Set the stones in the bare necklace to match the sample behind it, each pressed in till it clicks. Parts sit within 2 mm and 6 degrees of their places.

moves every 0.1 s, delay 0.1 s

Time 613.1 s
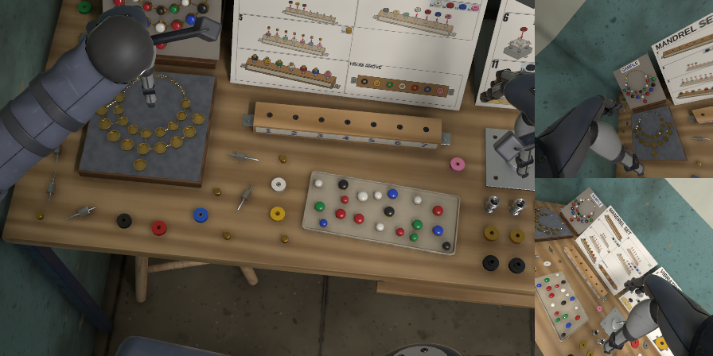C565 R584729374500600500474500597096t515488623i521606624m504606625r487607622l472604602e619673276 L459726399500600500526500403096t515512623i521394624m504394625r487393622l472396602e405707329

hold
L501500500 B500500501
R498500501 L503500501 B500500504
R496500502500499500500 L504500501500501500500 B500500508
R494500504 L505500501 B500500512
R493500505500498500500 L507500502500502500500 B500500515
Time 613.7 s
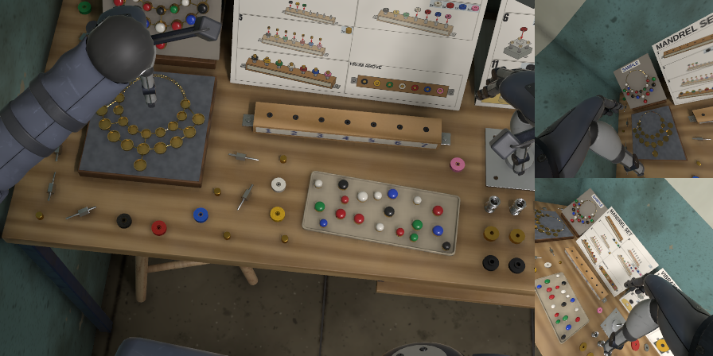C565 R582729375500600500472500596096t515488623i521606624m504606625r487607622l472604602e619673278 L459726399500600500526500404096t515512623i521394624m504394625r487393622l472396602e405707329

R492500505 L510500503500502500500 B500500518
R493500504500499500500 L513500503500503500500 B500500520
R495499503500499500500 L516500503500503500500 B500500521
R497499502500499500500 L517500504500503500500 B500500521
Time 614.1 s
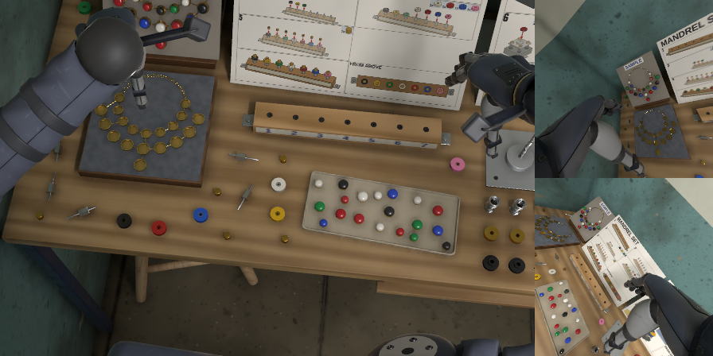C565 R572729382500600500465500594096t515488623i521606624m504606625r487607622l472604602e618674288 L456726398500600500528500404096t515512623i521394624m504394625r487393622l472396602e404706325

R498499501 L519500505500504500500 B500500521
R499500500 L520499505500504500500 B500500521
R500500499 L520499505501504500500 B500500519
R502500498 L519500504501504500500 B500500516
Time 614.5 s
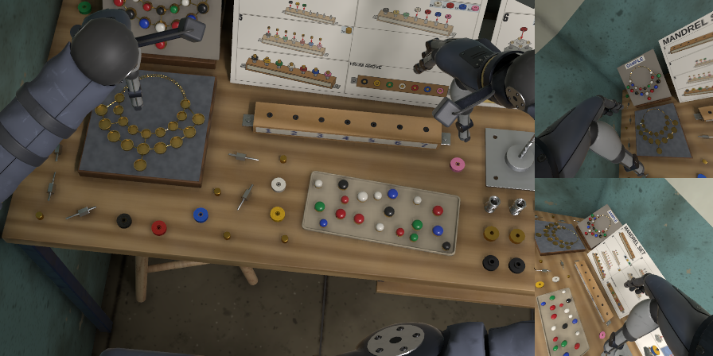C565 R563729387500600500459500591096t515488623i521606624m504606625r487607622l472604602e615674297 L454726398500600499529499404096t515512623i521394624m504394625r487393622l472396602e406706322

R504500497500501500500 L518500504500503500500 B500500513
R506500497 L516499504500503500500 B500500510
R507500497500501500500 L513499503 B500500507
R507499497500502500500 L510500502500502500500
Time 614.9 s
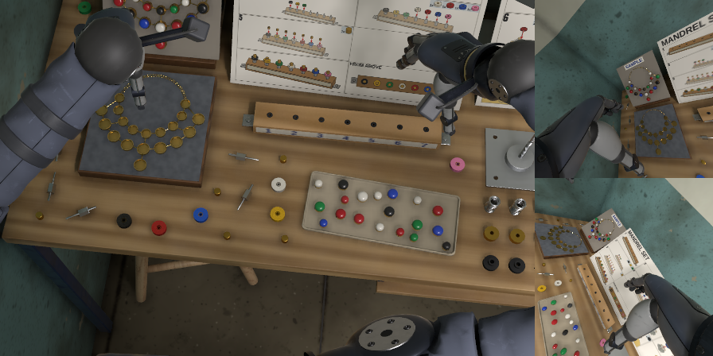C565 R558729389500600500456500590096t515488623i521606624m504606625r487607622l472604602e613674301 L456726398500600500528500404096t515512623i521394624m504394625r487393622l472396602e409705321

R507499496 L508500502500502500500
R506500497500501500500 L507500501
R505500498500501500500 L505500501
R502500499
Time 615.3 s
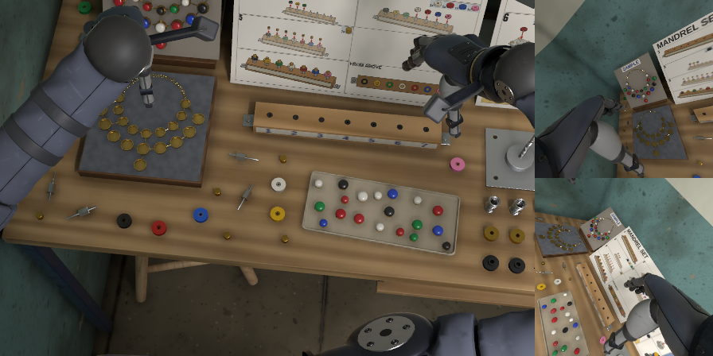C565 R560729388500600500457500590096t515488623i521606624m504606625r487607622l472604602e613673298 L459726399500600500526500404096t515512623i521394624m504394625r487393622l472396602e411705321

hold
hold
Rm500499500
Ri498500500m500485500r500492501l500499501
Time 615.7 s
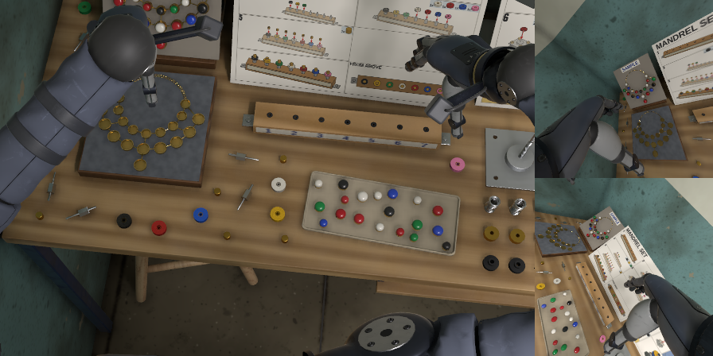C565 R561729387500600500458500591096t515488623i521606624m504606625r487607622l472604602e613673298 L459726399500600500526500404096t515512623i521394624m504394625r487393622l472396602e412705321

Ri496500500m500453485r500462496l502480507
Ri495500500m501446465r502438471l505448498
Rm502460454r503448450l507439471
Ri498500500m502484466r503476452l505461452
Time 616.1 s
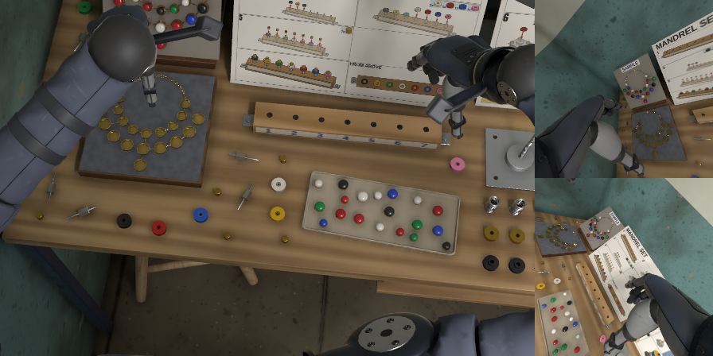C565 R561729387500600500458500591080t515488623i517606624m504560609r487564614l474578609e613673298 L459726399500600500526500404096t515512623i521394624m504394625r487393622l472396602e412705321

Rl502488465
Rm501499495l500500484
hold
R501502499500499500500t500508501i500492501m500500499l500501497 L500499500
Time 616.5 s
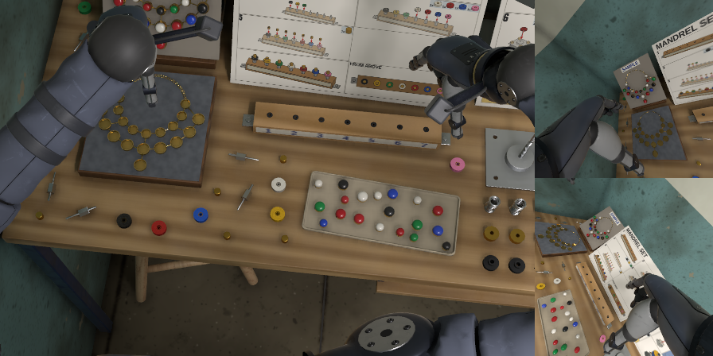C565 R561729387500600500458500591072t515488623i515605624m506544575r490540567l478538563e613673298 L459726399500600500526500404096t515512623i521394624m504394625r487393622l472396602e412705321

R501505498500496500500t500512501i500489501 L500498500e500496500
R502510496501493500500t500514501i500487501 L500495500e498489499
R504516495501490500500t500513500i500487500 L500492500e499488499
R505523493500489500500t500513500i500487500 L500489499e498486498
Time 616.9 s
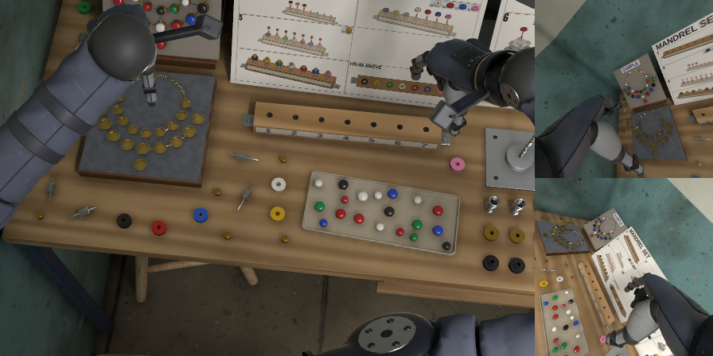C565 R562732387500600500453500588054t515500624i515594625m506544574r490540567l478539560e614675297 L459725399500600500526500404096t515512623i521394624m504394625r487393622l472396602e411703321

R505529492499489500500t500513500i500488500 L500487499e499482498
R506535491500489500500t500512500i500488500 L499483500e501478498
R506540491500489500500t500510500i500488500 L500482500e502478497
R506543491500489500500t500509500i500489500 L500480500e502476496
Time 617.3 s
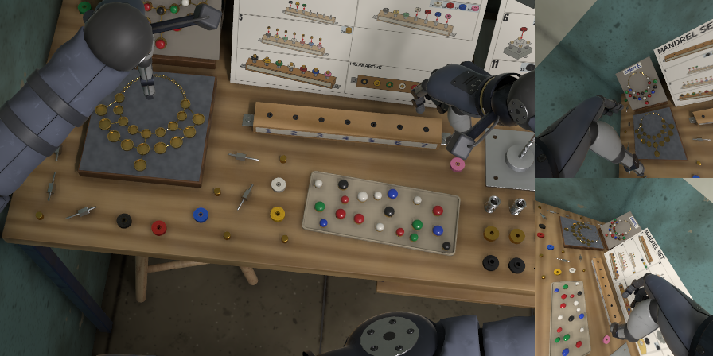C565 R564744383500600500438500579030t515515624i515577625m506544574r490540567l478539560e616680296 L459719399500600500527500404096t515512623i521394624m504394625r487393622l472396602e411695320

R505544492500489500500t500509500i500496500 L500479500e503476496
R504545493500489500500t500503500i500496500 L499479500e503478495
R504545495500489500500t500503500 L500479500e505477495
R503544496500489500500t500502499i500496499m500500499r500500498l501500499 L500479500e506477494
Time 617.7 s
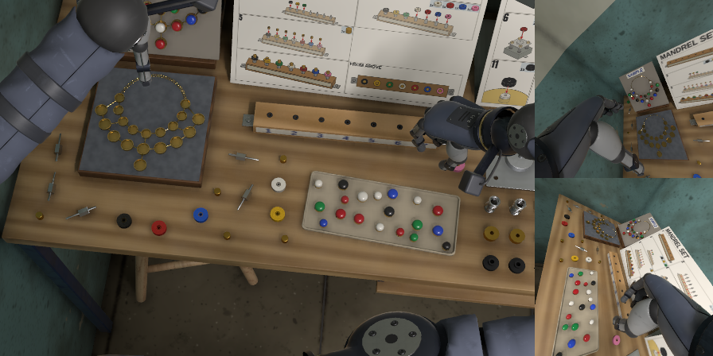C565 R566764380500600500426500567015t515525625i516568625m506544574r490540567l478539560e617686299 L459710399500600500526500404096t515512623i521394624m504394625r487393622l472396602e412685319

R502542496500489500500t500502500i500499500m499500500r500500499l501500500 L500480500e506478494
R501536498501489500500t500503499i500497499m500500499r500500499l500500499 L500481500e506480494
R500530499501489500500i500498500m500500498r500501498l500500498 L500483500e506481493
R500523499500490499500t499500500i499501500m500500501r500500501l500500501 L499486499e506486495
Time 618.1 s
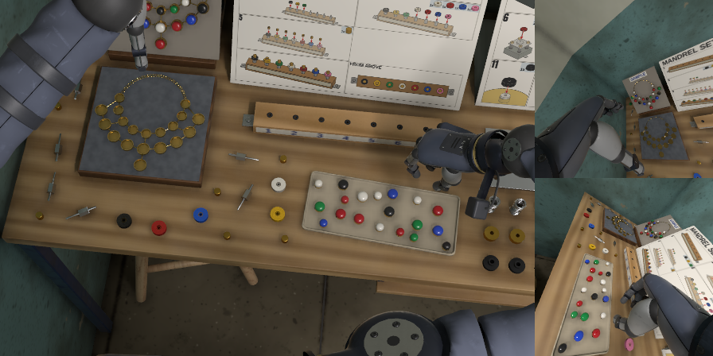C565 R567782378499600500416499554012t515528624i516565625m506544574r490540565l479539559e618694306 L460702399500600500526500404096t515512623i521394624m504394625r487393622l472396602e415675316

R500515499500492499500l500500501 L499488499e505491497
R500508500500495500500t500498501 L500491500
R500504500500497500500 L500494500
L500497500
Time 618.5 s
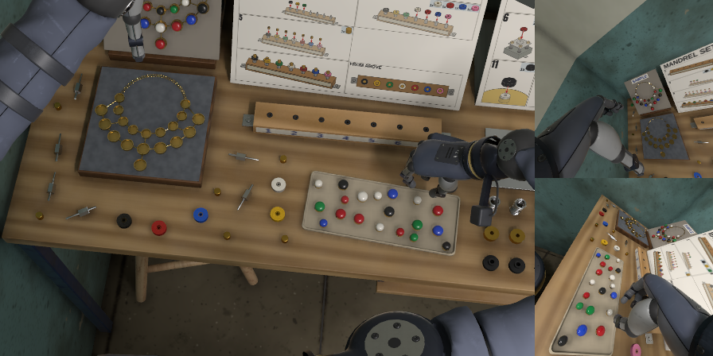C565 R567789378500600500410500543012t515527624i515566625m506544574r490540566l479539560e618699310 L459697399500600500526500404096t515512623i521394624m504394625r487393622l472396602e417671314

hold
L499499499
hold
hold
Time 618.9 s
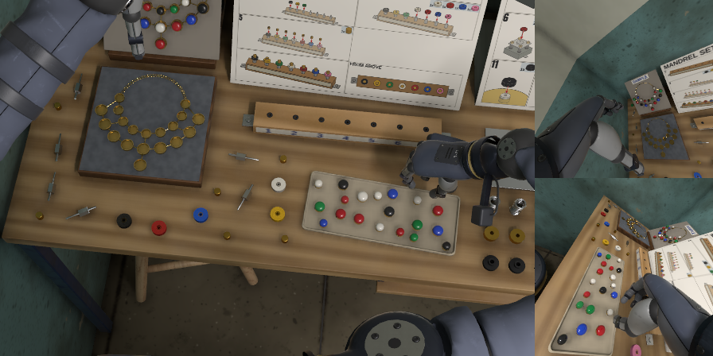C565 R567790378500600500409500542013t515527625i515566625m506544574r490540566l479539560e617699310 L460696399500600500526500404096t515512623i521394624m504394625r487393622l472396602e418671314

L500500500
R500502499
R500510498
R500517497
R500518498
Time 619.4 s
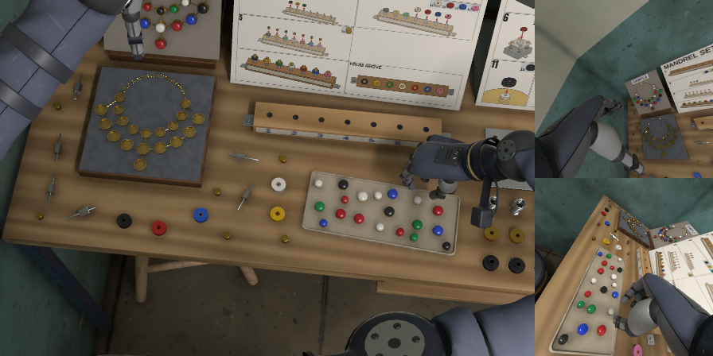C565 R567792378500600500409500542013t515527625i515566625m506544574r490540566l479539560e617699311 L459696399500600500526500404096t515512623i521394624m504394625r487393622l472396602e418671314

R499517499
R499513500
R500509500
R500506500
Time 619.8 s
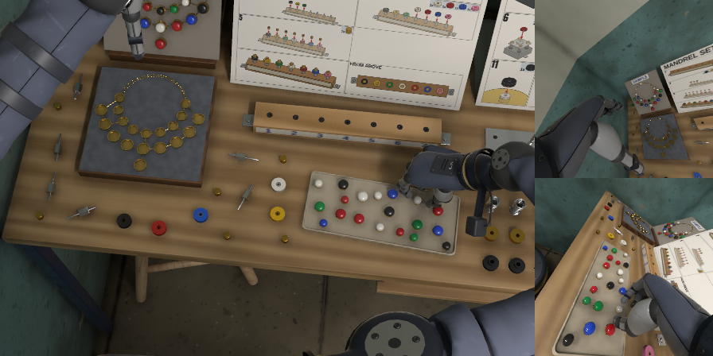C565 R567799377500600500409500542013t515527625i515566625m506544574r490540566l479539560e617702314 L460696399500600500526500404096t515512623i521394624m504394625r487393622l472396602e418671314

R500504500
hold
Rt500501500
hold
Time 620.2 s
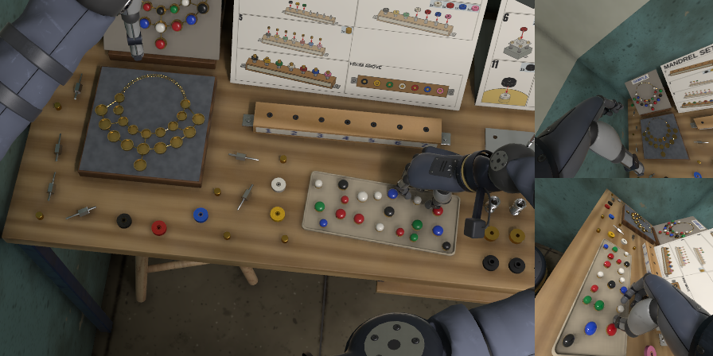C565 R567800377500600500410500543013t515527624i515566625m506544574r490540566l479539560e616702315 L459696399500600500526500404096t515512623i521394624m504394625r487393622l472396602e418671314

hold
R500503500t499505500i500497501
Rt500506500
R500502500i501495500
R501503500t500506500i501493500
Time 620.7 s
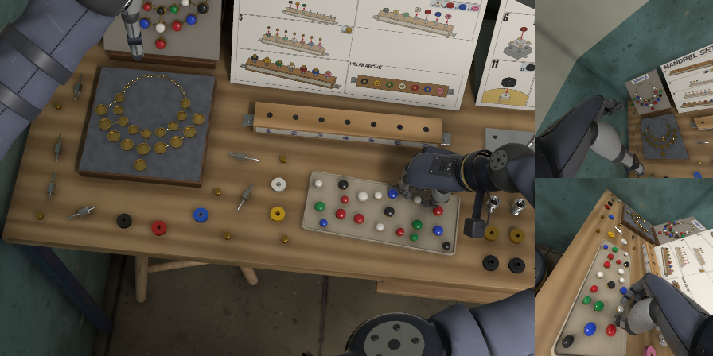C565 R567800378500600500410500543008t515531625i515564626m506544574r490540566l479539560e616702315 L459696399500600500526500404096t515512623i521394624m504394625r487393622l472396602e418671314

Rt500505500i501493500
Rt500505500i501493500
Rt500503499i501493498m500500499r500500499
Rt500504498i501493497m500500497r500501498l500500498
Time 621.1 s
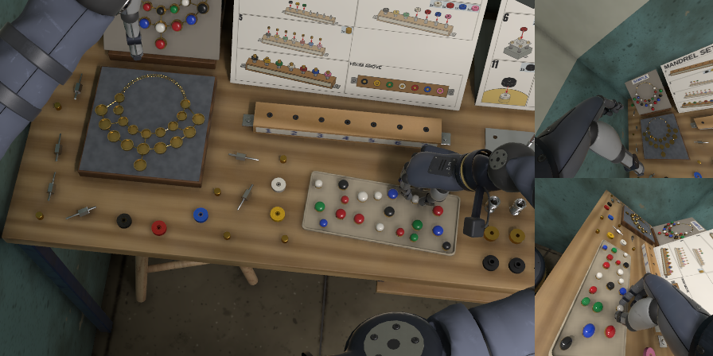C565 R567799378500600501409499542002t515535625i516561627m506544574r490540566l479539560e616702315 L459696399500600500526500404096t515512623i521394624m504394625r487393622l472396602e418671314

Rt500505498i501490497r500500497
Rt500505499m500500497l501500497
Ri501491498m500500497r500500498
R503503499
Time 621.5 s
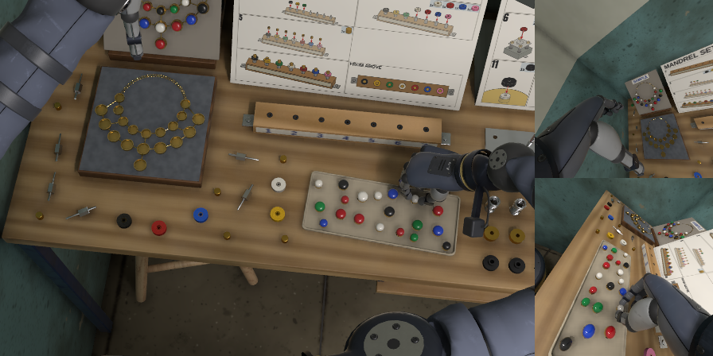C565 R566800378499600501409499542001t515536624i515561627m506544571r490540563l479539557e616702315 L459696399500600500526500404096t515512623i521394624m504394625r487393622l472396602e418671314

R503500499
R502496499
R499489500
R494483502500501500500
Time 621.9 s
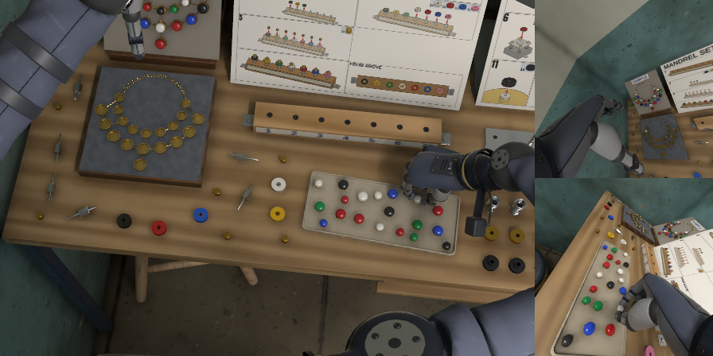C565 R567798378500600500409500543002t515535625i515560626m506544569r491540562l479539556e617702314 L460696399500600500526500404096t515512623i521394624m504394625r487393622l472396602e418671314

R483482505500502500500
R473484509
R462487514500501500500
R454488517500502500500
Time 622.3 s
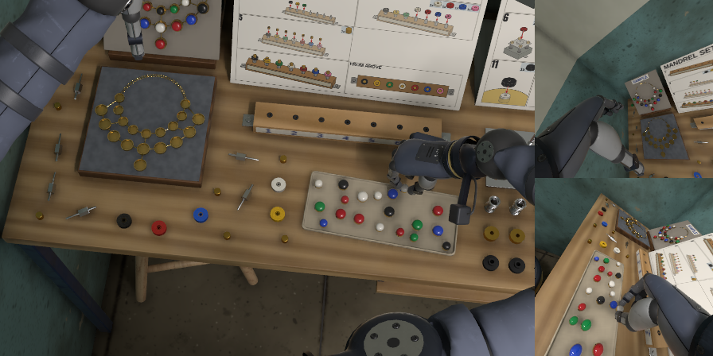C565 R559791381500600500410500544002t515535625i515559626m506544569r491540562l479539556e616701314 L460696399500600500526500404096t515512623i521394624m504394625r487393622l472396602e418671314

R452490517
R452492517500502500500
R452494517
R451494517500502500500
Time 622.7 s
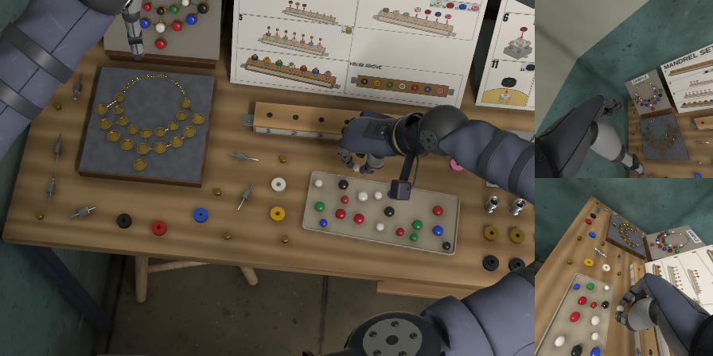C565 R538787389500600500411500547002t515535625i515559626m506544569r491540562l479539556e612707326 L459696399500600500526500404096t515512623i521394624m504394625r487393622l472396602e418671314

R451495518
R451496519500502500500
R452497517500502500500e471516533
R452497517501502501500
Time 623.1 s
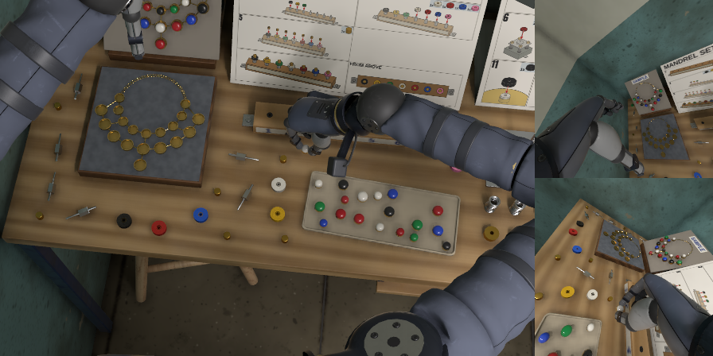C565 R516786397500600499413501549002t515535625i515559626m506544569r491540562l479539556e603717340 L460696399500600500526500404096t515512623i521394624m504394625r487393622l472396602e418671314

R451497517
R451498517500501500500
R452498518500502500500
R452499518501502500500
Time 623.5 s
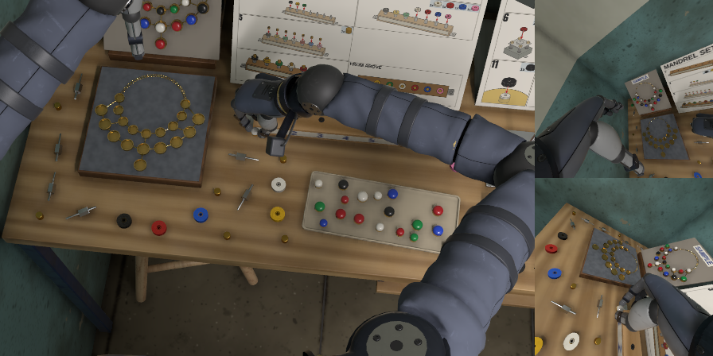C565 R495785404500600499414500551002t515535625i515559626m506544569r491540562l479539556e588723354 L460696399500600500526500404096t515512623i521394624m504394625r487393622l472396602e418671314

R451500517501502500500
R451500517
R451501517501501500500e452504518
R452501518501502500500
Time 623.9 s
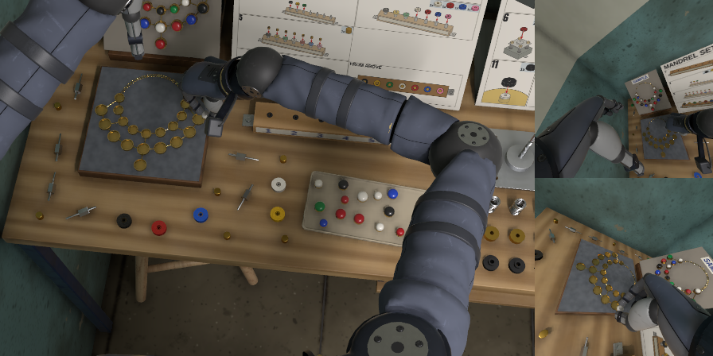C565 R474785412500600499415500553002t515535625i515559626m506544569r491540562l479539556e568728364 L459696399500600500526500404096t515512623i521394624m504394625r487393622l472396602e418671314

R452501518
R452502517501502500500
R454503516t502506498r499501499l500501499
R457504515501502501500
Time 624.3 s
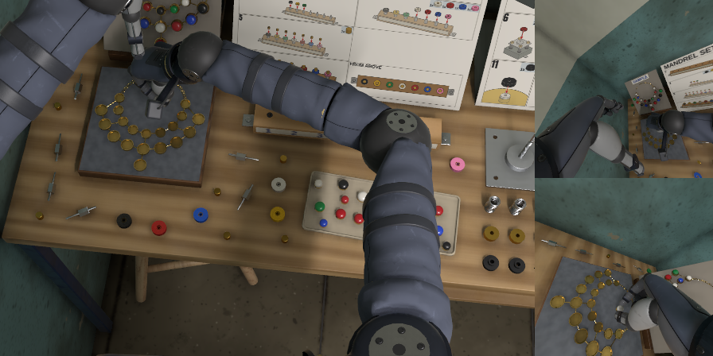C565 R453786420501600500416501555002t515535625i515559626m506544569r490540562l479539556e546729369 L459696399500600500526500404096t515512623i521394624m504394625r487393622l472396602e418671314

R464504513
R472505511501501500500
R482505508501502500500
R489505504
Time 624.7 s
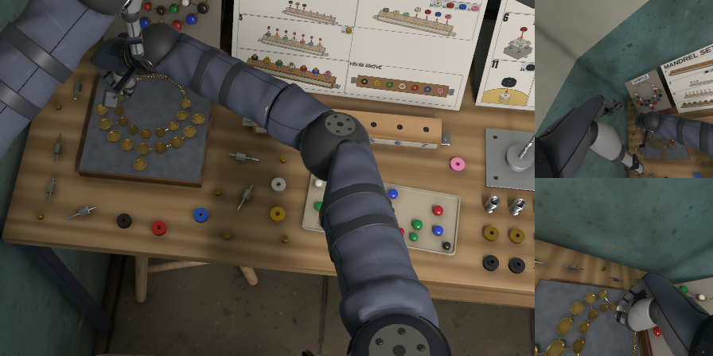C565 R438788425500600500418500557002t516535625i516559626m506544569r490541562l479540555e526730368 L459696399500600500526500404096t515512623i521394624m504394625r487393622l472396602e418671314

R495504502
R498503501
hold
Rt500507499i501494499
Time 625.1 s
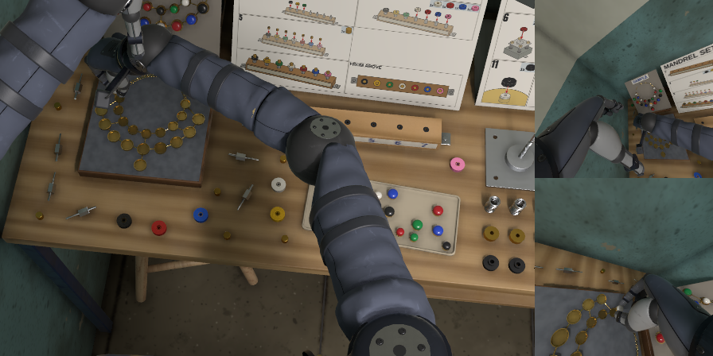C565 R436789426500600500418500557002t516535625i516559626m506544569r490541562l479540555e521731367 L459696399500600500526500404096t515512623i521394624m504394625r487393622l472396602e418671314

hold
hold
R501508500
R502515499t500505498i501494498l500499501
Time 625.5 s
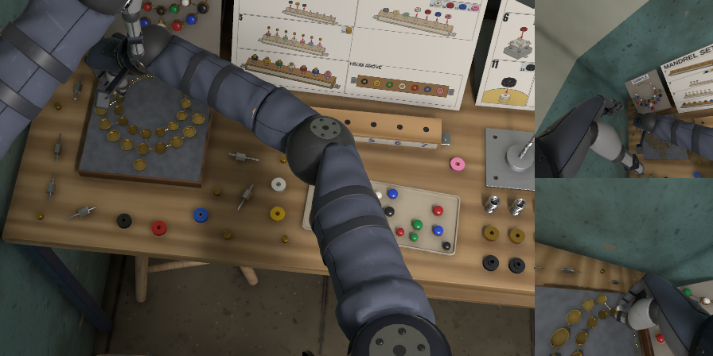C565 R436789426500600500418500557001t516535625i516560627m506544569r490541562l479540555e521731367 L459696399500600500526500404096t515512623i521394624m504394625r487393622l472396602e418671314

R501513499m500500501r500500501
R501506500t500503499i501496499
R500502500t500502500i500499500l500501500
Rt500500501i499501500m500500499r500500499l500501499
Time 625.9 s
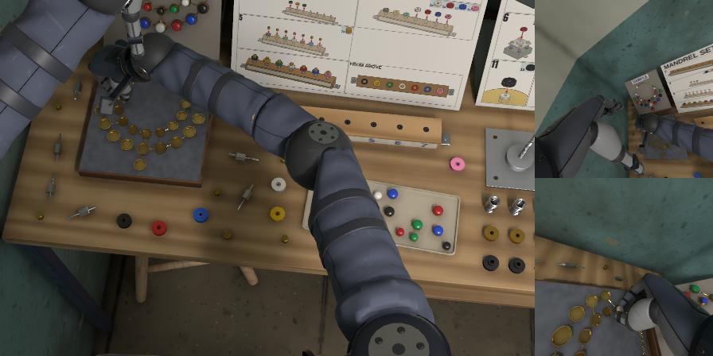C565 R437794426500600500418500557002t515534625i516559627m506544570r490541562l478539556e520733366 L459696399500600500526500404096t515512623i521394624m504394625r487393622l472396602e418671314

Rt500499500i499503500
Rt500497500i499504500
Rt500496499i499505500
Rt500496499i500504499m500500502r500500502l501500501
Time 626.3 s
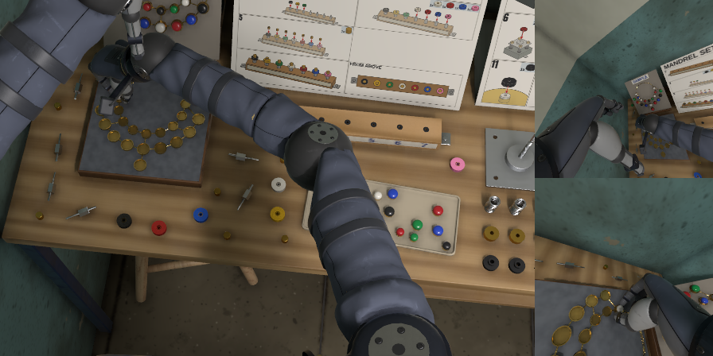C565 R437794426500600500418500557006t515532625i515562627m506544569r490541561l478540555e520733366 L459696399500600500526500404096t515512623i521394624m504394625r487393622l472396602e418671314

Rt500499499i500501499m500499503l501499503
Ri500499499m500499503r500499503
Rt500501500m500500502r500500502l500499502
R500499500t500501500i500499500m500500502r500500502
R500496500i500499500l500500501
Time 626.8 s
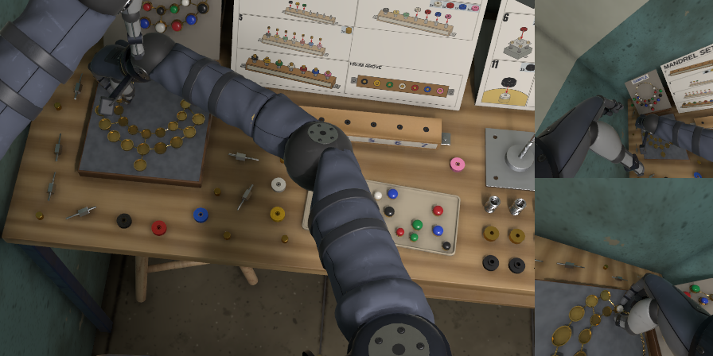C565 R437794426500600500418500557008t515530624i515564625m506543573r490540565l478539558e520733366 L459696399500600500526500404096t515512623i521394624m504394625r487393622l472396602e418671314

R500494500t500504500i501496500
R500493500t500505500i501495500
R501494500t500505500i501495500
R501496500t500502499i500498499
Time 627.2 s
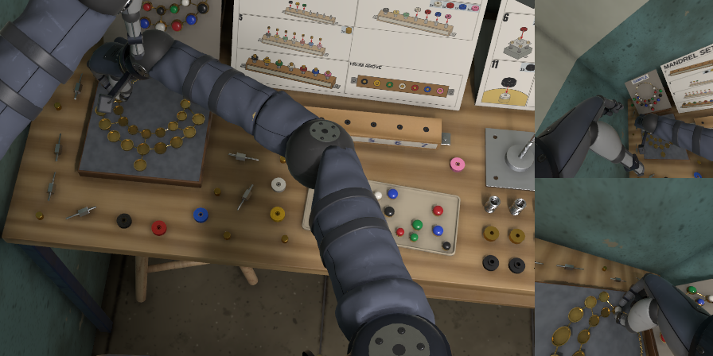C565 R437792426500600500418500557002t515534624i516559626m506543574r490541566l478539559e521732366 L459696399500600500526500404096t515512623i521394624m504394625r487393622l472396602e418671314

Rt500504499i500496499m500500498r500500499l501500499
Rt500501500i500498500m500501500r500499500l501500500
Rt500502500i500498500m500500498r500500499l501500499
R500501500i500498500m500500498r500500498l500500498
R500502500i500499500m500500501r500500501l500500501
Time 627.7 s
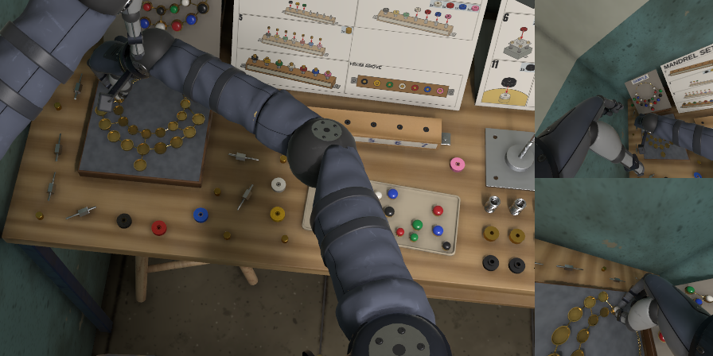C565 R437791426500600500418500557000t515537624i516556625m506544573r490540565l479539559e521732367 L459696399500600500526500404096t515512623i521394624m504394625r487393622l472396602e418671314

Rt500502499i500498499m499500500r500500499l500501500
Rt500499501i500502501m500500502r500500502l500500502
hold
hold
R500502499
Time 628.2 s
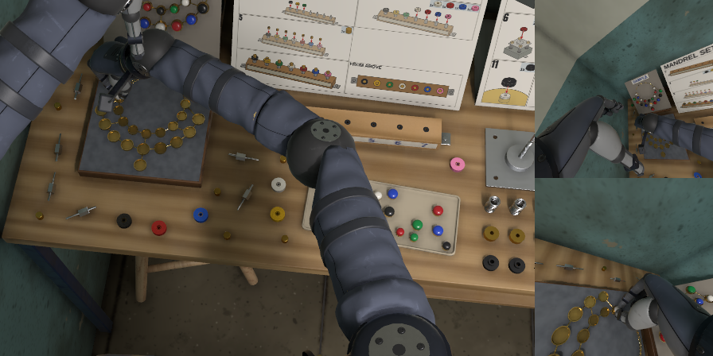C565 R437792426500600500418500557000t515537625i516557626m506543574r490540566l478539560e521732367 L459696399500600500526500404096t515512623i521394624m504394625r487393622l472396602e418671314

R500505499
R500508500e498500500
R501510500
R502513500t500501499i500500499
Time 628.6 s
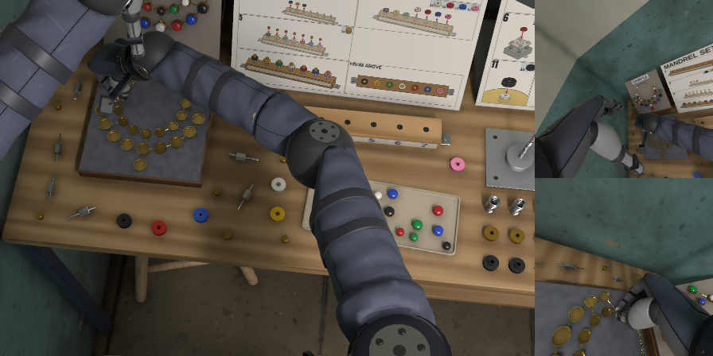C565 R437793426499600501418499557000t515537625i516556626m506543574r490540566l478539560e521732367 L460696399500600500526500404096t515512623i521394624m504394625r487393622l472396602e418671314

R503516500
R503516500
hold
Rt501507498i501493498m500500499r500500499l501500499
Rm500500497r500500497l501500498
R502513500t501505499i501495499m500500498r500500498l500500498
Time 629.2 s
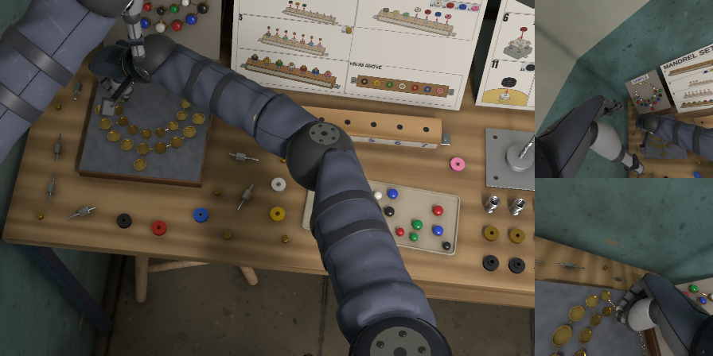C565 R437794426499600501418498557000t515537624i516557625m506544574r490540566l479539560e521733366 L460695398500600500526500404096t515512623i521394624m504394625r487393622l472396602e418671314

R502506500t500501500i500499500m500500501r500500501l499500500
R503498500t500499500i500501500l500500502
R506491498499498499500t500497500i500502500
R511485494499496500500t500495500i500503500
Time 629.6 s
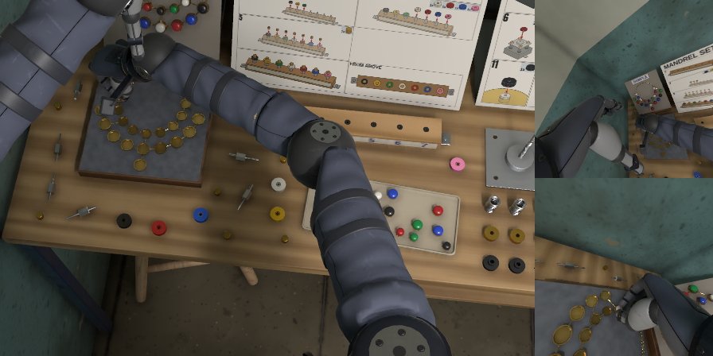C565 R437793426500600501418499557000t515537624i516558625m506544573r490540565l478539559e522732367 L459696399500600500526500404096t515512623i521394624m504394625r487393622l472396602e418671314

R520483487500495500500i499503500
R530487480500495500500t500496500i499503500
R538492475500495500500i499502500
R542494473499495500500t500498501i500502500e555497498
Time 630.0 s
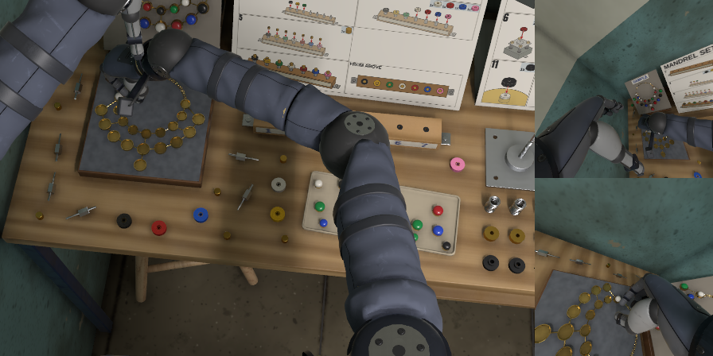C565 R445787421500600501414500552005t515532624i516562625m506544574r490540566l479539560e535731369 L459696399500600500526500404096t515512623i521394624m504394625r487393622l472396602e418671314

R543496472499495500500e553494495
R543497471499495500500t500499500
R543498470499495500500
R544499471499495500500
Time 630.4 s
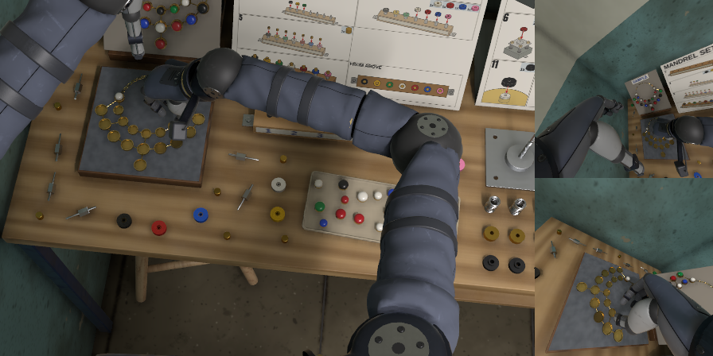C565 R464785409500600501411499545008t515530625i516563625m506544574r490540566l479539560e559729367 L459696399500600500526500404096t515512623i521394624m504394625r487393622l472396602e418671314

R544500471499495499500
R544500471499495499500
R543501471499494500500
R543502471499495500500
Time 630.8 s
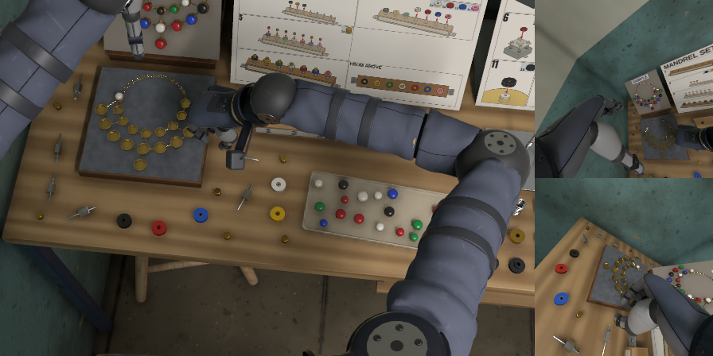C565 R483785396500600501408500539008t515530624i516563625m506544574r490540566l479539560e579727359 L459696399500600500526500404096t515512623i521394624m504394625r487393622l472396602e418671314

R544503472499495500500
R543504472499495500500
R543506472499495500500
R543507472499495500500
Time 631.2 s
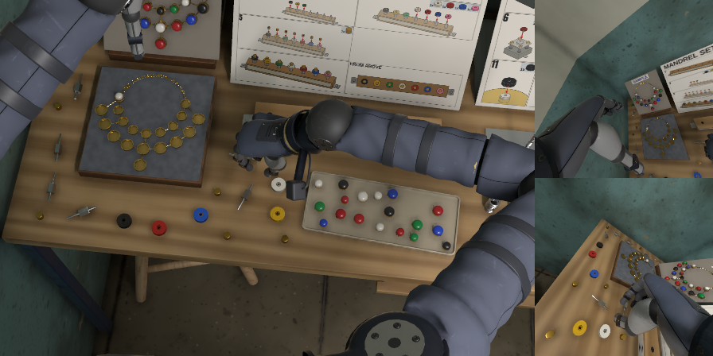C565 R502786384500600501405499532008t515530624i516563625m506544574r490540566l479539560e596721346 L459696399500600500526500404096t515512623i521394624m504394625r487393622l472396602e418671314

R541508473500495500500
R537509475500495500500
R530510480499495499500
R523511485499495499500
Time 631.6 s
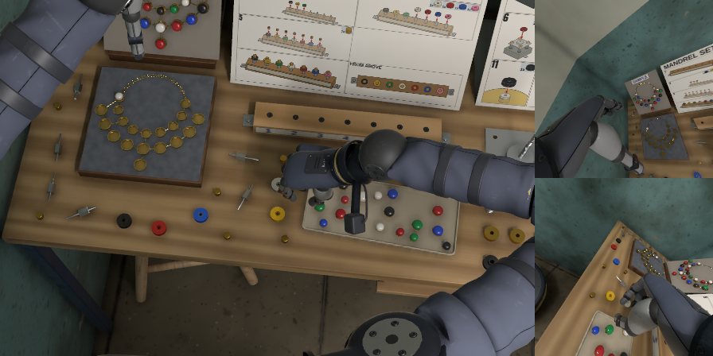C565 R519789372499600501403499524008t515530624i516563625m506544574r490540566l479539560e608712333 L460696399500600500526500404096t515512623i521394624m504394625r487393622l472396602e418671314

R514511491499496500500
R508510495500497500500
R503507498500498500500
R501504499
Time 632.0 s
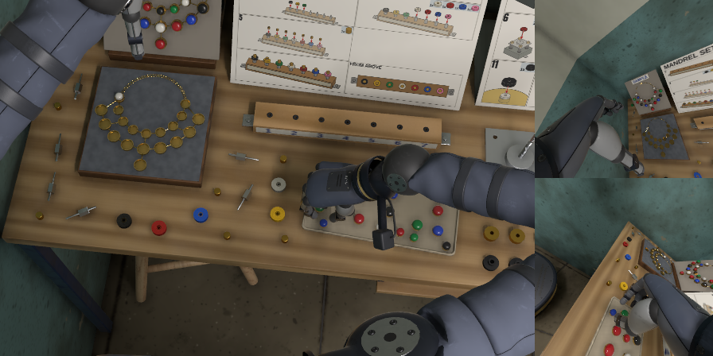C565 R526794367500600500402500519008t515530624i516563625m506544574r490540566l479539560e611709328 L459696399500600500526500404096t515512623i521394624m504394625r487393622l472396602e418671314

hold
hold
hold
R500508500
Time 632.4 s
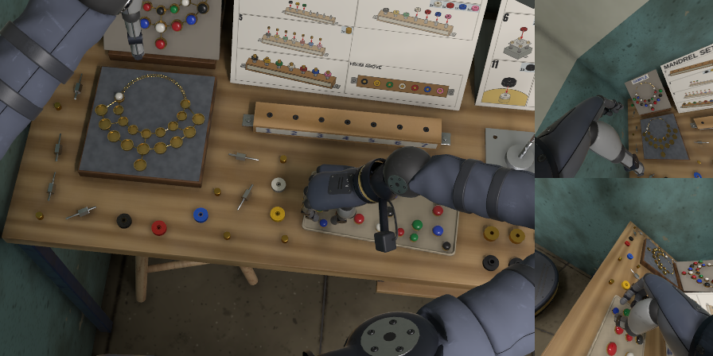C565 R527795367500600500402500518008t515530624i516563625m506544574r490540566l479539560e611710329 L459696399500600500526500404096t515512623i521394624m504394625r487393622l472396602e418671314

R501516500t500503500i500496500
R501514500t500504500
R501508500i500495500
Rt500504500i500495500
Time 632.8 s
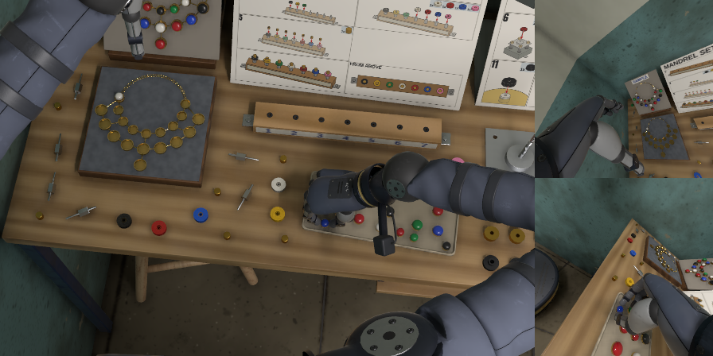C565 R527800367500600500402500518004t515533624i516560625m506544574r490540566l479539560e610711330 L459696399500600500526500404096t515512623i521394624m504394625r487393622l472396602e418671314

R500502499t500502499i500498499l500500499
Rt501503499i501497499m500500498r500500498l500500498
Rm500500497r500500497l500500497
Rt501504499m500500497
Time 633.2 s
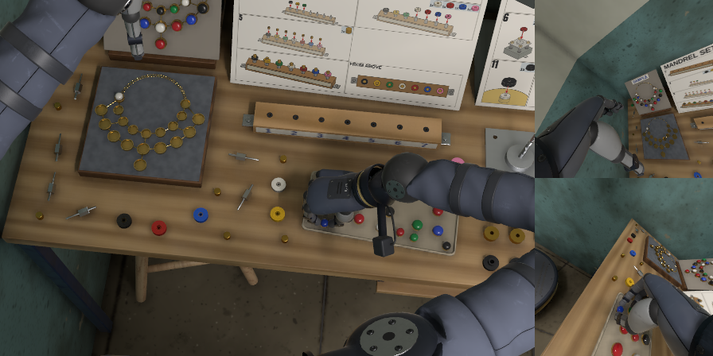C565 R527800367499600500402499518003t515533624i516559625m506544573r490540565l478539559e610712330 L459696399500600500526500404096t515512623i521394624m504394625r487393622l472396602e418671314

Ri500497499m500500498r500501498l501501498
R501499499
R501494499
R499488501500502500500
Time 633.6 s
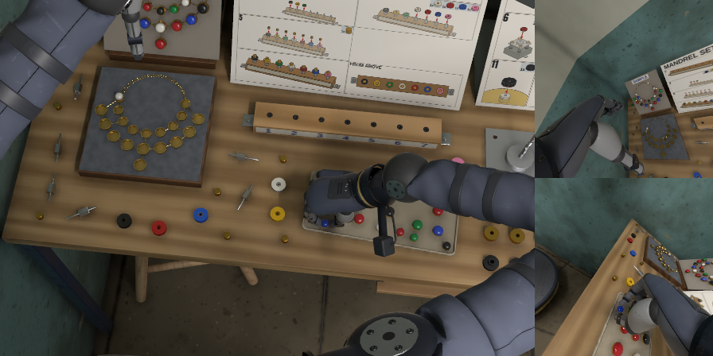C565 R527799367500600500402500518003t515533624i516559625m507544570r490541562l479540556e610712330 L459696399500600500526500404096t515512623i521394624m504394625r487393622l472396602e418671314

R495483502500505500500
R486481507500507499500
R476482513500507499500
R466484520500507500500
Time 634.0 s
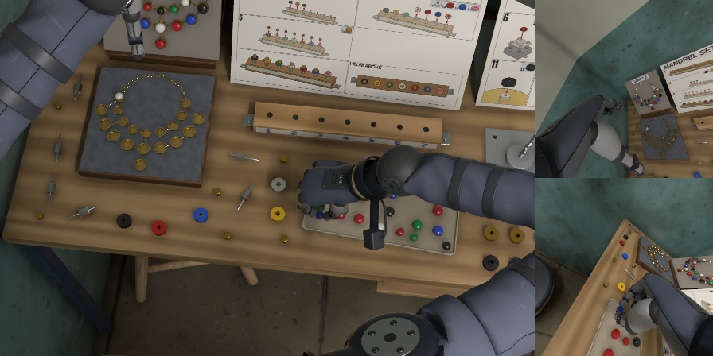C565 R523792369500600500403500525003t515533624i516559625m507544570r490541562l479540556e610711330 L460696399500600500526500404096t515512623i521394624m504394625r487393622l472396602e418671314

R459487524500507500500e478518530
R456490526500507500500e472518534
R455491526500507500500
R456494525500507500500
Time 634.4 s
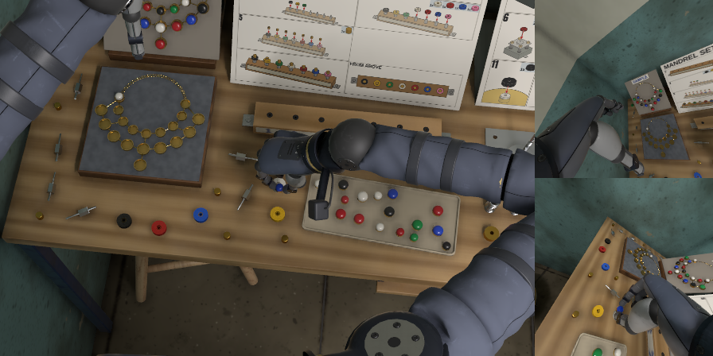C565 R505787380500600499406500535003t515533624i516559625m507544570r490541562l479540556e601718342 L459696399500600500526500404096t515512623i521394624m504394625r487393622l472396602e418671314

R456495525501507500500
R455496525501507500500
R455496526501507500500
R455497526501507500500
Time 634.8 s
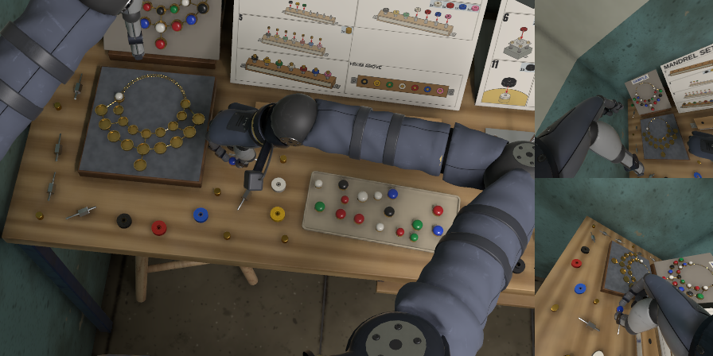C565 R486785391500600500411501545003t515533624i516559625m507544570r490541562l479540556e585726355 L460696399500600500526500404096t515512623i521394624m504394625r487393622l472396602e418671314

R456499525501507500500e456507521
R456500525501507501500
R456500525501507501500
R455501525500507500500
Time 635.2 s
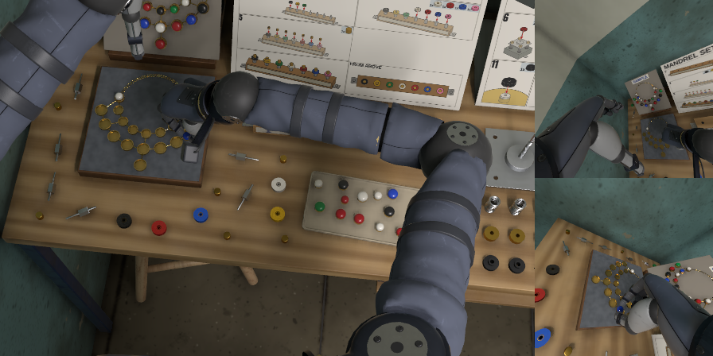C565 R466785403500600500416500554003t515533624i516559625m507544570r490541562l479540556e566729364 L459696399500600500526500404096t515512623i521394624m504394625r487393622l472396602e418671314

R456502526500507500500
R458503524501506500500
R461505522501506500500
R468505519501507500500
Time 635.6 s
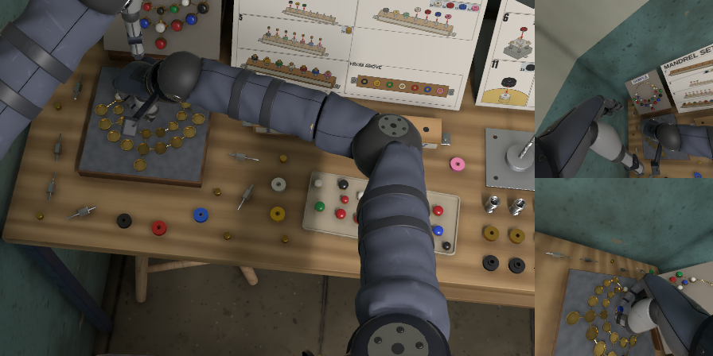C565 R447786413500600499422501562003t515533624i516559625m507544570r490541562l479540556e543732368 L459696399500600500526500404096t515512623i521394624m504394625r487393622l472396602e418671314

R475506515501507500500
R483506510501506501500
R490506506501504501500
R496505504501503500500
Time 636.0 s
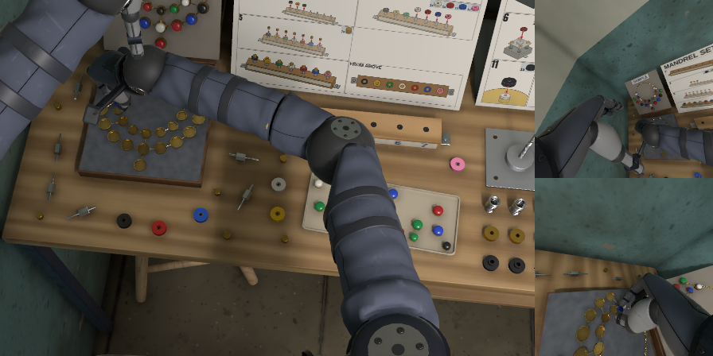C565 R437788419500600499428500569003t515533624i516559625m507544570r490541562l479540556e528732368 L459696399500600500526500404096t515512623i521394624m504394625r487393622l472396602e418671314

R499503501
hold
R500501500
hold
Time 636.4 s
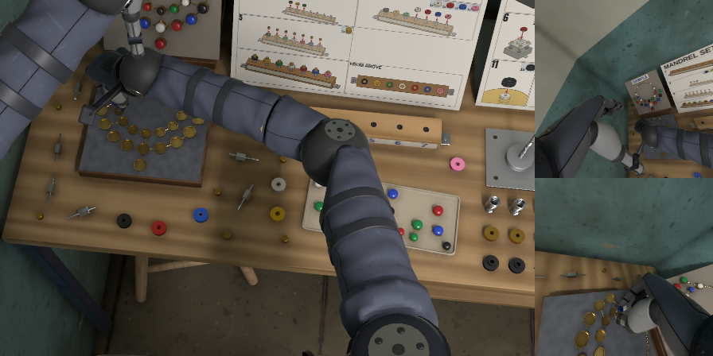C565 R437789420500600500429500571003t515533624i516559625m507544570r490541562l479540556e526733367 L459696399500600500526500404096t515512623i521394624m504394625r487393622l472396602e418671314

Rt499503499m500500499r500500499
R500501500
R500508500e498499500
R499514500
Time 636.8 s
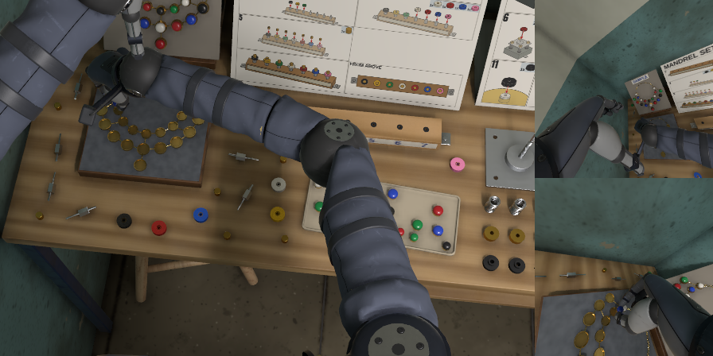C565 R437790420500600500429500571003t514533624i516558625m507544570r490541562l479540556e526733367 L459696399500600500526500404096t515512623i521394624m504394625r487393622l472396602e418671314

R499512500
R500508500t501503500
Rt500501500i500499500
Rt500499500i500501500
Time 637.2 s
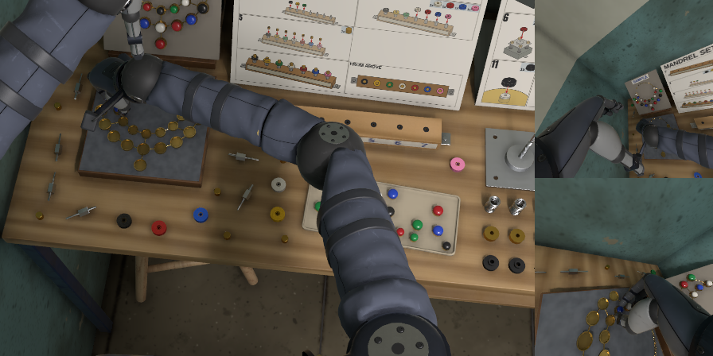C565 R436794420500600500429500571003t514533624i516558625m507544570r490541562l479540556e525734367 L459696399500600500526500404096t515512623i521394624m504394625r487393622l472396602e418671314

Rt500498500i500503500
Rt500497500i500503500
R500500500
hold
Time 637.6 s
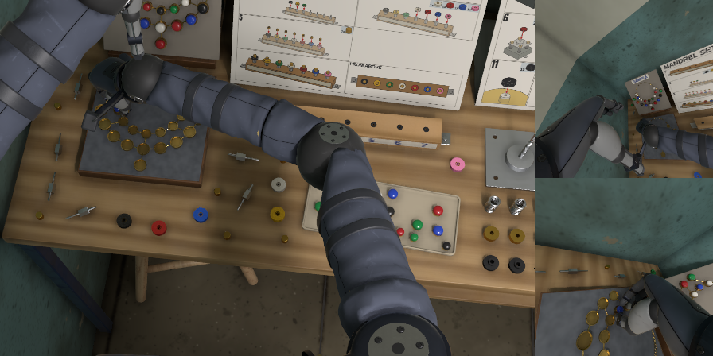C565 R437795420500600500429500571007t514531624i516561625m507544570r490541562l479540556e525734367 L459696399500600500526500404096t515512623i521394624m504394625r487393622l472396602e418671314

hold
Rt500499500
R500497500
R500494500t502503500i500496500m500499505r500499504l500499504
R500492499t501504500
R501493499i500496500
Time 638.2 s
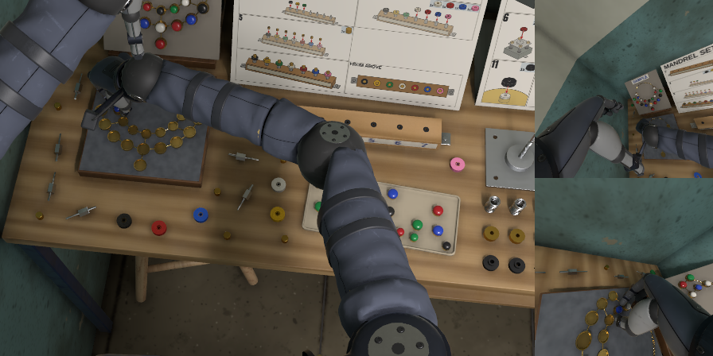C565 R437793420500600500429500571007t514530624i516561625m507544571r490540563l479540557e525734367 L459696399500600500526500404096t515512623i521394624m504394625r487393622l472396602e418671314

R501495500t500503500
Rt500503500
Rt500503500i500499500
R500501500t500501500i500497499m500501499
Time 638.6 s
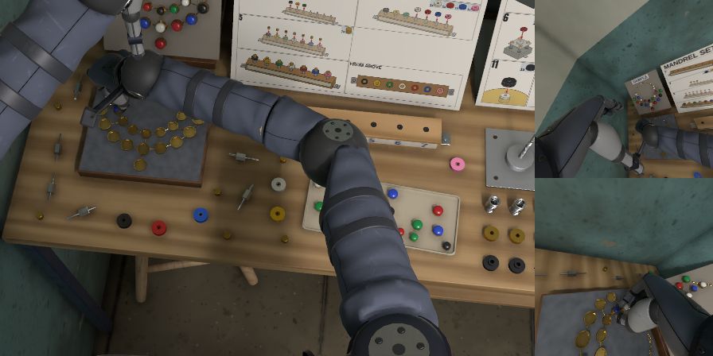C565 R437791420500600500429500571000t515535624i516557625m507543574r490540566l479539560e526733367 L459696399500600500526500404096t515512623i521394624m504394625r487393622l472396602e418671314

Rt501501500i501496499m500500498r500501498l500500498
R500502499i500499500m499500500r500501500l500500499
Rt500502500i500498500m500500499r500500499l500500499
Rm500500498r500500499l500500498
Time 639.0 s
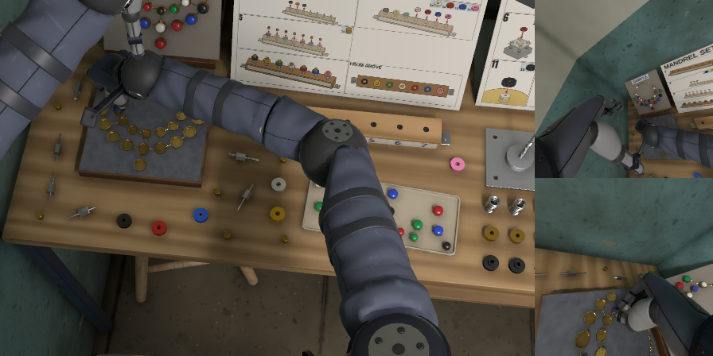C565 R437792420500600500429500571000t515536624i517554625m506543573r490541565l479539559e525733367 L459696399500600500526500404096t515512623i521394624m504394625r487393622l472396602e418671314

Rt500501500i500502500m500500501r500500501l500500501
hold
R500500500
R500502500
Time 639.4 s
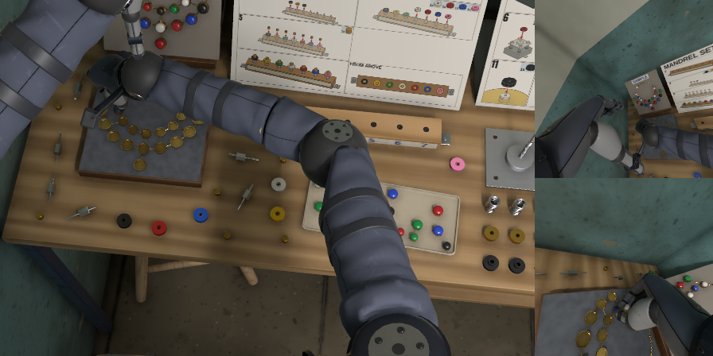C565 R437792420500600500429500571000t515538624i516555625m506543574r490540565l478539559e525733367 L459696399500600500526500404096t515512623i521394624m504394625r487393622l472396602e418671314

R500504500
R501507500
R501510500
R501513500t500504499i500496499m500500499r500500499l501500499
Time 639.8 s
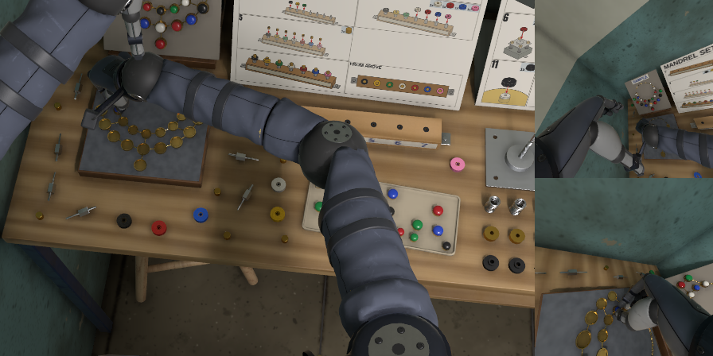C565 R437793420500600500429500571000t515538624i516556625m506543574r490541566l478539560e525734367 L459696399500600500526500404096t515512623i521394624m504394625r487393622l472396602e418671314

R502516500t501506498i501494498m500500497r500500497l501500497
R502516500
Rm500500497r500500497l500500498
Rt501505499m500500497l500501498
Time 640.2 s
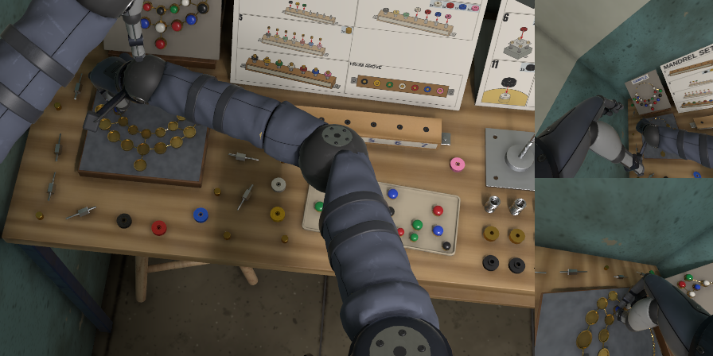C565 R437794420499600501429499571000t515538623i516555625m506544571r490540563l479539557e525735366 L460695398500600500526500404096t515512623i521394624m504394625r487393622l472396602e418671314

hold
R502514500t500504499i500496499
R502507500t500501500i500499500m500500501l500499501
R503499500499501499500t500499500i500501500r500500501
R507491498499502499500t500497500i500502500
R513485494500503500500t500496500i500503499
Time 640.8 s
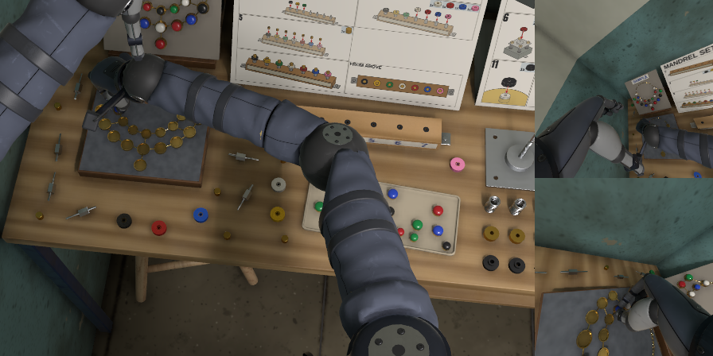C565 R437793420500600500430500571000t515538623i516557625m506544570r490540562l479539556e526734367 L459696399500600500526500404096t515512623i521394624m504394625r487393622l472396602e418671314

R523483488501503500500t500495500i500504500
R532486483500503500500t500494500i499507500m500500502r500500502l500500501
R540491480499503500500t500494501l500500502e547495501
R545495477499503500500i499504500m500500502r500500502e551494498
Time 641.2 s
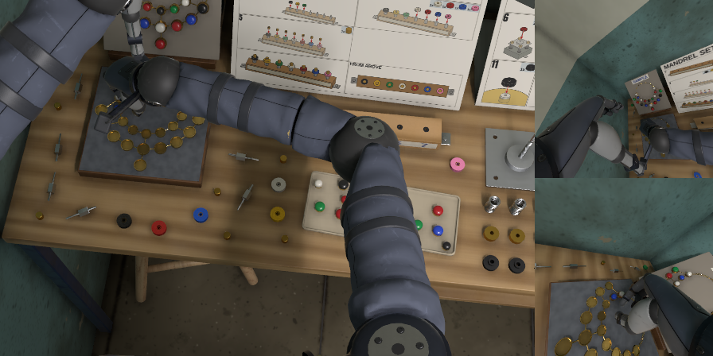C565 R446787415500600501433499574004t515533623i516561625m506544571r491540563l479539557e538733368 L459695399500600500526500404096t515512623i521394624m504394625r487393622l472396602e418671314

R548496476499503500500t500497501m500500502r500500502l500500502
R549497475499503499500
R548498475499503499500
R548500475500503500500i500501501
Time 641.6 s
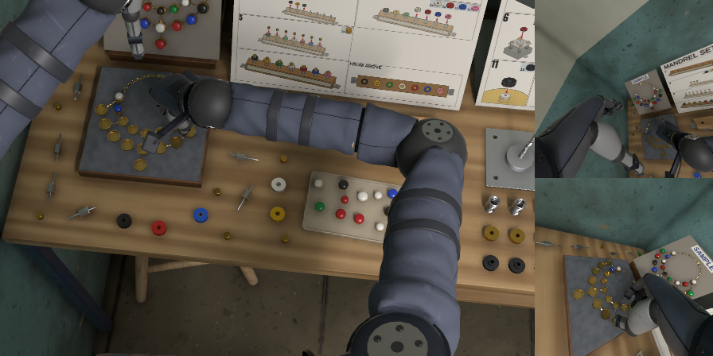C565 R467785405500600500437499577011t515528624i515565625m506544574r491540566l478539559e561731365 L459696399500600500526500404096t515512623i521394624m504394625r487393622l472396602e418671314

R548501475500503500500
R548502475499503499500
R548503475499503499500
R548503475499503500500
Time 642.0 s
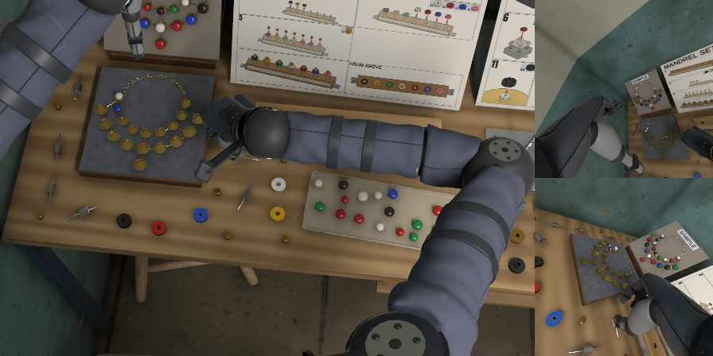C565 R487785394500600501440499580012t515528624i515566626m506544574r491540566l478539559e581729357 L459696399500600500526500404096t515512623i521394624m504394625r487393622l472396602e418671314

R547504476499503500500
R546506476499503500500
R544509477500503500500
R541510479500503499500
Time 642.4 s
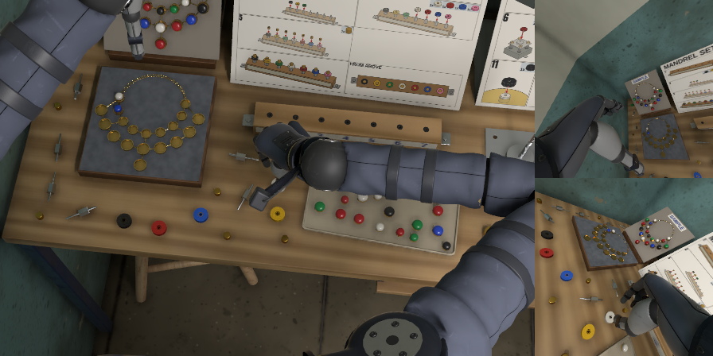C565 R508787384499600500444499583012t515528624i515566626m506544574r491540566l478539559e599722343 L460696399500600500526500404096t515512623i521394624m504394625r487393622l472396602e418671314

R534511483499503499500
R525512487499503500500
R516511492500503500500
R509509496500502500500
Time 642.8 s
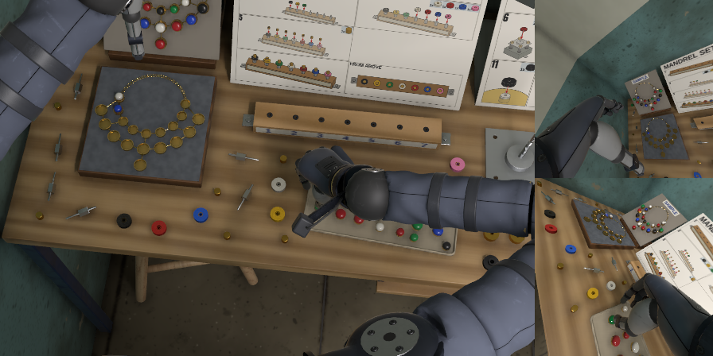C565 R523791376500600500448500586012t515528625i515566626m506544574r491540566l478539559e608714333 L460696399500600500526500404096t515512623i521394624m504394625r487393622l472396602e418671314

R504507498
R501504499
hold
hold
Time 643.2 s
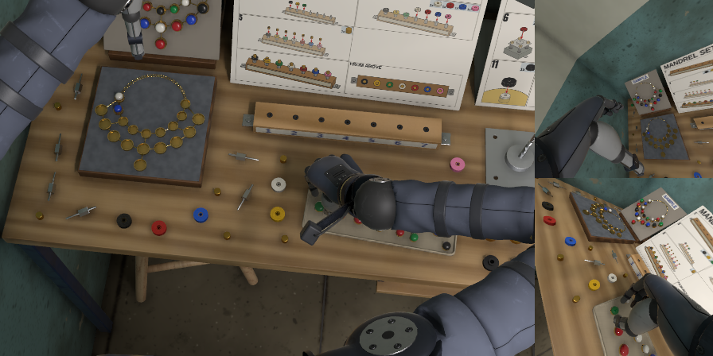C565 R525794375500600500450500587012t515528625i515566626m506544574r491540566l478539559e609713331 L459696399500600500526500404096t515512623i521394624m504394625r487393622l472396602e418671314

hold
R499509500
R499517500t500505500i500494500
R500515500t500506500i500493500
R500508500i500493500
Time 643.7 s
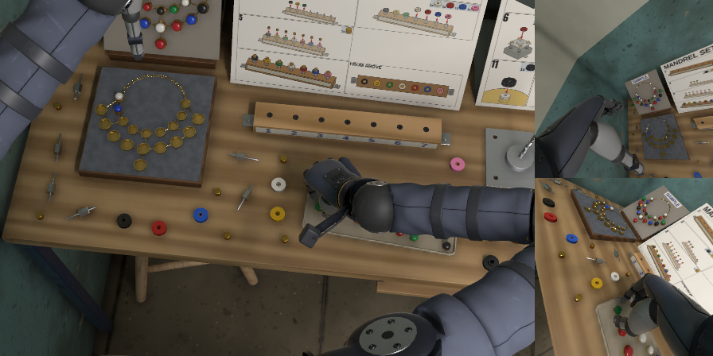C565 R525798375500600500450500586010t515529625i515565626m506544574r491540566l478539559e608715333 L459696399500600500526500404096t515512623i521394624m504394625r487393622l472396602e418671314

Rt500501499i500497499
Rt501504498i501495498m500500499r499500499l501500499
Rm500500497r499500497l501500498
Rt501505499i501494498r500500497
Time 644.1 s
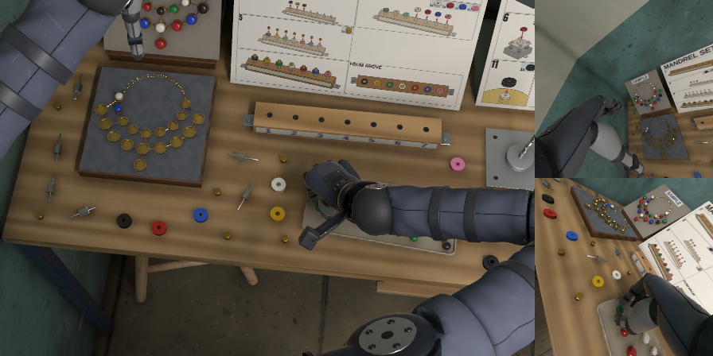C565 R525800375500600501450499586006t515531624i515561626m506544574r490540566l478539559e608716333 L459696399500600500526500404096t515512623i521394624m504394625r487393622l472396602e418671314

Rm500500497l500501498
hold
R501499499
R500495499i501494499m500500499r500501499l500500499
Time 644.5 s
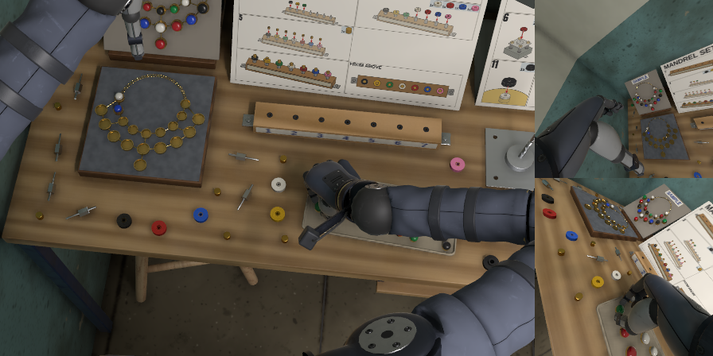C565 R525800375500600501450499586006t515532624i515561626m506544570r490540563l479540557e608716333 L459696399500600500526500404096t515512623i521394624m504394625r487393622l472396602e418671314

R498488501
R495483502500499500500
R485481506500498500500
R474482512500498500500
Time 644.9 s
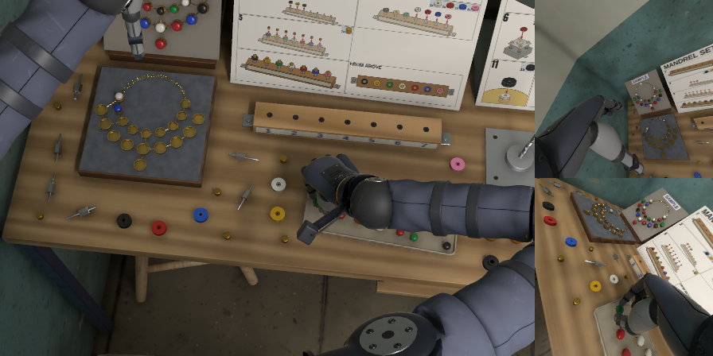C565 R524794375500600500449500586006t515531624i516560626m506544569r490541562l478540556e608715333 L460696399500600500526500404096t515512623i521394624m504394625r487393622l472396602e418671314

R463484518500498500500e479514527
R457487521500498500500e470517533
R453489522500498499500
R453492521500498500500
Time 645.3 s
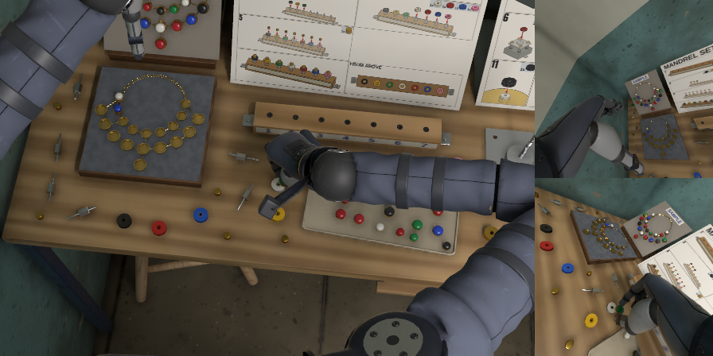C565 R507788383500600500446500584006t515531624i516560626m506544569r490541562l478540556e600720343 L459696399500600500526500404096t515512623i521394624m504394625r487393622l472396602e418671314

R453493521500498500500
R453495521500498500500
R452496522501498500500
R452497522501498500500
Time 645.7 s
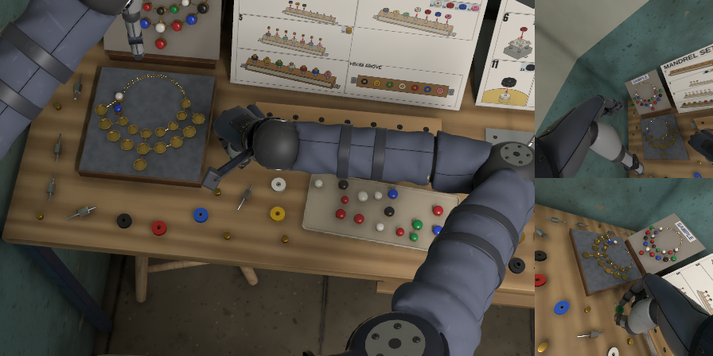C565 R487785393500600499444501583006t515531624i516560626m506544569r490541562l478540556e582728356 L460696399500600500526500404096t515512623i521394624m504394625r487393622l472396602e418671314

R452497522501498500500
R453498521501498501500e454502517
R453499521500498501500e453501514
R453500522500498500500e452502510
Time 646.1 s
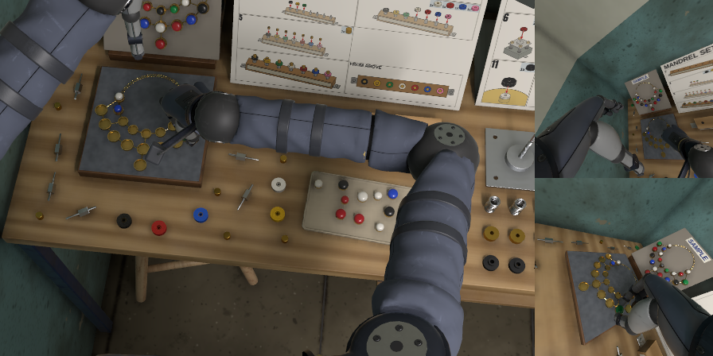C565 R466785403500600500441500581006t515531624i516560626m506544569r490541562l478540556e562732365 L459696399500600500526500404096t515512623i521394624m504394625r487393622l472396602e418671314

R453501522501498500500e450502507
R453502522e450501504
R455503521501498501500e450500501
R459504520
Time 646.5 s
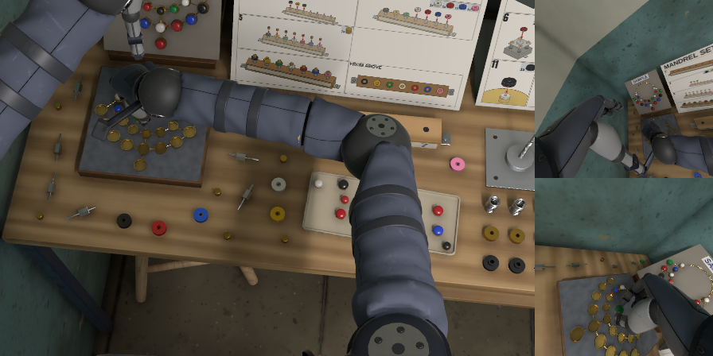C565 R445785412501600499439501579006t515531624i516560626m506544569r490541562l478540556e540732368 L459696399500600500526500404096t515512623i521394624m504394625r487393622l472396602e418671314

R466505516501498501500
R473506513
R482506510501499500500
R489506506501499500500
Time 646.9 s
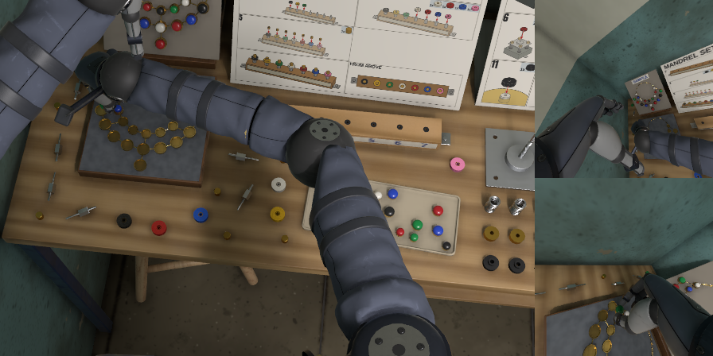C565 R431788419500600499437501577006t515531624i516560626m506544569r490541562l478540556e521732367 L459696399500600500526500404096t515512623i521394624m504394625r487393622l472396602e418670314

R495504503
R499502501
hold
hold
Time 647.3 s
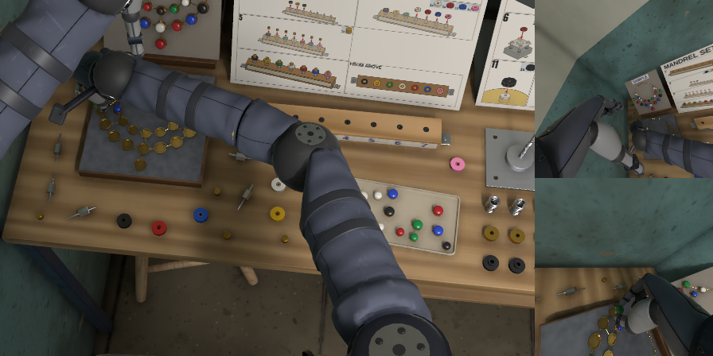C565 R429789420500600500436500577006t515531624i516560626m506544569r490541562l478540556e516732365 L459696399500600500526500404096t515512623i521394624m504394625r487393622l472396602e418670314

R500501500
hold
R500501500
R500508500
R500514499
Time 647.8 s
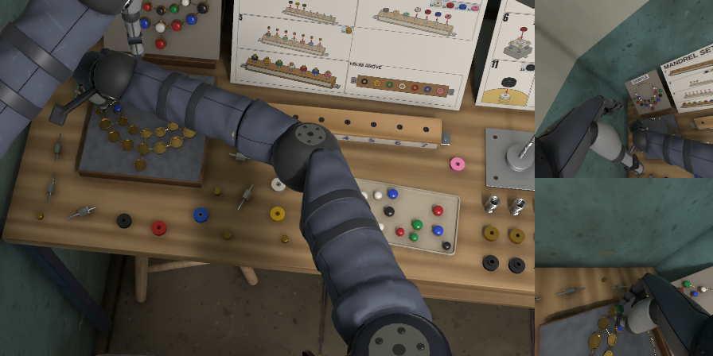C565 R429790420500600500436500577006t515531624i516560626m506544569r490541562l478540556e516732365 L459696399500600500526500404096t515512623i521394624m504394625r487393622l472396602e418670314

R500513499
R500507500t500504499i500497499
Rt500501500i500499500
Rt500499500i500501500
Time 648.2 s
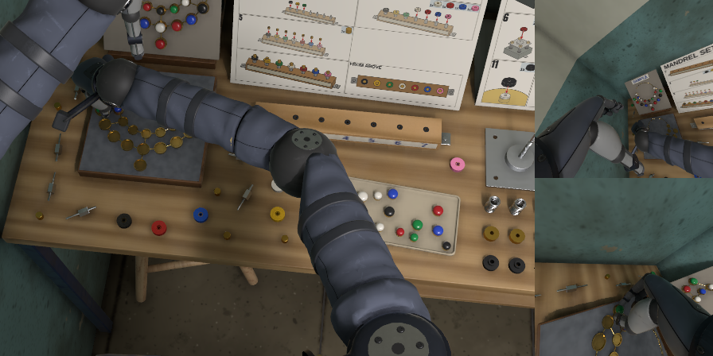C565 R429794420500600500436500577006t515531624i516560626m506544569r490541562l478540556e515734364 L459696399500600500526500404096t515512623i521394624m504394625r487393622l472396602e418670314

Rt500498500i500502500
Rt500497500i500503500
Rt500497500
hold
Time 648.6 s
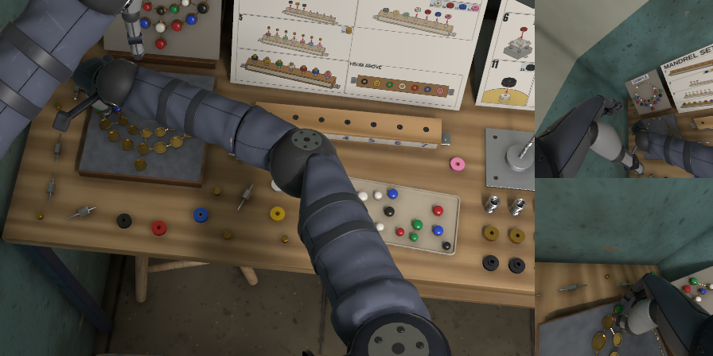C565 R429794420500600500436500577009t515529624i516563626m506544569r490541562l478540556e515735364 L459696399500600500526500404096t515512623i521394624m504394625r487393622l472396602e418671314

hold
Rt501498500
R500497500
R500494500t501504500i500493499m500500505r500499504l501499504
R500492499
R501493499t500505500
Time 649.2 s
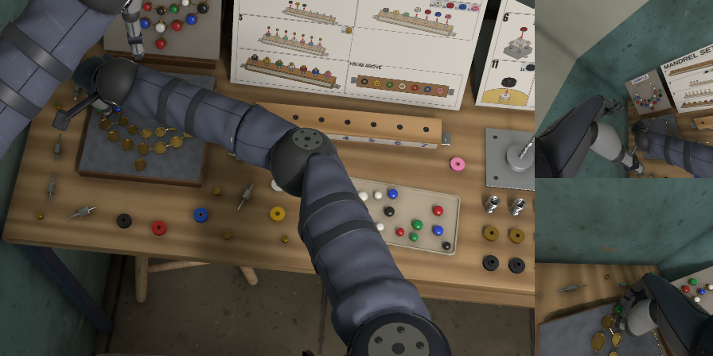C565 R429793420500600500436500577010t515528624i516562626m507544571r490541563l479539557e515734364 L459696399500600500526500404096t515512623i521394624m504394625r487393622l472396602e418670314

R501496500t500504500l500500501
R501498501t500504500
Rt500504500
R500501500t500502499i501497499m500500499l500500499
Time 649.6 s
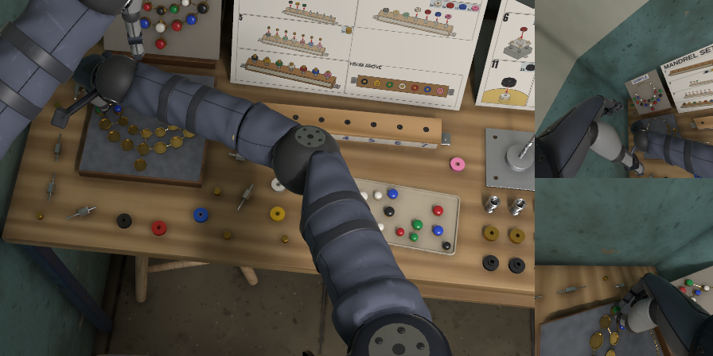C565 R429791420500600500436500577001t515534624i516557625m506544574r490540566l479539560e516733365 L459696399500600500526500404096t515512623i521394624m504394625r487393622l472396602e418670314

Rt500502499m500500497r500500498l500501498
R500502499t500501500i500499500m500499500r499500500l500501500
Rt500502500m500499499r500500499l500500499
Rm500500498r500500498l500500499
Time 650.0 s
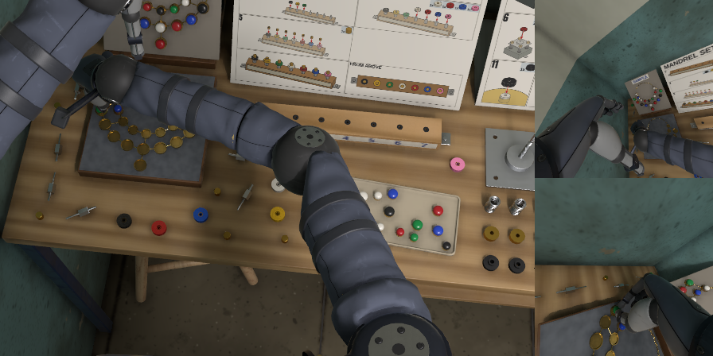C565 R429792420500600500436500577000t516537623i517554624m507544573r490540565l479539558e516734365 L459696399500600500526500404096t515512623i521394624m504394625r487393622l472396602e418670314

Rt500502500i500499500l501500498
Rt500499501i500502501m500500502r500500502l500500501
R500500500t499498501m500500502r500500502l500500502
R500502500m500500502r500500502
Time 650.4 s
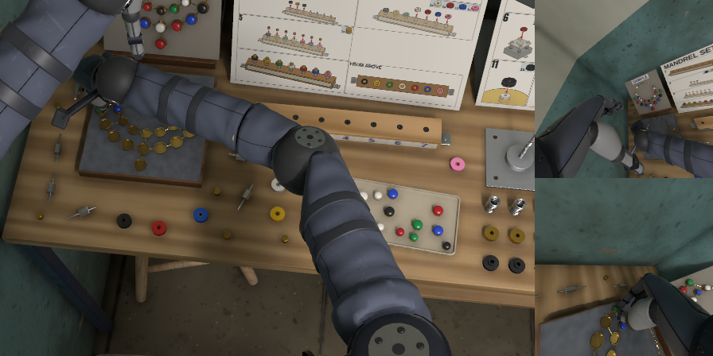C565 R429792420500600500436500577000t516538624i516556625m507543573r490540565l479539558e516734365 L459696399500600500526500404096t515512623i521394624m504394625r487393622l472396602e418670314

R500504500m500500501
R501507500
R501511500
R502514500
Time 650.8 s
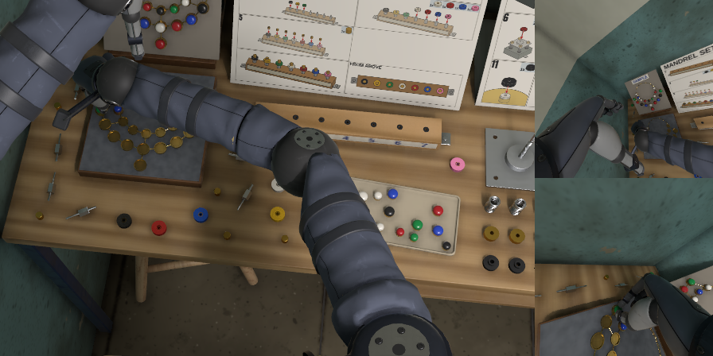C565 R429793420500600501436499577000t515537624i516557626m507543574r490540566l478539559e516734365 L460695399500600500526500404096t515512623i521394624m504394625r487393622l472396602e418670314

R502517500
R502516500
R502516500499500499500
Rt501500500i499500499
hold
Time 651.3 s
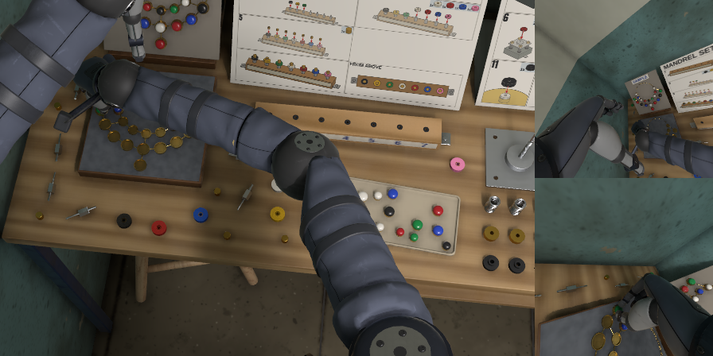C565 R429793420499600501436498577000t514536624i516557626m507543574r490540566l478539559e516735364 L460695398500600500526500404096t515512623i521394624m504394625r487393622l472396602e417670314

R502514500t501496500i499505499
R502507500t501490500i498511499
R503499500t501488501i498511500
R507490499t501488501i498510500e512493506
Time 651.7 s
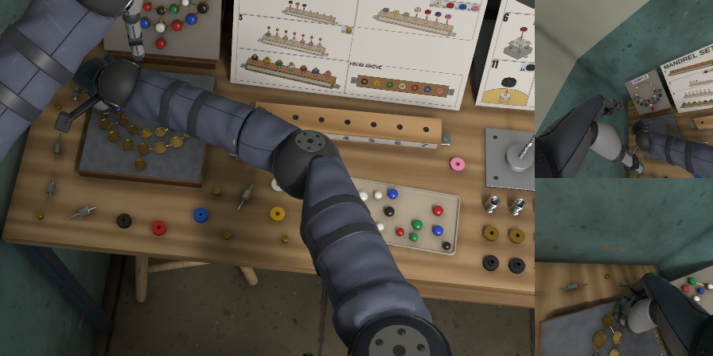C565 R430794420500600500436500577008t515531624i515564624m507544574r490540566l478539559e516735364 L459696399500600500526500404096t515512623i521394624m504394625r487393622l472396602e418671314

R512481495t500497501i499502501
R523483488t499501500i500498501
R533488484t500503500i501496501
R542493482t500502500
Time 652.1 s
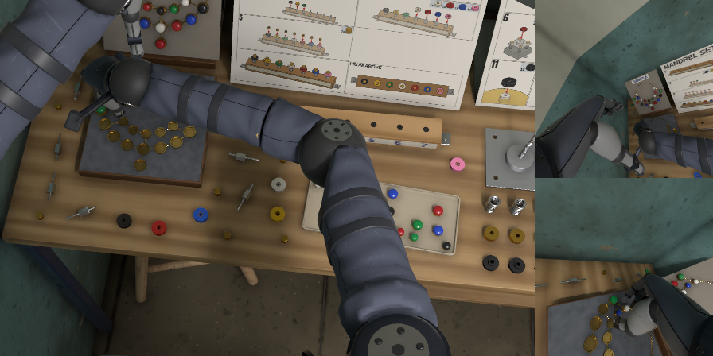C565 R437788416500600501436499577015t515526625i515568625m507543574r490540566l478539559e525733367 L459695399500600500526500404096t515512623i521394624m504394625r487393622l472396602e418671314

R547495480
R549496478t500501500e555496498
R549496477
R549497478
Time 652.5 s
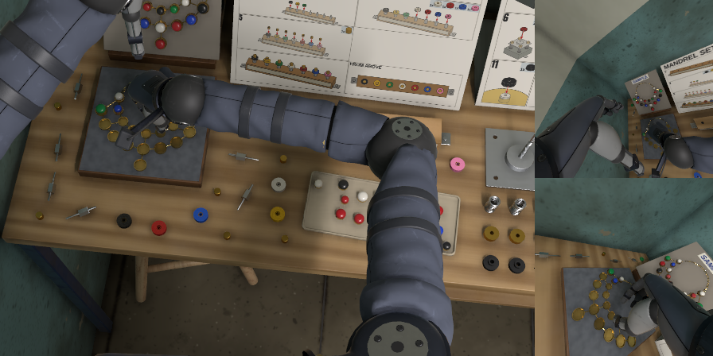C565 R457786408500600501436499577012t515527625i515566626m507543574r490540566l478539559e548733368 L459696399500600500526500404096t515512623i521394624m504394625r487393622l472396602e418671314

R549499478
R549500478
R549500478
R549500478
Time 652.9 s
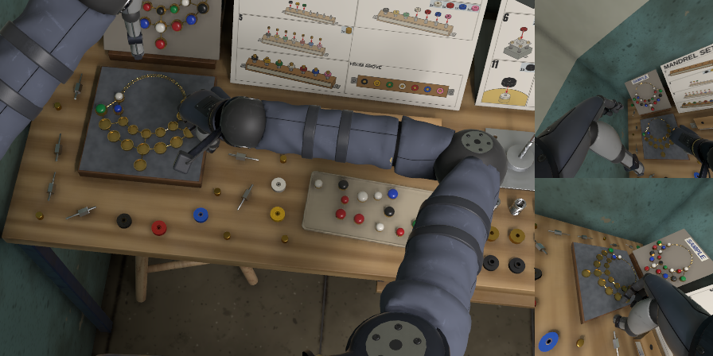C565 R478785398500600501436499577012t515528625i515566626m507543574r490540566l478539559e571731362 L459696399500600500526500404096t515512623i521394624m504394625r487393622l472396602e418671314

R550501478
R549502478
R549503478
R549503478
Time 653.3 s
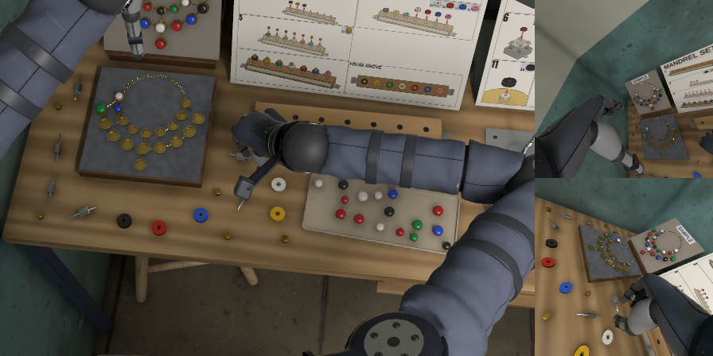C565 R500785388500600501436499577012t515528625i515566626m507543574r490540566l478539559e591725350 L459696399500600500526500404096t515512623i521394624m504394625r487393622l472396602e418671314

R548504478
R548505478
R548506479
R545508480
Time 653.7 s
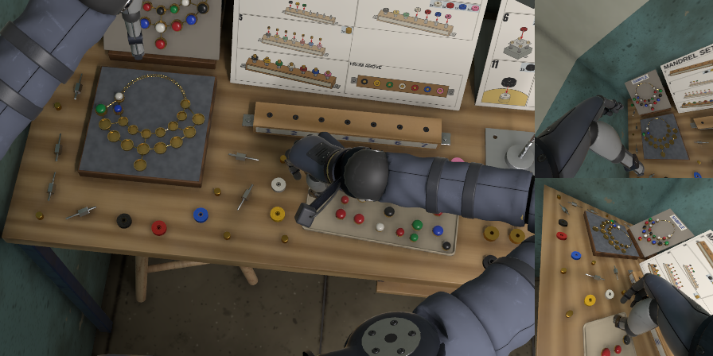C565 R521787378500600501436499577012t515528625i515566626m507543574r490540566l478539559e607714335 L459696399500600500526500404096t515512623i521394624m504394625r487393622l472396602e418671314

R542509481
R535510484
R526511488
R517511492e504494490
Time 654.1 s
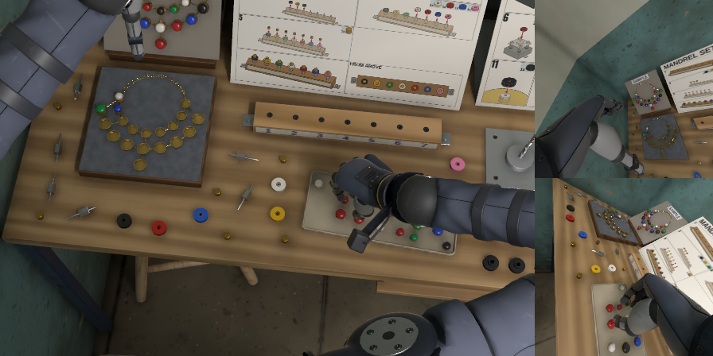C565 R538791371500600500436500577012t515528625i515566626m507543574r490540566l478539559e614702321 L460696399500600500526500404096t515512623i521394624m504394625r487393622l472396602e418671314

R510509496e502499495
R504506499e501501499
R501504499e500501501
Re500500501
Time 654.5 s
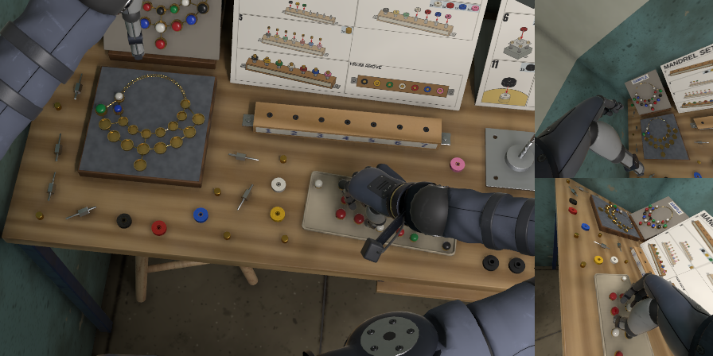C565 R542795369500600500436500577012t515528625i515566626m507543574r490540566l478539559e615701318 L460696399500600500526500404096t515512623i521394624m504394625r487393622l472396602e418671314

hold
hold
R500508500
R501516500t500505500i500495500
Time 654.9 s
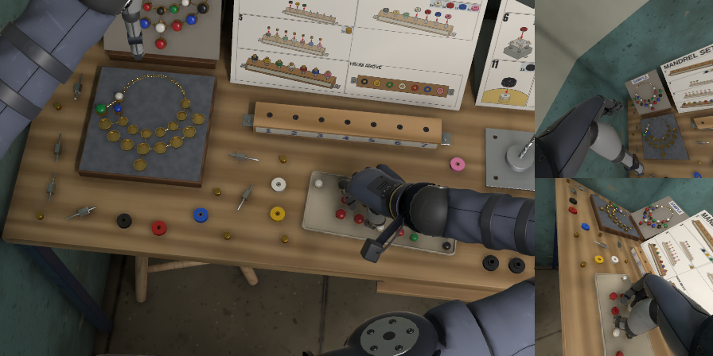C565 R542795369500600500436500577012t515528625i515566626m507543574r490540566l478539559e615701318 L459696399500600500526500404096t515512623i521394624m504394625r487393622l472396602e418670314

R501514500t500506500i500494500
R500508500i500494500
Rt500501499i500498499
Rt500504499i500496499m500500499r500500499l501500499
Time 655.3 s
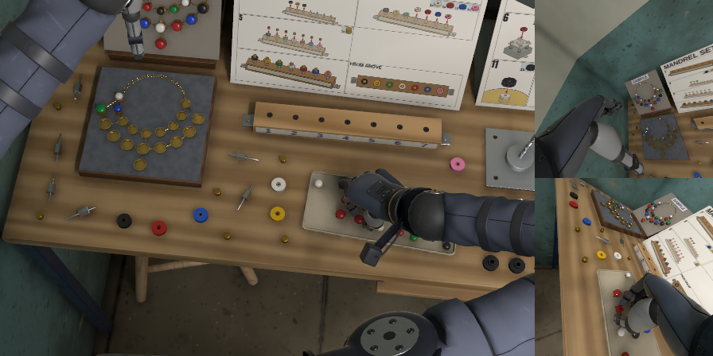C565 R542800369500600500436500577006t515531625i515561626m507543574r490540566l478539559e614703321 L459696399500600500526500404096t515512623i521394624m504394625r487393622l472396602e418670314

Ri501496499m500500497r500500498l501500498
Rt501505499i501495499r500500497
Rm500500497l500500498
hold
R500499499t500504499r500501498
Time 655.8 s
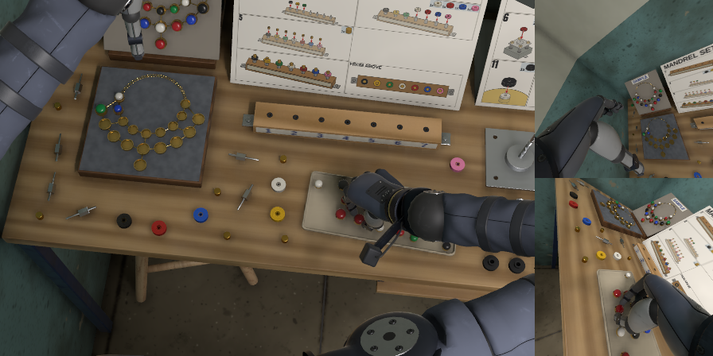C565 R542800369500600501436499577006t515532625i515561626m507544571r490540563l479539557e614703321 L459696399500600500526500404096t515512623i521394624m504394625r487393622l472396602e417670314

R500495499
R498488500500498500500
R494483502500497500500
R484481506500497500500
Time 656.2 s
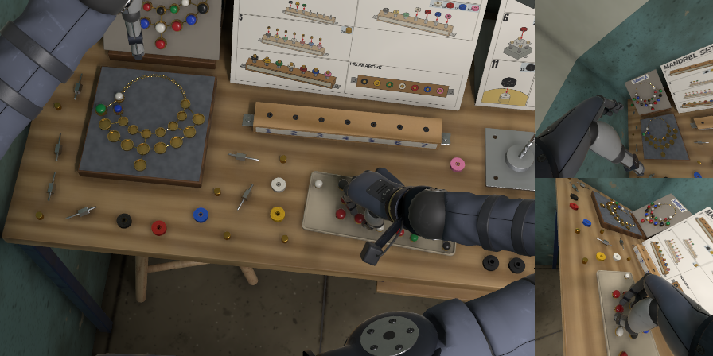C565 R542797369500600500435500576005t515532624i516561626m507544570r490541561l479539556e615702320 L459696399500600500526500404096t515512623i521394624m504394625r487393622l472396602e418670314

R473483510
R462485515499498500500
R455488518500497500500
R452490519500497500500
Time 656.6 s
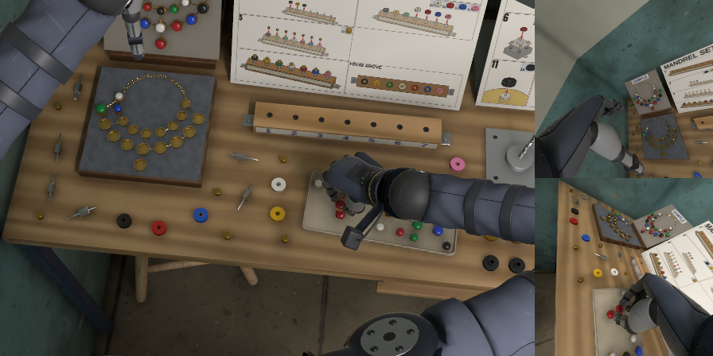C565 R531790373500600500433500574005t515532624i516561626m507544570r490541561l479539556e613706325 L460696399500600500526500404096t515512623i521394624m504394625r487393622l472396602e418670314

R451492519500497500500
R451493519501497500500
R451494519501497500500e464523537
R451496519500498500500
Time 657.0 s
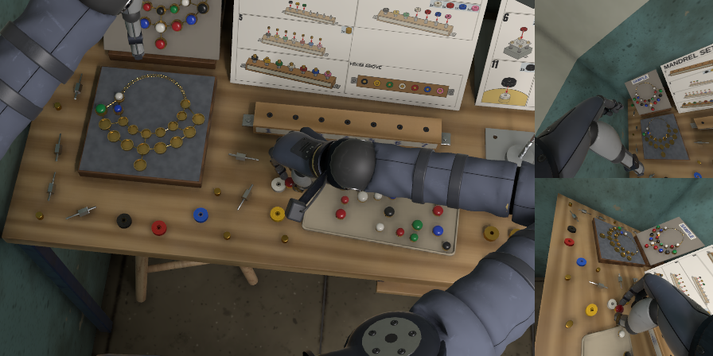C565 R510786382500600500429500570005t515532624i516561626m507544570r490541561l479539556e602719340 L459696399500600500526500404096t515512623i521394624m504394625r487393622l472396602e418670314

R451496519500498500500
R450497518501497500500
R450498519501497500500
R451498519500497500500
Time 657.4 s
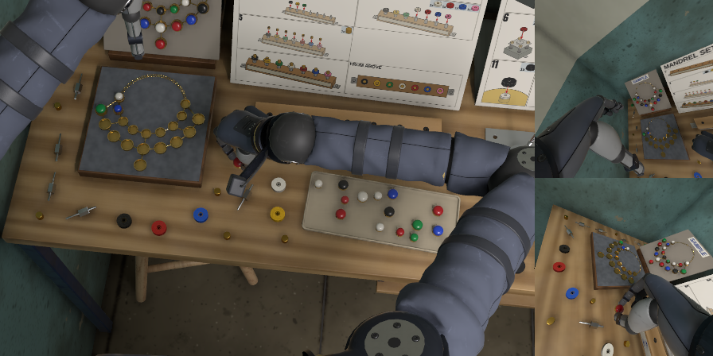C565 R488785390500600500426500568005t515532624i516561626m507544570r490541561l479539556e584727355 L459696399500600500526500404096t515512623i521394624m504394625r487393622l472396602e418670314

R451499518
R451500519501498501500e453505518
R451501519501497501500
R451501519501497500500
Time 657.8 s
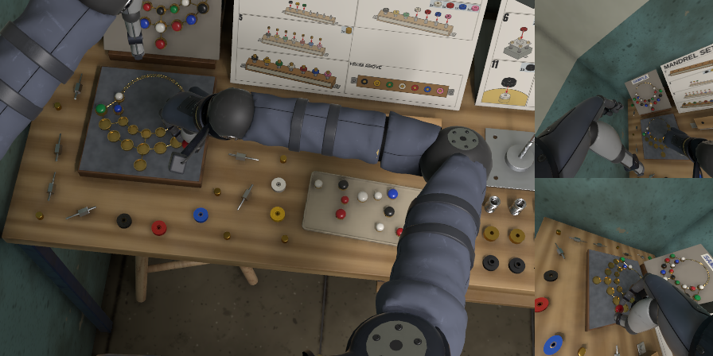C565 R467785399500600499424501565005t515532624i516561626m507544570r490541561l479539556e563731364 L459696399500600500526500404096t515512623i521394624m504394625r487393622l472396602e418671314

R452502518501497500500
R454503518
R457504517501498501500
R464505514501497501500
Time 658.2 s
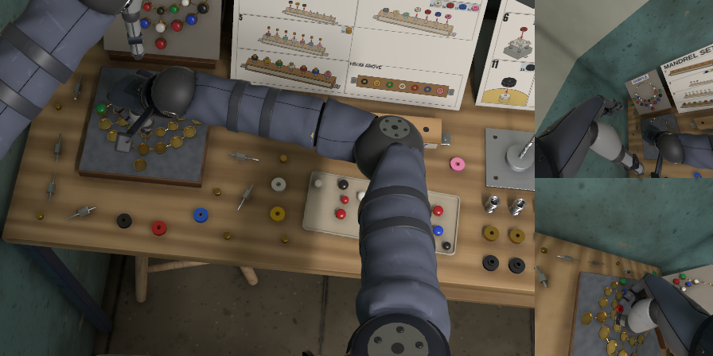C565 R446786407501600499421501561005t515532624i516561626m507544570r490541561l479539556e541733368 L459696399500600500526500404096t515512623i521394624m504394625r487393622l472396602e418671314

R472505511501497501500
R482506508
R489506505501499500500
R495504502500499500500
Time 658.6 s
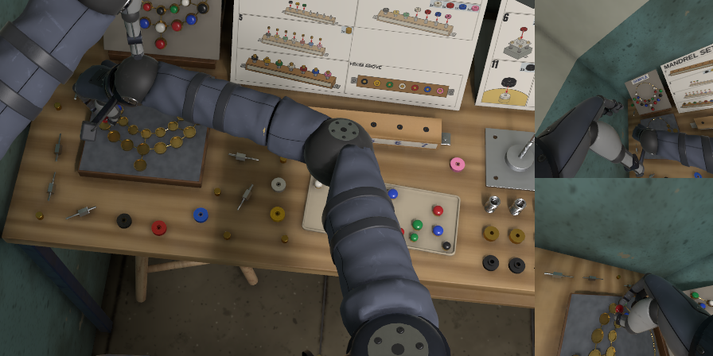C565 R433788412500600500419500558005t515532624i516561626m507544570r490541561l479539556e526733367 L459696399500600500526500404096t515512623i521394624m504394625r487393622l472396602e418671314

R498502501
Rt501504499m500500499l500500499
hold
hold
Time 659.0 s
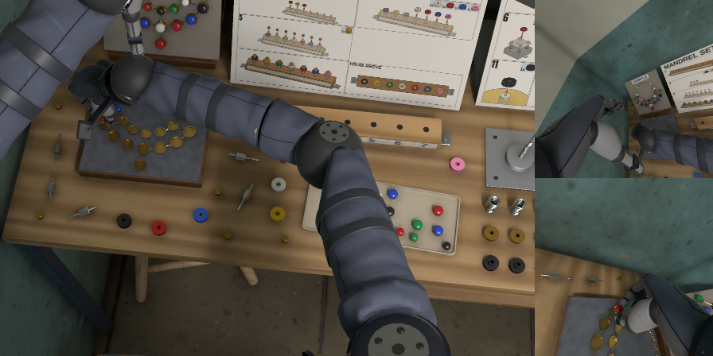C565 R431789413500600500418500558005t515532624i516561626m507544570r490541561l479539556e524734367 L459696399500600500526500404096t515512623i521394624m504394625r487393622l472396602e418671314

R500508500
R500516500
R500514500
R501507501t501503499i500497499
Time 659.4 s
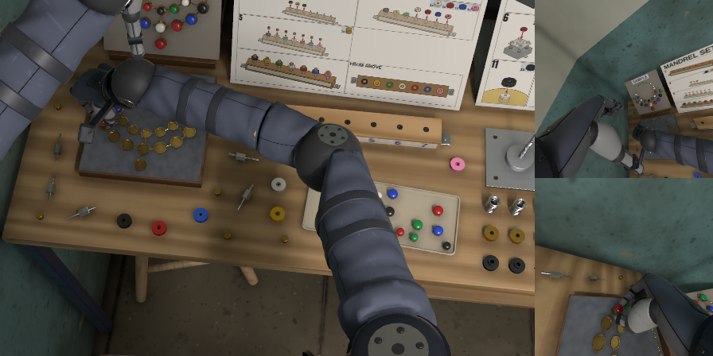C565 R431793413500600500418500558005t516532624i516561626m507544569r490541561l479539556e523735366 L459696399500600500526500404096t515512623i521394624m504394625r487393622l472396602e418671314

R500502500t500501500i500499500
Rt500499500i500501500
Rt500498500i500502500
Rt500497500i500503500
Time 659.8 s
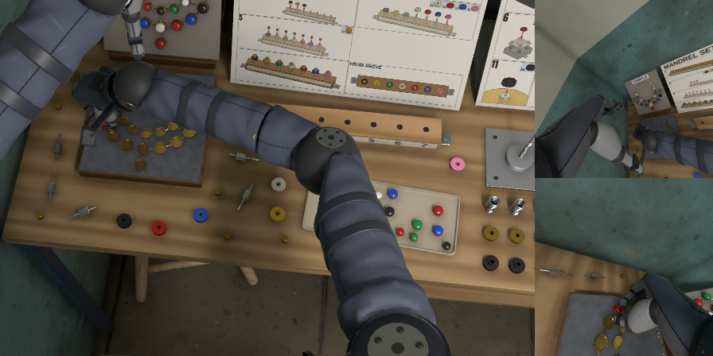C565 R431794413500600500418500558006t515531625i516561626m507544569r490541561l479539556e523736366 L459696399500600500526500404096t515512623i521394624m504394625r487393622l472396602e418671314

hold
Rt500497500
hold
Rt501496501
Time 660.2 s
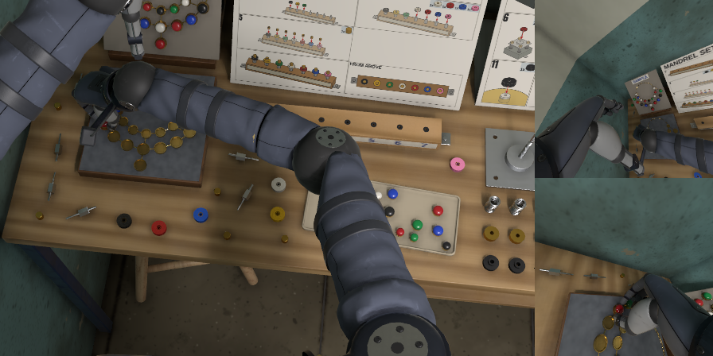C565 R431794413500600500418500558009t515530624i516564626m507544569r490541561l479539556e523736366 L459696399500600500526500404096t515512623i521394624m504394625r487393622l472396602e418671314

R500497500t501496501
R500494499t500502501i500494500m499500505r500499505l500500504e502494502
R501492499t500504500
R501493500t499506500i500494500
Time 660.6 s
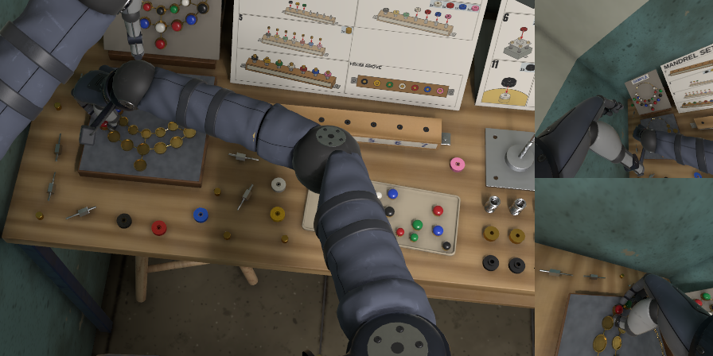C565 R431793413500600500418500558010t515528625i516563626m507543570r490541562l478539556e523735366 L459696399500600500526500404096t515512623i521394624m504394625r487393622l472396602e418671314

R500495500t500506500
Rt501504499i501495498m500500499r500500499l501500499
Rt500503500i500499500m500500501r499500500l501500500
R500500500t500501500i500501500m500500501
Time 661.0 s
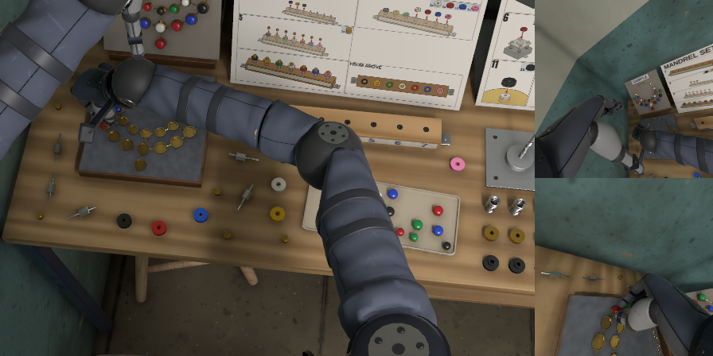C565 R431791413500600500418500558000t515536625i516556626m506544574r490540566l479539559e524734367 L459696399500600500526500404096t515512623i521394624m504394625r487393622l472396602e418671314

R500501500r500500501
R500502500
hold
hold
hold
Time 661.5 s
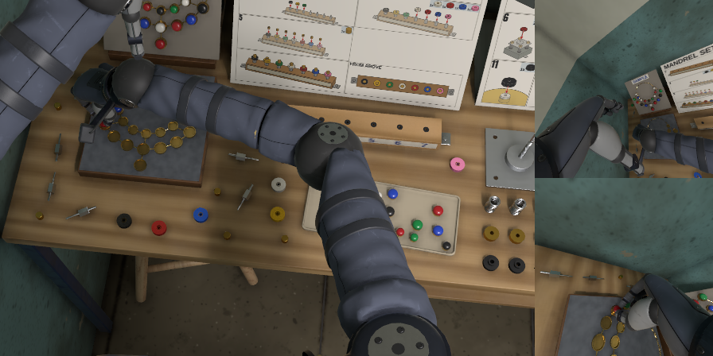C565 R431792413500600500418500558000t515537625i516557625m506544575r490540566l479539559e524734367 L459696399500600500526500404096t515512623i521394624m504394625r487393622l472396602e418671314

R500502499
R500504500
R501508500
R502511500
R502513500
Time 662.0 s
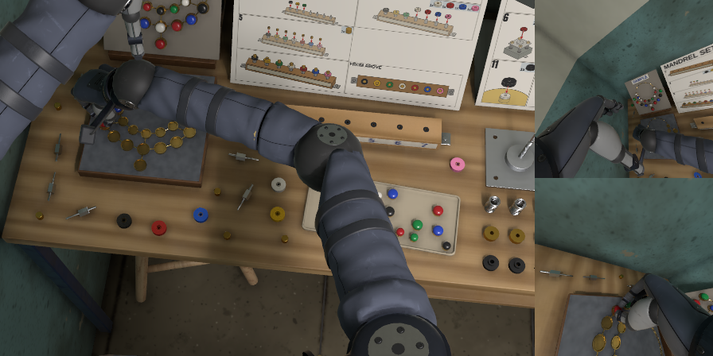C565 R431793413500600500418500558000t515536625i516556625m506544575r490540566l479539559e524735366 L459696399500600500526500404096t515512623i521394624m504394625r487393622l472396602e418671314

R502516500500500499500
R502516500t500501500
hold
hold
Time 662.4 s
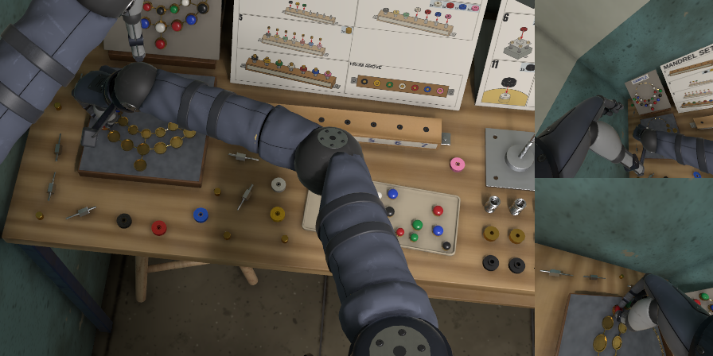C565 R431793413499600501418498558000t515536624i516556625m506544575r490540566l479539559e524735366 L460695398500600500526500404096t515512623i521394624m504394625r487393622l472396602e418671314

R503507500t500494500i498509500
R504499500t500492499i498511500
R508491498t500491500i498510500
R514484495t500497500i499506500
R525484489i500499500
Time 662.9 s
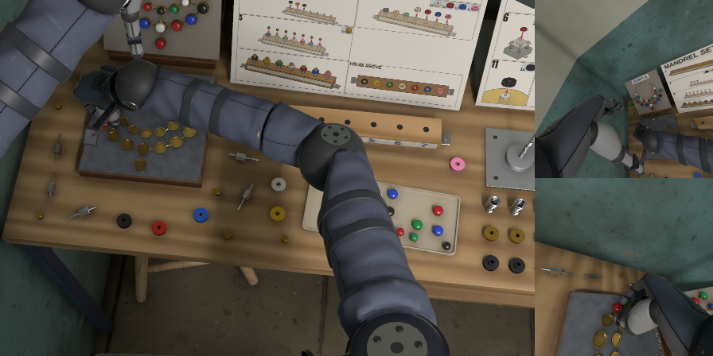C565 R433792413500600500418500558011t515529624i515566625m506544575r490540566l479539559e526735367 L459696399500600500526500404096t515512623i521394624m504394625r487393622l472396602e418671314

R536488485t500501500i500497500
R544493483t500501500e551495501
R549495481
R552496480i500499500
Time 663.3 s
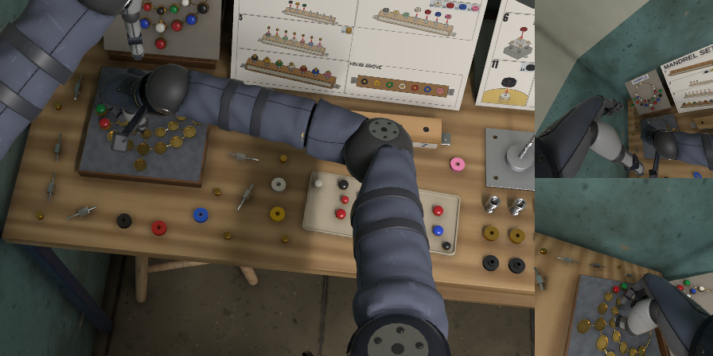C565 R447787407500600501418499558010t515529624i515565625m506544575r490540566l479539559e544733368 L459696399500600500526500404096t515512623i521394624m504394625r487393622l472396602e418671314

R552496479
R552497478
R552499479
R552500479
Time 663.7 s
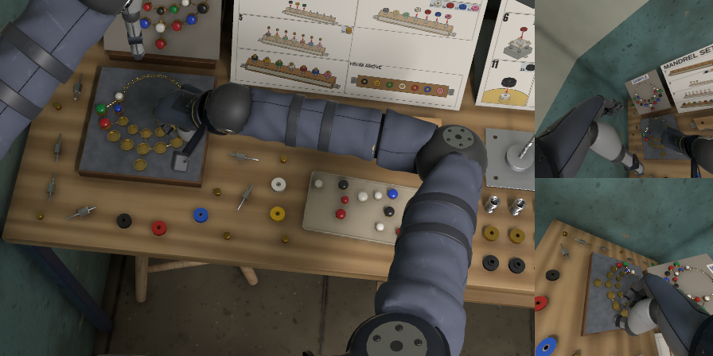C565 R470785398500600501418499558010t515529624i515564625m506544575r490540566l479539559e567731363 L459696399500600500526500404096t515512623i521394624m504394625r487393622l472396602e418671314

R552500480
R552501479
R551501479
R551501479
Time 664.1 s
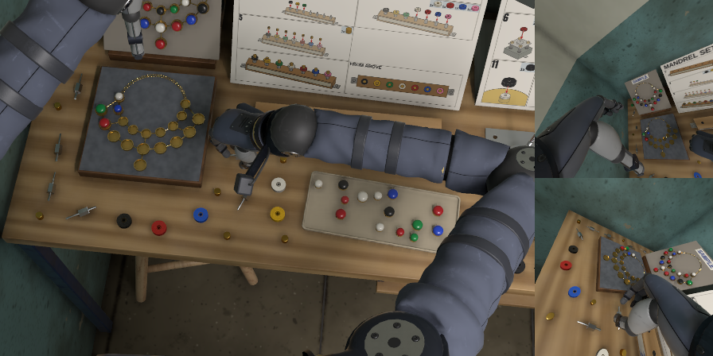C565 R492785389500600501418499558010t515529624i515564625m506544575r490540566l479539559e589726352 L459696399500600500526500404096t515512623i521394624m504394625r487393622l472396602e418671314

R551502480
R551504480
R551505480
R551505479
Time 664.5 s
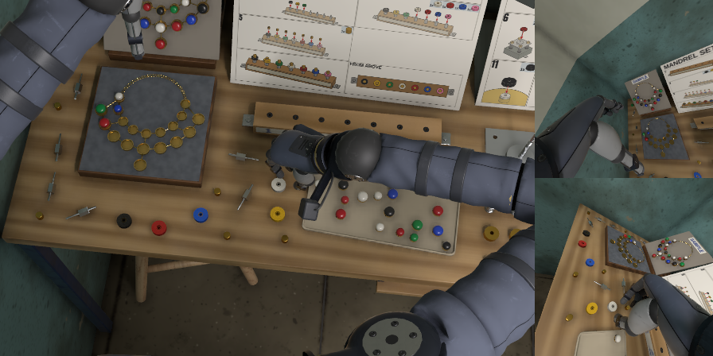C565 R515786380500600501418500558010t515529624i515564625m506544575r490540566l479539559e606715336 L459696399500600500526500404096t515512623i521394624m504394625r487393622l472396602e418671314

R551506480
R548507481
R544509483e510475470
R536510485e506482477
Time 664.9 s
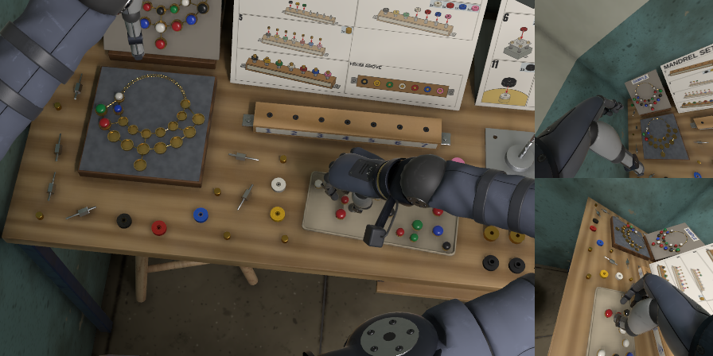C565 R537788371500600500418500558010t515529624i515564625m506544575r490540566l479539559e615701319 L460696399500600500526500404096t515512623i521394624m504394625r487393622l472396602e418671314

R528510489
R519511493
R511510496
R504506498
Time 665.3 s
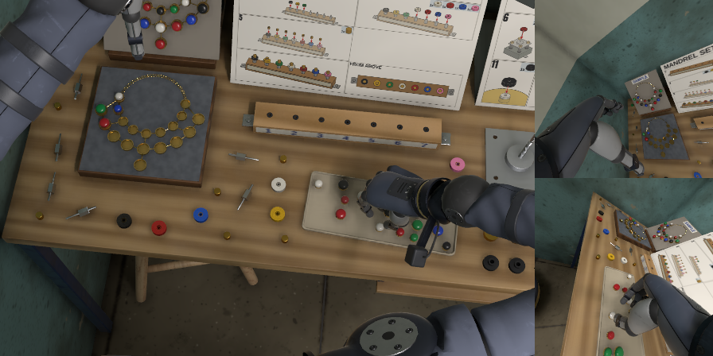C565 R549793366500600500418500558010t515529624i515564625m506544575r490540566l479539559e616695312 L459696399500600500526500404096t515512623i521394624m504394625r487393622l472396602e418671314

R501503499
hold
hold
hold
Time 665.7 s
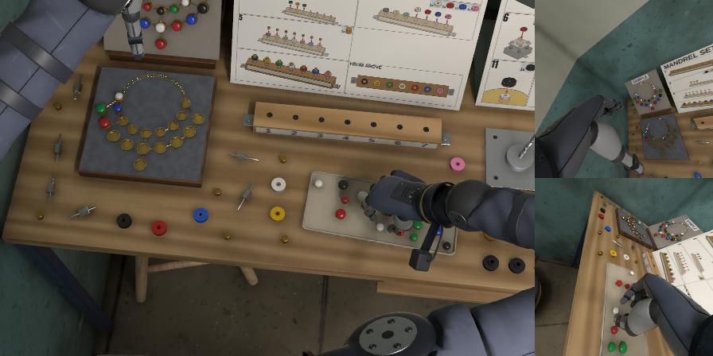C565 R550795365500600500418500558010t515529624i515564625m506544575r490540566l479539559e616695313 L459696399500600500526500404096t515512623i521394624m504394625r487393622l472396602e418671314

R500509500
R499517500t500504500i500496500
R499515500i500495500
R500507501t500504500i501495500
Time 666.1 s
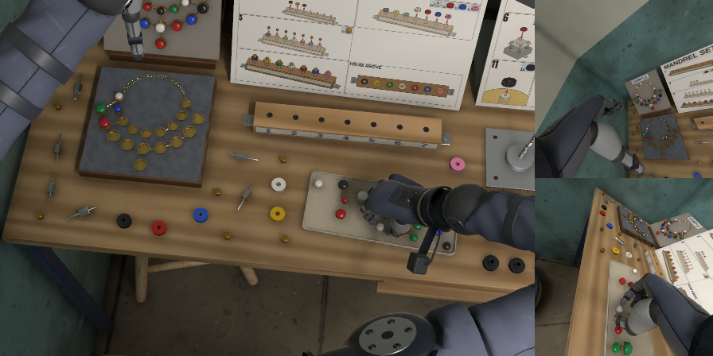C565 R550799365500600500418500557007t515531624i515562625m506544575r490540566l479539559e616697315 L459696399500600500526500404096t515512623i521394624m504394625r487393622l472396602e418671314

Rt500504500i501495500
R501502499t500501500i500499500
Rt500502499i500497499m500500498r500501498l500500499
Rt500505499i500495499m500500497r500500497l500500498
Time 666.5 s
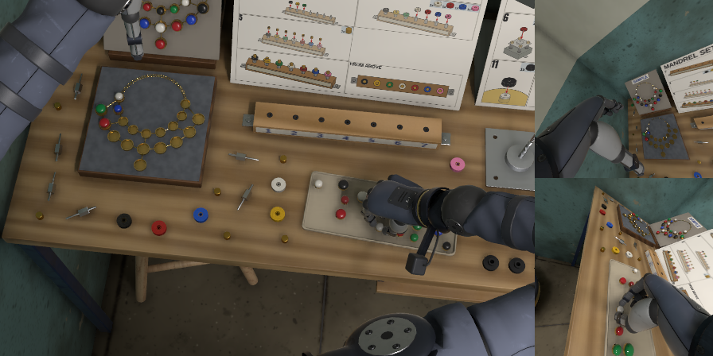C565 R550800365500600501418499558003t515533625i516560626m506544575r490540566l479539559e616698316 L459696399500600500526500404096t515512623i521394624m504394625r487393622l472396602e418671314

Rm500500497r500500497l500500497
Ri501495499m500500497r500500497
R502500499
R501495500
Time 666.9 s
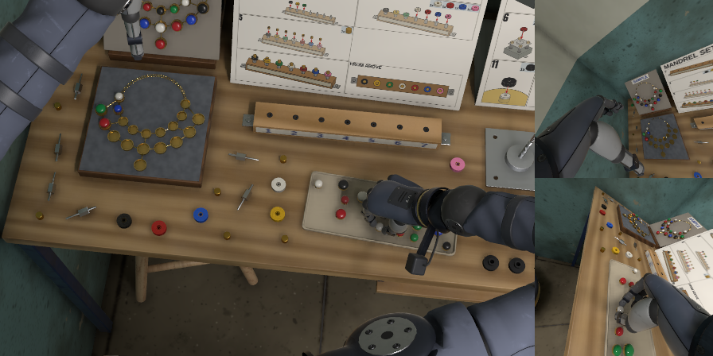C565 R550800365500600501418499558003t515534625i516559626m506544571r490540562l479539556e616698316 L459696399500600500526500404096t515512623i521394624m504394625r487393622l472396602e418671314

R499488501500499500500
R494483502500498500500
R484481506
R472482512500498500500
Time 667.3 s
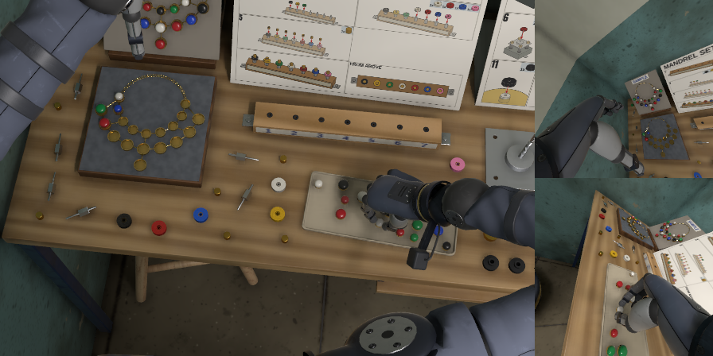C565 R549794366500600500417500556003t515534625i516559626m506544570r490540562l479539556e616696314 L460696399500600500526500404096t515512623i521394624m504394625r487393622l472396602e418671314

R461485517500498500500
R454488520500498500500
R451490521500498500500
R451492521
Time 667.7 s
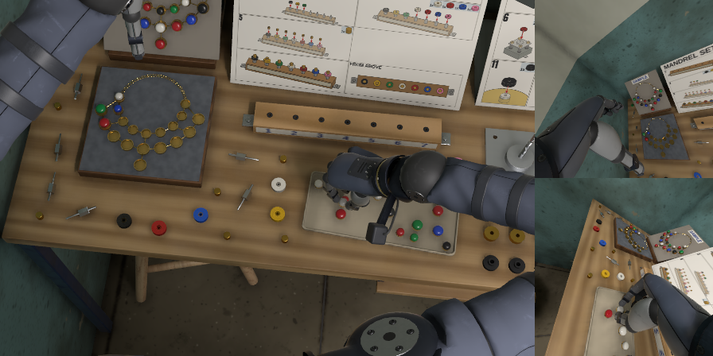C565 R531788374500600500416500554003t515534625i516559626m506544570r490540562l479539556e614704322 L460696399500600500526500404096t515512623i521394624m504394625r487393622l472396602e418671314

R451493521500498500500t501504499m500500499
R451494521e472527538
R451495522501498500500
R451497522501498500500
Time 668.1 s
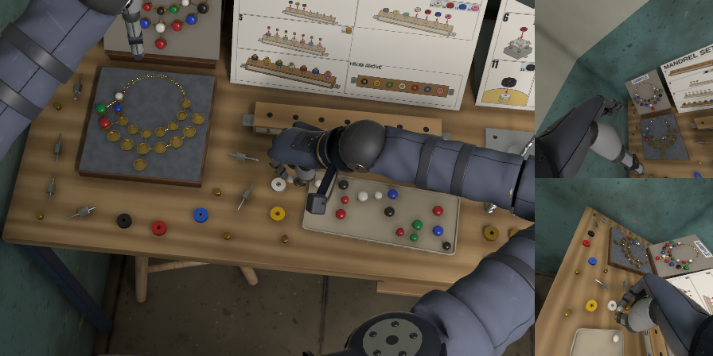C565 R510786383500600499414500552003t515533625i516559626m506544570r490540562l479539556e604717338 L460696399500600500526500404096t515512623i521394624m504394625r487393622l472396602e418671314

R450498521
R450498520501498500500
R451498521
R451499521500498500500
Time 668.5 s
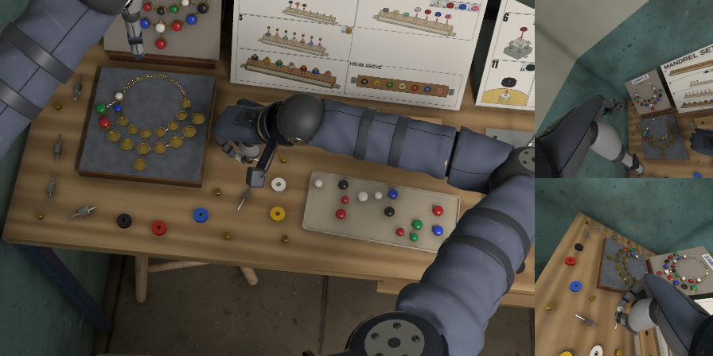C565 R488785393500600500413500549003t515533625i516559626m506544570r490540562l479539556e587726353 L459696399500600500526500404096t515512623i521394624m504394625r487393622l472396602e418671314

R451499521e453508523
R451500521501498501500e452505520
R451501521
R451502520501498500500
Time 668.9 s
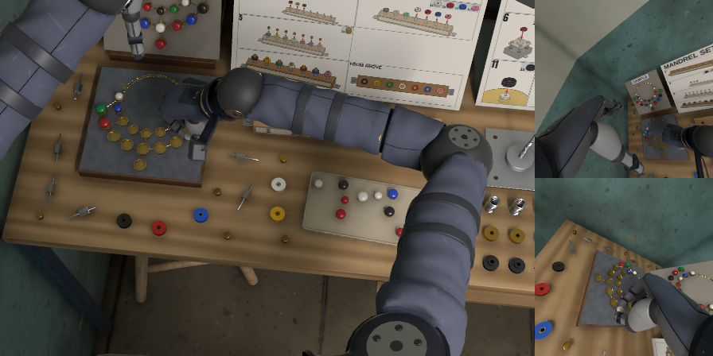C565 R467785402500600499412500547003t515533625i516559626m506544570r490540562l479539556e566731364 L459696399500600500526500404096t515512623i521394624m504394625r487393622l472396602e418671314

R453503520
R457505519501498500500
R465505516501498501500
R472505512
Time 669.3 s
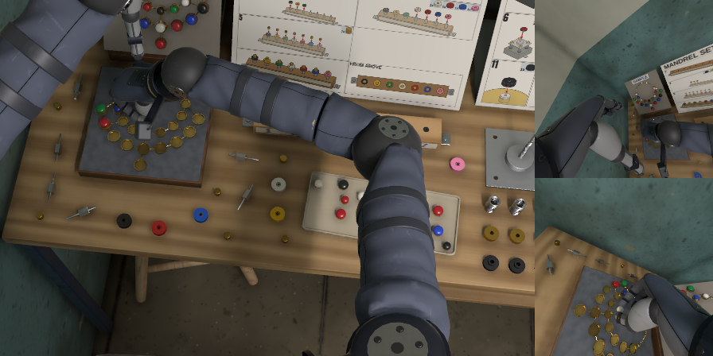C565 R447786411501600499410501544003t515533625i516559626m506544570r490540562l479539556e543733368 L459696399500600500526500404096t515512623i521394624m504394625r487393622l472396602e418671314

R482506508501499501500t502504499
R489505505
R495504503
R498503501
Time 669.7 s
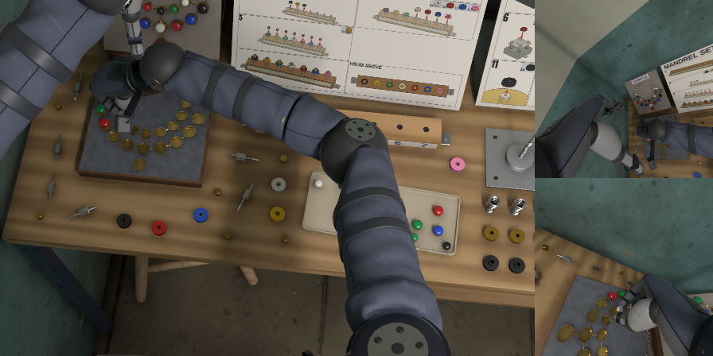C565 R439789414500600500410500543003t516533625i516558626m506544570r490540562l479539556e532734368 L459696399500600500526500404096t515512623i521394624m504394625r487393622l472396602e418671314

hold
hold
hold
R500508500
R499515500
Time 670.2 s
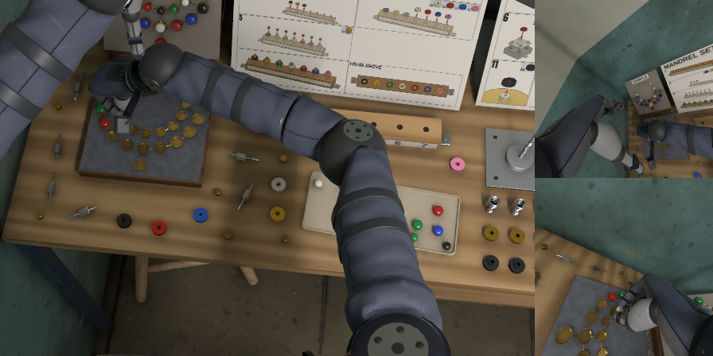C565 R439789414500600500410499543003t516533625i516558626m506544570r490540562l479539556e532734368 L459696399500600500526500404096t515512623i521394624m504394625r487393622l472396602e418671314

R499513500
R500506500t500503499i500497499
R500502500500499500500t500501500i500499500
Rt500499500i500501500
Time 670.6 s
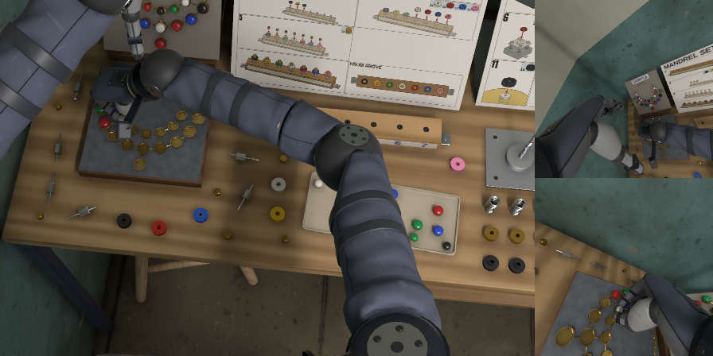C565 R439794414499600500410499543003t516533625i516558626m506544570r490540562l479539556e531736367 L459696399500600500526500404096t515512623i521394624m504394625r487393622l472396602e418671314

Rt500498500i500502500
Rt500496500i500503500
Rt500496500i500503500
Rt500496500
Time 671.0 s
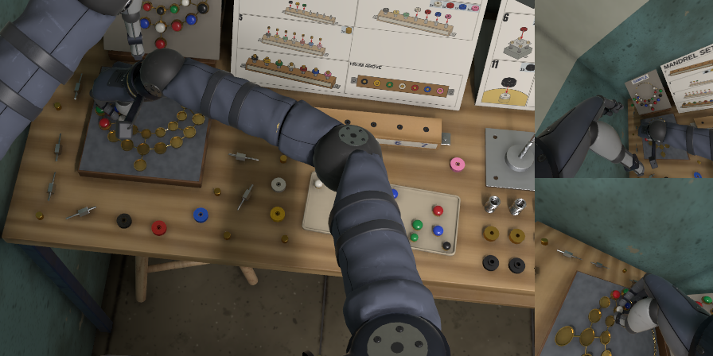C565 R439794414499600500409499542005t516532624i516560626m506544570r490540562l479539556e530736367 L459696399500600500526500404096t515512623i521394624m504394625r487393622l472396602e418671314

Rt500496501
Rt500496501
R501498499t500495501
R501495500t499503500i500494499m500499505r500500504l500500503
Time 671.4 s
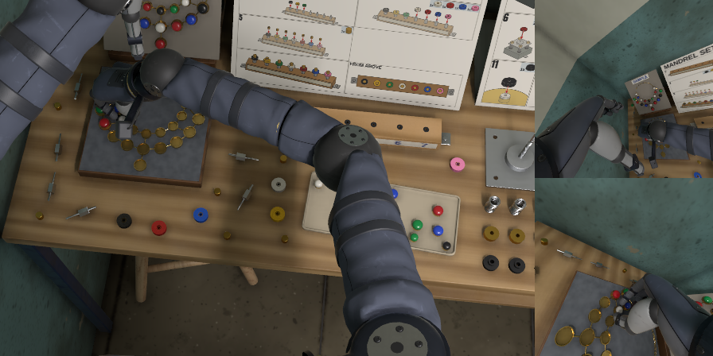C565 R439794414499600500409499542007t516531624i516562626m506544569r490540562l479539556e530736367 L459696399500600500526500404096t515512623i521394624m504394625r487393622l472396602e418671314

R500493501t499506500
R500493500t499507500i500495500
Ri499500500
R500497500t500504499i501496499m500500499r500500499
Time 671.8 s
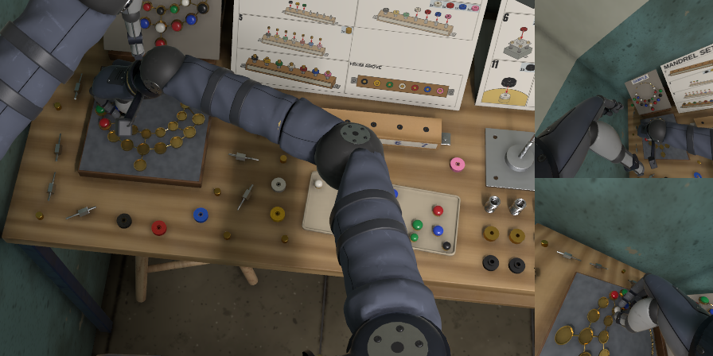C565 R439792414500600500409500542001t515534625i516557625m506543574r490540566l479539559e531735367 L459696399500600500526500404096t515512623i521394624m504394625r487393622l472396602e418671314

R500499500i500499500m500501500r500500501
R500500500t500502500r500500501
R500502500
R500502500i500501500
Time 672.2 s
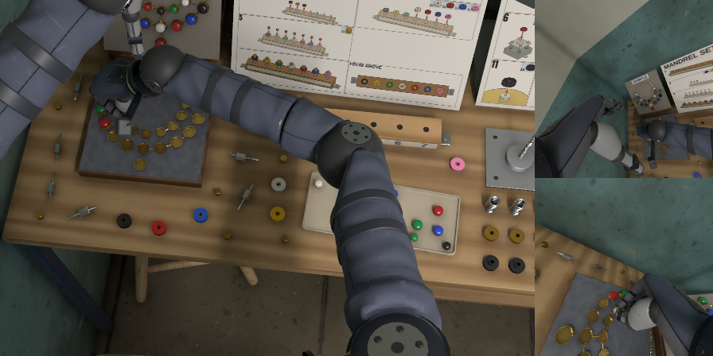C565 R439791414500600500409500542000t516538624i516556626m506544574r490540566l479539559e531735367 L459696399500600500526500404096t515512623i521394624m504394625r487393622l472396602e418671314

hold
hold
R500502500
R500504500
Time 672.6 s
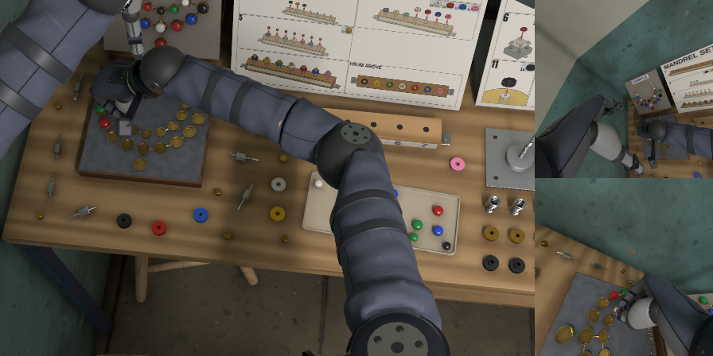C565 R439792414500600500409500542000t515538625i516556625m506544574r490540566l479539559e531735367 L459696399500600500526500404096t515512623i521394624m504394625r487393622l472396602e418671314

R501508499e500500500
R502511499
R502513500
R502516500t500499500
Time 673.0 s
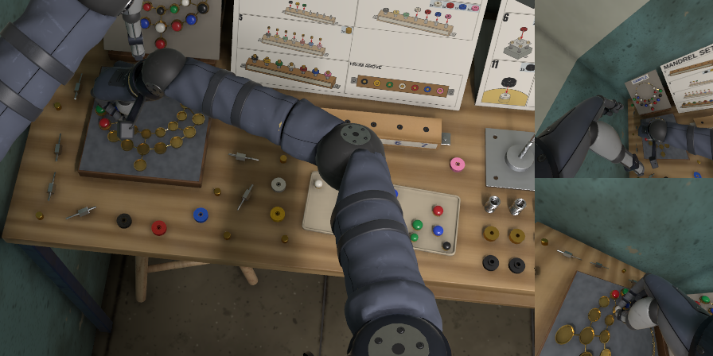C565 R439793414499600501409499542000t515538625i516557626m506544574r490540566l479539559e531735367 L460695398500600500526500404096t515512623i521394624m504394625r487393622l472396602e418670314

Ri500499500
hold
hold
R502506500t500491500i499508500
R503498500t500490500i499510500
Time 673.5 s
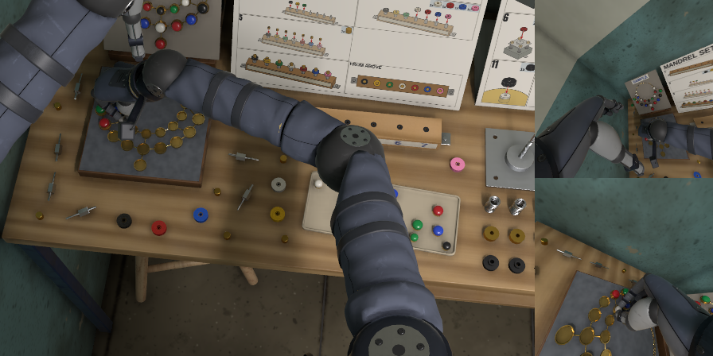C565 R439793414498600501409498542000t515537624i516557626m506544574r490540566l479539559e531736367 L460695398500600500526500404096t515512623i521394624m504394625r487393622l472396602e418671314

R507490498t500490500i499510500
R514482495t500498500i499505500
R526483490t500501500i500499500
R536487486t500502500
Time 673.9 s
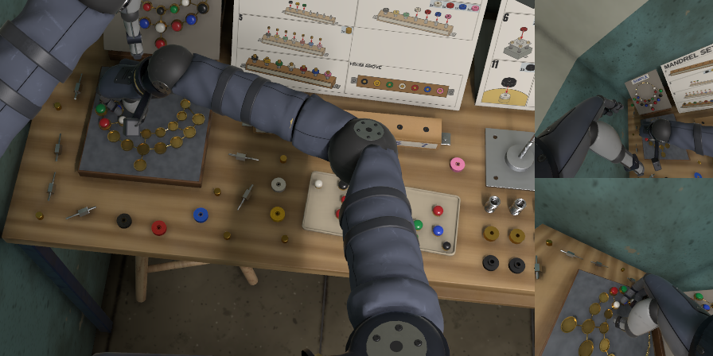C565 R444789413500600500409499542013t515528624i515567625m506544574r490540566l479539559e536734368 L459696399500600500526500404096t515512623i521394624m504394625r487393622l472396602e418671314

R544492484t500502500
R549494482t500501500e554493493
R552496481
R552497480
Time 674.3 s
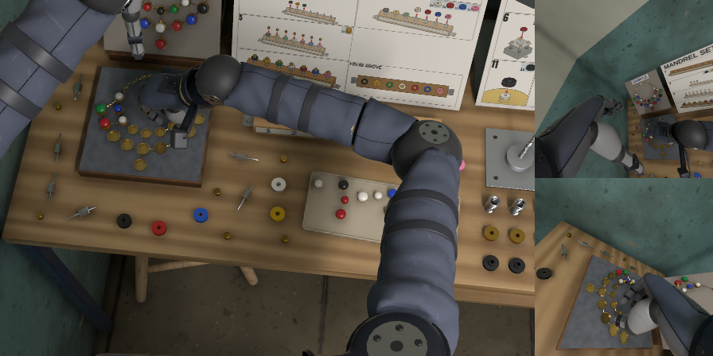C565 R463785406499600501409499542009t515530624i515564625m506544574r490540566l479539559e557732366 L459696399500600500526500404096t515512623i521394624m504394625r487393622l472396602e418671314

R552498480499500499500
R552500480
R552501481
R552502480
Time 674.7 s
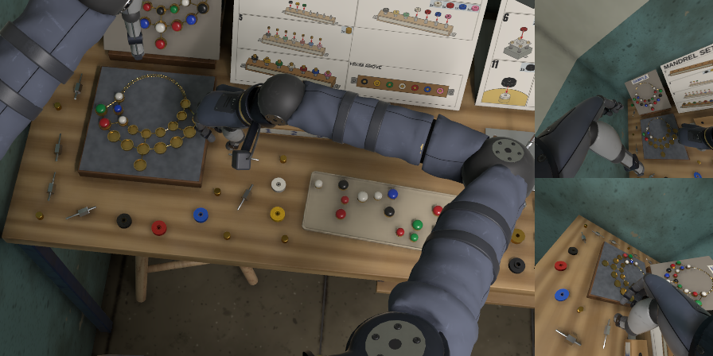C565 R486785397500600501409500542009t515529624i515564625m506544574r490540566l479539559e579729358 L459696399500600500526500404096t515512623i521394624m504394625r487393622l472396602e418671314

R552502480
R552503481
R552505481
R551506481
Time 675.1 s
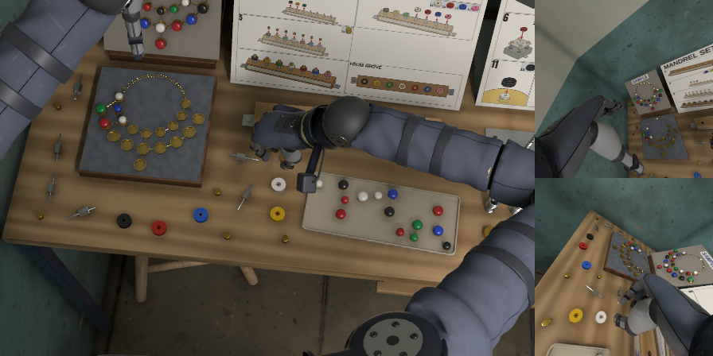C565 R509786388500600501409500542009t515529624i515564625m506544574r490540566l479539559e598721345 L460696399500600500526500404096t515512623i521394624m504394625r487393622l472396602e418671314

R548508482
R544510483
R536511486
R528511490
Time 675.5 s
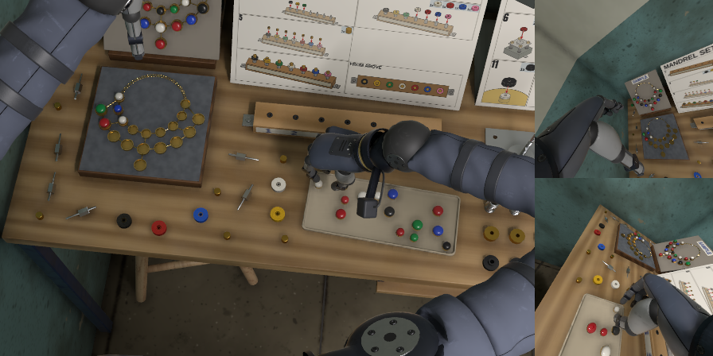C565 R529790380500600500409500542009t515529624i515564625m506544574r490540566l479539559e610711330 L460696399500600500526500404096t515512623i521394624m504394625r487393622l472396602e418671314

R518512493
R510510497
R504507499
R501503499
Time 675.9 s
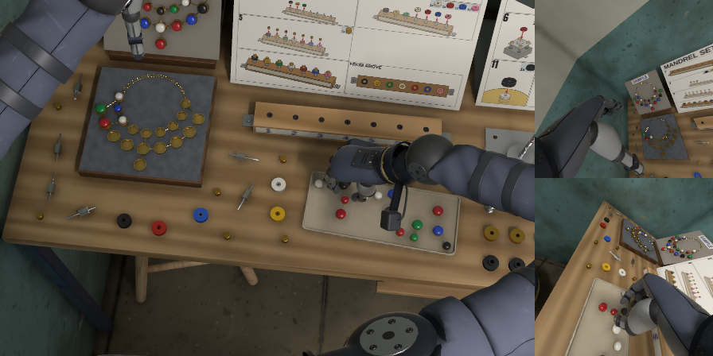C565 R536794378500600500409500542009t515529624i515564625m506544574r490540566l479539559e612707326 L459696399500600500526500404096t515512623i521394624m504394625r487393622l472396602e418671314

R500501499
R500500500
hold
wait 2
R500509500
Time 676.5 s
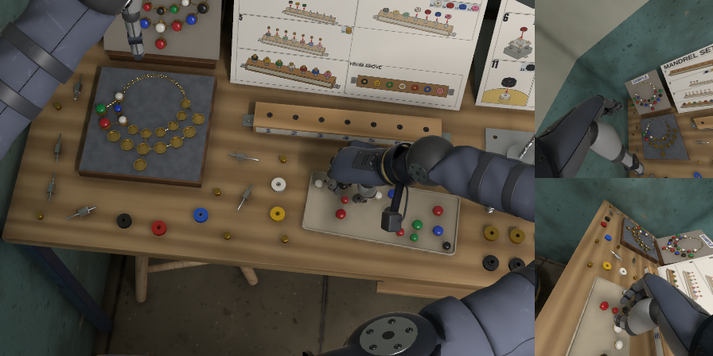C565 R536795378500600500409500542009t515529624i515564625m506544574r490540566l479539559e612707326 L459696399500600500526500404096t515512623i521394624m504394625r487393622l472396602e418671314

R500516500t500504500i500496500
R500514500i500495500
R499508500t500505500i500495500
R500504500t500504500i501495500
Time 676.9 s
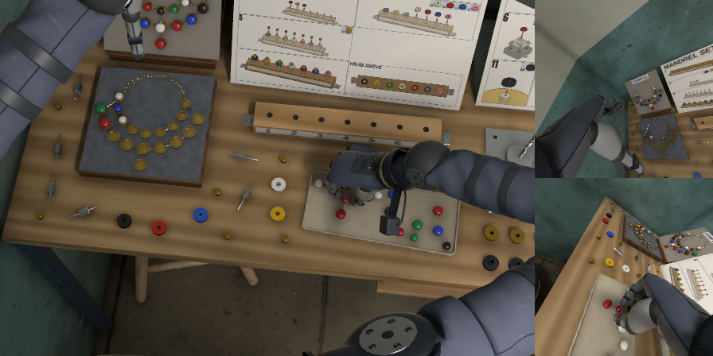C565 R536799378500600500409500542005t515532624i515561626m506544574r490540566l479539559e611709328 L459696399500600500526500404096t515512623i521394624m504394625r487393622l472396602e418671314

Rt500502499i500498499
Rt500503499i500497499m500500498r500500498l500500499
Rt501505499i501495499m500500497r500500497l500500498
Rm500500497
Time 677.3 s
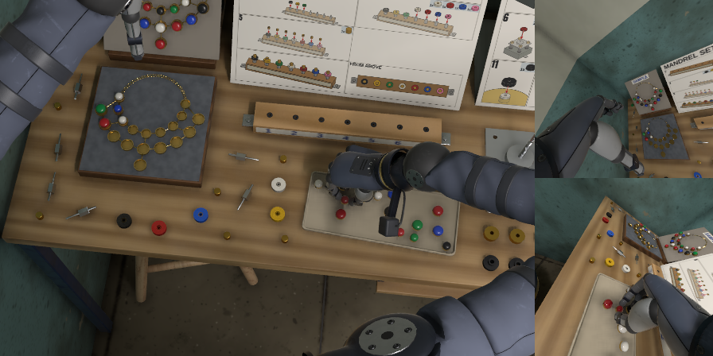C565 R536800378500600500409500542004t515533624i516559625m506544574r490540566l478539559e611709328 L459696399500600500526500404096t515512623i521394624m504394625r487393622l472396602e418671314

R501502499m500499497r500500497l501500498
R501499499
R500495499
R498488501500498500500
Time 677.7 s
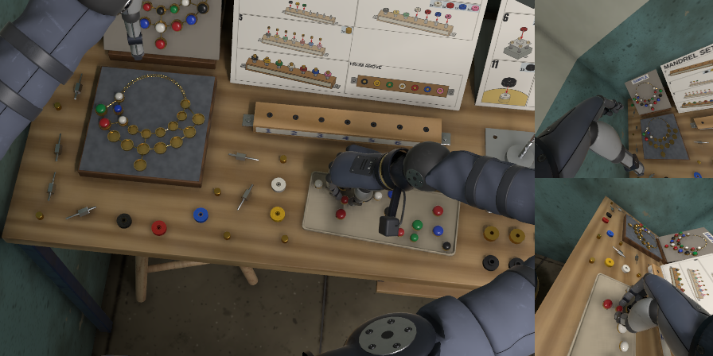C565 R536800378500600500409500542002t515534625i516559626m506544570r490540562l479539556e611709328 L459696399500600500526500404096t515512623i521394624m504394625r487393622l472396602e418671314

R495482502500496500500
R484480505500495500500
R472481509500494500500
R461484513500494500500
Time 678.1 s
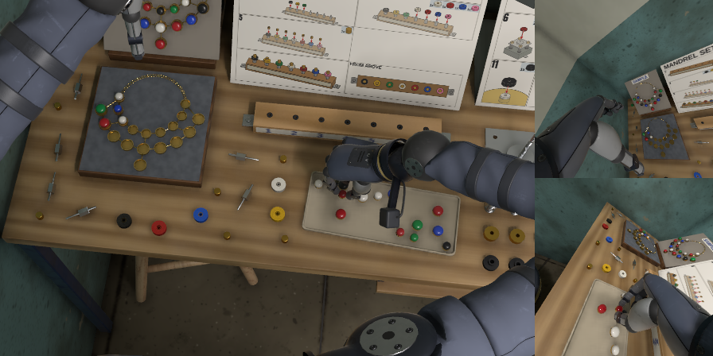C565 R533793379500600500407500538002t515533625i516559626m506543570r490540562l479539556e611709328 L460696399500600500526500404096t515512623i521394624m504394625r487393622l472396602e418671314

R453487516500495500500
R449489517500495500500e472522535
R449491517500495500500
R449493517500494500500
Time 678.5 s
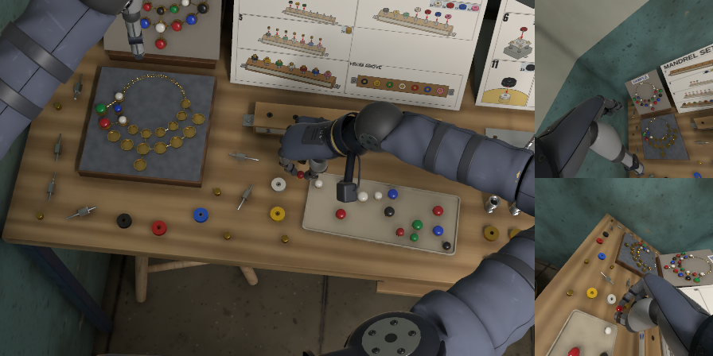C565 R514787386500600500405500530002t515533625i516559626m506543570r490540562l479539556e602718340 L460696399500600500526500404096t515512623i521394624m504394625r487393622l472396602e418671314

R449496516500494500500
R449496517501495500500
R449497517501495500500
R449498517501495500500
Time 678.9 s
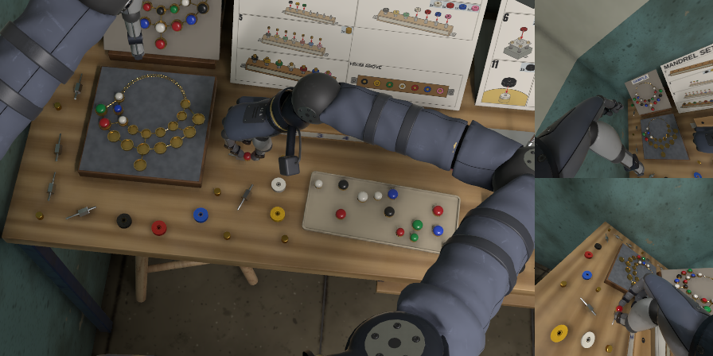C565 R492785393500600500402500522002t515533625i516559626m506543570r490540562l479539556e585726354 L459696399500600500526500404096t515512623i521394624m504394625r487393622l472396602e418671314

R449499517501495500500e451507523
R449501517500495501500e449505520
R449502517500495501500
R452503516501495500500
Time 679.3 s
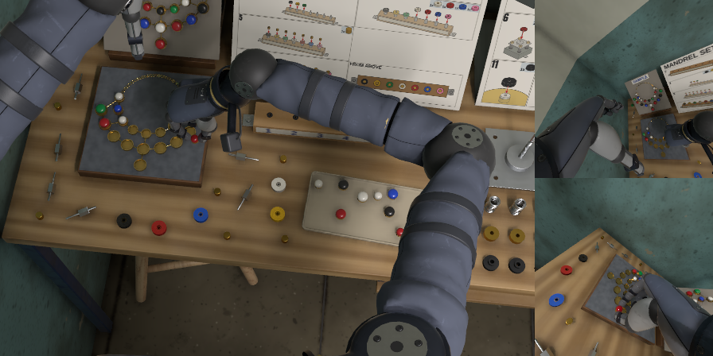C565 R469785401500600499401500514002t515533625i516559626m506543570r490540562l479539556e564730365 L459696399500600500526500404096t515512623i521394624m504394625r487393622l472396602e418671314

R455503515501495500500
R462504512501495501500
R471506509501495501500
R481506507501495500500
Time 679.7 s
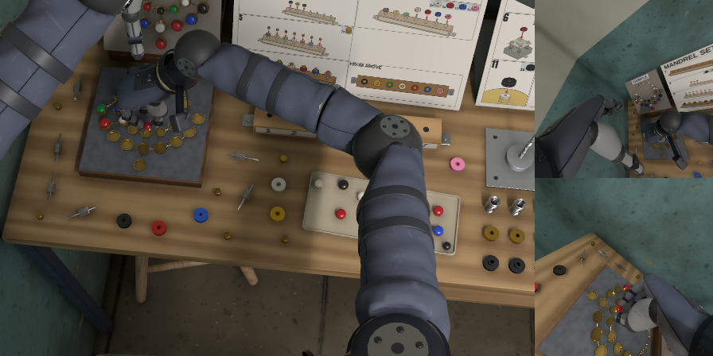C565 R450786408500600499400500506002t515533625i516559626m506543570r490540562l479539556e541732368 L459696399500600500526500404096t515512623i521394624m504394625r487393622l472396602e418671314

R488506505501496500500
R494504502
R499503500
R500501500
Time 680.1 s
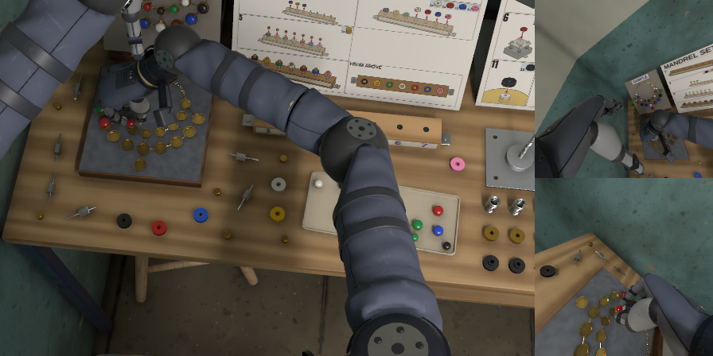C565 R444789410500600500400500500002t515533625i516559626m506543570r490540562l479539556e532733368 L459696399500600500526500404096t515512623i521394624m504394625r487393622l472396602e418671314

hold
hold
hold
R500508500
R500515501
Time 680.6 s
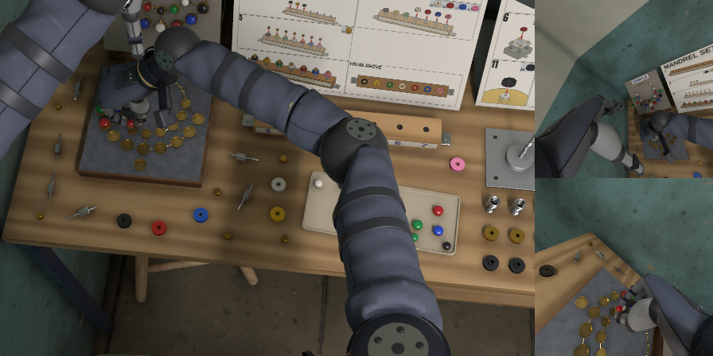C565 R444789410500600500400500500002t515533625i516559626m506543570r490540562l479539556e532734368 L459696399500600500526500404096t515512623i521394624m504394625r487393622l472396602e418671314

R500513500
R500506500t500503499i500497499
R500502500t500501500i500499500
Rt500499500i500501500
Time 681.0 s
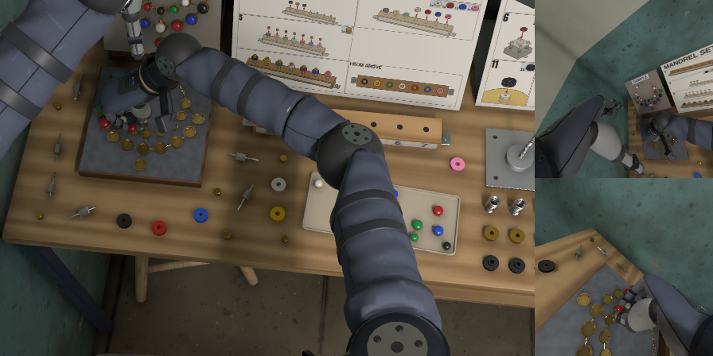C565 R444794410500600500400500500002t515533625i516559626m506543570r490540562l479539556e531736367 L459696399500600500526500404096t515512623i521394624m504394625r487393622l472396602e418671314

Rt500498500i500502500
Rt501496500i500503500
Ri500503500
Rt501496500
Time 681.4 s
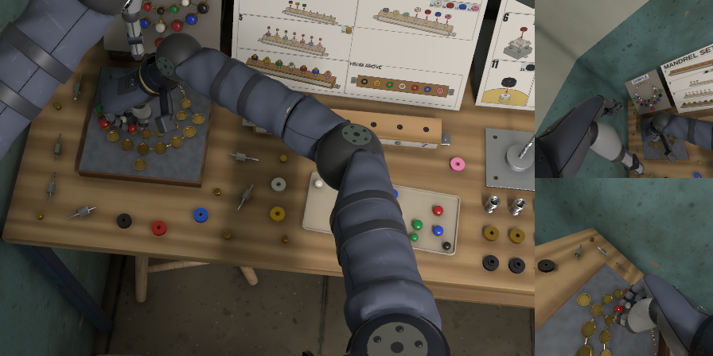C565 R444794410500600500400500500004t515532624i516561626m506543570r490540562l479539556e531736367 L459696399500600500526500404096t515512623i521394624m504394625r487393622l472396602e418671314

Rt501496501
Rt501495501
R501497500t501495501
R501494500t501503500i500494499m500500504r500500504l500500503
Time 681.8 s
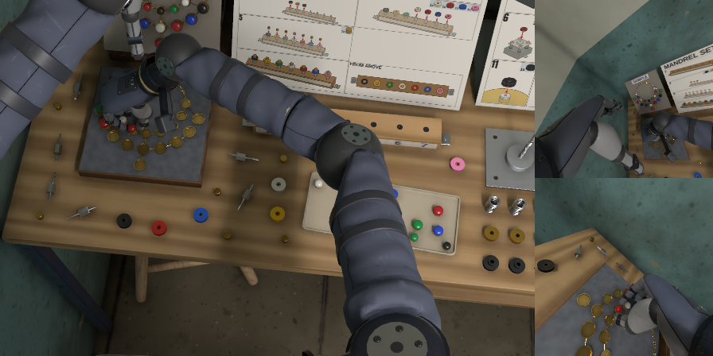C565 R443794410500600500400500500006t515531624i516563626m506543570r490540562l479539556e531736367 L459696399500600500526500404096t515512623i521394624m504394625r487393622l472396602e418671314

R501493499t500505500
R500493499t500507500
Rt500501500i500499500l500500501
R500498500t500503499i500497499m500500499r500500499l500500499
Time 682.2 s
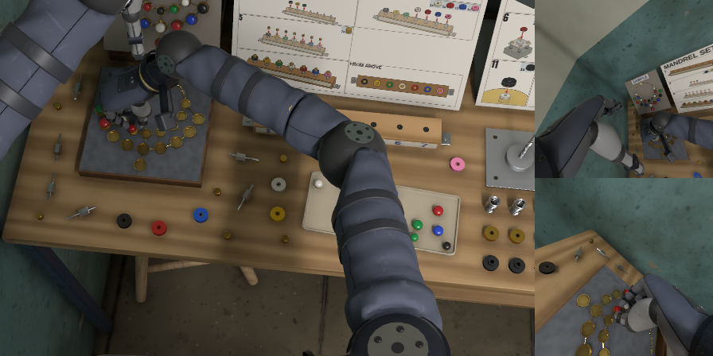C565 R444792410500600500400500500001t515535625i516557625m506543574r490540566l479539559e532735367 L460696399500600500526500404096t515512623i521394624m504394625r487393622l472396602e418671314

Rt500502499i500499500m500500501r499500500l500500501
R500500500t500504499i500498499m500500499r500500499l500500499
R500501500m500500498r500500498l500500499
R500502500m500500497l500500498
Rm500500497r500501498l500500498
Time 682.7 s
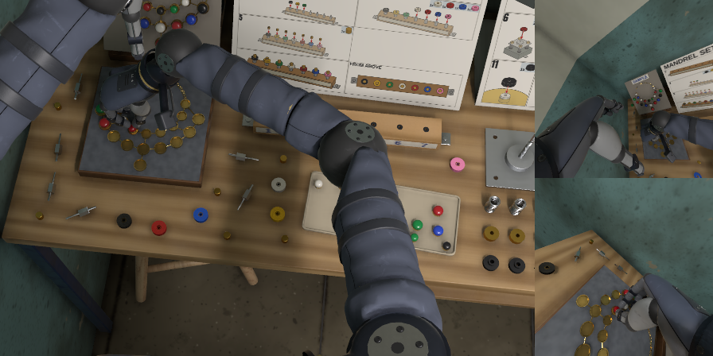C565 R444791410500600500400500500000t515538624i516554624m506543573r490540565l479539558e532735367 L459696399500600500526500404096t515512623i521394624m504394625r487393622l472396602e418671314

Rr500501498
hold
Rm500500499l501500499
R500500499t500502500i500499500
R500502499t501507498i501493498m500500499r500500499l500501499
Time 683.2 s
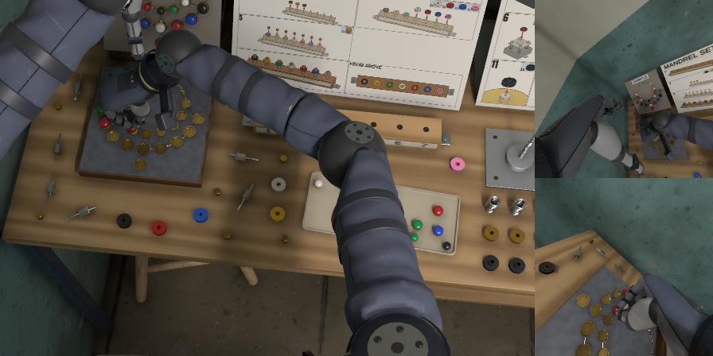C565 R444792410500600500400500500000t515539623i516554624m506544570r490541562l479539556e532735367 L459696399500600500526500404096t515512623i521394624m504394625r487393622l472396602e418671314

R500504500t501513495i502488495m500500497r500500497l500501498
R500507501t499497501i499503502m500500505r500499504l500499504
R502511501i499504502m500500503r500500502l500499502
R503514500t500499500i500502500m500500505r500500504l500499504
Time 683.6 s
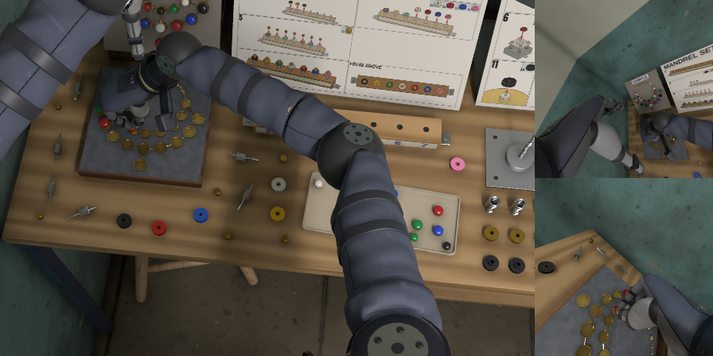C565 R444793410499600501400499500000t516540623i517553625m506543571r490540563l479539557e531736367 L460695399500600500526500404096t515512623i521394624m504394625r487393622l472396602e418671314

R503517501t500504499i500497498m500500499r499500500l500501500
R502516501t500502500i500498499m500500497r500501498l501501498
Rt500504499i500496499r500500497
Rm500500497r500500497l500500498
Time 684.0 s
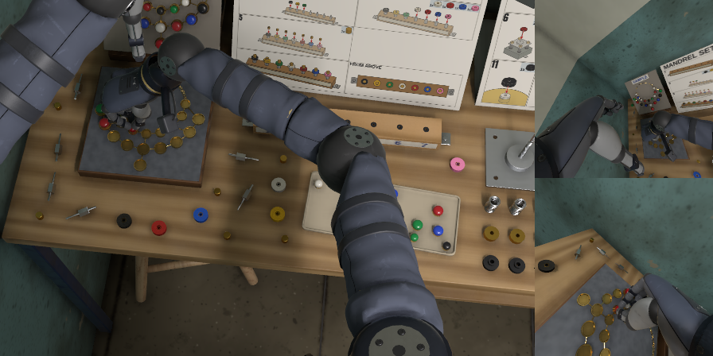C565 R444793410499600501400499500000t515541623i516554624m506544570r490541563l479540557e531736367 L460695398500600500526500404096t515512623i521394624m504394625r487393622l472396602e418671314

Rr500500498l500500498
R502514501t500503499i500497499r500500499l500500499
R502507501t500501500i500499500m500500501r500500501l500500501e501498501
R503499500t500499500i500501500
R507492499499501499500t500497500i500502500
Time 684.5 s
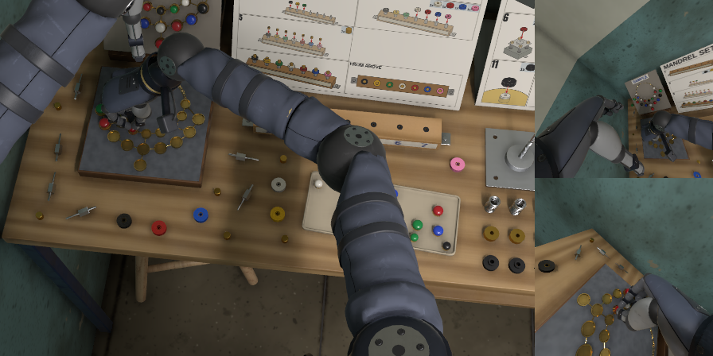C565 R444793410499600501400499500000t515541623i516555625m507544569r490541561l478540555e531736367 L460695398500600500526500404096t515512623i521394624m504394625r487393622l472396602e418671314

R514487496499503500500t500496500i500503499
R524486490500503500500t500494501i499504500
R534489486500503500500t500494501i499505501m500500502r500500502l501500501
R542492483500503500500t500495501i499505501l501499502
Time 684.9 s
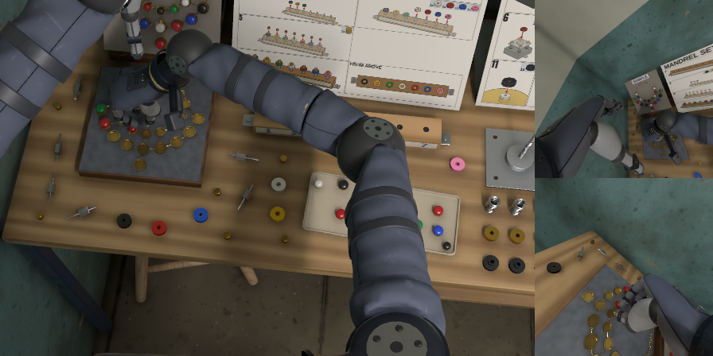C565 R450789408500600500400500503000t515537623i516558624m507544570r490541562l478540556e541734368 L459696399500600500526500404096t515512623i521394624m504394625r487393622l472396602e418671314

R546494482500503500500t500496501m500500503r500500502l501499502
R548496481499503500500r500500502l500500502e553490489
R549496480499503500500m500500502e551488486
R549497480499503500500t500499500r500500502l500500501e548491482
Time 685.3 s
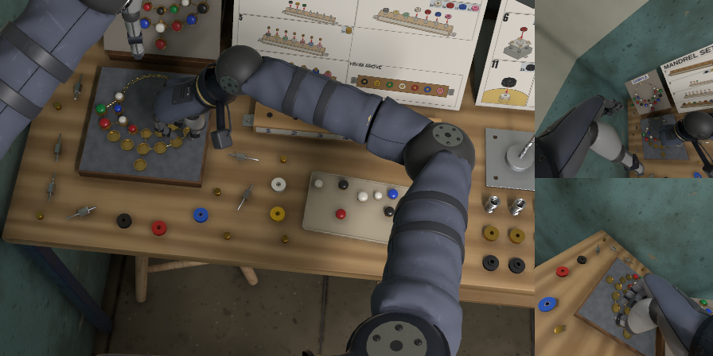C565 R469786401500600501400500508007t515531624i515562625m507544573r490541564l479539558e564731364 L459696399500600500526500404096t515512623i521394624m504394625r487393622l472396602e418671314

R548498480499503500500i500501500
R548498481499503500500
R549499481500503499500
R549500481500503500500
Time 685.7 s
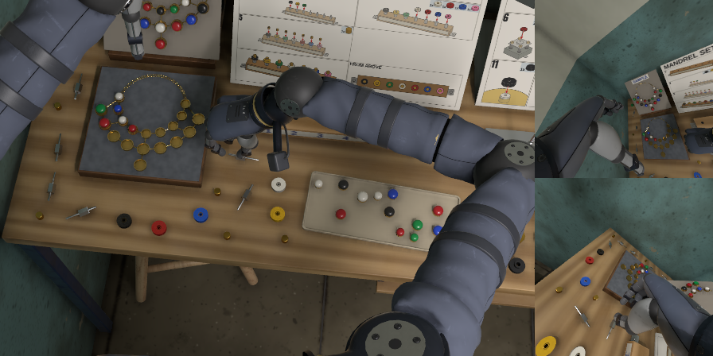C565 R491785392499600500401499513008t515530624i515563625m507544574r490541566l479539559e585727355 L459696399500600500526500404096t515512623i521394624m504394625r487393622l472396602e418671314

R548500481499503500500
R548500481499503500500
R548501481499503500500
R548502481499503499500
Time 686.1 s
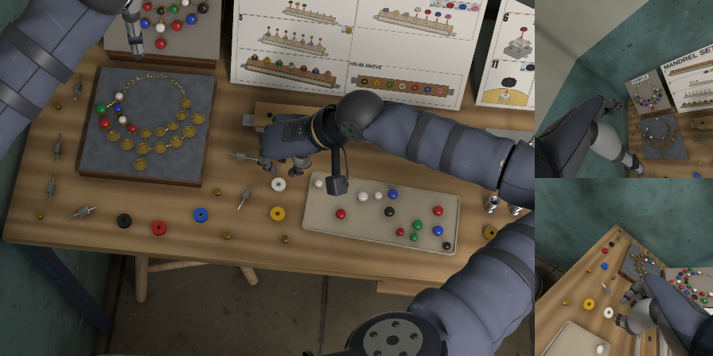C565 R512785383499600500402499518008t515530624i515563625m507544574r490541566l479539559e602718341 L460696399500600500526500404096t515512623i521394624m504394625r487393622l472396602e418671314

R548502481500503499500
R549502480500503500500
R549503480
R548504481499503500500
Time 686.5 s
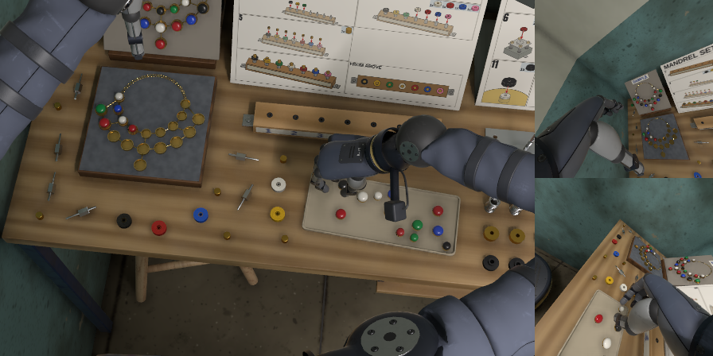C565 R533785375500600501403500523008t515530624i515563625m507544574r490541566l479539559e613705325 L459696399500600500526500404096t515512623i521394624m504394625r487393622l472396602e418671314

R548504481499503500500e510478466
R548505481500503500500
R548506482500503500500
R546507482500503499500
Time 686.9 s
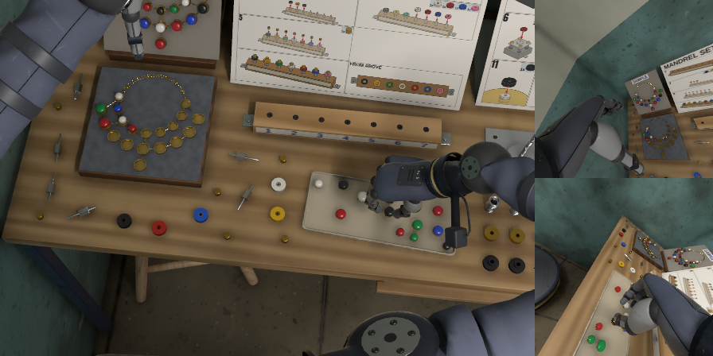C565 R554787366499600500404499527008t515530624i515563625m507544574r490541566l479539559e617695310 L459696399500600500526500404096t515512623i521394624m504394625r487393622l472396602e418671314

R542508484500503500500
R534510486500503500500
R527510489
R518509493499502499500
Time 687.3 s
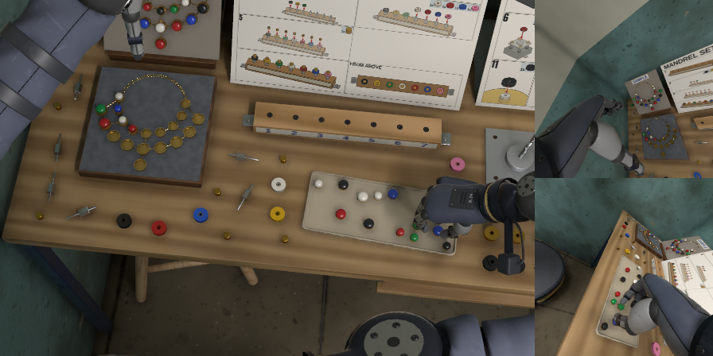C565 R572791359499600501405499532008t515530624i515563625m507544574r490541566l479539559e619692298 L459696399500600500526500404096t515512623i521394624m504394625r487393622l472396602e418671314

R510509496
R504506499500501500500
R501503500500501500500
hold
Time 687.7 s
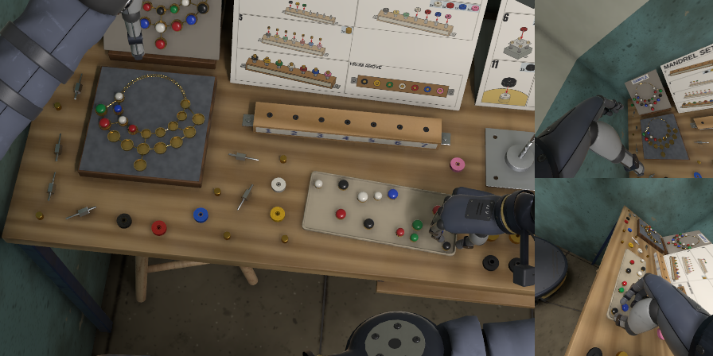C565 R578794357500600500406500534008t515530624i515563625m507544574r490541566l479539559e619693296 L459696399500600500526500404096t515512623i521394624m504394625r487393622l472396602e418671314

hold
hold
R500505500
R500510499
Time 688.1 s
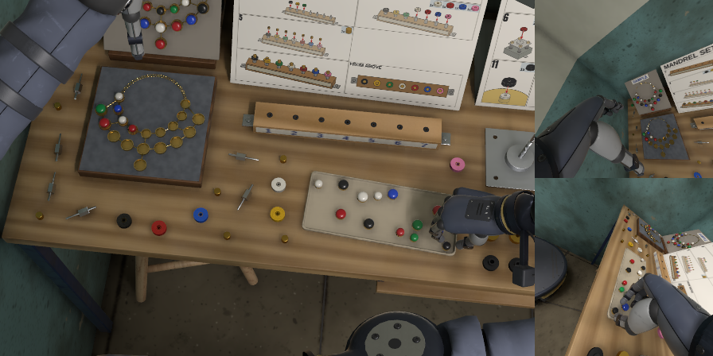C565 R578795357500600500406500534008t515530624i515563625m507544574r490541566l479539559e619693297 L459696399500600500526500404096t515512623i521394624m504394625r487393622l472396602e418671314

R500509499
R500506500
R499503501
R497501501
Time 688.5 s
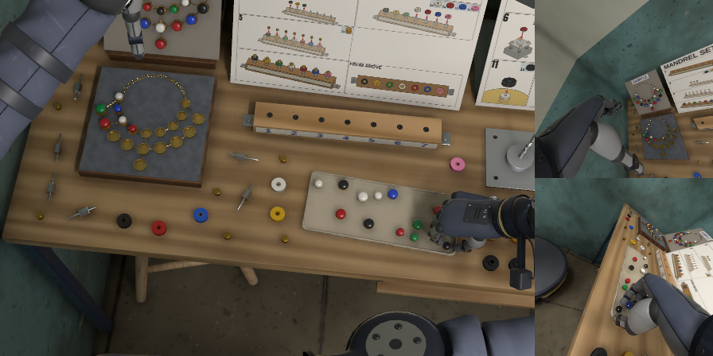C565 R578798357500600500406500534008t515530624i515563625m507544574r490541566l479539559e619695298 L460696399500600500526500404096t515512623i521394624m504394625r487393622l472396602e418671314

R494500501
R492500502
R491500503
R491499503
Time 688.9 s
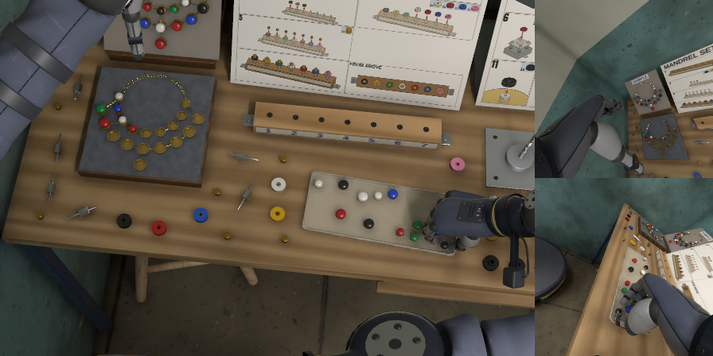C565 R575799358500600500406500534008t515530624i515563625m507544574r490541566l479539559e619695300 L459696399500600500526500404096t515512623i521394624m504394625r487393622l472396602e418671314

R496496501
R501493499
R502493499
R501496500
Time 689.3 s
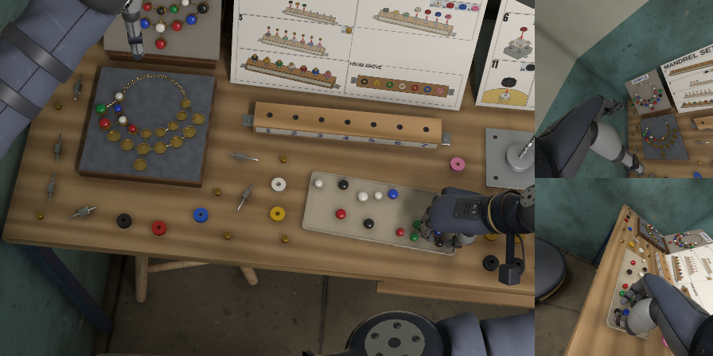C565 R574797358500600500406500534008t515530624i515563625m507544574r490541566l479539559e619695300 L459696399500600500526500404096t515512623i521394624m504394625r487393622l472396602e418671314

hold
hold
R501505500
R501511501t500504500i500497500
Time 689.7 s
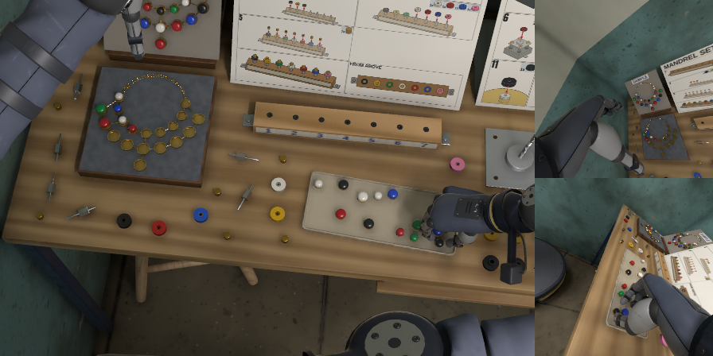C565 R574796358500600500406500534008t515530624i515563625m507544574r490541566l479539559e619694299 L459696399500600500526500404096t515512623i521394624m504394625r487393622l472396602e418671314

R501510501t500505500
R501507500t500505500i500496500
Rt500505500i501496500
Rt500503499i500498499r500500499
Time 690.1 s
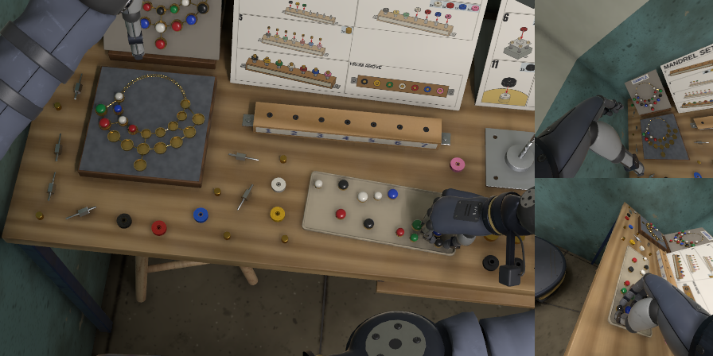C565 R575800358500600500406500534003t515534625i515561625m507544574r490541566l479539559e619696301 L459696399500600500526500404096t515512623i521394624m504394625r487393622l472396602e418671314

Ri500498499m500500498r500500498l500500498
Rt500505499i500496499m500500497r500500497
R499498500m500500497r500500497l500500498
R499494500m500500497l500501498
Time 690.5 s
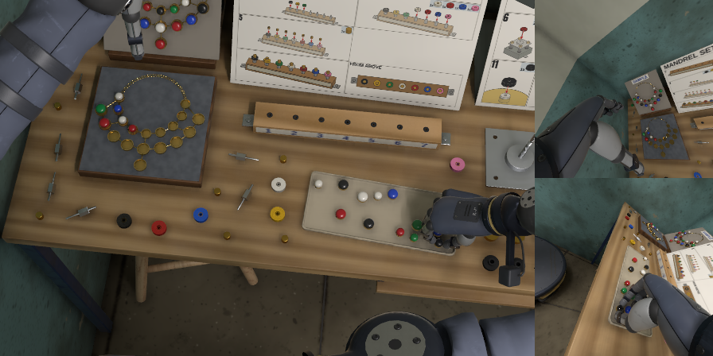C565 R575800358500600500406500534002t515535625i516560625m507544572r490541564l479539558e619696301 L459696399500600500526500404096t515512623i521394624m504394625r487393622l472396602e418671314

R498488501500503500500
R494483502500506500500
R483482505500507500500
R471483511500506500500
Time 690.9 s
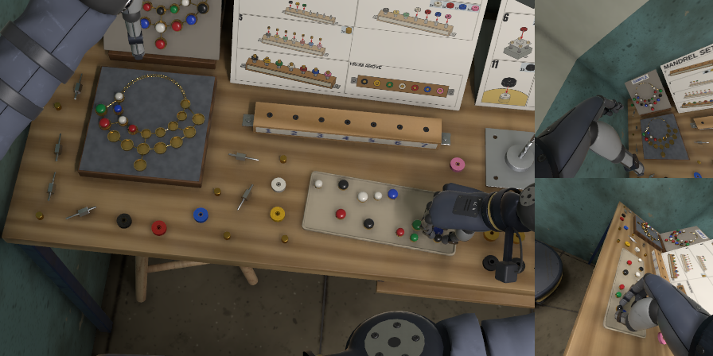C565 R573794359500600500408500540002t515535625i515560626m507544570r490541562l478540556e619693299 L460696399500600500526500404096t515512623i521394624m504394625r487393622l472396602e418671314

R461486516500506500500
R455489518500507500500
R455491517500506500500
R459493515500505500500
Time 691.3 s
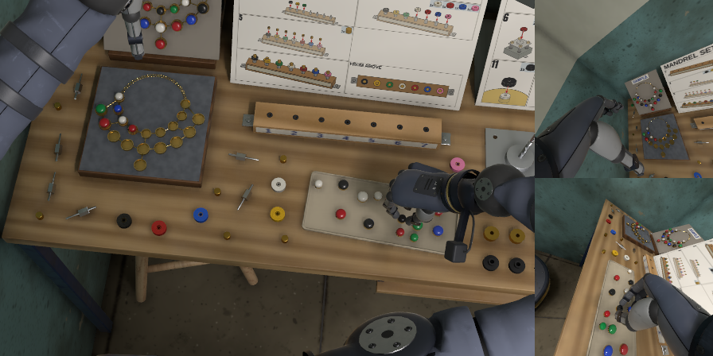C565 R556789366500600500412501548002t515535625i516560626m507544569r490541562l478540556e616689308 L459696399500600500526500404096t515512623i521394624m504394625r487393622l472396602e418671314

R461494514500505501500
R461495514500506501500
R461496514501506500500
R458496517501506500500
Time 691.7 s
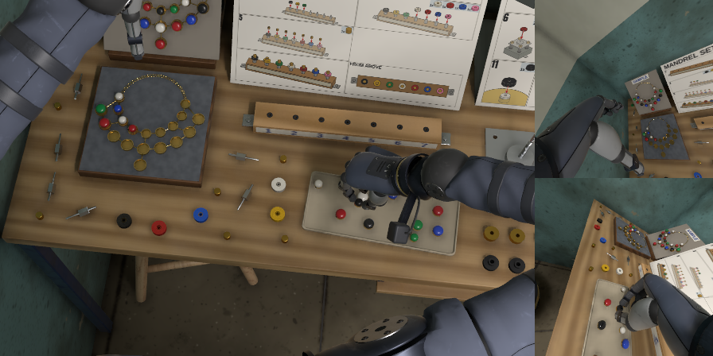C565 R538786372500600499416500554002t515535625i516560626m507544569r490541562l478540556e613693321 L459696399500600500526500404096t515512623i521394624m504394625r487393622l472396602e418671314

R453496520501507500500
R451496521500507500500t502505499r500501499
R450497520500507500500
R449498520501507500500
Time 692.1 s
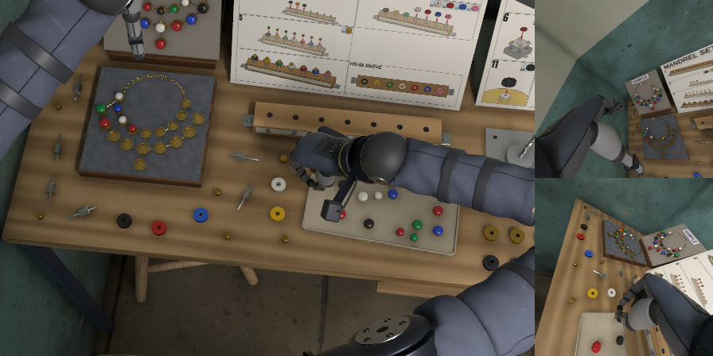C565 R518785381500600499422500562002t515535625i515560626m507544569r490541562l478540556e609714331 L460696399500600500526500404096t515512623i521394624m504394625r487393622l472396602e418671314

R449498519501507500500
R449499519501507500500
R449500519501507500500
R450500519500507500500t500504498
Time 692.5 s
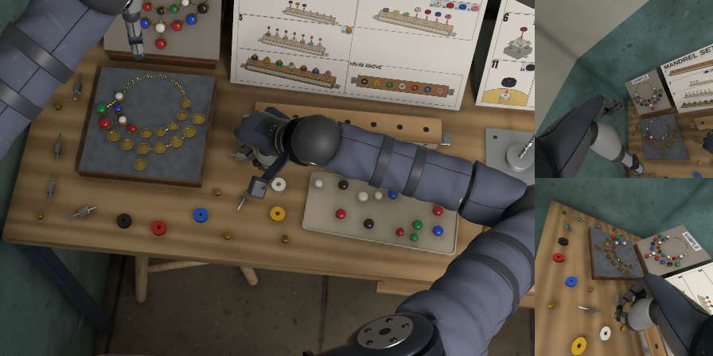C565 R496785390500600500429500570002t516535625i515560626m507544569r490541562l478540556e592737344 L460696399500600500526500404096t515512623i521394624m504394625r487393622l472396602e418671314

R450500519500506500500
R449502519501506500500
R449503519501507500500
R452503518501507500500
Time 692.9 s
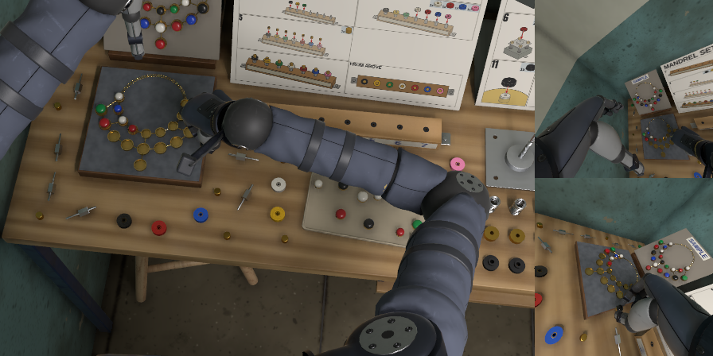C565 R474785398500600500436500577002t516535624i515560626m507544569r490541562l478540556e569748354 L459696399500600500526500404096t515512623i521394624m504394625r487393622l472396602e418671314

R455504517501506500500
R461504515501506500500
R468505512501507500500
R478506509500506501500
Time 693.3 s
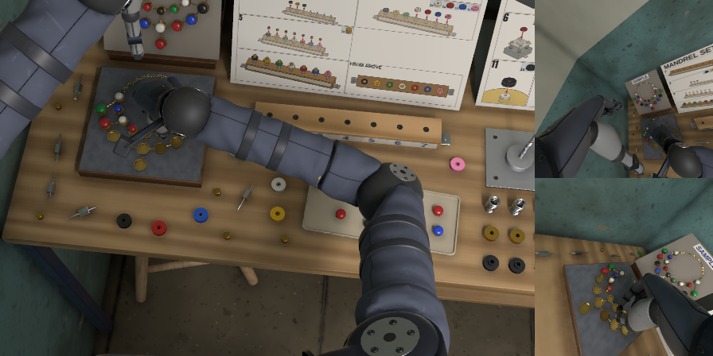C565 R455786406500600500444500583002t516535624i515560626m507544569r490541562l478540556e546751359 L459696399500600500526500404096t515512623i521394624m504394625r487393622l472396602e418671314

R486506506500505501500
R493504503501503500500
R498503501
R500502501501501500500
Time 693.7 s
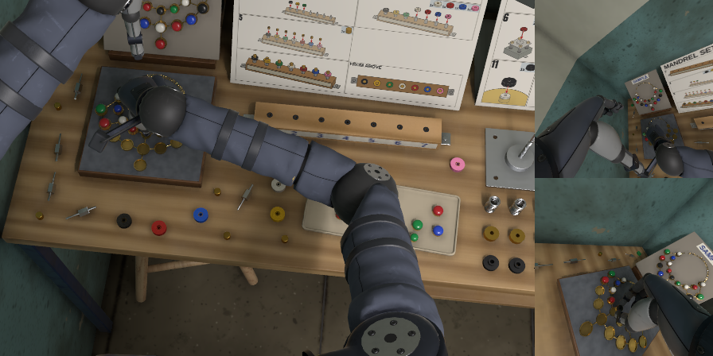C565 R450789408500600500449500586002t516535624i515560626m507544569r490541562l478540556e538752359 L459696399500600500526500404096t515512623i521394624m504394625r487393622l472396602e418671314

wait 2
R500500499
hold
R501506499
R501514499
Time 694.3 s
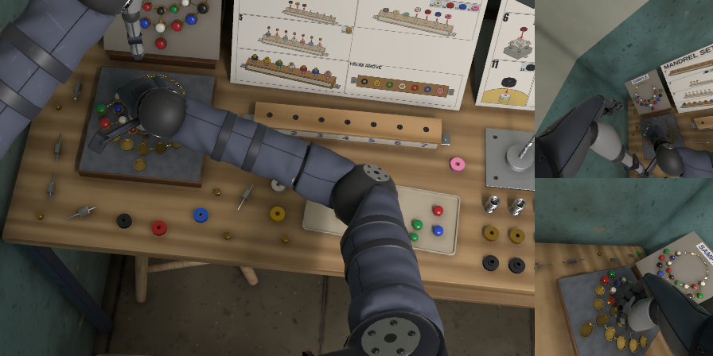C565 R450789408500600501450499587002t516535624i515560626m507544569r490541562l478540556e537752359 L459696399500600500526500404096t515512623i521394624m504394625r487393622l472396602e418671314

R501514499
R500508499t499504499i501496499
R500503499t499502500i500498500
R500501499499500500500t500499500i500501500
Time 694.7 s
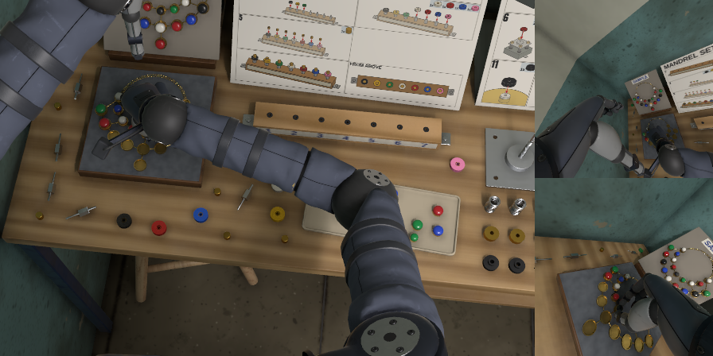C565 R450794408500600501450500587002t515535624i516560626m507544569r490541562l478540556e538754358 L459696399500600500526500404096t515512623i521394624m504394625r487393622l472396602e418671314

Rt501498500i500502500
Rt501497500i500503500
hold
Rm500500501r500500501l500500501
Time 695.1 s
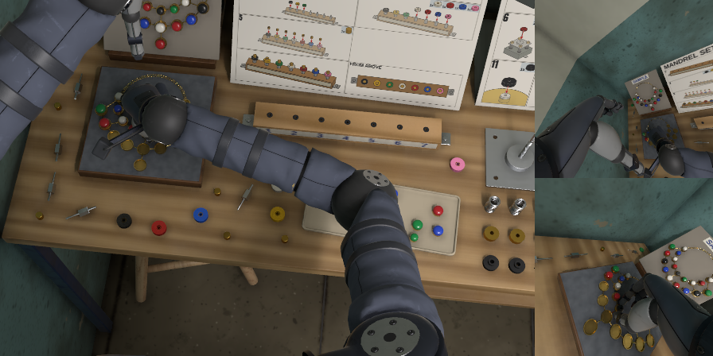C565 R450794408500600500450500587006t516532624i516563626m507544569r490541562l478540556e538754358 L459696399500600500526500404096t515512623i521394624m504394625r487393622l472396602e418671314

R500499500t500499500i500500499m500500502r500500502l500500502
hold
R500497500m499500502r499500502
R500495500t499502500m499500503r500499503l501499502
R500493500t500505500i500497501
R500493500t500505500
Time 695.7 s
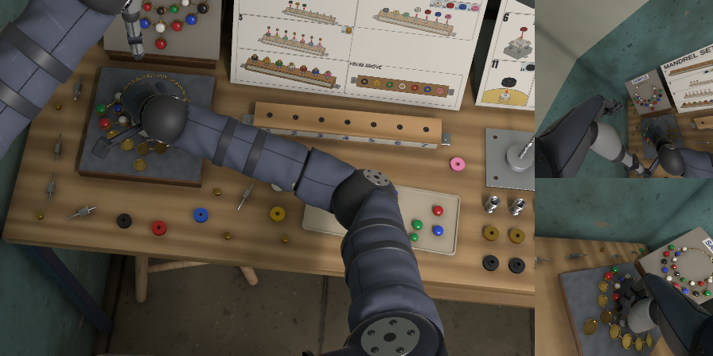C565 R450793408500600500450500587007t515532624i516563625m506544573r490541565l478540558e538754358 L459696399500600500526500404096t515512623i521394624m504394625r487393622l472396602e418671314

R499495500t500504500i500496500
R499497500t500502499i500497499
Rt500504499i501495499m500500498r500500498l500500499
R500500500t500499500i500499500m500499500r499500500l500501500
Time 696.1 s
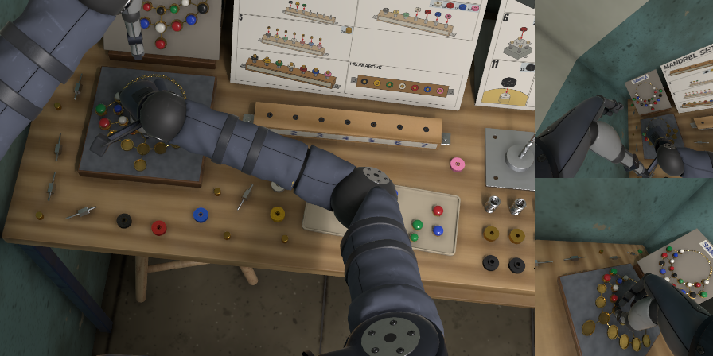C565 R450791408500600500450500587000t515537624i516559625m506544574r491540566l479539560e537753358 L459696399500600500526500404096t515512623i521394624m504394625r487393622l472396602e418671314

R500501500t500502499i500498499m500500499r500500499l500500499
R500502500m500500498r500500498l500500498
R500502500r500500497
Rt500501500m500500497l500501498
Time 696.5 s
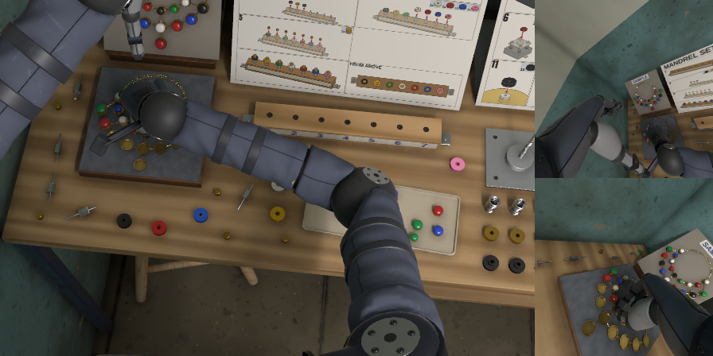C565 R450792408500600500450500587000t516539623i516556624m506544573r490540565l479539558e537753358 L459696399500600500526500404096t515512623i521394624m504394625r487393622l472396602e418671314

Rr500501498
hold
Rt500501500i500499500
R500501500t500507498i501493498l501500499
R500503500t501515495i502486495m500500498r500500498l500500498
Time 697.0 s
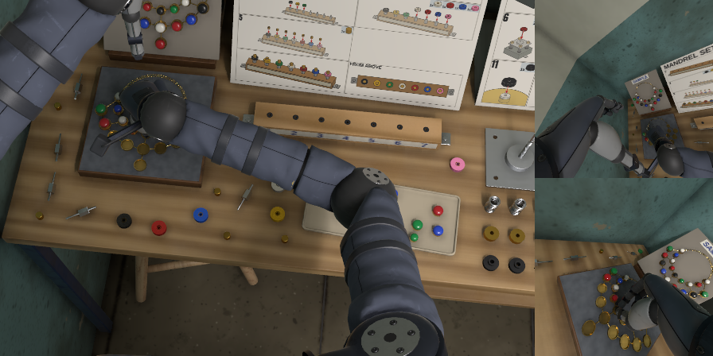C565 R450792408500600500450500587000t516541623i516554624m506544570r490541562l478540556e537753358 L459696399500600500526500404096t515512623i521394624m504394625r487393622l472396602e418671314

R500506499t502516493i503485493m500500497r500500497
R501510499t499496501i499505501m500500505r500499505l500499504
R502514499t500501500i500500501m500499505r500499505l501499504
R502517499t500503500i500498500m500500502r500500502l501500501
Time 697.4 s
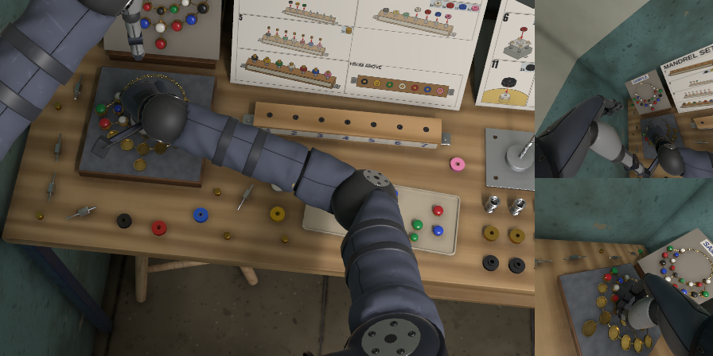C565 R450793408499600500450499587000t515542623i517554624m506544571r490540563l479539557e538754358 L460695398500600500526500404096t515512623i521394624m504394625r487393622l472396602e418671314

R502516500m500500498r500501498
Rm500500497l500500498
Rt501502499m500500497r499500498l500500498
Rm500500497r499500497
Rr500500498l500500498
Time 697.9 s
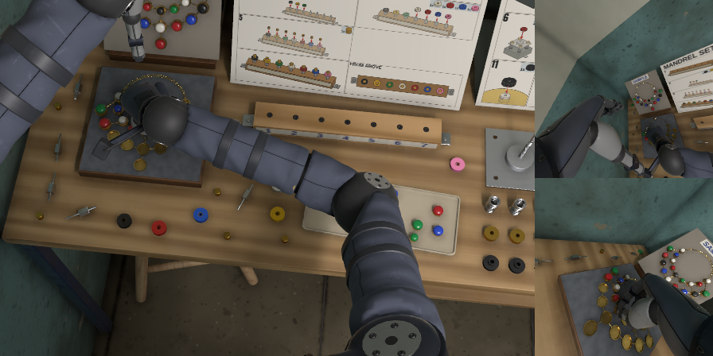C565 R450793408499600501450498587000t515543623i517554625m506544569r490541561l479540555e538754357 L460695398500600500526500404096t515512623i521394624m504394625r487393622l472396602e418671314

R502510500t500501500i500499500m501500500r501500500l501500500
R503502500t500500501i500501500m500500502r500500502l500500501
R506495499499499499500t500498501i500502500e507495503
R511488497t500496500i500503500r500500501e513493504
R521485493500499500500t500495500i500504500
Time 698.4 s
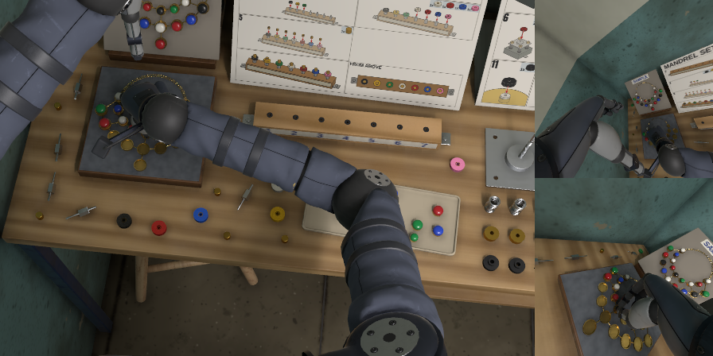C565 R451792407500600500450500586000t515542623i517556625m506544570r490541562l478540556e539753358 L459696399500600500526500404096t515512623i521394624m504394625r487393622l472396602e418671314

R531487488500498500500t500489501i499508501m500500502r500500502l500500502
R541492486500498500500t500490501
R546494484500498500500t500492501i498505500m500500502r500500502
R549495483499498500500m500500502r500500502l501500501
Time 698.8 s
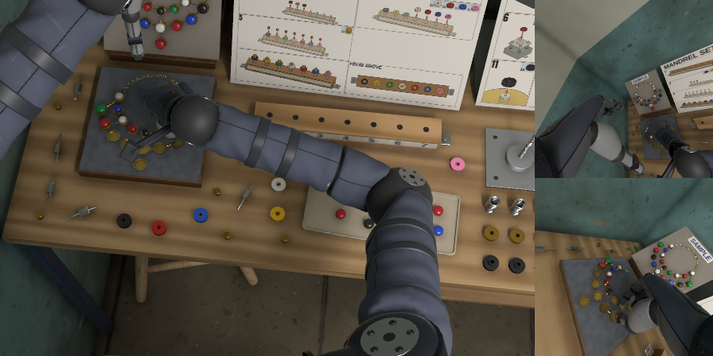C565 R463787403500600501448499585006t515532624i516563625m506544572r490541564l478540557e553752357 L459696399500600500526500404096t515512623i521394624m504394625r487393622l472396602e418670314

R549496483499498500500t500498500l501500501
R549497483i500501500m500500502
R550498482500498499500t500499500l500499501
R550498482
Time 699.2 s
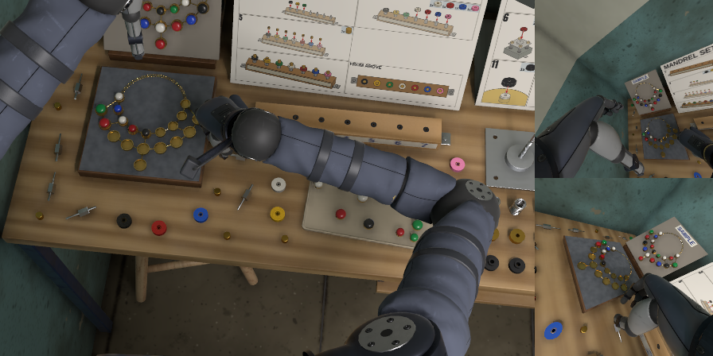C565 R485785396500600501446499584011t515529624i515565625m506544574r490541565l479540559e575748351 L459696399500600500526500404096t515512623i521394624m504394625r487393622l472396602e418670314

R550499483499498500500
R549500483499498500500e548459476
R549500483
R549501482499498500500
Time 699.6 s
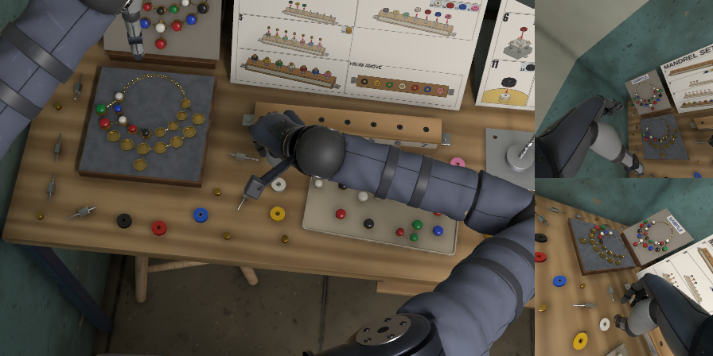C565 R506785388500600501443499582011t515528624i515565625m506544575r490541566l479539559e597735340 L460696399500600500526500404096t515512623i521394624m504394625r487393622l472396602e418671314

R549501482
R549502483500498500500
R549502483
R550503483499499500500
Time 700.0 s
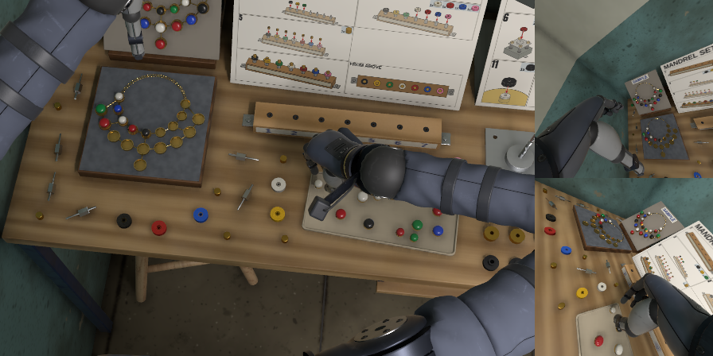C565 R528785380500600501441499581011t515528624i515565625m506544575r490541566l479539559e611708328 L460696399500600500526500404096t515512623i521394624m504394625r487393622l472396602e418671314

R549504483499498500500
R549505484500498500500
R549505483
R547507483500498500500
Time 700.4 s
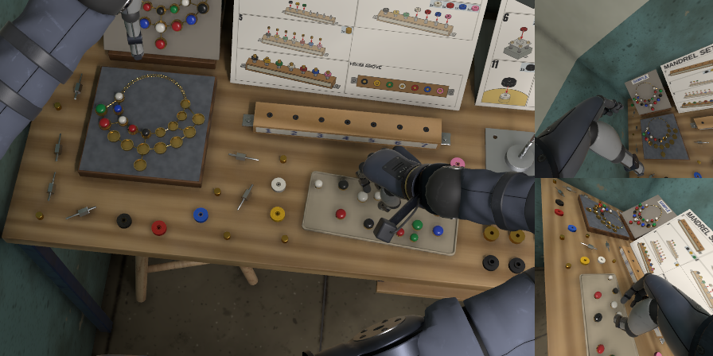C565 R549787373500600500439500579011t515528624i515565625m506544575r490541566l479539559e612685318 L459696399500600500526500404096t515512623i521394624m504394625r487393622l472396602e418671314

R545508484
R538510487499498500500
R530511490
R520511493500499499500
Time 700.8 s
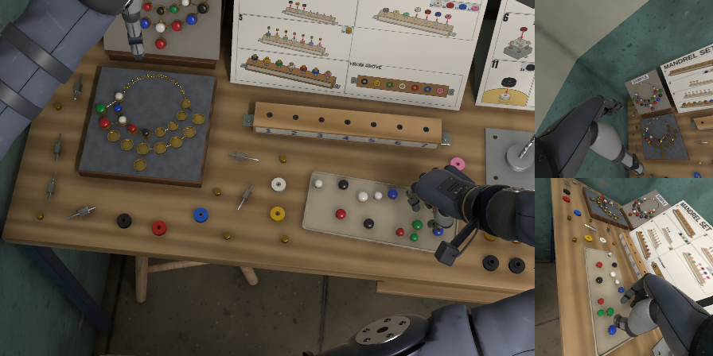C565 R569790366499600500437499578011t515528624i515565625m506544575r490541566l479539559e613679309 L460696399500600500526500404096t515512623i521394624m504394625r487393622l472396602e418671314

R511509496500499499500
R505506498
R502504499
hold
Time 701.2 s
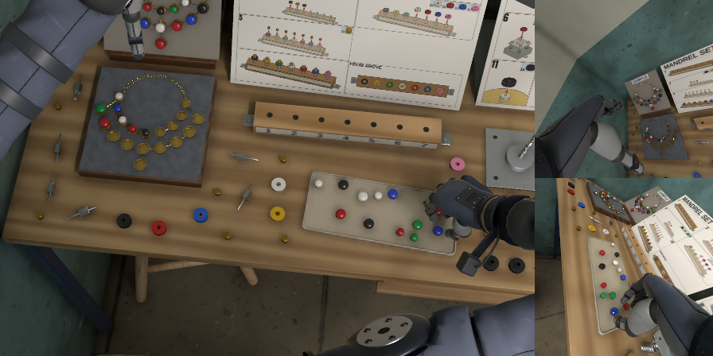C565 R575794364500600500436500577011t515528624i515565625m506544575r490541566l479539559e615681307 L460696399500600500526500404096t515512623i521394624m504394625r487393622l472396602e418671314

hold
R500509499
R500517499t500504500i500497500
R500515500t500505500i500496500
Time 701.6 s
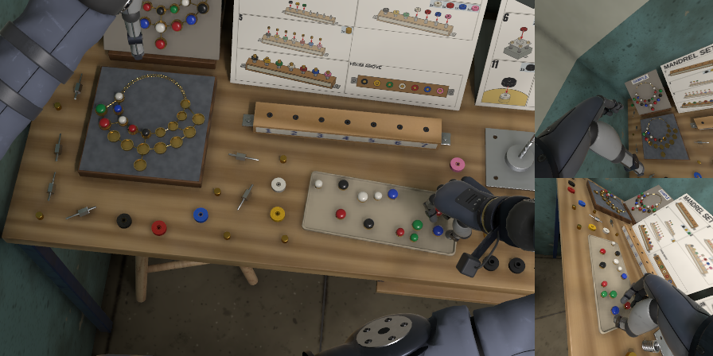C565 R575796363500600500436500577011t515528624i515565625m506544575r490541566l479539559e615683307 L459696399500600500526500404096t515512623i521394624m504394625r487393622l472396602e418671314

R500508500
Rt500504500i500496500
Rt500499500i500496500
Rt501502499i501497499m500500499
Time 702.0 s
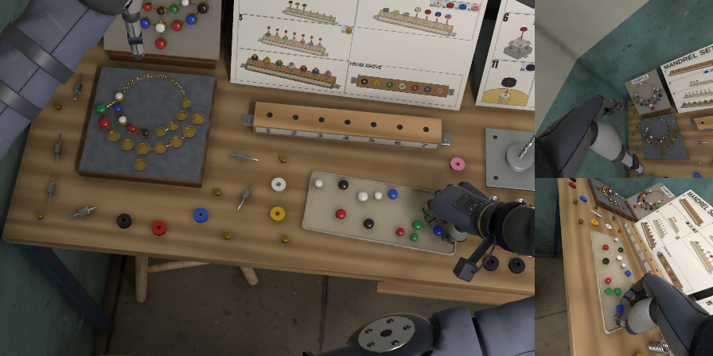C565 R575800363500600500436500577006t515532624i515563626m506544575r490541566l479539559e616687307 L459696399500600500526500404096t515512623i521394624m504394625r487393622l472396602e418671314

R500503500t501503499m500500497r500500498l500501498
Rt501506499i501496499r500500497
R500502499t500505499m500500497l501501498
R500499499m500500497r500500498l501500498
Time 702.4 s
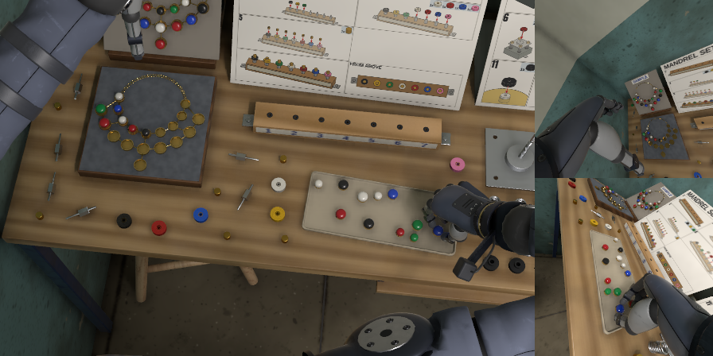C565 R575800364500600500436500577006t515532624i516562625m506544572r490541564l478539558e616688307 L459696399500600500526500404096t515512623i521394624m504394625r487393622l472396602e418671314

R500495499
R498488501l500500499
R494483502
R483481505500499500500
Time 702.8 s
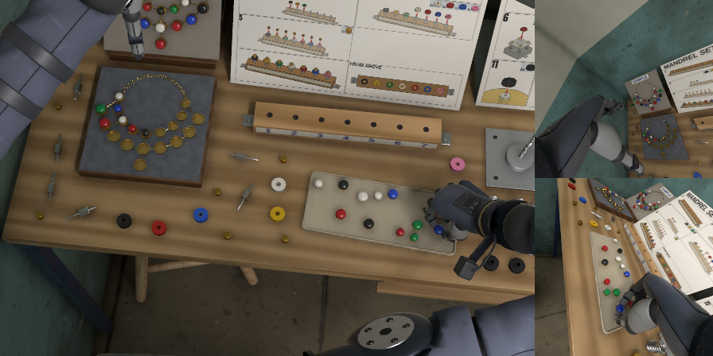C565 R575797364500600500436500577005t515532624i516562626m506544569r490540562l479540556e616685307 L460696399500600500526500404096t515512623i521394624m504394625r487393622l472396602e418671314

R472482509
R462485513
R455488516
R451490517
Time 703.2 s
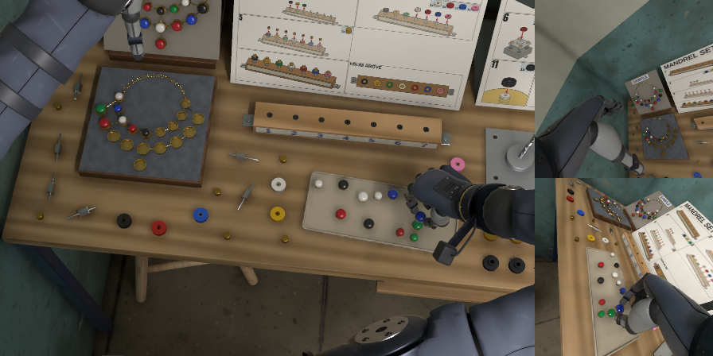C565 R564790368500600500435500576005t515532624i516562626m506544569r490541562l479540556e613680312 L459696399500600500526500404096t515512623i521394624m504394625r487393622l472396602e418671314

R450492517
R450493518e498530524
R450494518
R450495518
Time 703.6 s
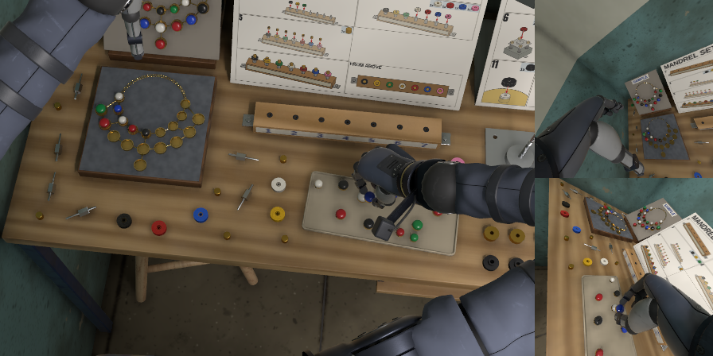C565 R542787375500600499436501577005t515532624i516562626m506544569r490541562l479540556e610687324 L459696399500600500526500404096t515512623i521394624m504394625r487393622l472396602e418671314

R451496519
R451497519
R451497518e469588517
R450498517
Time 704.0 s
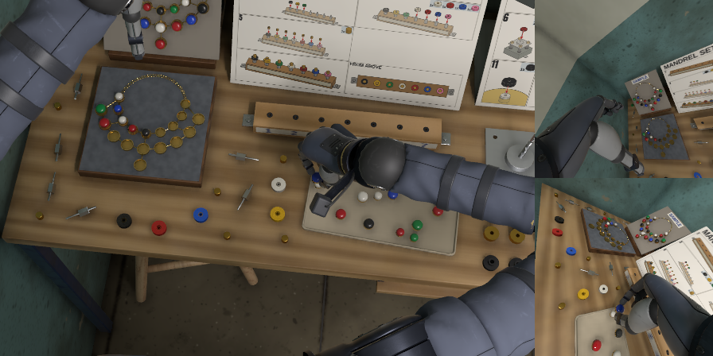C565 R521785383500600499436500577005t515532624i516562626m506544569r490541562l479540556e608723330 L460696399500600500526500404096t515512623i521394624m504394625r487393622l472396602e418671314

R449499517
R449500517t502504499i500496499
R449500517
R450501517
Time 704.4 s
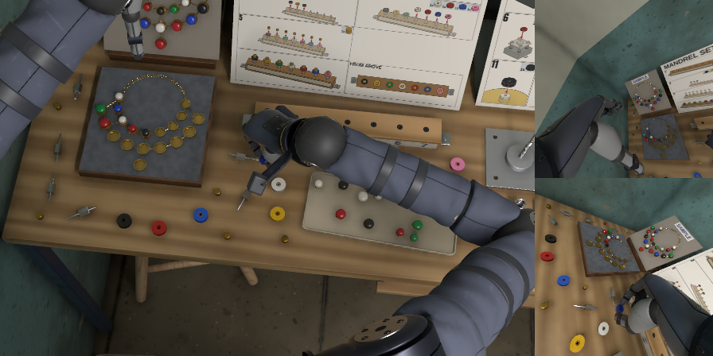C565 R499785391500600499436500576005t515532624i516562626m506544569r490541562l479540556e588748341 L459696399500600500526500404096t515512623i521394624m504394625r487393622l472396602e418671314

R451502517
R453503516
R456504514
R464505512
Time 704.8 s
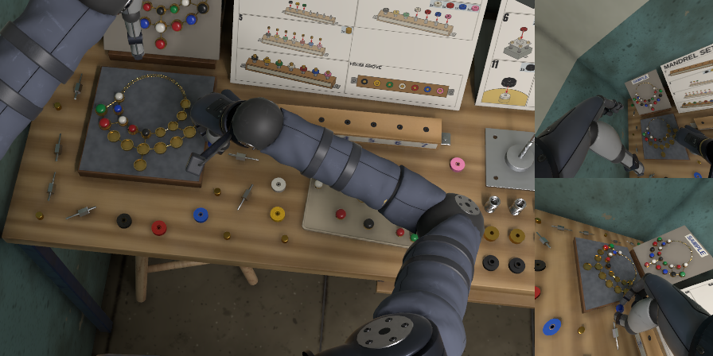C565 R478786399500600499435501576005t516532624i515562626m506544569r490541562l479540556e565756350 L459696399500600500526500404096t515512623i521394624m504394625r487393622l472396602e418671314

R472505510t500503499
R481505507
R488505504
R495504502
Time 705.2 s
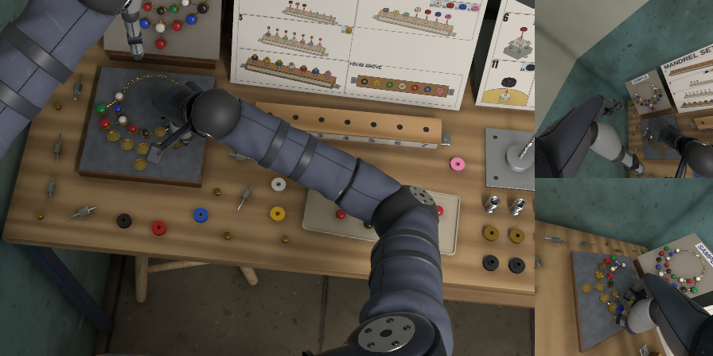C565 R465788403500600500435501576006t516532624i515561625m506544569r490541562l479540556e552758353 L459696399500600500526500404096t515512623i521394624m504394625r487393622l472396602e418671314

R498502501
R500502500
hold
hold
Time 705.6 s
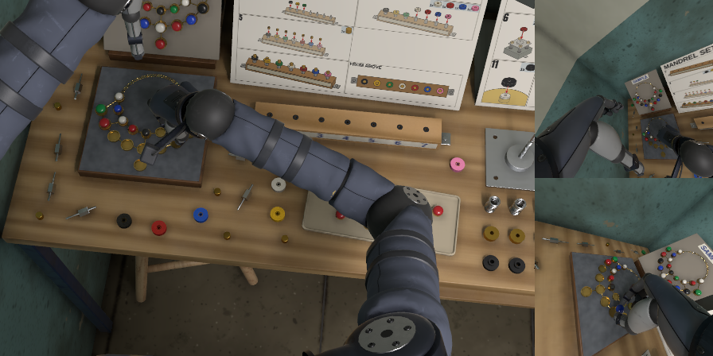C565 R463789404500600500436500576006t516532624i515561625m506544569r490541562l479540556e551758353 L459696399500600500526500404096t515512623i521394624m504394625r487393622l472396602e418671314

hold
R501507500
R501515500
R501514500
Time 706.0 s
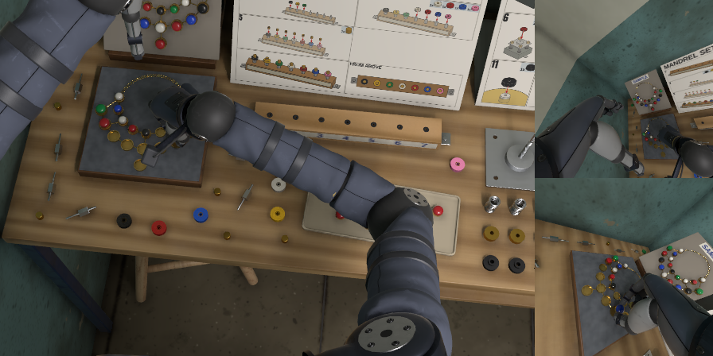C565 R463791404500600500436500576006t516532624i515561625m506544569r490541562l479540556e551759353 L459696399500600500526500404096t515512623i521394624m504394625r487393622l472396602e418671314

R500507499t499503499i500497499
Rt500501500i500499500
Rt500499500i500501500
Rt501498500i500502500
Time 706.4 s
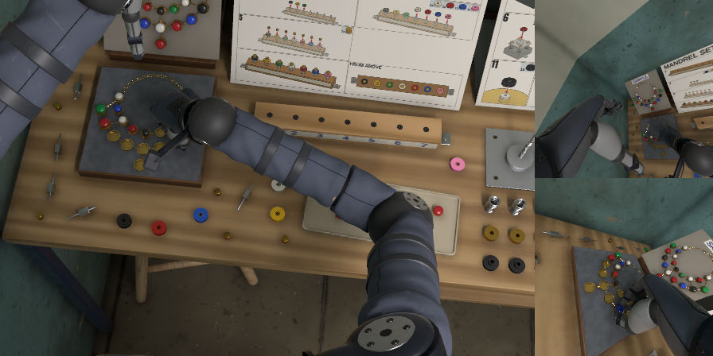C565 R463794404500600500436500576006t515531624i515562626m506544569r490541562l479540556e551760352 L459696399500600500526500404096t515512623i521394624m504394625r487393622l472396602e418671314

Rt501497500i500503500
Rt500498500
Rm500500501r500500501l500500501
Rm500500502r500500502l500500502
Rm500499503
R500497500m500499503r500500502l500500502
R500494500t499504500i500495500m500500503r500500503l500499502
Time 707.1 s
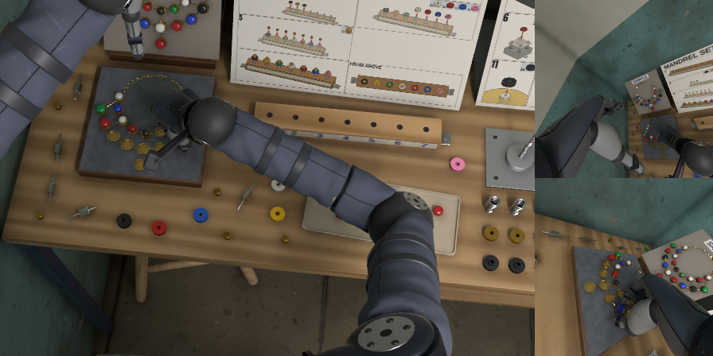C565 R463794404500600500436500576010t515529624i515565626m507543572r491540564l479540558e551760352 L459696399500600500526500404096t515512623i521394624m504394625r487393622l472396602e418671314

R500492500i500494500
R500493500t500504500i501494500
R500495500t500504500i500496500
Rt500504500i500497500
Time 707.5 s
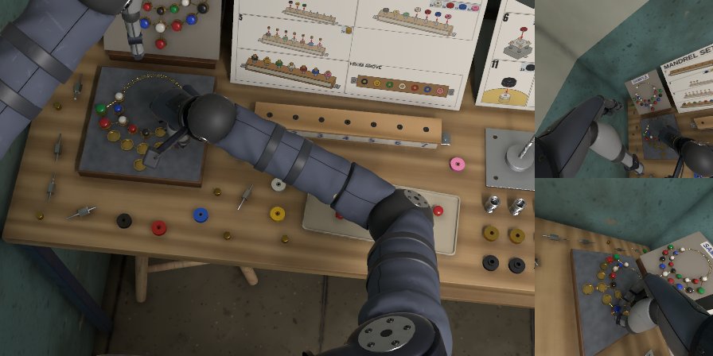C565 R463791404500600500436500576003t515533624i516559626m507544574r491540566l478539559e551759352 L459696399500600500526500404096t515512623i521394624m504394625r487393622l472396602e418671314

Rt500501500i500497499
Rt501503499i501495498m500500498r500500498l501501499
R500501500t500501500i500501500m499500500r499500500l501500500
R500502500i500502501m500500501
Rm500500501r500500501l500500501
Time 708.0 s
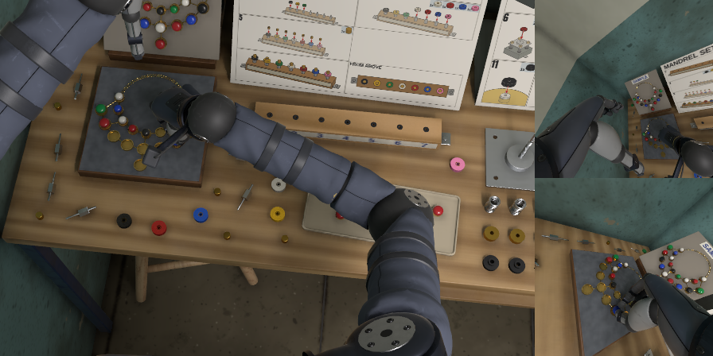C565 R464791404500600500436500576000t515537624i516556625m506544574r490540566l479539559e551759352 L459696399500600500526500404096t515512623i521394624m504394625r487393622l472396602e418671314

hold
hold
R500502499
R500504499
R500508500
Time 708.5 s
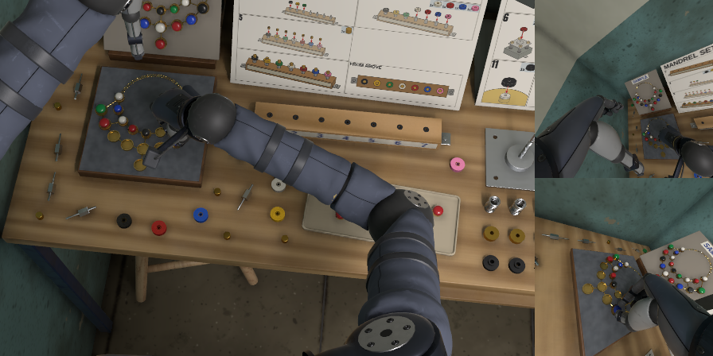C565 R464792404500600500436500576000t515536624i516557626m506544574r490540566l479539560e551759352 L459696399500600500526500404096t515512623i521394624m504394625r487393622l472396602e418671314

R501510500
R502513499
R502515499t500501500
R502515499
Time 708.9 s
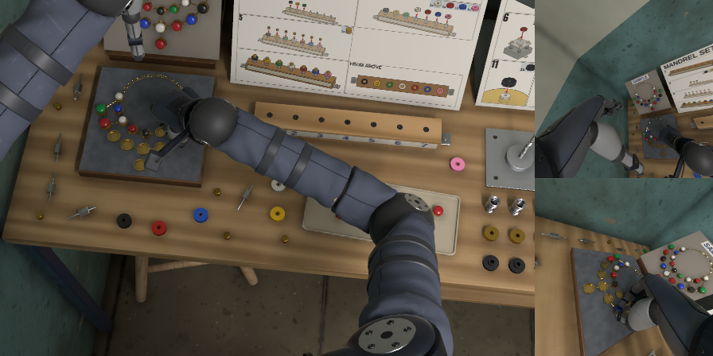C565 R463793404499600501436498576000t515536624i516557626m506544574r490540566l479539560e551760351 L460695398500600500526500404096t515512623i521394624m504394625r487393622l472396602e418670314

hold
hold
R503507499t500491500i498510499
R503498499t501489500i498512499
R506491499499499499500t500489500i498512499
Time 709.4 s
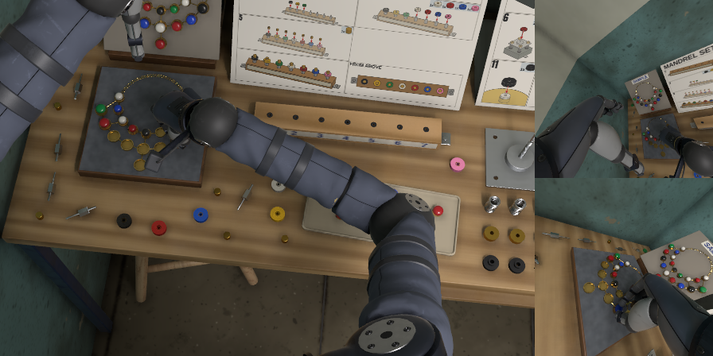C565 R464793403500600501436499576005t515532624i516561625m506544574r490540566l479539560e552760351 L459696398500600500526500404096t515512623i521394624m504394625r487393622l472396602e418671314

R511483497t500497500i499506500
R523483492500498500500t500501500i500499500e525491500
R534487488500498500500i500497501e537490496
R542492486500498500500
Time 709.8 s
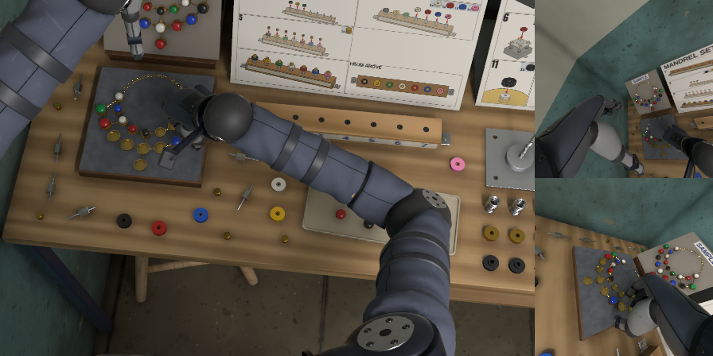C565 R471787401500600501434500575014t515527624i515568625m506544574r490540566l479539560e557758352 L459696399500600500526500404096t515512623i521394624m504394625r487393622l472396602e418671314

R547494484499498500500i500498500
R549496483499497500500
R549497483
R549498483500498500500
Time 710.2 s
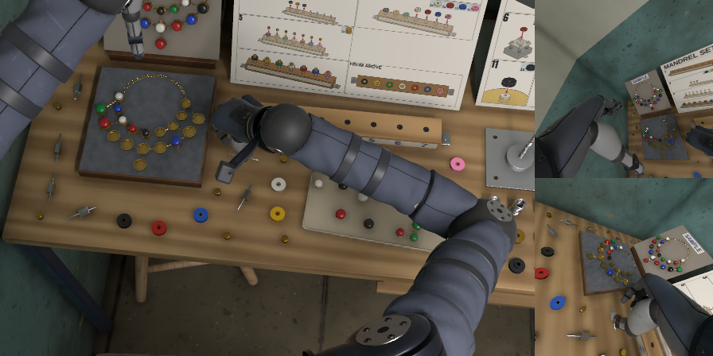C565 R491785394500600500431500573012t515527624i515566625m506544574r490540566l479539560e578752346 L459696399500600500526500404096t515512623i521394624m504394625r487393622l472396602e418671314

R550499484500498500500
R550501484499498500500
R549502483499498500500
R549502483500497499500
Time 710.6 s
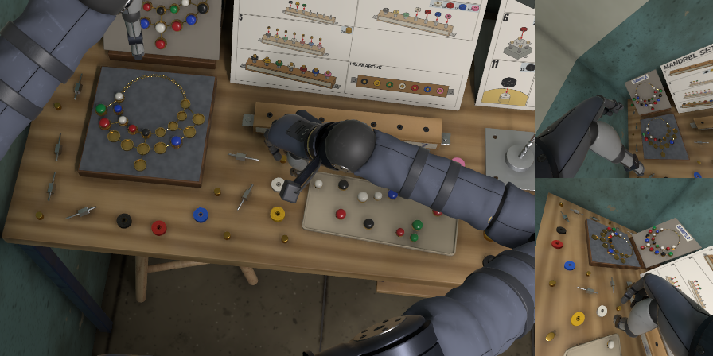C565 R513785387499600500429499571012t515527624i515566625m506544574r490540566l479539560e600737335 L460696399500600500526500404096t515512623i521394624m504394625r487393622l472396602e418671314

R549503483
R548505484499498500500e508406492
R547506484499497500500
R546506486500498500500
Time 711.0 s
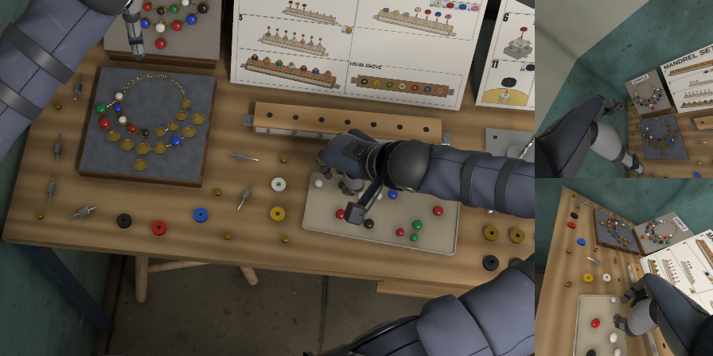C565 R534787379500600500427500568012t515527624i515566625m506544574r490540566l479539560e611701328 L459696399500600500526500404096t515512623i521394624m504394625r487393622l472396602e418671314

R543508486500498500500
R536511487500498500500
R527512490499498500500
R517511494499498500500
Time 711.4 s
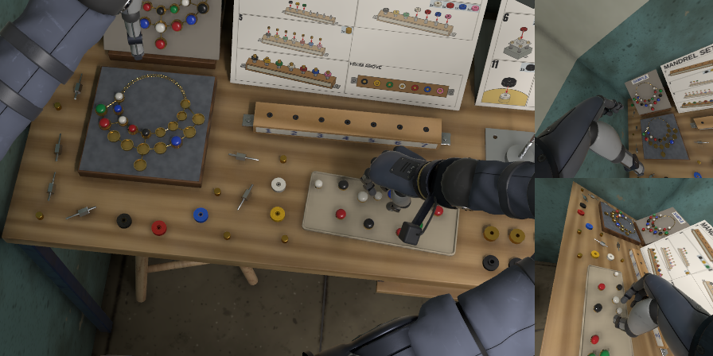C565 R551791373500600501425499566012t515527624i515566625m506544574r490540566l479539560e609683324 L459696399500600500526500404096t515512623i521394624m504394625r487393622l472396602e418671314

R508510497
R503507499
R501503499
R500501499
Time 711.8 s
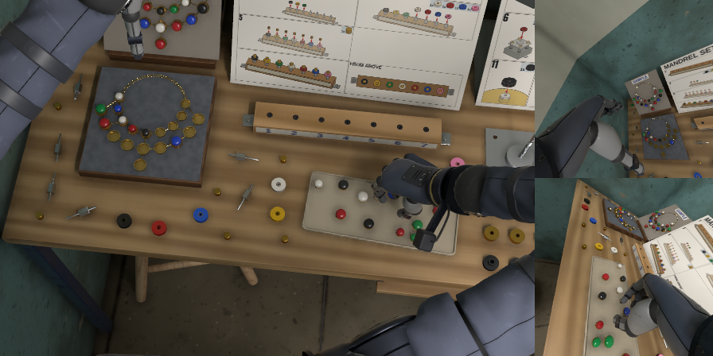C565 R555794372500600500424500565012t515527624i515566625m506544574r490540566l479539560e608682325 L459696399500600500526500404096t515512623i521394624m504394625r487393622l472396602e418671314

hold
hold
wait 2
R498498499
R496495497
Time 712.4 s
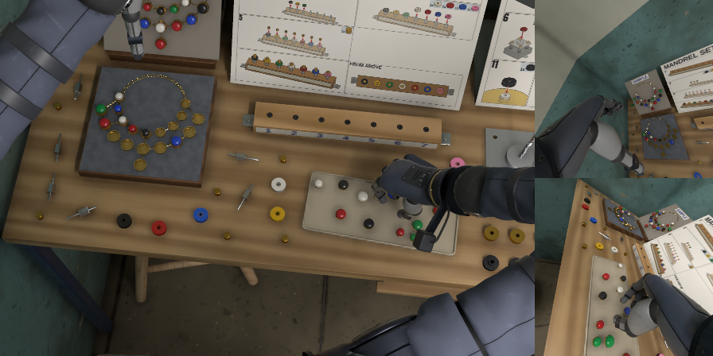C565 R555794372500600500424500565012t515527624i515566625m506544574r490540566l479539560e609683325 L459696399500600500526500404096t515512623i521394624m504394625r487393622l472396602e418671314

R491494495500499500500
R487496492
R484499490
R484502490
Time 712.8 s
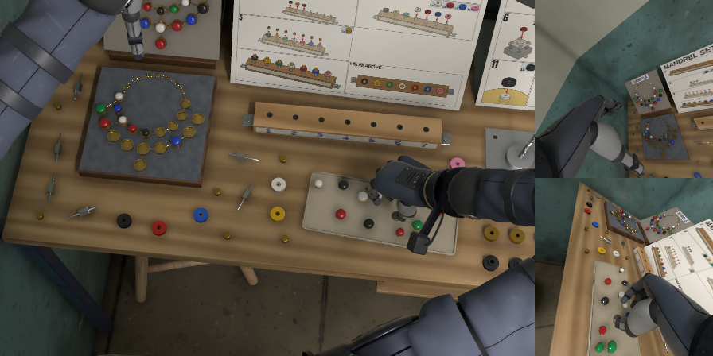C565 R551793370500600500423500564012t515527624i515566625m506544574r490540566l479539560e610683323 L459696399500600500526500404096t515512623i521394624m504394625r487393622l472396602e418671314

R488504493
R492504496
R496504498
hold
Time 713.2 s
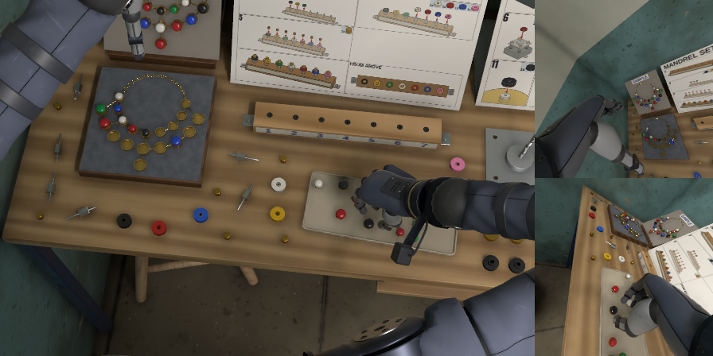C565 R546794367500600500423500564012t515527624i515566625m506544574r490540566l479539560e613690320 L460696399500600500526500404096t515512623i521394624m504394625r487393622l472396602e418671314

hold
hold
R500504499
R499508498
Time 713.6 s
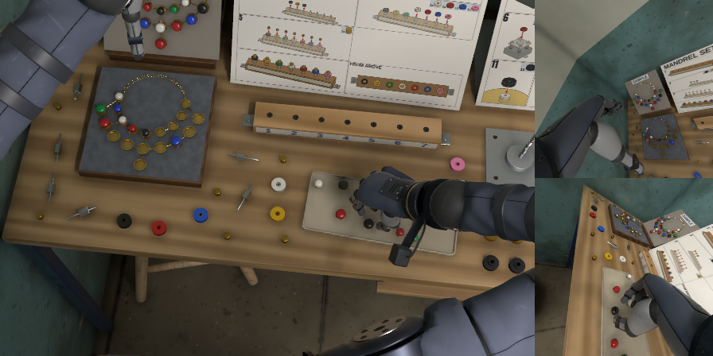C565 R546795367500600500423500564012t515527624i515566625m506544574r490540566l479539560e613691321 L459696399500600500526500404096t515512623i521394624m504394625r487393622l472396602e418671314

R499510499
R500511500t500504500i500497500
R500509500i501496500
R500506500t500504500
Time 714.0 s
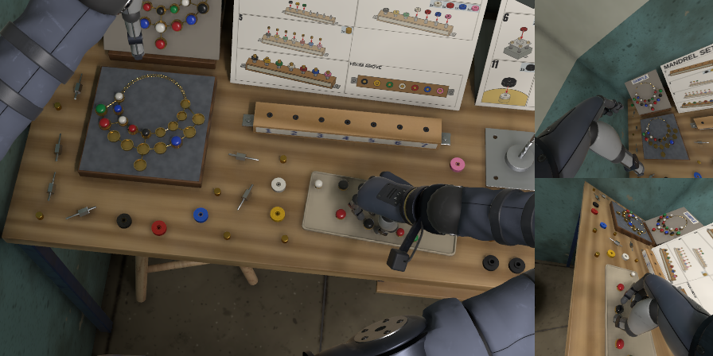C565 R546799367500600500423500564010t515529624i515565625m506544574r490540566l479539560e613695321 L459696399500600500526500404096t515512623i521394624m504394625r487393622l472396602e418671314

Rt500504500i501496500
Ri500496500
R500502500t500505500i500496500
Rt500503499i500498499
Rt500505499i500496499m500500498r500500498l500500498
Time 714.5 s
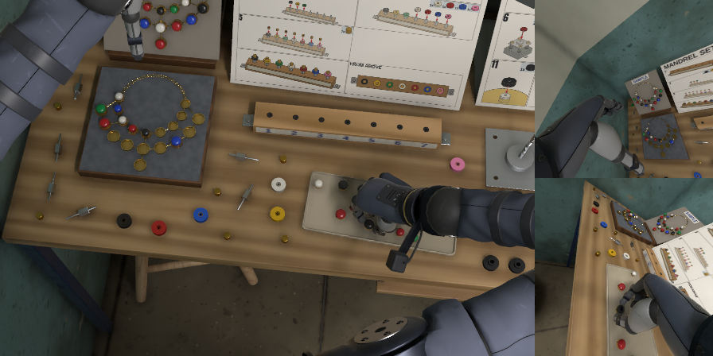C565 R546800366500600500423500564007t515531625i515562626m506544574r490540566l479539560e613696321 L459696399500600500526500404096t515512623i521394624m504394625r487393622l472396602e418671314

Rt500506498i500496499m500500497r500500497
R500499500m500500497l500500497
R500495501m500500497r500500497
R498488502501499500500
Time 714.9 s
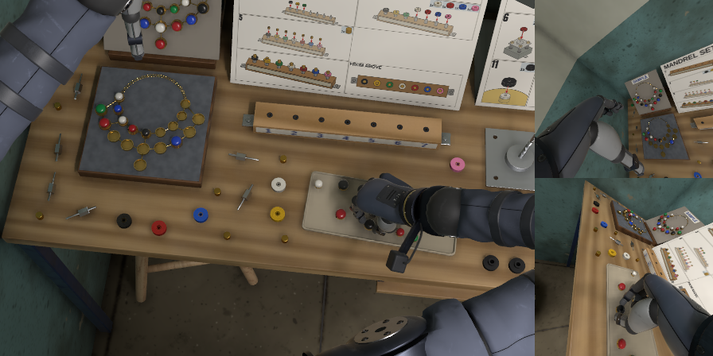C565 R546800366500600500423500564005t515532624i515561626m506544572r490540564l479539558e613696321 L459696399500600500526500404096t515512623i521394624m504394625r487393622l472396602e418671314

R495483502501497500500
R484481505500495500500
R473482509500495500500
R462486513500495500500
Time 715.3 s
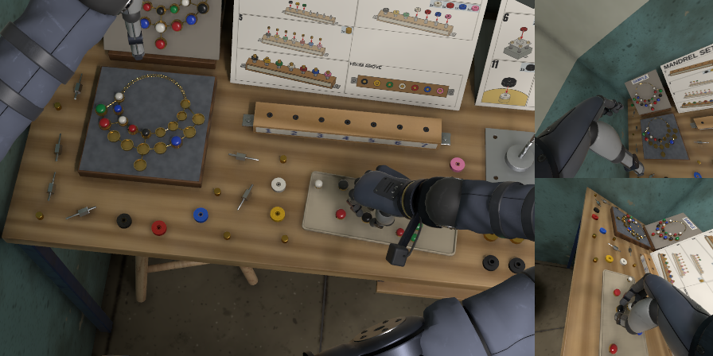C565 R543793368500600500421500561005t515533624i515561626m507544570r490540562l479539556e612691322 L460696399500600500526500404096t515512623i521394624m504394625r487393622l472396602e418671314

R455488516500495500500
R452490516500496500500
R452491517500496500500e487568518
R451493518500496500500e477567522
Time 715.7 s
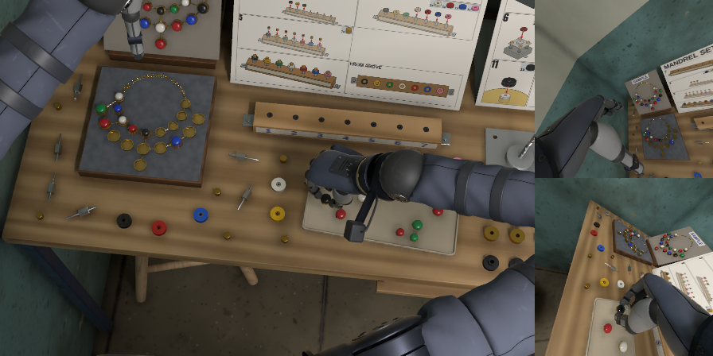C565 R524788374500600500417500555005t515533624i515561626m507544570r490540562l479539556e611709329 L459696399500600500526500404096t515512623i521394624m504394625r487393622l472396602e418671314

R450494518500495500500e468561525
R451496517500495500500
R451496517501496500500
R451497517501496500500
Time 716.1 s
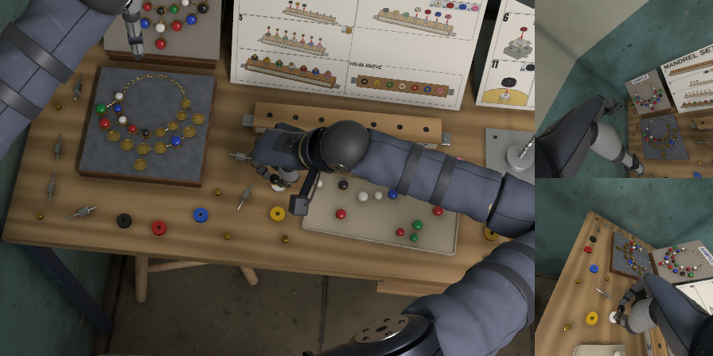C565 R503785382500600499413500549005t515533624i515561626m507544570r490540562l479539556e597736339 L459696399500600500526500404096t515512623i521394624m504394625r487393622l472396602e418671314

R451498517501496500500
R451499517501495501500
R451499517500495501500
R451500517500496500500
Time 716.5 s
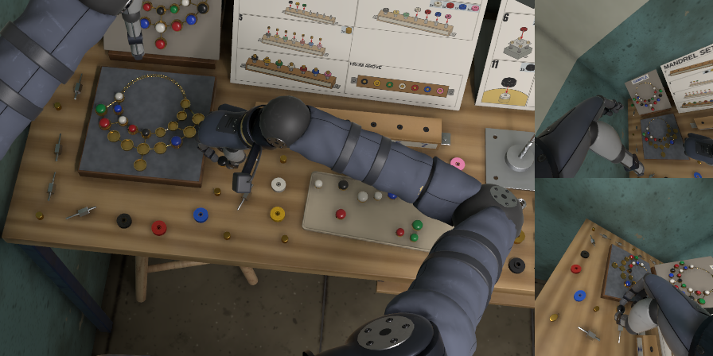C565 R482785390500600500410500543005t515533624i515561626m507544570r490540562l479539556e577748350 L459696399500600500526500404096t515512623i521394624m504394625r487393622l472396602e418671314

R451500517501496500500
R451501517501496500500
R452502517501496500500
R454503517501496501500
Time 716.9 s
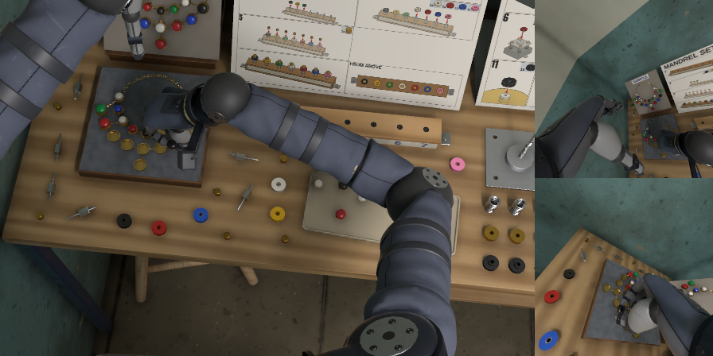C565 R460785398500600500407500537005t515533624i515562626m507544570r490540562l479539556e554751358 L459696399500600500526500404096t515512623i521394624m504394625r487393622l472396602e418671314

R458504516501496501500
R465505513501496501500
R472505510501496501500
R481506507500496500500t501504500i501495499l500501499
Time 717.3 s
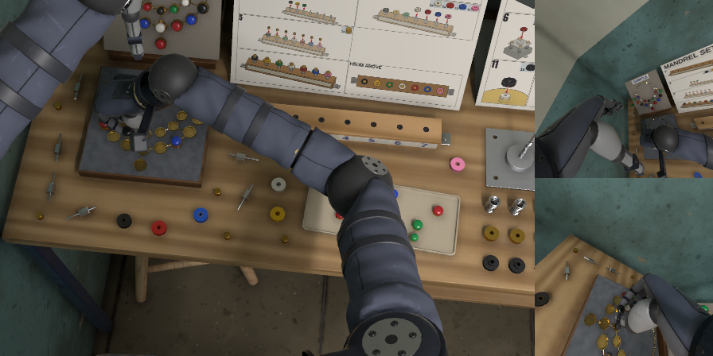C565 R442787404500600500405500530005t515533624i515562626m507544570r490540562l479539556e534749361 L459696399500600500526500404096t515512623i521394624m504394625r487393622l472396602e418671314

R489506504500497500500
R495504503
hold
R500501500
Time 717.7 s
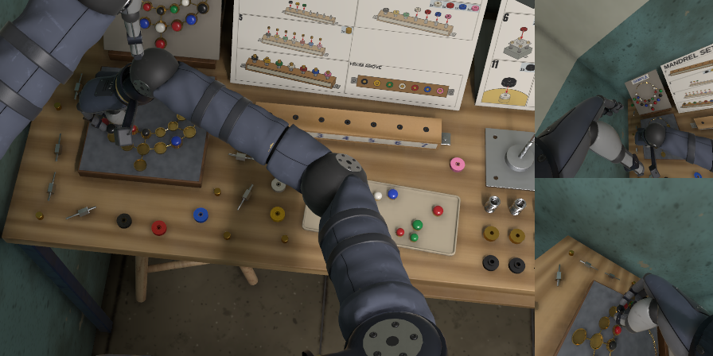C565 R436789407500600500403500526005t515532625i516561626m507544570r490540562l478540556e526747361 L459696399500600500526500404096t515512623i521394624m504394625r487393622l472396602e418671314

hold
hold
hold
R500508499
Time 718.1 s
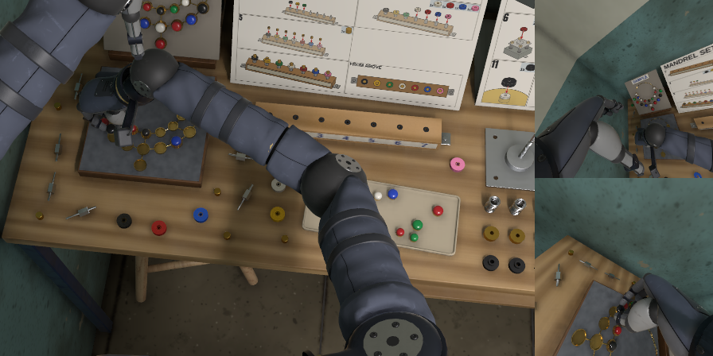C565 R436789407500600500404500526005t515532625i516561626m507544570r490540562l478540556e526747361 L459696399500600500526500404096t515512623i521394624m504394625r487393622l472396602e418671314

R500515498
R500513498
R500506500t500504499i500497499
R500502500t500501500i500499500
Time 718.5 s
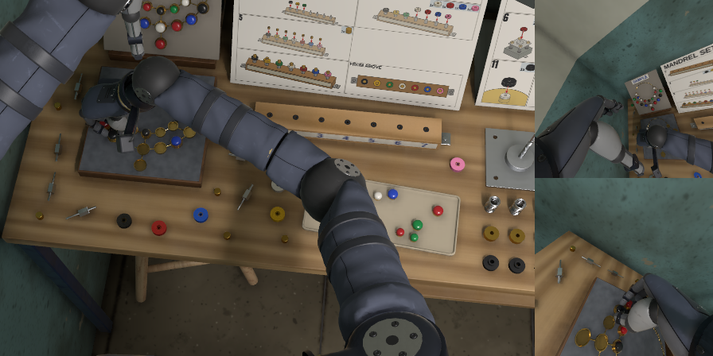C565 R436794406500600500404500526005t515532625i516561626m507544570r490540562l478540556e526749360 L459696399500600500526500404096t515512623i521394624m504394625r487393622l472396602e418671314

Rt500499500i500501500
Rt500498500i500502500
R500502500500499500500t500496500i500503500
Rt500495500i500504500
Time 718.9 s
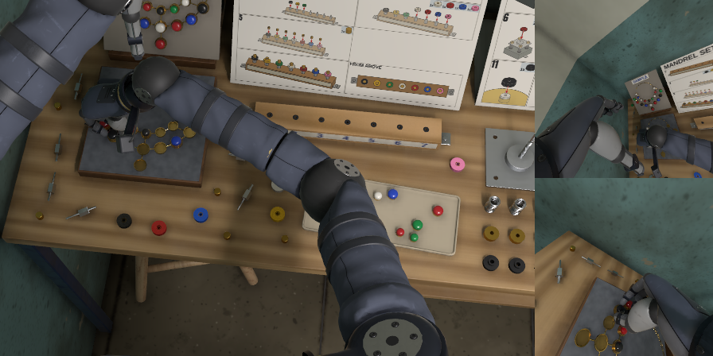C565 R435794406500600500404500526007t515531625i516563626m507544570r490540562l478540556e526749360 L459696399500600500526500404096t515512623i521394624m504394625r487393622l472396602e418671314

Rt500495500i500502500
Rt500495501
R501501500
R501498500t500496501
R501496500t500505500i500494500m500500505r500500504l501499504
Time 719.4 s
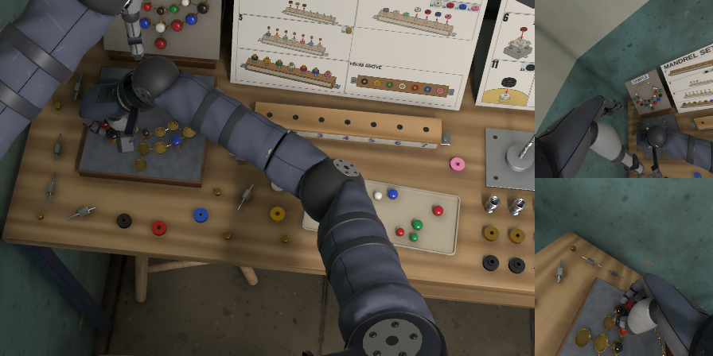C565 R435794406500600500403500526011t515528625i516565626m507544570r490540562l478540556e526749360 L459696399500600500526500404096t515512623i521394624m504394625r487393622l472396602e418671314

R501493501t500509499i500493500
R501493501t500510499i500493500
R500495501t500507498i500494498m499500500
Rt500502500i500498500m499500500
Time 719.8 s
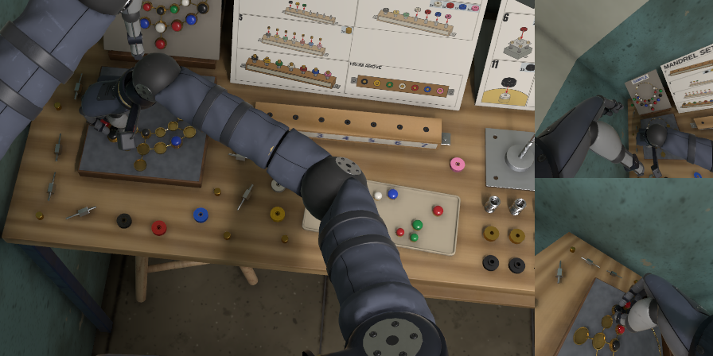C565 R436792407500600500403500526002t515534625i516559626m507544574r490540566l479539559e527748360 L459696399500600500526500404096t515512623i521394624m504394625r487393622l472396602e418671314

hold
Ri500501500
R500501500m501500500
R500502500
hold
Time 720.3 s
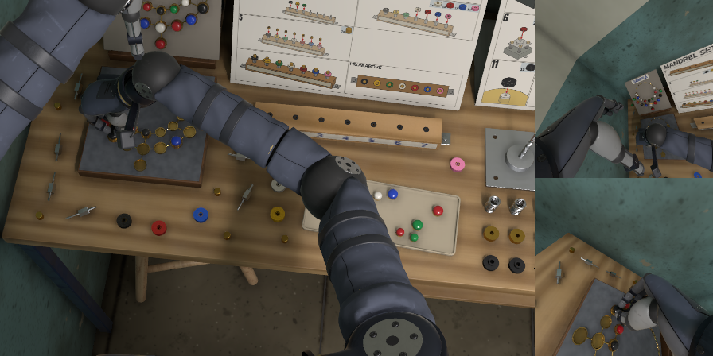C565 R436791407500600500403500526000t515536625i516556625m506544574r490540566l479539559e526748360 L459696399500600500526500404096t515512623i521394624m504394625r487393622l472396602e418671314

hold
hold
R500502499
R500504499
R501507500
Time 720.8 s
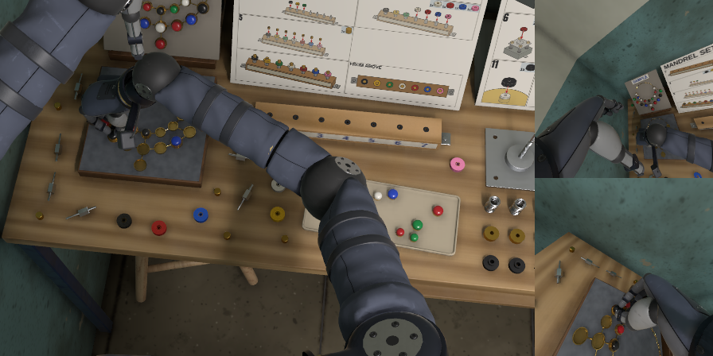C565 R436792407500600500403500526000t515536625i516557625m507544574r490540566l479539559e526748360 L459696399500600500526500404096t515512623i521394624m504394625r487393622l472396602e418671314

R502510501
R502513500
R503516500t500501499i500501501
hold
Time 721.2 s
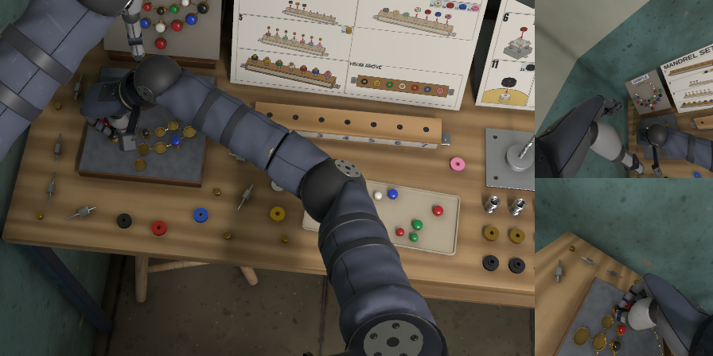C565 R436793407499600501403499526000t515536625i516556625m507544574r490540566l479539559e526749360 L460695398500600500526500404096t515512623i521394624m504394625r487393622l472396602e418671314

hold
R503507501t500496500i499506501
R504498500499501498500t500491500i498513501
R508491499499502499500t500490500i498513500
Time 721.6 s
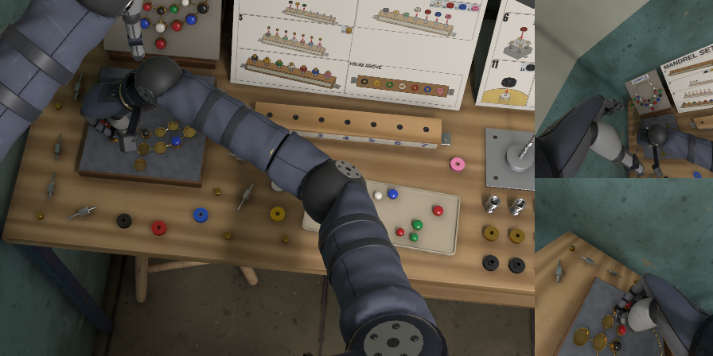C565 R436793407499600501403499525000t515535624i516557625m507544574r490540566l479539559e526749360 L460695398500600500526500404096t515512623i521394624m504394625r487393622l472396602e418671314

R514485498500503500500t500495500i498510500
R526485495500504500500t500499500i500501499e530499503
R536489491500504500500i500497500
R545492490500503500500t500501500i501496500
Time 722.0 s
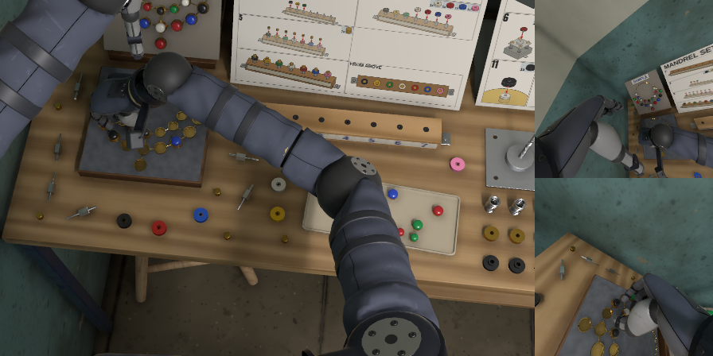C565 R442788406500600500405500530015t515527624i514570626m507544574r490540566l479539559e534749361 L459696399500600500526500404096t515512623i521394624m504394625r487393622l472396602e418671314

R550494490500503500500
R552496489499504500500
R553497488499504500500
R553497488499503499500
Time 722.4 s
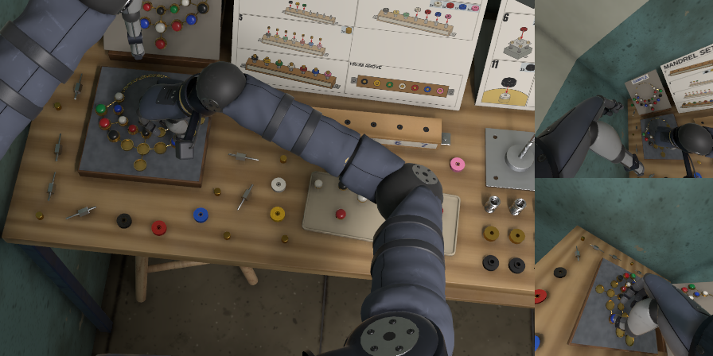C565 R463786401499600501406499535012t515528624i515566626m507544574r490540566l479539559e556750358 L459696399500600500526500404096t515512623i521394624m504394625r487393622l472396602e418671314

R553498489499503499500
R553499489499503500500
R552500489500503500500
R552501489500504500500
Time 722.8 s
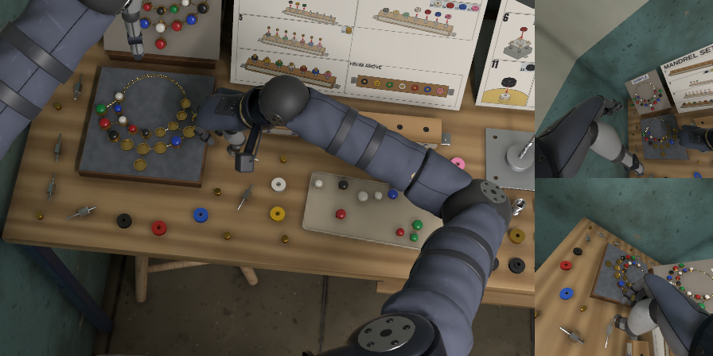C565 R486785396500600500408499540012t515528624i515566626m507544574r490540566l479539559e578747350 L459696399500600500526500404096t515512623i521394624m504394625r487393622l472396602e418671314

R552501489499504500500
R552501489499503500500
R552502489500503499500
R552503489500504499500
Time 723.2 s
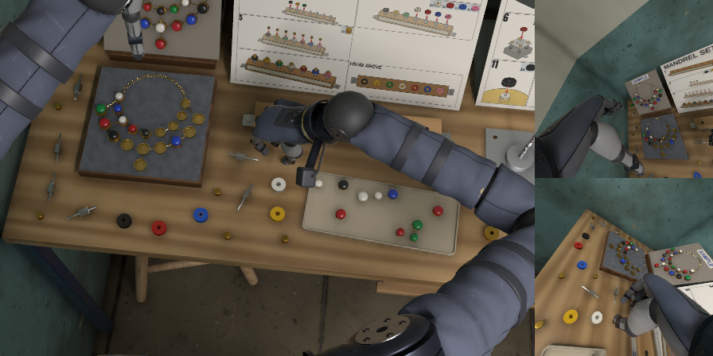C565 R509785391499600500411499545012t515528624i515566626m507544574r490540566l479539559e598735338 L459696399500600500526500404096t515512623i521394624m504394625r487393622l472396602e418671314

R552504488499504500500
R552505488499503500500
R551506489499503500500
R548508490500503500500e503450488
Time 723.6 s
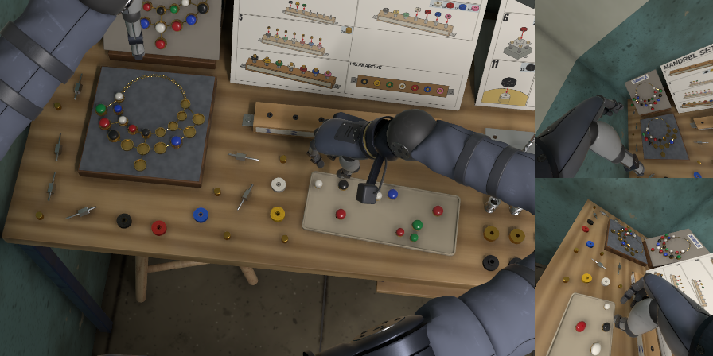C565 R532787386500600500413500549012t515528624i515566626m507544574r490540566l479539559e611709329 L460696399500600500526500404096t515512623i521394624m504394625r487393622l472396602e418671314

R545509491500504500500e503467486
R538510493500504500500
R530511494500504500500
R519510496500503500500
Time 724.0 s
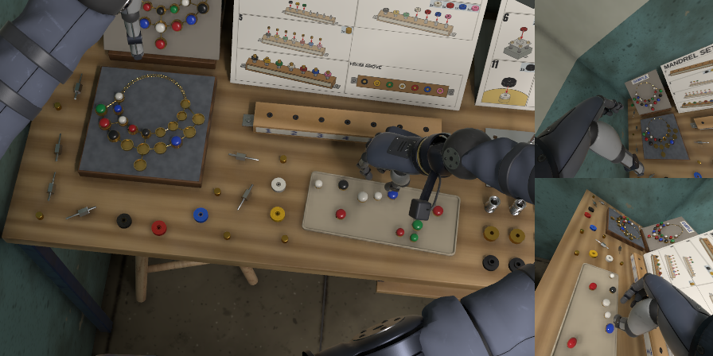C565 R551791382500600501416499554012t515528624i515566626m507544574r490540566l479539559e612693323 L459696399500600500526500404096t515512623i521394624m504394625r487393622l472396602e417670314

R510509498500502500500
R504506499
R501503499
R500501499
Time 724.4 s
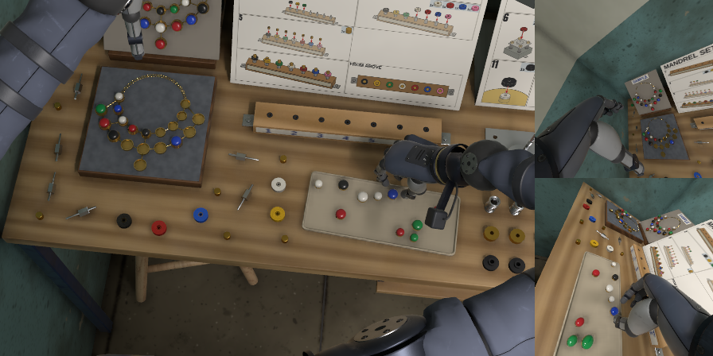C565 R557794381499600501418499557012t515528624i515566626m507544574r490540566l479539559e613693321 L459696399500600500526500404096t515512623i521394624m504394625r487393622l472396602e417670314

hold
hold
hold
R500509500
R500516500t500503500i500495500
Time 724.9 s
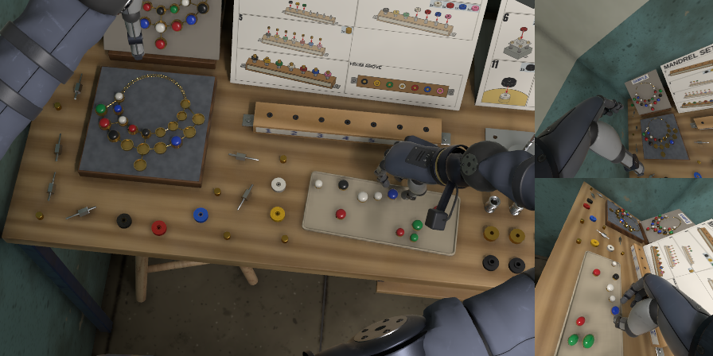C565 R557795380500600501418499557012t515528624i515566626m507544574r490540566l479539559e613693321 L459696399500600500526500404096t515512623i521394624m504394625r487393622l472396602e418670314

R500514500t500504500
R500508500t500504500i500494500
R500503499t500504500i500495500
R500502499499501499500t500502499i500497499
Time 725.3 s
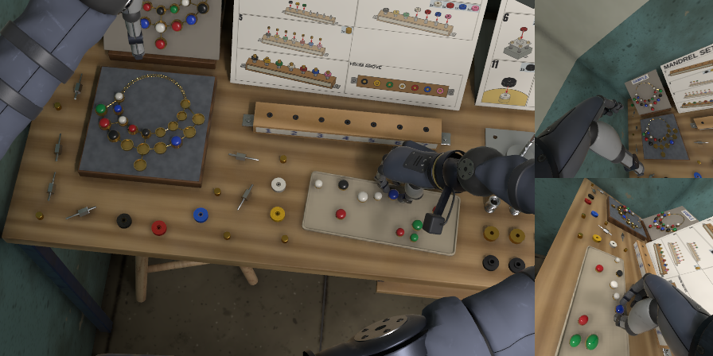C565 R557800381499600501418499557007t515530624i515561626m507544574r490540566l479539559e613697323 L460696399500600500526500404096t515512623i521394624m504394625r487393622l472396602e418670314

Rt501503499i501496498m500500498r500500498l500500498
R501503499m500500497r500500497
Rt501505499i501495499m500500497l500500498
Rt500505499m500500497r500500498l500501498
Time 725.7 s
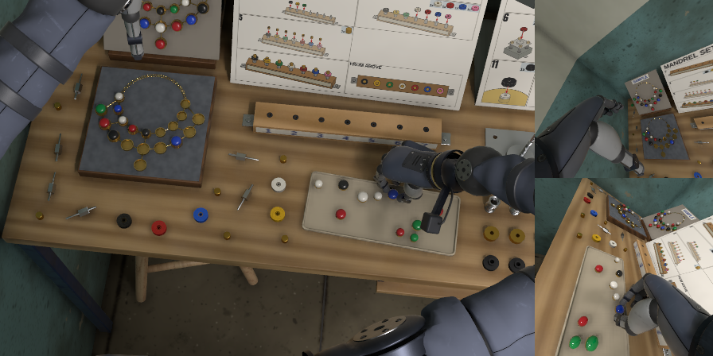C565 R557800381500600500418500558006t515531624i516561625m507544572r490540564l479539558e613697323 L459696399500600500526500404096t515512623i521394624m504394625r487393622l472396602e417670314

R501499498
R500495499
R499488500500503500500
R496483501500506500500
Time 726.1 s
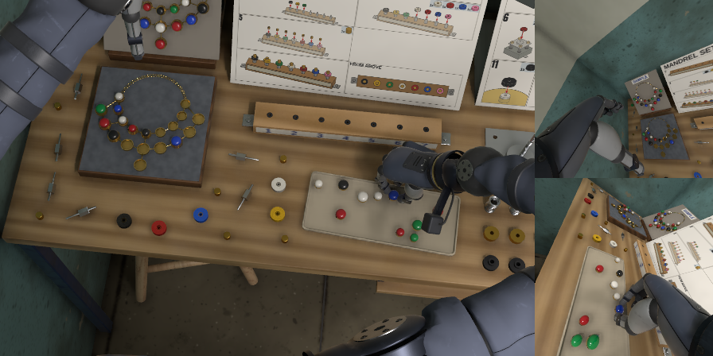C565 R557799380500600500418500558006t515531624i516560626m507544570r490540562l479540556e613696323 L459696399500600500526500404096t515512623i521394624m504394625r487393622l472396602e417671314

R489484501500506500500
R482487503500505500500e492485510
R479489504500504500500e492489511
R475491504500504500500e498503506
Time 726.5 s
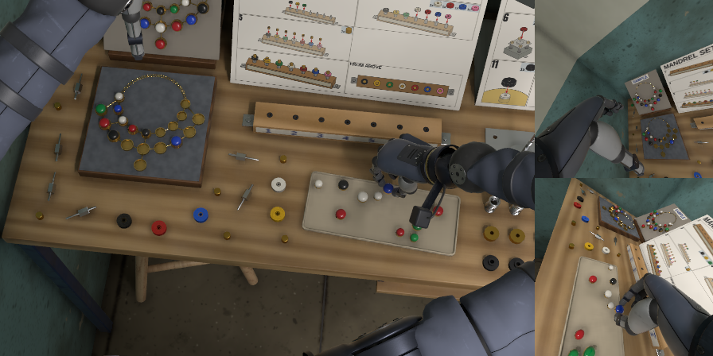C565 R553793381500600500423500564006t515531624i516560626m507544570r490540562l479540556e610689325 L459696399500600500526500404096t515512623i521394624m504394625r487393622l472396602e418671314

R472492504500504500500e504521501
R470492506500505501500e505530501
R465493507500506500500
R457493509500507500500
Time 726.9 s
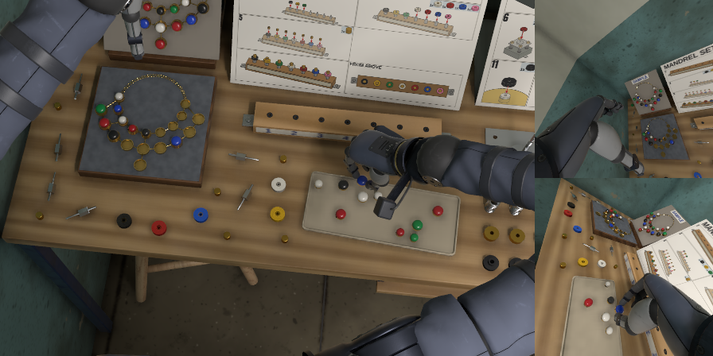C565 R541789383500600500427500569006t515531624i516560626m507544570r490540562l479540556e611696327 L459696399500600500526500404096t515512623i521394624m504394625r487393622l472396602e418671314

R450493510501507500500
R449494510501507500500
R449495509500507500500
R449496509500507500500
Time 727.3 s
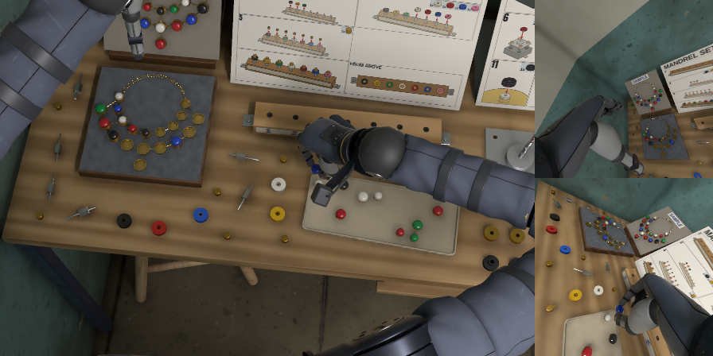C565 R521786387500600500435500576006t515531624i516560626m507544570r490540562l479540556e607724332 L460696399500600500526500404096t515512623i521394624m504394625r487393622l472396602e418671314

R448497509500507500500
R448498509500507499500
R448499509501507499500
R449499509501507500500
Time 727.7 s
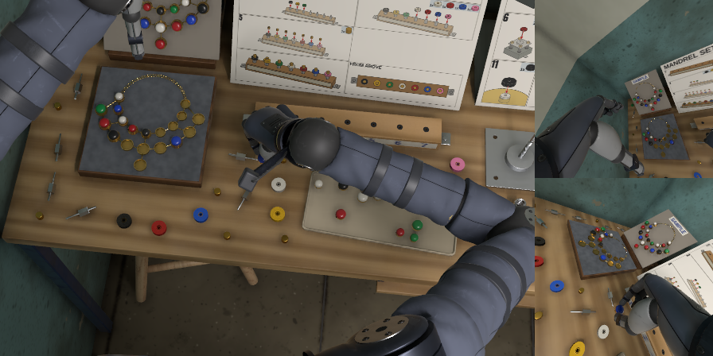C565 R498785392500600499444500583006t515531624i516560626m507544570r490540562l479540556e586749342 L459696399500600500526500404096t515512623i521394624m504394625r487393622l472396602e418671314

R449499509500507500500
R449500509500507500500
R448501509501507500500e445507514
R449502509501508500500
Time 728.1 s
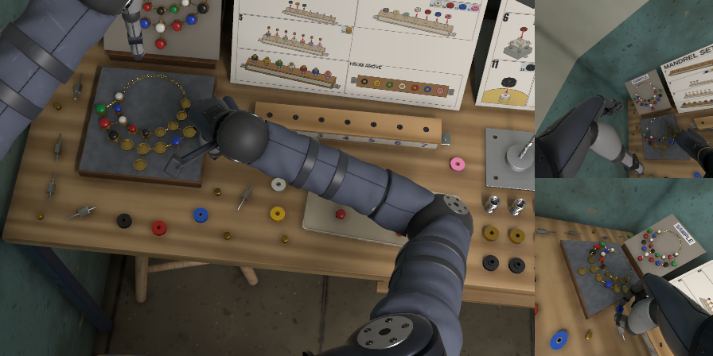C565 R476785396500600499453501588006t515531624i516560626m507544570r490540562l479540556e562758350 L459696399500600500526500404096t515512623i521394624m504394625r487393622l472396602e418671314

R451502508501508500500
R453504508500507501500
R458505507500507501500
R467505506501507500500
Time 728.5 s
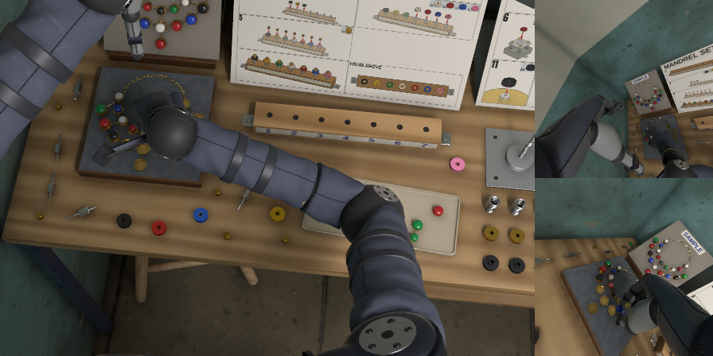C565 R454786400500600500463500593006t515531624i516560626m507544570r490540562l479540556e538759354 L459696399500600500526500404096t515512623i521394624m504394625r487393622l472396602e418671314

R476505505501506500500t501504500
R484505503501506500500
R491505501
R497504500500502501500
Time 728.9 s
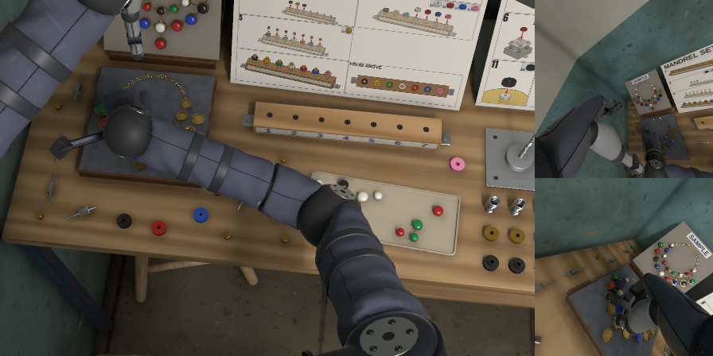C565 R443788402500600500472500596006t515531625i516560626m507544570r490540562l479540556e525758353 L459696399500600500526500404096t515512623i521394624m504394625r487393622l472396602e418671314

hold
R500501500
hold
R500500500
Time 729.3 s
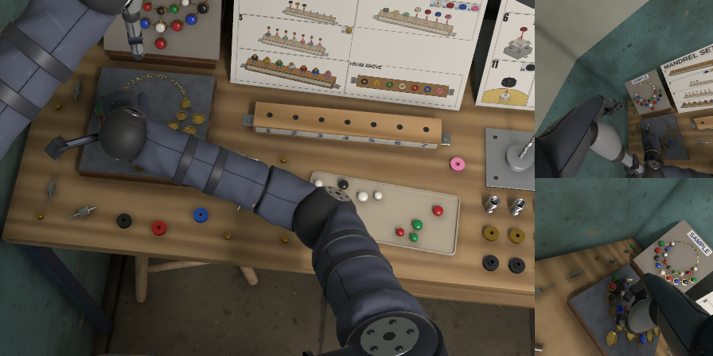C565 R442789403500600500474500597006t515531625i516560626m507544570r490540562l479540556e524758353 L459696399500600500526500404096t515512623i521394624m504394625r487393622l472396602e418671314

hold
R500504500
R501511501
R501514501
R500509501
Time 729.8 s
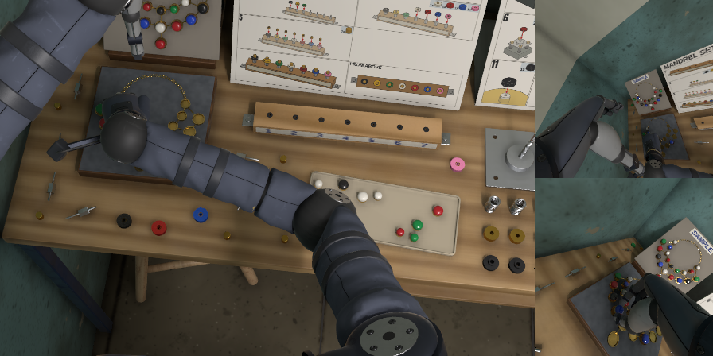C565 R442792403500600500474500597006t515531625i516560626m507544570r490540562l479540556e524759352 L459696399500600500526500404096t515512623i521394624m504394625r487393622l472396602e418671314

R500504500t501502499i500498499
Rt500501500i500501500
Rt500499500i500502500
Rt500497500i500503500
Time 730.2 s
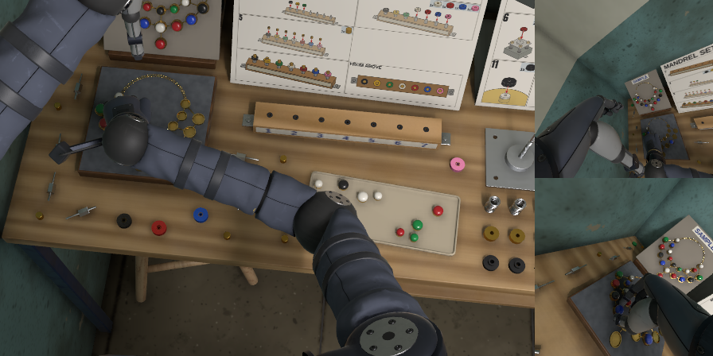C565 R442794403500600500474500597007t515530625i516561626m507544570r490540562l479540556e524760352 L459696399500600500526500404096t515512623i521394624m504394625r487393622l472396602e418671314

Rt500496500i500504500
Rt500498500m500500501
Rt500500499i499502500m500500502r500500502l500500502
Rt500502500
R500498500t500502500m499500502
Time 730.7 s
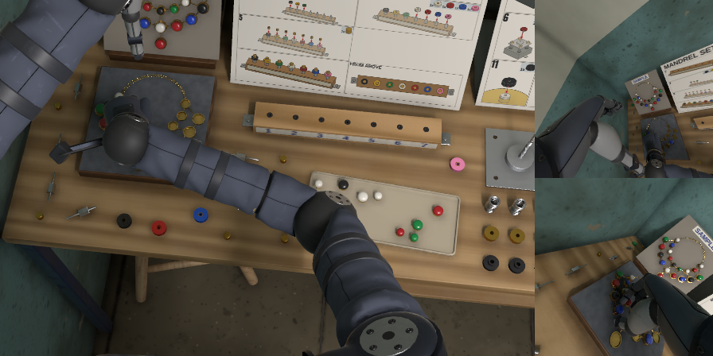C565 R442794403500600500474500597012t515527625i516565626m507544570r490540562l479540556e524760352 L459696399500600500526500404096t515512623i521394624m504394625r487393622l472396602e418671314

R500495500m499500502r500500502l500500501
R500493499t500507500i501495500m500500503l501499502
R500493499m500500502
R499495499t500506500i501494500
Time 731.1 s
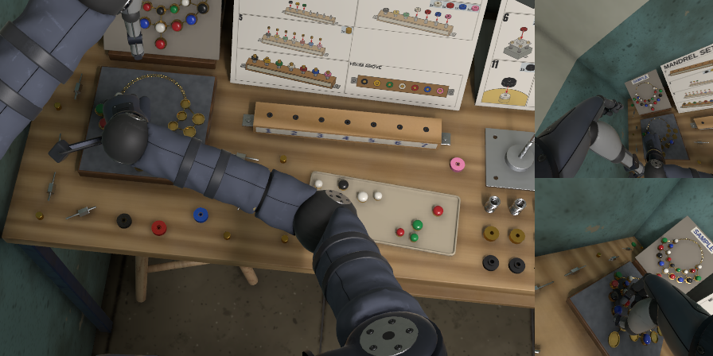C565 R442793403500600500474500597009t515530625i515564626m506544573r491540565l479540559e524759352 L459696399500600500526500404096t515512623i521394624m504394625r487393622l472396602e418671314

R499497499t500503499i500498499
Rt500505499i500496499m500500498r500500499l500500498
Rt500502499i500498499m500499500r499500500l500500499
R500501500t500503499i500497500m500500498r499500499l500500499
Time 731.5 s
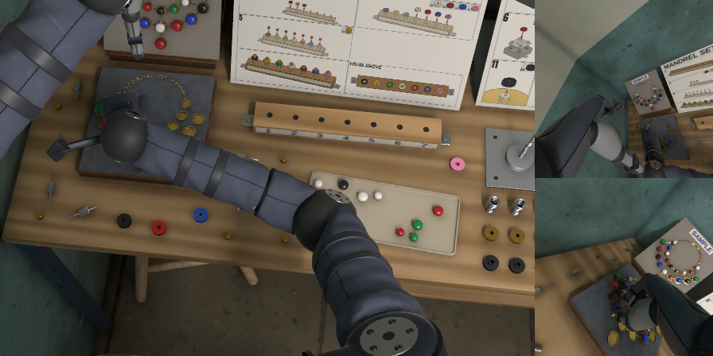C565 R442791403500600500474500597000t516537624i516558625m506544574r491540565l479539559e524759352 L459696399500600500526500404096t515512623i521394624m504394625r487393622l472396602e418671314

Rm500500498r500500498l500501498
R500502500m500500497
Rm500500498r500501498
Rt500497501i500501501m500500502r500500502l500500502
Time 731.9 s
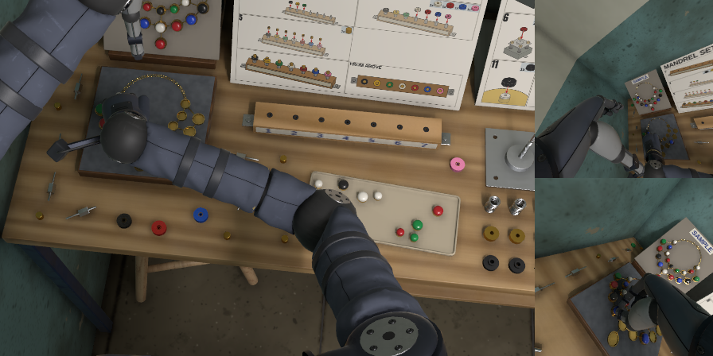C565 R442792403500600500474500597000t516539623i516555625m506543571r490540563l479540557e524759352 L459696399500600500526500404096t515512623i521394624m504394625r487393622l472396602e418671314

Ri500502501l500500502
hold
R500501500m500500502r500500501l500499501
R500502500
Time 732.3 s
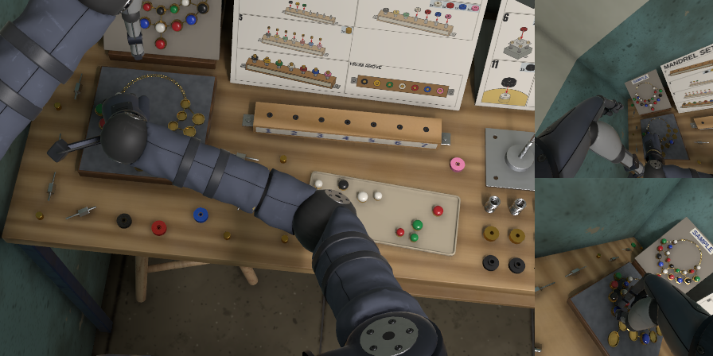C565 R442792403500600500474500597000t516537624i516557626m506543573r490540565l478540559e524759352 L459696399500600500526500404096t515512623i521394624m504394625r487393622l472396602e418671314

R501505500
R501509500e502500501
R501512499t499500500
R502515499
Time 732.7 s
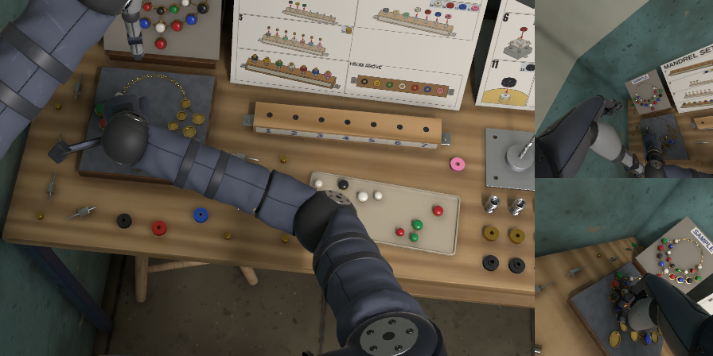C565 R442793403499600501474499597000t515537624i516557626m506543574r490540566l478539559e524759352 L459696399500600500526500404096t515512623i521394624m504394625r487393622l472396602e418671314

R502516500
hold
hold
R502507500t500495501i499504499
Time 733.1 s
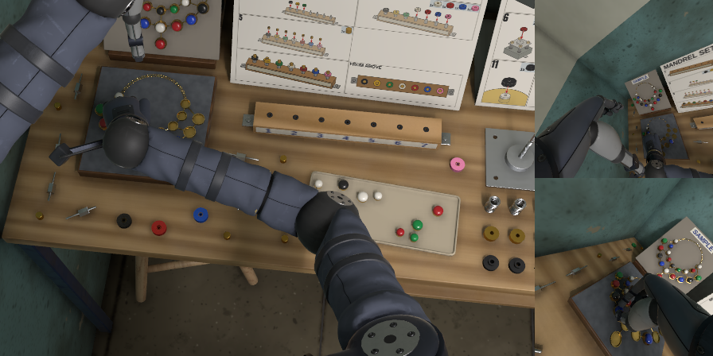C565 R442793402498600501474498597000t515537624i516557626m506543574r490540566l478539559e524759352 L460695398500600500526500404096t515512623i521394624m504394625r487393622l472396602e418671314

R503499500t500489501i498510499
R508491500499499499500t500487501i498510499
R515484498500497499500t500491500i499508500
R526484494500496500500t500499499i500502500
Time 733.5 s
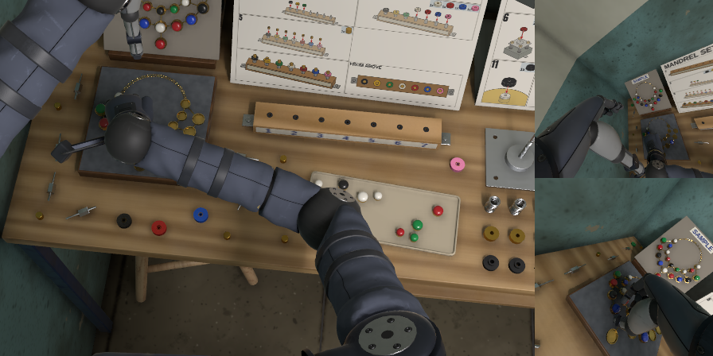C565 R444791402500600500473500596014t515526625i515567625m506543575r490540566l478539559e526759353 L459696399500600500526500404096t515512623i521394624m504394625r487393622l472396602e418671314

R537489490500497500500i500499501
R546493490500497500500t500503500i500498501
R550495490500496500500
R552496489499496500500e555497494
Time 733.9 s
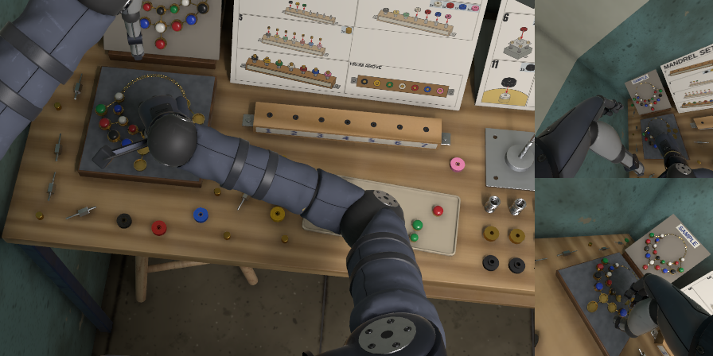C565 R461786398500600501468499595013t515527624i515567626m506543574r490540566l478539559e541761352 L459696399500600500526500404096t515512623i521394624m504394625r487393622l472396602e418671314

R553496488499497499500
R553497488500497499500
R553498488500497500500
R554499489499497500500
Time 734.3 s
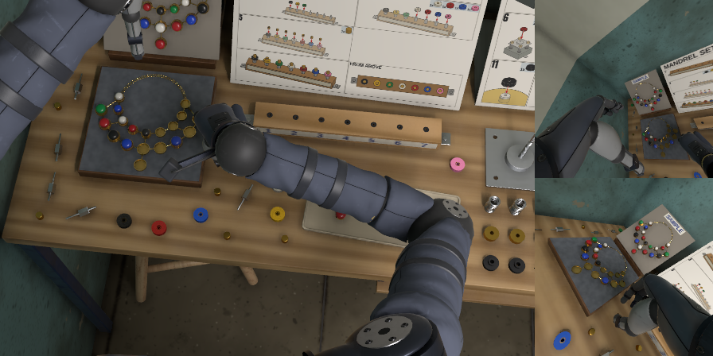C565 R484785393500600501463499593012t515528625i515566626m506543574r490540566l478539559e565759348 L459696399500600500526500404096t515512623i521394624m504394625r487393622l472396602e418671314

R553499489499496500500
R553500488499496500500
R553501488500497500500
R553501489500497500500e552442476
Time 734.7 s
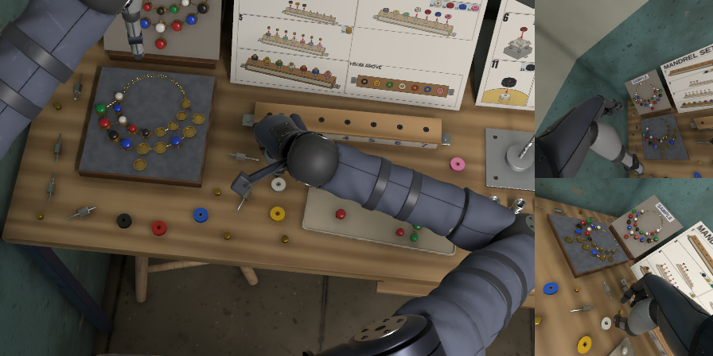C565 R507785388500600500458500591012t515528625i515566626m506543574r490540566l478539559e590748338 L459696399500600500526500404096t515512623i521394624m504394625r487393622l472396602e418671314

R553501489500497499500e546424479
R551501489500497500500
R548502489500497500500
R548502490499497500500
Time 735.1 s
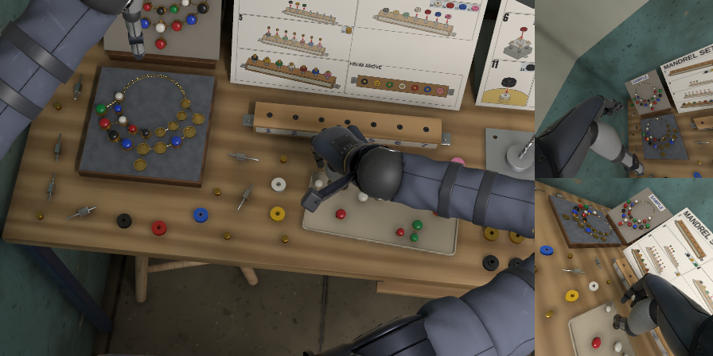C565 R530786383500600501454499589012t515528625i515566626m506543574r490540566l478539559e610716329 L460696399500600500526500404096t515512623i521394624m504394625r487393622l472396602e418670314

R550503490499497500500
R553504489500497500500
R553505488500496500500
R551506488499496500500
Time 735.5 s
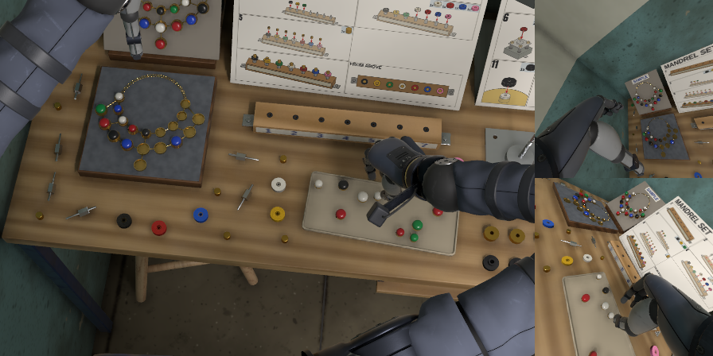C565 R552787378500600501450499586012t515528625i515566626m506543574r490540566l478539559e609684324 L459696399500600500527500404096t515512623i521394624m504394625r487393622l472396602e417670314

R548509489499497500500
R540510491500497500500
R531511492500497499500
R521511494499497499500
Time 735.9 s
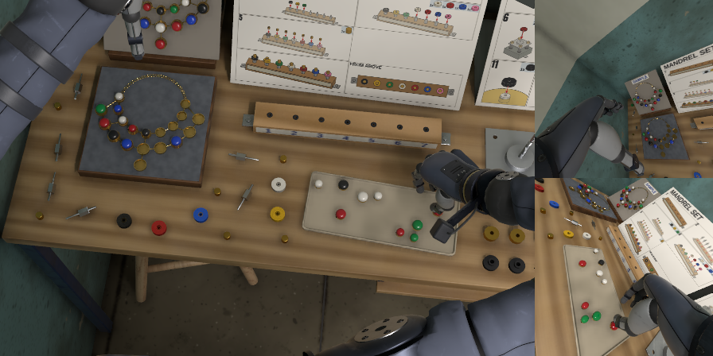C565 R571791374499600501445499584012t515528625i515566626m506543574r490540566l478539559e612681314 L459696399500600500526500404096t515512623i521394624m504394625r487393622l472396602e417670314

R512509497499497500500
R506506499
R502504500
hold
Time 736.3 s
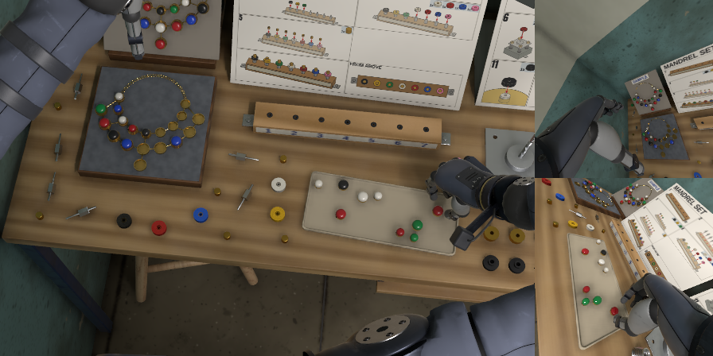C565 R576794373499600500443500582012t515528625i515566626m506543574r490540566l478539559e614683312 L459696399500600500526500404096t515512623i521394624m504394625r487393622l472396602e417670314

hold
hold
hold
R499508500
R499516500t500504500i500494500
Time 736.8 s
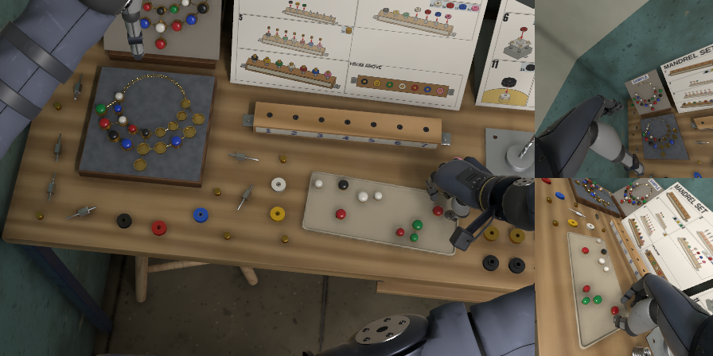C565 R576795373500600500443500582012t515528625i515566626m506543574r490540566l478539559e614683312 L459696399500600500526500404096t515512623i521394624m504394625r487393622l472396602e417670314

R499515501t500505500i501493500
R500508501t500505500i501493500
R500503500
Rt500504498i500495498m500500499r500500499l501500499
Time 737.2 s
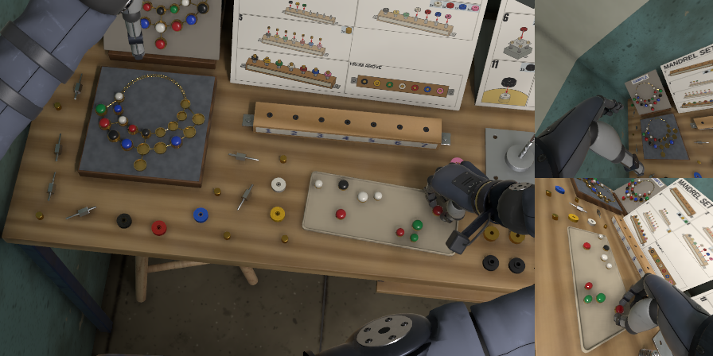C565 R575800373499600500443500582006t515531625i516561626m506543574r490540566l478539559e615689313 L459696399500600500526500404096t515512623i521394624m504394625r487393622l472396602e417670314

Rm500500497r500500498l501501498
Ri501495498r500500497
Rm500500497l500501498
R501501498500500499500
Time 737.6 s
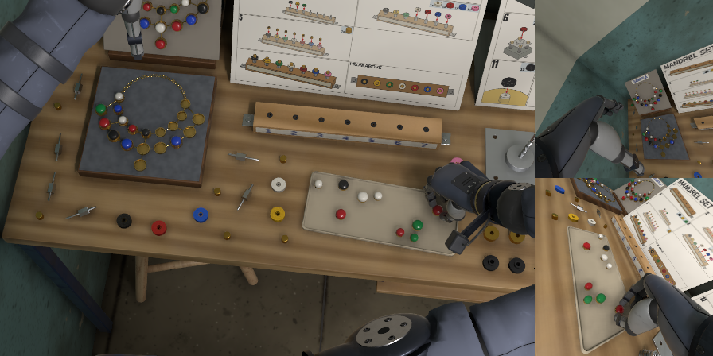C565 R575800373499600500443500582006t515531624i516560625m506544572r490540563l479540557e615689313 L459696399500600500526500404096t515512623i521394624m504394625r487393622l472396602e417670314

R501499498
R500495499t501504500m500500498r500501499l500500499
R498488500
R494483501
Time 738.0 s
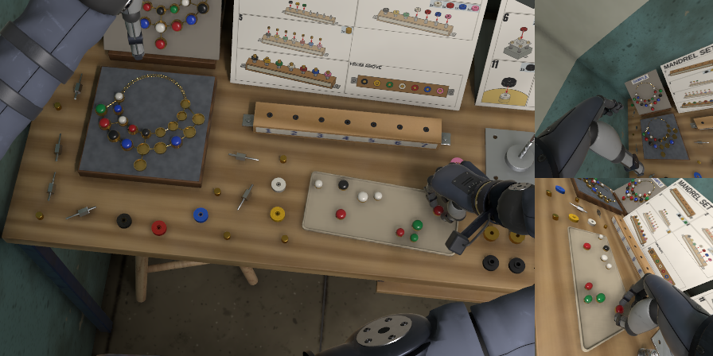C565 R575798373500600500443500582006t515531624i516560625m507544570r490541562l479540556e615688312 L460696399500600500526500404096t515512623i521394624m504394625r487393622l472396602e417670314

R483482502
R471483504
R459485506
R453488507
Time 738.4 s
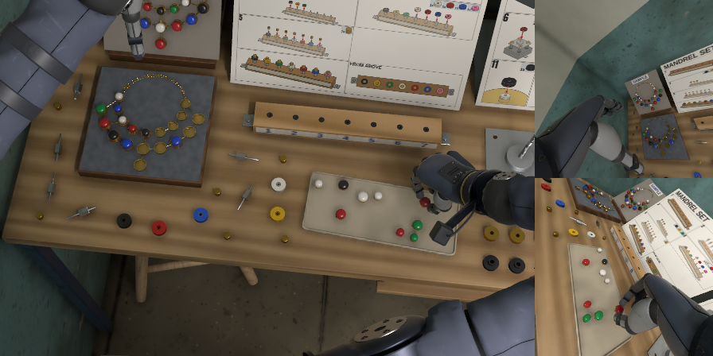C565 R566791374500600500443500582006t515531625i516560625m507544569r490541562l479540556e612681315 L459696399500600500526500404096t515512623i521394624m504394625r487393622l472396602e418670314

R450491507
R448492508
R447493508
R450494508e500534518
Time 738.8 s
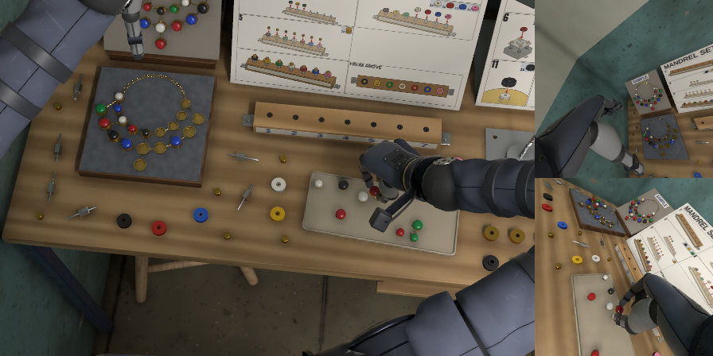C565 R544787378501600500443501582006t515531625i516560625m507544569r490541562l479540556e607682327 L459696399500600500526500404096t515512623i521394624m504394625r487393622l472396602e417670314

R462496506e506542508
R474497505e510549498
R480497504i500497500e513564487
R482498503501500501500e507583481
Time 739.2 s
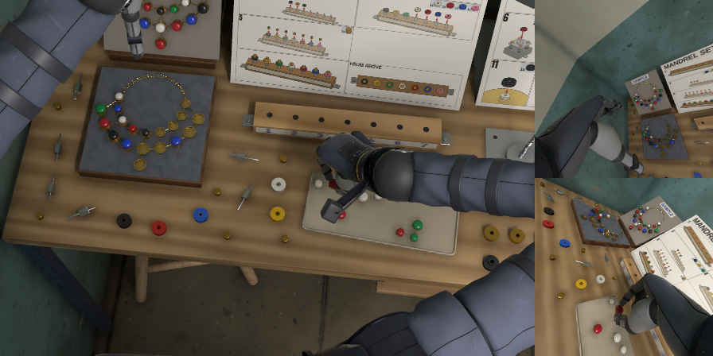C565 R530786380501600500443501582006t515531625i516560625m507544569r490541562l479540556e609699331 L459696399500600500526500404096t515512623i521394624m504394625r487393622l472396602e418671314

R480498503e496579486
R473500504e482571498
R461498506e468567511
R453498507
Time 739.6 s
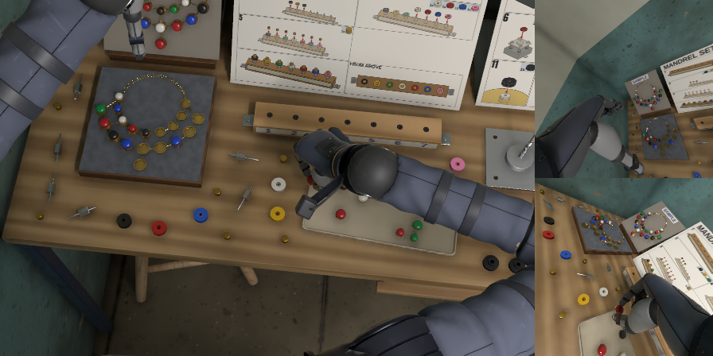C565 R519785382500600500443500582006t515531625i515560626m507544569r490541562l479540556e608732326 L460695399500600500526500404096t515512623i521394624m504394625r487393622l472396602e418670314

R450498507
R449499507
R448499507
R448499508
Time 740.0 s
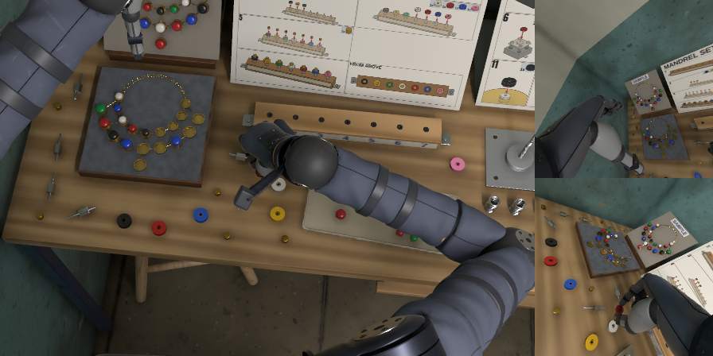C565 R497785385500600500443500582006t515531625i515560626m507544569r490541562l479540556e587755336 L459696399500600500526500404096t515512623i521394624m504394625r487393622l472396602e418671314

R448500508
R449501507
R449502507
R450503507
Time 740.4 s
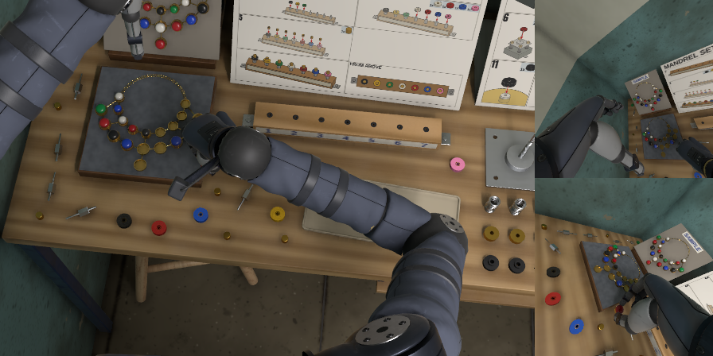C565 R474785389500600500443500582006t515531625i515560626m507544569r490541562l479540556e564763344 L459696399500600500526500404096t515512623i521394624m504394625r487393622l472396602e418671314

R452504507
R458504506
R466505505
R475505504
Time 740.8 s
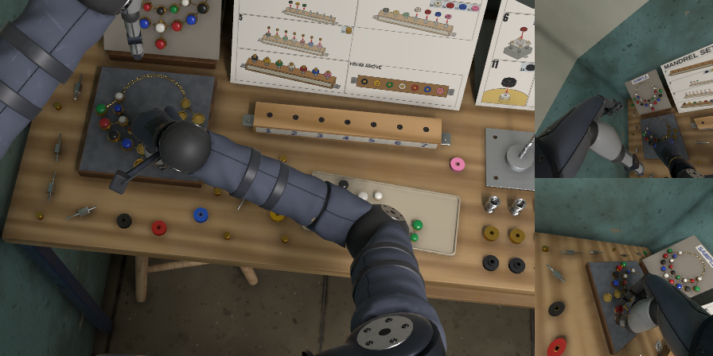C565 R455787392500600500443500582006t515531625i515560626m507544569r490541562l479540556e543765348 L459696399500600500526500404096t515512623i521394624m504394625r487393622l472396602e418671314

R483505503
R491505501
R496503500
R499501500
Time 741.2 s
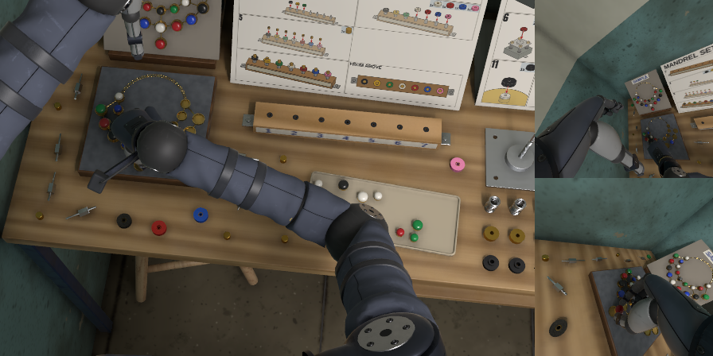C565 R448789393500600500443500582006t515531625i515560626m507544569r490541562l479540556e536765349 L459696399500600500526500404096t515512623i521394624m504394625r487393622l472396602e418671314

hold
R500500500
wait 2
R500508500
R501515501
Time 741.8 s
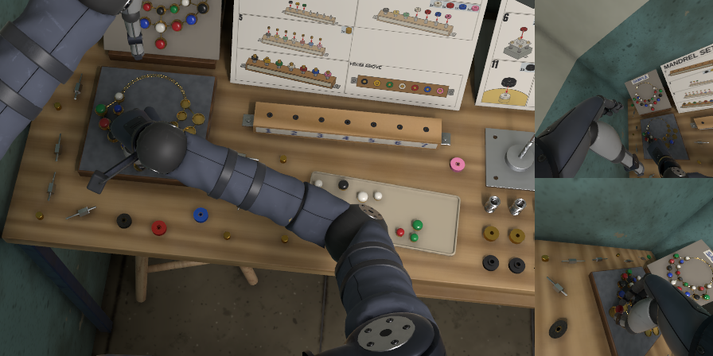C565 R448789393500600501443499582006t515531625i515560626m507544569r490541562l479540556e535765349 L459696399500600500526500404096t515512623i521394624m504394625r487393622l472396602e418671314

R501513500
R500507500t500503499
Rt500501500i500499500
Rt500499500i500501500
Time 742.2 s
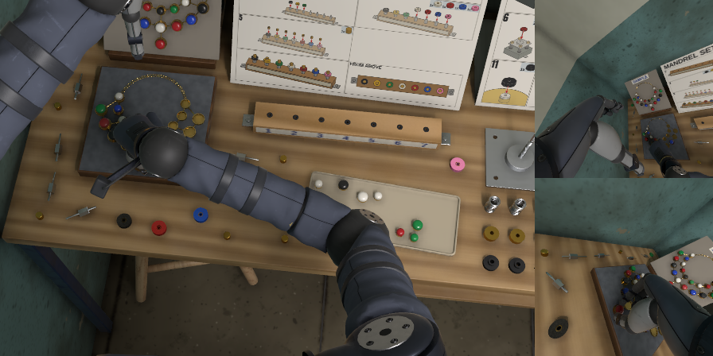C565 R448794393500600500443500582006t515531625i515560626m507544569r490541562l479540556e536766347 L459696399500600500526500404096t515512623i521394624m504394625r487393622l472396602e418671314

Rt500498500i500502500
Rt500497500i499504500
Rt500496500i499504500
Rt500499500i499504500m500500502r500500501l500500501
Rt500501500i500502499r500500502l500500502
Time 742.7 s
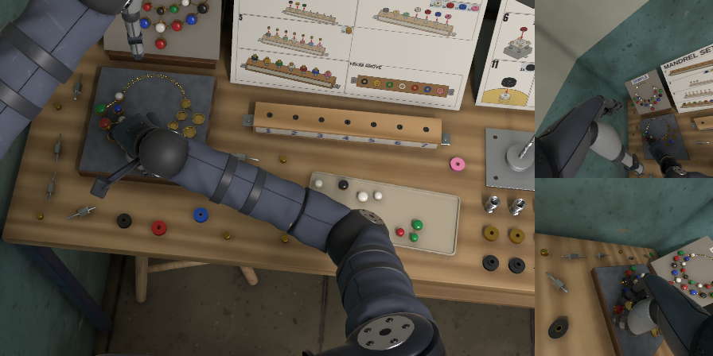C565 R448794393500600500443500582012t515527625i515565626m507544569r490541562l478540556e536766347 L459696399500600500526500404096t515512623i521394624m504394625r487393622l472396602e418671314

Ri500500499m500500502r500499503l500499503
Rm500500502r500500502
Rm500500502r500500502
R500497500m500500502l501500501
R500494500t500505500i501496500m500500502
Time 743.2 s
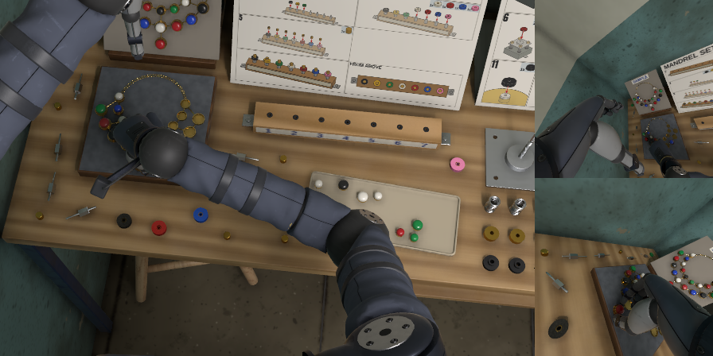C565 R448794393500600500443500582011t515529625i515565625m507544572r490541565l478539559e536766347 L459696399500600500526500404096t515512623i521394624m504394625r487393622l472396602e418671314

R500493500t500506500i501495500
R501494499t500506500i501495500
R501496499t500505500i500495500
R500498500t500504499i500497499
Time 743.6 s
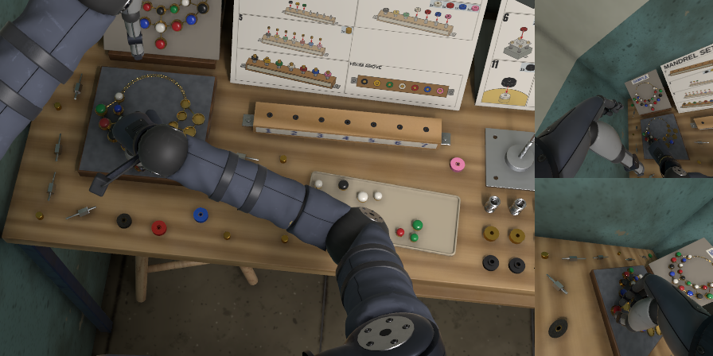C565 R448791393500600501443499582002t515535625i516560626m507544574r490541566l479539559e536766348 L459696399500600500526500404096t515512623i521394624m504394625r487393622l472396602e418671314

Rt500504499i500496499m500500498r500500498l500500498
Rt499500500i500499500m499500500r500499500l500499500
R500502499i500499500l500500501
Rt500499500i500500501m500500501l500500501
R500502500
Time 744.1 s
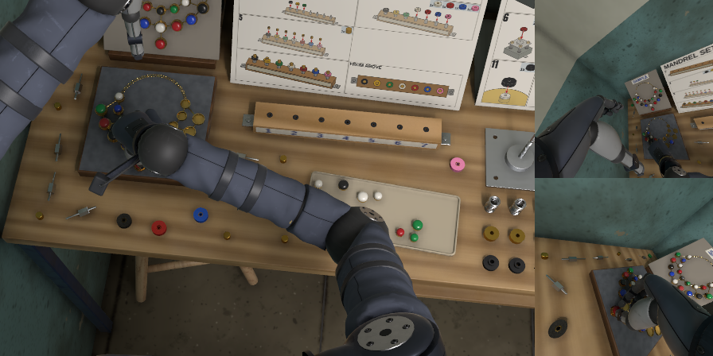C565 R448791393500600501443500582000t515537624i516557625m506543574r491540566l479539559e536766348 L459696399500600500526500404096t515512623i521394624m504394625r487393622l472396602e418671314

hold
R500500500
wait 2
R500502500
R500504500
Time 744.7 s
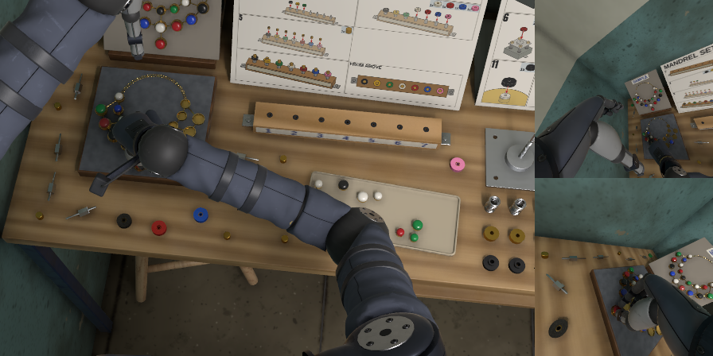C565 R448792393500600500443500582000t515537624i516557626m506544574r490540566l479539560e536766348 L459696399500600500526500404096t515512623i521394624m504394625r487393622l472396602e418671314

R501507499
R501511499
R502514500e504501499
R502516500t500499501i500501500
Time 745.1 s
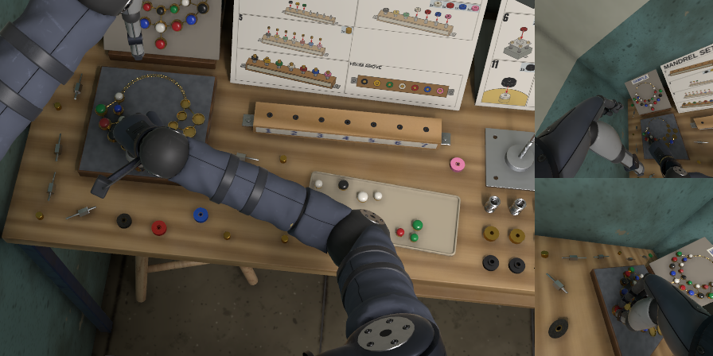C565 R448793393499600501443498582000t515537624i516557626m506544574r490540566l479539560e536766347 L460695399500600500526500404096t515512623i521394624m504394625r487393622l472396602e418670314

R502516500
hold
R502515500498500498500
Ri500500499
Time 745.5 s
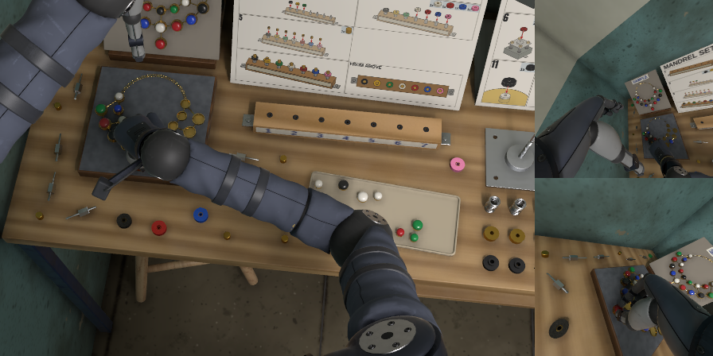C565 R448793393498600502443498582000t515537624i516557626m506544574r490540566l479539560e537766347 L460695398500600500526500404096t515512623i521394624m504394625r487393622l472396602e417670314

hold
R502514500t500494501i499504500
R502507500t501487501i499510500
R502499501t501485501i499511500
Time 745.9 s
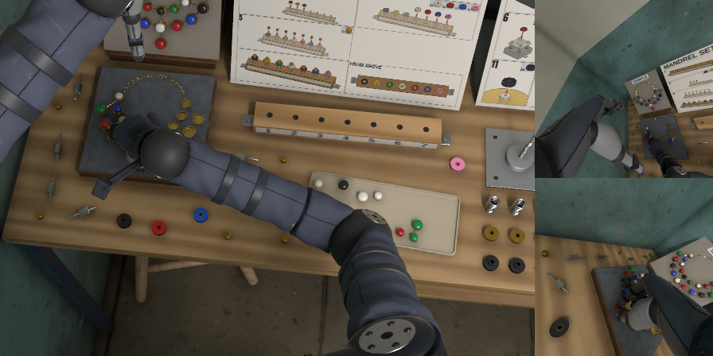C565 R448793393499600501443499582000t515537624i516559625m506544574r490540566l479539560e537766348 L460695398500600500526500404096t515512623i521394624m504394625r487393622l472396602e417671314

R506490501t500488500i499511500
R512482498t499499499i499503500
R524483495t500503499i500498500
R535488494t500504500i500496501
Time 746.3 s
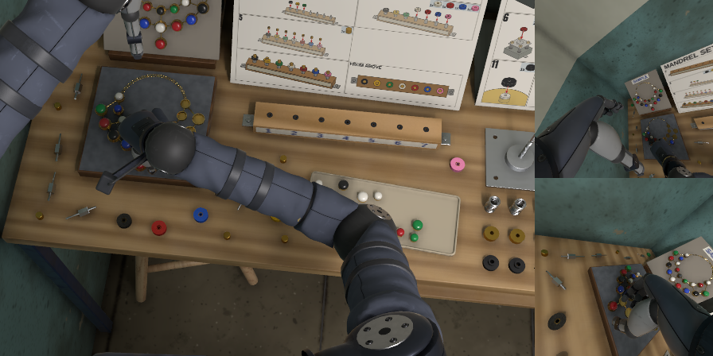C565 R452789392500600500443500582017t515524624i515569625m506544574r490540566l479539560e539765348 L459696399500600500526500404096t515512623i521394624m504394625r487393622l472396602e418671314

R543492494
R549494494
R551495493
R551497493
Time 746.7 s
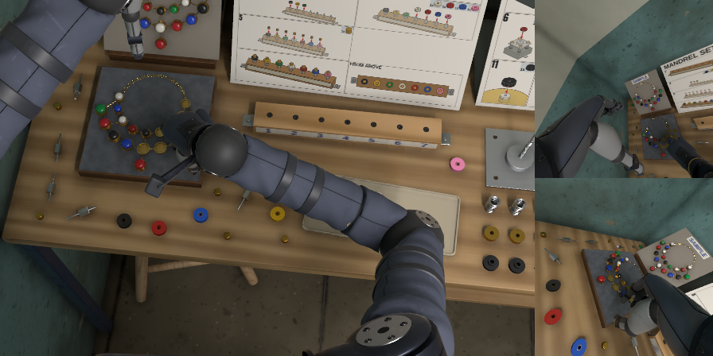C565 R472785390500600500443500582012t515527625i515566626m506544574r490540566l479539560e556765346 L459696399500600500526500404096t515512623i521394624m504394625r487393622l472396602e418671314

R551498493
R552499493e554480484
R552501493
R552502493
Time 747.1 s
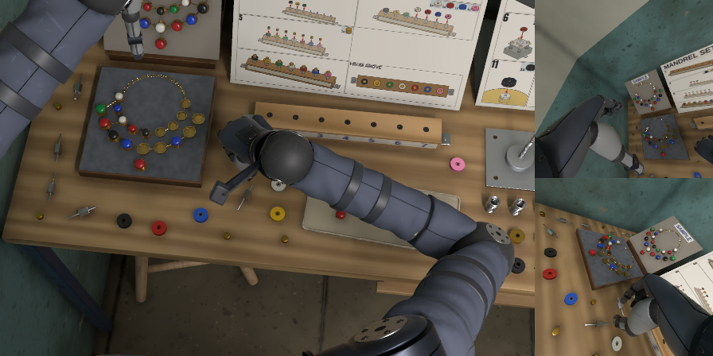C565 R494785386500600501443500582012t515527625i515566626m507544574r490540566l479539560e578759339 L459696399500600500526500404096t515512623i521394624m504394625r487393622l472396602e418671314

R551503492
R550503493
R544503494
R538504495
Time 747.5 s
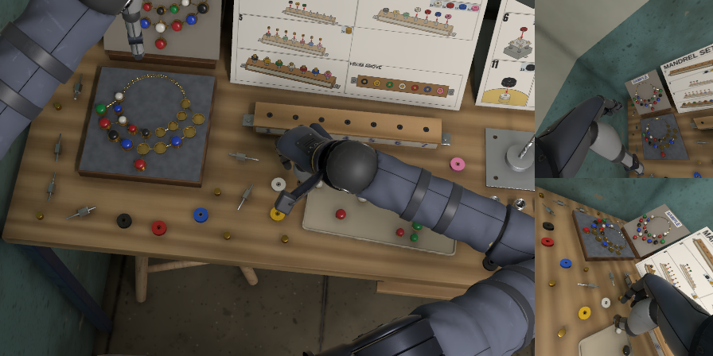C565 R517786383500600500443500582012t515527625i515566626m507544574r490540566l479539560e601743329 L460696399500600500526500404096t515512623i521394624m504394625r487393622l472396602e418671314

R535505496e524423498
R529505496500500500500e508405514
R523505496e493412520
R522505497e490437512
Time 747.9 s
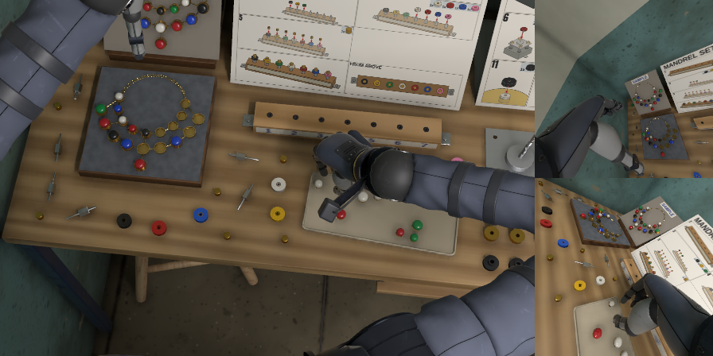C565 R530788381500600501443499582012t515527625i515566626m507544574r490540566l479539560e611710328 L460696399500600500526500404096t515512623i521394624m504394625r487393622l472396602e418670314

R523506496
R526508497
R524511497
R516511497
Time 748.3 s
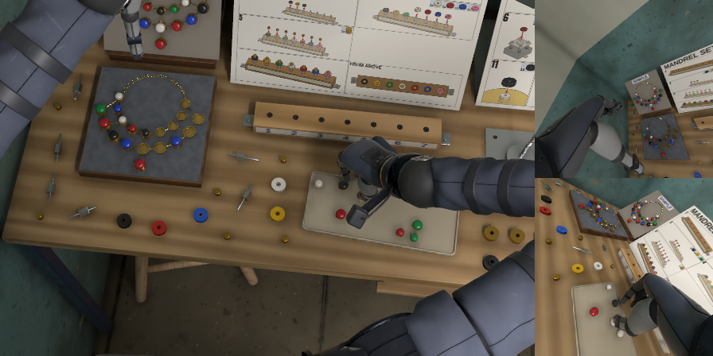C565 R541791380500600500443500582012t515527625i515566626m507544574r490540566l479539560e608691330 L459696399500600500526500404096t515512623i521394624m504394625r487393622l472396602e418671314

R507509498
R502505500
R501502500
hold
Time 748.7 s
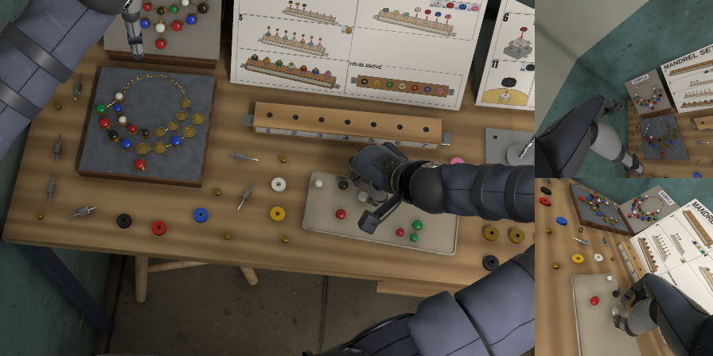C565 R544794379500600500443500582012t515527625i515566626m506544574r490540566l479539560e609692329 L459696399500600500526500404096t515512623i521394624m504394625r487393622l472396602e418671314

hold
R499500500
hold
R500503500
R500512500
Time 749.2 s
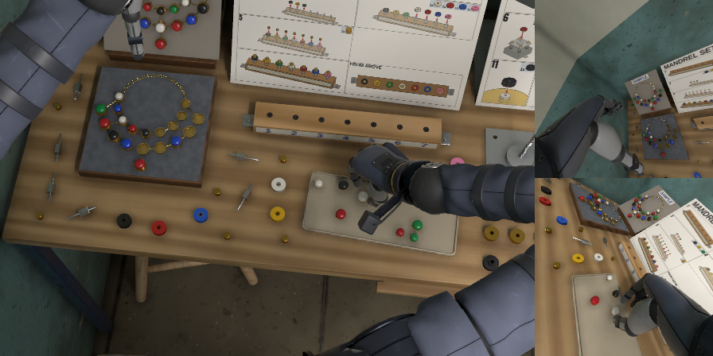C565 R544795379500600500443500582012t515527625i515566626m506544574r490540566l479539560e609692329 L459696399500600500526500404096t515512623i521394624m504394625r487393622l472396602e418671314

R500516500t500505500i501494500
R500512500
R500506500t500505500i501493500
Rt500501500i500497500
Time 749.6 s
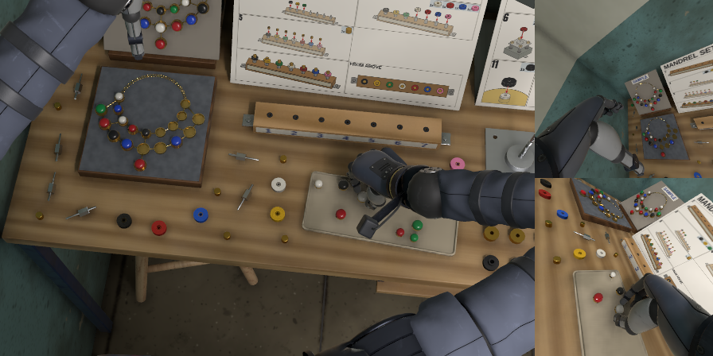C565 R544800379500600500443500582007t515531625i516562626m506544574r490540566l479539560e610698329 L460696399500600500526500404096t515512623i521394624m504394625r487393622l472396602e418671314

R500503499t500504498i500495498m500500499r500501499l500500499
Rt500505498m500500497r500501498l500500498
Rt501507499i501494499r500500497l500500498
Rt500506499i501494499m500500497r499500497l500501498
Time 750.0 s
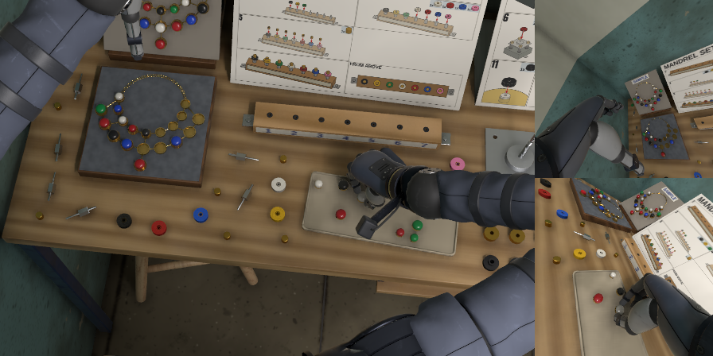C565 R544800380500600501443499582006t515531624i515560625m507544573r490540565l479539559e610699329 L459696399500600500526500404096t515512623i521394624m504394625r487393622l472396602e418671314

R501501499
R501498499
R500493499
R497486500
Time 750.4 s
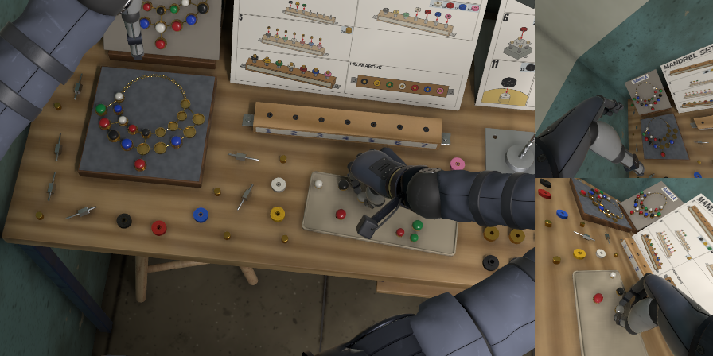C565 R544799379500600500443500582005t515532625i516560626m507544570r490540562l478540557e610698329 L459696399500600500526500404096t515512623i521394624m504394625r487393622l472396602e418671314

R491481501
R480480504
R470483506
R468488508
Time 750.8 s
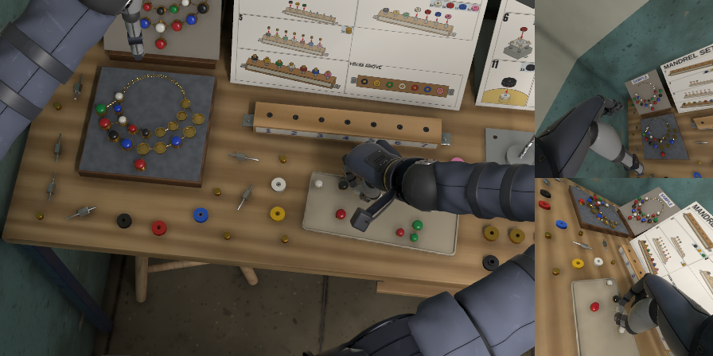C565 R539792380500600501443499582005t515531625i516560626m507544570r490540562l478540557e609694330 L459696399500600500526500404096t515512623i521394624m504394625r487393622l472396602e418671314

R470491508e508581485
R469492507e497596485
R459492508e476590501
R451494509
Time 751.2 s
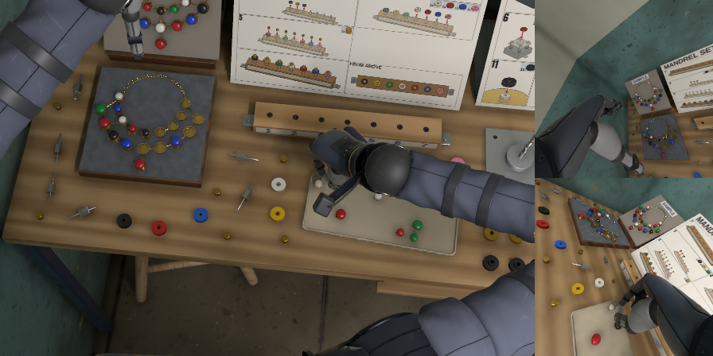C565 R526788384500600500443500582005t515531625i516560626m507544570r490540562l478540557e610724326 L460696399500600500526500404096t515512623i521394624m504394625r487393622l472396602e418671314

R447494511
R446495512
R446496511
R448497511
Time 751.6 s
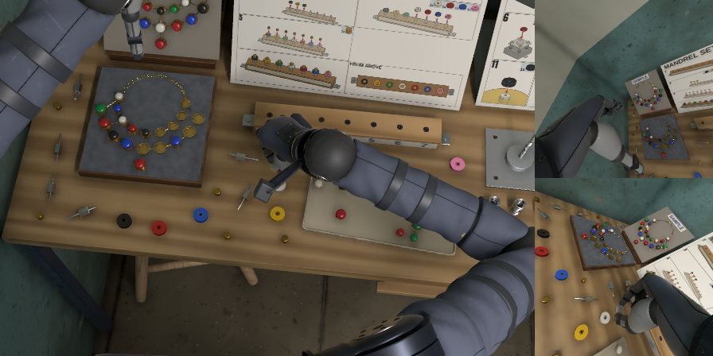C565 R504785388500600500443500582005t515532625i516560626m507544570r490540562l478540557e590751335 L459696399500600500526500404096t515512623i521394624m504394625r487393622l472396602e418670314

R448498511
R448500511t502505499m500500499r500501499l501500499
R448501511
R448501511
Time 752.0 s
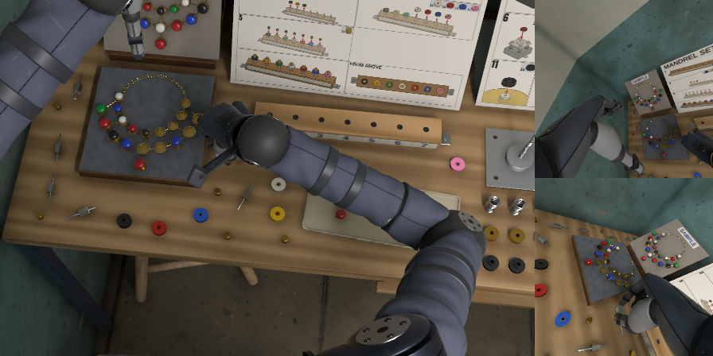C565 R481785393500600500443500582005t515531625i516560626m507544570r490541562l478540556e566761345 L459696399500600500526500404096t515512623i521394624m504394625r487393622l472396602e418670314

R450502510
R454504509
R462505508
R471506507
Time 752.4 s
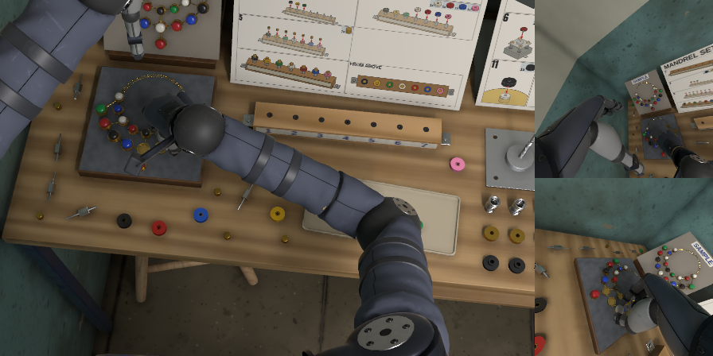C565 R459786398500600500443500582006t516531625i516560626m507544569r490541561l479540556e545762351 L459696399500600500526500404096t515512623i521394624m504394625r487393622l472396602e418670314

R480507505
R488506503
R495504501
R498502500
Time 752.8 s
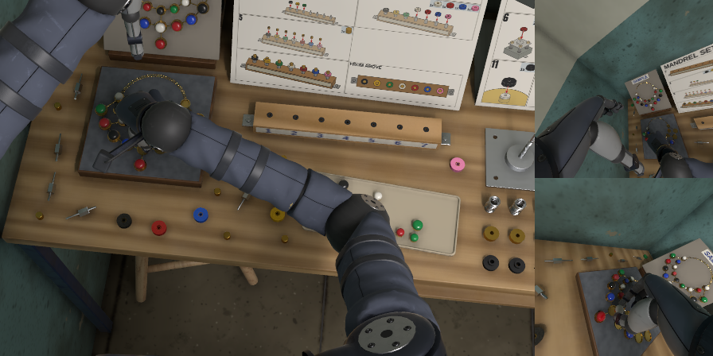C565 R449789400500600500443500582006t516531625i516560626m507544569r490541561l479540556e535762351 L459696399500600500526500404096t515512623i521394624m504394625r487393622l472396602e418670314

R500502500
hold
hold
Rt500506499
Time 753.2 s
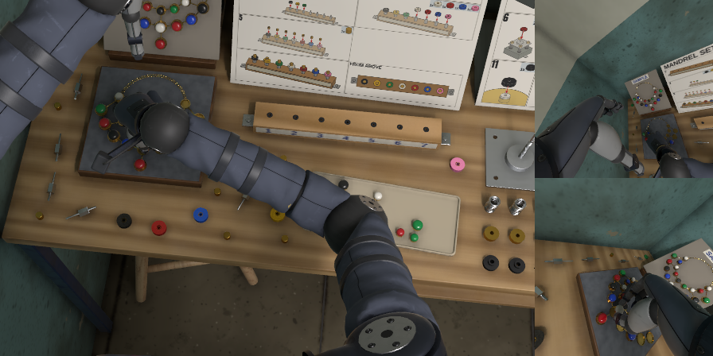C565 R449789400500600500443500582006t516531625i516560626m507544569r490541561l479540556e535762351 L459696399500600500526500404096t515512623i521394624m504394625r487393622l472396602e418670314

R500501500
R501507500
R501513500
R501512500
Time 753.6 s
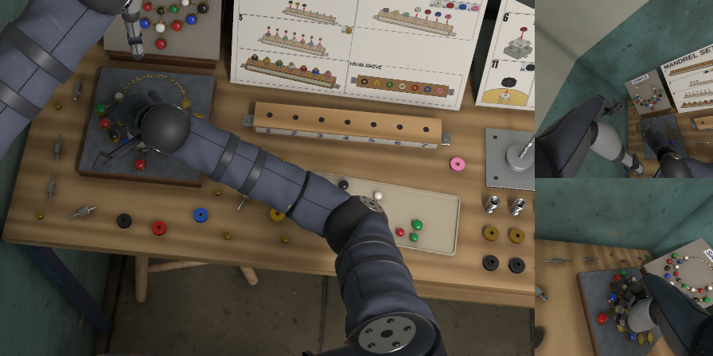C565 R449791401500600500443500582005t516531625i516560626m507544569r490541561l479540556e535762351 L459696399500600500526500404096t515512623i521394624m504394625r487393622l472396602e418670314

R500506500t500504499i501496499
Rt500501500i500499500
Rt500499500i500501500
Rt500498500i499502500
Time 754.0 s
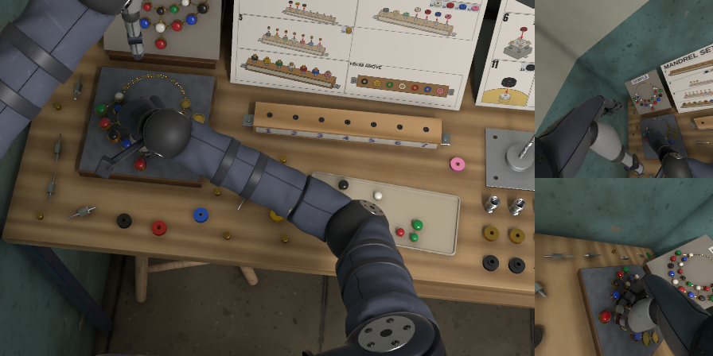C565 R449794401500600500443500582006t515531625i516560626m507544569r490541561l479540556e536763350 L459696399500600500526500404096t515512623i521394624m504394625r487393622l472396602e418670314

Rt500496500i499503500
Rt500496500i499504500
Rt500498500m500500501r500500501l500500501
Rt500501499i500502499m500500502r500500502l500500502
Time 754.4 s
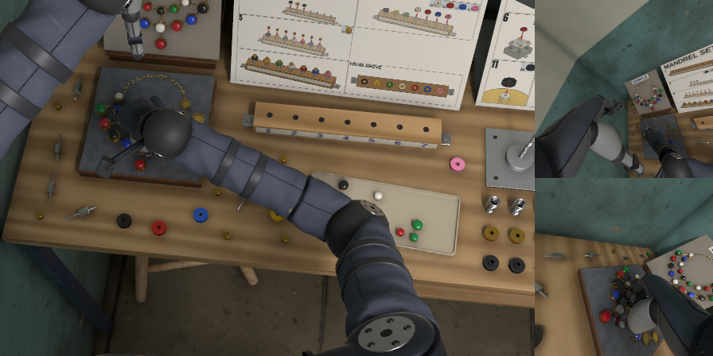C565 R449794401500600500443500582011t515527625i515563626m507544569r490541561l479540556e536763350 L459696399500600500526500404096t515512623i521394624m504394625r487393622l472396602e418670314

Rr500499503
Rm500500502r500499503l500500502
Ri500499500m500500502r500500502
R500497500t500501500r500500502
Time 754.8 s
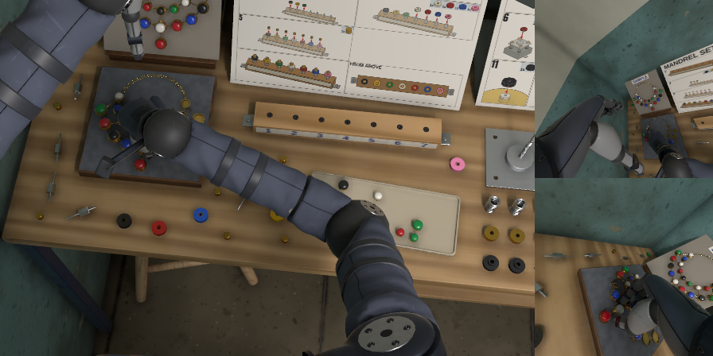C565 R449794401500600500443500582011t515528624i515565625m507544572r490540565l478540558e536763350 L459696399500600500526500404096t515512623i521394624m504394625r487393622l472396602e418670314

R500494500t499504500i500496500m499500502l501499501
R500493499i500495500
R500494499t500504500i501495500
R500496500t500504500i500495500
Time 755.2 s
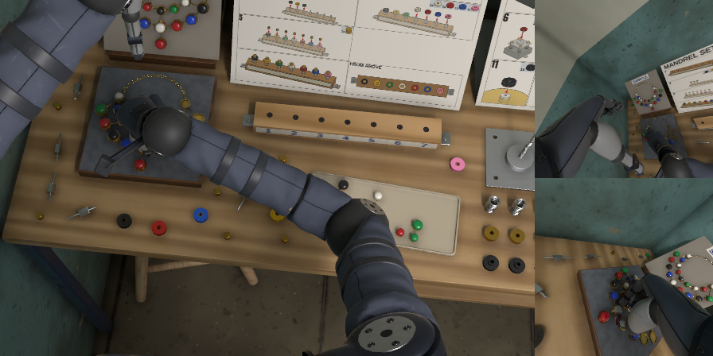C565 R449792400500600500443500582005t515532624i515561626m506544574r490540566l479539559e536763350 L459696399500600500526500404096t515512623i521394624m504394625r487393622l472396602e418670314

R500498500t500504500i500497500
Rt500501499i500498499
R500500500t501503499i501496499m500500498r500500498l500500499
R500501500t500501500i500498500m501500500r500500499l500499500
R500502500t500502500i500498500m500500499r500500498l500500499
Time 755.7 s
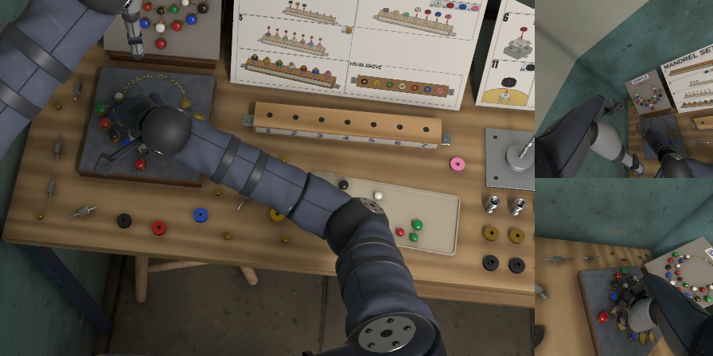C565 R449791400500600500443500582000t515536623i516555625m506544573r490540565l479539559e536763350 L459696399500600500526500404096t515512623i521394624m504394625r487393622l472396602e418670314

Rm500500498r500501498l500501498
Rt500500501i500502500m500500501r500500501l500500501
hold
hold
R500502500
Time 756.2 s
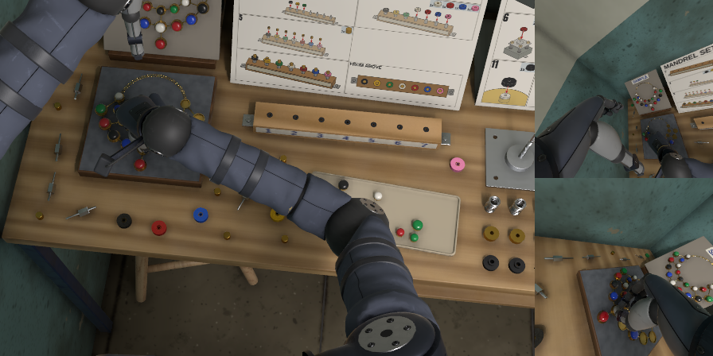C565 R449792400500600500443500582000t515537625i516556625m506544574r490540565l478539559e536763350 L459696399500600500526500404096t515512623i521394624m504394625r487393622l472396602e418670314

R500504500
R501507499
R501510499
R502513499
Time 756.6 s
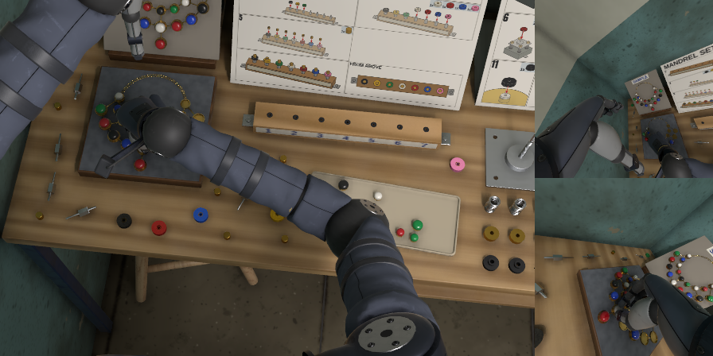C565 R449793400500600501443499582000t515537625i516556625m506544574r490540566l478539560e536763350 L459696399500600500526500404096t515512623i521394624m504394625r487393622l472396602e418670314

R502516499
R502515500i500500501
R502515500
Ri499500501
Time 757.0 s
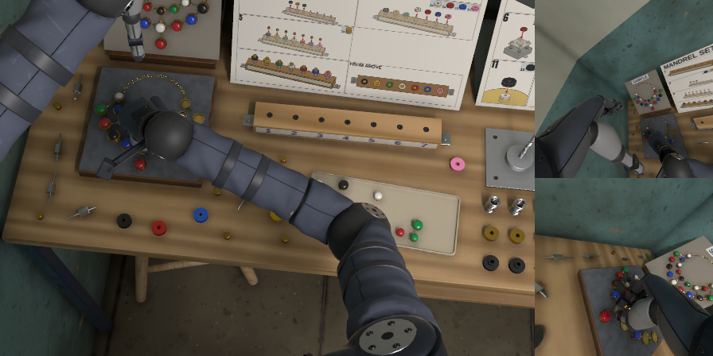C565 R449793400499600502443498582000t515537624i516557625m506544574r490540566l478539560e536764349 L460695398500600500526500404096t515512623i521394624m504394625r487393622l472396602e417670314

hold
R502514500t500496499i499504500
R502507500t500489499i498511499e503499502
R503499499t500488499i498513499
R507490498499498499500t500491500i498513500
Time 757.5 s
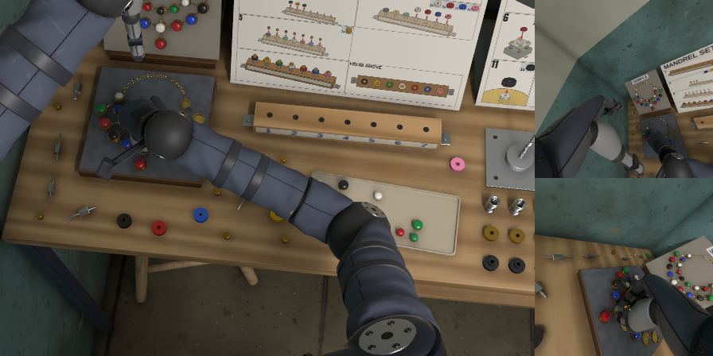C565 R449793400499600501443499582003t515533624i516558625m506544574r490540566l478539560e536763350 L459696398500600500526500404096t515512623i521394624m504394625r487393622l472396602e418671314

R513481495500497500500t500499501i499504500
R525482491500496500500t500502501i500498500
R535487487499496500500
R544492485499497500500
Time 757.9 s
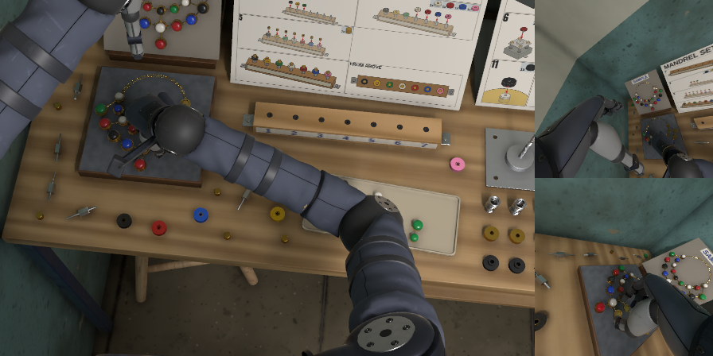C565 R455788398500600501440499580015t515526624i514569625m506544574r490540566l478539560e543762351 L459696399500600500526500404096t515512623i521394624m504394625r487393622l472396602e418671314

R550494484500497500500i500498500
R552496483500496500500
R552498482499496500500
R552499482499496499500
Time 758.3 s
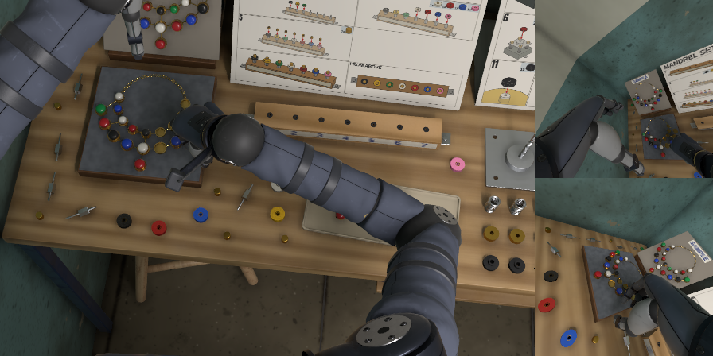C565 R476785391500600501436499577013t515527624i515566625m506544574r490540566l478539560e564761346 L459696399500600500526500404096t515512623i521394624m504394625r487393622l472396602e418671314

R552500483499496499500
R552502483499497500500
R552503482500497500500e559458474
R552505482500496500500
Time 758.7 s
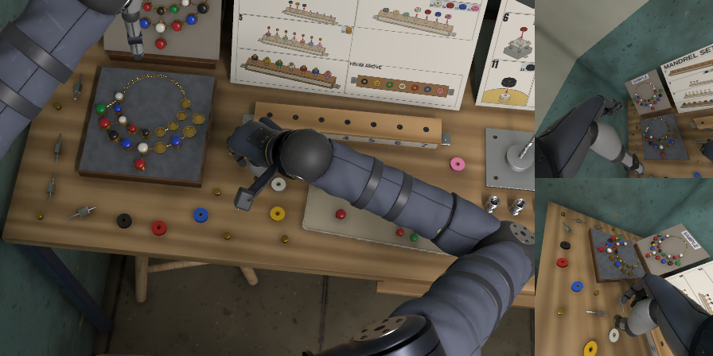C565 R499785384500600500432500573012t515527624i515566625m506544574r490540566l478539560e589752336 L459696399500600500526500404096t515512623i521394624m504394625r487393622l472396602e418671314

R550506483499496500500
R543506486499497500500
R536507488500498500500
R530509489500497500500e501413510
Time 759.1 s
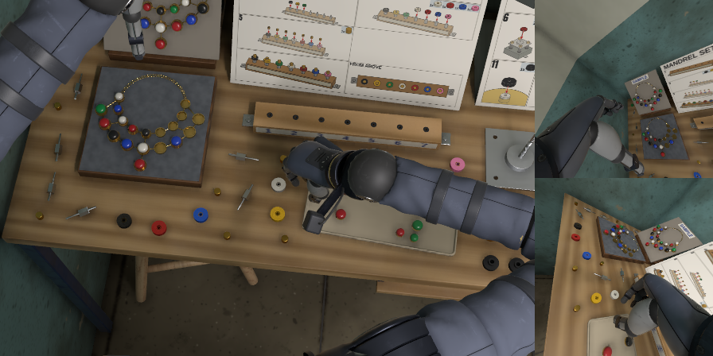C565 R520787376500600500428500569012t515527624i515566625m506544574r490540566l478539560e610724327 L460696399500600500526500404096t515512623i521394624m504394625r487393622l472396602e418671314

R527510490499496500500e493436509
R524510493500497500500e495464502
R516511494500497500500
R509510496
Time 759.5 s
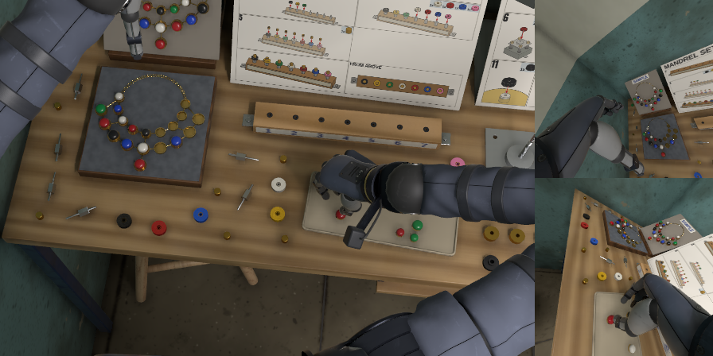C565 R532791372500600500425500566012t515527624i515566625m506544574r490540566l478539560e609695330 L459696399500600500527500404096t515512623i521394624m504394625r487393622l472396602e417670314

R504507499
hold
hold
hold
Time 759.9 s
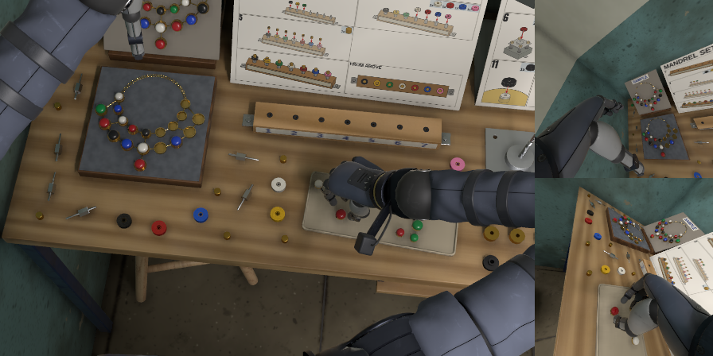C565 R534794371499600500424500565012t515527624i515566625m506544574r490540566l478539560e609696330 L459696399500600500526500404096t515512623i521394624m504394625r487393622l472396602e418671314

hold
R500509499
R500517499t500504500i500497500
R501515500t500505500i500496500
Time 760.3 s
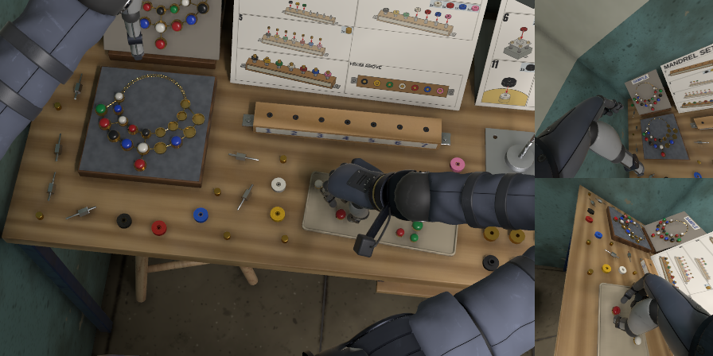C565 R534797371500600500424500565012t515527624i515566625m506544574r490540566l478539560e610697330 L459696399500600500526500404096t515512623i521394624m504394625r487393622l472396602e418670314

R501508501t500505500i500496500
R500503500t500505500i500496500
Rt500505500i501496500
Rt500502499i500499499
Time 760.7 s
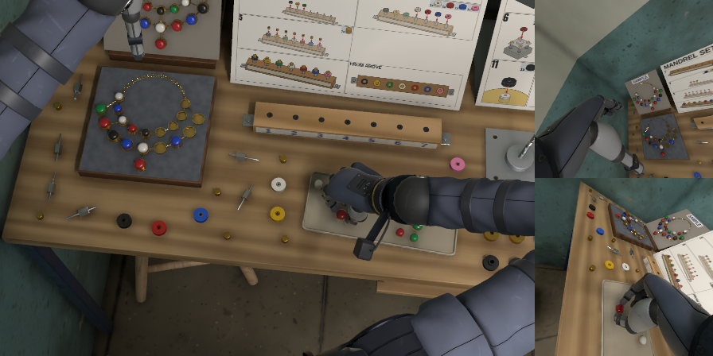C565 R534800371500600500424500565006t515532625i515562626m506544574r490540566l478539560e610702329 L459695399500600500526500404096t515512623i521394624m504394625r487393622l472396602e418670314

Rt501504499i500497499m500500498r500500498l501501498
Rt501506498i500495499m500500497
Rm500500497r500500497l501500497
R500499500i501496499m500500497r500501498l500500498
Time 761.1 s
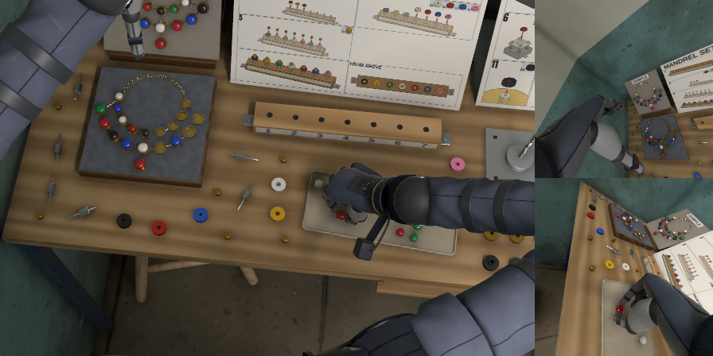C565 R534800371500600500424500565006t515532625i515561625m506544572r490540564l479539558e610702329 L459696399500600500526500404096t515512623i521394624m504394625r487393622l472396602e418671314

R499495501r500501498
R498488501
R495482502500501500500
R485480505500502500500
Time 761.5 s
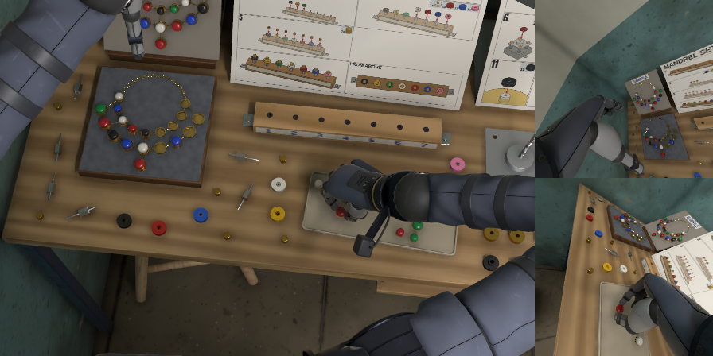C565 R534796372500600500424500565005t515532624i516561625m507544570r490541562l479539556e610699330 L459696399500600500526500404096t515512623i521394624m504394625r487393622l472396602e418671314

R475480509500503500500
R470485511500503500500
R469489512500502500500e499587488
R467491512500501500500e483584498
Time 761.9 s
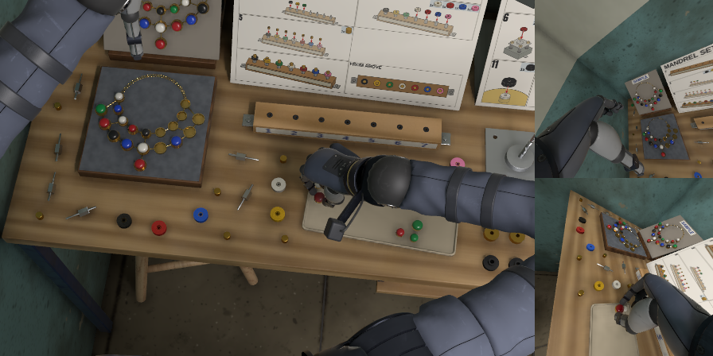C565 R523789376500600500427500568005t515532624i516561625m507544570r490541562l479539556e611711328 L459696399500600500526500404096t515512623i521394624m504394625r487393622l472396602e418670314

R459492514500501500500
R452493517500502500500
R449494519500503499500
R450495518
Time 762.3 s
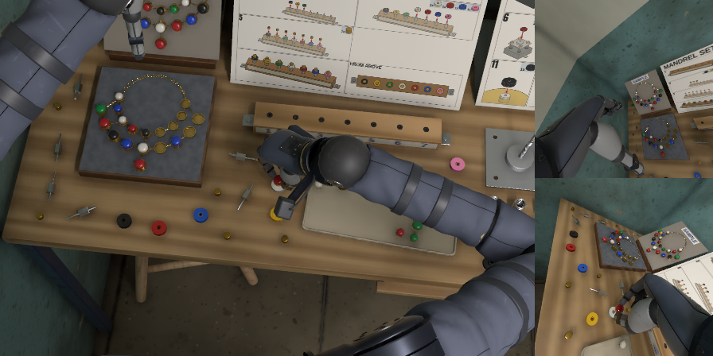C565 R505786383500600499428500570005t515532624i516561625m507544570r490541562l479539556e598744332 L460696399500600500526500404096t515512623i521394624m504394625r487393622l472396602e418670314

R450497518501502500500
R451498518501503500500t502505499i500496499
R451500517501503500500
R451501518501503501500
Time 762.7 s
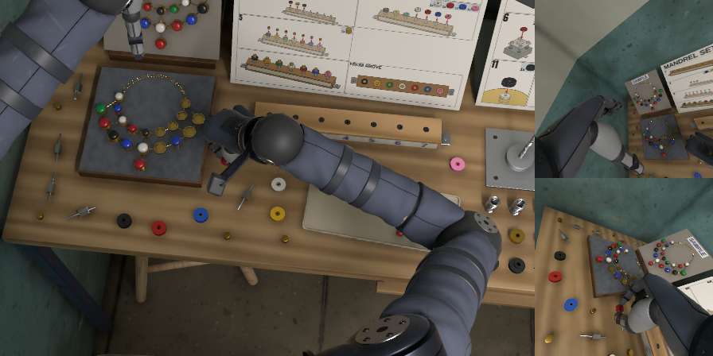C565 R483784391501600500431501572005t516533624i516561625m507544570r490541562l479539556e574758343 L460696399500600500526500404096t515512623i521394624m504394625r487393622l472396602e418671314

R453503517
R458504515500502500500
R465505513500503500500
R473506510501503501500
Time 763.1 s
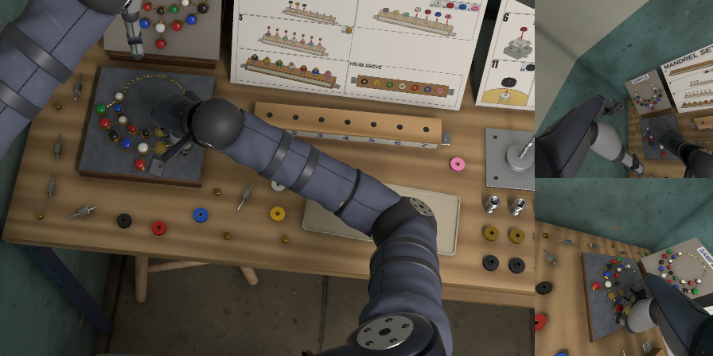C565 R464786398501600499433501575005t516533624i515562626m507544570r490541562l479539556e553761350 L459696399500600500526500404096t515512623i521394624m504394625r487393622l472396602e418671314

R482507506501502501500t499504499
R490506504
R496504502501501500500
R499503501
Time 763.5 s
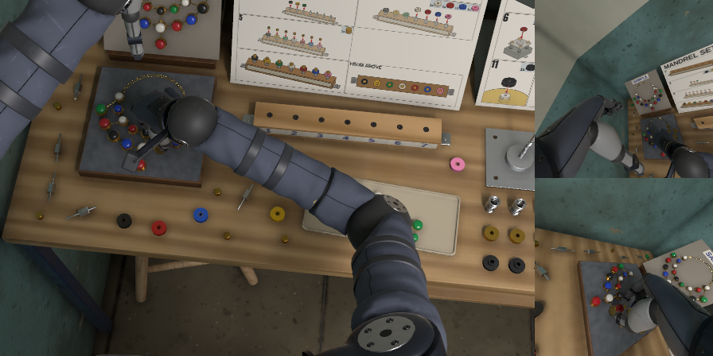C565 R456789401500600500435500576005t516533624i515562626m507544570r490541562l479539556e544762351 L459696399500600500526500404096t515512623i521394624m504394625r487393622l472396602e418671314

hold
hold
R500501499
R500508500
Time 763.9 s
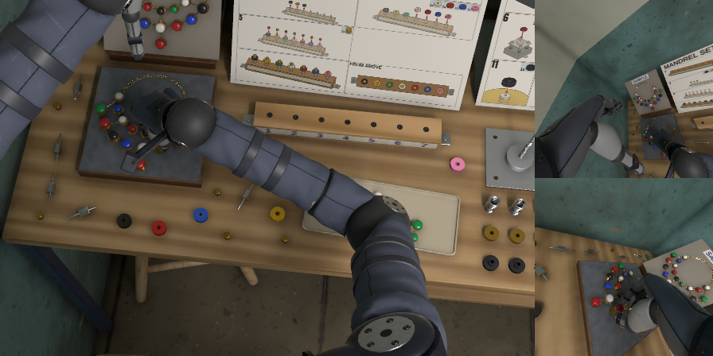C565 R456789401500600500436500577005t515533624i515562626m507544570r490541562l479539556e543762351 L459696399500600500526500404096t515512623i521394624m504394625r487393622l472396602e418671314

R500514500
R501512500
R500507500t500503499i500496499
Rt500501500i500499500
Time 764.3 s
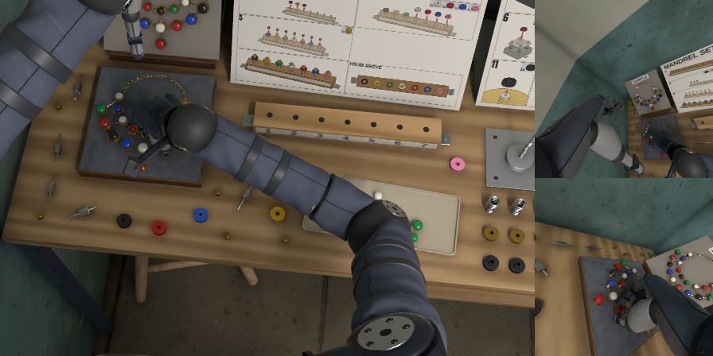C565 R456794401500600500436500577005t515533624i515562626m507544570r490541562l479539556e544763350 L459696399500600500526500404096t515512623i521394624m504394625r487393622l472396602e418671314

R500500499t500499500i500501500
Rt500498500i500502500
Rt500497500i500503500
Rt500498500
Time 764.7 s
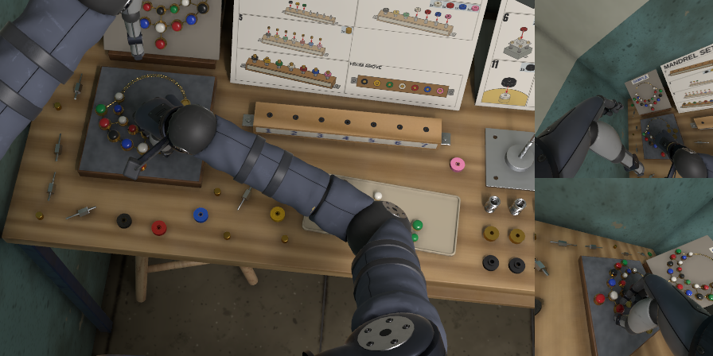C565 R456794401500600500436500577008t515531625i515563626m507544570r490541562l479539556e544764349 L459696399500600500526500404096t515512623i521394624m504394625r487393622l472396602e418671314

Rm500500501r500500501l500500501
Rm500500502r500500502l500500502
hold
R500497500m500500502r500500502l500500502
R500494500t500505500i500494500m500500503r500499502
R500492500
R500493500t500505500i501493500r500500501
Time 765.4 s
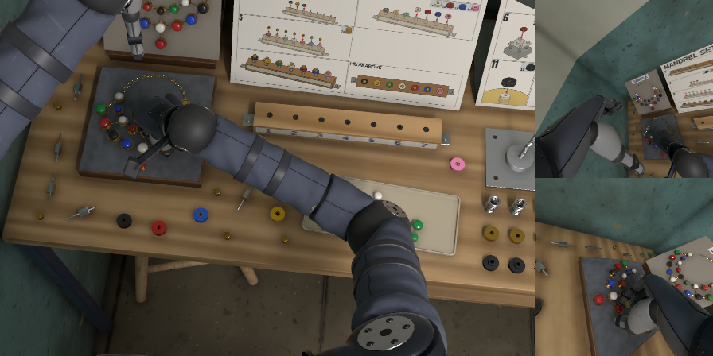C565 R456793401500600500436500577009t515530625i515564626m507544573r490540565l478539559e544763350 L459696399500600500526500404096t515512623i521394624m504394625r487393622l472396602e418671314

R500496500t500502499i501496499l501500500
R500498500t500504499i501495499m500500498r500500498l501500499
Rt500501499i500497499m499500500r499500500l501500500
R500500500t500502499i500497499m500500499r500500499l500500499
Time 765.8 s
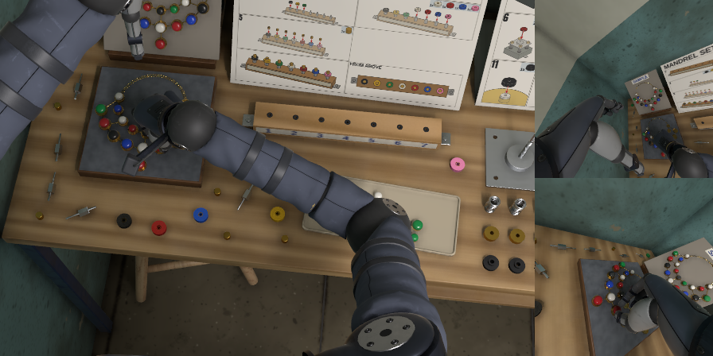C565 R456791401500600500436500577000t515535624i516556625m507544574r490540565l479539559e543763350 L459696399500600500526500404096t515512623i521394624m504394625r487393622l472396602e418671314

R500502500m500500498r500501498l500500498
Rt500501500m500500497
R500501500m500500497r500501498l500500498
hold
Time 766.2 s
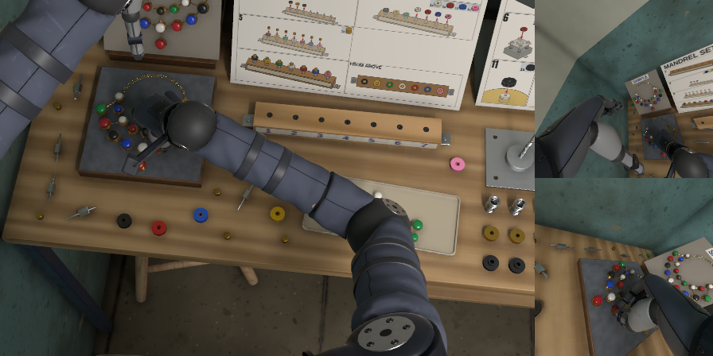C565 R456791401500600500436500577000t515537623i517554624m506544571r490541563l479539557e543763350 L459696399500600500526500404096t515512623i521394624m504394625r487393622l472396602e418671314

Rr500500499
hold
R500501500t500502500i500498500
R500502500t500507498i501494498m500500498r500500499l501501499
R500504499t501510496i502490496m500500497r500500497l501501498
R501508499t499497501i499505501m500500502r500499503l500499504
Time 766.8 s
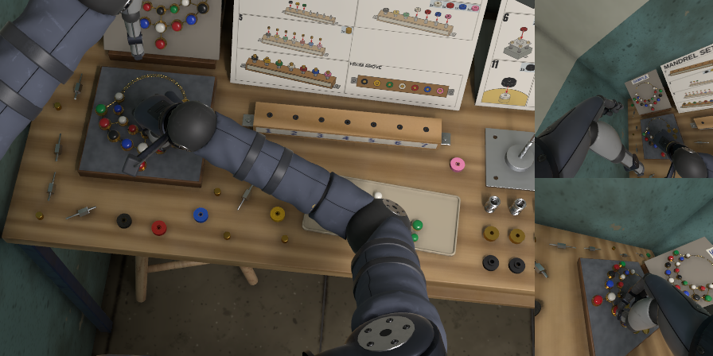C565 R456792401500600501436500577000t515540623i517552624m506544569r490541561l479540555e543763350 L459696399500600500526500404096t515512623i521394624m504394625r487393622l472396602e418671314

R502512499499500500500t500496502m500501504r500498504l500499505
R502515499i499504501m500500506r500500505
R502516499t501501499i501497499m500499503r500501501l501500500
R502516499t501503499i501494499m500499498r500501498l500500497
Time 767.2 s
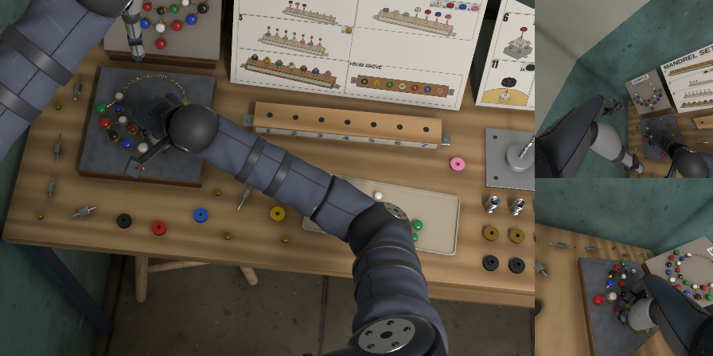C565 R456793401499600501436498577000t515539623i516555625m506544573r490540565l479539560e544764349 L460695398500600500526500404096t515512623i521394624m504394625r487393622l472396602e418670314

Rr500500497
R502515499m500500497r500500497l500500497
Rm500500498l500501498
R502514499t501502500i501497499
R503507499t500501500i500499500m500500501r500500501l500500501
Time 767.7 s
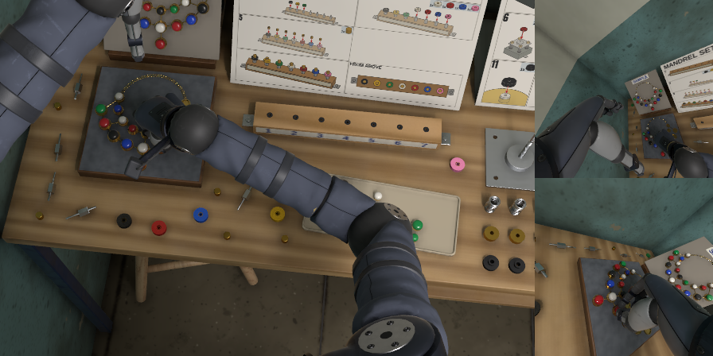C565 R456793401498600501436498577000t515539623i516554625m507544570r490540562l478539556e544764349 L460695398500600500526500404096t515512623i521394624m504394625r487393622l472396602e417671314

R503499498t500499500i500501500
R508492497t500497500i500502500
R515486495t500495500i500502499
R526485491t500494501i499506500
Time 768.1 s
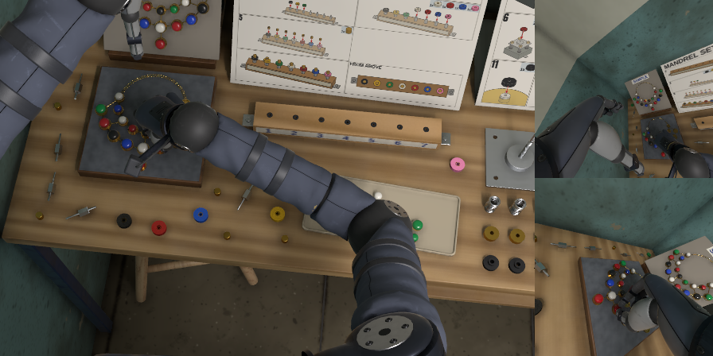C565 R458792400500600500436500577000t515538623i516556625m507544571r490540563l478539557e545763350 L459696399500600500526500404096t515512623i521394624m504394625r487393622l472396602e418671314

R536488488t500493501i499508500m500500502r500500502l500500501
R545492487t500494501i499507501l500500502
R550494485i499504500m500500502r500500502e552491488
R552495484t500497500m500500502r500500502
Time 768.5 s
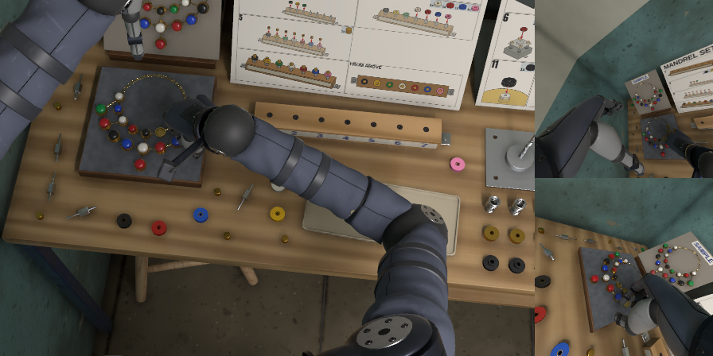C565 R473786396500600500436500577008t515531624i516564625m507544572r490540564l478539558e559762347 L459696399500600500526500404096t515512623i521394624m504394625r487393622l472396602e418671314

R553496483l501500501
R553498483i500501500
R553499484
R552500484
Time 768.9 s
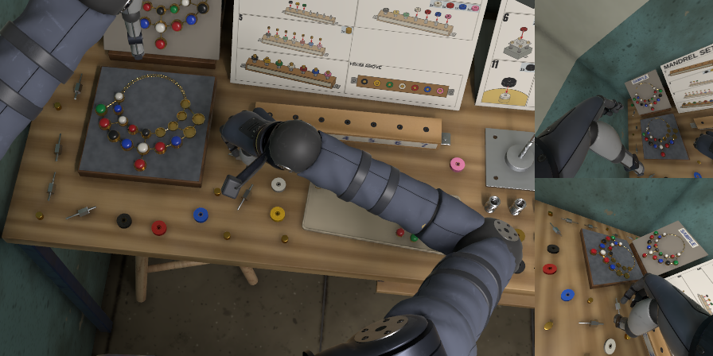C565 R496785388500600500436500577011t515528624i515565625m507544574r490540566l479539559e584755339 L459696399500600500526500404096t515512623i521394624m504394625r487393622l472396602e418671314

R550501484
R540501487
R528500491
R523501493
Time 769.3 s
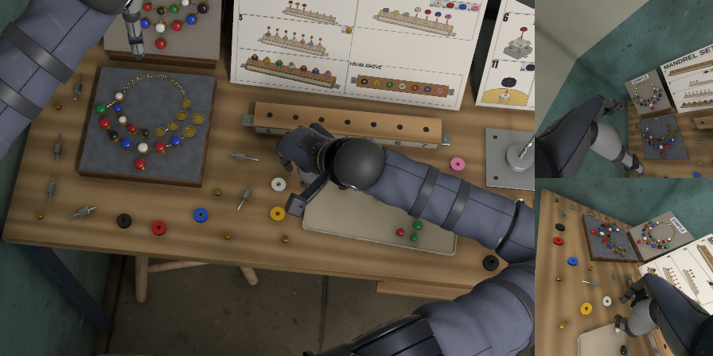C565 R517785382500600500436500577012t515528624i515566625m507544574r490540566l479539559e605736328 L460696399500600500526500404096t515512623i521394624m504394625r487393622l472396602e418671314

R523501494500501499500e516435501
R522501494
R521501493500499500500
R522502492
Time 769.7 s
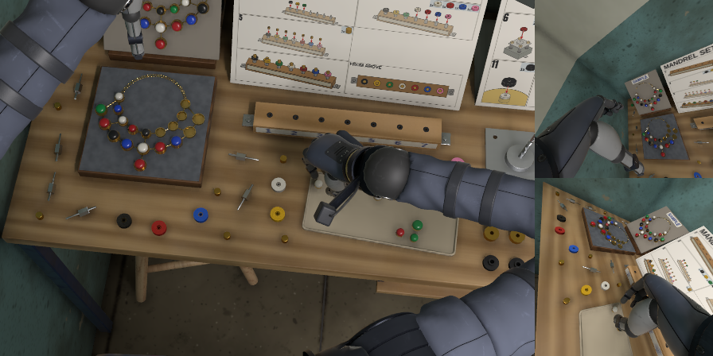C565 R527785379500600501436500577012t515528624i515566625m507544574r490540566l479539559e611709329 L460696399500600500526500404096t515512623i521394624m504394625r487393622l472396602e418670314

R524501492e492455498
R527501492e496468492
R537503489
R545505486
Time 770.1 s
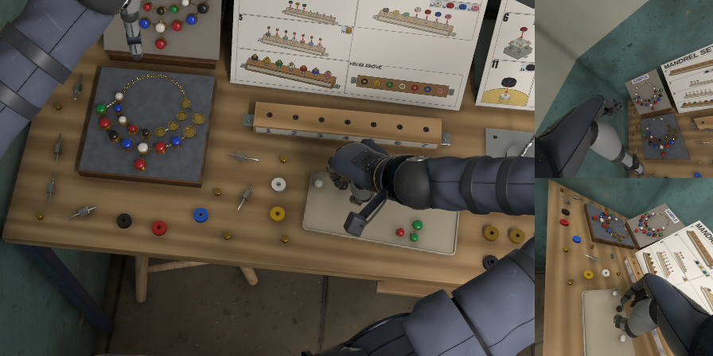C565 R537786375500600500435500576012t515528624i515566625m507544574r490540566l479539559e607685330 L459696399500600500526500404096t515512623i521394624m504394625r487393622l472396602e418671314

R548507485
R546510485
R539512487
R531512489499501500500
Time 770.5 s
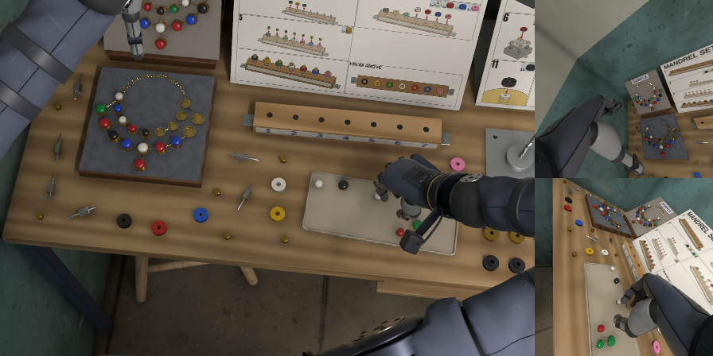C565 R556789370500600501435499576012t515528624i515566625m507544574r490540566l479539559e611680317 L459696399500600500526500404096t515512623i521394624m504394625r487393622l472396602e418671314

R520511493
R511510496
R504507498
R502504500
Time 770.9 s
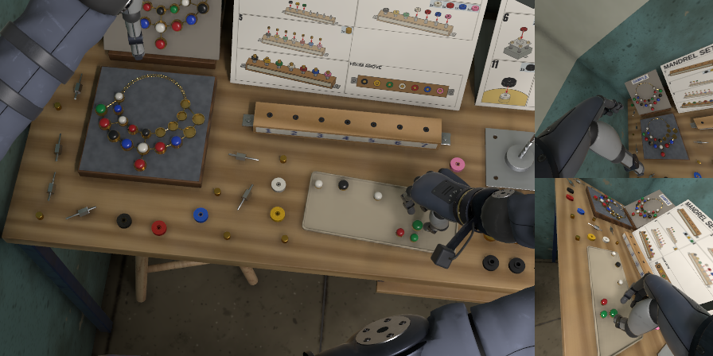C565 R566793366499600500436499577012t515528624i515566625m507544574r490540566l479539559e614683311 L460696399500600500526500404096t515512623i521394624m504394625r487393622l472396602e418671314

hold
hold
hold
R499508499
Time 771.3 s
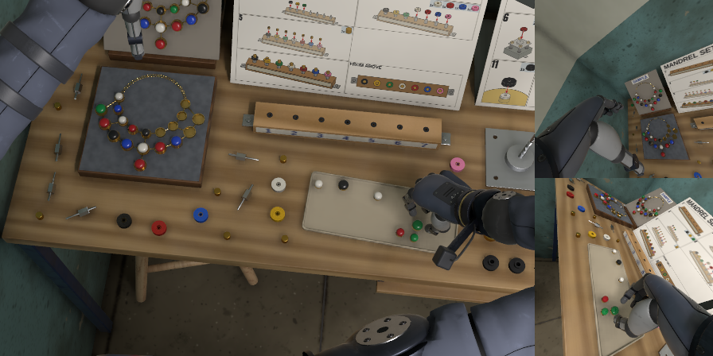C565 R567795366500600500436500577012t515528624i515566625m507544574r490540566l479539559e614684311 L459696399500600500526500404096t515512623i521394624m504394625r487393622l472396602e418671314

R500516499
R500512500
R501504500
hold
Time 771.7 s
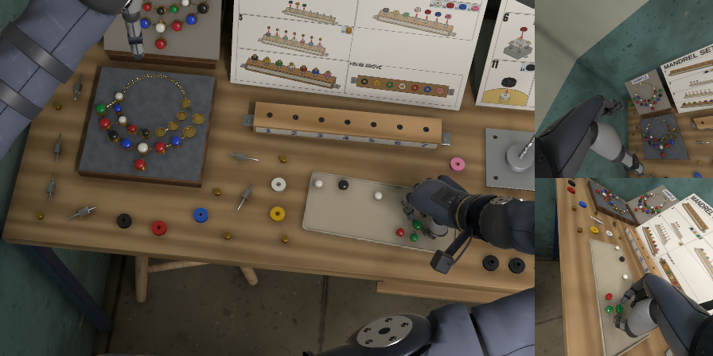C565 R567799366500600500436500577012t515528624i515566625m507544574r490540566l479539559e615688311 L460696399500600500526500404096t515512623i521394624m504394625r487393622l472396602e418671314

Re501501498
Rt501501500i500499500
R500502500t500504500i500496500
R500504500e502506498
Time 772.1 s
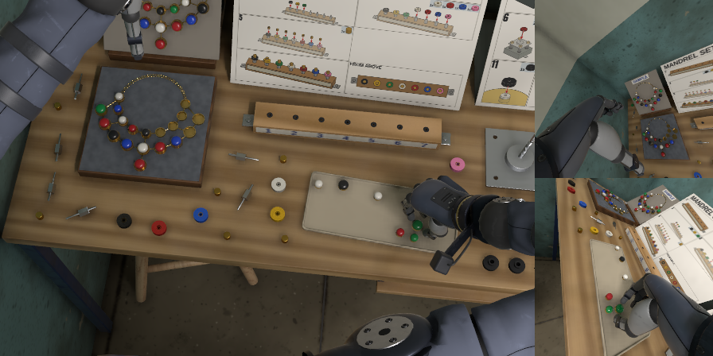C565 R567799366500600500436500577011t515528624i515565625m507544574r490540566l479539559e616689311 L459696399500600500526500404096t515512623i521394624m504394625r487393622l472396602e418670314

R500503500t500503500i500496500
Rt500503500i500496500
Rt500502499i500498499m500500499r500500499
Rm500500497r500500498l500500498
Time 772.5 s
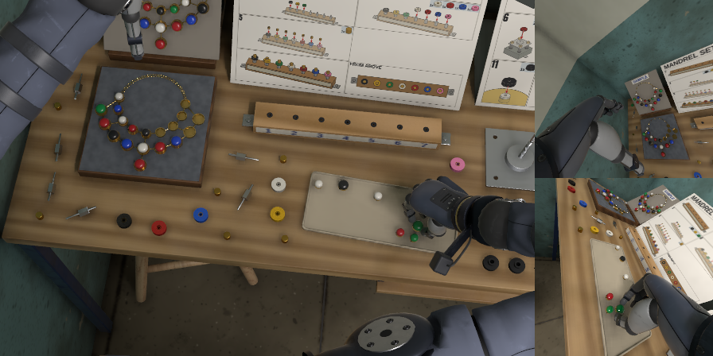C565 R566800366500600500436499577006t515531624i515562626m507544574r490540566l479539559e616690310 L459696399500600500526500404096t515512623i521394624m504394625r487393622l472396602e417670314

Rt501503499i501496499r500500497
Rt500503500m500500497l500500498
R500499499r499501498l500500498
R500496499m500500498
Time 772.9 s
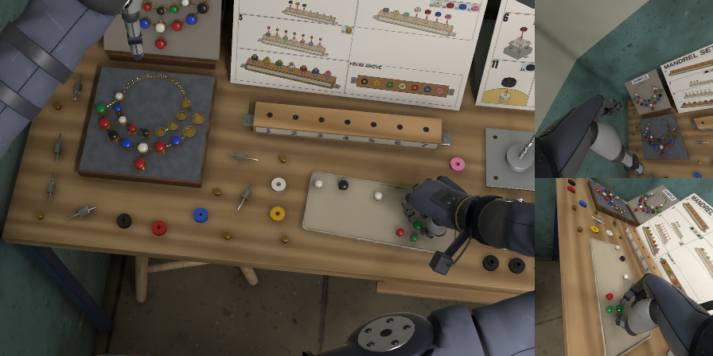C565 R566800366499600500436499577006t515532624i516562625m507544571r491540563l479539557e616690310 L459696399500600500526500404096t515512623i521394624m504394625r487393622l472396602e417670314

R499490500
R497484501t500504499r500500499
R488481505
R478481511
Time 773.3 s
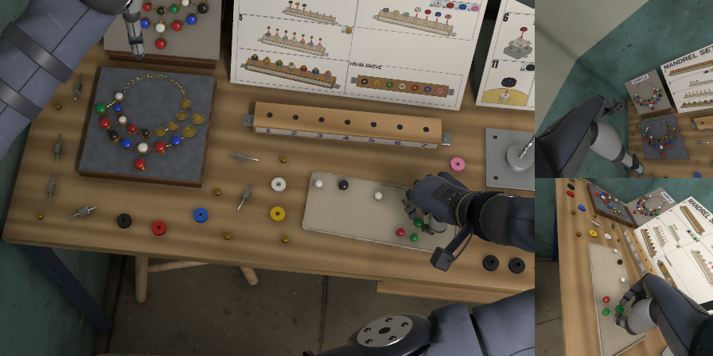C565 R566795366500600500436500577006t515531624i516561625m507544569r490541562l478539556e615686310 L460696399500600500526500404096t515512623i521394624m504394625r487393622l472396602e418670314

R467484517
R459487521
R455490523
R453491524
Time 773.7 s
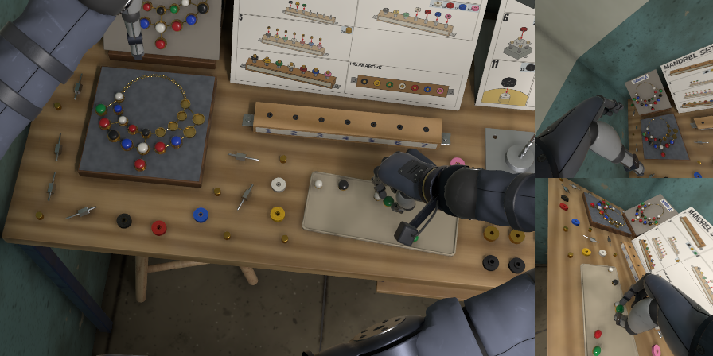C565 R550788374500600500436500577006t515532624i516561625m507544569r490541562l479539556e612684319 L459696399500600500526500404096t515512623i521394624m504394625r487393622l472396602e417670314

R453492524
R453493525501499500500
R454494525
R455496525
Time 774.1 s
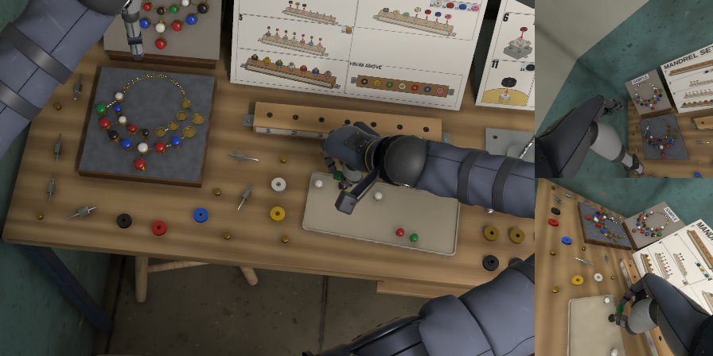C565 R530786385500600500435500576006t515532624i516561625m507544569r490541562l479539556e611703328 L459696399500600500526500404096t515512623i521394624m504394625r487393622l472396602e417670314

R454497525e468580520
R452498524e459562526
R452499523
R452500523
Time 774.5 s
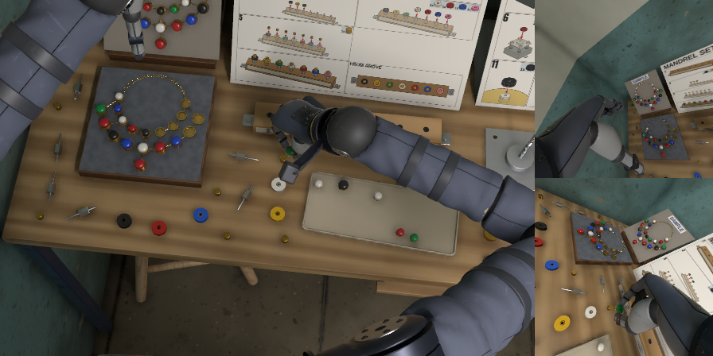C565 R510785396500600500435500576006t515532624i516561625m507544569r490541562l479539556e599738336 L460696399500600500526500404096t515512623i521394624m504394625r487393622l472396602e418671314

R453500523
R454501523
R455503523
R458504522
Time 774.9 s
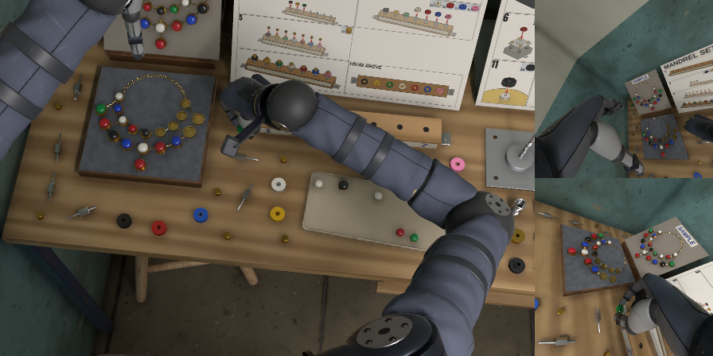C565 R490785406500600500435500576006t515532624i516561625m507544569r490541562l479539556e577751348 L459696399500600500526500404096t515512623i521394624m504394625r487393622l472396602e418671314

R464504518
R471505514
R480506510t501504499i500497499
R488506506
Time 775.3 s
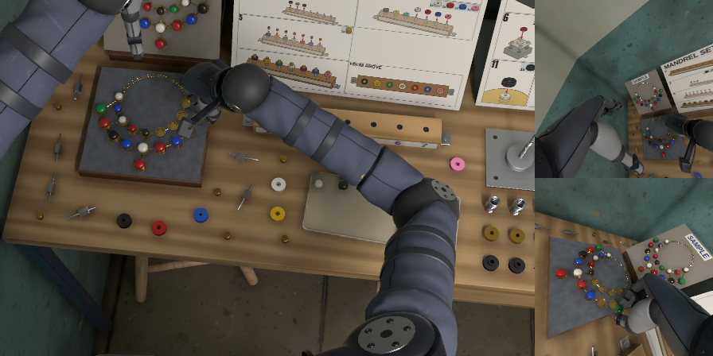C565 R475787413500600500435500576006t515532624i516561625m507544569r490541562l479539556e559754354 L459696399500600500526500404096t515512623i521394624m504394625r487393622l472396602e418671314

R494505504
R498503502
hold
hold
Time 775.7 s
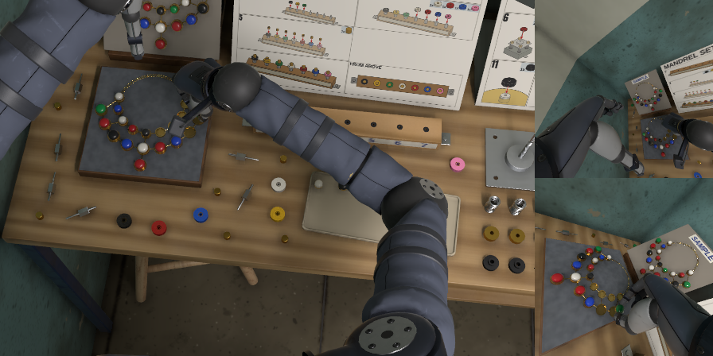C565 R472789415500600500435500576006t515532624i516561625m507544569r490541562l479539556e556755355 L459696399500600500526500404096t515512623i521394624m504394625r487393622l472396602e418671314

hold
R500508500
R500515500
R500514500
R500507500t500502500i500498500
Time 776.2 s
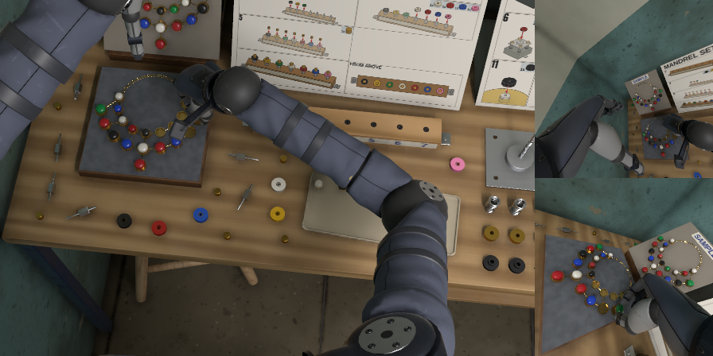C565 R472792415500600500435500576006t515532624i516561625m507544569r490541562l479539556e556756354 L459696399500600500526500404096t515512623i521394624m504394625r487393622l472396602e418671314

R500502500500501500500t500501500i500499500
Rt500499500i500501500
Rt500498500i500502500
Rt500497500i500503500
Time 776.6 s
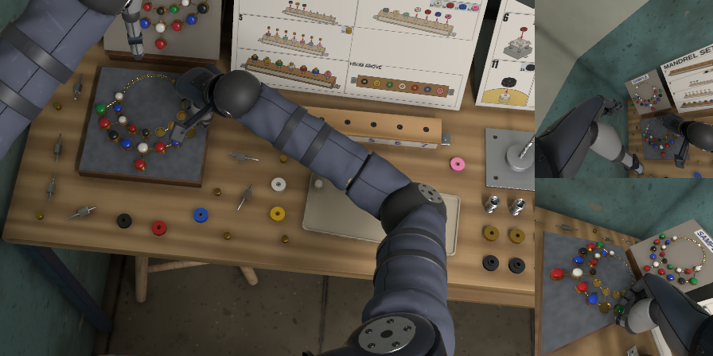C565 R472794415500600500436500577007t515531624i515562626m507544569r490541562l479539556e555756354 L459696399500600500526500404096t515512623i521394624m504394625r487393622l472396602e418671314

hold
Rm500500502r500500502l500500502
hold
Rm500499503r500500502
R500497500i500501500m499500502r500500502l500500502
R500494500t500505500i500495500m499500503r500499502l501500502
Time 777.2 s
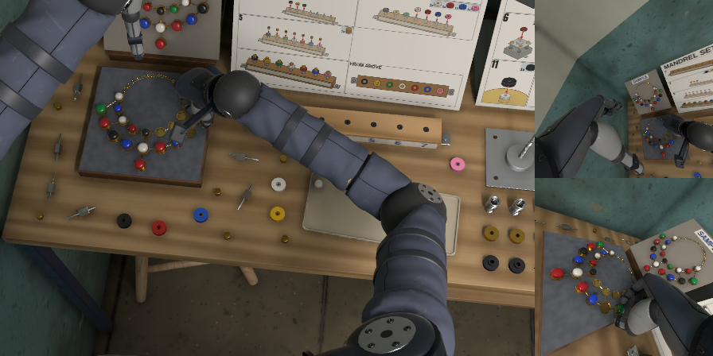C565 R473794415500600500436500577011t515528624i515565626m507543572r490541564l478539558e555756354 L459696399500600500526500404096t515512623i521394624m504394625r487393622l472396602e418671314

R500492500
R500493500t500505500i500494500
R500495500t500505500i501495500
Rt500503499i501496499m500500499
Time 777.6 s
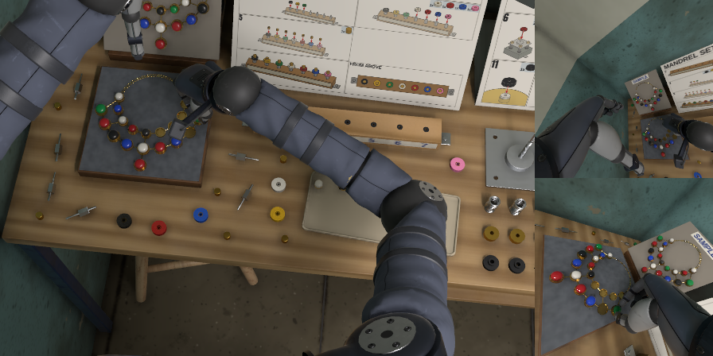C565 R473791415500600500436500577003t515534624i516560626m506543574r490540566l479539559e555756354 L459696399500600500526500404096t515512623i521394624m504394625r487393622l472396602e418671314

Rt500504499i501495499m500500497r500501498l500500498
R500501499t500501499i500498499m501500500r500501500l500499500
Rt500502500i500498500m500500499r500500499l500500499
R500502500m500500498r500500498l500500499
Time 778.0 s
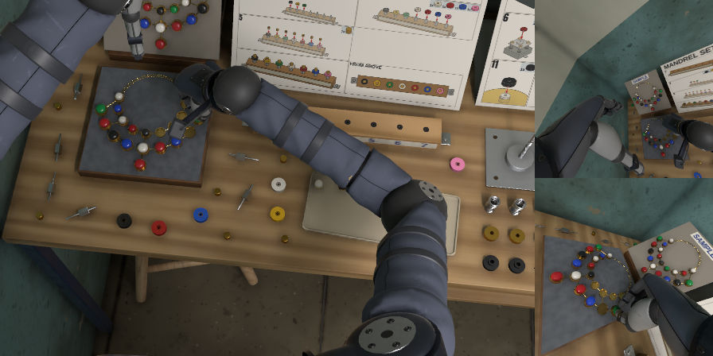C565 R473791415500600500436500577000t515537623i517555625m506543573r490541565l479539559e555755354 L459696399500600500526500404096t515512623i521394624m504394625r487393622l472396602e418671314

Rt500501500m500500497l500501498
Rt499499501i499503501m500500502r500500502l500500502
Rm500500502r500500502l500500502
Rm500500502r500500502
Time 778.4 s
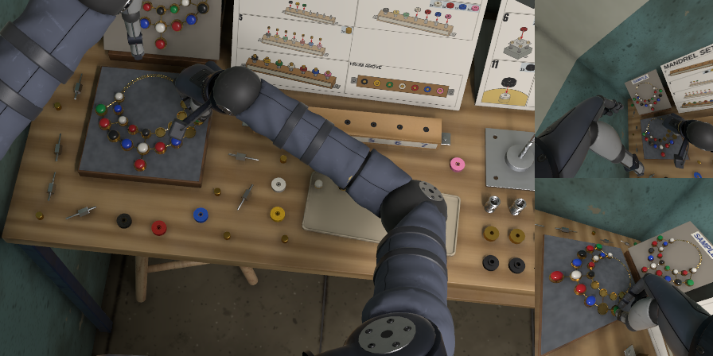C565 R473792415500600500436500577000t515537624i516556626m506543572r490540565l478539559e555756354 L459696399500600500526500404096t515512623i521394624m504394625r487393622l472396602e418671314

Rm500500501r500500501
R500502499l501500500
R500504499m500500501
R501507500
R501510500
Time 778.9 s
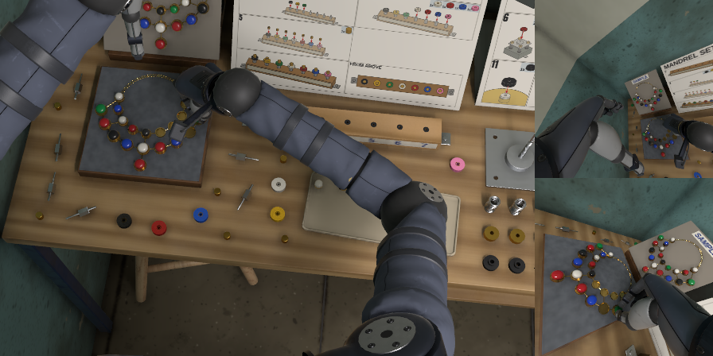C565 R472793415500600500436500577000t514537625i516557626m506543574r490540566l479539559e555756354 L459696399500600500526500404096t515512623i521394624m504394625r487393622l472396602e418671314

R502513499t501500499i500500499
R502516500
R502516500t501500500
hold
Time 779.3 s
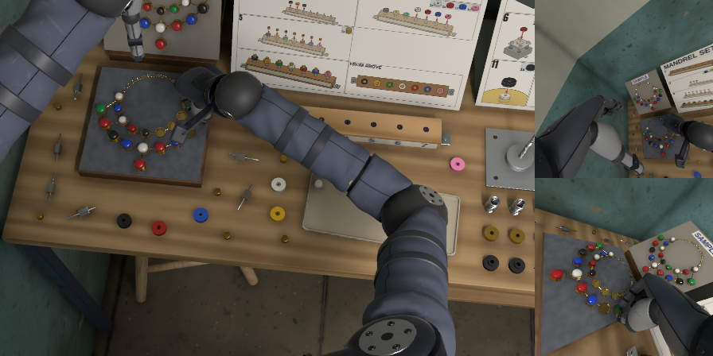C565 R472794415499600501436498577000t514536624i516557625m506543574r490540566l479539559e556757353 L460695398500600500526500404096t515512623i521394624m504394625r487393622l472396602e418671314

Rt501507498i501494498m500500499r500500499l500500499
Rm500500497r500500497l500500498
R502513500t501505499i501495499m500500498r500500498
R502506500t500501500i500499500m500500501r500500501l500500501
R503497499498501499500t500499500i500501500
R505490498499505499500t500497500i500502500
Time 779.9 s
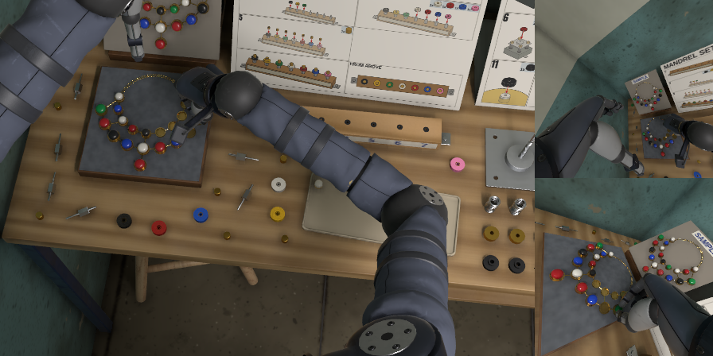C565 R473793415499600501436499577000t514537624i516558625m506544573r490540564l479539558e556757353 L459695398500600500526500404096t515512623i521394624m504394625r487393622l472396602e418671314

R510483495500509500500t500495500i500503499
R519482488500510500500i499503500
R530486482500510500500t500497501i499503501e529495493
R538491479500510500500i499502501
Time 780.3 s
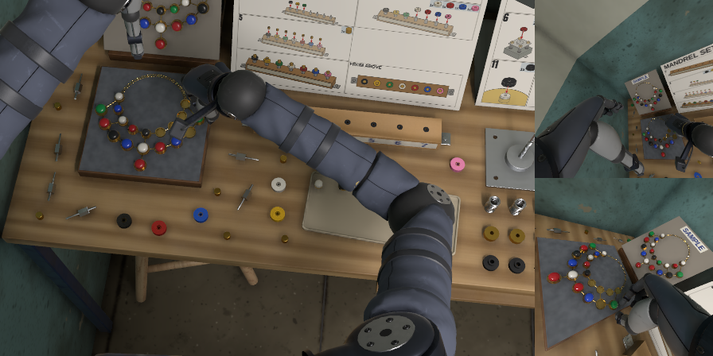C565 R477788412500600500445500583004t514533624i516560625m506544574r490540566l479539559e560756353 L459696399500600500526500404096t515512623i521394624m504394625r487393622l472396602e418671314

R543494477500510500500t501498500
R545497475499510500500t501499500i500501500
R545499474499510499500
R544502474499511499500
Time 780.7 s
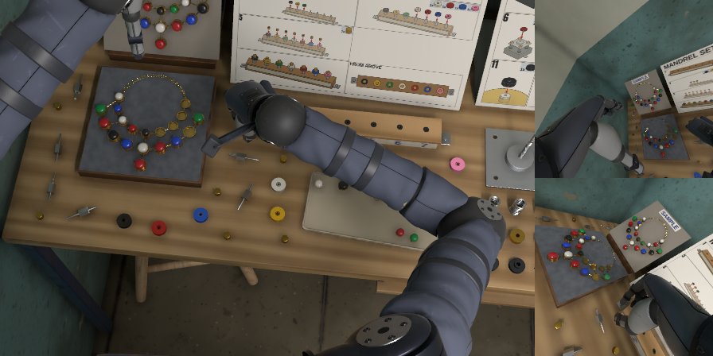C565 R495785402499600500458499591007t515531624i515562626m506544574r490540566l479539559e577753346 L460696399500600500526500404096t515512623i521394624m504394625r487393622l472396602e418671314

R544505475499511500500
R542509477500510500500
R539511478500510499500
R531513482499510499500
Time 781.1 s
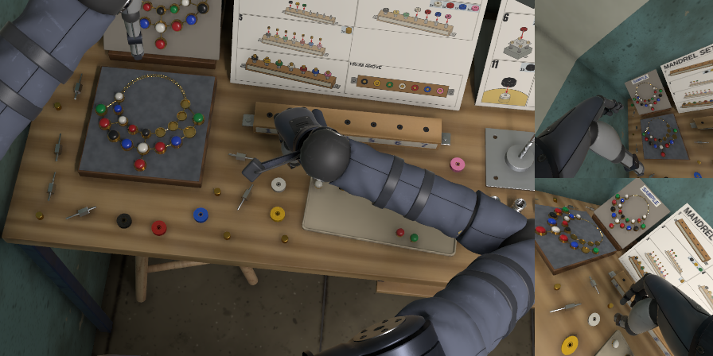C565 R514787392499600501473499596008t515530624i515563625m506544574r490540566l479539559e595746335 L459696399500600500526500404096t515512623i521394624m504394625r487393622l472396602e418671314

R522514487499510500500
R513513492500509500500
R507511496500507500500
R503507499
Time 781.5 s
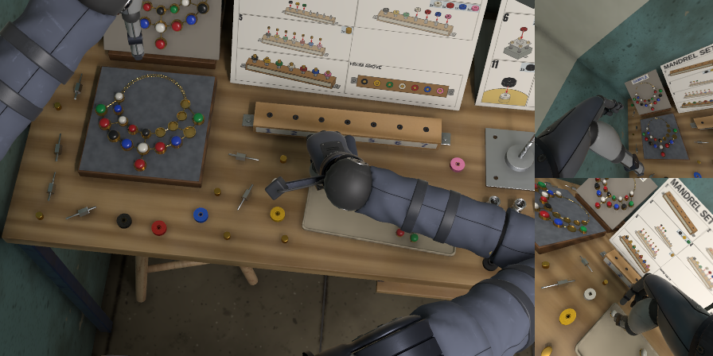C565 R524792385499600500488500599008t515530624i515563625m506544574r490540566l479539559e603741328 L459696399500600500526500404096t515512623i521394624m504394625r487393622l472396602e418671314

R501504500500502499500
R500502500500501499500
hold
hold
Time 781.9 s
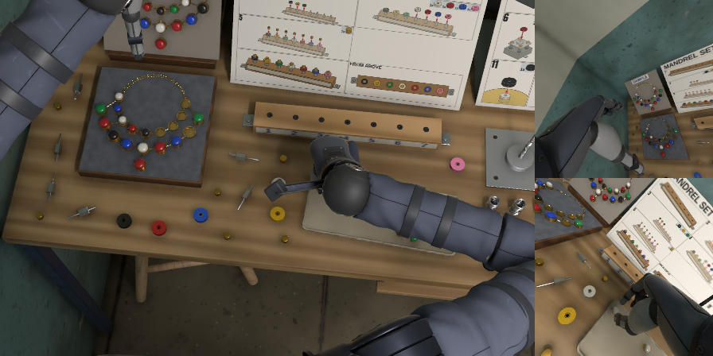C565 R525795385500600500492500600008t515530624i515563625m506544574r490540566l479539559e602742328 L459696399500600500526500404096t515512623i521394624m504394625r487393622l472396602e418671314

R499508499
R499516499t500504500i500496500
R499515499t500505500i500495500
R499508499t500505500i501494500
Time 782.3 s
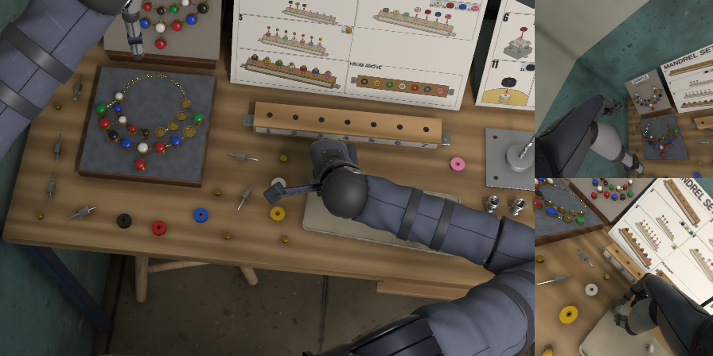C565 R525798385500600500492500600006t515531624i515562626m506544574r490540566l479539559e601744327 L459696399500600500526500404096t515512623i521394624m504394625r487393622l472396602e418671314

R500503500t500501500i500499500
Rt501504499i501496499m500500499r500500499l500500499
Rm500500497r500500498l500500498
Rt501505499i501495499r500500497
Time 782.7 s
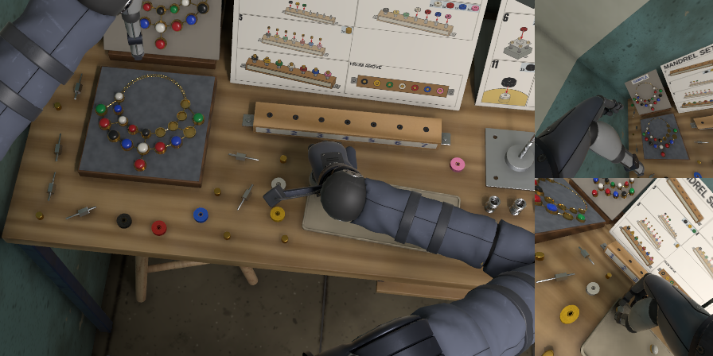C565 R525800385500600500492500600003t515534625i516559626m506544574r490540566l478539559e601745327 L459696399500600500526500404096t515512623i521394624m504394625r487393622l472396602e418671314

R500499499t500505499m500500497l501500498
R500495499499499500500
R499488500500494500500
R496482502500489500500
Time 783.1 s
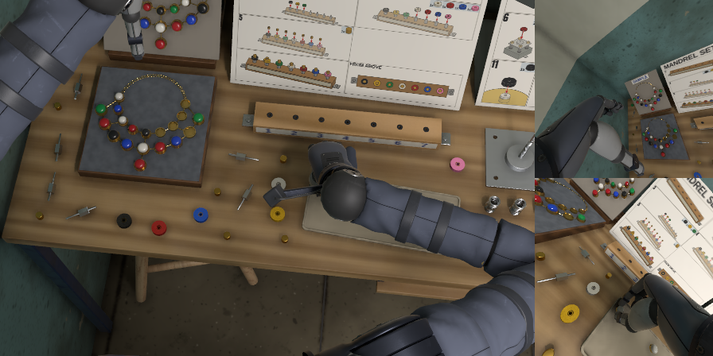C565 R525799385500600500491500600002t515534625i516559626m506544570r490540563l479539557e601744327 L459696399500600500526500404096t515512623i521394624m504394625r487393622l472396602e418671314

R488479507500487500500m500500499r500501499l500501499
R478479514500487501500
R468482521500487500500e478513521
R461485525500487500500
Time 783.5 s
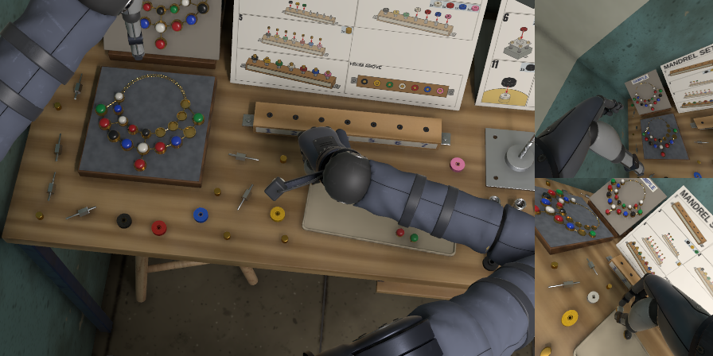C565 R520791388500600500474500596002t515534625i516559626m506544570r490541562l479540556e601742331 L460696399500600500526500404096t515512623i521394624m504394625r487393622l472396602e418671314

R457488527500487500500
R457492527500487500500
R456494527500486501500
R457496527500487501500
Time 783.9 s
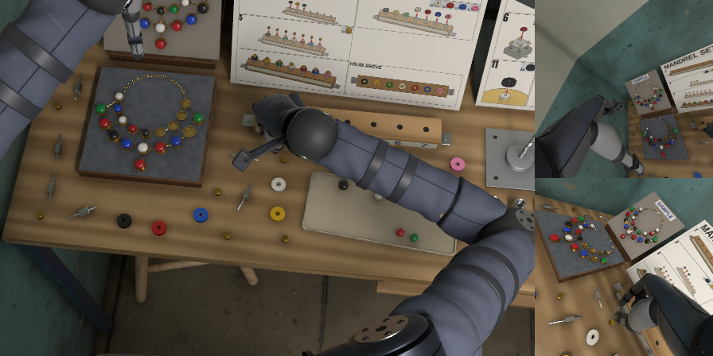C565 R502785400500600500455501589002t515534625i516559626m506544569r490541562l479540556e585750343 L459696399500600500526500404096t515512623i521394624m504394625r487393622l472396602e418671314

R457498528501487500500
R457500528501487500500
R459503526501487501500
R462504524501487501500
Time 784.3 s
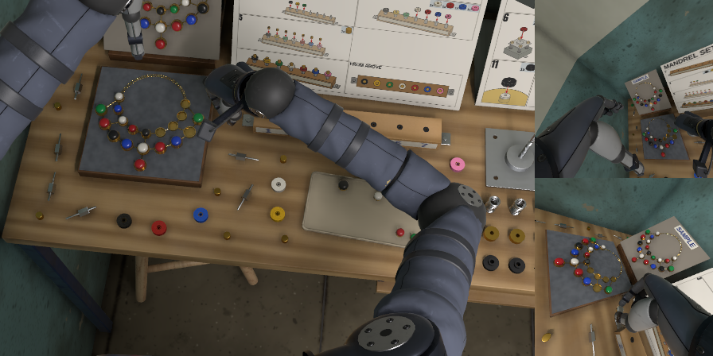C565 R483784412501600499438501578002t515534625i516559626m506544569r490541562l479540556e566752353 L459696399500600500526500404096t515512623i521394624m504394625r487393622l472396602e418671314

R469506520501487501500
R476507515500488500500
R484508511500490500500
R491507507501492501500
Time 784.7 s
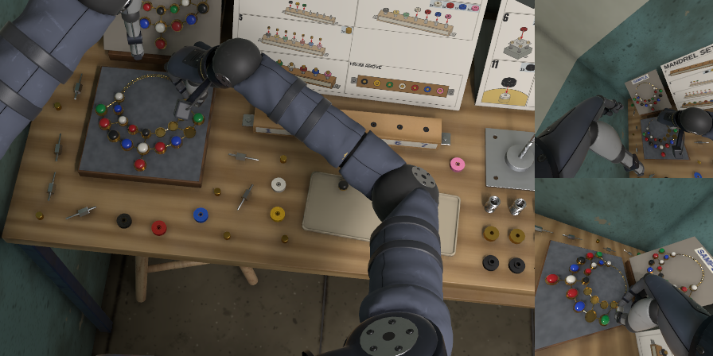C565 R469787421500600499423501564002t515534625i516559626m506544569r490541562l479540556e550751359 L459696399500600500526500404096t515512623i521394624m504394625r487393622l472396602e418671314

R496505503501495501500
R499503500
hold
R501501500500500500500
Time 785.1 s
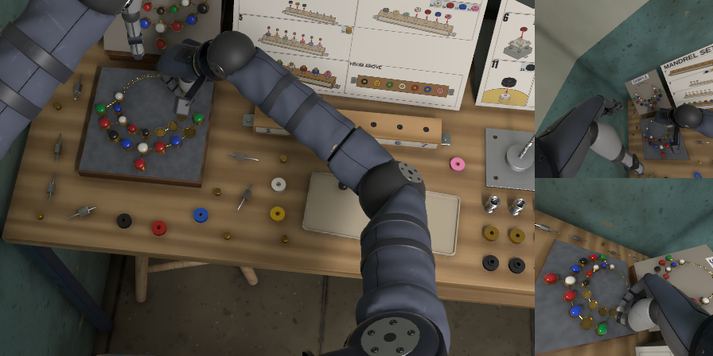C565 R466789423500600500418500558002t515534625i516559626m506544569r490541562l479540556e547750359 L459696399500600500526500404096t515512623i521394624m504394625r487393622l472396602e418671314

Rt501505498
hold
R500501500
R500508500
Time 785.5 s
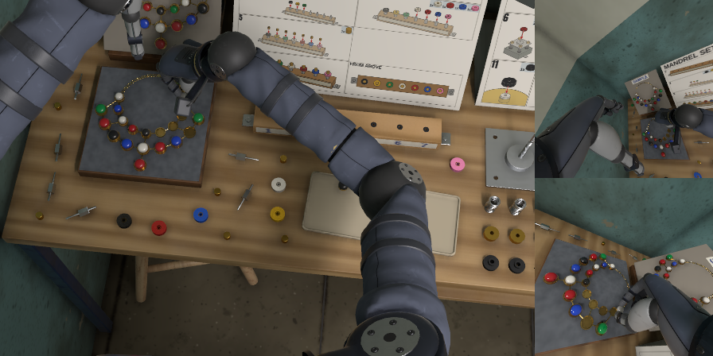C565 R466789423500600500418500557002t515534624i516559626m506544569r490541562l479540556e547750359 L459696399500600500526500404096t515512623i521394624m504394625r487393622l472396602e418671314

R500514499
R500512499
R500506500t501503500i500496499
R500502500t500501500i500499500
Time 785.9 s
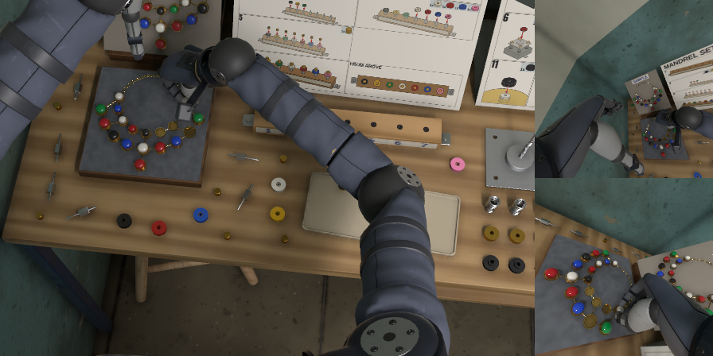C565 R466793423500600500418500558002t515534624i516559626m506544569r490541562l479540556e547752358 L459696399500600500526500404096t515512623i521394624m504394625r487393622l472396602e418671314

Rt500499500i500501500
Rt500498500i500502500
Rt500497500i500503500
Ri500503500
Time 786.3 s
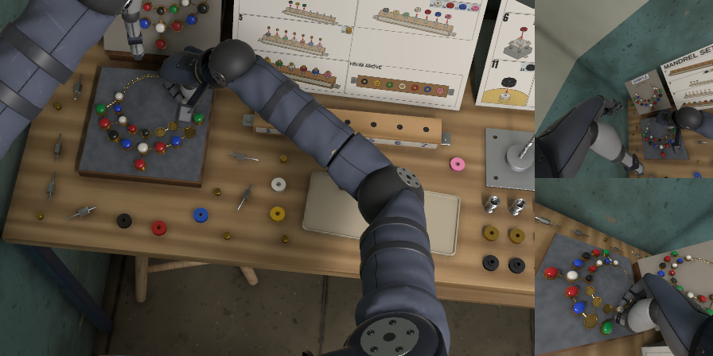C565 R466794423500600500418500558004t515532625i516560626m506544569r490541562l479540556e547752358 L459696399500600500526500404096t515512623i521394624m504394625r487393622l472396602e418671314

Rt500499500i500504500m500500501r500500501l500500501
Rt500501500i500502500m500500502r500500502l500500502
Rm500500502r500499503l500499503
R500497500i499499499m500500502r500500502
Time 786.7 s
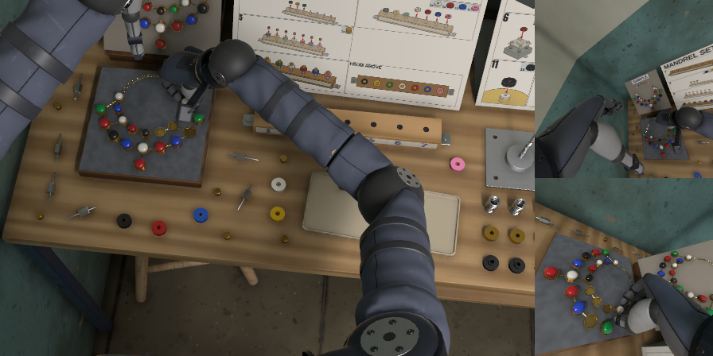C565 R466794423500600500418500558008t515531625i516564626m506544570r490541563l479540557e547752358 L459696399500600500526500404096t515512623i521394624m504394625r487393622l472396602e418671314

R500494500t500505500i500493499m500500503r500499502l500499502
R500492500t499506500
R501493500
Rt500504499i500496499m500500499l501500499
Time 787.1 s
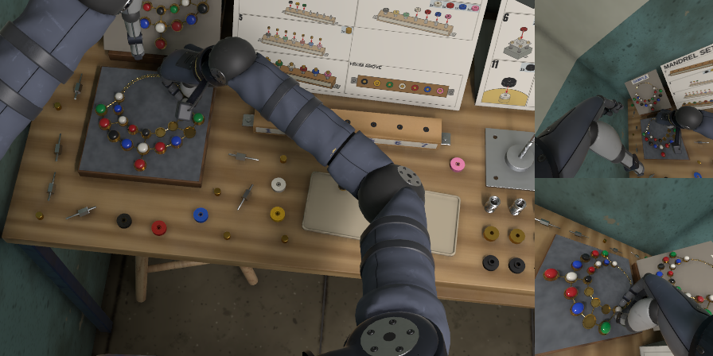C565 R466792423500600500418500558001t515535625i516558625m507544574r490540566l478539559e547751359 L459696399500600500526500404096t515512623i521394624m504394625r487393622l472396602e418671314

R500498500t500501500i500501500m499500500l501500500
R500500500t500503499i500497499m500500499r500501499l500500499
Rm500500498r500501498l500501498
R500502500m500500497r500500497
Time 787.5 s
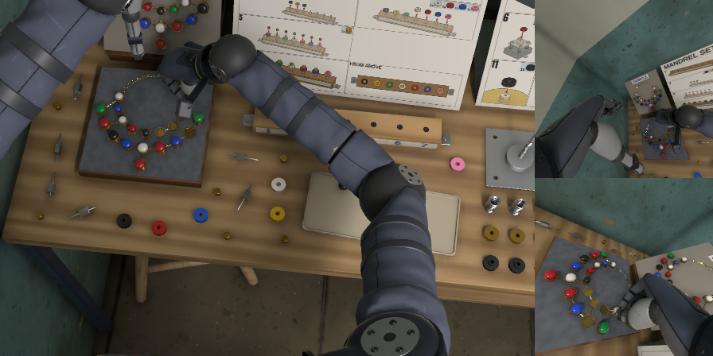C565 R467791423500600500418500558000t515538624i516556625m506544574r490540565l479539559e547751359 L459696399500600500526500404096t515512623i521394624m504394625r487393622l472396602e418671314

R500502500t500498501i500501501m500500502r500500501l500500501
Rm500500502
Ri500502501
Rm500500501
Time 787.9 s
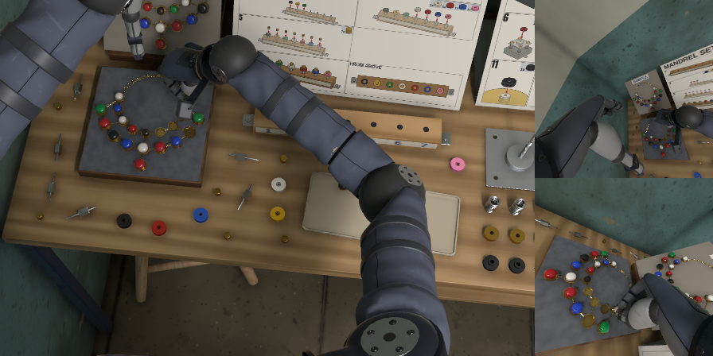C565 R467792423500600500418500558000t515538625i516555625m506544574r491540565l479539559e547751359 L459696399500600500526500404096t515512623i521394624m504394625r487393622l472396602e418671314

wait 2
R500502500
R500504500
R500508500
R501510500
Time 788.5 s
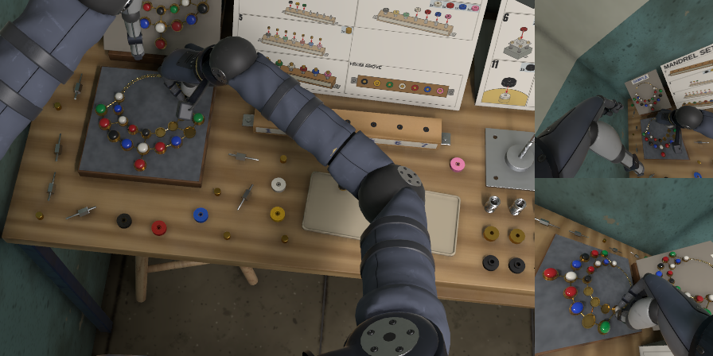C565 R467793423500600500418500558000t515537625i516556626m506544574r490540566l478539559e547752359 L459696399500600500526500404096t515512623i521394624m504394625r487393622l472396602e418671314

R502512499
R502515499t500501499
R502515500
Rt501500500i499500500
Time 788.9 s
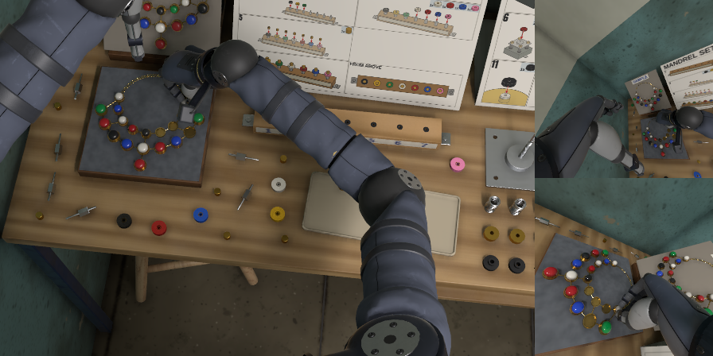C565 R467794423499600501418498557000t514537624i516557626m506544574r490540566l478539559e547752358 L460695398500600500526500404096t515512623i521394624m504394625r487393622l472396602e418671314

Rt501501500i499500500
hold
R503513500t501496500i499505500
R503506500t501492500i498509500
R503497499499499498500t501491500i498510500
R506488497499495499500i498509500
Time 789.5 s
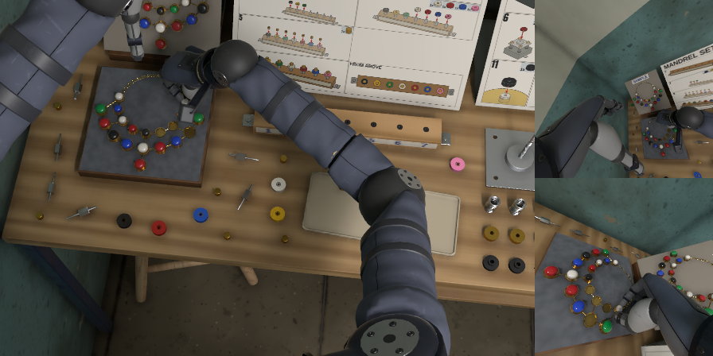C565 R467794423500600500418500557006t515532624i515562625m506544575r490540566l478539559e547752358 L459696399500600500526500404096t515512623i521394624m504394625r487393622l472396602e418671314

R511482493500491500500t500499500i500502500
R521484486500489500500i500498500
R530488480500489500500
R538492476500489500500e544495490
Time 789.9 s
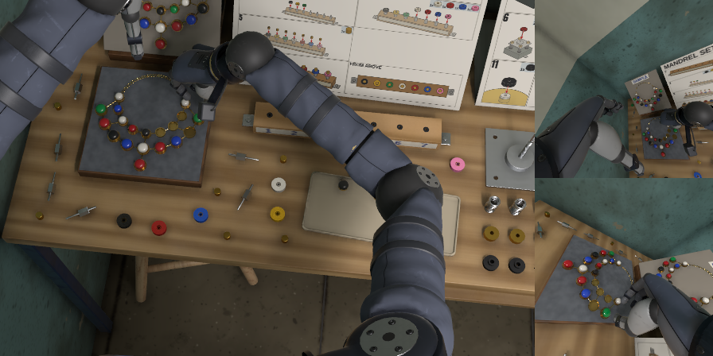C565 R474788419500600500411500546011t515529624i515565625m506544574r490540566l478539559e553750358 L459696399500600500526500404096t515512623i521394624m504394625r487393622l472396602e418671314

R543494473499489500500
R545495471499489500500
R544496470499489500500
R544498470499489500500
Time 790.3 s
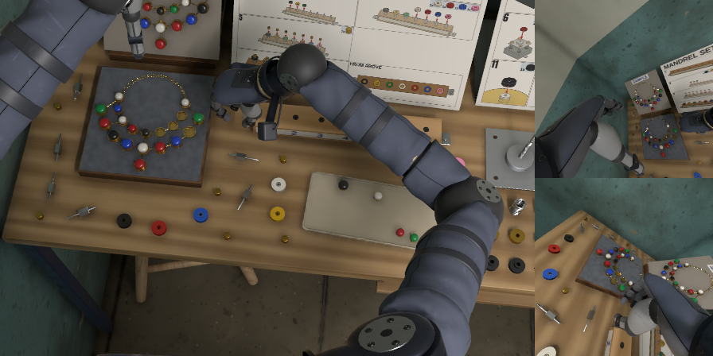C565 R492785407500600501405500531010t515529624i515564625m506544574r490540566l478539559e573748352 L460696399500600500526500404096t515512623i521394624m504394625r487393622l472396602e418671314

R545499471499489500500
R545500471499489500500
R545501471499489500500
R545501471499489500500
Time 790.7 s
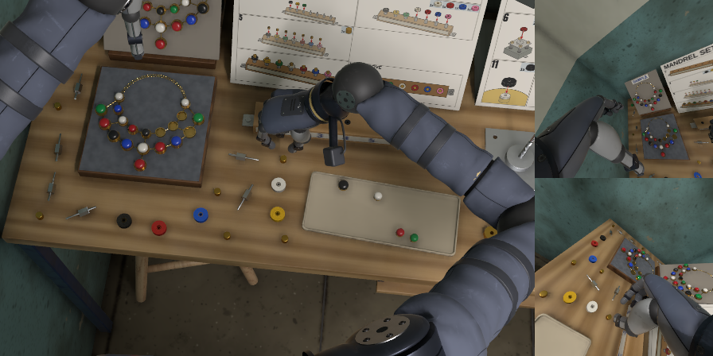C565 R511785394500600501401500515010t515529624i515564625m506544574r490540566l478539559e592741342 L459696399500600500526500404096t515512623i521394624m504394625r487393622l472396602e418671314

R545502471499489500500
R545503471499489500500
R544504471499489500500
R543505471499489500500
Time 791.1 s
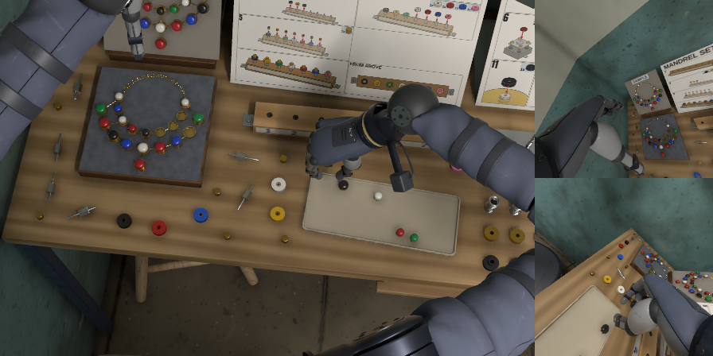C565 R531786381500600500400500498010t515529624i515564625m506544574r490540566l478539559e607723331 L460696399500600500526500404096t515512623i521394624m504394625r487393622l472396602e418671314

R543505472500490500500e504429493
R542507474500490500500e498447495
R538508476500489500500e498468494
R532511479499489500500
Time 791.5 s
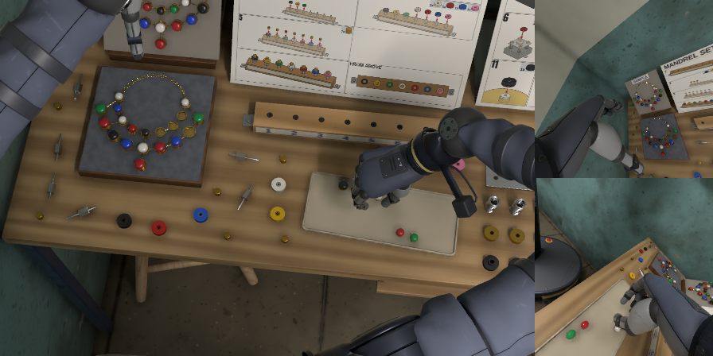C565 R549789369500600500401500483010t515529624i515564625m506544574r490540566l478539559e610695327 L459696399500600500526500404096t515512623i521394624m504394625r487393622l472396602e417670314

R525511485500490500500
R516511490500491500500
R508509494499492500500
R503506497
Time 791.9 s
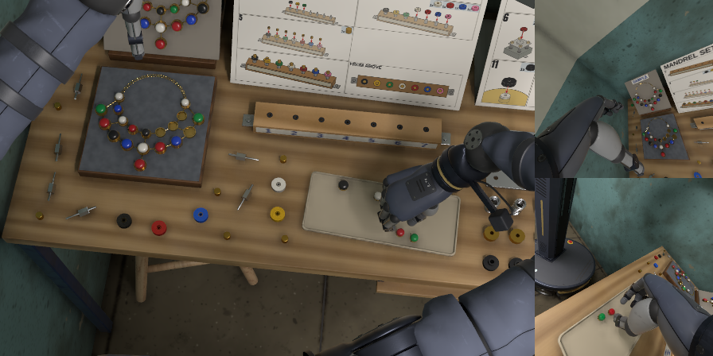C565 R558793363499600500405499469010t515529624i515564625m506544574r490540566l478539559e611691326 L460696399500600500526500404096t515512623i521394624m504394625r487393622l472396602e418671314

R501503499500498499500
hold
hold
R499500500
hold
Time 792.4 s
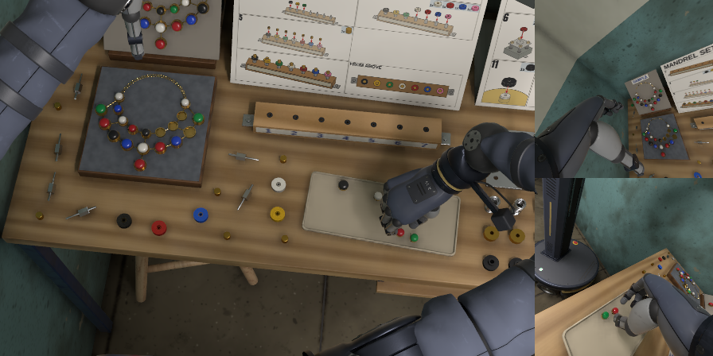C565 R559794363500600500406500466010t515529624i515564625m506544574r490540566l478539559e611693326 L459696399500600500526500404096t515512623i521394624m504394625r487393622l472396602e418671314

R500502500
R500509500
R500516500t500503500i501496500
R500514500t500504500i501495500
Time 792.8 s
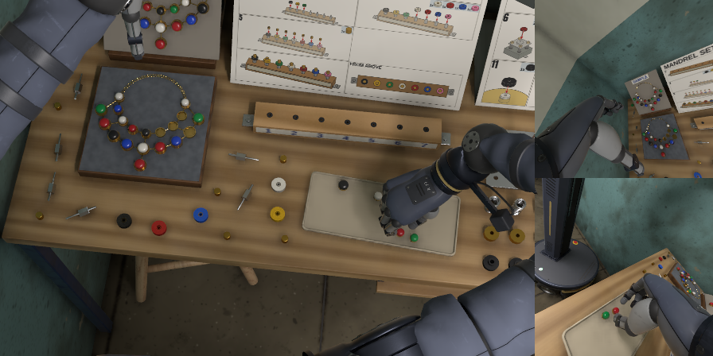C565 R559796363500600500406500466010t515529624i515564625m506544574r490540566l478539559e611694326 L459696399500600500526500404096t515512623i521394624m504394625r487393622l472396602e418671314

R500508500
R499503500t499504500i500495500
hold
Rt500501500i500499500
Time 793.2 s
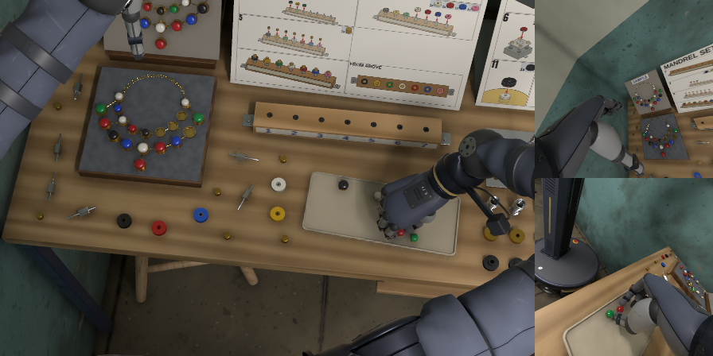C565 R559800363500600500406500466004t515532624i516559625m506544574r490540566l478539559e611698327 L459696399500600500526500404096t515512623i521394624m504394625r487393622l472396602e418670314

Rt500504499i500498499m500500498r500500499l500500499
Rm500500497r500500498l501500498
R501502500t501505499i501495499m500500497r500500497
R501499500m500500497l500500498
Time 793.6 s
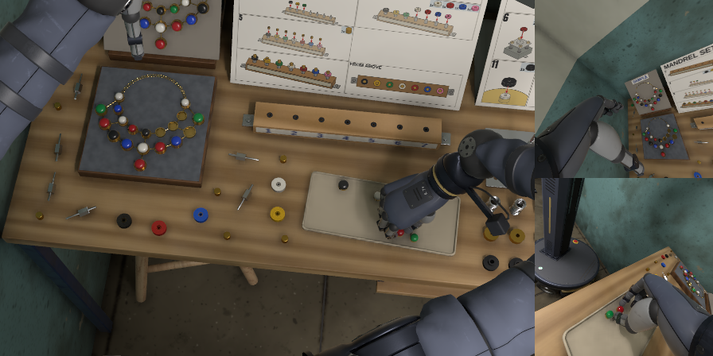C565 R559800363500600500406500466004t515533625i516559626m506544573r491540565l479539558e611698327 L459696399500600500526500404096t515512623i521394624m504394625r487393622l472396602e418671314

R500495501
R498488501
R495482502
R485480508
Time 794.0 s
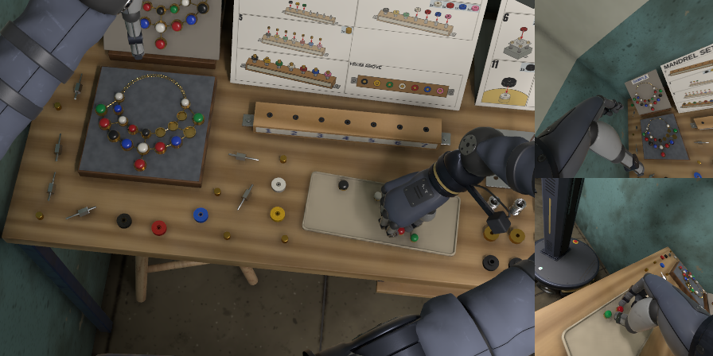C565 R558797363500600500406500466003t515533625i516558626m506544570r491540563l478539556e611696327 L460696399500600500526500404096t515512623i521394624m504394625r487393622l472396602e418671314

R474482514
R464486519
R458488524
R456490526m500500499r499501499
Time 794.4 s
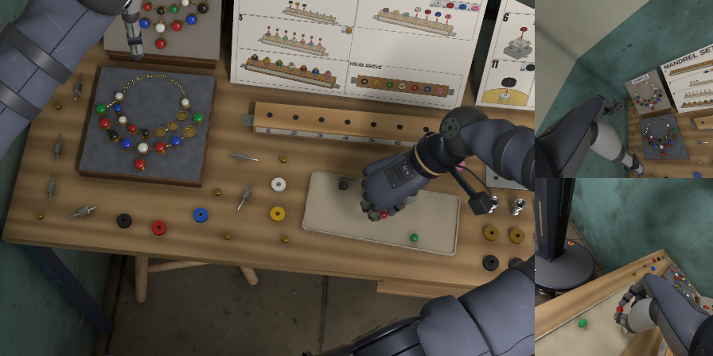C565 R548790369500600500406500466003t515533625i516558626m506544570r491540562l478539556e611701328 L459696399500600500526500404096t515512623i521394624m504394625r487393622l472396602e418671314

R455492526
R454493526
R453494526
R453496526
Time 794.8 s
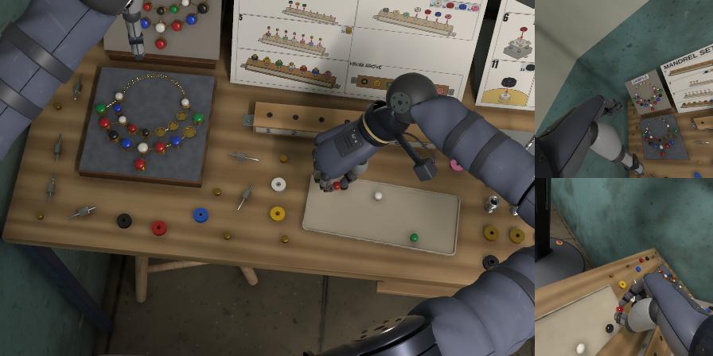C565 R529786380500600500406500466003t515533625i516558626m506544569r490541562l478539556e603731335 L460696399500600500526500404096t515512623i521394624m504394625r487393622l472396602e418671314

R453497526
R453498526
R453498525
R454499525
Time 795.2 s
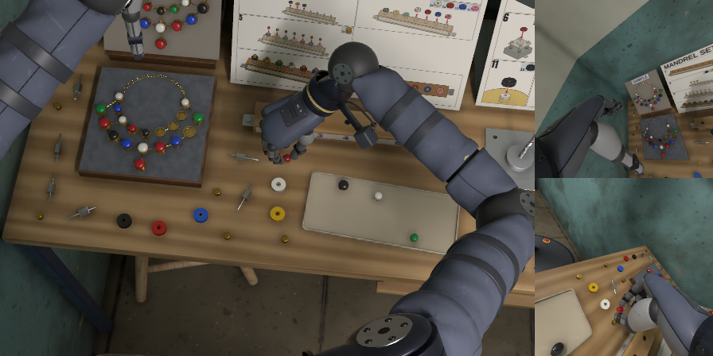C565 R508785392500600499406500466003t515533625i516558626m506544569r490541562l478539556e583744348 L459696399500600500526500404096t515512623i521394624m504394625r487393622l472396602e418671314

R454500526
R454501526
R454502525
R456503525
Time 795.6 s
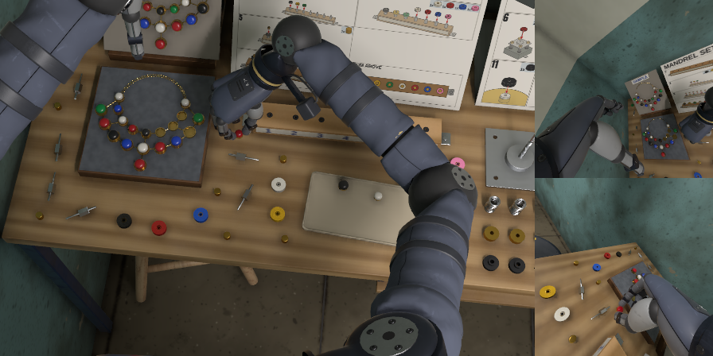C565 R488785403500600499406500466003t515533625i516558626m506544569r490541562l478539556e561747358 L459696399500600500526500404096t515512623i521394624m504394625r487393622l472396602e418671314

R460504523
R467505519
R474506515
R482507510
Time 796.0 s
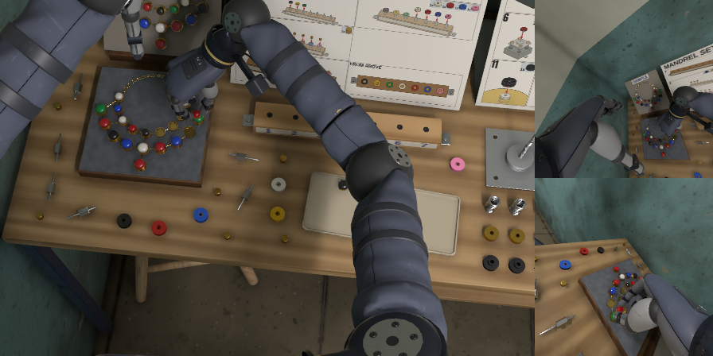C565 R471786413501600499406500466003t515533625i516558626m506544569r490541562l478539556e540743364 L459696399500600500526500404096t515512623i521394624m504394625r487393622l472396602e418671314

R489506506
R495504504
hold
R500501500
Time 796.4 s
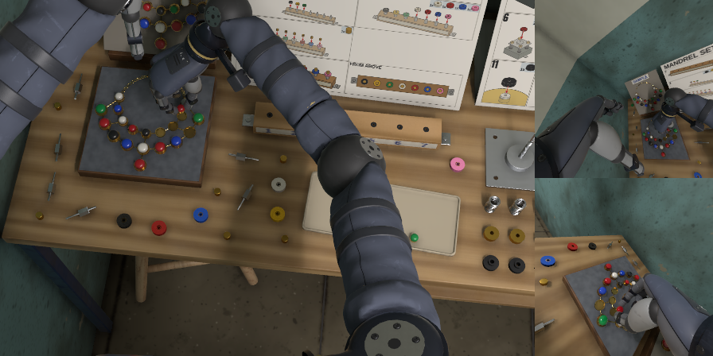C565 R465789417500600500406500466003t515533625i516558626m506544569r490541562l478539556e532741365 L459696399500600500526500404096t515512623i521394624m504394625r487393622l472396602e418671314

hold
hold
hold
R500508499
R500515499
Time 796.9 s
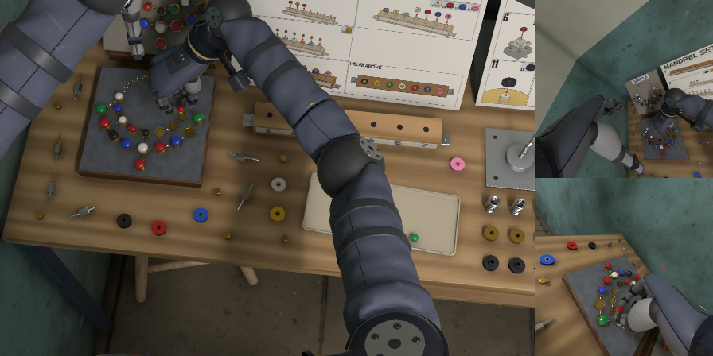C565 R465789417500600500406500466003t515533625i516558626m506544569r490541562l478539556e532741365 L459696399500600500526500404096t515512623i521394624m504394625r487393622l472396602e418671314

R500513499
R500507500t500504499i500497499
Rt500501500i500499500
Rt500499500i500501500
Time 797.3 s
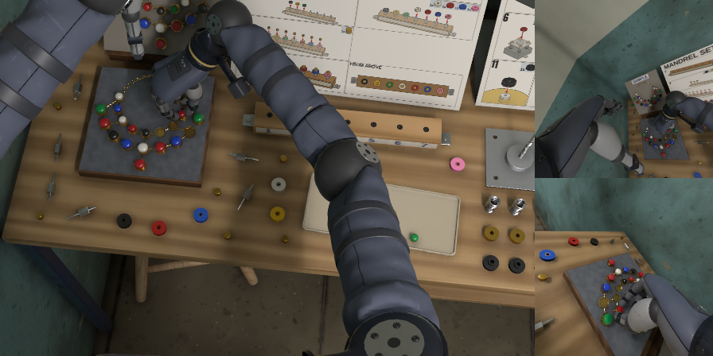C565 R465794416500600500406500466003t515533625i516558626m506544569r490541562l478539556e531742364 L459696399500600500526500404096t515512623i521394624m504394625r487393622l472396602e418671314

Rt500498500i500502500
Rt500496500i500503500
Ri500503500
Rt500499500i499503500m500500501r500500501l500500501
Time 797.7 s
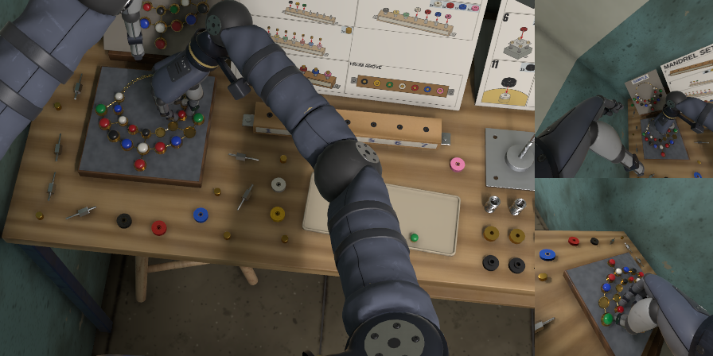C565 R465794416500600500406500466006t515531625i516560626m506544569r490541562l478539556e531742364 L459696399500600500526500404096t515512623i521394624m504394625r487393622l472396602e418671314

Rt500501500m500500502r500500502l500500502
R500499500t500502500m500500502r500499503
R500496500m500500502r500499503l501500502
R500494500t500506500i501494500m500499503
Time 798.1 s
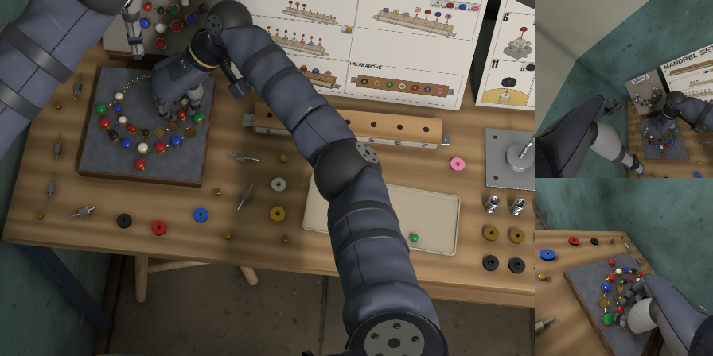C565 R465794416500600500406500466008t515530625i515563626m506544571r490541564l478539558e531742364 L459696399500600500526500404096t515512623i521394624m504394625r487393622l472396602e418671314

R500493500t500507500i501493500
R500493501t500503499i500496499
Rt500506498i501494498m500500499r500500499l500500499
R500498500t500501500i500499500m500500501r500500501l500500501
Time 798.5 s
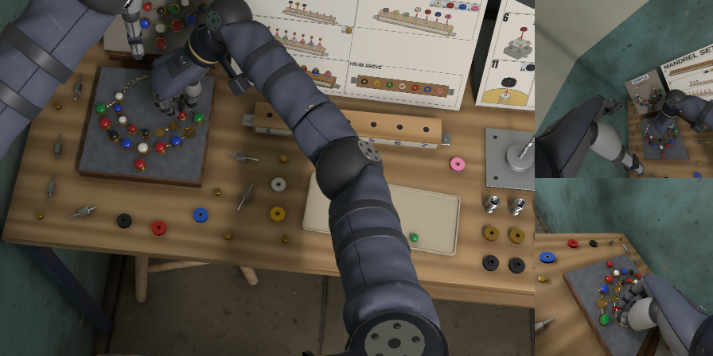C565 R465791417500600500406500466000t515536624i516557625m507543574r490540566l479539559e531742364 L459696399500600500526500404096t515512623i521394624m504394625r487393622l472396602e418671314

R500500499r500500501l500500501
R501501500
R501502500
R500502500
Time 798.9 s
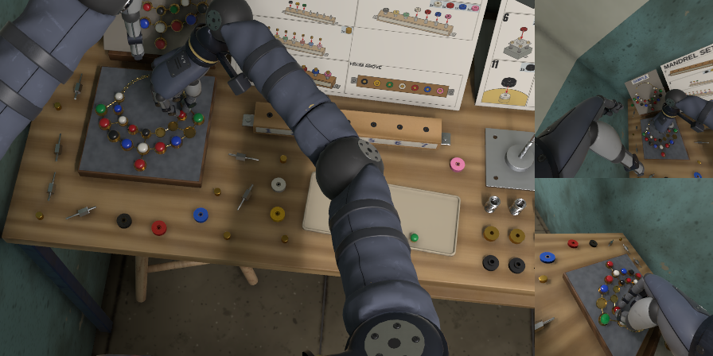C565 R465791417500600500406500466000t515537625i516556626m507543575r490540566l478539560e531742364 L459696399500600500526500404096t515512623i521394624m504394625r487393622l472396602e418671314

hold
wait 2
R500501499
R500504500
R501508501
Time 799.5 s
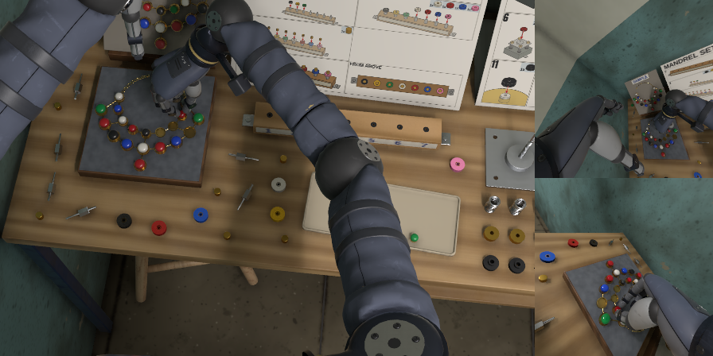C565 R465792417500600500406500466000t515537625i516556626m507543575r490540566l478539560e531742364 L459696399500600500526500404096t515512623i521394624m504394625r487393622l472396602e418671314

R501510501
R502513501
R503515502t499501500
R503515502
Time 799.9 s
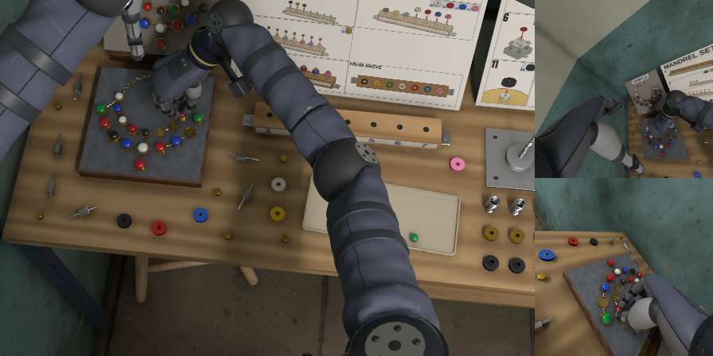C565 R465793417499600500406500466000t515537625i516556626m507543575r490540566l478539560e530742364 L459695398500600500526500404096t515512623i521394624m504394625r487393622l472396602e418670314

hold
Rt499501499
hold
R503513502t499497499i499504499
R503506502t499492500i499509499
R503498502499501499500t499491500i499510499e508497501
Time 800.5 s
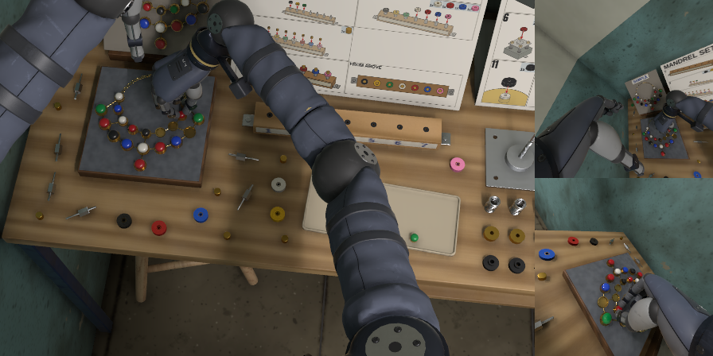C565 R465794417499600501406499466000t515536624i516557625m507543575r490540566l478539560e530742364 L459695398500600500526500404096t515512623i521394624m504394625r487393622l472396602e418671314

R506489500500505500500t500494500i499509500
R510482496500508500500t500499500i499504500
R521484489500509500500i500499501
R531487485500510500500i500497501
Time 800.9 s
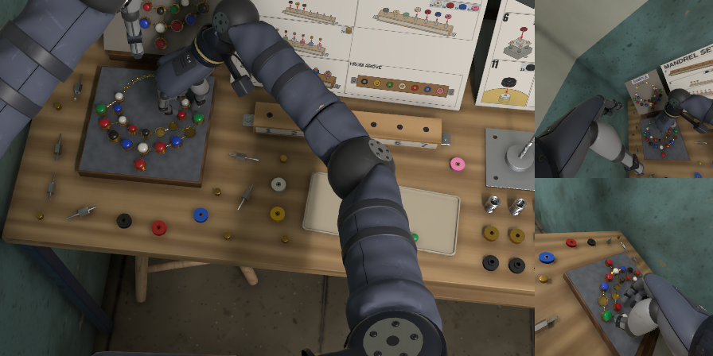C565 R468790417500600500404500472012t514528624i515567624m507543575r490540566l478539560e537743364 L459696399500600500526500404096t515512623i521394624m504394625r487393622l472396602e418671314

R539492483500510500500
R544494481499509500500t501501500
R546496480499509500500
R546496479499510500500
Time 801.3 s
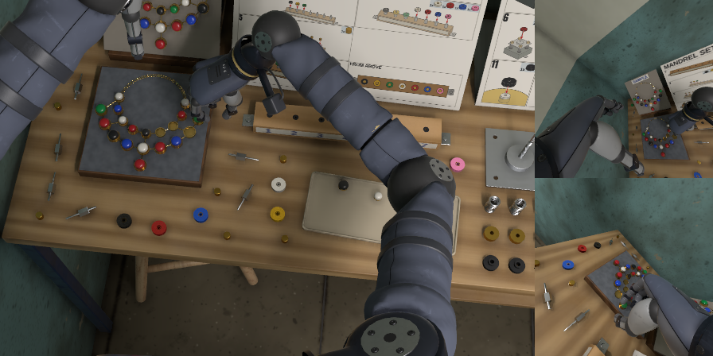C565 R484786409500600501401500486009t515529624i515564625m507543575r490540566l478539560e560747359 L459696399500600500526500404096t515512623i521394624m504394625r487393622l472396602e418671314

R546498479500510500500
R546499479500509500500
R546501479499509500500
R546502480499509500500
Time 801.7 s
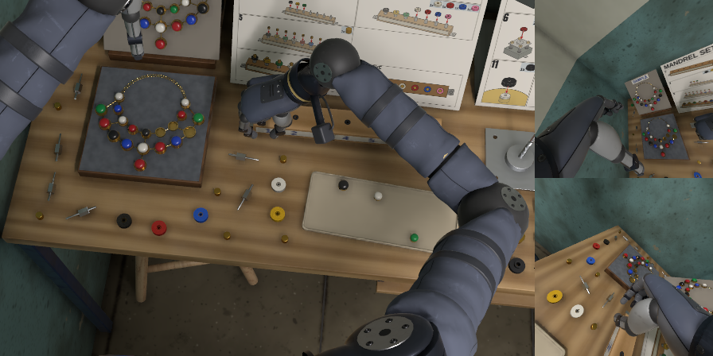C565 R504785400500600501400500501009t515530624i515564625m507543575r490540566l478539560e583745347 L459696399500600500526500404096t515512623i521394624m504394625r487393622l472396602e418671314

R546503480499509500500
R546503480499510500500
R546504479499510500500
R545506479500509500500
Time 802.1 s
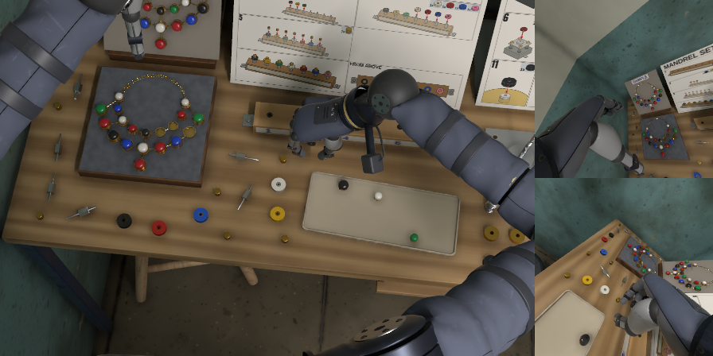C565 R524786391500600500401500516009t515530624i515564625m507543575r490540566l478539560e603732334 L459696399500600500526500404096t515512623i521394624m504394625r487393622l472396602e418671314

R541508481500508500500e514415491 Le500499500
R538510483500509500500e501428497
R533511487500510500500e499454494
R526512490500510500500e499477495
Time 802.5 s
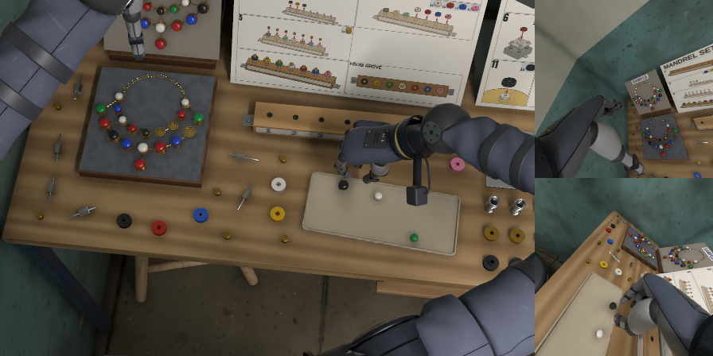C565 R542789383500600500404500529009t515530624i515564625m507543575r490540566l478539560e610699328 L460696399500600500526500404096t515512623i521394624m504394625r487393622l472396602e418670314

R517511494499509500500
R510509496499506500500
R504506498500504500500
R500503499
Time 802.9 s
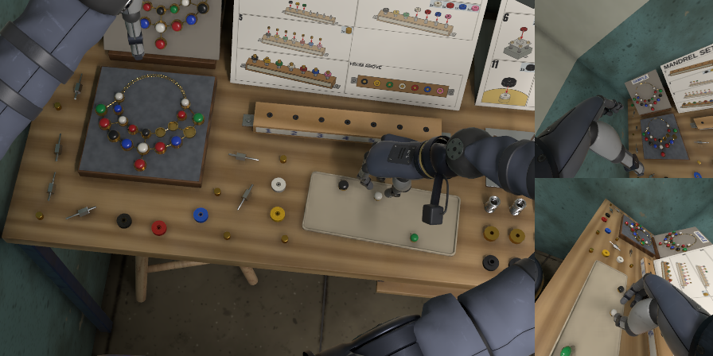C565 R550794380499600500409500541009t515530624i515564625m507543575r490540566l478539560e610693327 L460696399500600500526500404096t515512623i521394624m504394625r487393622l472396602e418670314

hold
hold
R500500500
hold
R500502500
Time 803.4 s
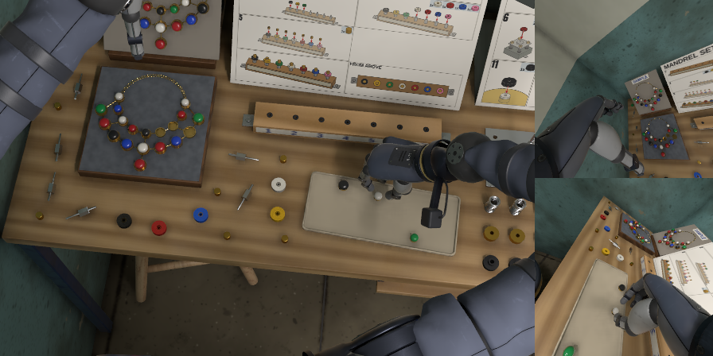C565 R551795379500600500409500542009t515530624i515564625m507543575r490540566l478539560e610693327 L459696399500600500526500404096t515512623i521394624m504394625r487393622l472396602e417670314

R500509500
R500516501t500503500i500496500
R500514501
R500508500t500503500i501495500
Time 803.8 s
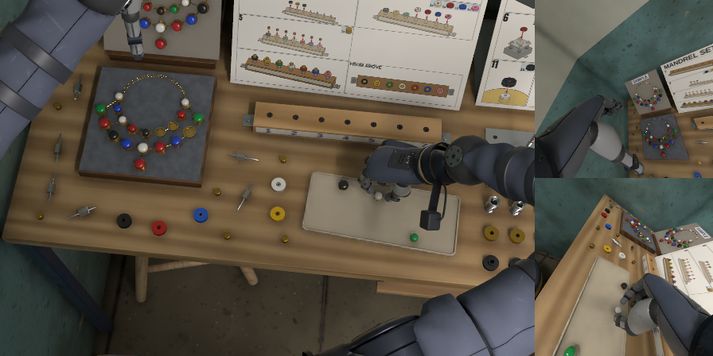C565 R551798380500600500409500542008t515531624i515563625m507543575r490540566l478539560e611696327 L459696399500600500526500404096t515512623i521394624m504394625r487393622l472396602e418670314

Rt500503500i501495500
Rt500504500i501495500
Rt500501500i500498499
Rt500502499i500497498m500500498r500500498l501500498
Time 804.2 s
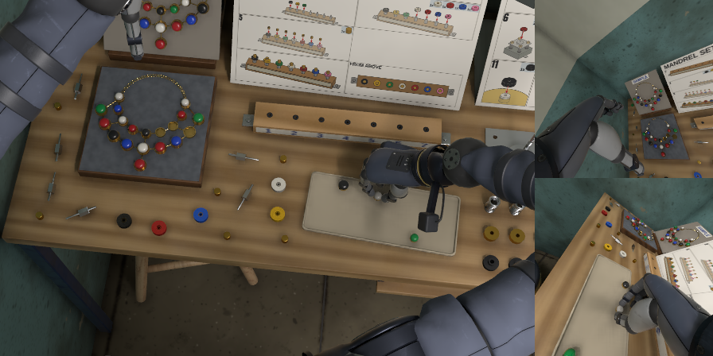C565 R550800380499600501409499542003t515533624i516559626m507543575r490540566l478539560e611698327 L459696399500600500526500404096t515512623i521394624m504394625r487393622l472396602e417670314

Rm500500497r500500497
Rt500504499i501495499m500500497r500500497l500500497
R501499499m500500497r500501497
R500495499
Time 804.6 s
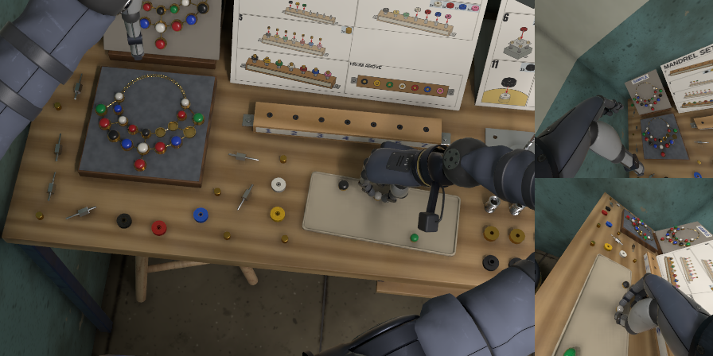C565 R550800380499600500409499542003t515533624i516559625m507543572r490540564l479539558e611698327 L459696399500600500526500404096t515512623i521394624m504394625r487393622l472396602e417670314

R498488500
R495482502
R485480505
R475482508
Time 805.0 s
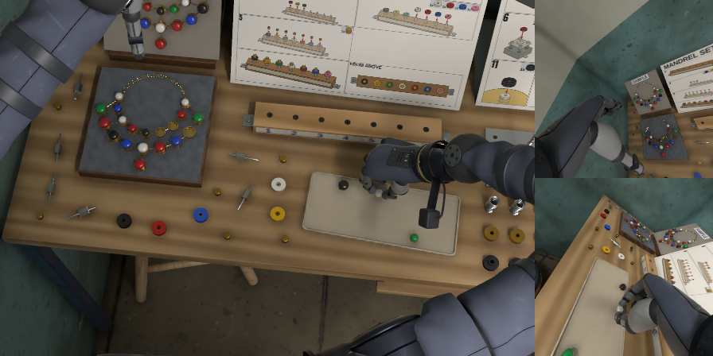C565 R550795380500600500409499542003t515533624i516558625m507543570r490541562l478539557e610694327 L460696399500600500526500404096t515512623i521394624m504394625r487393622l472396602e418670314

R471486509
R471491509e499519507
R472493509500499500500e507549497
R473493510500500500500e507580487
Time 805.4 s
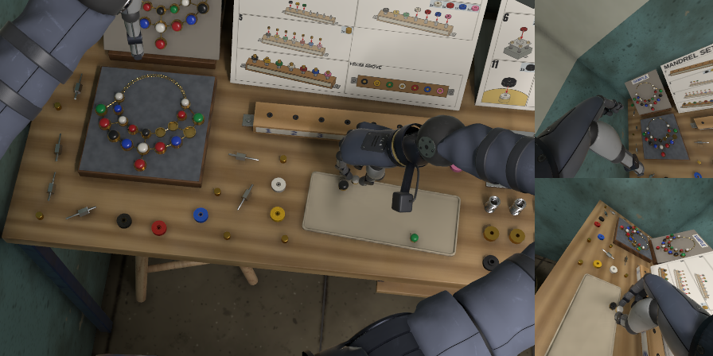C565 R538789384500600500409500542003t515533624i516558625m507543570r490541562l478539557e609697331 L459696399500600500526500404096t515512623i521394624m504394625r487393622l472396602e418670314

R471493512e495591490
R469495513e481578501
R462496514e471559514
R455495516t502505499i500497499m500500499l501501499
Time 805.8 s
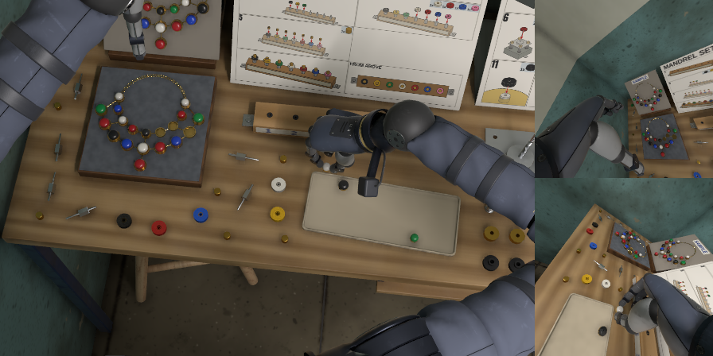C565 R526787389500600500409500542003t515533624i516558625m507543570r490541562l478539556e607732328 L460696399500600500526500404096t515512623i521394624m504394625r487393622l472396602e418670314

R450495517
R450497517
R450498517
R450498517
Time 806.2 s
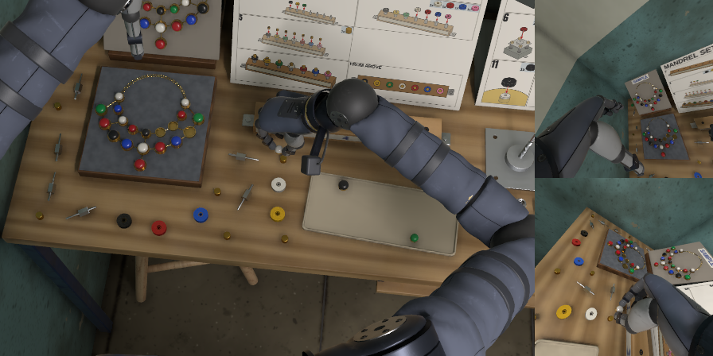C565 R505785396500600499409500542003t516533624i516559625m507543569r490541562l479540556e589749339 L459696399500600500526500404096t515512623i521394624m504394625r487393622l472396602e418670314

R450499517
R451501517
R452502516
R455503515
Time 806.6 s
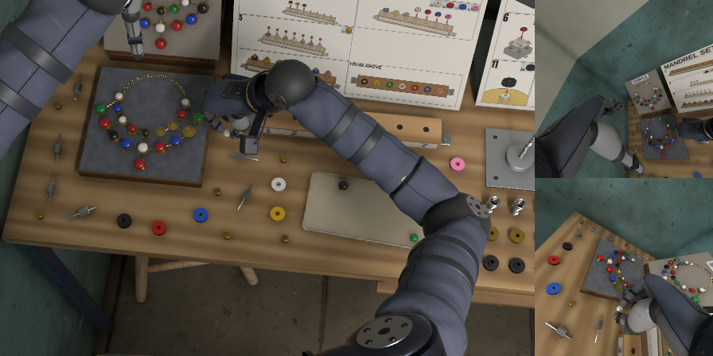C565 R483785404500600499409501542003t516533624i516559625m507543569r490541562l479540556e568755350 L459696399500600500526500404096t515512623i521394624m504394625r487393622l472396602e418670314

R461505514
R468506511
R476506508
R485506505
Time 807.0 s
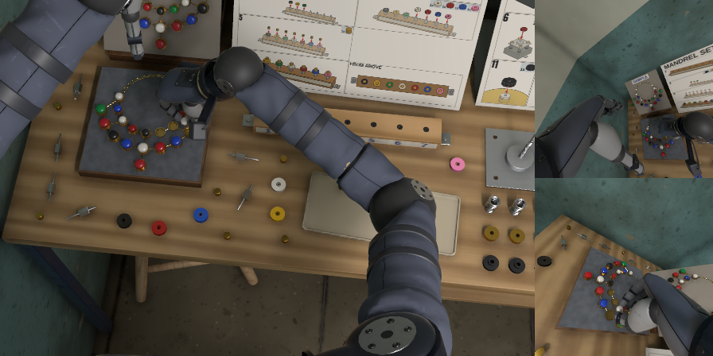C565 R466787410500600499409501542003t516533624i516559625m507543569r490541562l479540556e550755355 L459696399500600500526500404096t515512623i521394624m504394625r487393622l472396602e418670314

R493505503
R497503502
R499502500
hold
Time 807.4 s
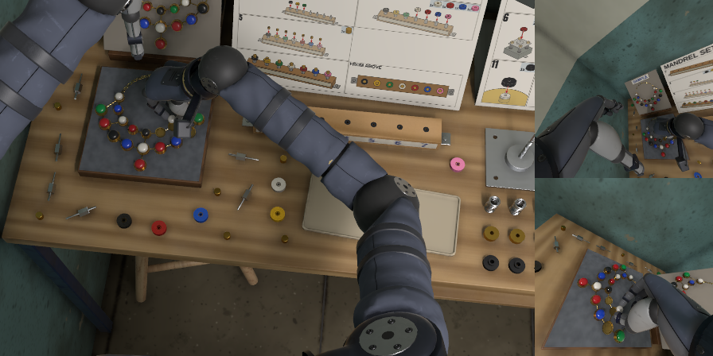C565 R461789412500600500409500542003t516533624i516559625m507543569r490541562l479540556e545755356 L459696399500600500526500404096t515512623i521394624m504394625r487393622l472396602e418670314

hold
hold
R500508500t500504499
R500515500
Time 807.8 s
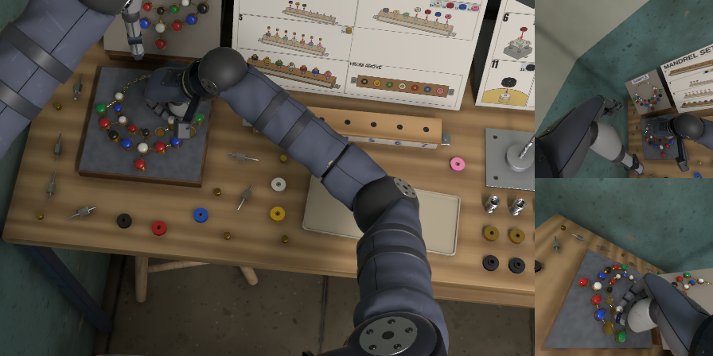C565 R461790412500600500409500542003t516533624i516559625m507543569r490541562l479540556e546756356 L459696399500600500526500404096t515512623i521394624m504394625r487393622l472396602e418670314

R500513500
R500506500t500503499
R500502499t500501500i500499500
Rt500499500i500501500
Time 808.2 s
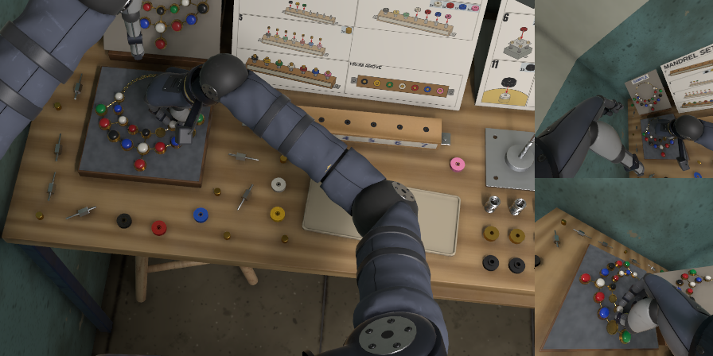C565 R461794412500600500409500542003t515533624i516559625m507543569r490541562l479540556e545757355 L459696399500600500526500404096t515512623i521394624m504394625r487393622l472396602e418670314

Rt501498500i500502500
Rt501497500i500503500
Rt500498500
Rm500500501r500500501l500500501
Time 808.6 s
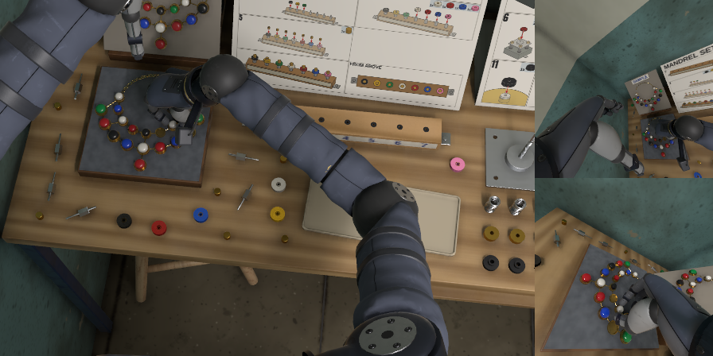C565 R461794412500600500409500542007t516531624i516561626m507543569r490541562l479540556e545757355 L459696399500600500526500404096t515512623i521394624m504394625r487393622l472396602e418670314

Rt499500500m500500502r500500502l500500502
R500499500r500499503l500499502
R500497500m500500502r500499503l500499502
R500494500t500504500i500495500m499500503l500499502
R500493500t500505500i500494500
R500493499500501500500t500505500r500500501
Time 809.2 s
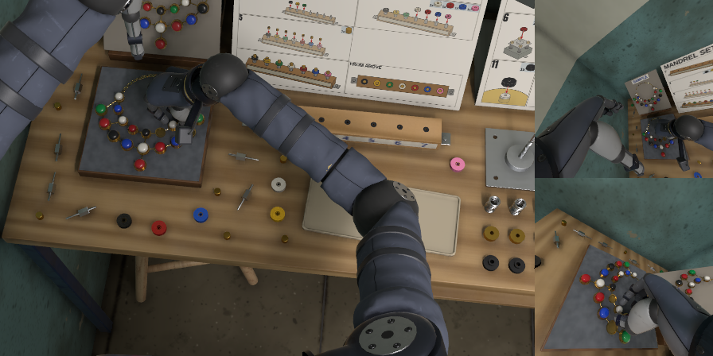C565 R461793412500600500409500542006t515531624i516561626m506543572r490540565l478539559e546757355 L459696399500600500526500404096t515512623i521394624m504394625r487393622l472396602e418670314

R500495499t500501500m500500501
Rt500503499i501495499m500500499r500500499l501500499
Rt500502500i500499500m500500501r500501500l501500500
R500501500t500503499i501497499m500500499r500500499
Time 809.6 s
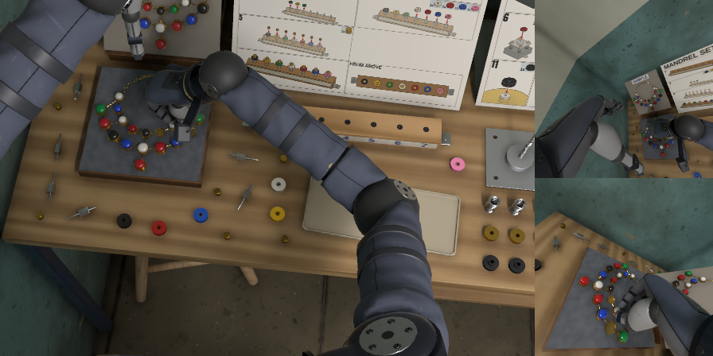C565 R461791411500600500410500543000t515535624i516556626m506543574r490540566l479539559e546757355 L459696399500600500526500404096t515512623i521394624m504394625r487393622l472396602e418670314

R500502500t500501500i500502500m500500501r500500501
R500502500
hold
hold
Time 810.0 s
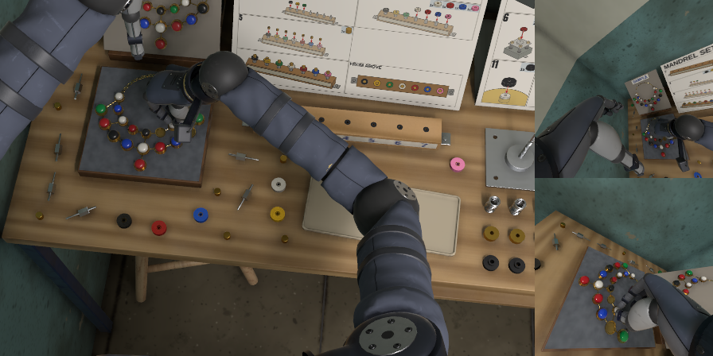C565 R461792412500600500410500543000t515538624i517555625m506543574r490540566l479539559e546757355 L459696399500600500526500404096t515512623i521394624m504394625r487393622l472396602e418670314

R500502500
R500504500
R501508500
R502510499
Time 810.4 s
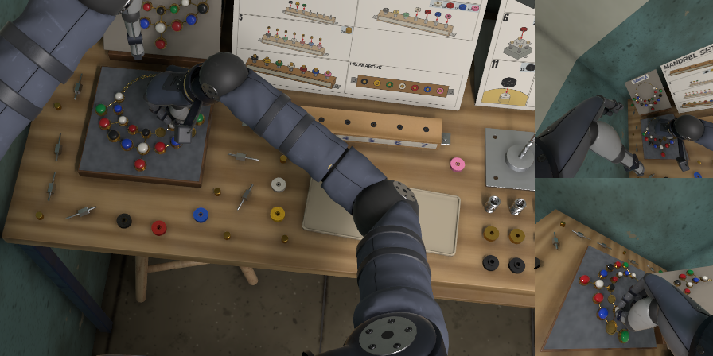C565 R461793412500600500410500543000t515537624i516556625m506543575r490540566l479539559e546757355 L459696399500600500526500404096t515512623i521394624m504394625r487393622l472396602e418670314

R502512499
R502515500t500502500i500497499m500500499r500500499
R502515500t501505499i501493498m500500497r500500498l500501498
Rr500500497l500500497
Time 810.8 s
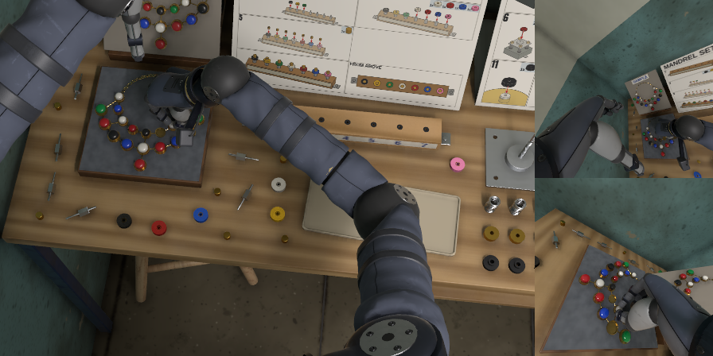C565 R461794412499600501410498543000t515538624i516556625m506543574r490540566l479539559e546758354 L460695398500600500526500404096t515512623i521394624m504394625r487393622l472396602e418670314

Rt501506498m500500497r500500497
Rm500500497r500500497l500500498
R503513500t500504499i500495499
R503506500t500501500i500498500m500500501r500500501l500500501
R504498499t500499500i500501500
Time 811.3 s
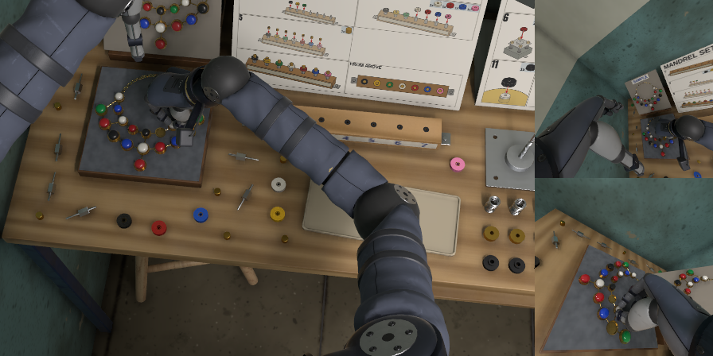C565 R461794412499600501410498543000t515538624i516556625m506544570r490540562l479539556e546758354 L459695398500600500526500404096t515512623i521394624m504394625r487393622l472396602e418670314

R508491497t500497500i500502499m500500502
R514485494t500496500i500502499
R525484488t500495500i500504499
R534487482t500495500i499505500m500500501r500500501l500500501
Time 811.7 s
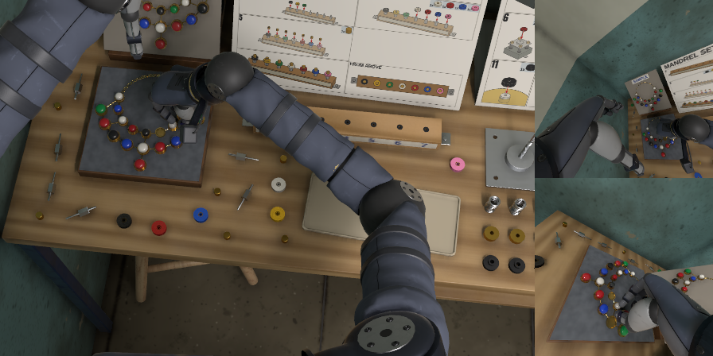C565 R465790411500600500410500543000t515536624i516558625m506544572r490540563l478539557e549757355 L459696399500600500526500404096t515512623i521394624m504394625r487393622l472396602e418671314

R542492479t500496501i499505501m500500502r500500502l500500502
R547495477
R549496476
R549496475r500500501
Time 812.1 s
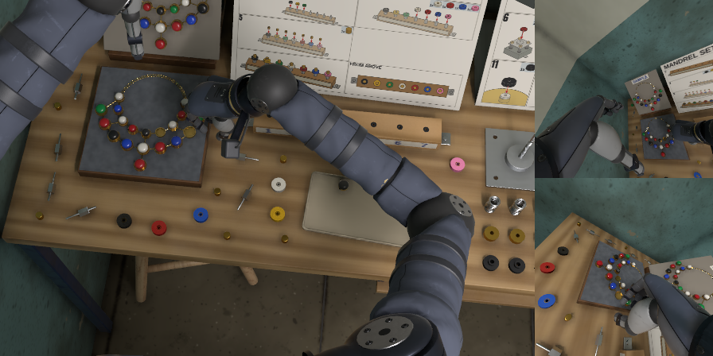C565 R482786402500600500410500543008t515530624i515563625m506544574r490540565l478539559e568756349 L459696399500600500526500404096t515512623i521394624m504394625r487393622l472396602e418670314

R549497475
R550499476
R550500476
R548500477
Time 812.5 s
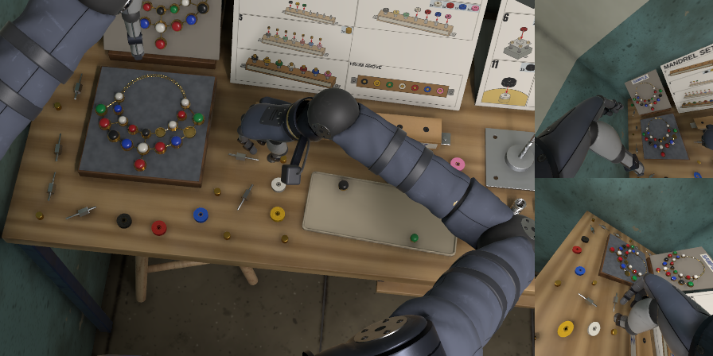C565 R504785391500600500410500543008t515530625i515564626m506544574r490540566l478539559e590749337 L459696399500600500526500404096t515512623i521394624m504394625r487393622l472396602e418670314

R538500481
R529501485
R524502488e521445493
R523502488e513420505
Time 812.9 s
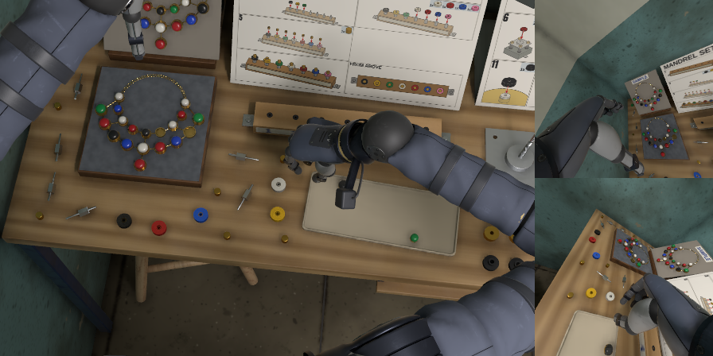C565 R521785382500600500410500543008t515530625i515564626m506544574r490540566l478539559e607731327 L460696399500600500526500404096t515512623i521394624m504394625r487393622l472396602e418670314

R523501487499499500500e499405513
R523501487
R525501489
R527501489
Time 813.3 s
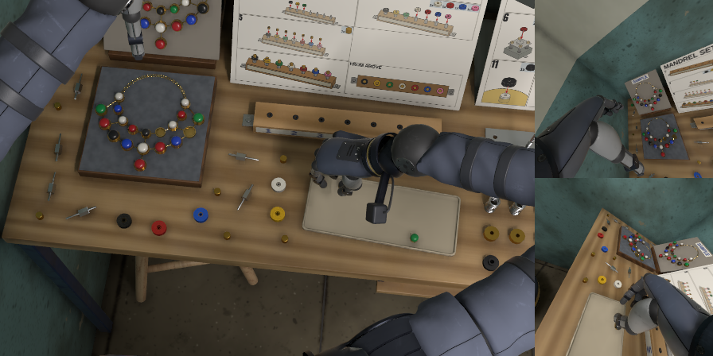C565 R531786377500600499409500542008t515530625i515564626m506544574r490540566l478539559e609695330 L459696399500600500526500404096t515512623i521394624m504394625r487393622l472396602e418671314

R533503486500501500500
R538505482
R540506480
R541508479
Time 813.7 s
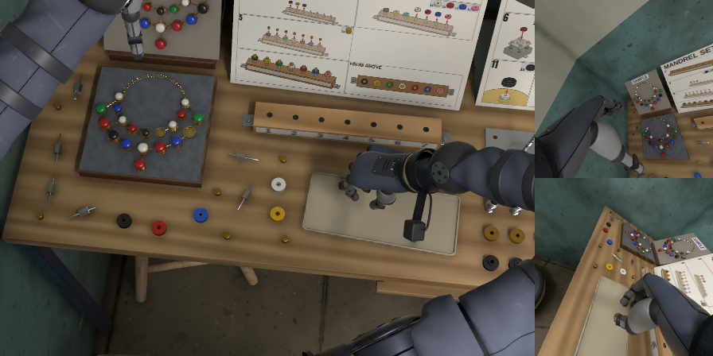C565 R545787371500600500410500543008t515530625i515564626m506544574r490540566l478539559e611686322 L459696399500600500526500404096t515512623i521394624m504394625r487393622l472396602e418671314

R538510480
R532512483
R523512488
R513511493
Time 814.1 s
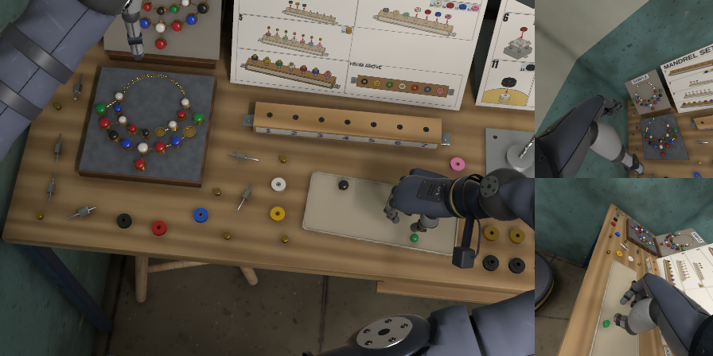C565 R561791363499600500410499543008t515530625i515564626m506544574r490540566l478539559e615687309 L459696399500600500526500404096t515512623i521394624m504394625r487393622l472396602e418671314

R507508496
R502505498
hold
hold
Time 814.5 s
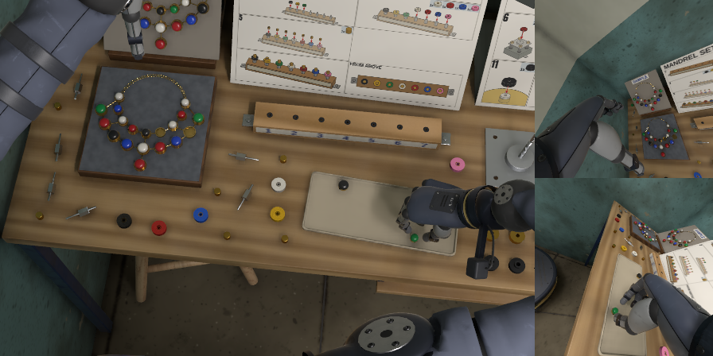C565 R565794360500600500410500543008t515530625i515564626m506544574r490540566l478539559e616688307 L459696399500600500526500404096t515512623i521394624m504394625r487393622l472396602e418671314

hold
R500509500
R501517500t500505500i500495500
R501514501t500506500i500494500
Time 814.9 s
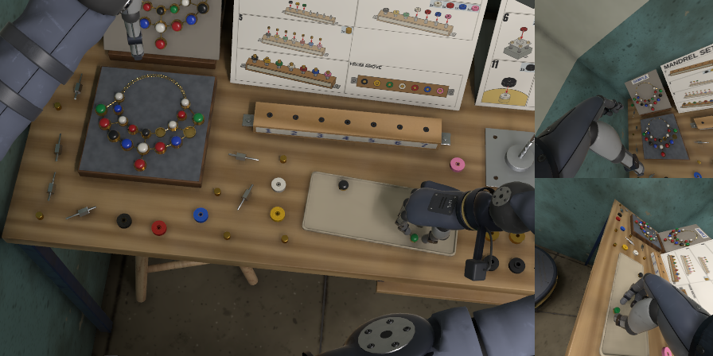C565 R564797360500600499409500543008t515530625i515564626m506544574r490540566l478539559e616690308 L459696399500600500526500404096t515512623i521394624m504394625r487393622l472396602e418671314

R500508501t500506500i501494500
R500503500501500500500t500503499i500496499
Rt500504498m500500498r500500498l501500499
Ri501496498m500500497r500500497l501501498
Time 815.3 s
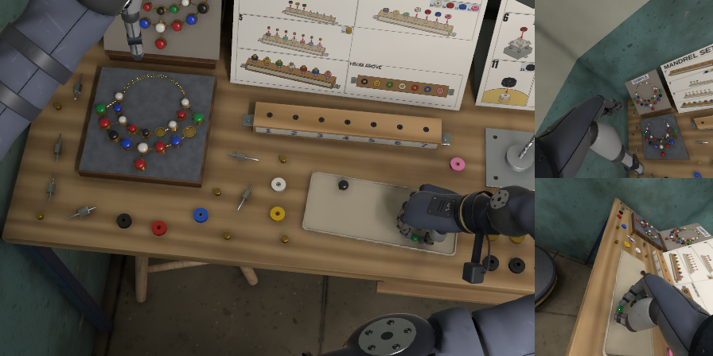C565 R565800361500600500410500543003t515534625i516559626m506544574r490540566l478539559e617692310 L459696399500600500526500404096t515512623i521394624m504394625r487393622l472396602e418671314

Rm500500497
Rm500500497r500501498l500501498
hold
R501499499
R500494499
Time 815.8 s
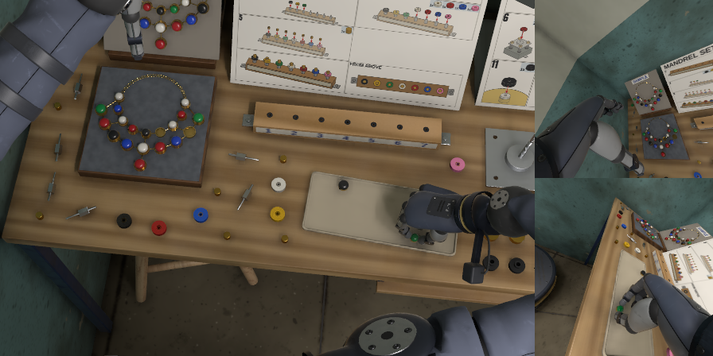C565 R565800361500600500410499543003t515534624i516559625m506544570r490541563l479540556e617693309 L459696399500600500526500404096t515512623i521394624m504394625r487393622l472396602e418671314

R498488501500501500500
R494483502500502500500
R484481506500503500500
R474483511500503499500
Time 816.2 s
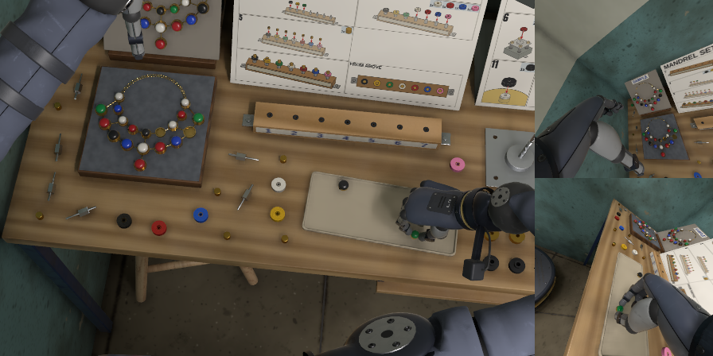C565 R564795361500600500410499544003t515534624i516559625m506544570r490541562l479540556e616689308 L460696399500600500526500404096t515512623i521394624m504394625r487393622l472396602e418671314

R465486516500502499500
R459489518500502500500e488496532
R458491517500502501500e490503529
R460492516500503501500e491509526
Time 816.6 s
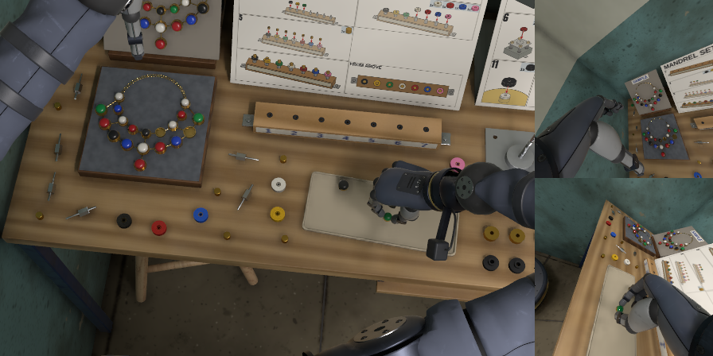C565 R550789367501600500412501547003t515534624i516559625m506544570r490541562l479540556e612685319 L459696399500600500526500404096t515512623i521394624m504394625r487393622l472396602e418670314

R460494516
R456494518500502501500
R454495522500503500500
R454495523501504500500
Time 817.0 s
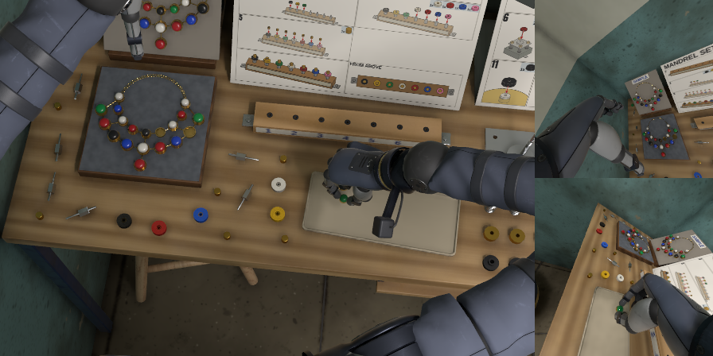C565 R531786375500600499413500549003t515534624i516559625m506544570r490541562l479540556e610697328 L459696399500600500526500404096t515512623i521394624m504394625r487393622l472396602e418670314

R453496523501504500500
R451497521501503500500
R450498520500503500500
R450498520500503500500
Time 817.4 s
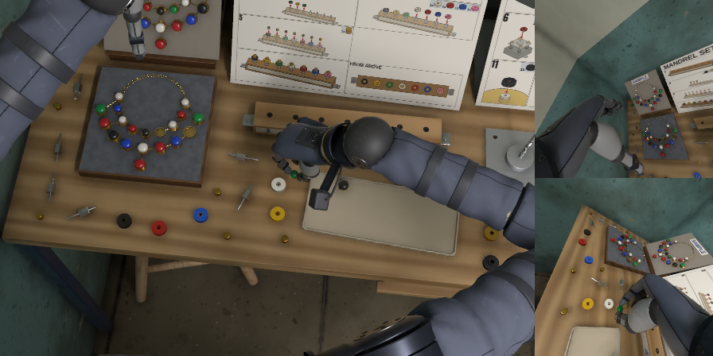C565 R511785385500600500416500554003t515534624i516559625m506544570r490541562l479540556e602736333 L460696399500600500526500404096t515512623i521394624m504394625r487393622l472396602e418670314

R451499520501502500500t501504499i500497499r500500499
R451500520501502500500
R451501520501503500500
R452501520501503500500
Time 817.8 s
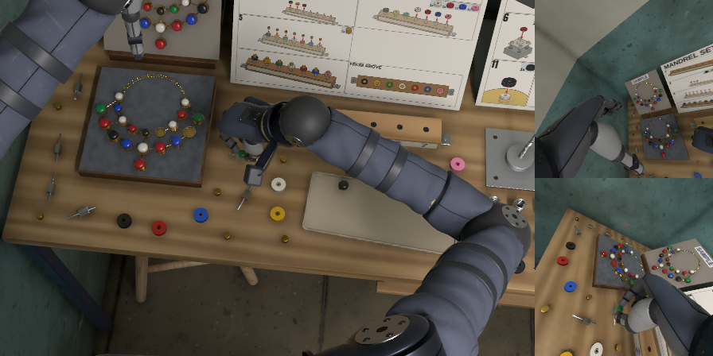C565 R490785394500600500418500557003t515534624i516559625m506544570r490541562l479540556e579752345 L459696399500600500526500404096t515512623i521394624m504394625r487393622l472396602e418670314

R453502520501503500500
R455503520
R459505518500502501500
R466506514500503501500
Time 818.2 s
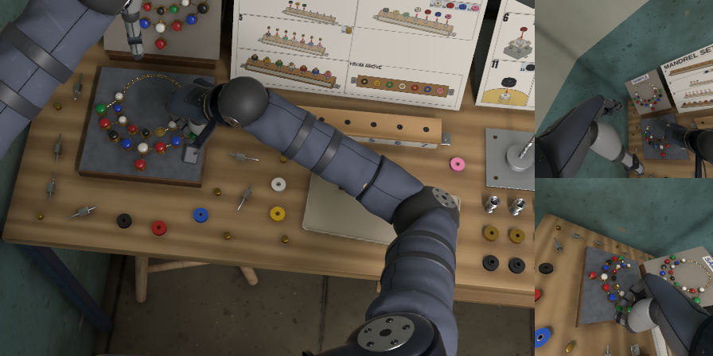C565 R469785403500600500420501560003t515534624i516559625m506544570r490541562l479540556e557756353 L459696399500600500526500404096t515512623i521394624m504394625r487393622l472396602e418670314

R474506511501503500500
R483505507501502500500
R491505504501502501500
R496504502
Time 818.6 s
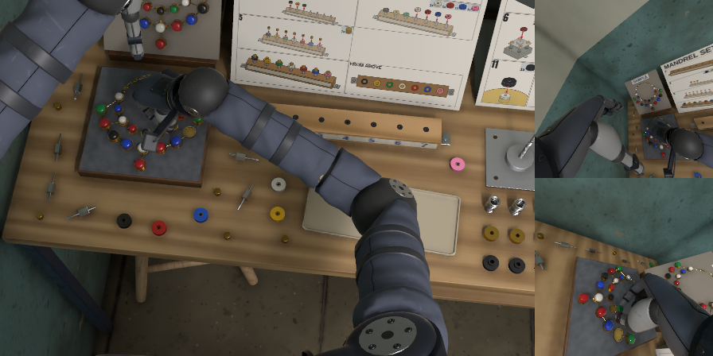C565 R457788408501600500423501563003t516534624i516559625m506544570r490541562l479540556e544756355 L459696399500600500526500404096t515512623i521394624m504394625r487393622l472396602e418670314

R499503501
hold
hold
hold
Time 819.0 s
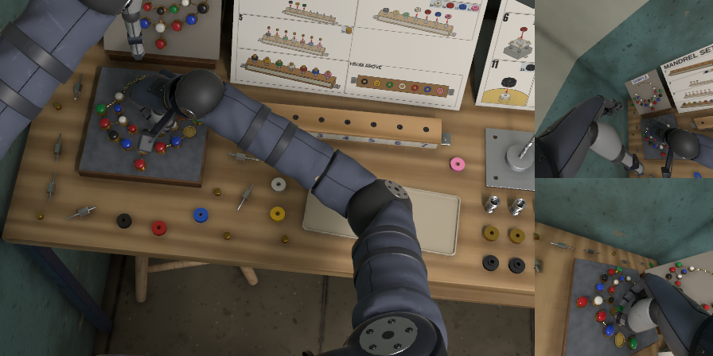C565 R456789409500600500423500564003t516534624i516559625m506544570r490541562l479540556e543757355 L459696399500600500526500404096t515512623i521394624m504394625r487393622l472396602e418670314

R501508500
R501515500
R500514499
R499507500t500503500i500498500
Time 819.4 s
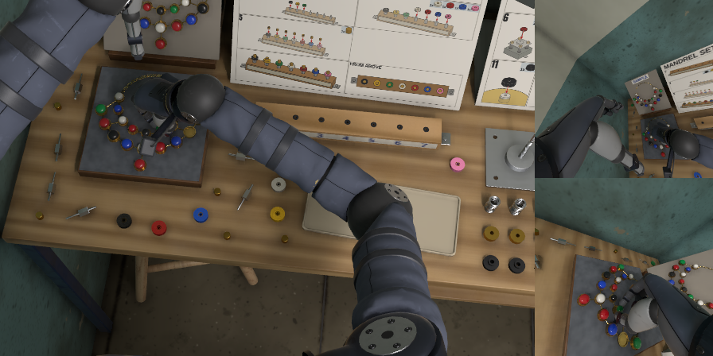C565 R456793409500600500423500564003t516534624i516559625m506544570r490541562l479540556e544758354 L459696399500600500526500404096t515512623i521394624m504394625r487393622l472396602e418670314

R500502500t500501500i500499500
Rt500499500i500501500
Rt500498500i500502500
Rt500497500i500503500
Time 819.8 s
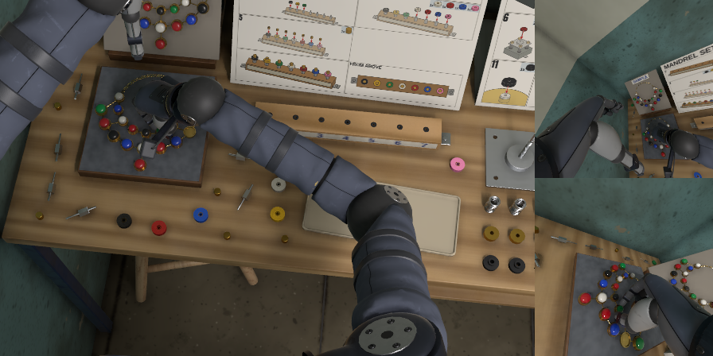C565 R456794409500600500423499564004t515533624i516560625m506544569r490541562l479540556e544759354 L459696399500600500526500404096t515512623i521394624m504394625r487393622l472396602e418670314

hold
Rm500500502r500500501l500500501
Rr500500502l500500502
Rm500499503
R500497500i500501500m500500502r500500502
R500494500t500505500i500495500m500500503r500499503l500499502
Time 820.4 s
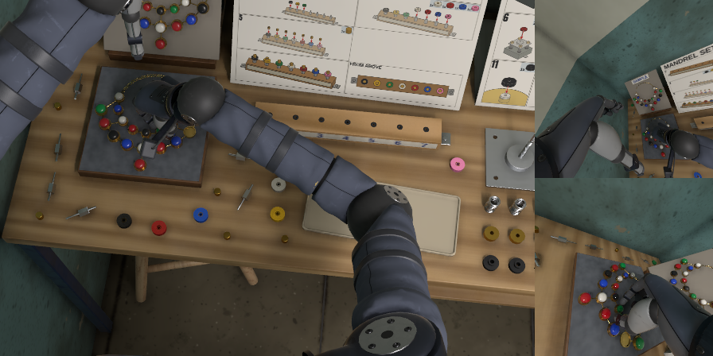C565 R456794409500600500423500564008t515530624i516563626m506544572r490541563l478540558e544759354 L459696399500600500526500404096t515512623i521394624m504394625r487393622l472396602e418670314

R500492500
R500493499t499505500i500494500m500500501
R500495499t500503499i501497499
R500498500t500504499i501496499m500500498r500501498l501500498
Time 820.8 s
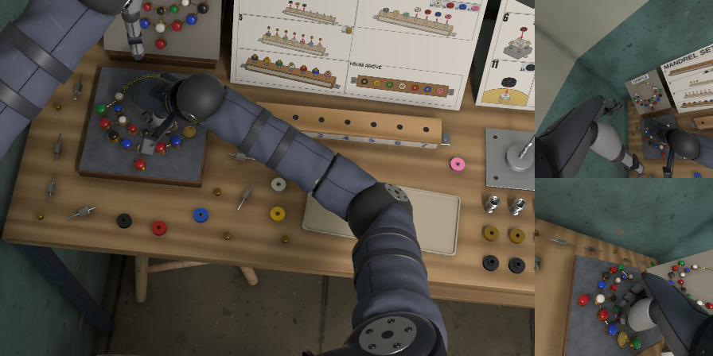C565 R456792409500600500423499564001t515535625i516558626m506544574r490540566l478539560e544758354 L459696399500600500526500404096t515512623i521394624m504394625r487393622l472396602e418670314

Rt500502499m500500499r499500500l501500500
R500501500t500502500i500497500m500500498r500500498l500500499
R500502500t500501500m500500498r500500498l500500498
R500502499m500500497r500500497
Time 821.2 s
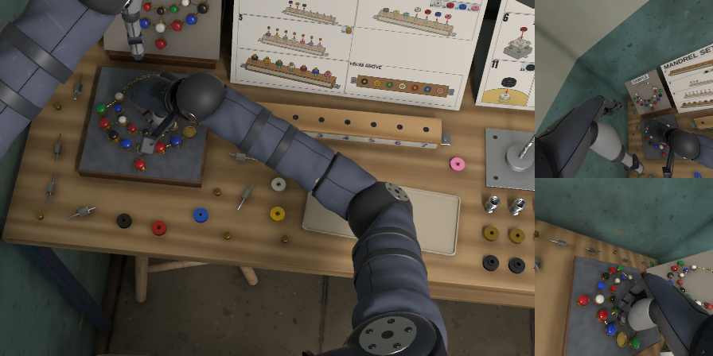C565 R456791409500600500423499564000t515539624i517554625m506544572r490540565l479539559e544758355 L459696399500600500526500404096t515512623i521394624m504394625r487393622l472396602e418670314

Rt500499501i500503501m500500502r500500502l500500502
Rr500500502l500500502
R500500500r500500502
Rr500500501
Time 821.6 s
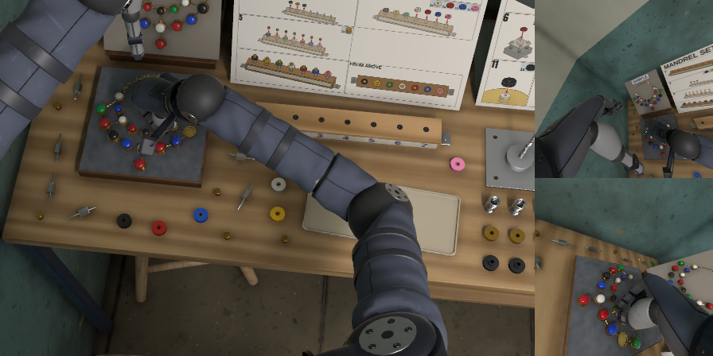C565 R456792408500600500423500564000t515538625i517556626m506544574r490540565l478539559e544758354 L459696399500600500526500404096t515512623i521394624m504394625r487393622l472396602e418670314

R500501500
R500502500
R500504500
R500507500
R501510500
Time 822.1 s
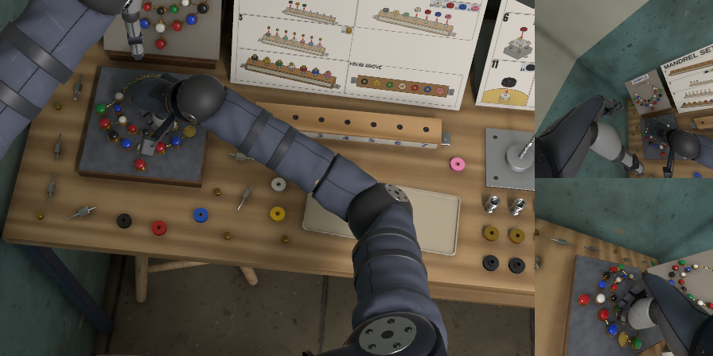C565 R456793409499600500423499564000t515538625i517556626m506544574r490540566l478539559e544758354 L459696399500600500526500404096t515512623i521394624m504394625r487393622l472396602e418670314

R502513499i499500500
R502515499i499500499
R502515500
hold
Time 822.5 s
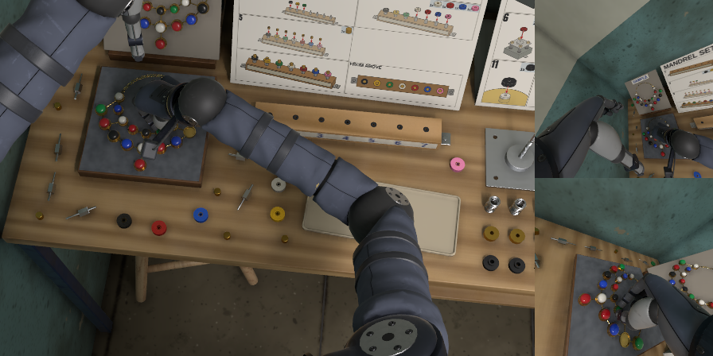C565 R456793408498600501423498564000t515538625i516557626m506544574r490540566l478539559e544759354 L460695398500600500526500404096t515512623i521394624m504394625r487393622l472396602e418670314

hold
R502514500t501500500
R502513500t501494500i499504500
R502506500t501488499i499510500
R503497500t501486500i498511500
R506487499499499499500t500492500i499509500e507492505
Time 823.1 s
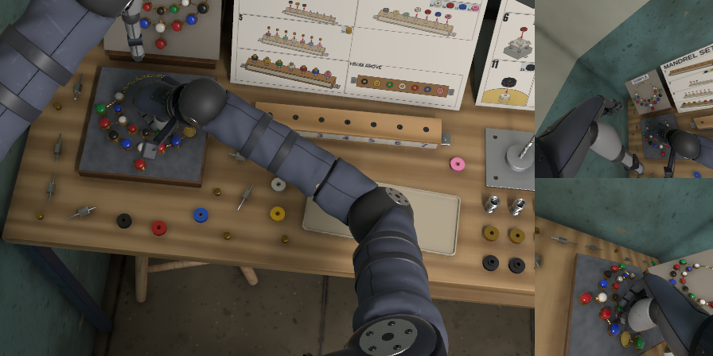C565 R456794408499600501423499564005t515533624i515561625m506544574r490540566l478539559e544759354 L459696398500600500526500404096t515512623i521394624m504394625r487393622l472396602e418670314

R511481497500498499500i500502500
R522483493500498500500t499500500i500498500
R532487490500498500500t499502500
R541491488500497500500
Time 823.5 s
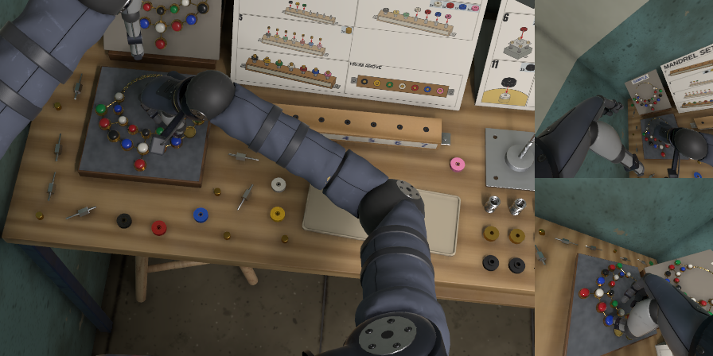C565 R462788407500600500422500563015t515525624i515568625m506544574r490540566l478539559e549756355 L459696399500600500526500404096t515512623i521394624m504394625r487393622l472396602e418670314

R547494487
R549496485499498500500
R549497485499497500500
R549498485500497500500
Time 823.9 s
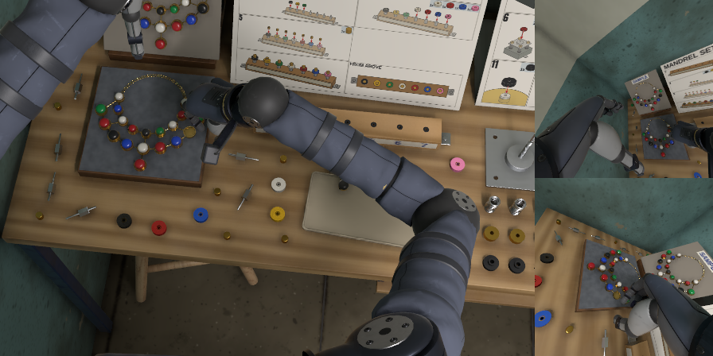C565 R481785401500600500420500560013t515527624i515566625m506544574r490540566l478539559e569754350 L459696399500600500526500404096t515512623i521394624m504394625r487393622l472396602e418670314

R549500486500498500500
R549502486499498500500
R549503485499497500500
R549504485
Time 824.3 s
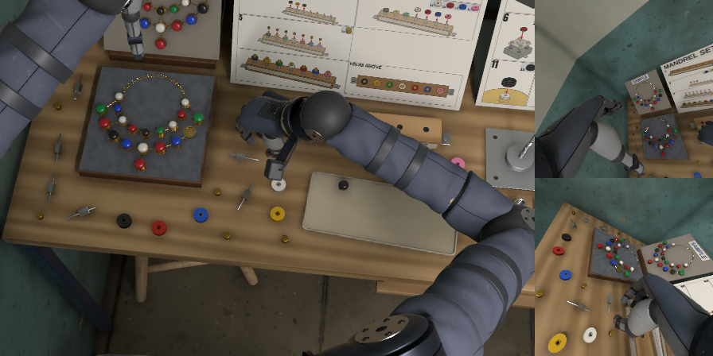C565 R503785395500600501418499557013t515527624i515566625m506544574r490540566l478539559e590746340 L459696399500600500526500404096t515512623i521394624m504394625r487393622l472396602e417670314

R548506486500498500500
R545508487500497499500
R541510488499497499500
R534511490499498500500
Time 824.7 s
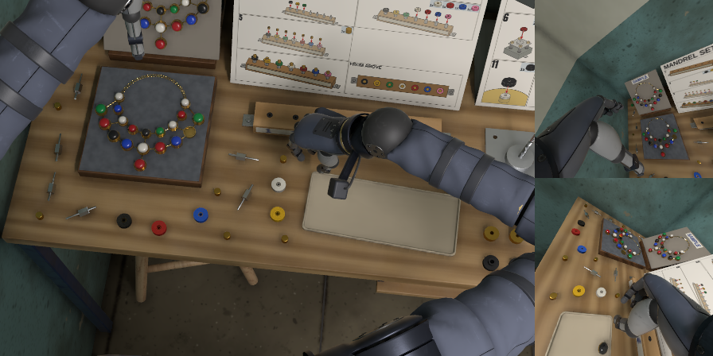C565 R523788388500600501416500554013t515527624i515566625m506544574r490540566l478539559e607726330 L460696399500600500526500404096t515512623i521394624m504394625r487393622l472396602e418670314

R526512492500498500500
R516512495500498500500
R509510498
R504506499
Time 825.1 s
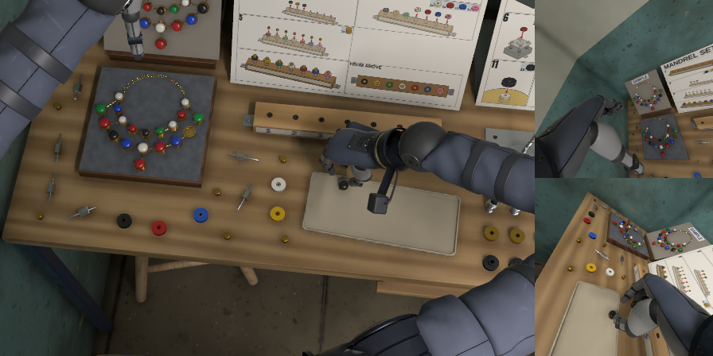C565 R535793385500600501414500551013t515527624i515566625m506544574r490540566l478539559e611708329 L459696399500600500526500404096t515512623i521394624m504394625r487393622l472396602e417670314

R501504499
hold
R500500500500499500500
hold
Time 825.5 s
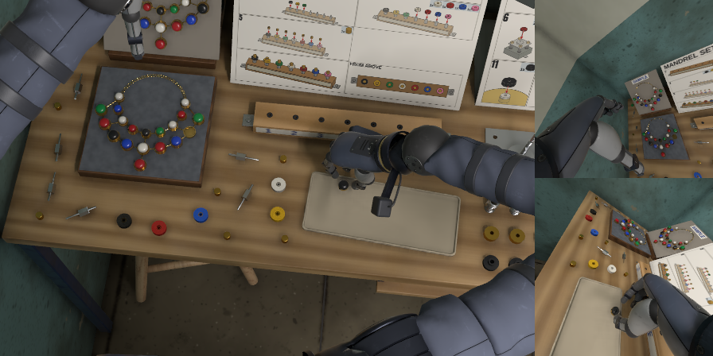C565 R536795385500600500414500551013t515527624i515566625m506544574r490540566l478539559e611709328 L459696399500600500526500404096t515512623i521394624m504394625r487393622l472396602e417670314

hold
R500509500
R500517500t500503500i500497500
R500515500t500509500i500496500
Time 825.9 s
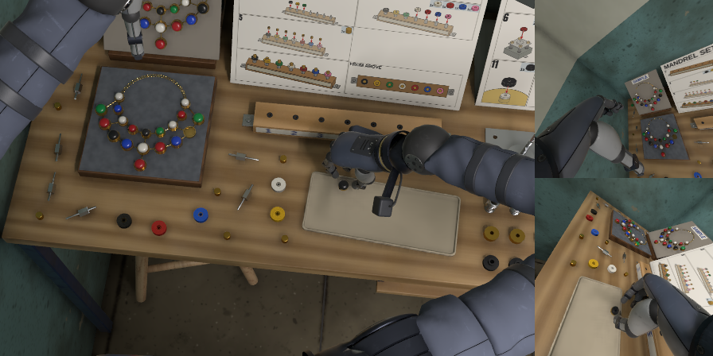C565 R536796385500600501413500550013t515527624i515566625m506544574r490540566l478539559e611710328 L459696399500600500526500404096t515512623i521394624m504394625r487393622l472396602e417670314

R500508500t500506500i500496500
Ri500496500
Rt500498500i500496500
R500502500t501503499i501497499r500500499
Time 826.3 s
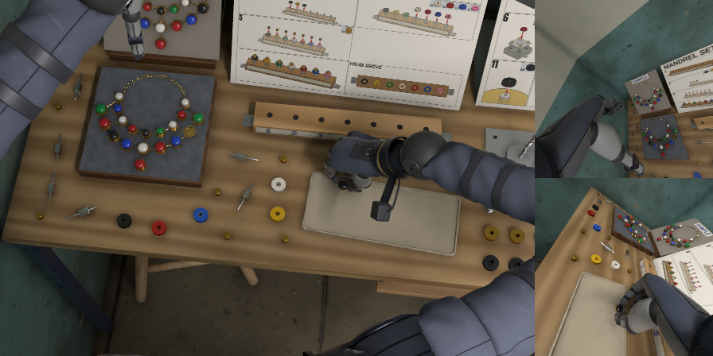C565 R536800385500600501413500550006t515532624i515563626m506544574r490540566l478539559e611715328 L459696399500600500526500404096t515512623i521394624m504394625r487393622l472396602e418670314

Rm500500498r500500498l500500498
Rt501506499m500500497r500500497
Rt500504499i500497499m500500497l501500498
R500498499m500500497r500501498
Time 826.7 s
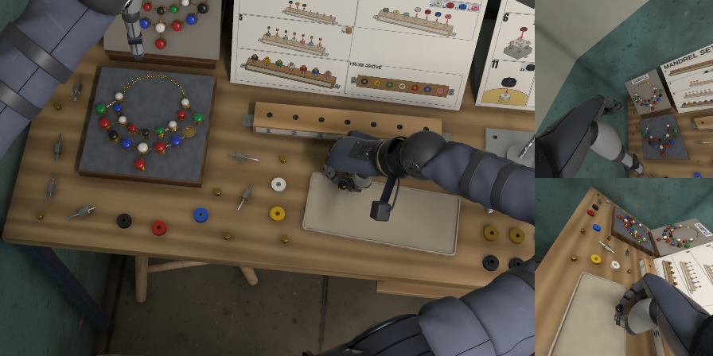C565 R536800385500600501413499550006t515532624i516562625m506544572r490540564l478539558e611715328 L459696399500600500526500404096t515512623i521394624m504394625r487393622l472396602e417670314

R500494499499501500500l500501499
R499487501500506500500
R495482501500511500500
R485480504500513500500
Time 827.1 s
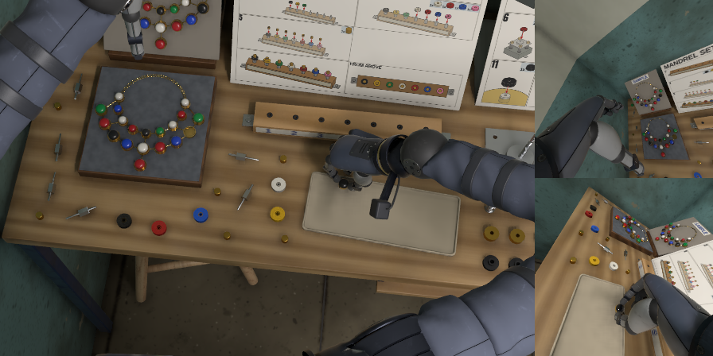C565 R536797385500600500415500553005t515533624i515562625m507544569r490541562l478540556e611712328 L459696399500600500526500404096t515512623i521394624m504394625r487393622l472396602e418670314

R474480508500513500500
R464482513500513500500
R457485516500513500500e475572511
R452489518500514500500e461569520
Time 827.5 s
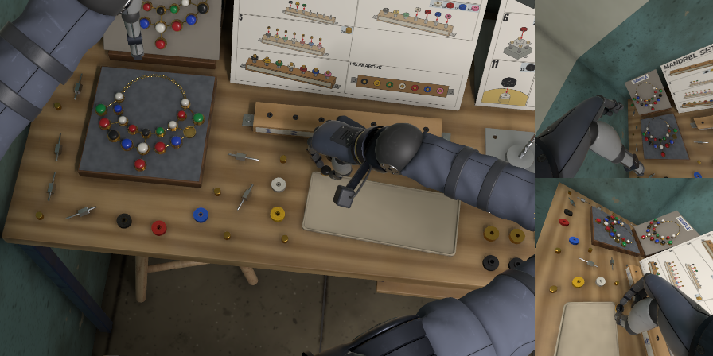C565 R526789388500600500427500569005t515533624i515562625m507544569r490541562l478540556e609724329 L459696399500600500526500404096t515512623i521394624m504394625r487393622l472396602e418670314

R450491517500514499500
R449494517500513499500
R449497517501513500500
R450499517501513500500
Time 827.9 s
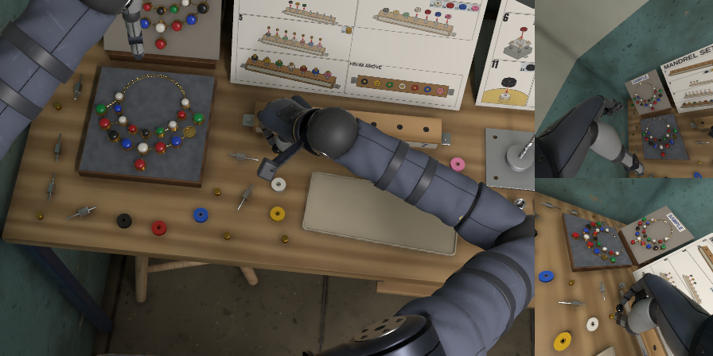C565 R504785396500600499443501582005t515533624i515562625m507544569r490541562l478540556e589749339 L459696399500600500526500404096t515512623i521394624m504394625r487393622l472396602e418670314

R451500516500513500500
R453502515500513500500
R456504514501513500500
R464506512501513500500
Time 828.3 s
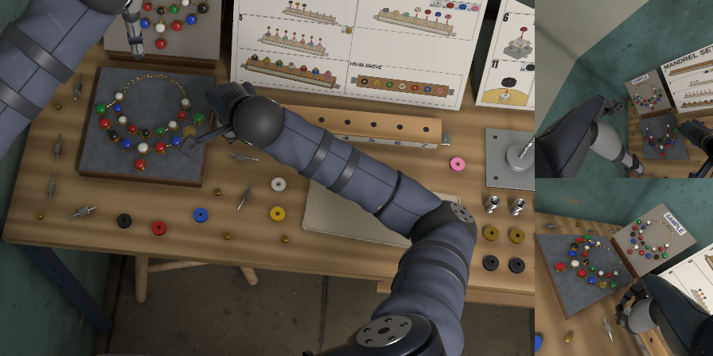C565 R483785404500600499460501592005t515533624i515562625m507544569r490541562l478540556e563759348 L459696399500600500526500404096t515512623i521394624m504394625r487393622l472396602e418670314

R472507509501513500500
R482507506501511500500
R489506503500508500500
R495505502500505500500
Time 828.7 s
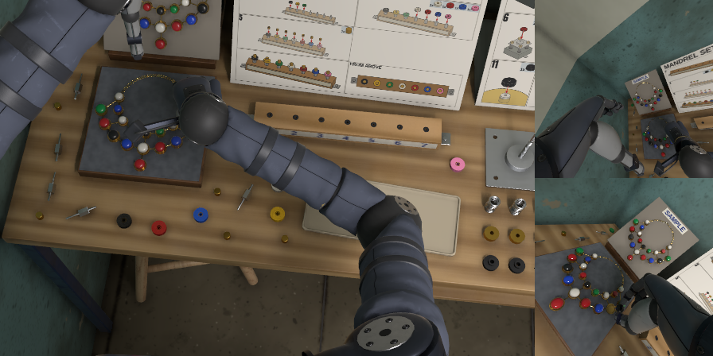C565 R470788408500600500478500598005t515533624i515562625m507544569r490541562l478540556e546762351 L459696399500600500526500404096t515512623i521394624m504394625r487393622l472396602e418670314

R498503501
hold
hold
hold
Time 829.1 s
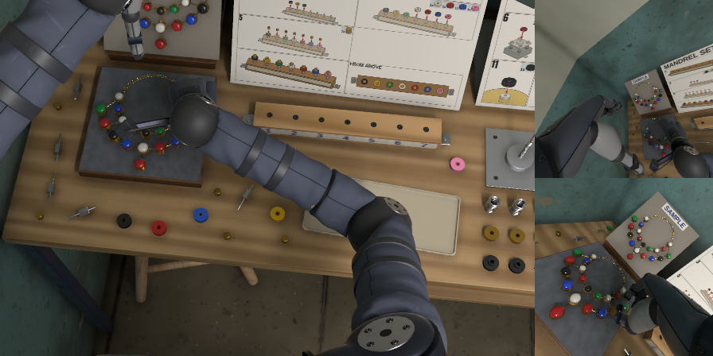C565 R469789409500600500482500598005t515533624i515562625m507544569r490541562l478540556e544762351 L459696399500600500526500404096t515512623i521394624m504394625r487393622l472396602e418670314

R501509499
R502516499
R501514499500501500500
R500507500i500498500r500500499
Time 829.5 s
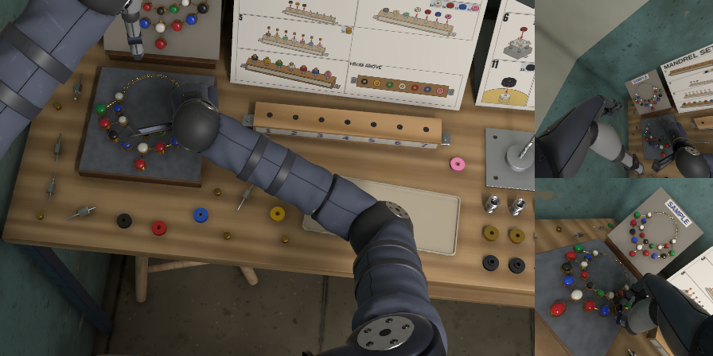C565 R469793408500600500483500598005t515533624i515562625m507544569r490541562l478540556e545764349 L459696399500600500526500404096t515512623i521394624m504394625r487393622l472396602e418670314

Rt500501500i500499500r500500499
Rt500499500i500501500r500500501
Rt500497500i500502500r500500501
Ri500502500
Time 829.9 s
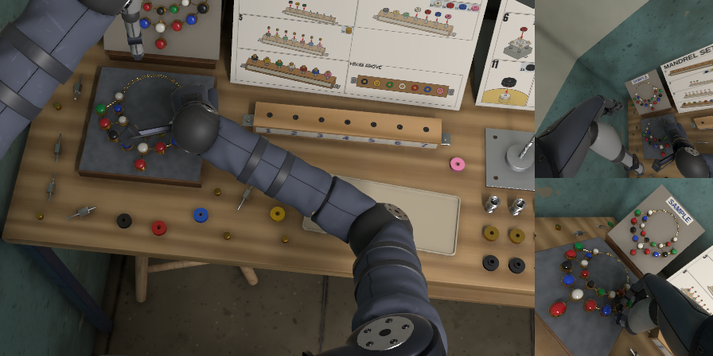C565 R469794408500600500483500599007t515532624i515563625m507544569r490541562l478540556e544764349 L459696399500600500526500404096t515512623i521394624m504394625r487393622l472396602e418670314

hold
Rt500498500m500500502r500500501l500500501
R500497499i500501500r500500502l500500502
R500494500t500504500i500496500m500500505r500499503l501499503
R500492501
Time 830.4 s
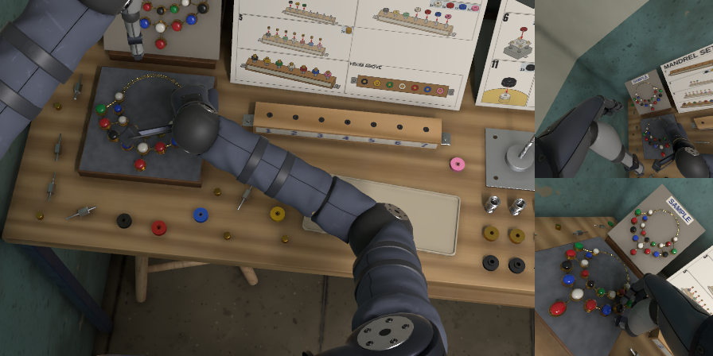C565 R469794408500600500483500599010t515529624i515565625m507544571r490541563l478540557e544764349 L459696399500600500526500404096t515512623i521394624m504394625r487393622l472396602e418670314

R500492500i500495500
R500495500t500503500i500495500
R500498500t500503500
Rt500503500i500497500
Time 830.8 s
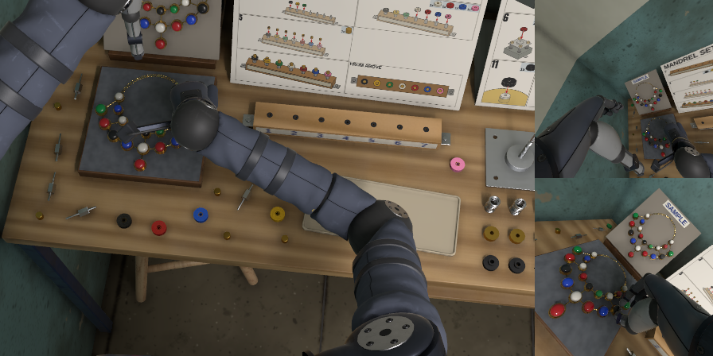C565 R469791408500600500483500599003t515534624i516560626m507544575r491540566l479539559e544763350 L459696399500600500526500404096t515512623i521394624m504394625r487393622l472396602e418670314

Ri501496499m500500499
R500501500t501502500i501496499m500500497r500501498l500500498
R500502500t501500500i500499500m499500500r499500500l500500501
Rt500502500i500499500m500500499r500500499l500500499
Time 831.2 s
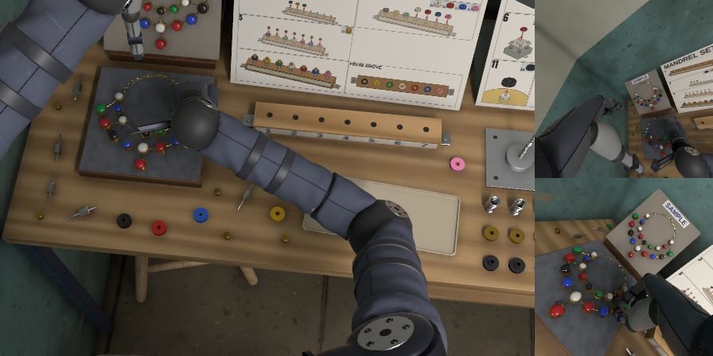C565 R469791409500600500483500599000t515537624i517555625m507544573r491540565l479539559e544763350 L459696399500600500526500404096t515512623i521394624m504394625r487393622l472396602e418670314

Rt499500501i499503501m500500501r500500501l500500501
Rm500500501r500500501
Rt500499500i500502500
hold
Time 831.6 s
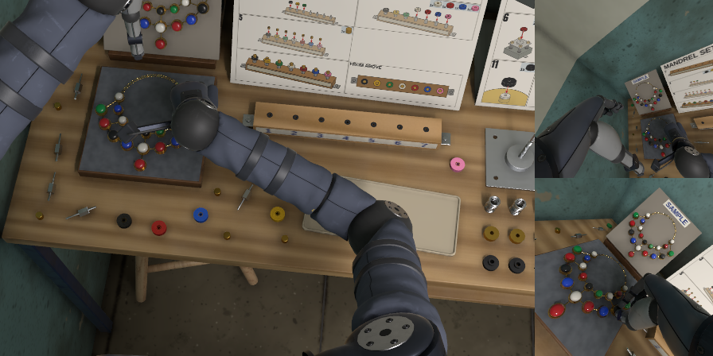C565 R469792409500600500483500599000t515537625i516557626m506544574r490540566l479539559e544764350 L459696399500600500526500404096t515512623i521394624m504394625r487393622l472396602e418670314

R500502500
R500504500
R500508499
R501510499
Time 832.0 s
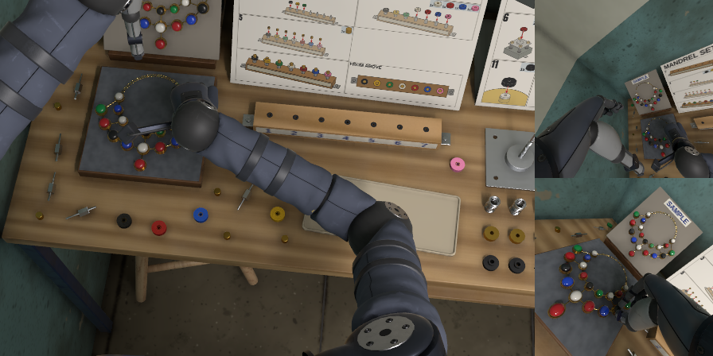C565 R469793409500600500483500599000t515536624i516556625m506544574r490540566l479539559e544764349 L459696399500600500526500404096t515512623i521394624m504394625r487393622l472396602e418670314

R501513499
R501515499t500501500
R501515499t501505499i500496499m500500499r500500499l500500499
Rt501507498i501494498m500500497r500500497l500500497
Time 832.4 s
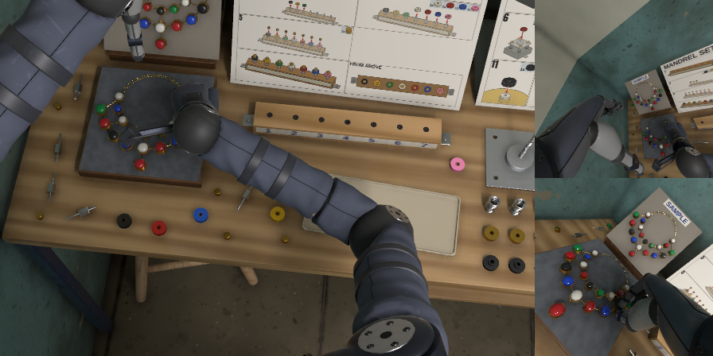C565 R469793409499600502483498599000t514536624i516557625m506544574r490540566l479539559e544764349 L460695398500600500526500404096t515512623i521394624m504394625r487393622l472396602e418670314

hold
Rm500500497r500500497l501500497
R502513499t501505499i500496499
R502506499t500502500i500499500m500500501r500500501l500500501e503498502
R501498498t500499500i500501500
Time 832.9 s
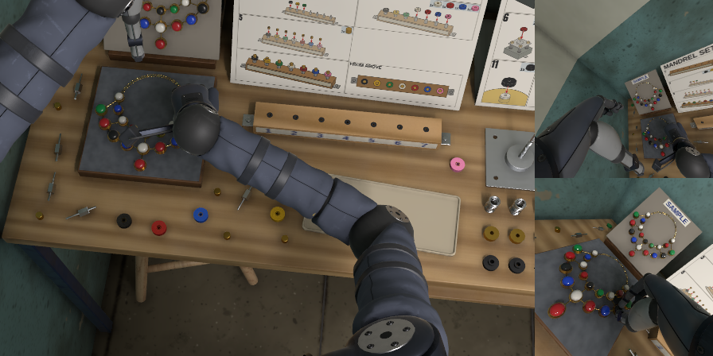C565 R469793409499600502483498599000t514537624i516556625m506544571r490540562l479539556e544764349 L460695398500600500526500404096t515512623i521394624m504394625r487393622l472396602e418670314

R501490496t500497500i500502500
R500482491500501500500t500496500i500503500
R498478480500502500500t500492500i499507500r500500501
R496480468t500485500i499515500m500500501l500500501
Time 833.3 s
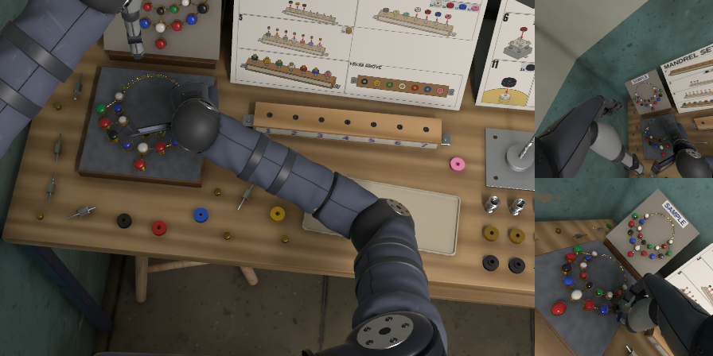C565 R469789407500600500484500599001t514535624i516558625m506544572r490540564l478539557e545763350 L459696399500600500526500404096t515512623i521394624m504394625r487393622l472396602e418671314

R495485458500502499500r500500502l500500502
R495490452m500500501
R495493449499502500500i500503500
R495495448499502500500t501499500m500500501e493510490
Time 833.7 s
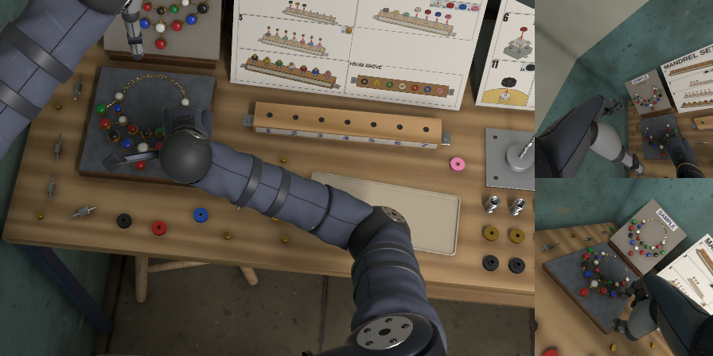C565 R467782390500600501487499599023t514521624i515573625m506544573r490540565l478539559e543766347 L459696399500600500526500404096t515512623i521394624m504394625r487393622l472396602e418670314

R495496450l501500500
R495498454500501499500e490507492
R494499462500501500500e496489512
R496500471499501500500e504462538
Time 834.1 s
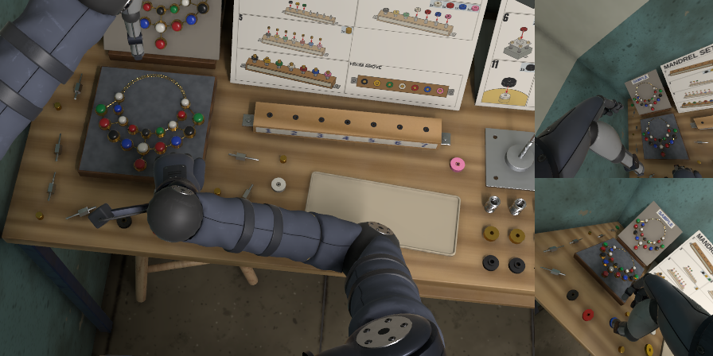C565 R465781369500600501489499599024t515520624i515574625m506544574r490540566l479539559e540770343 L459696399500600500526500404096t515512623i521394624m504394625r487393622l472396602e418670314

R500502480499502499500e504456540
R501502486e499467527
R500502491499501500500e498480515
R500501495e499488508
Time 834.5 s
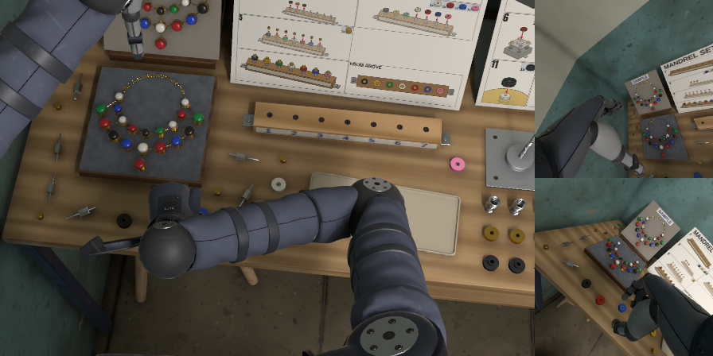C565 R464781359500600501491499600024t515520624i515574625m506544574r490540566l479539559e541755357 L459696399500600500526500404096t515512623i521394624m504394625r487393622l472396602e418670314

Re500494504
R500500500
hold
hold
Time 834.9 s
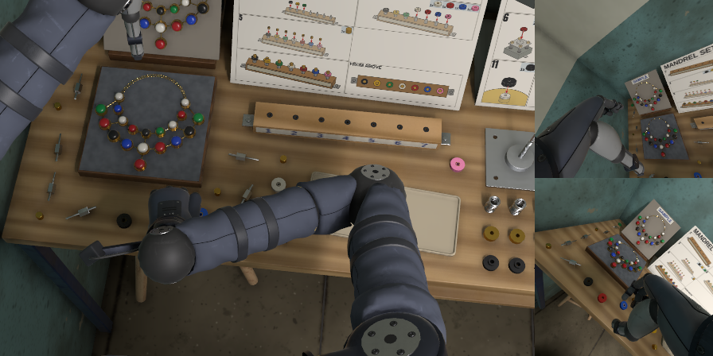C565 R464781357500600500491500600024t515520624i515574625m506544574r490540566l479539559e540752359 L459696399500600500526500404096t515512623i521394624m504394625r487393622l472396602e418671314

hold
hold
hold
hold
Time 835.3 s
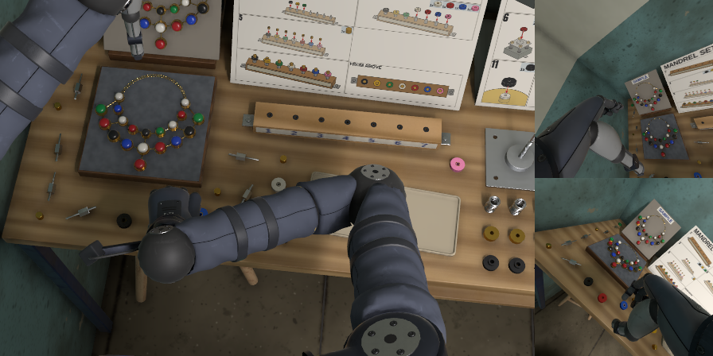C565 R464781357500600500491500600024t515520624i515574625m506544574r490540566l479539559e540752359 L459696399500600500526500404096t515512623i521394624m504394625r487393622l472396602e418671314

hold
hold
hold
hold
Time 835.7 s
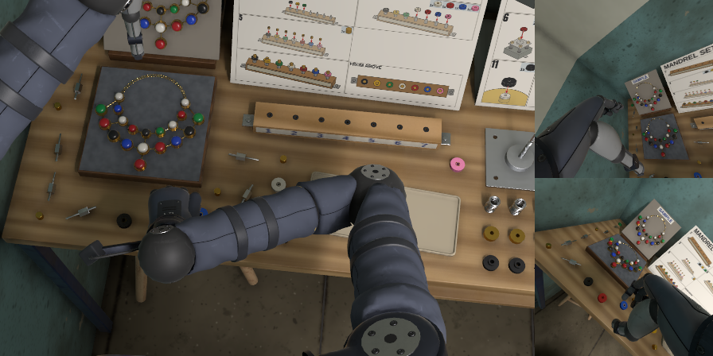C565 R464781357500600500491500600024t515520624i515574625m506544574r490540566l479539559e540752359 L459696399500600500526500404096t515512623i521394624m504394625r487393622l472396602e418671314

done
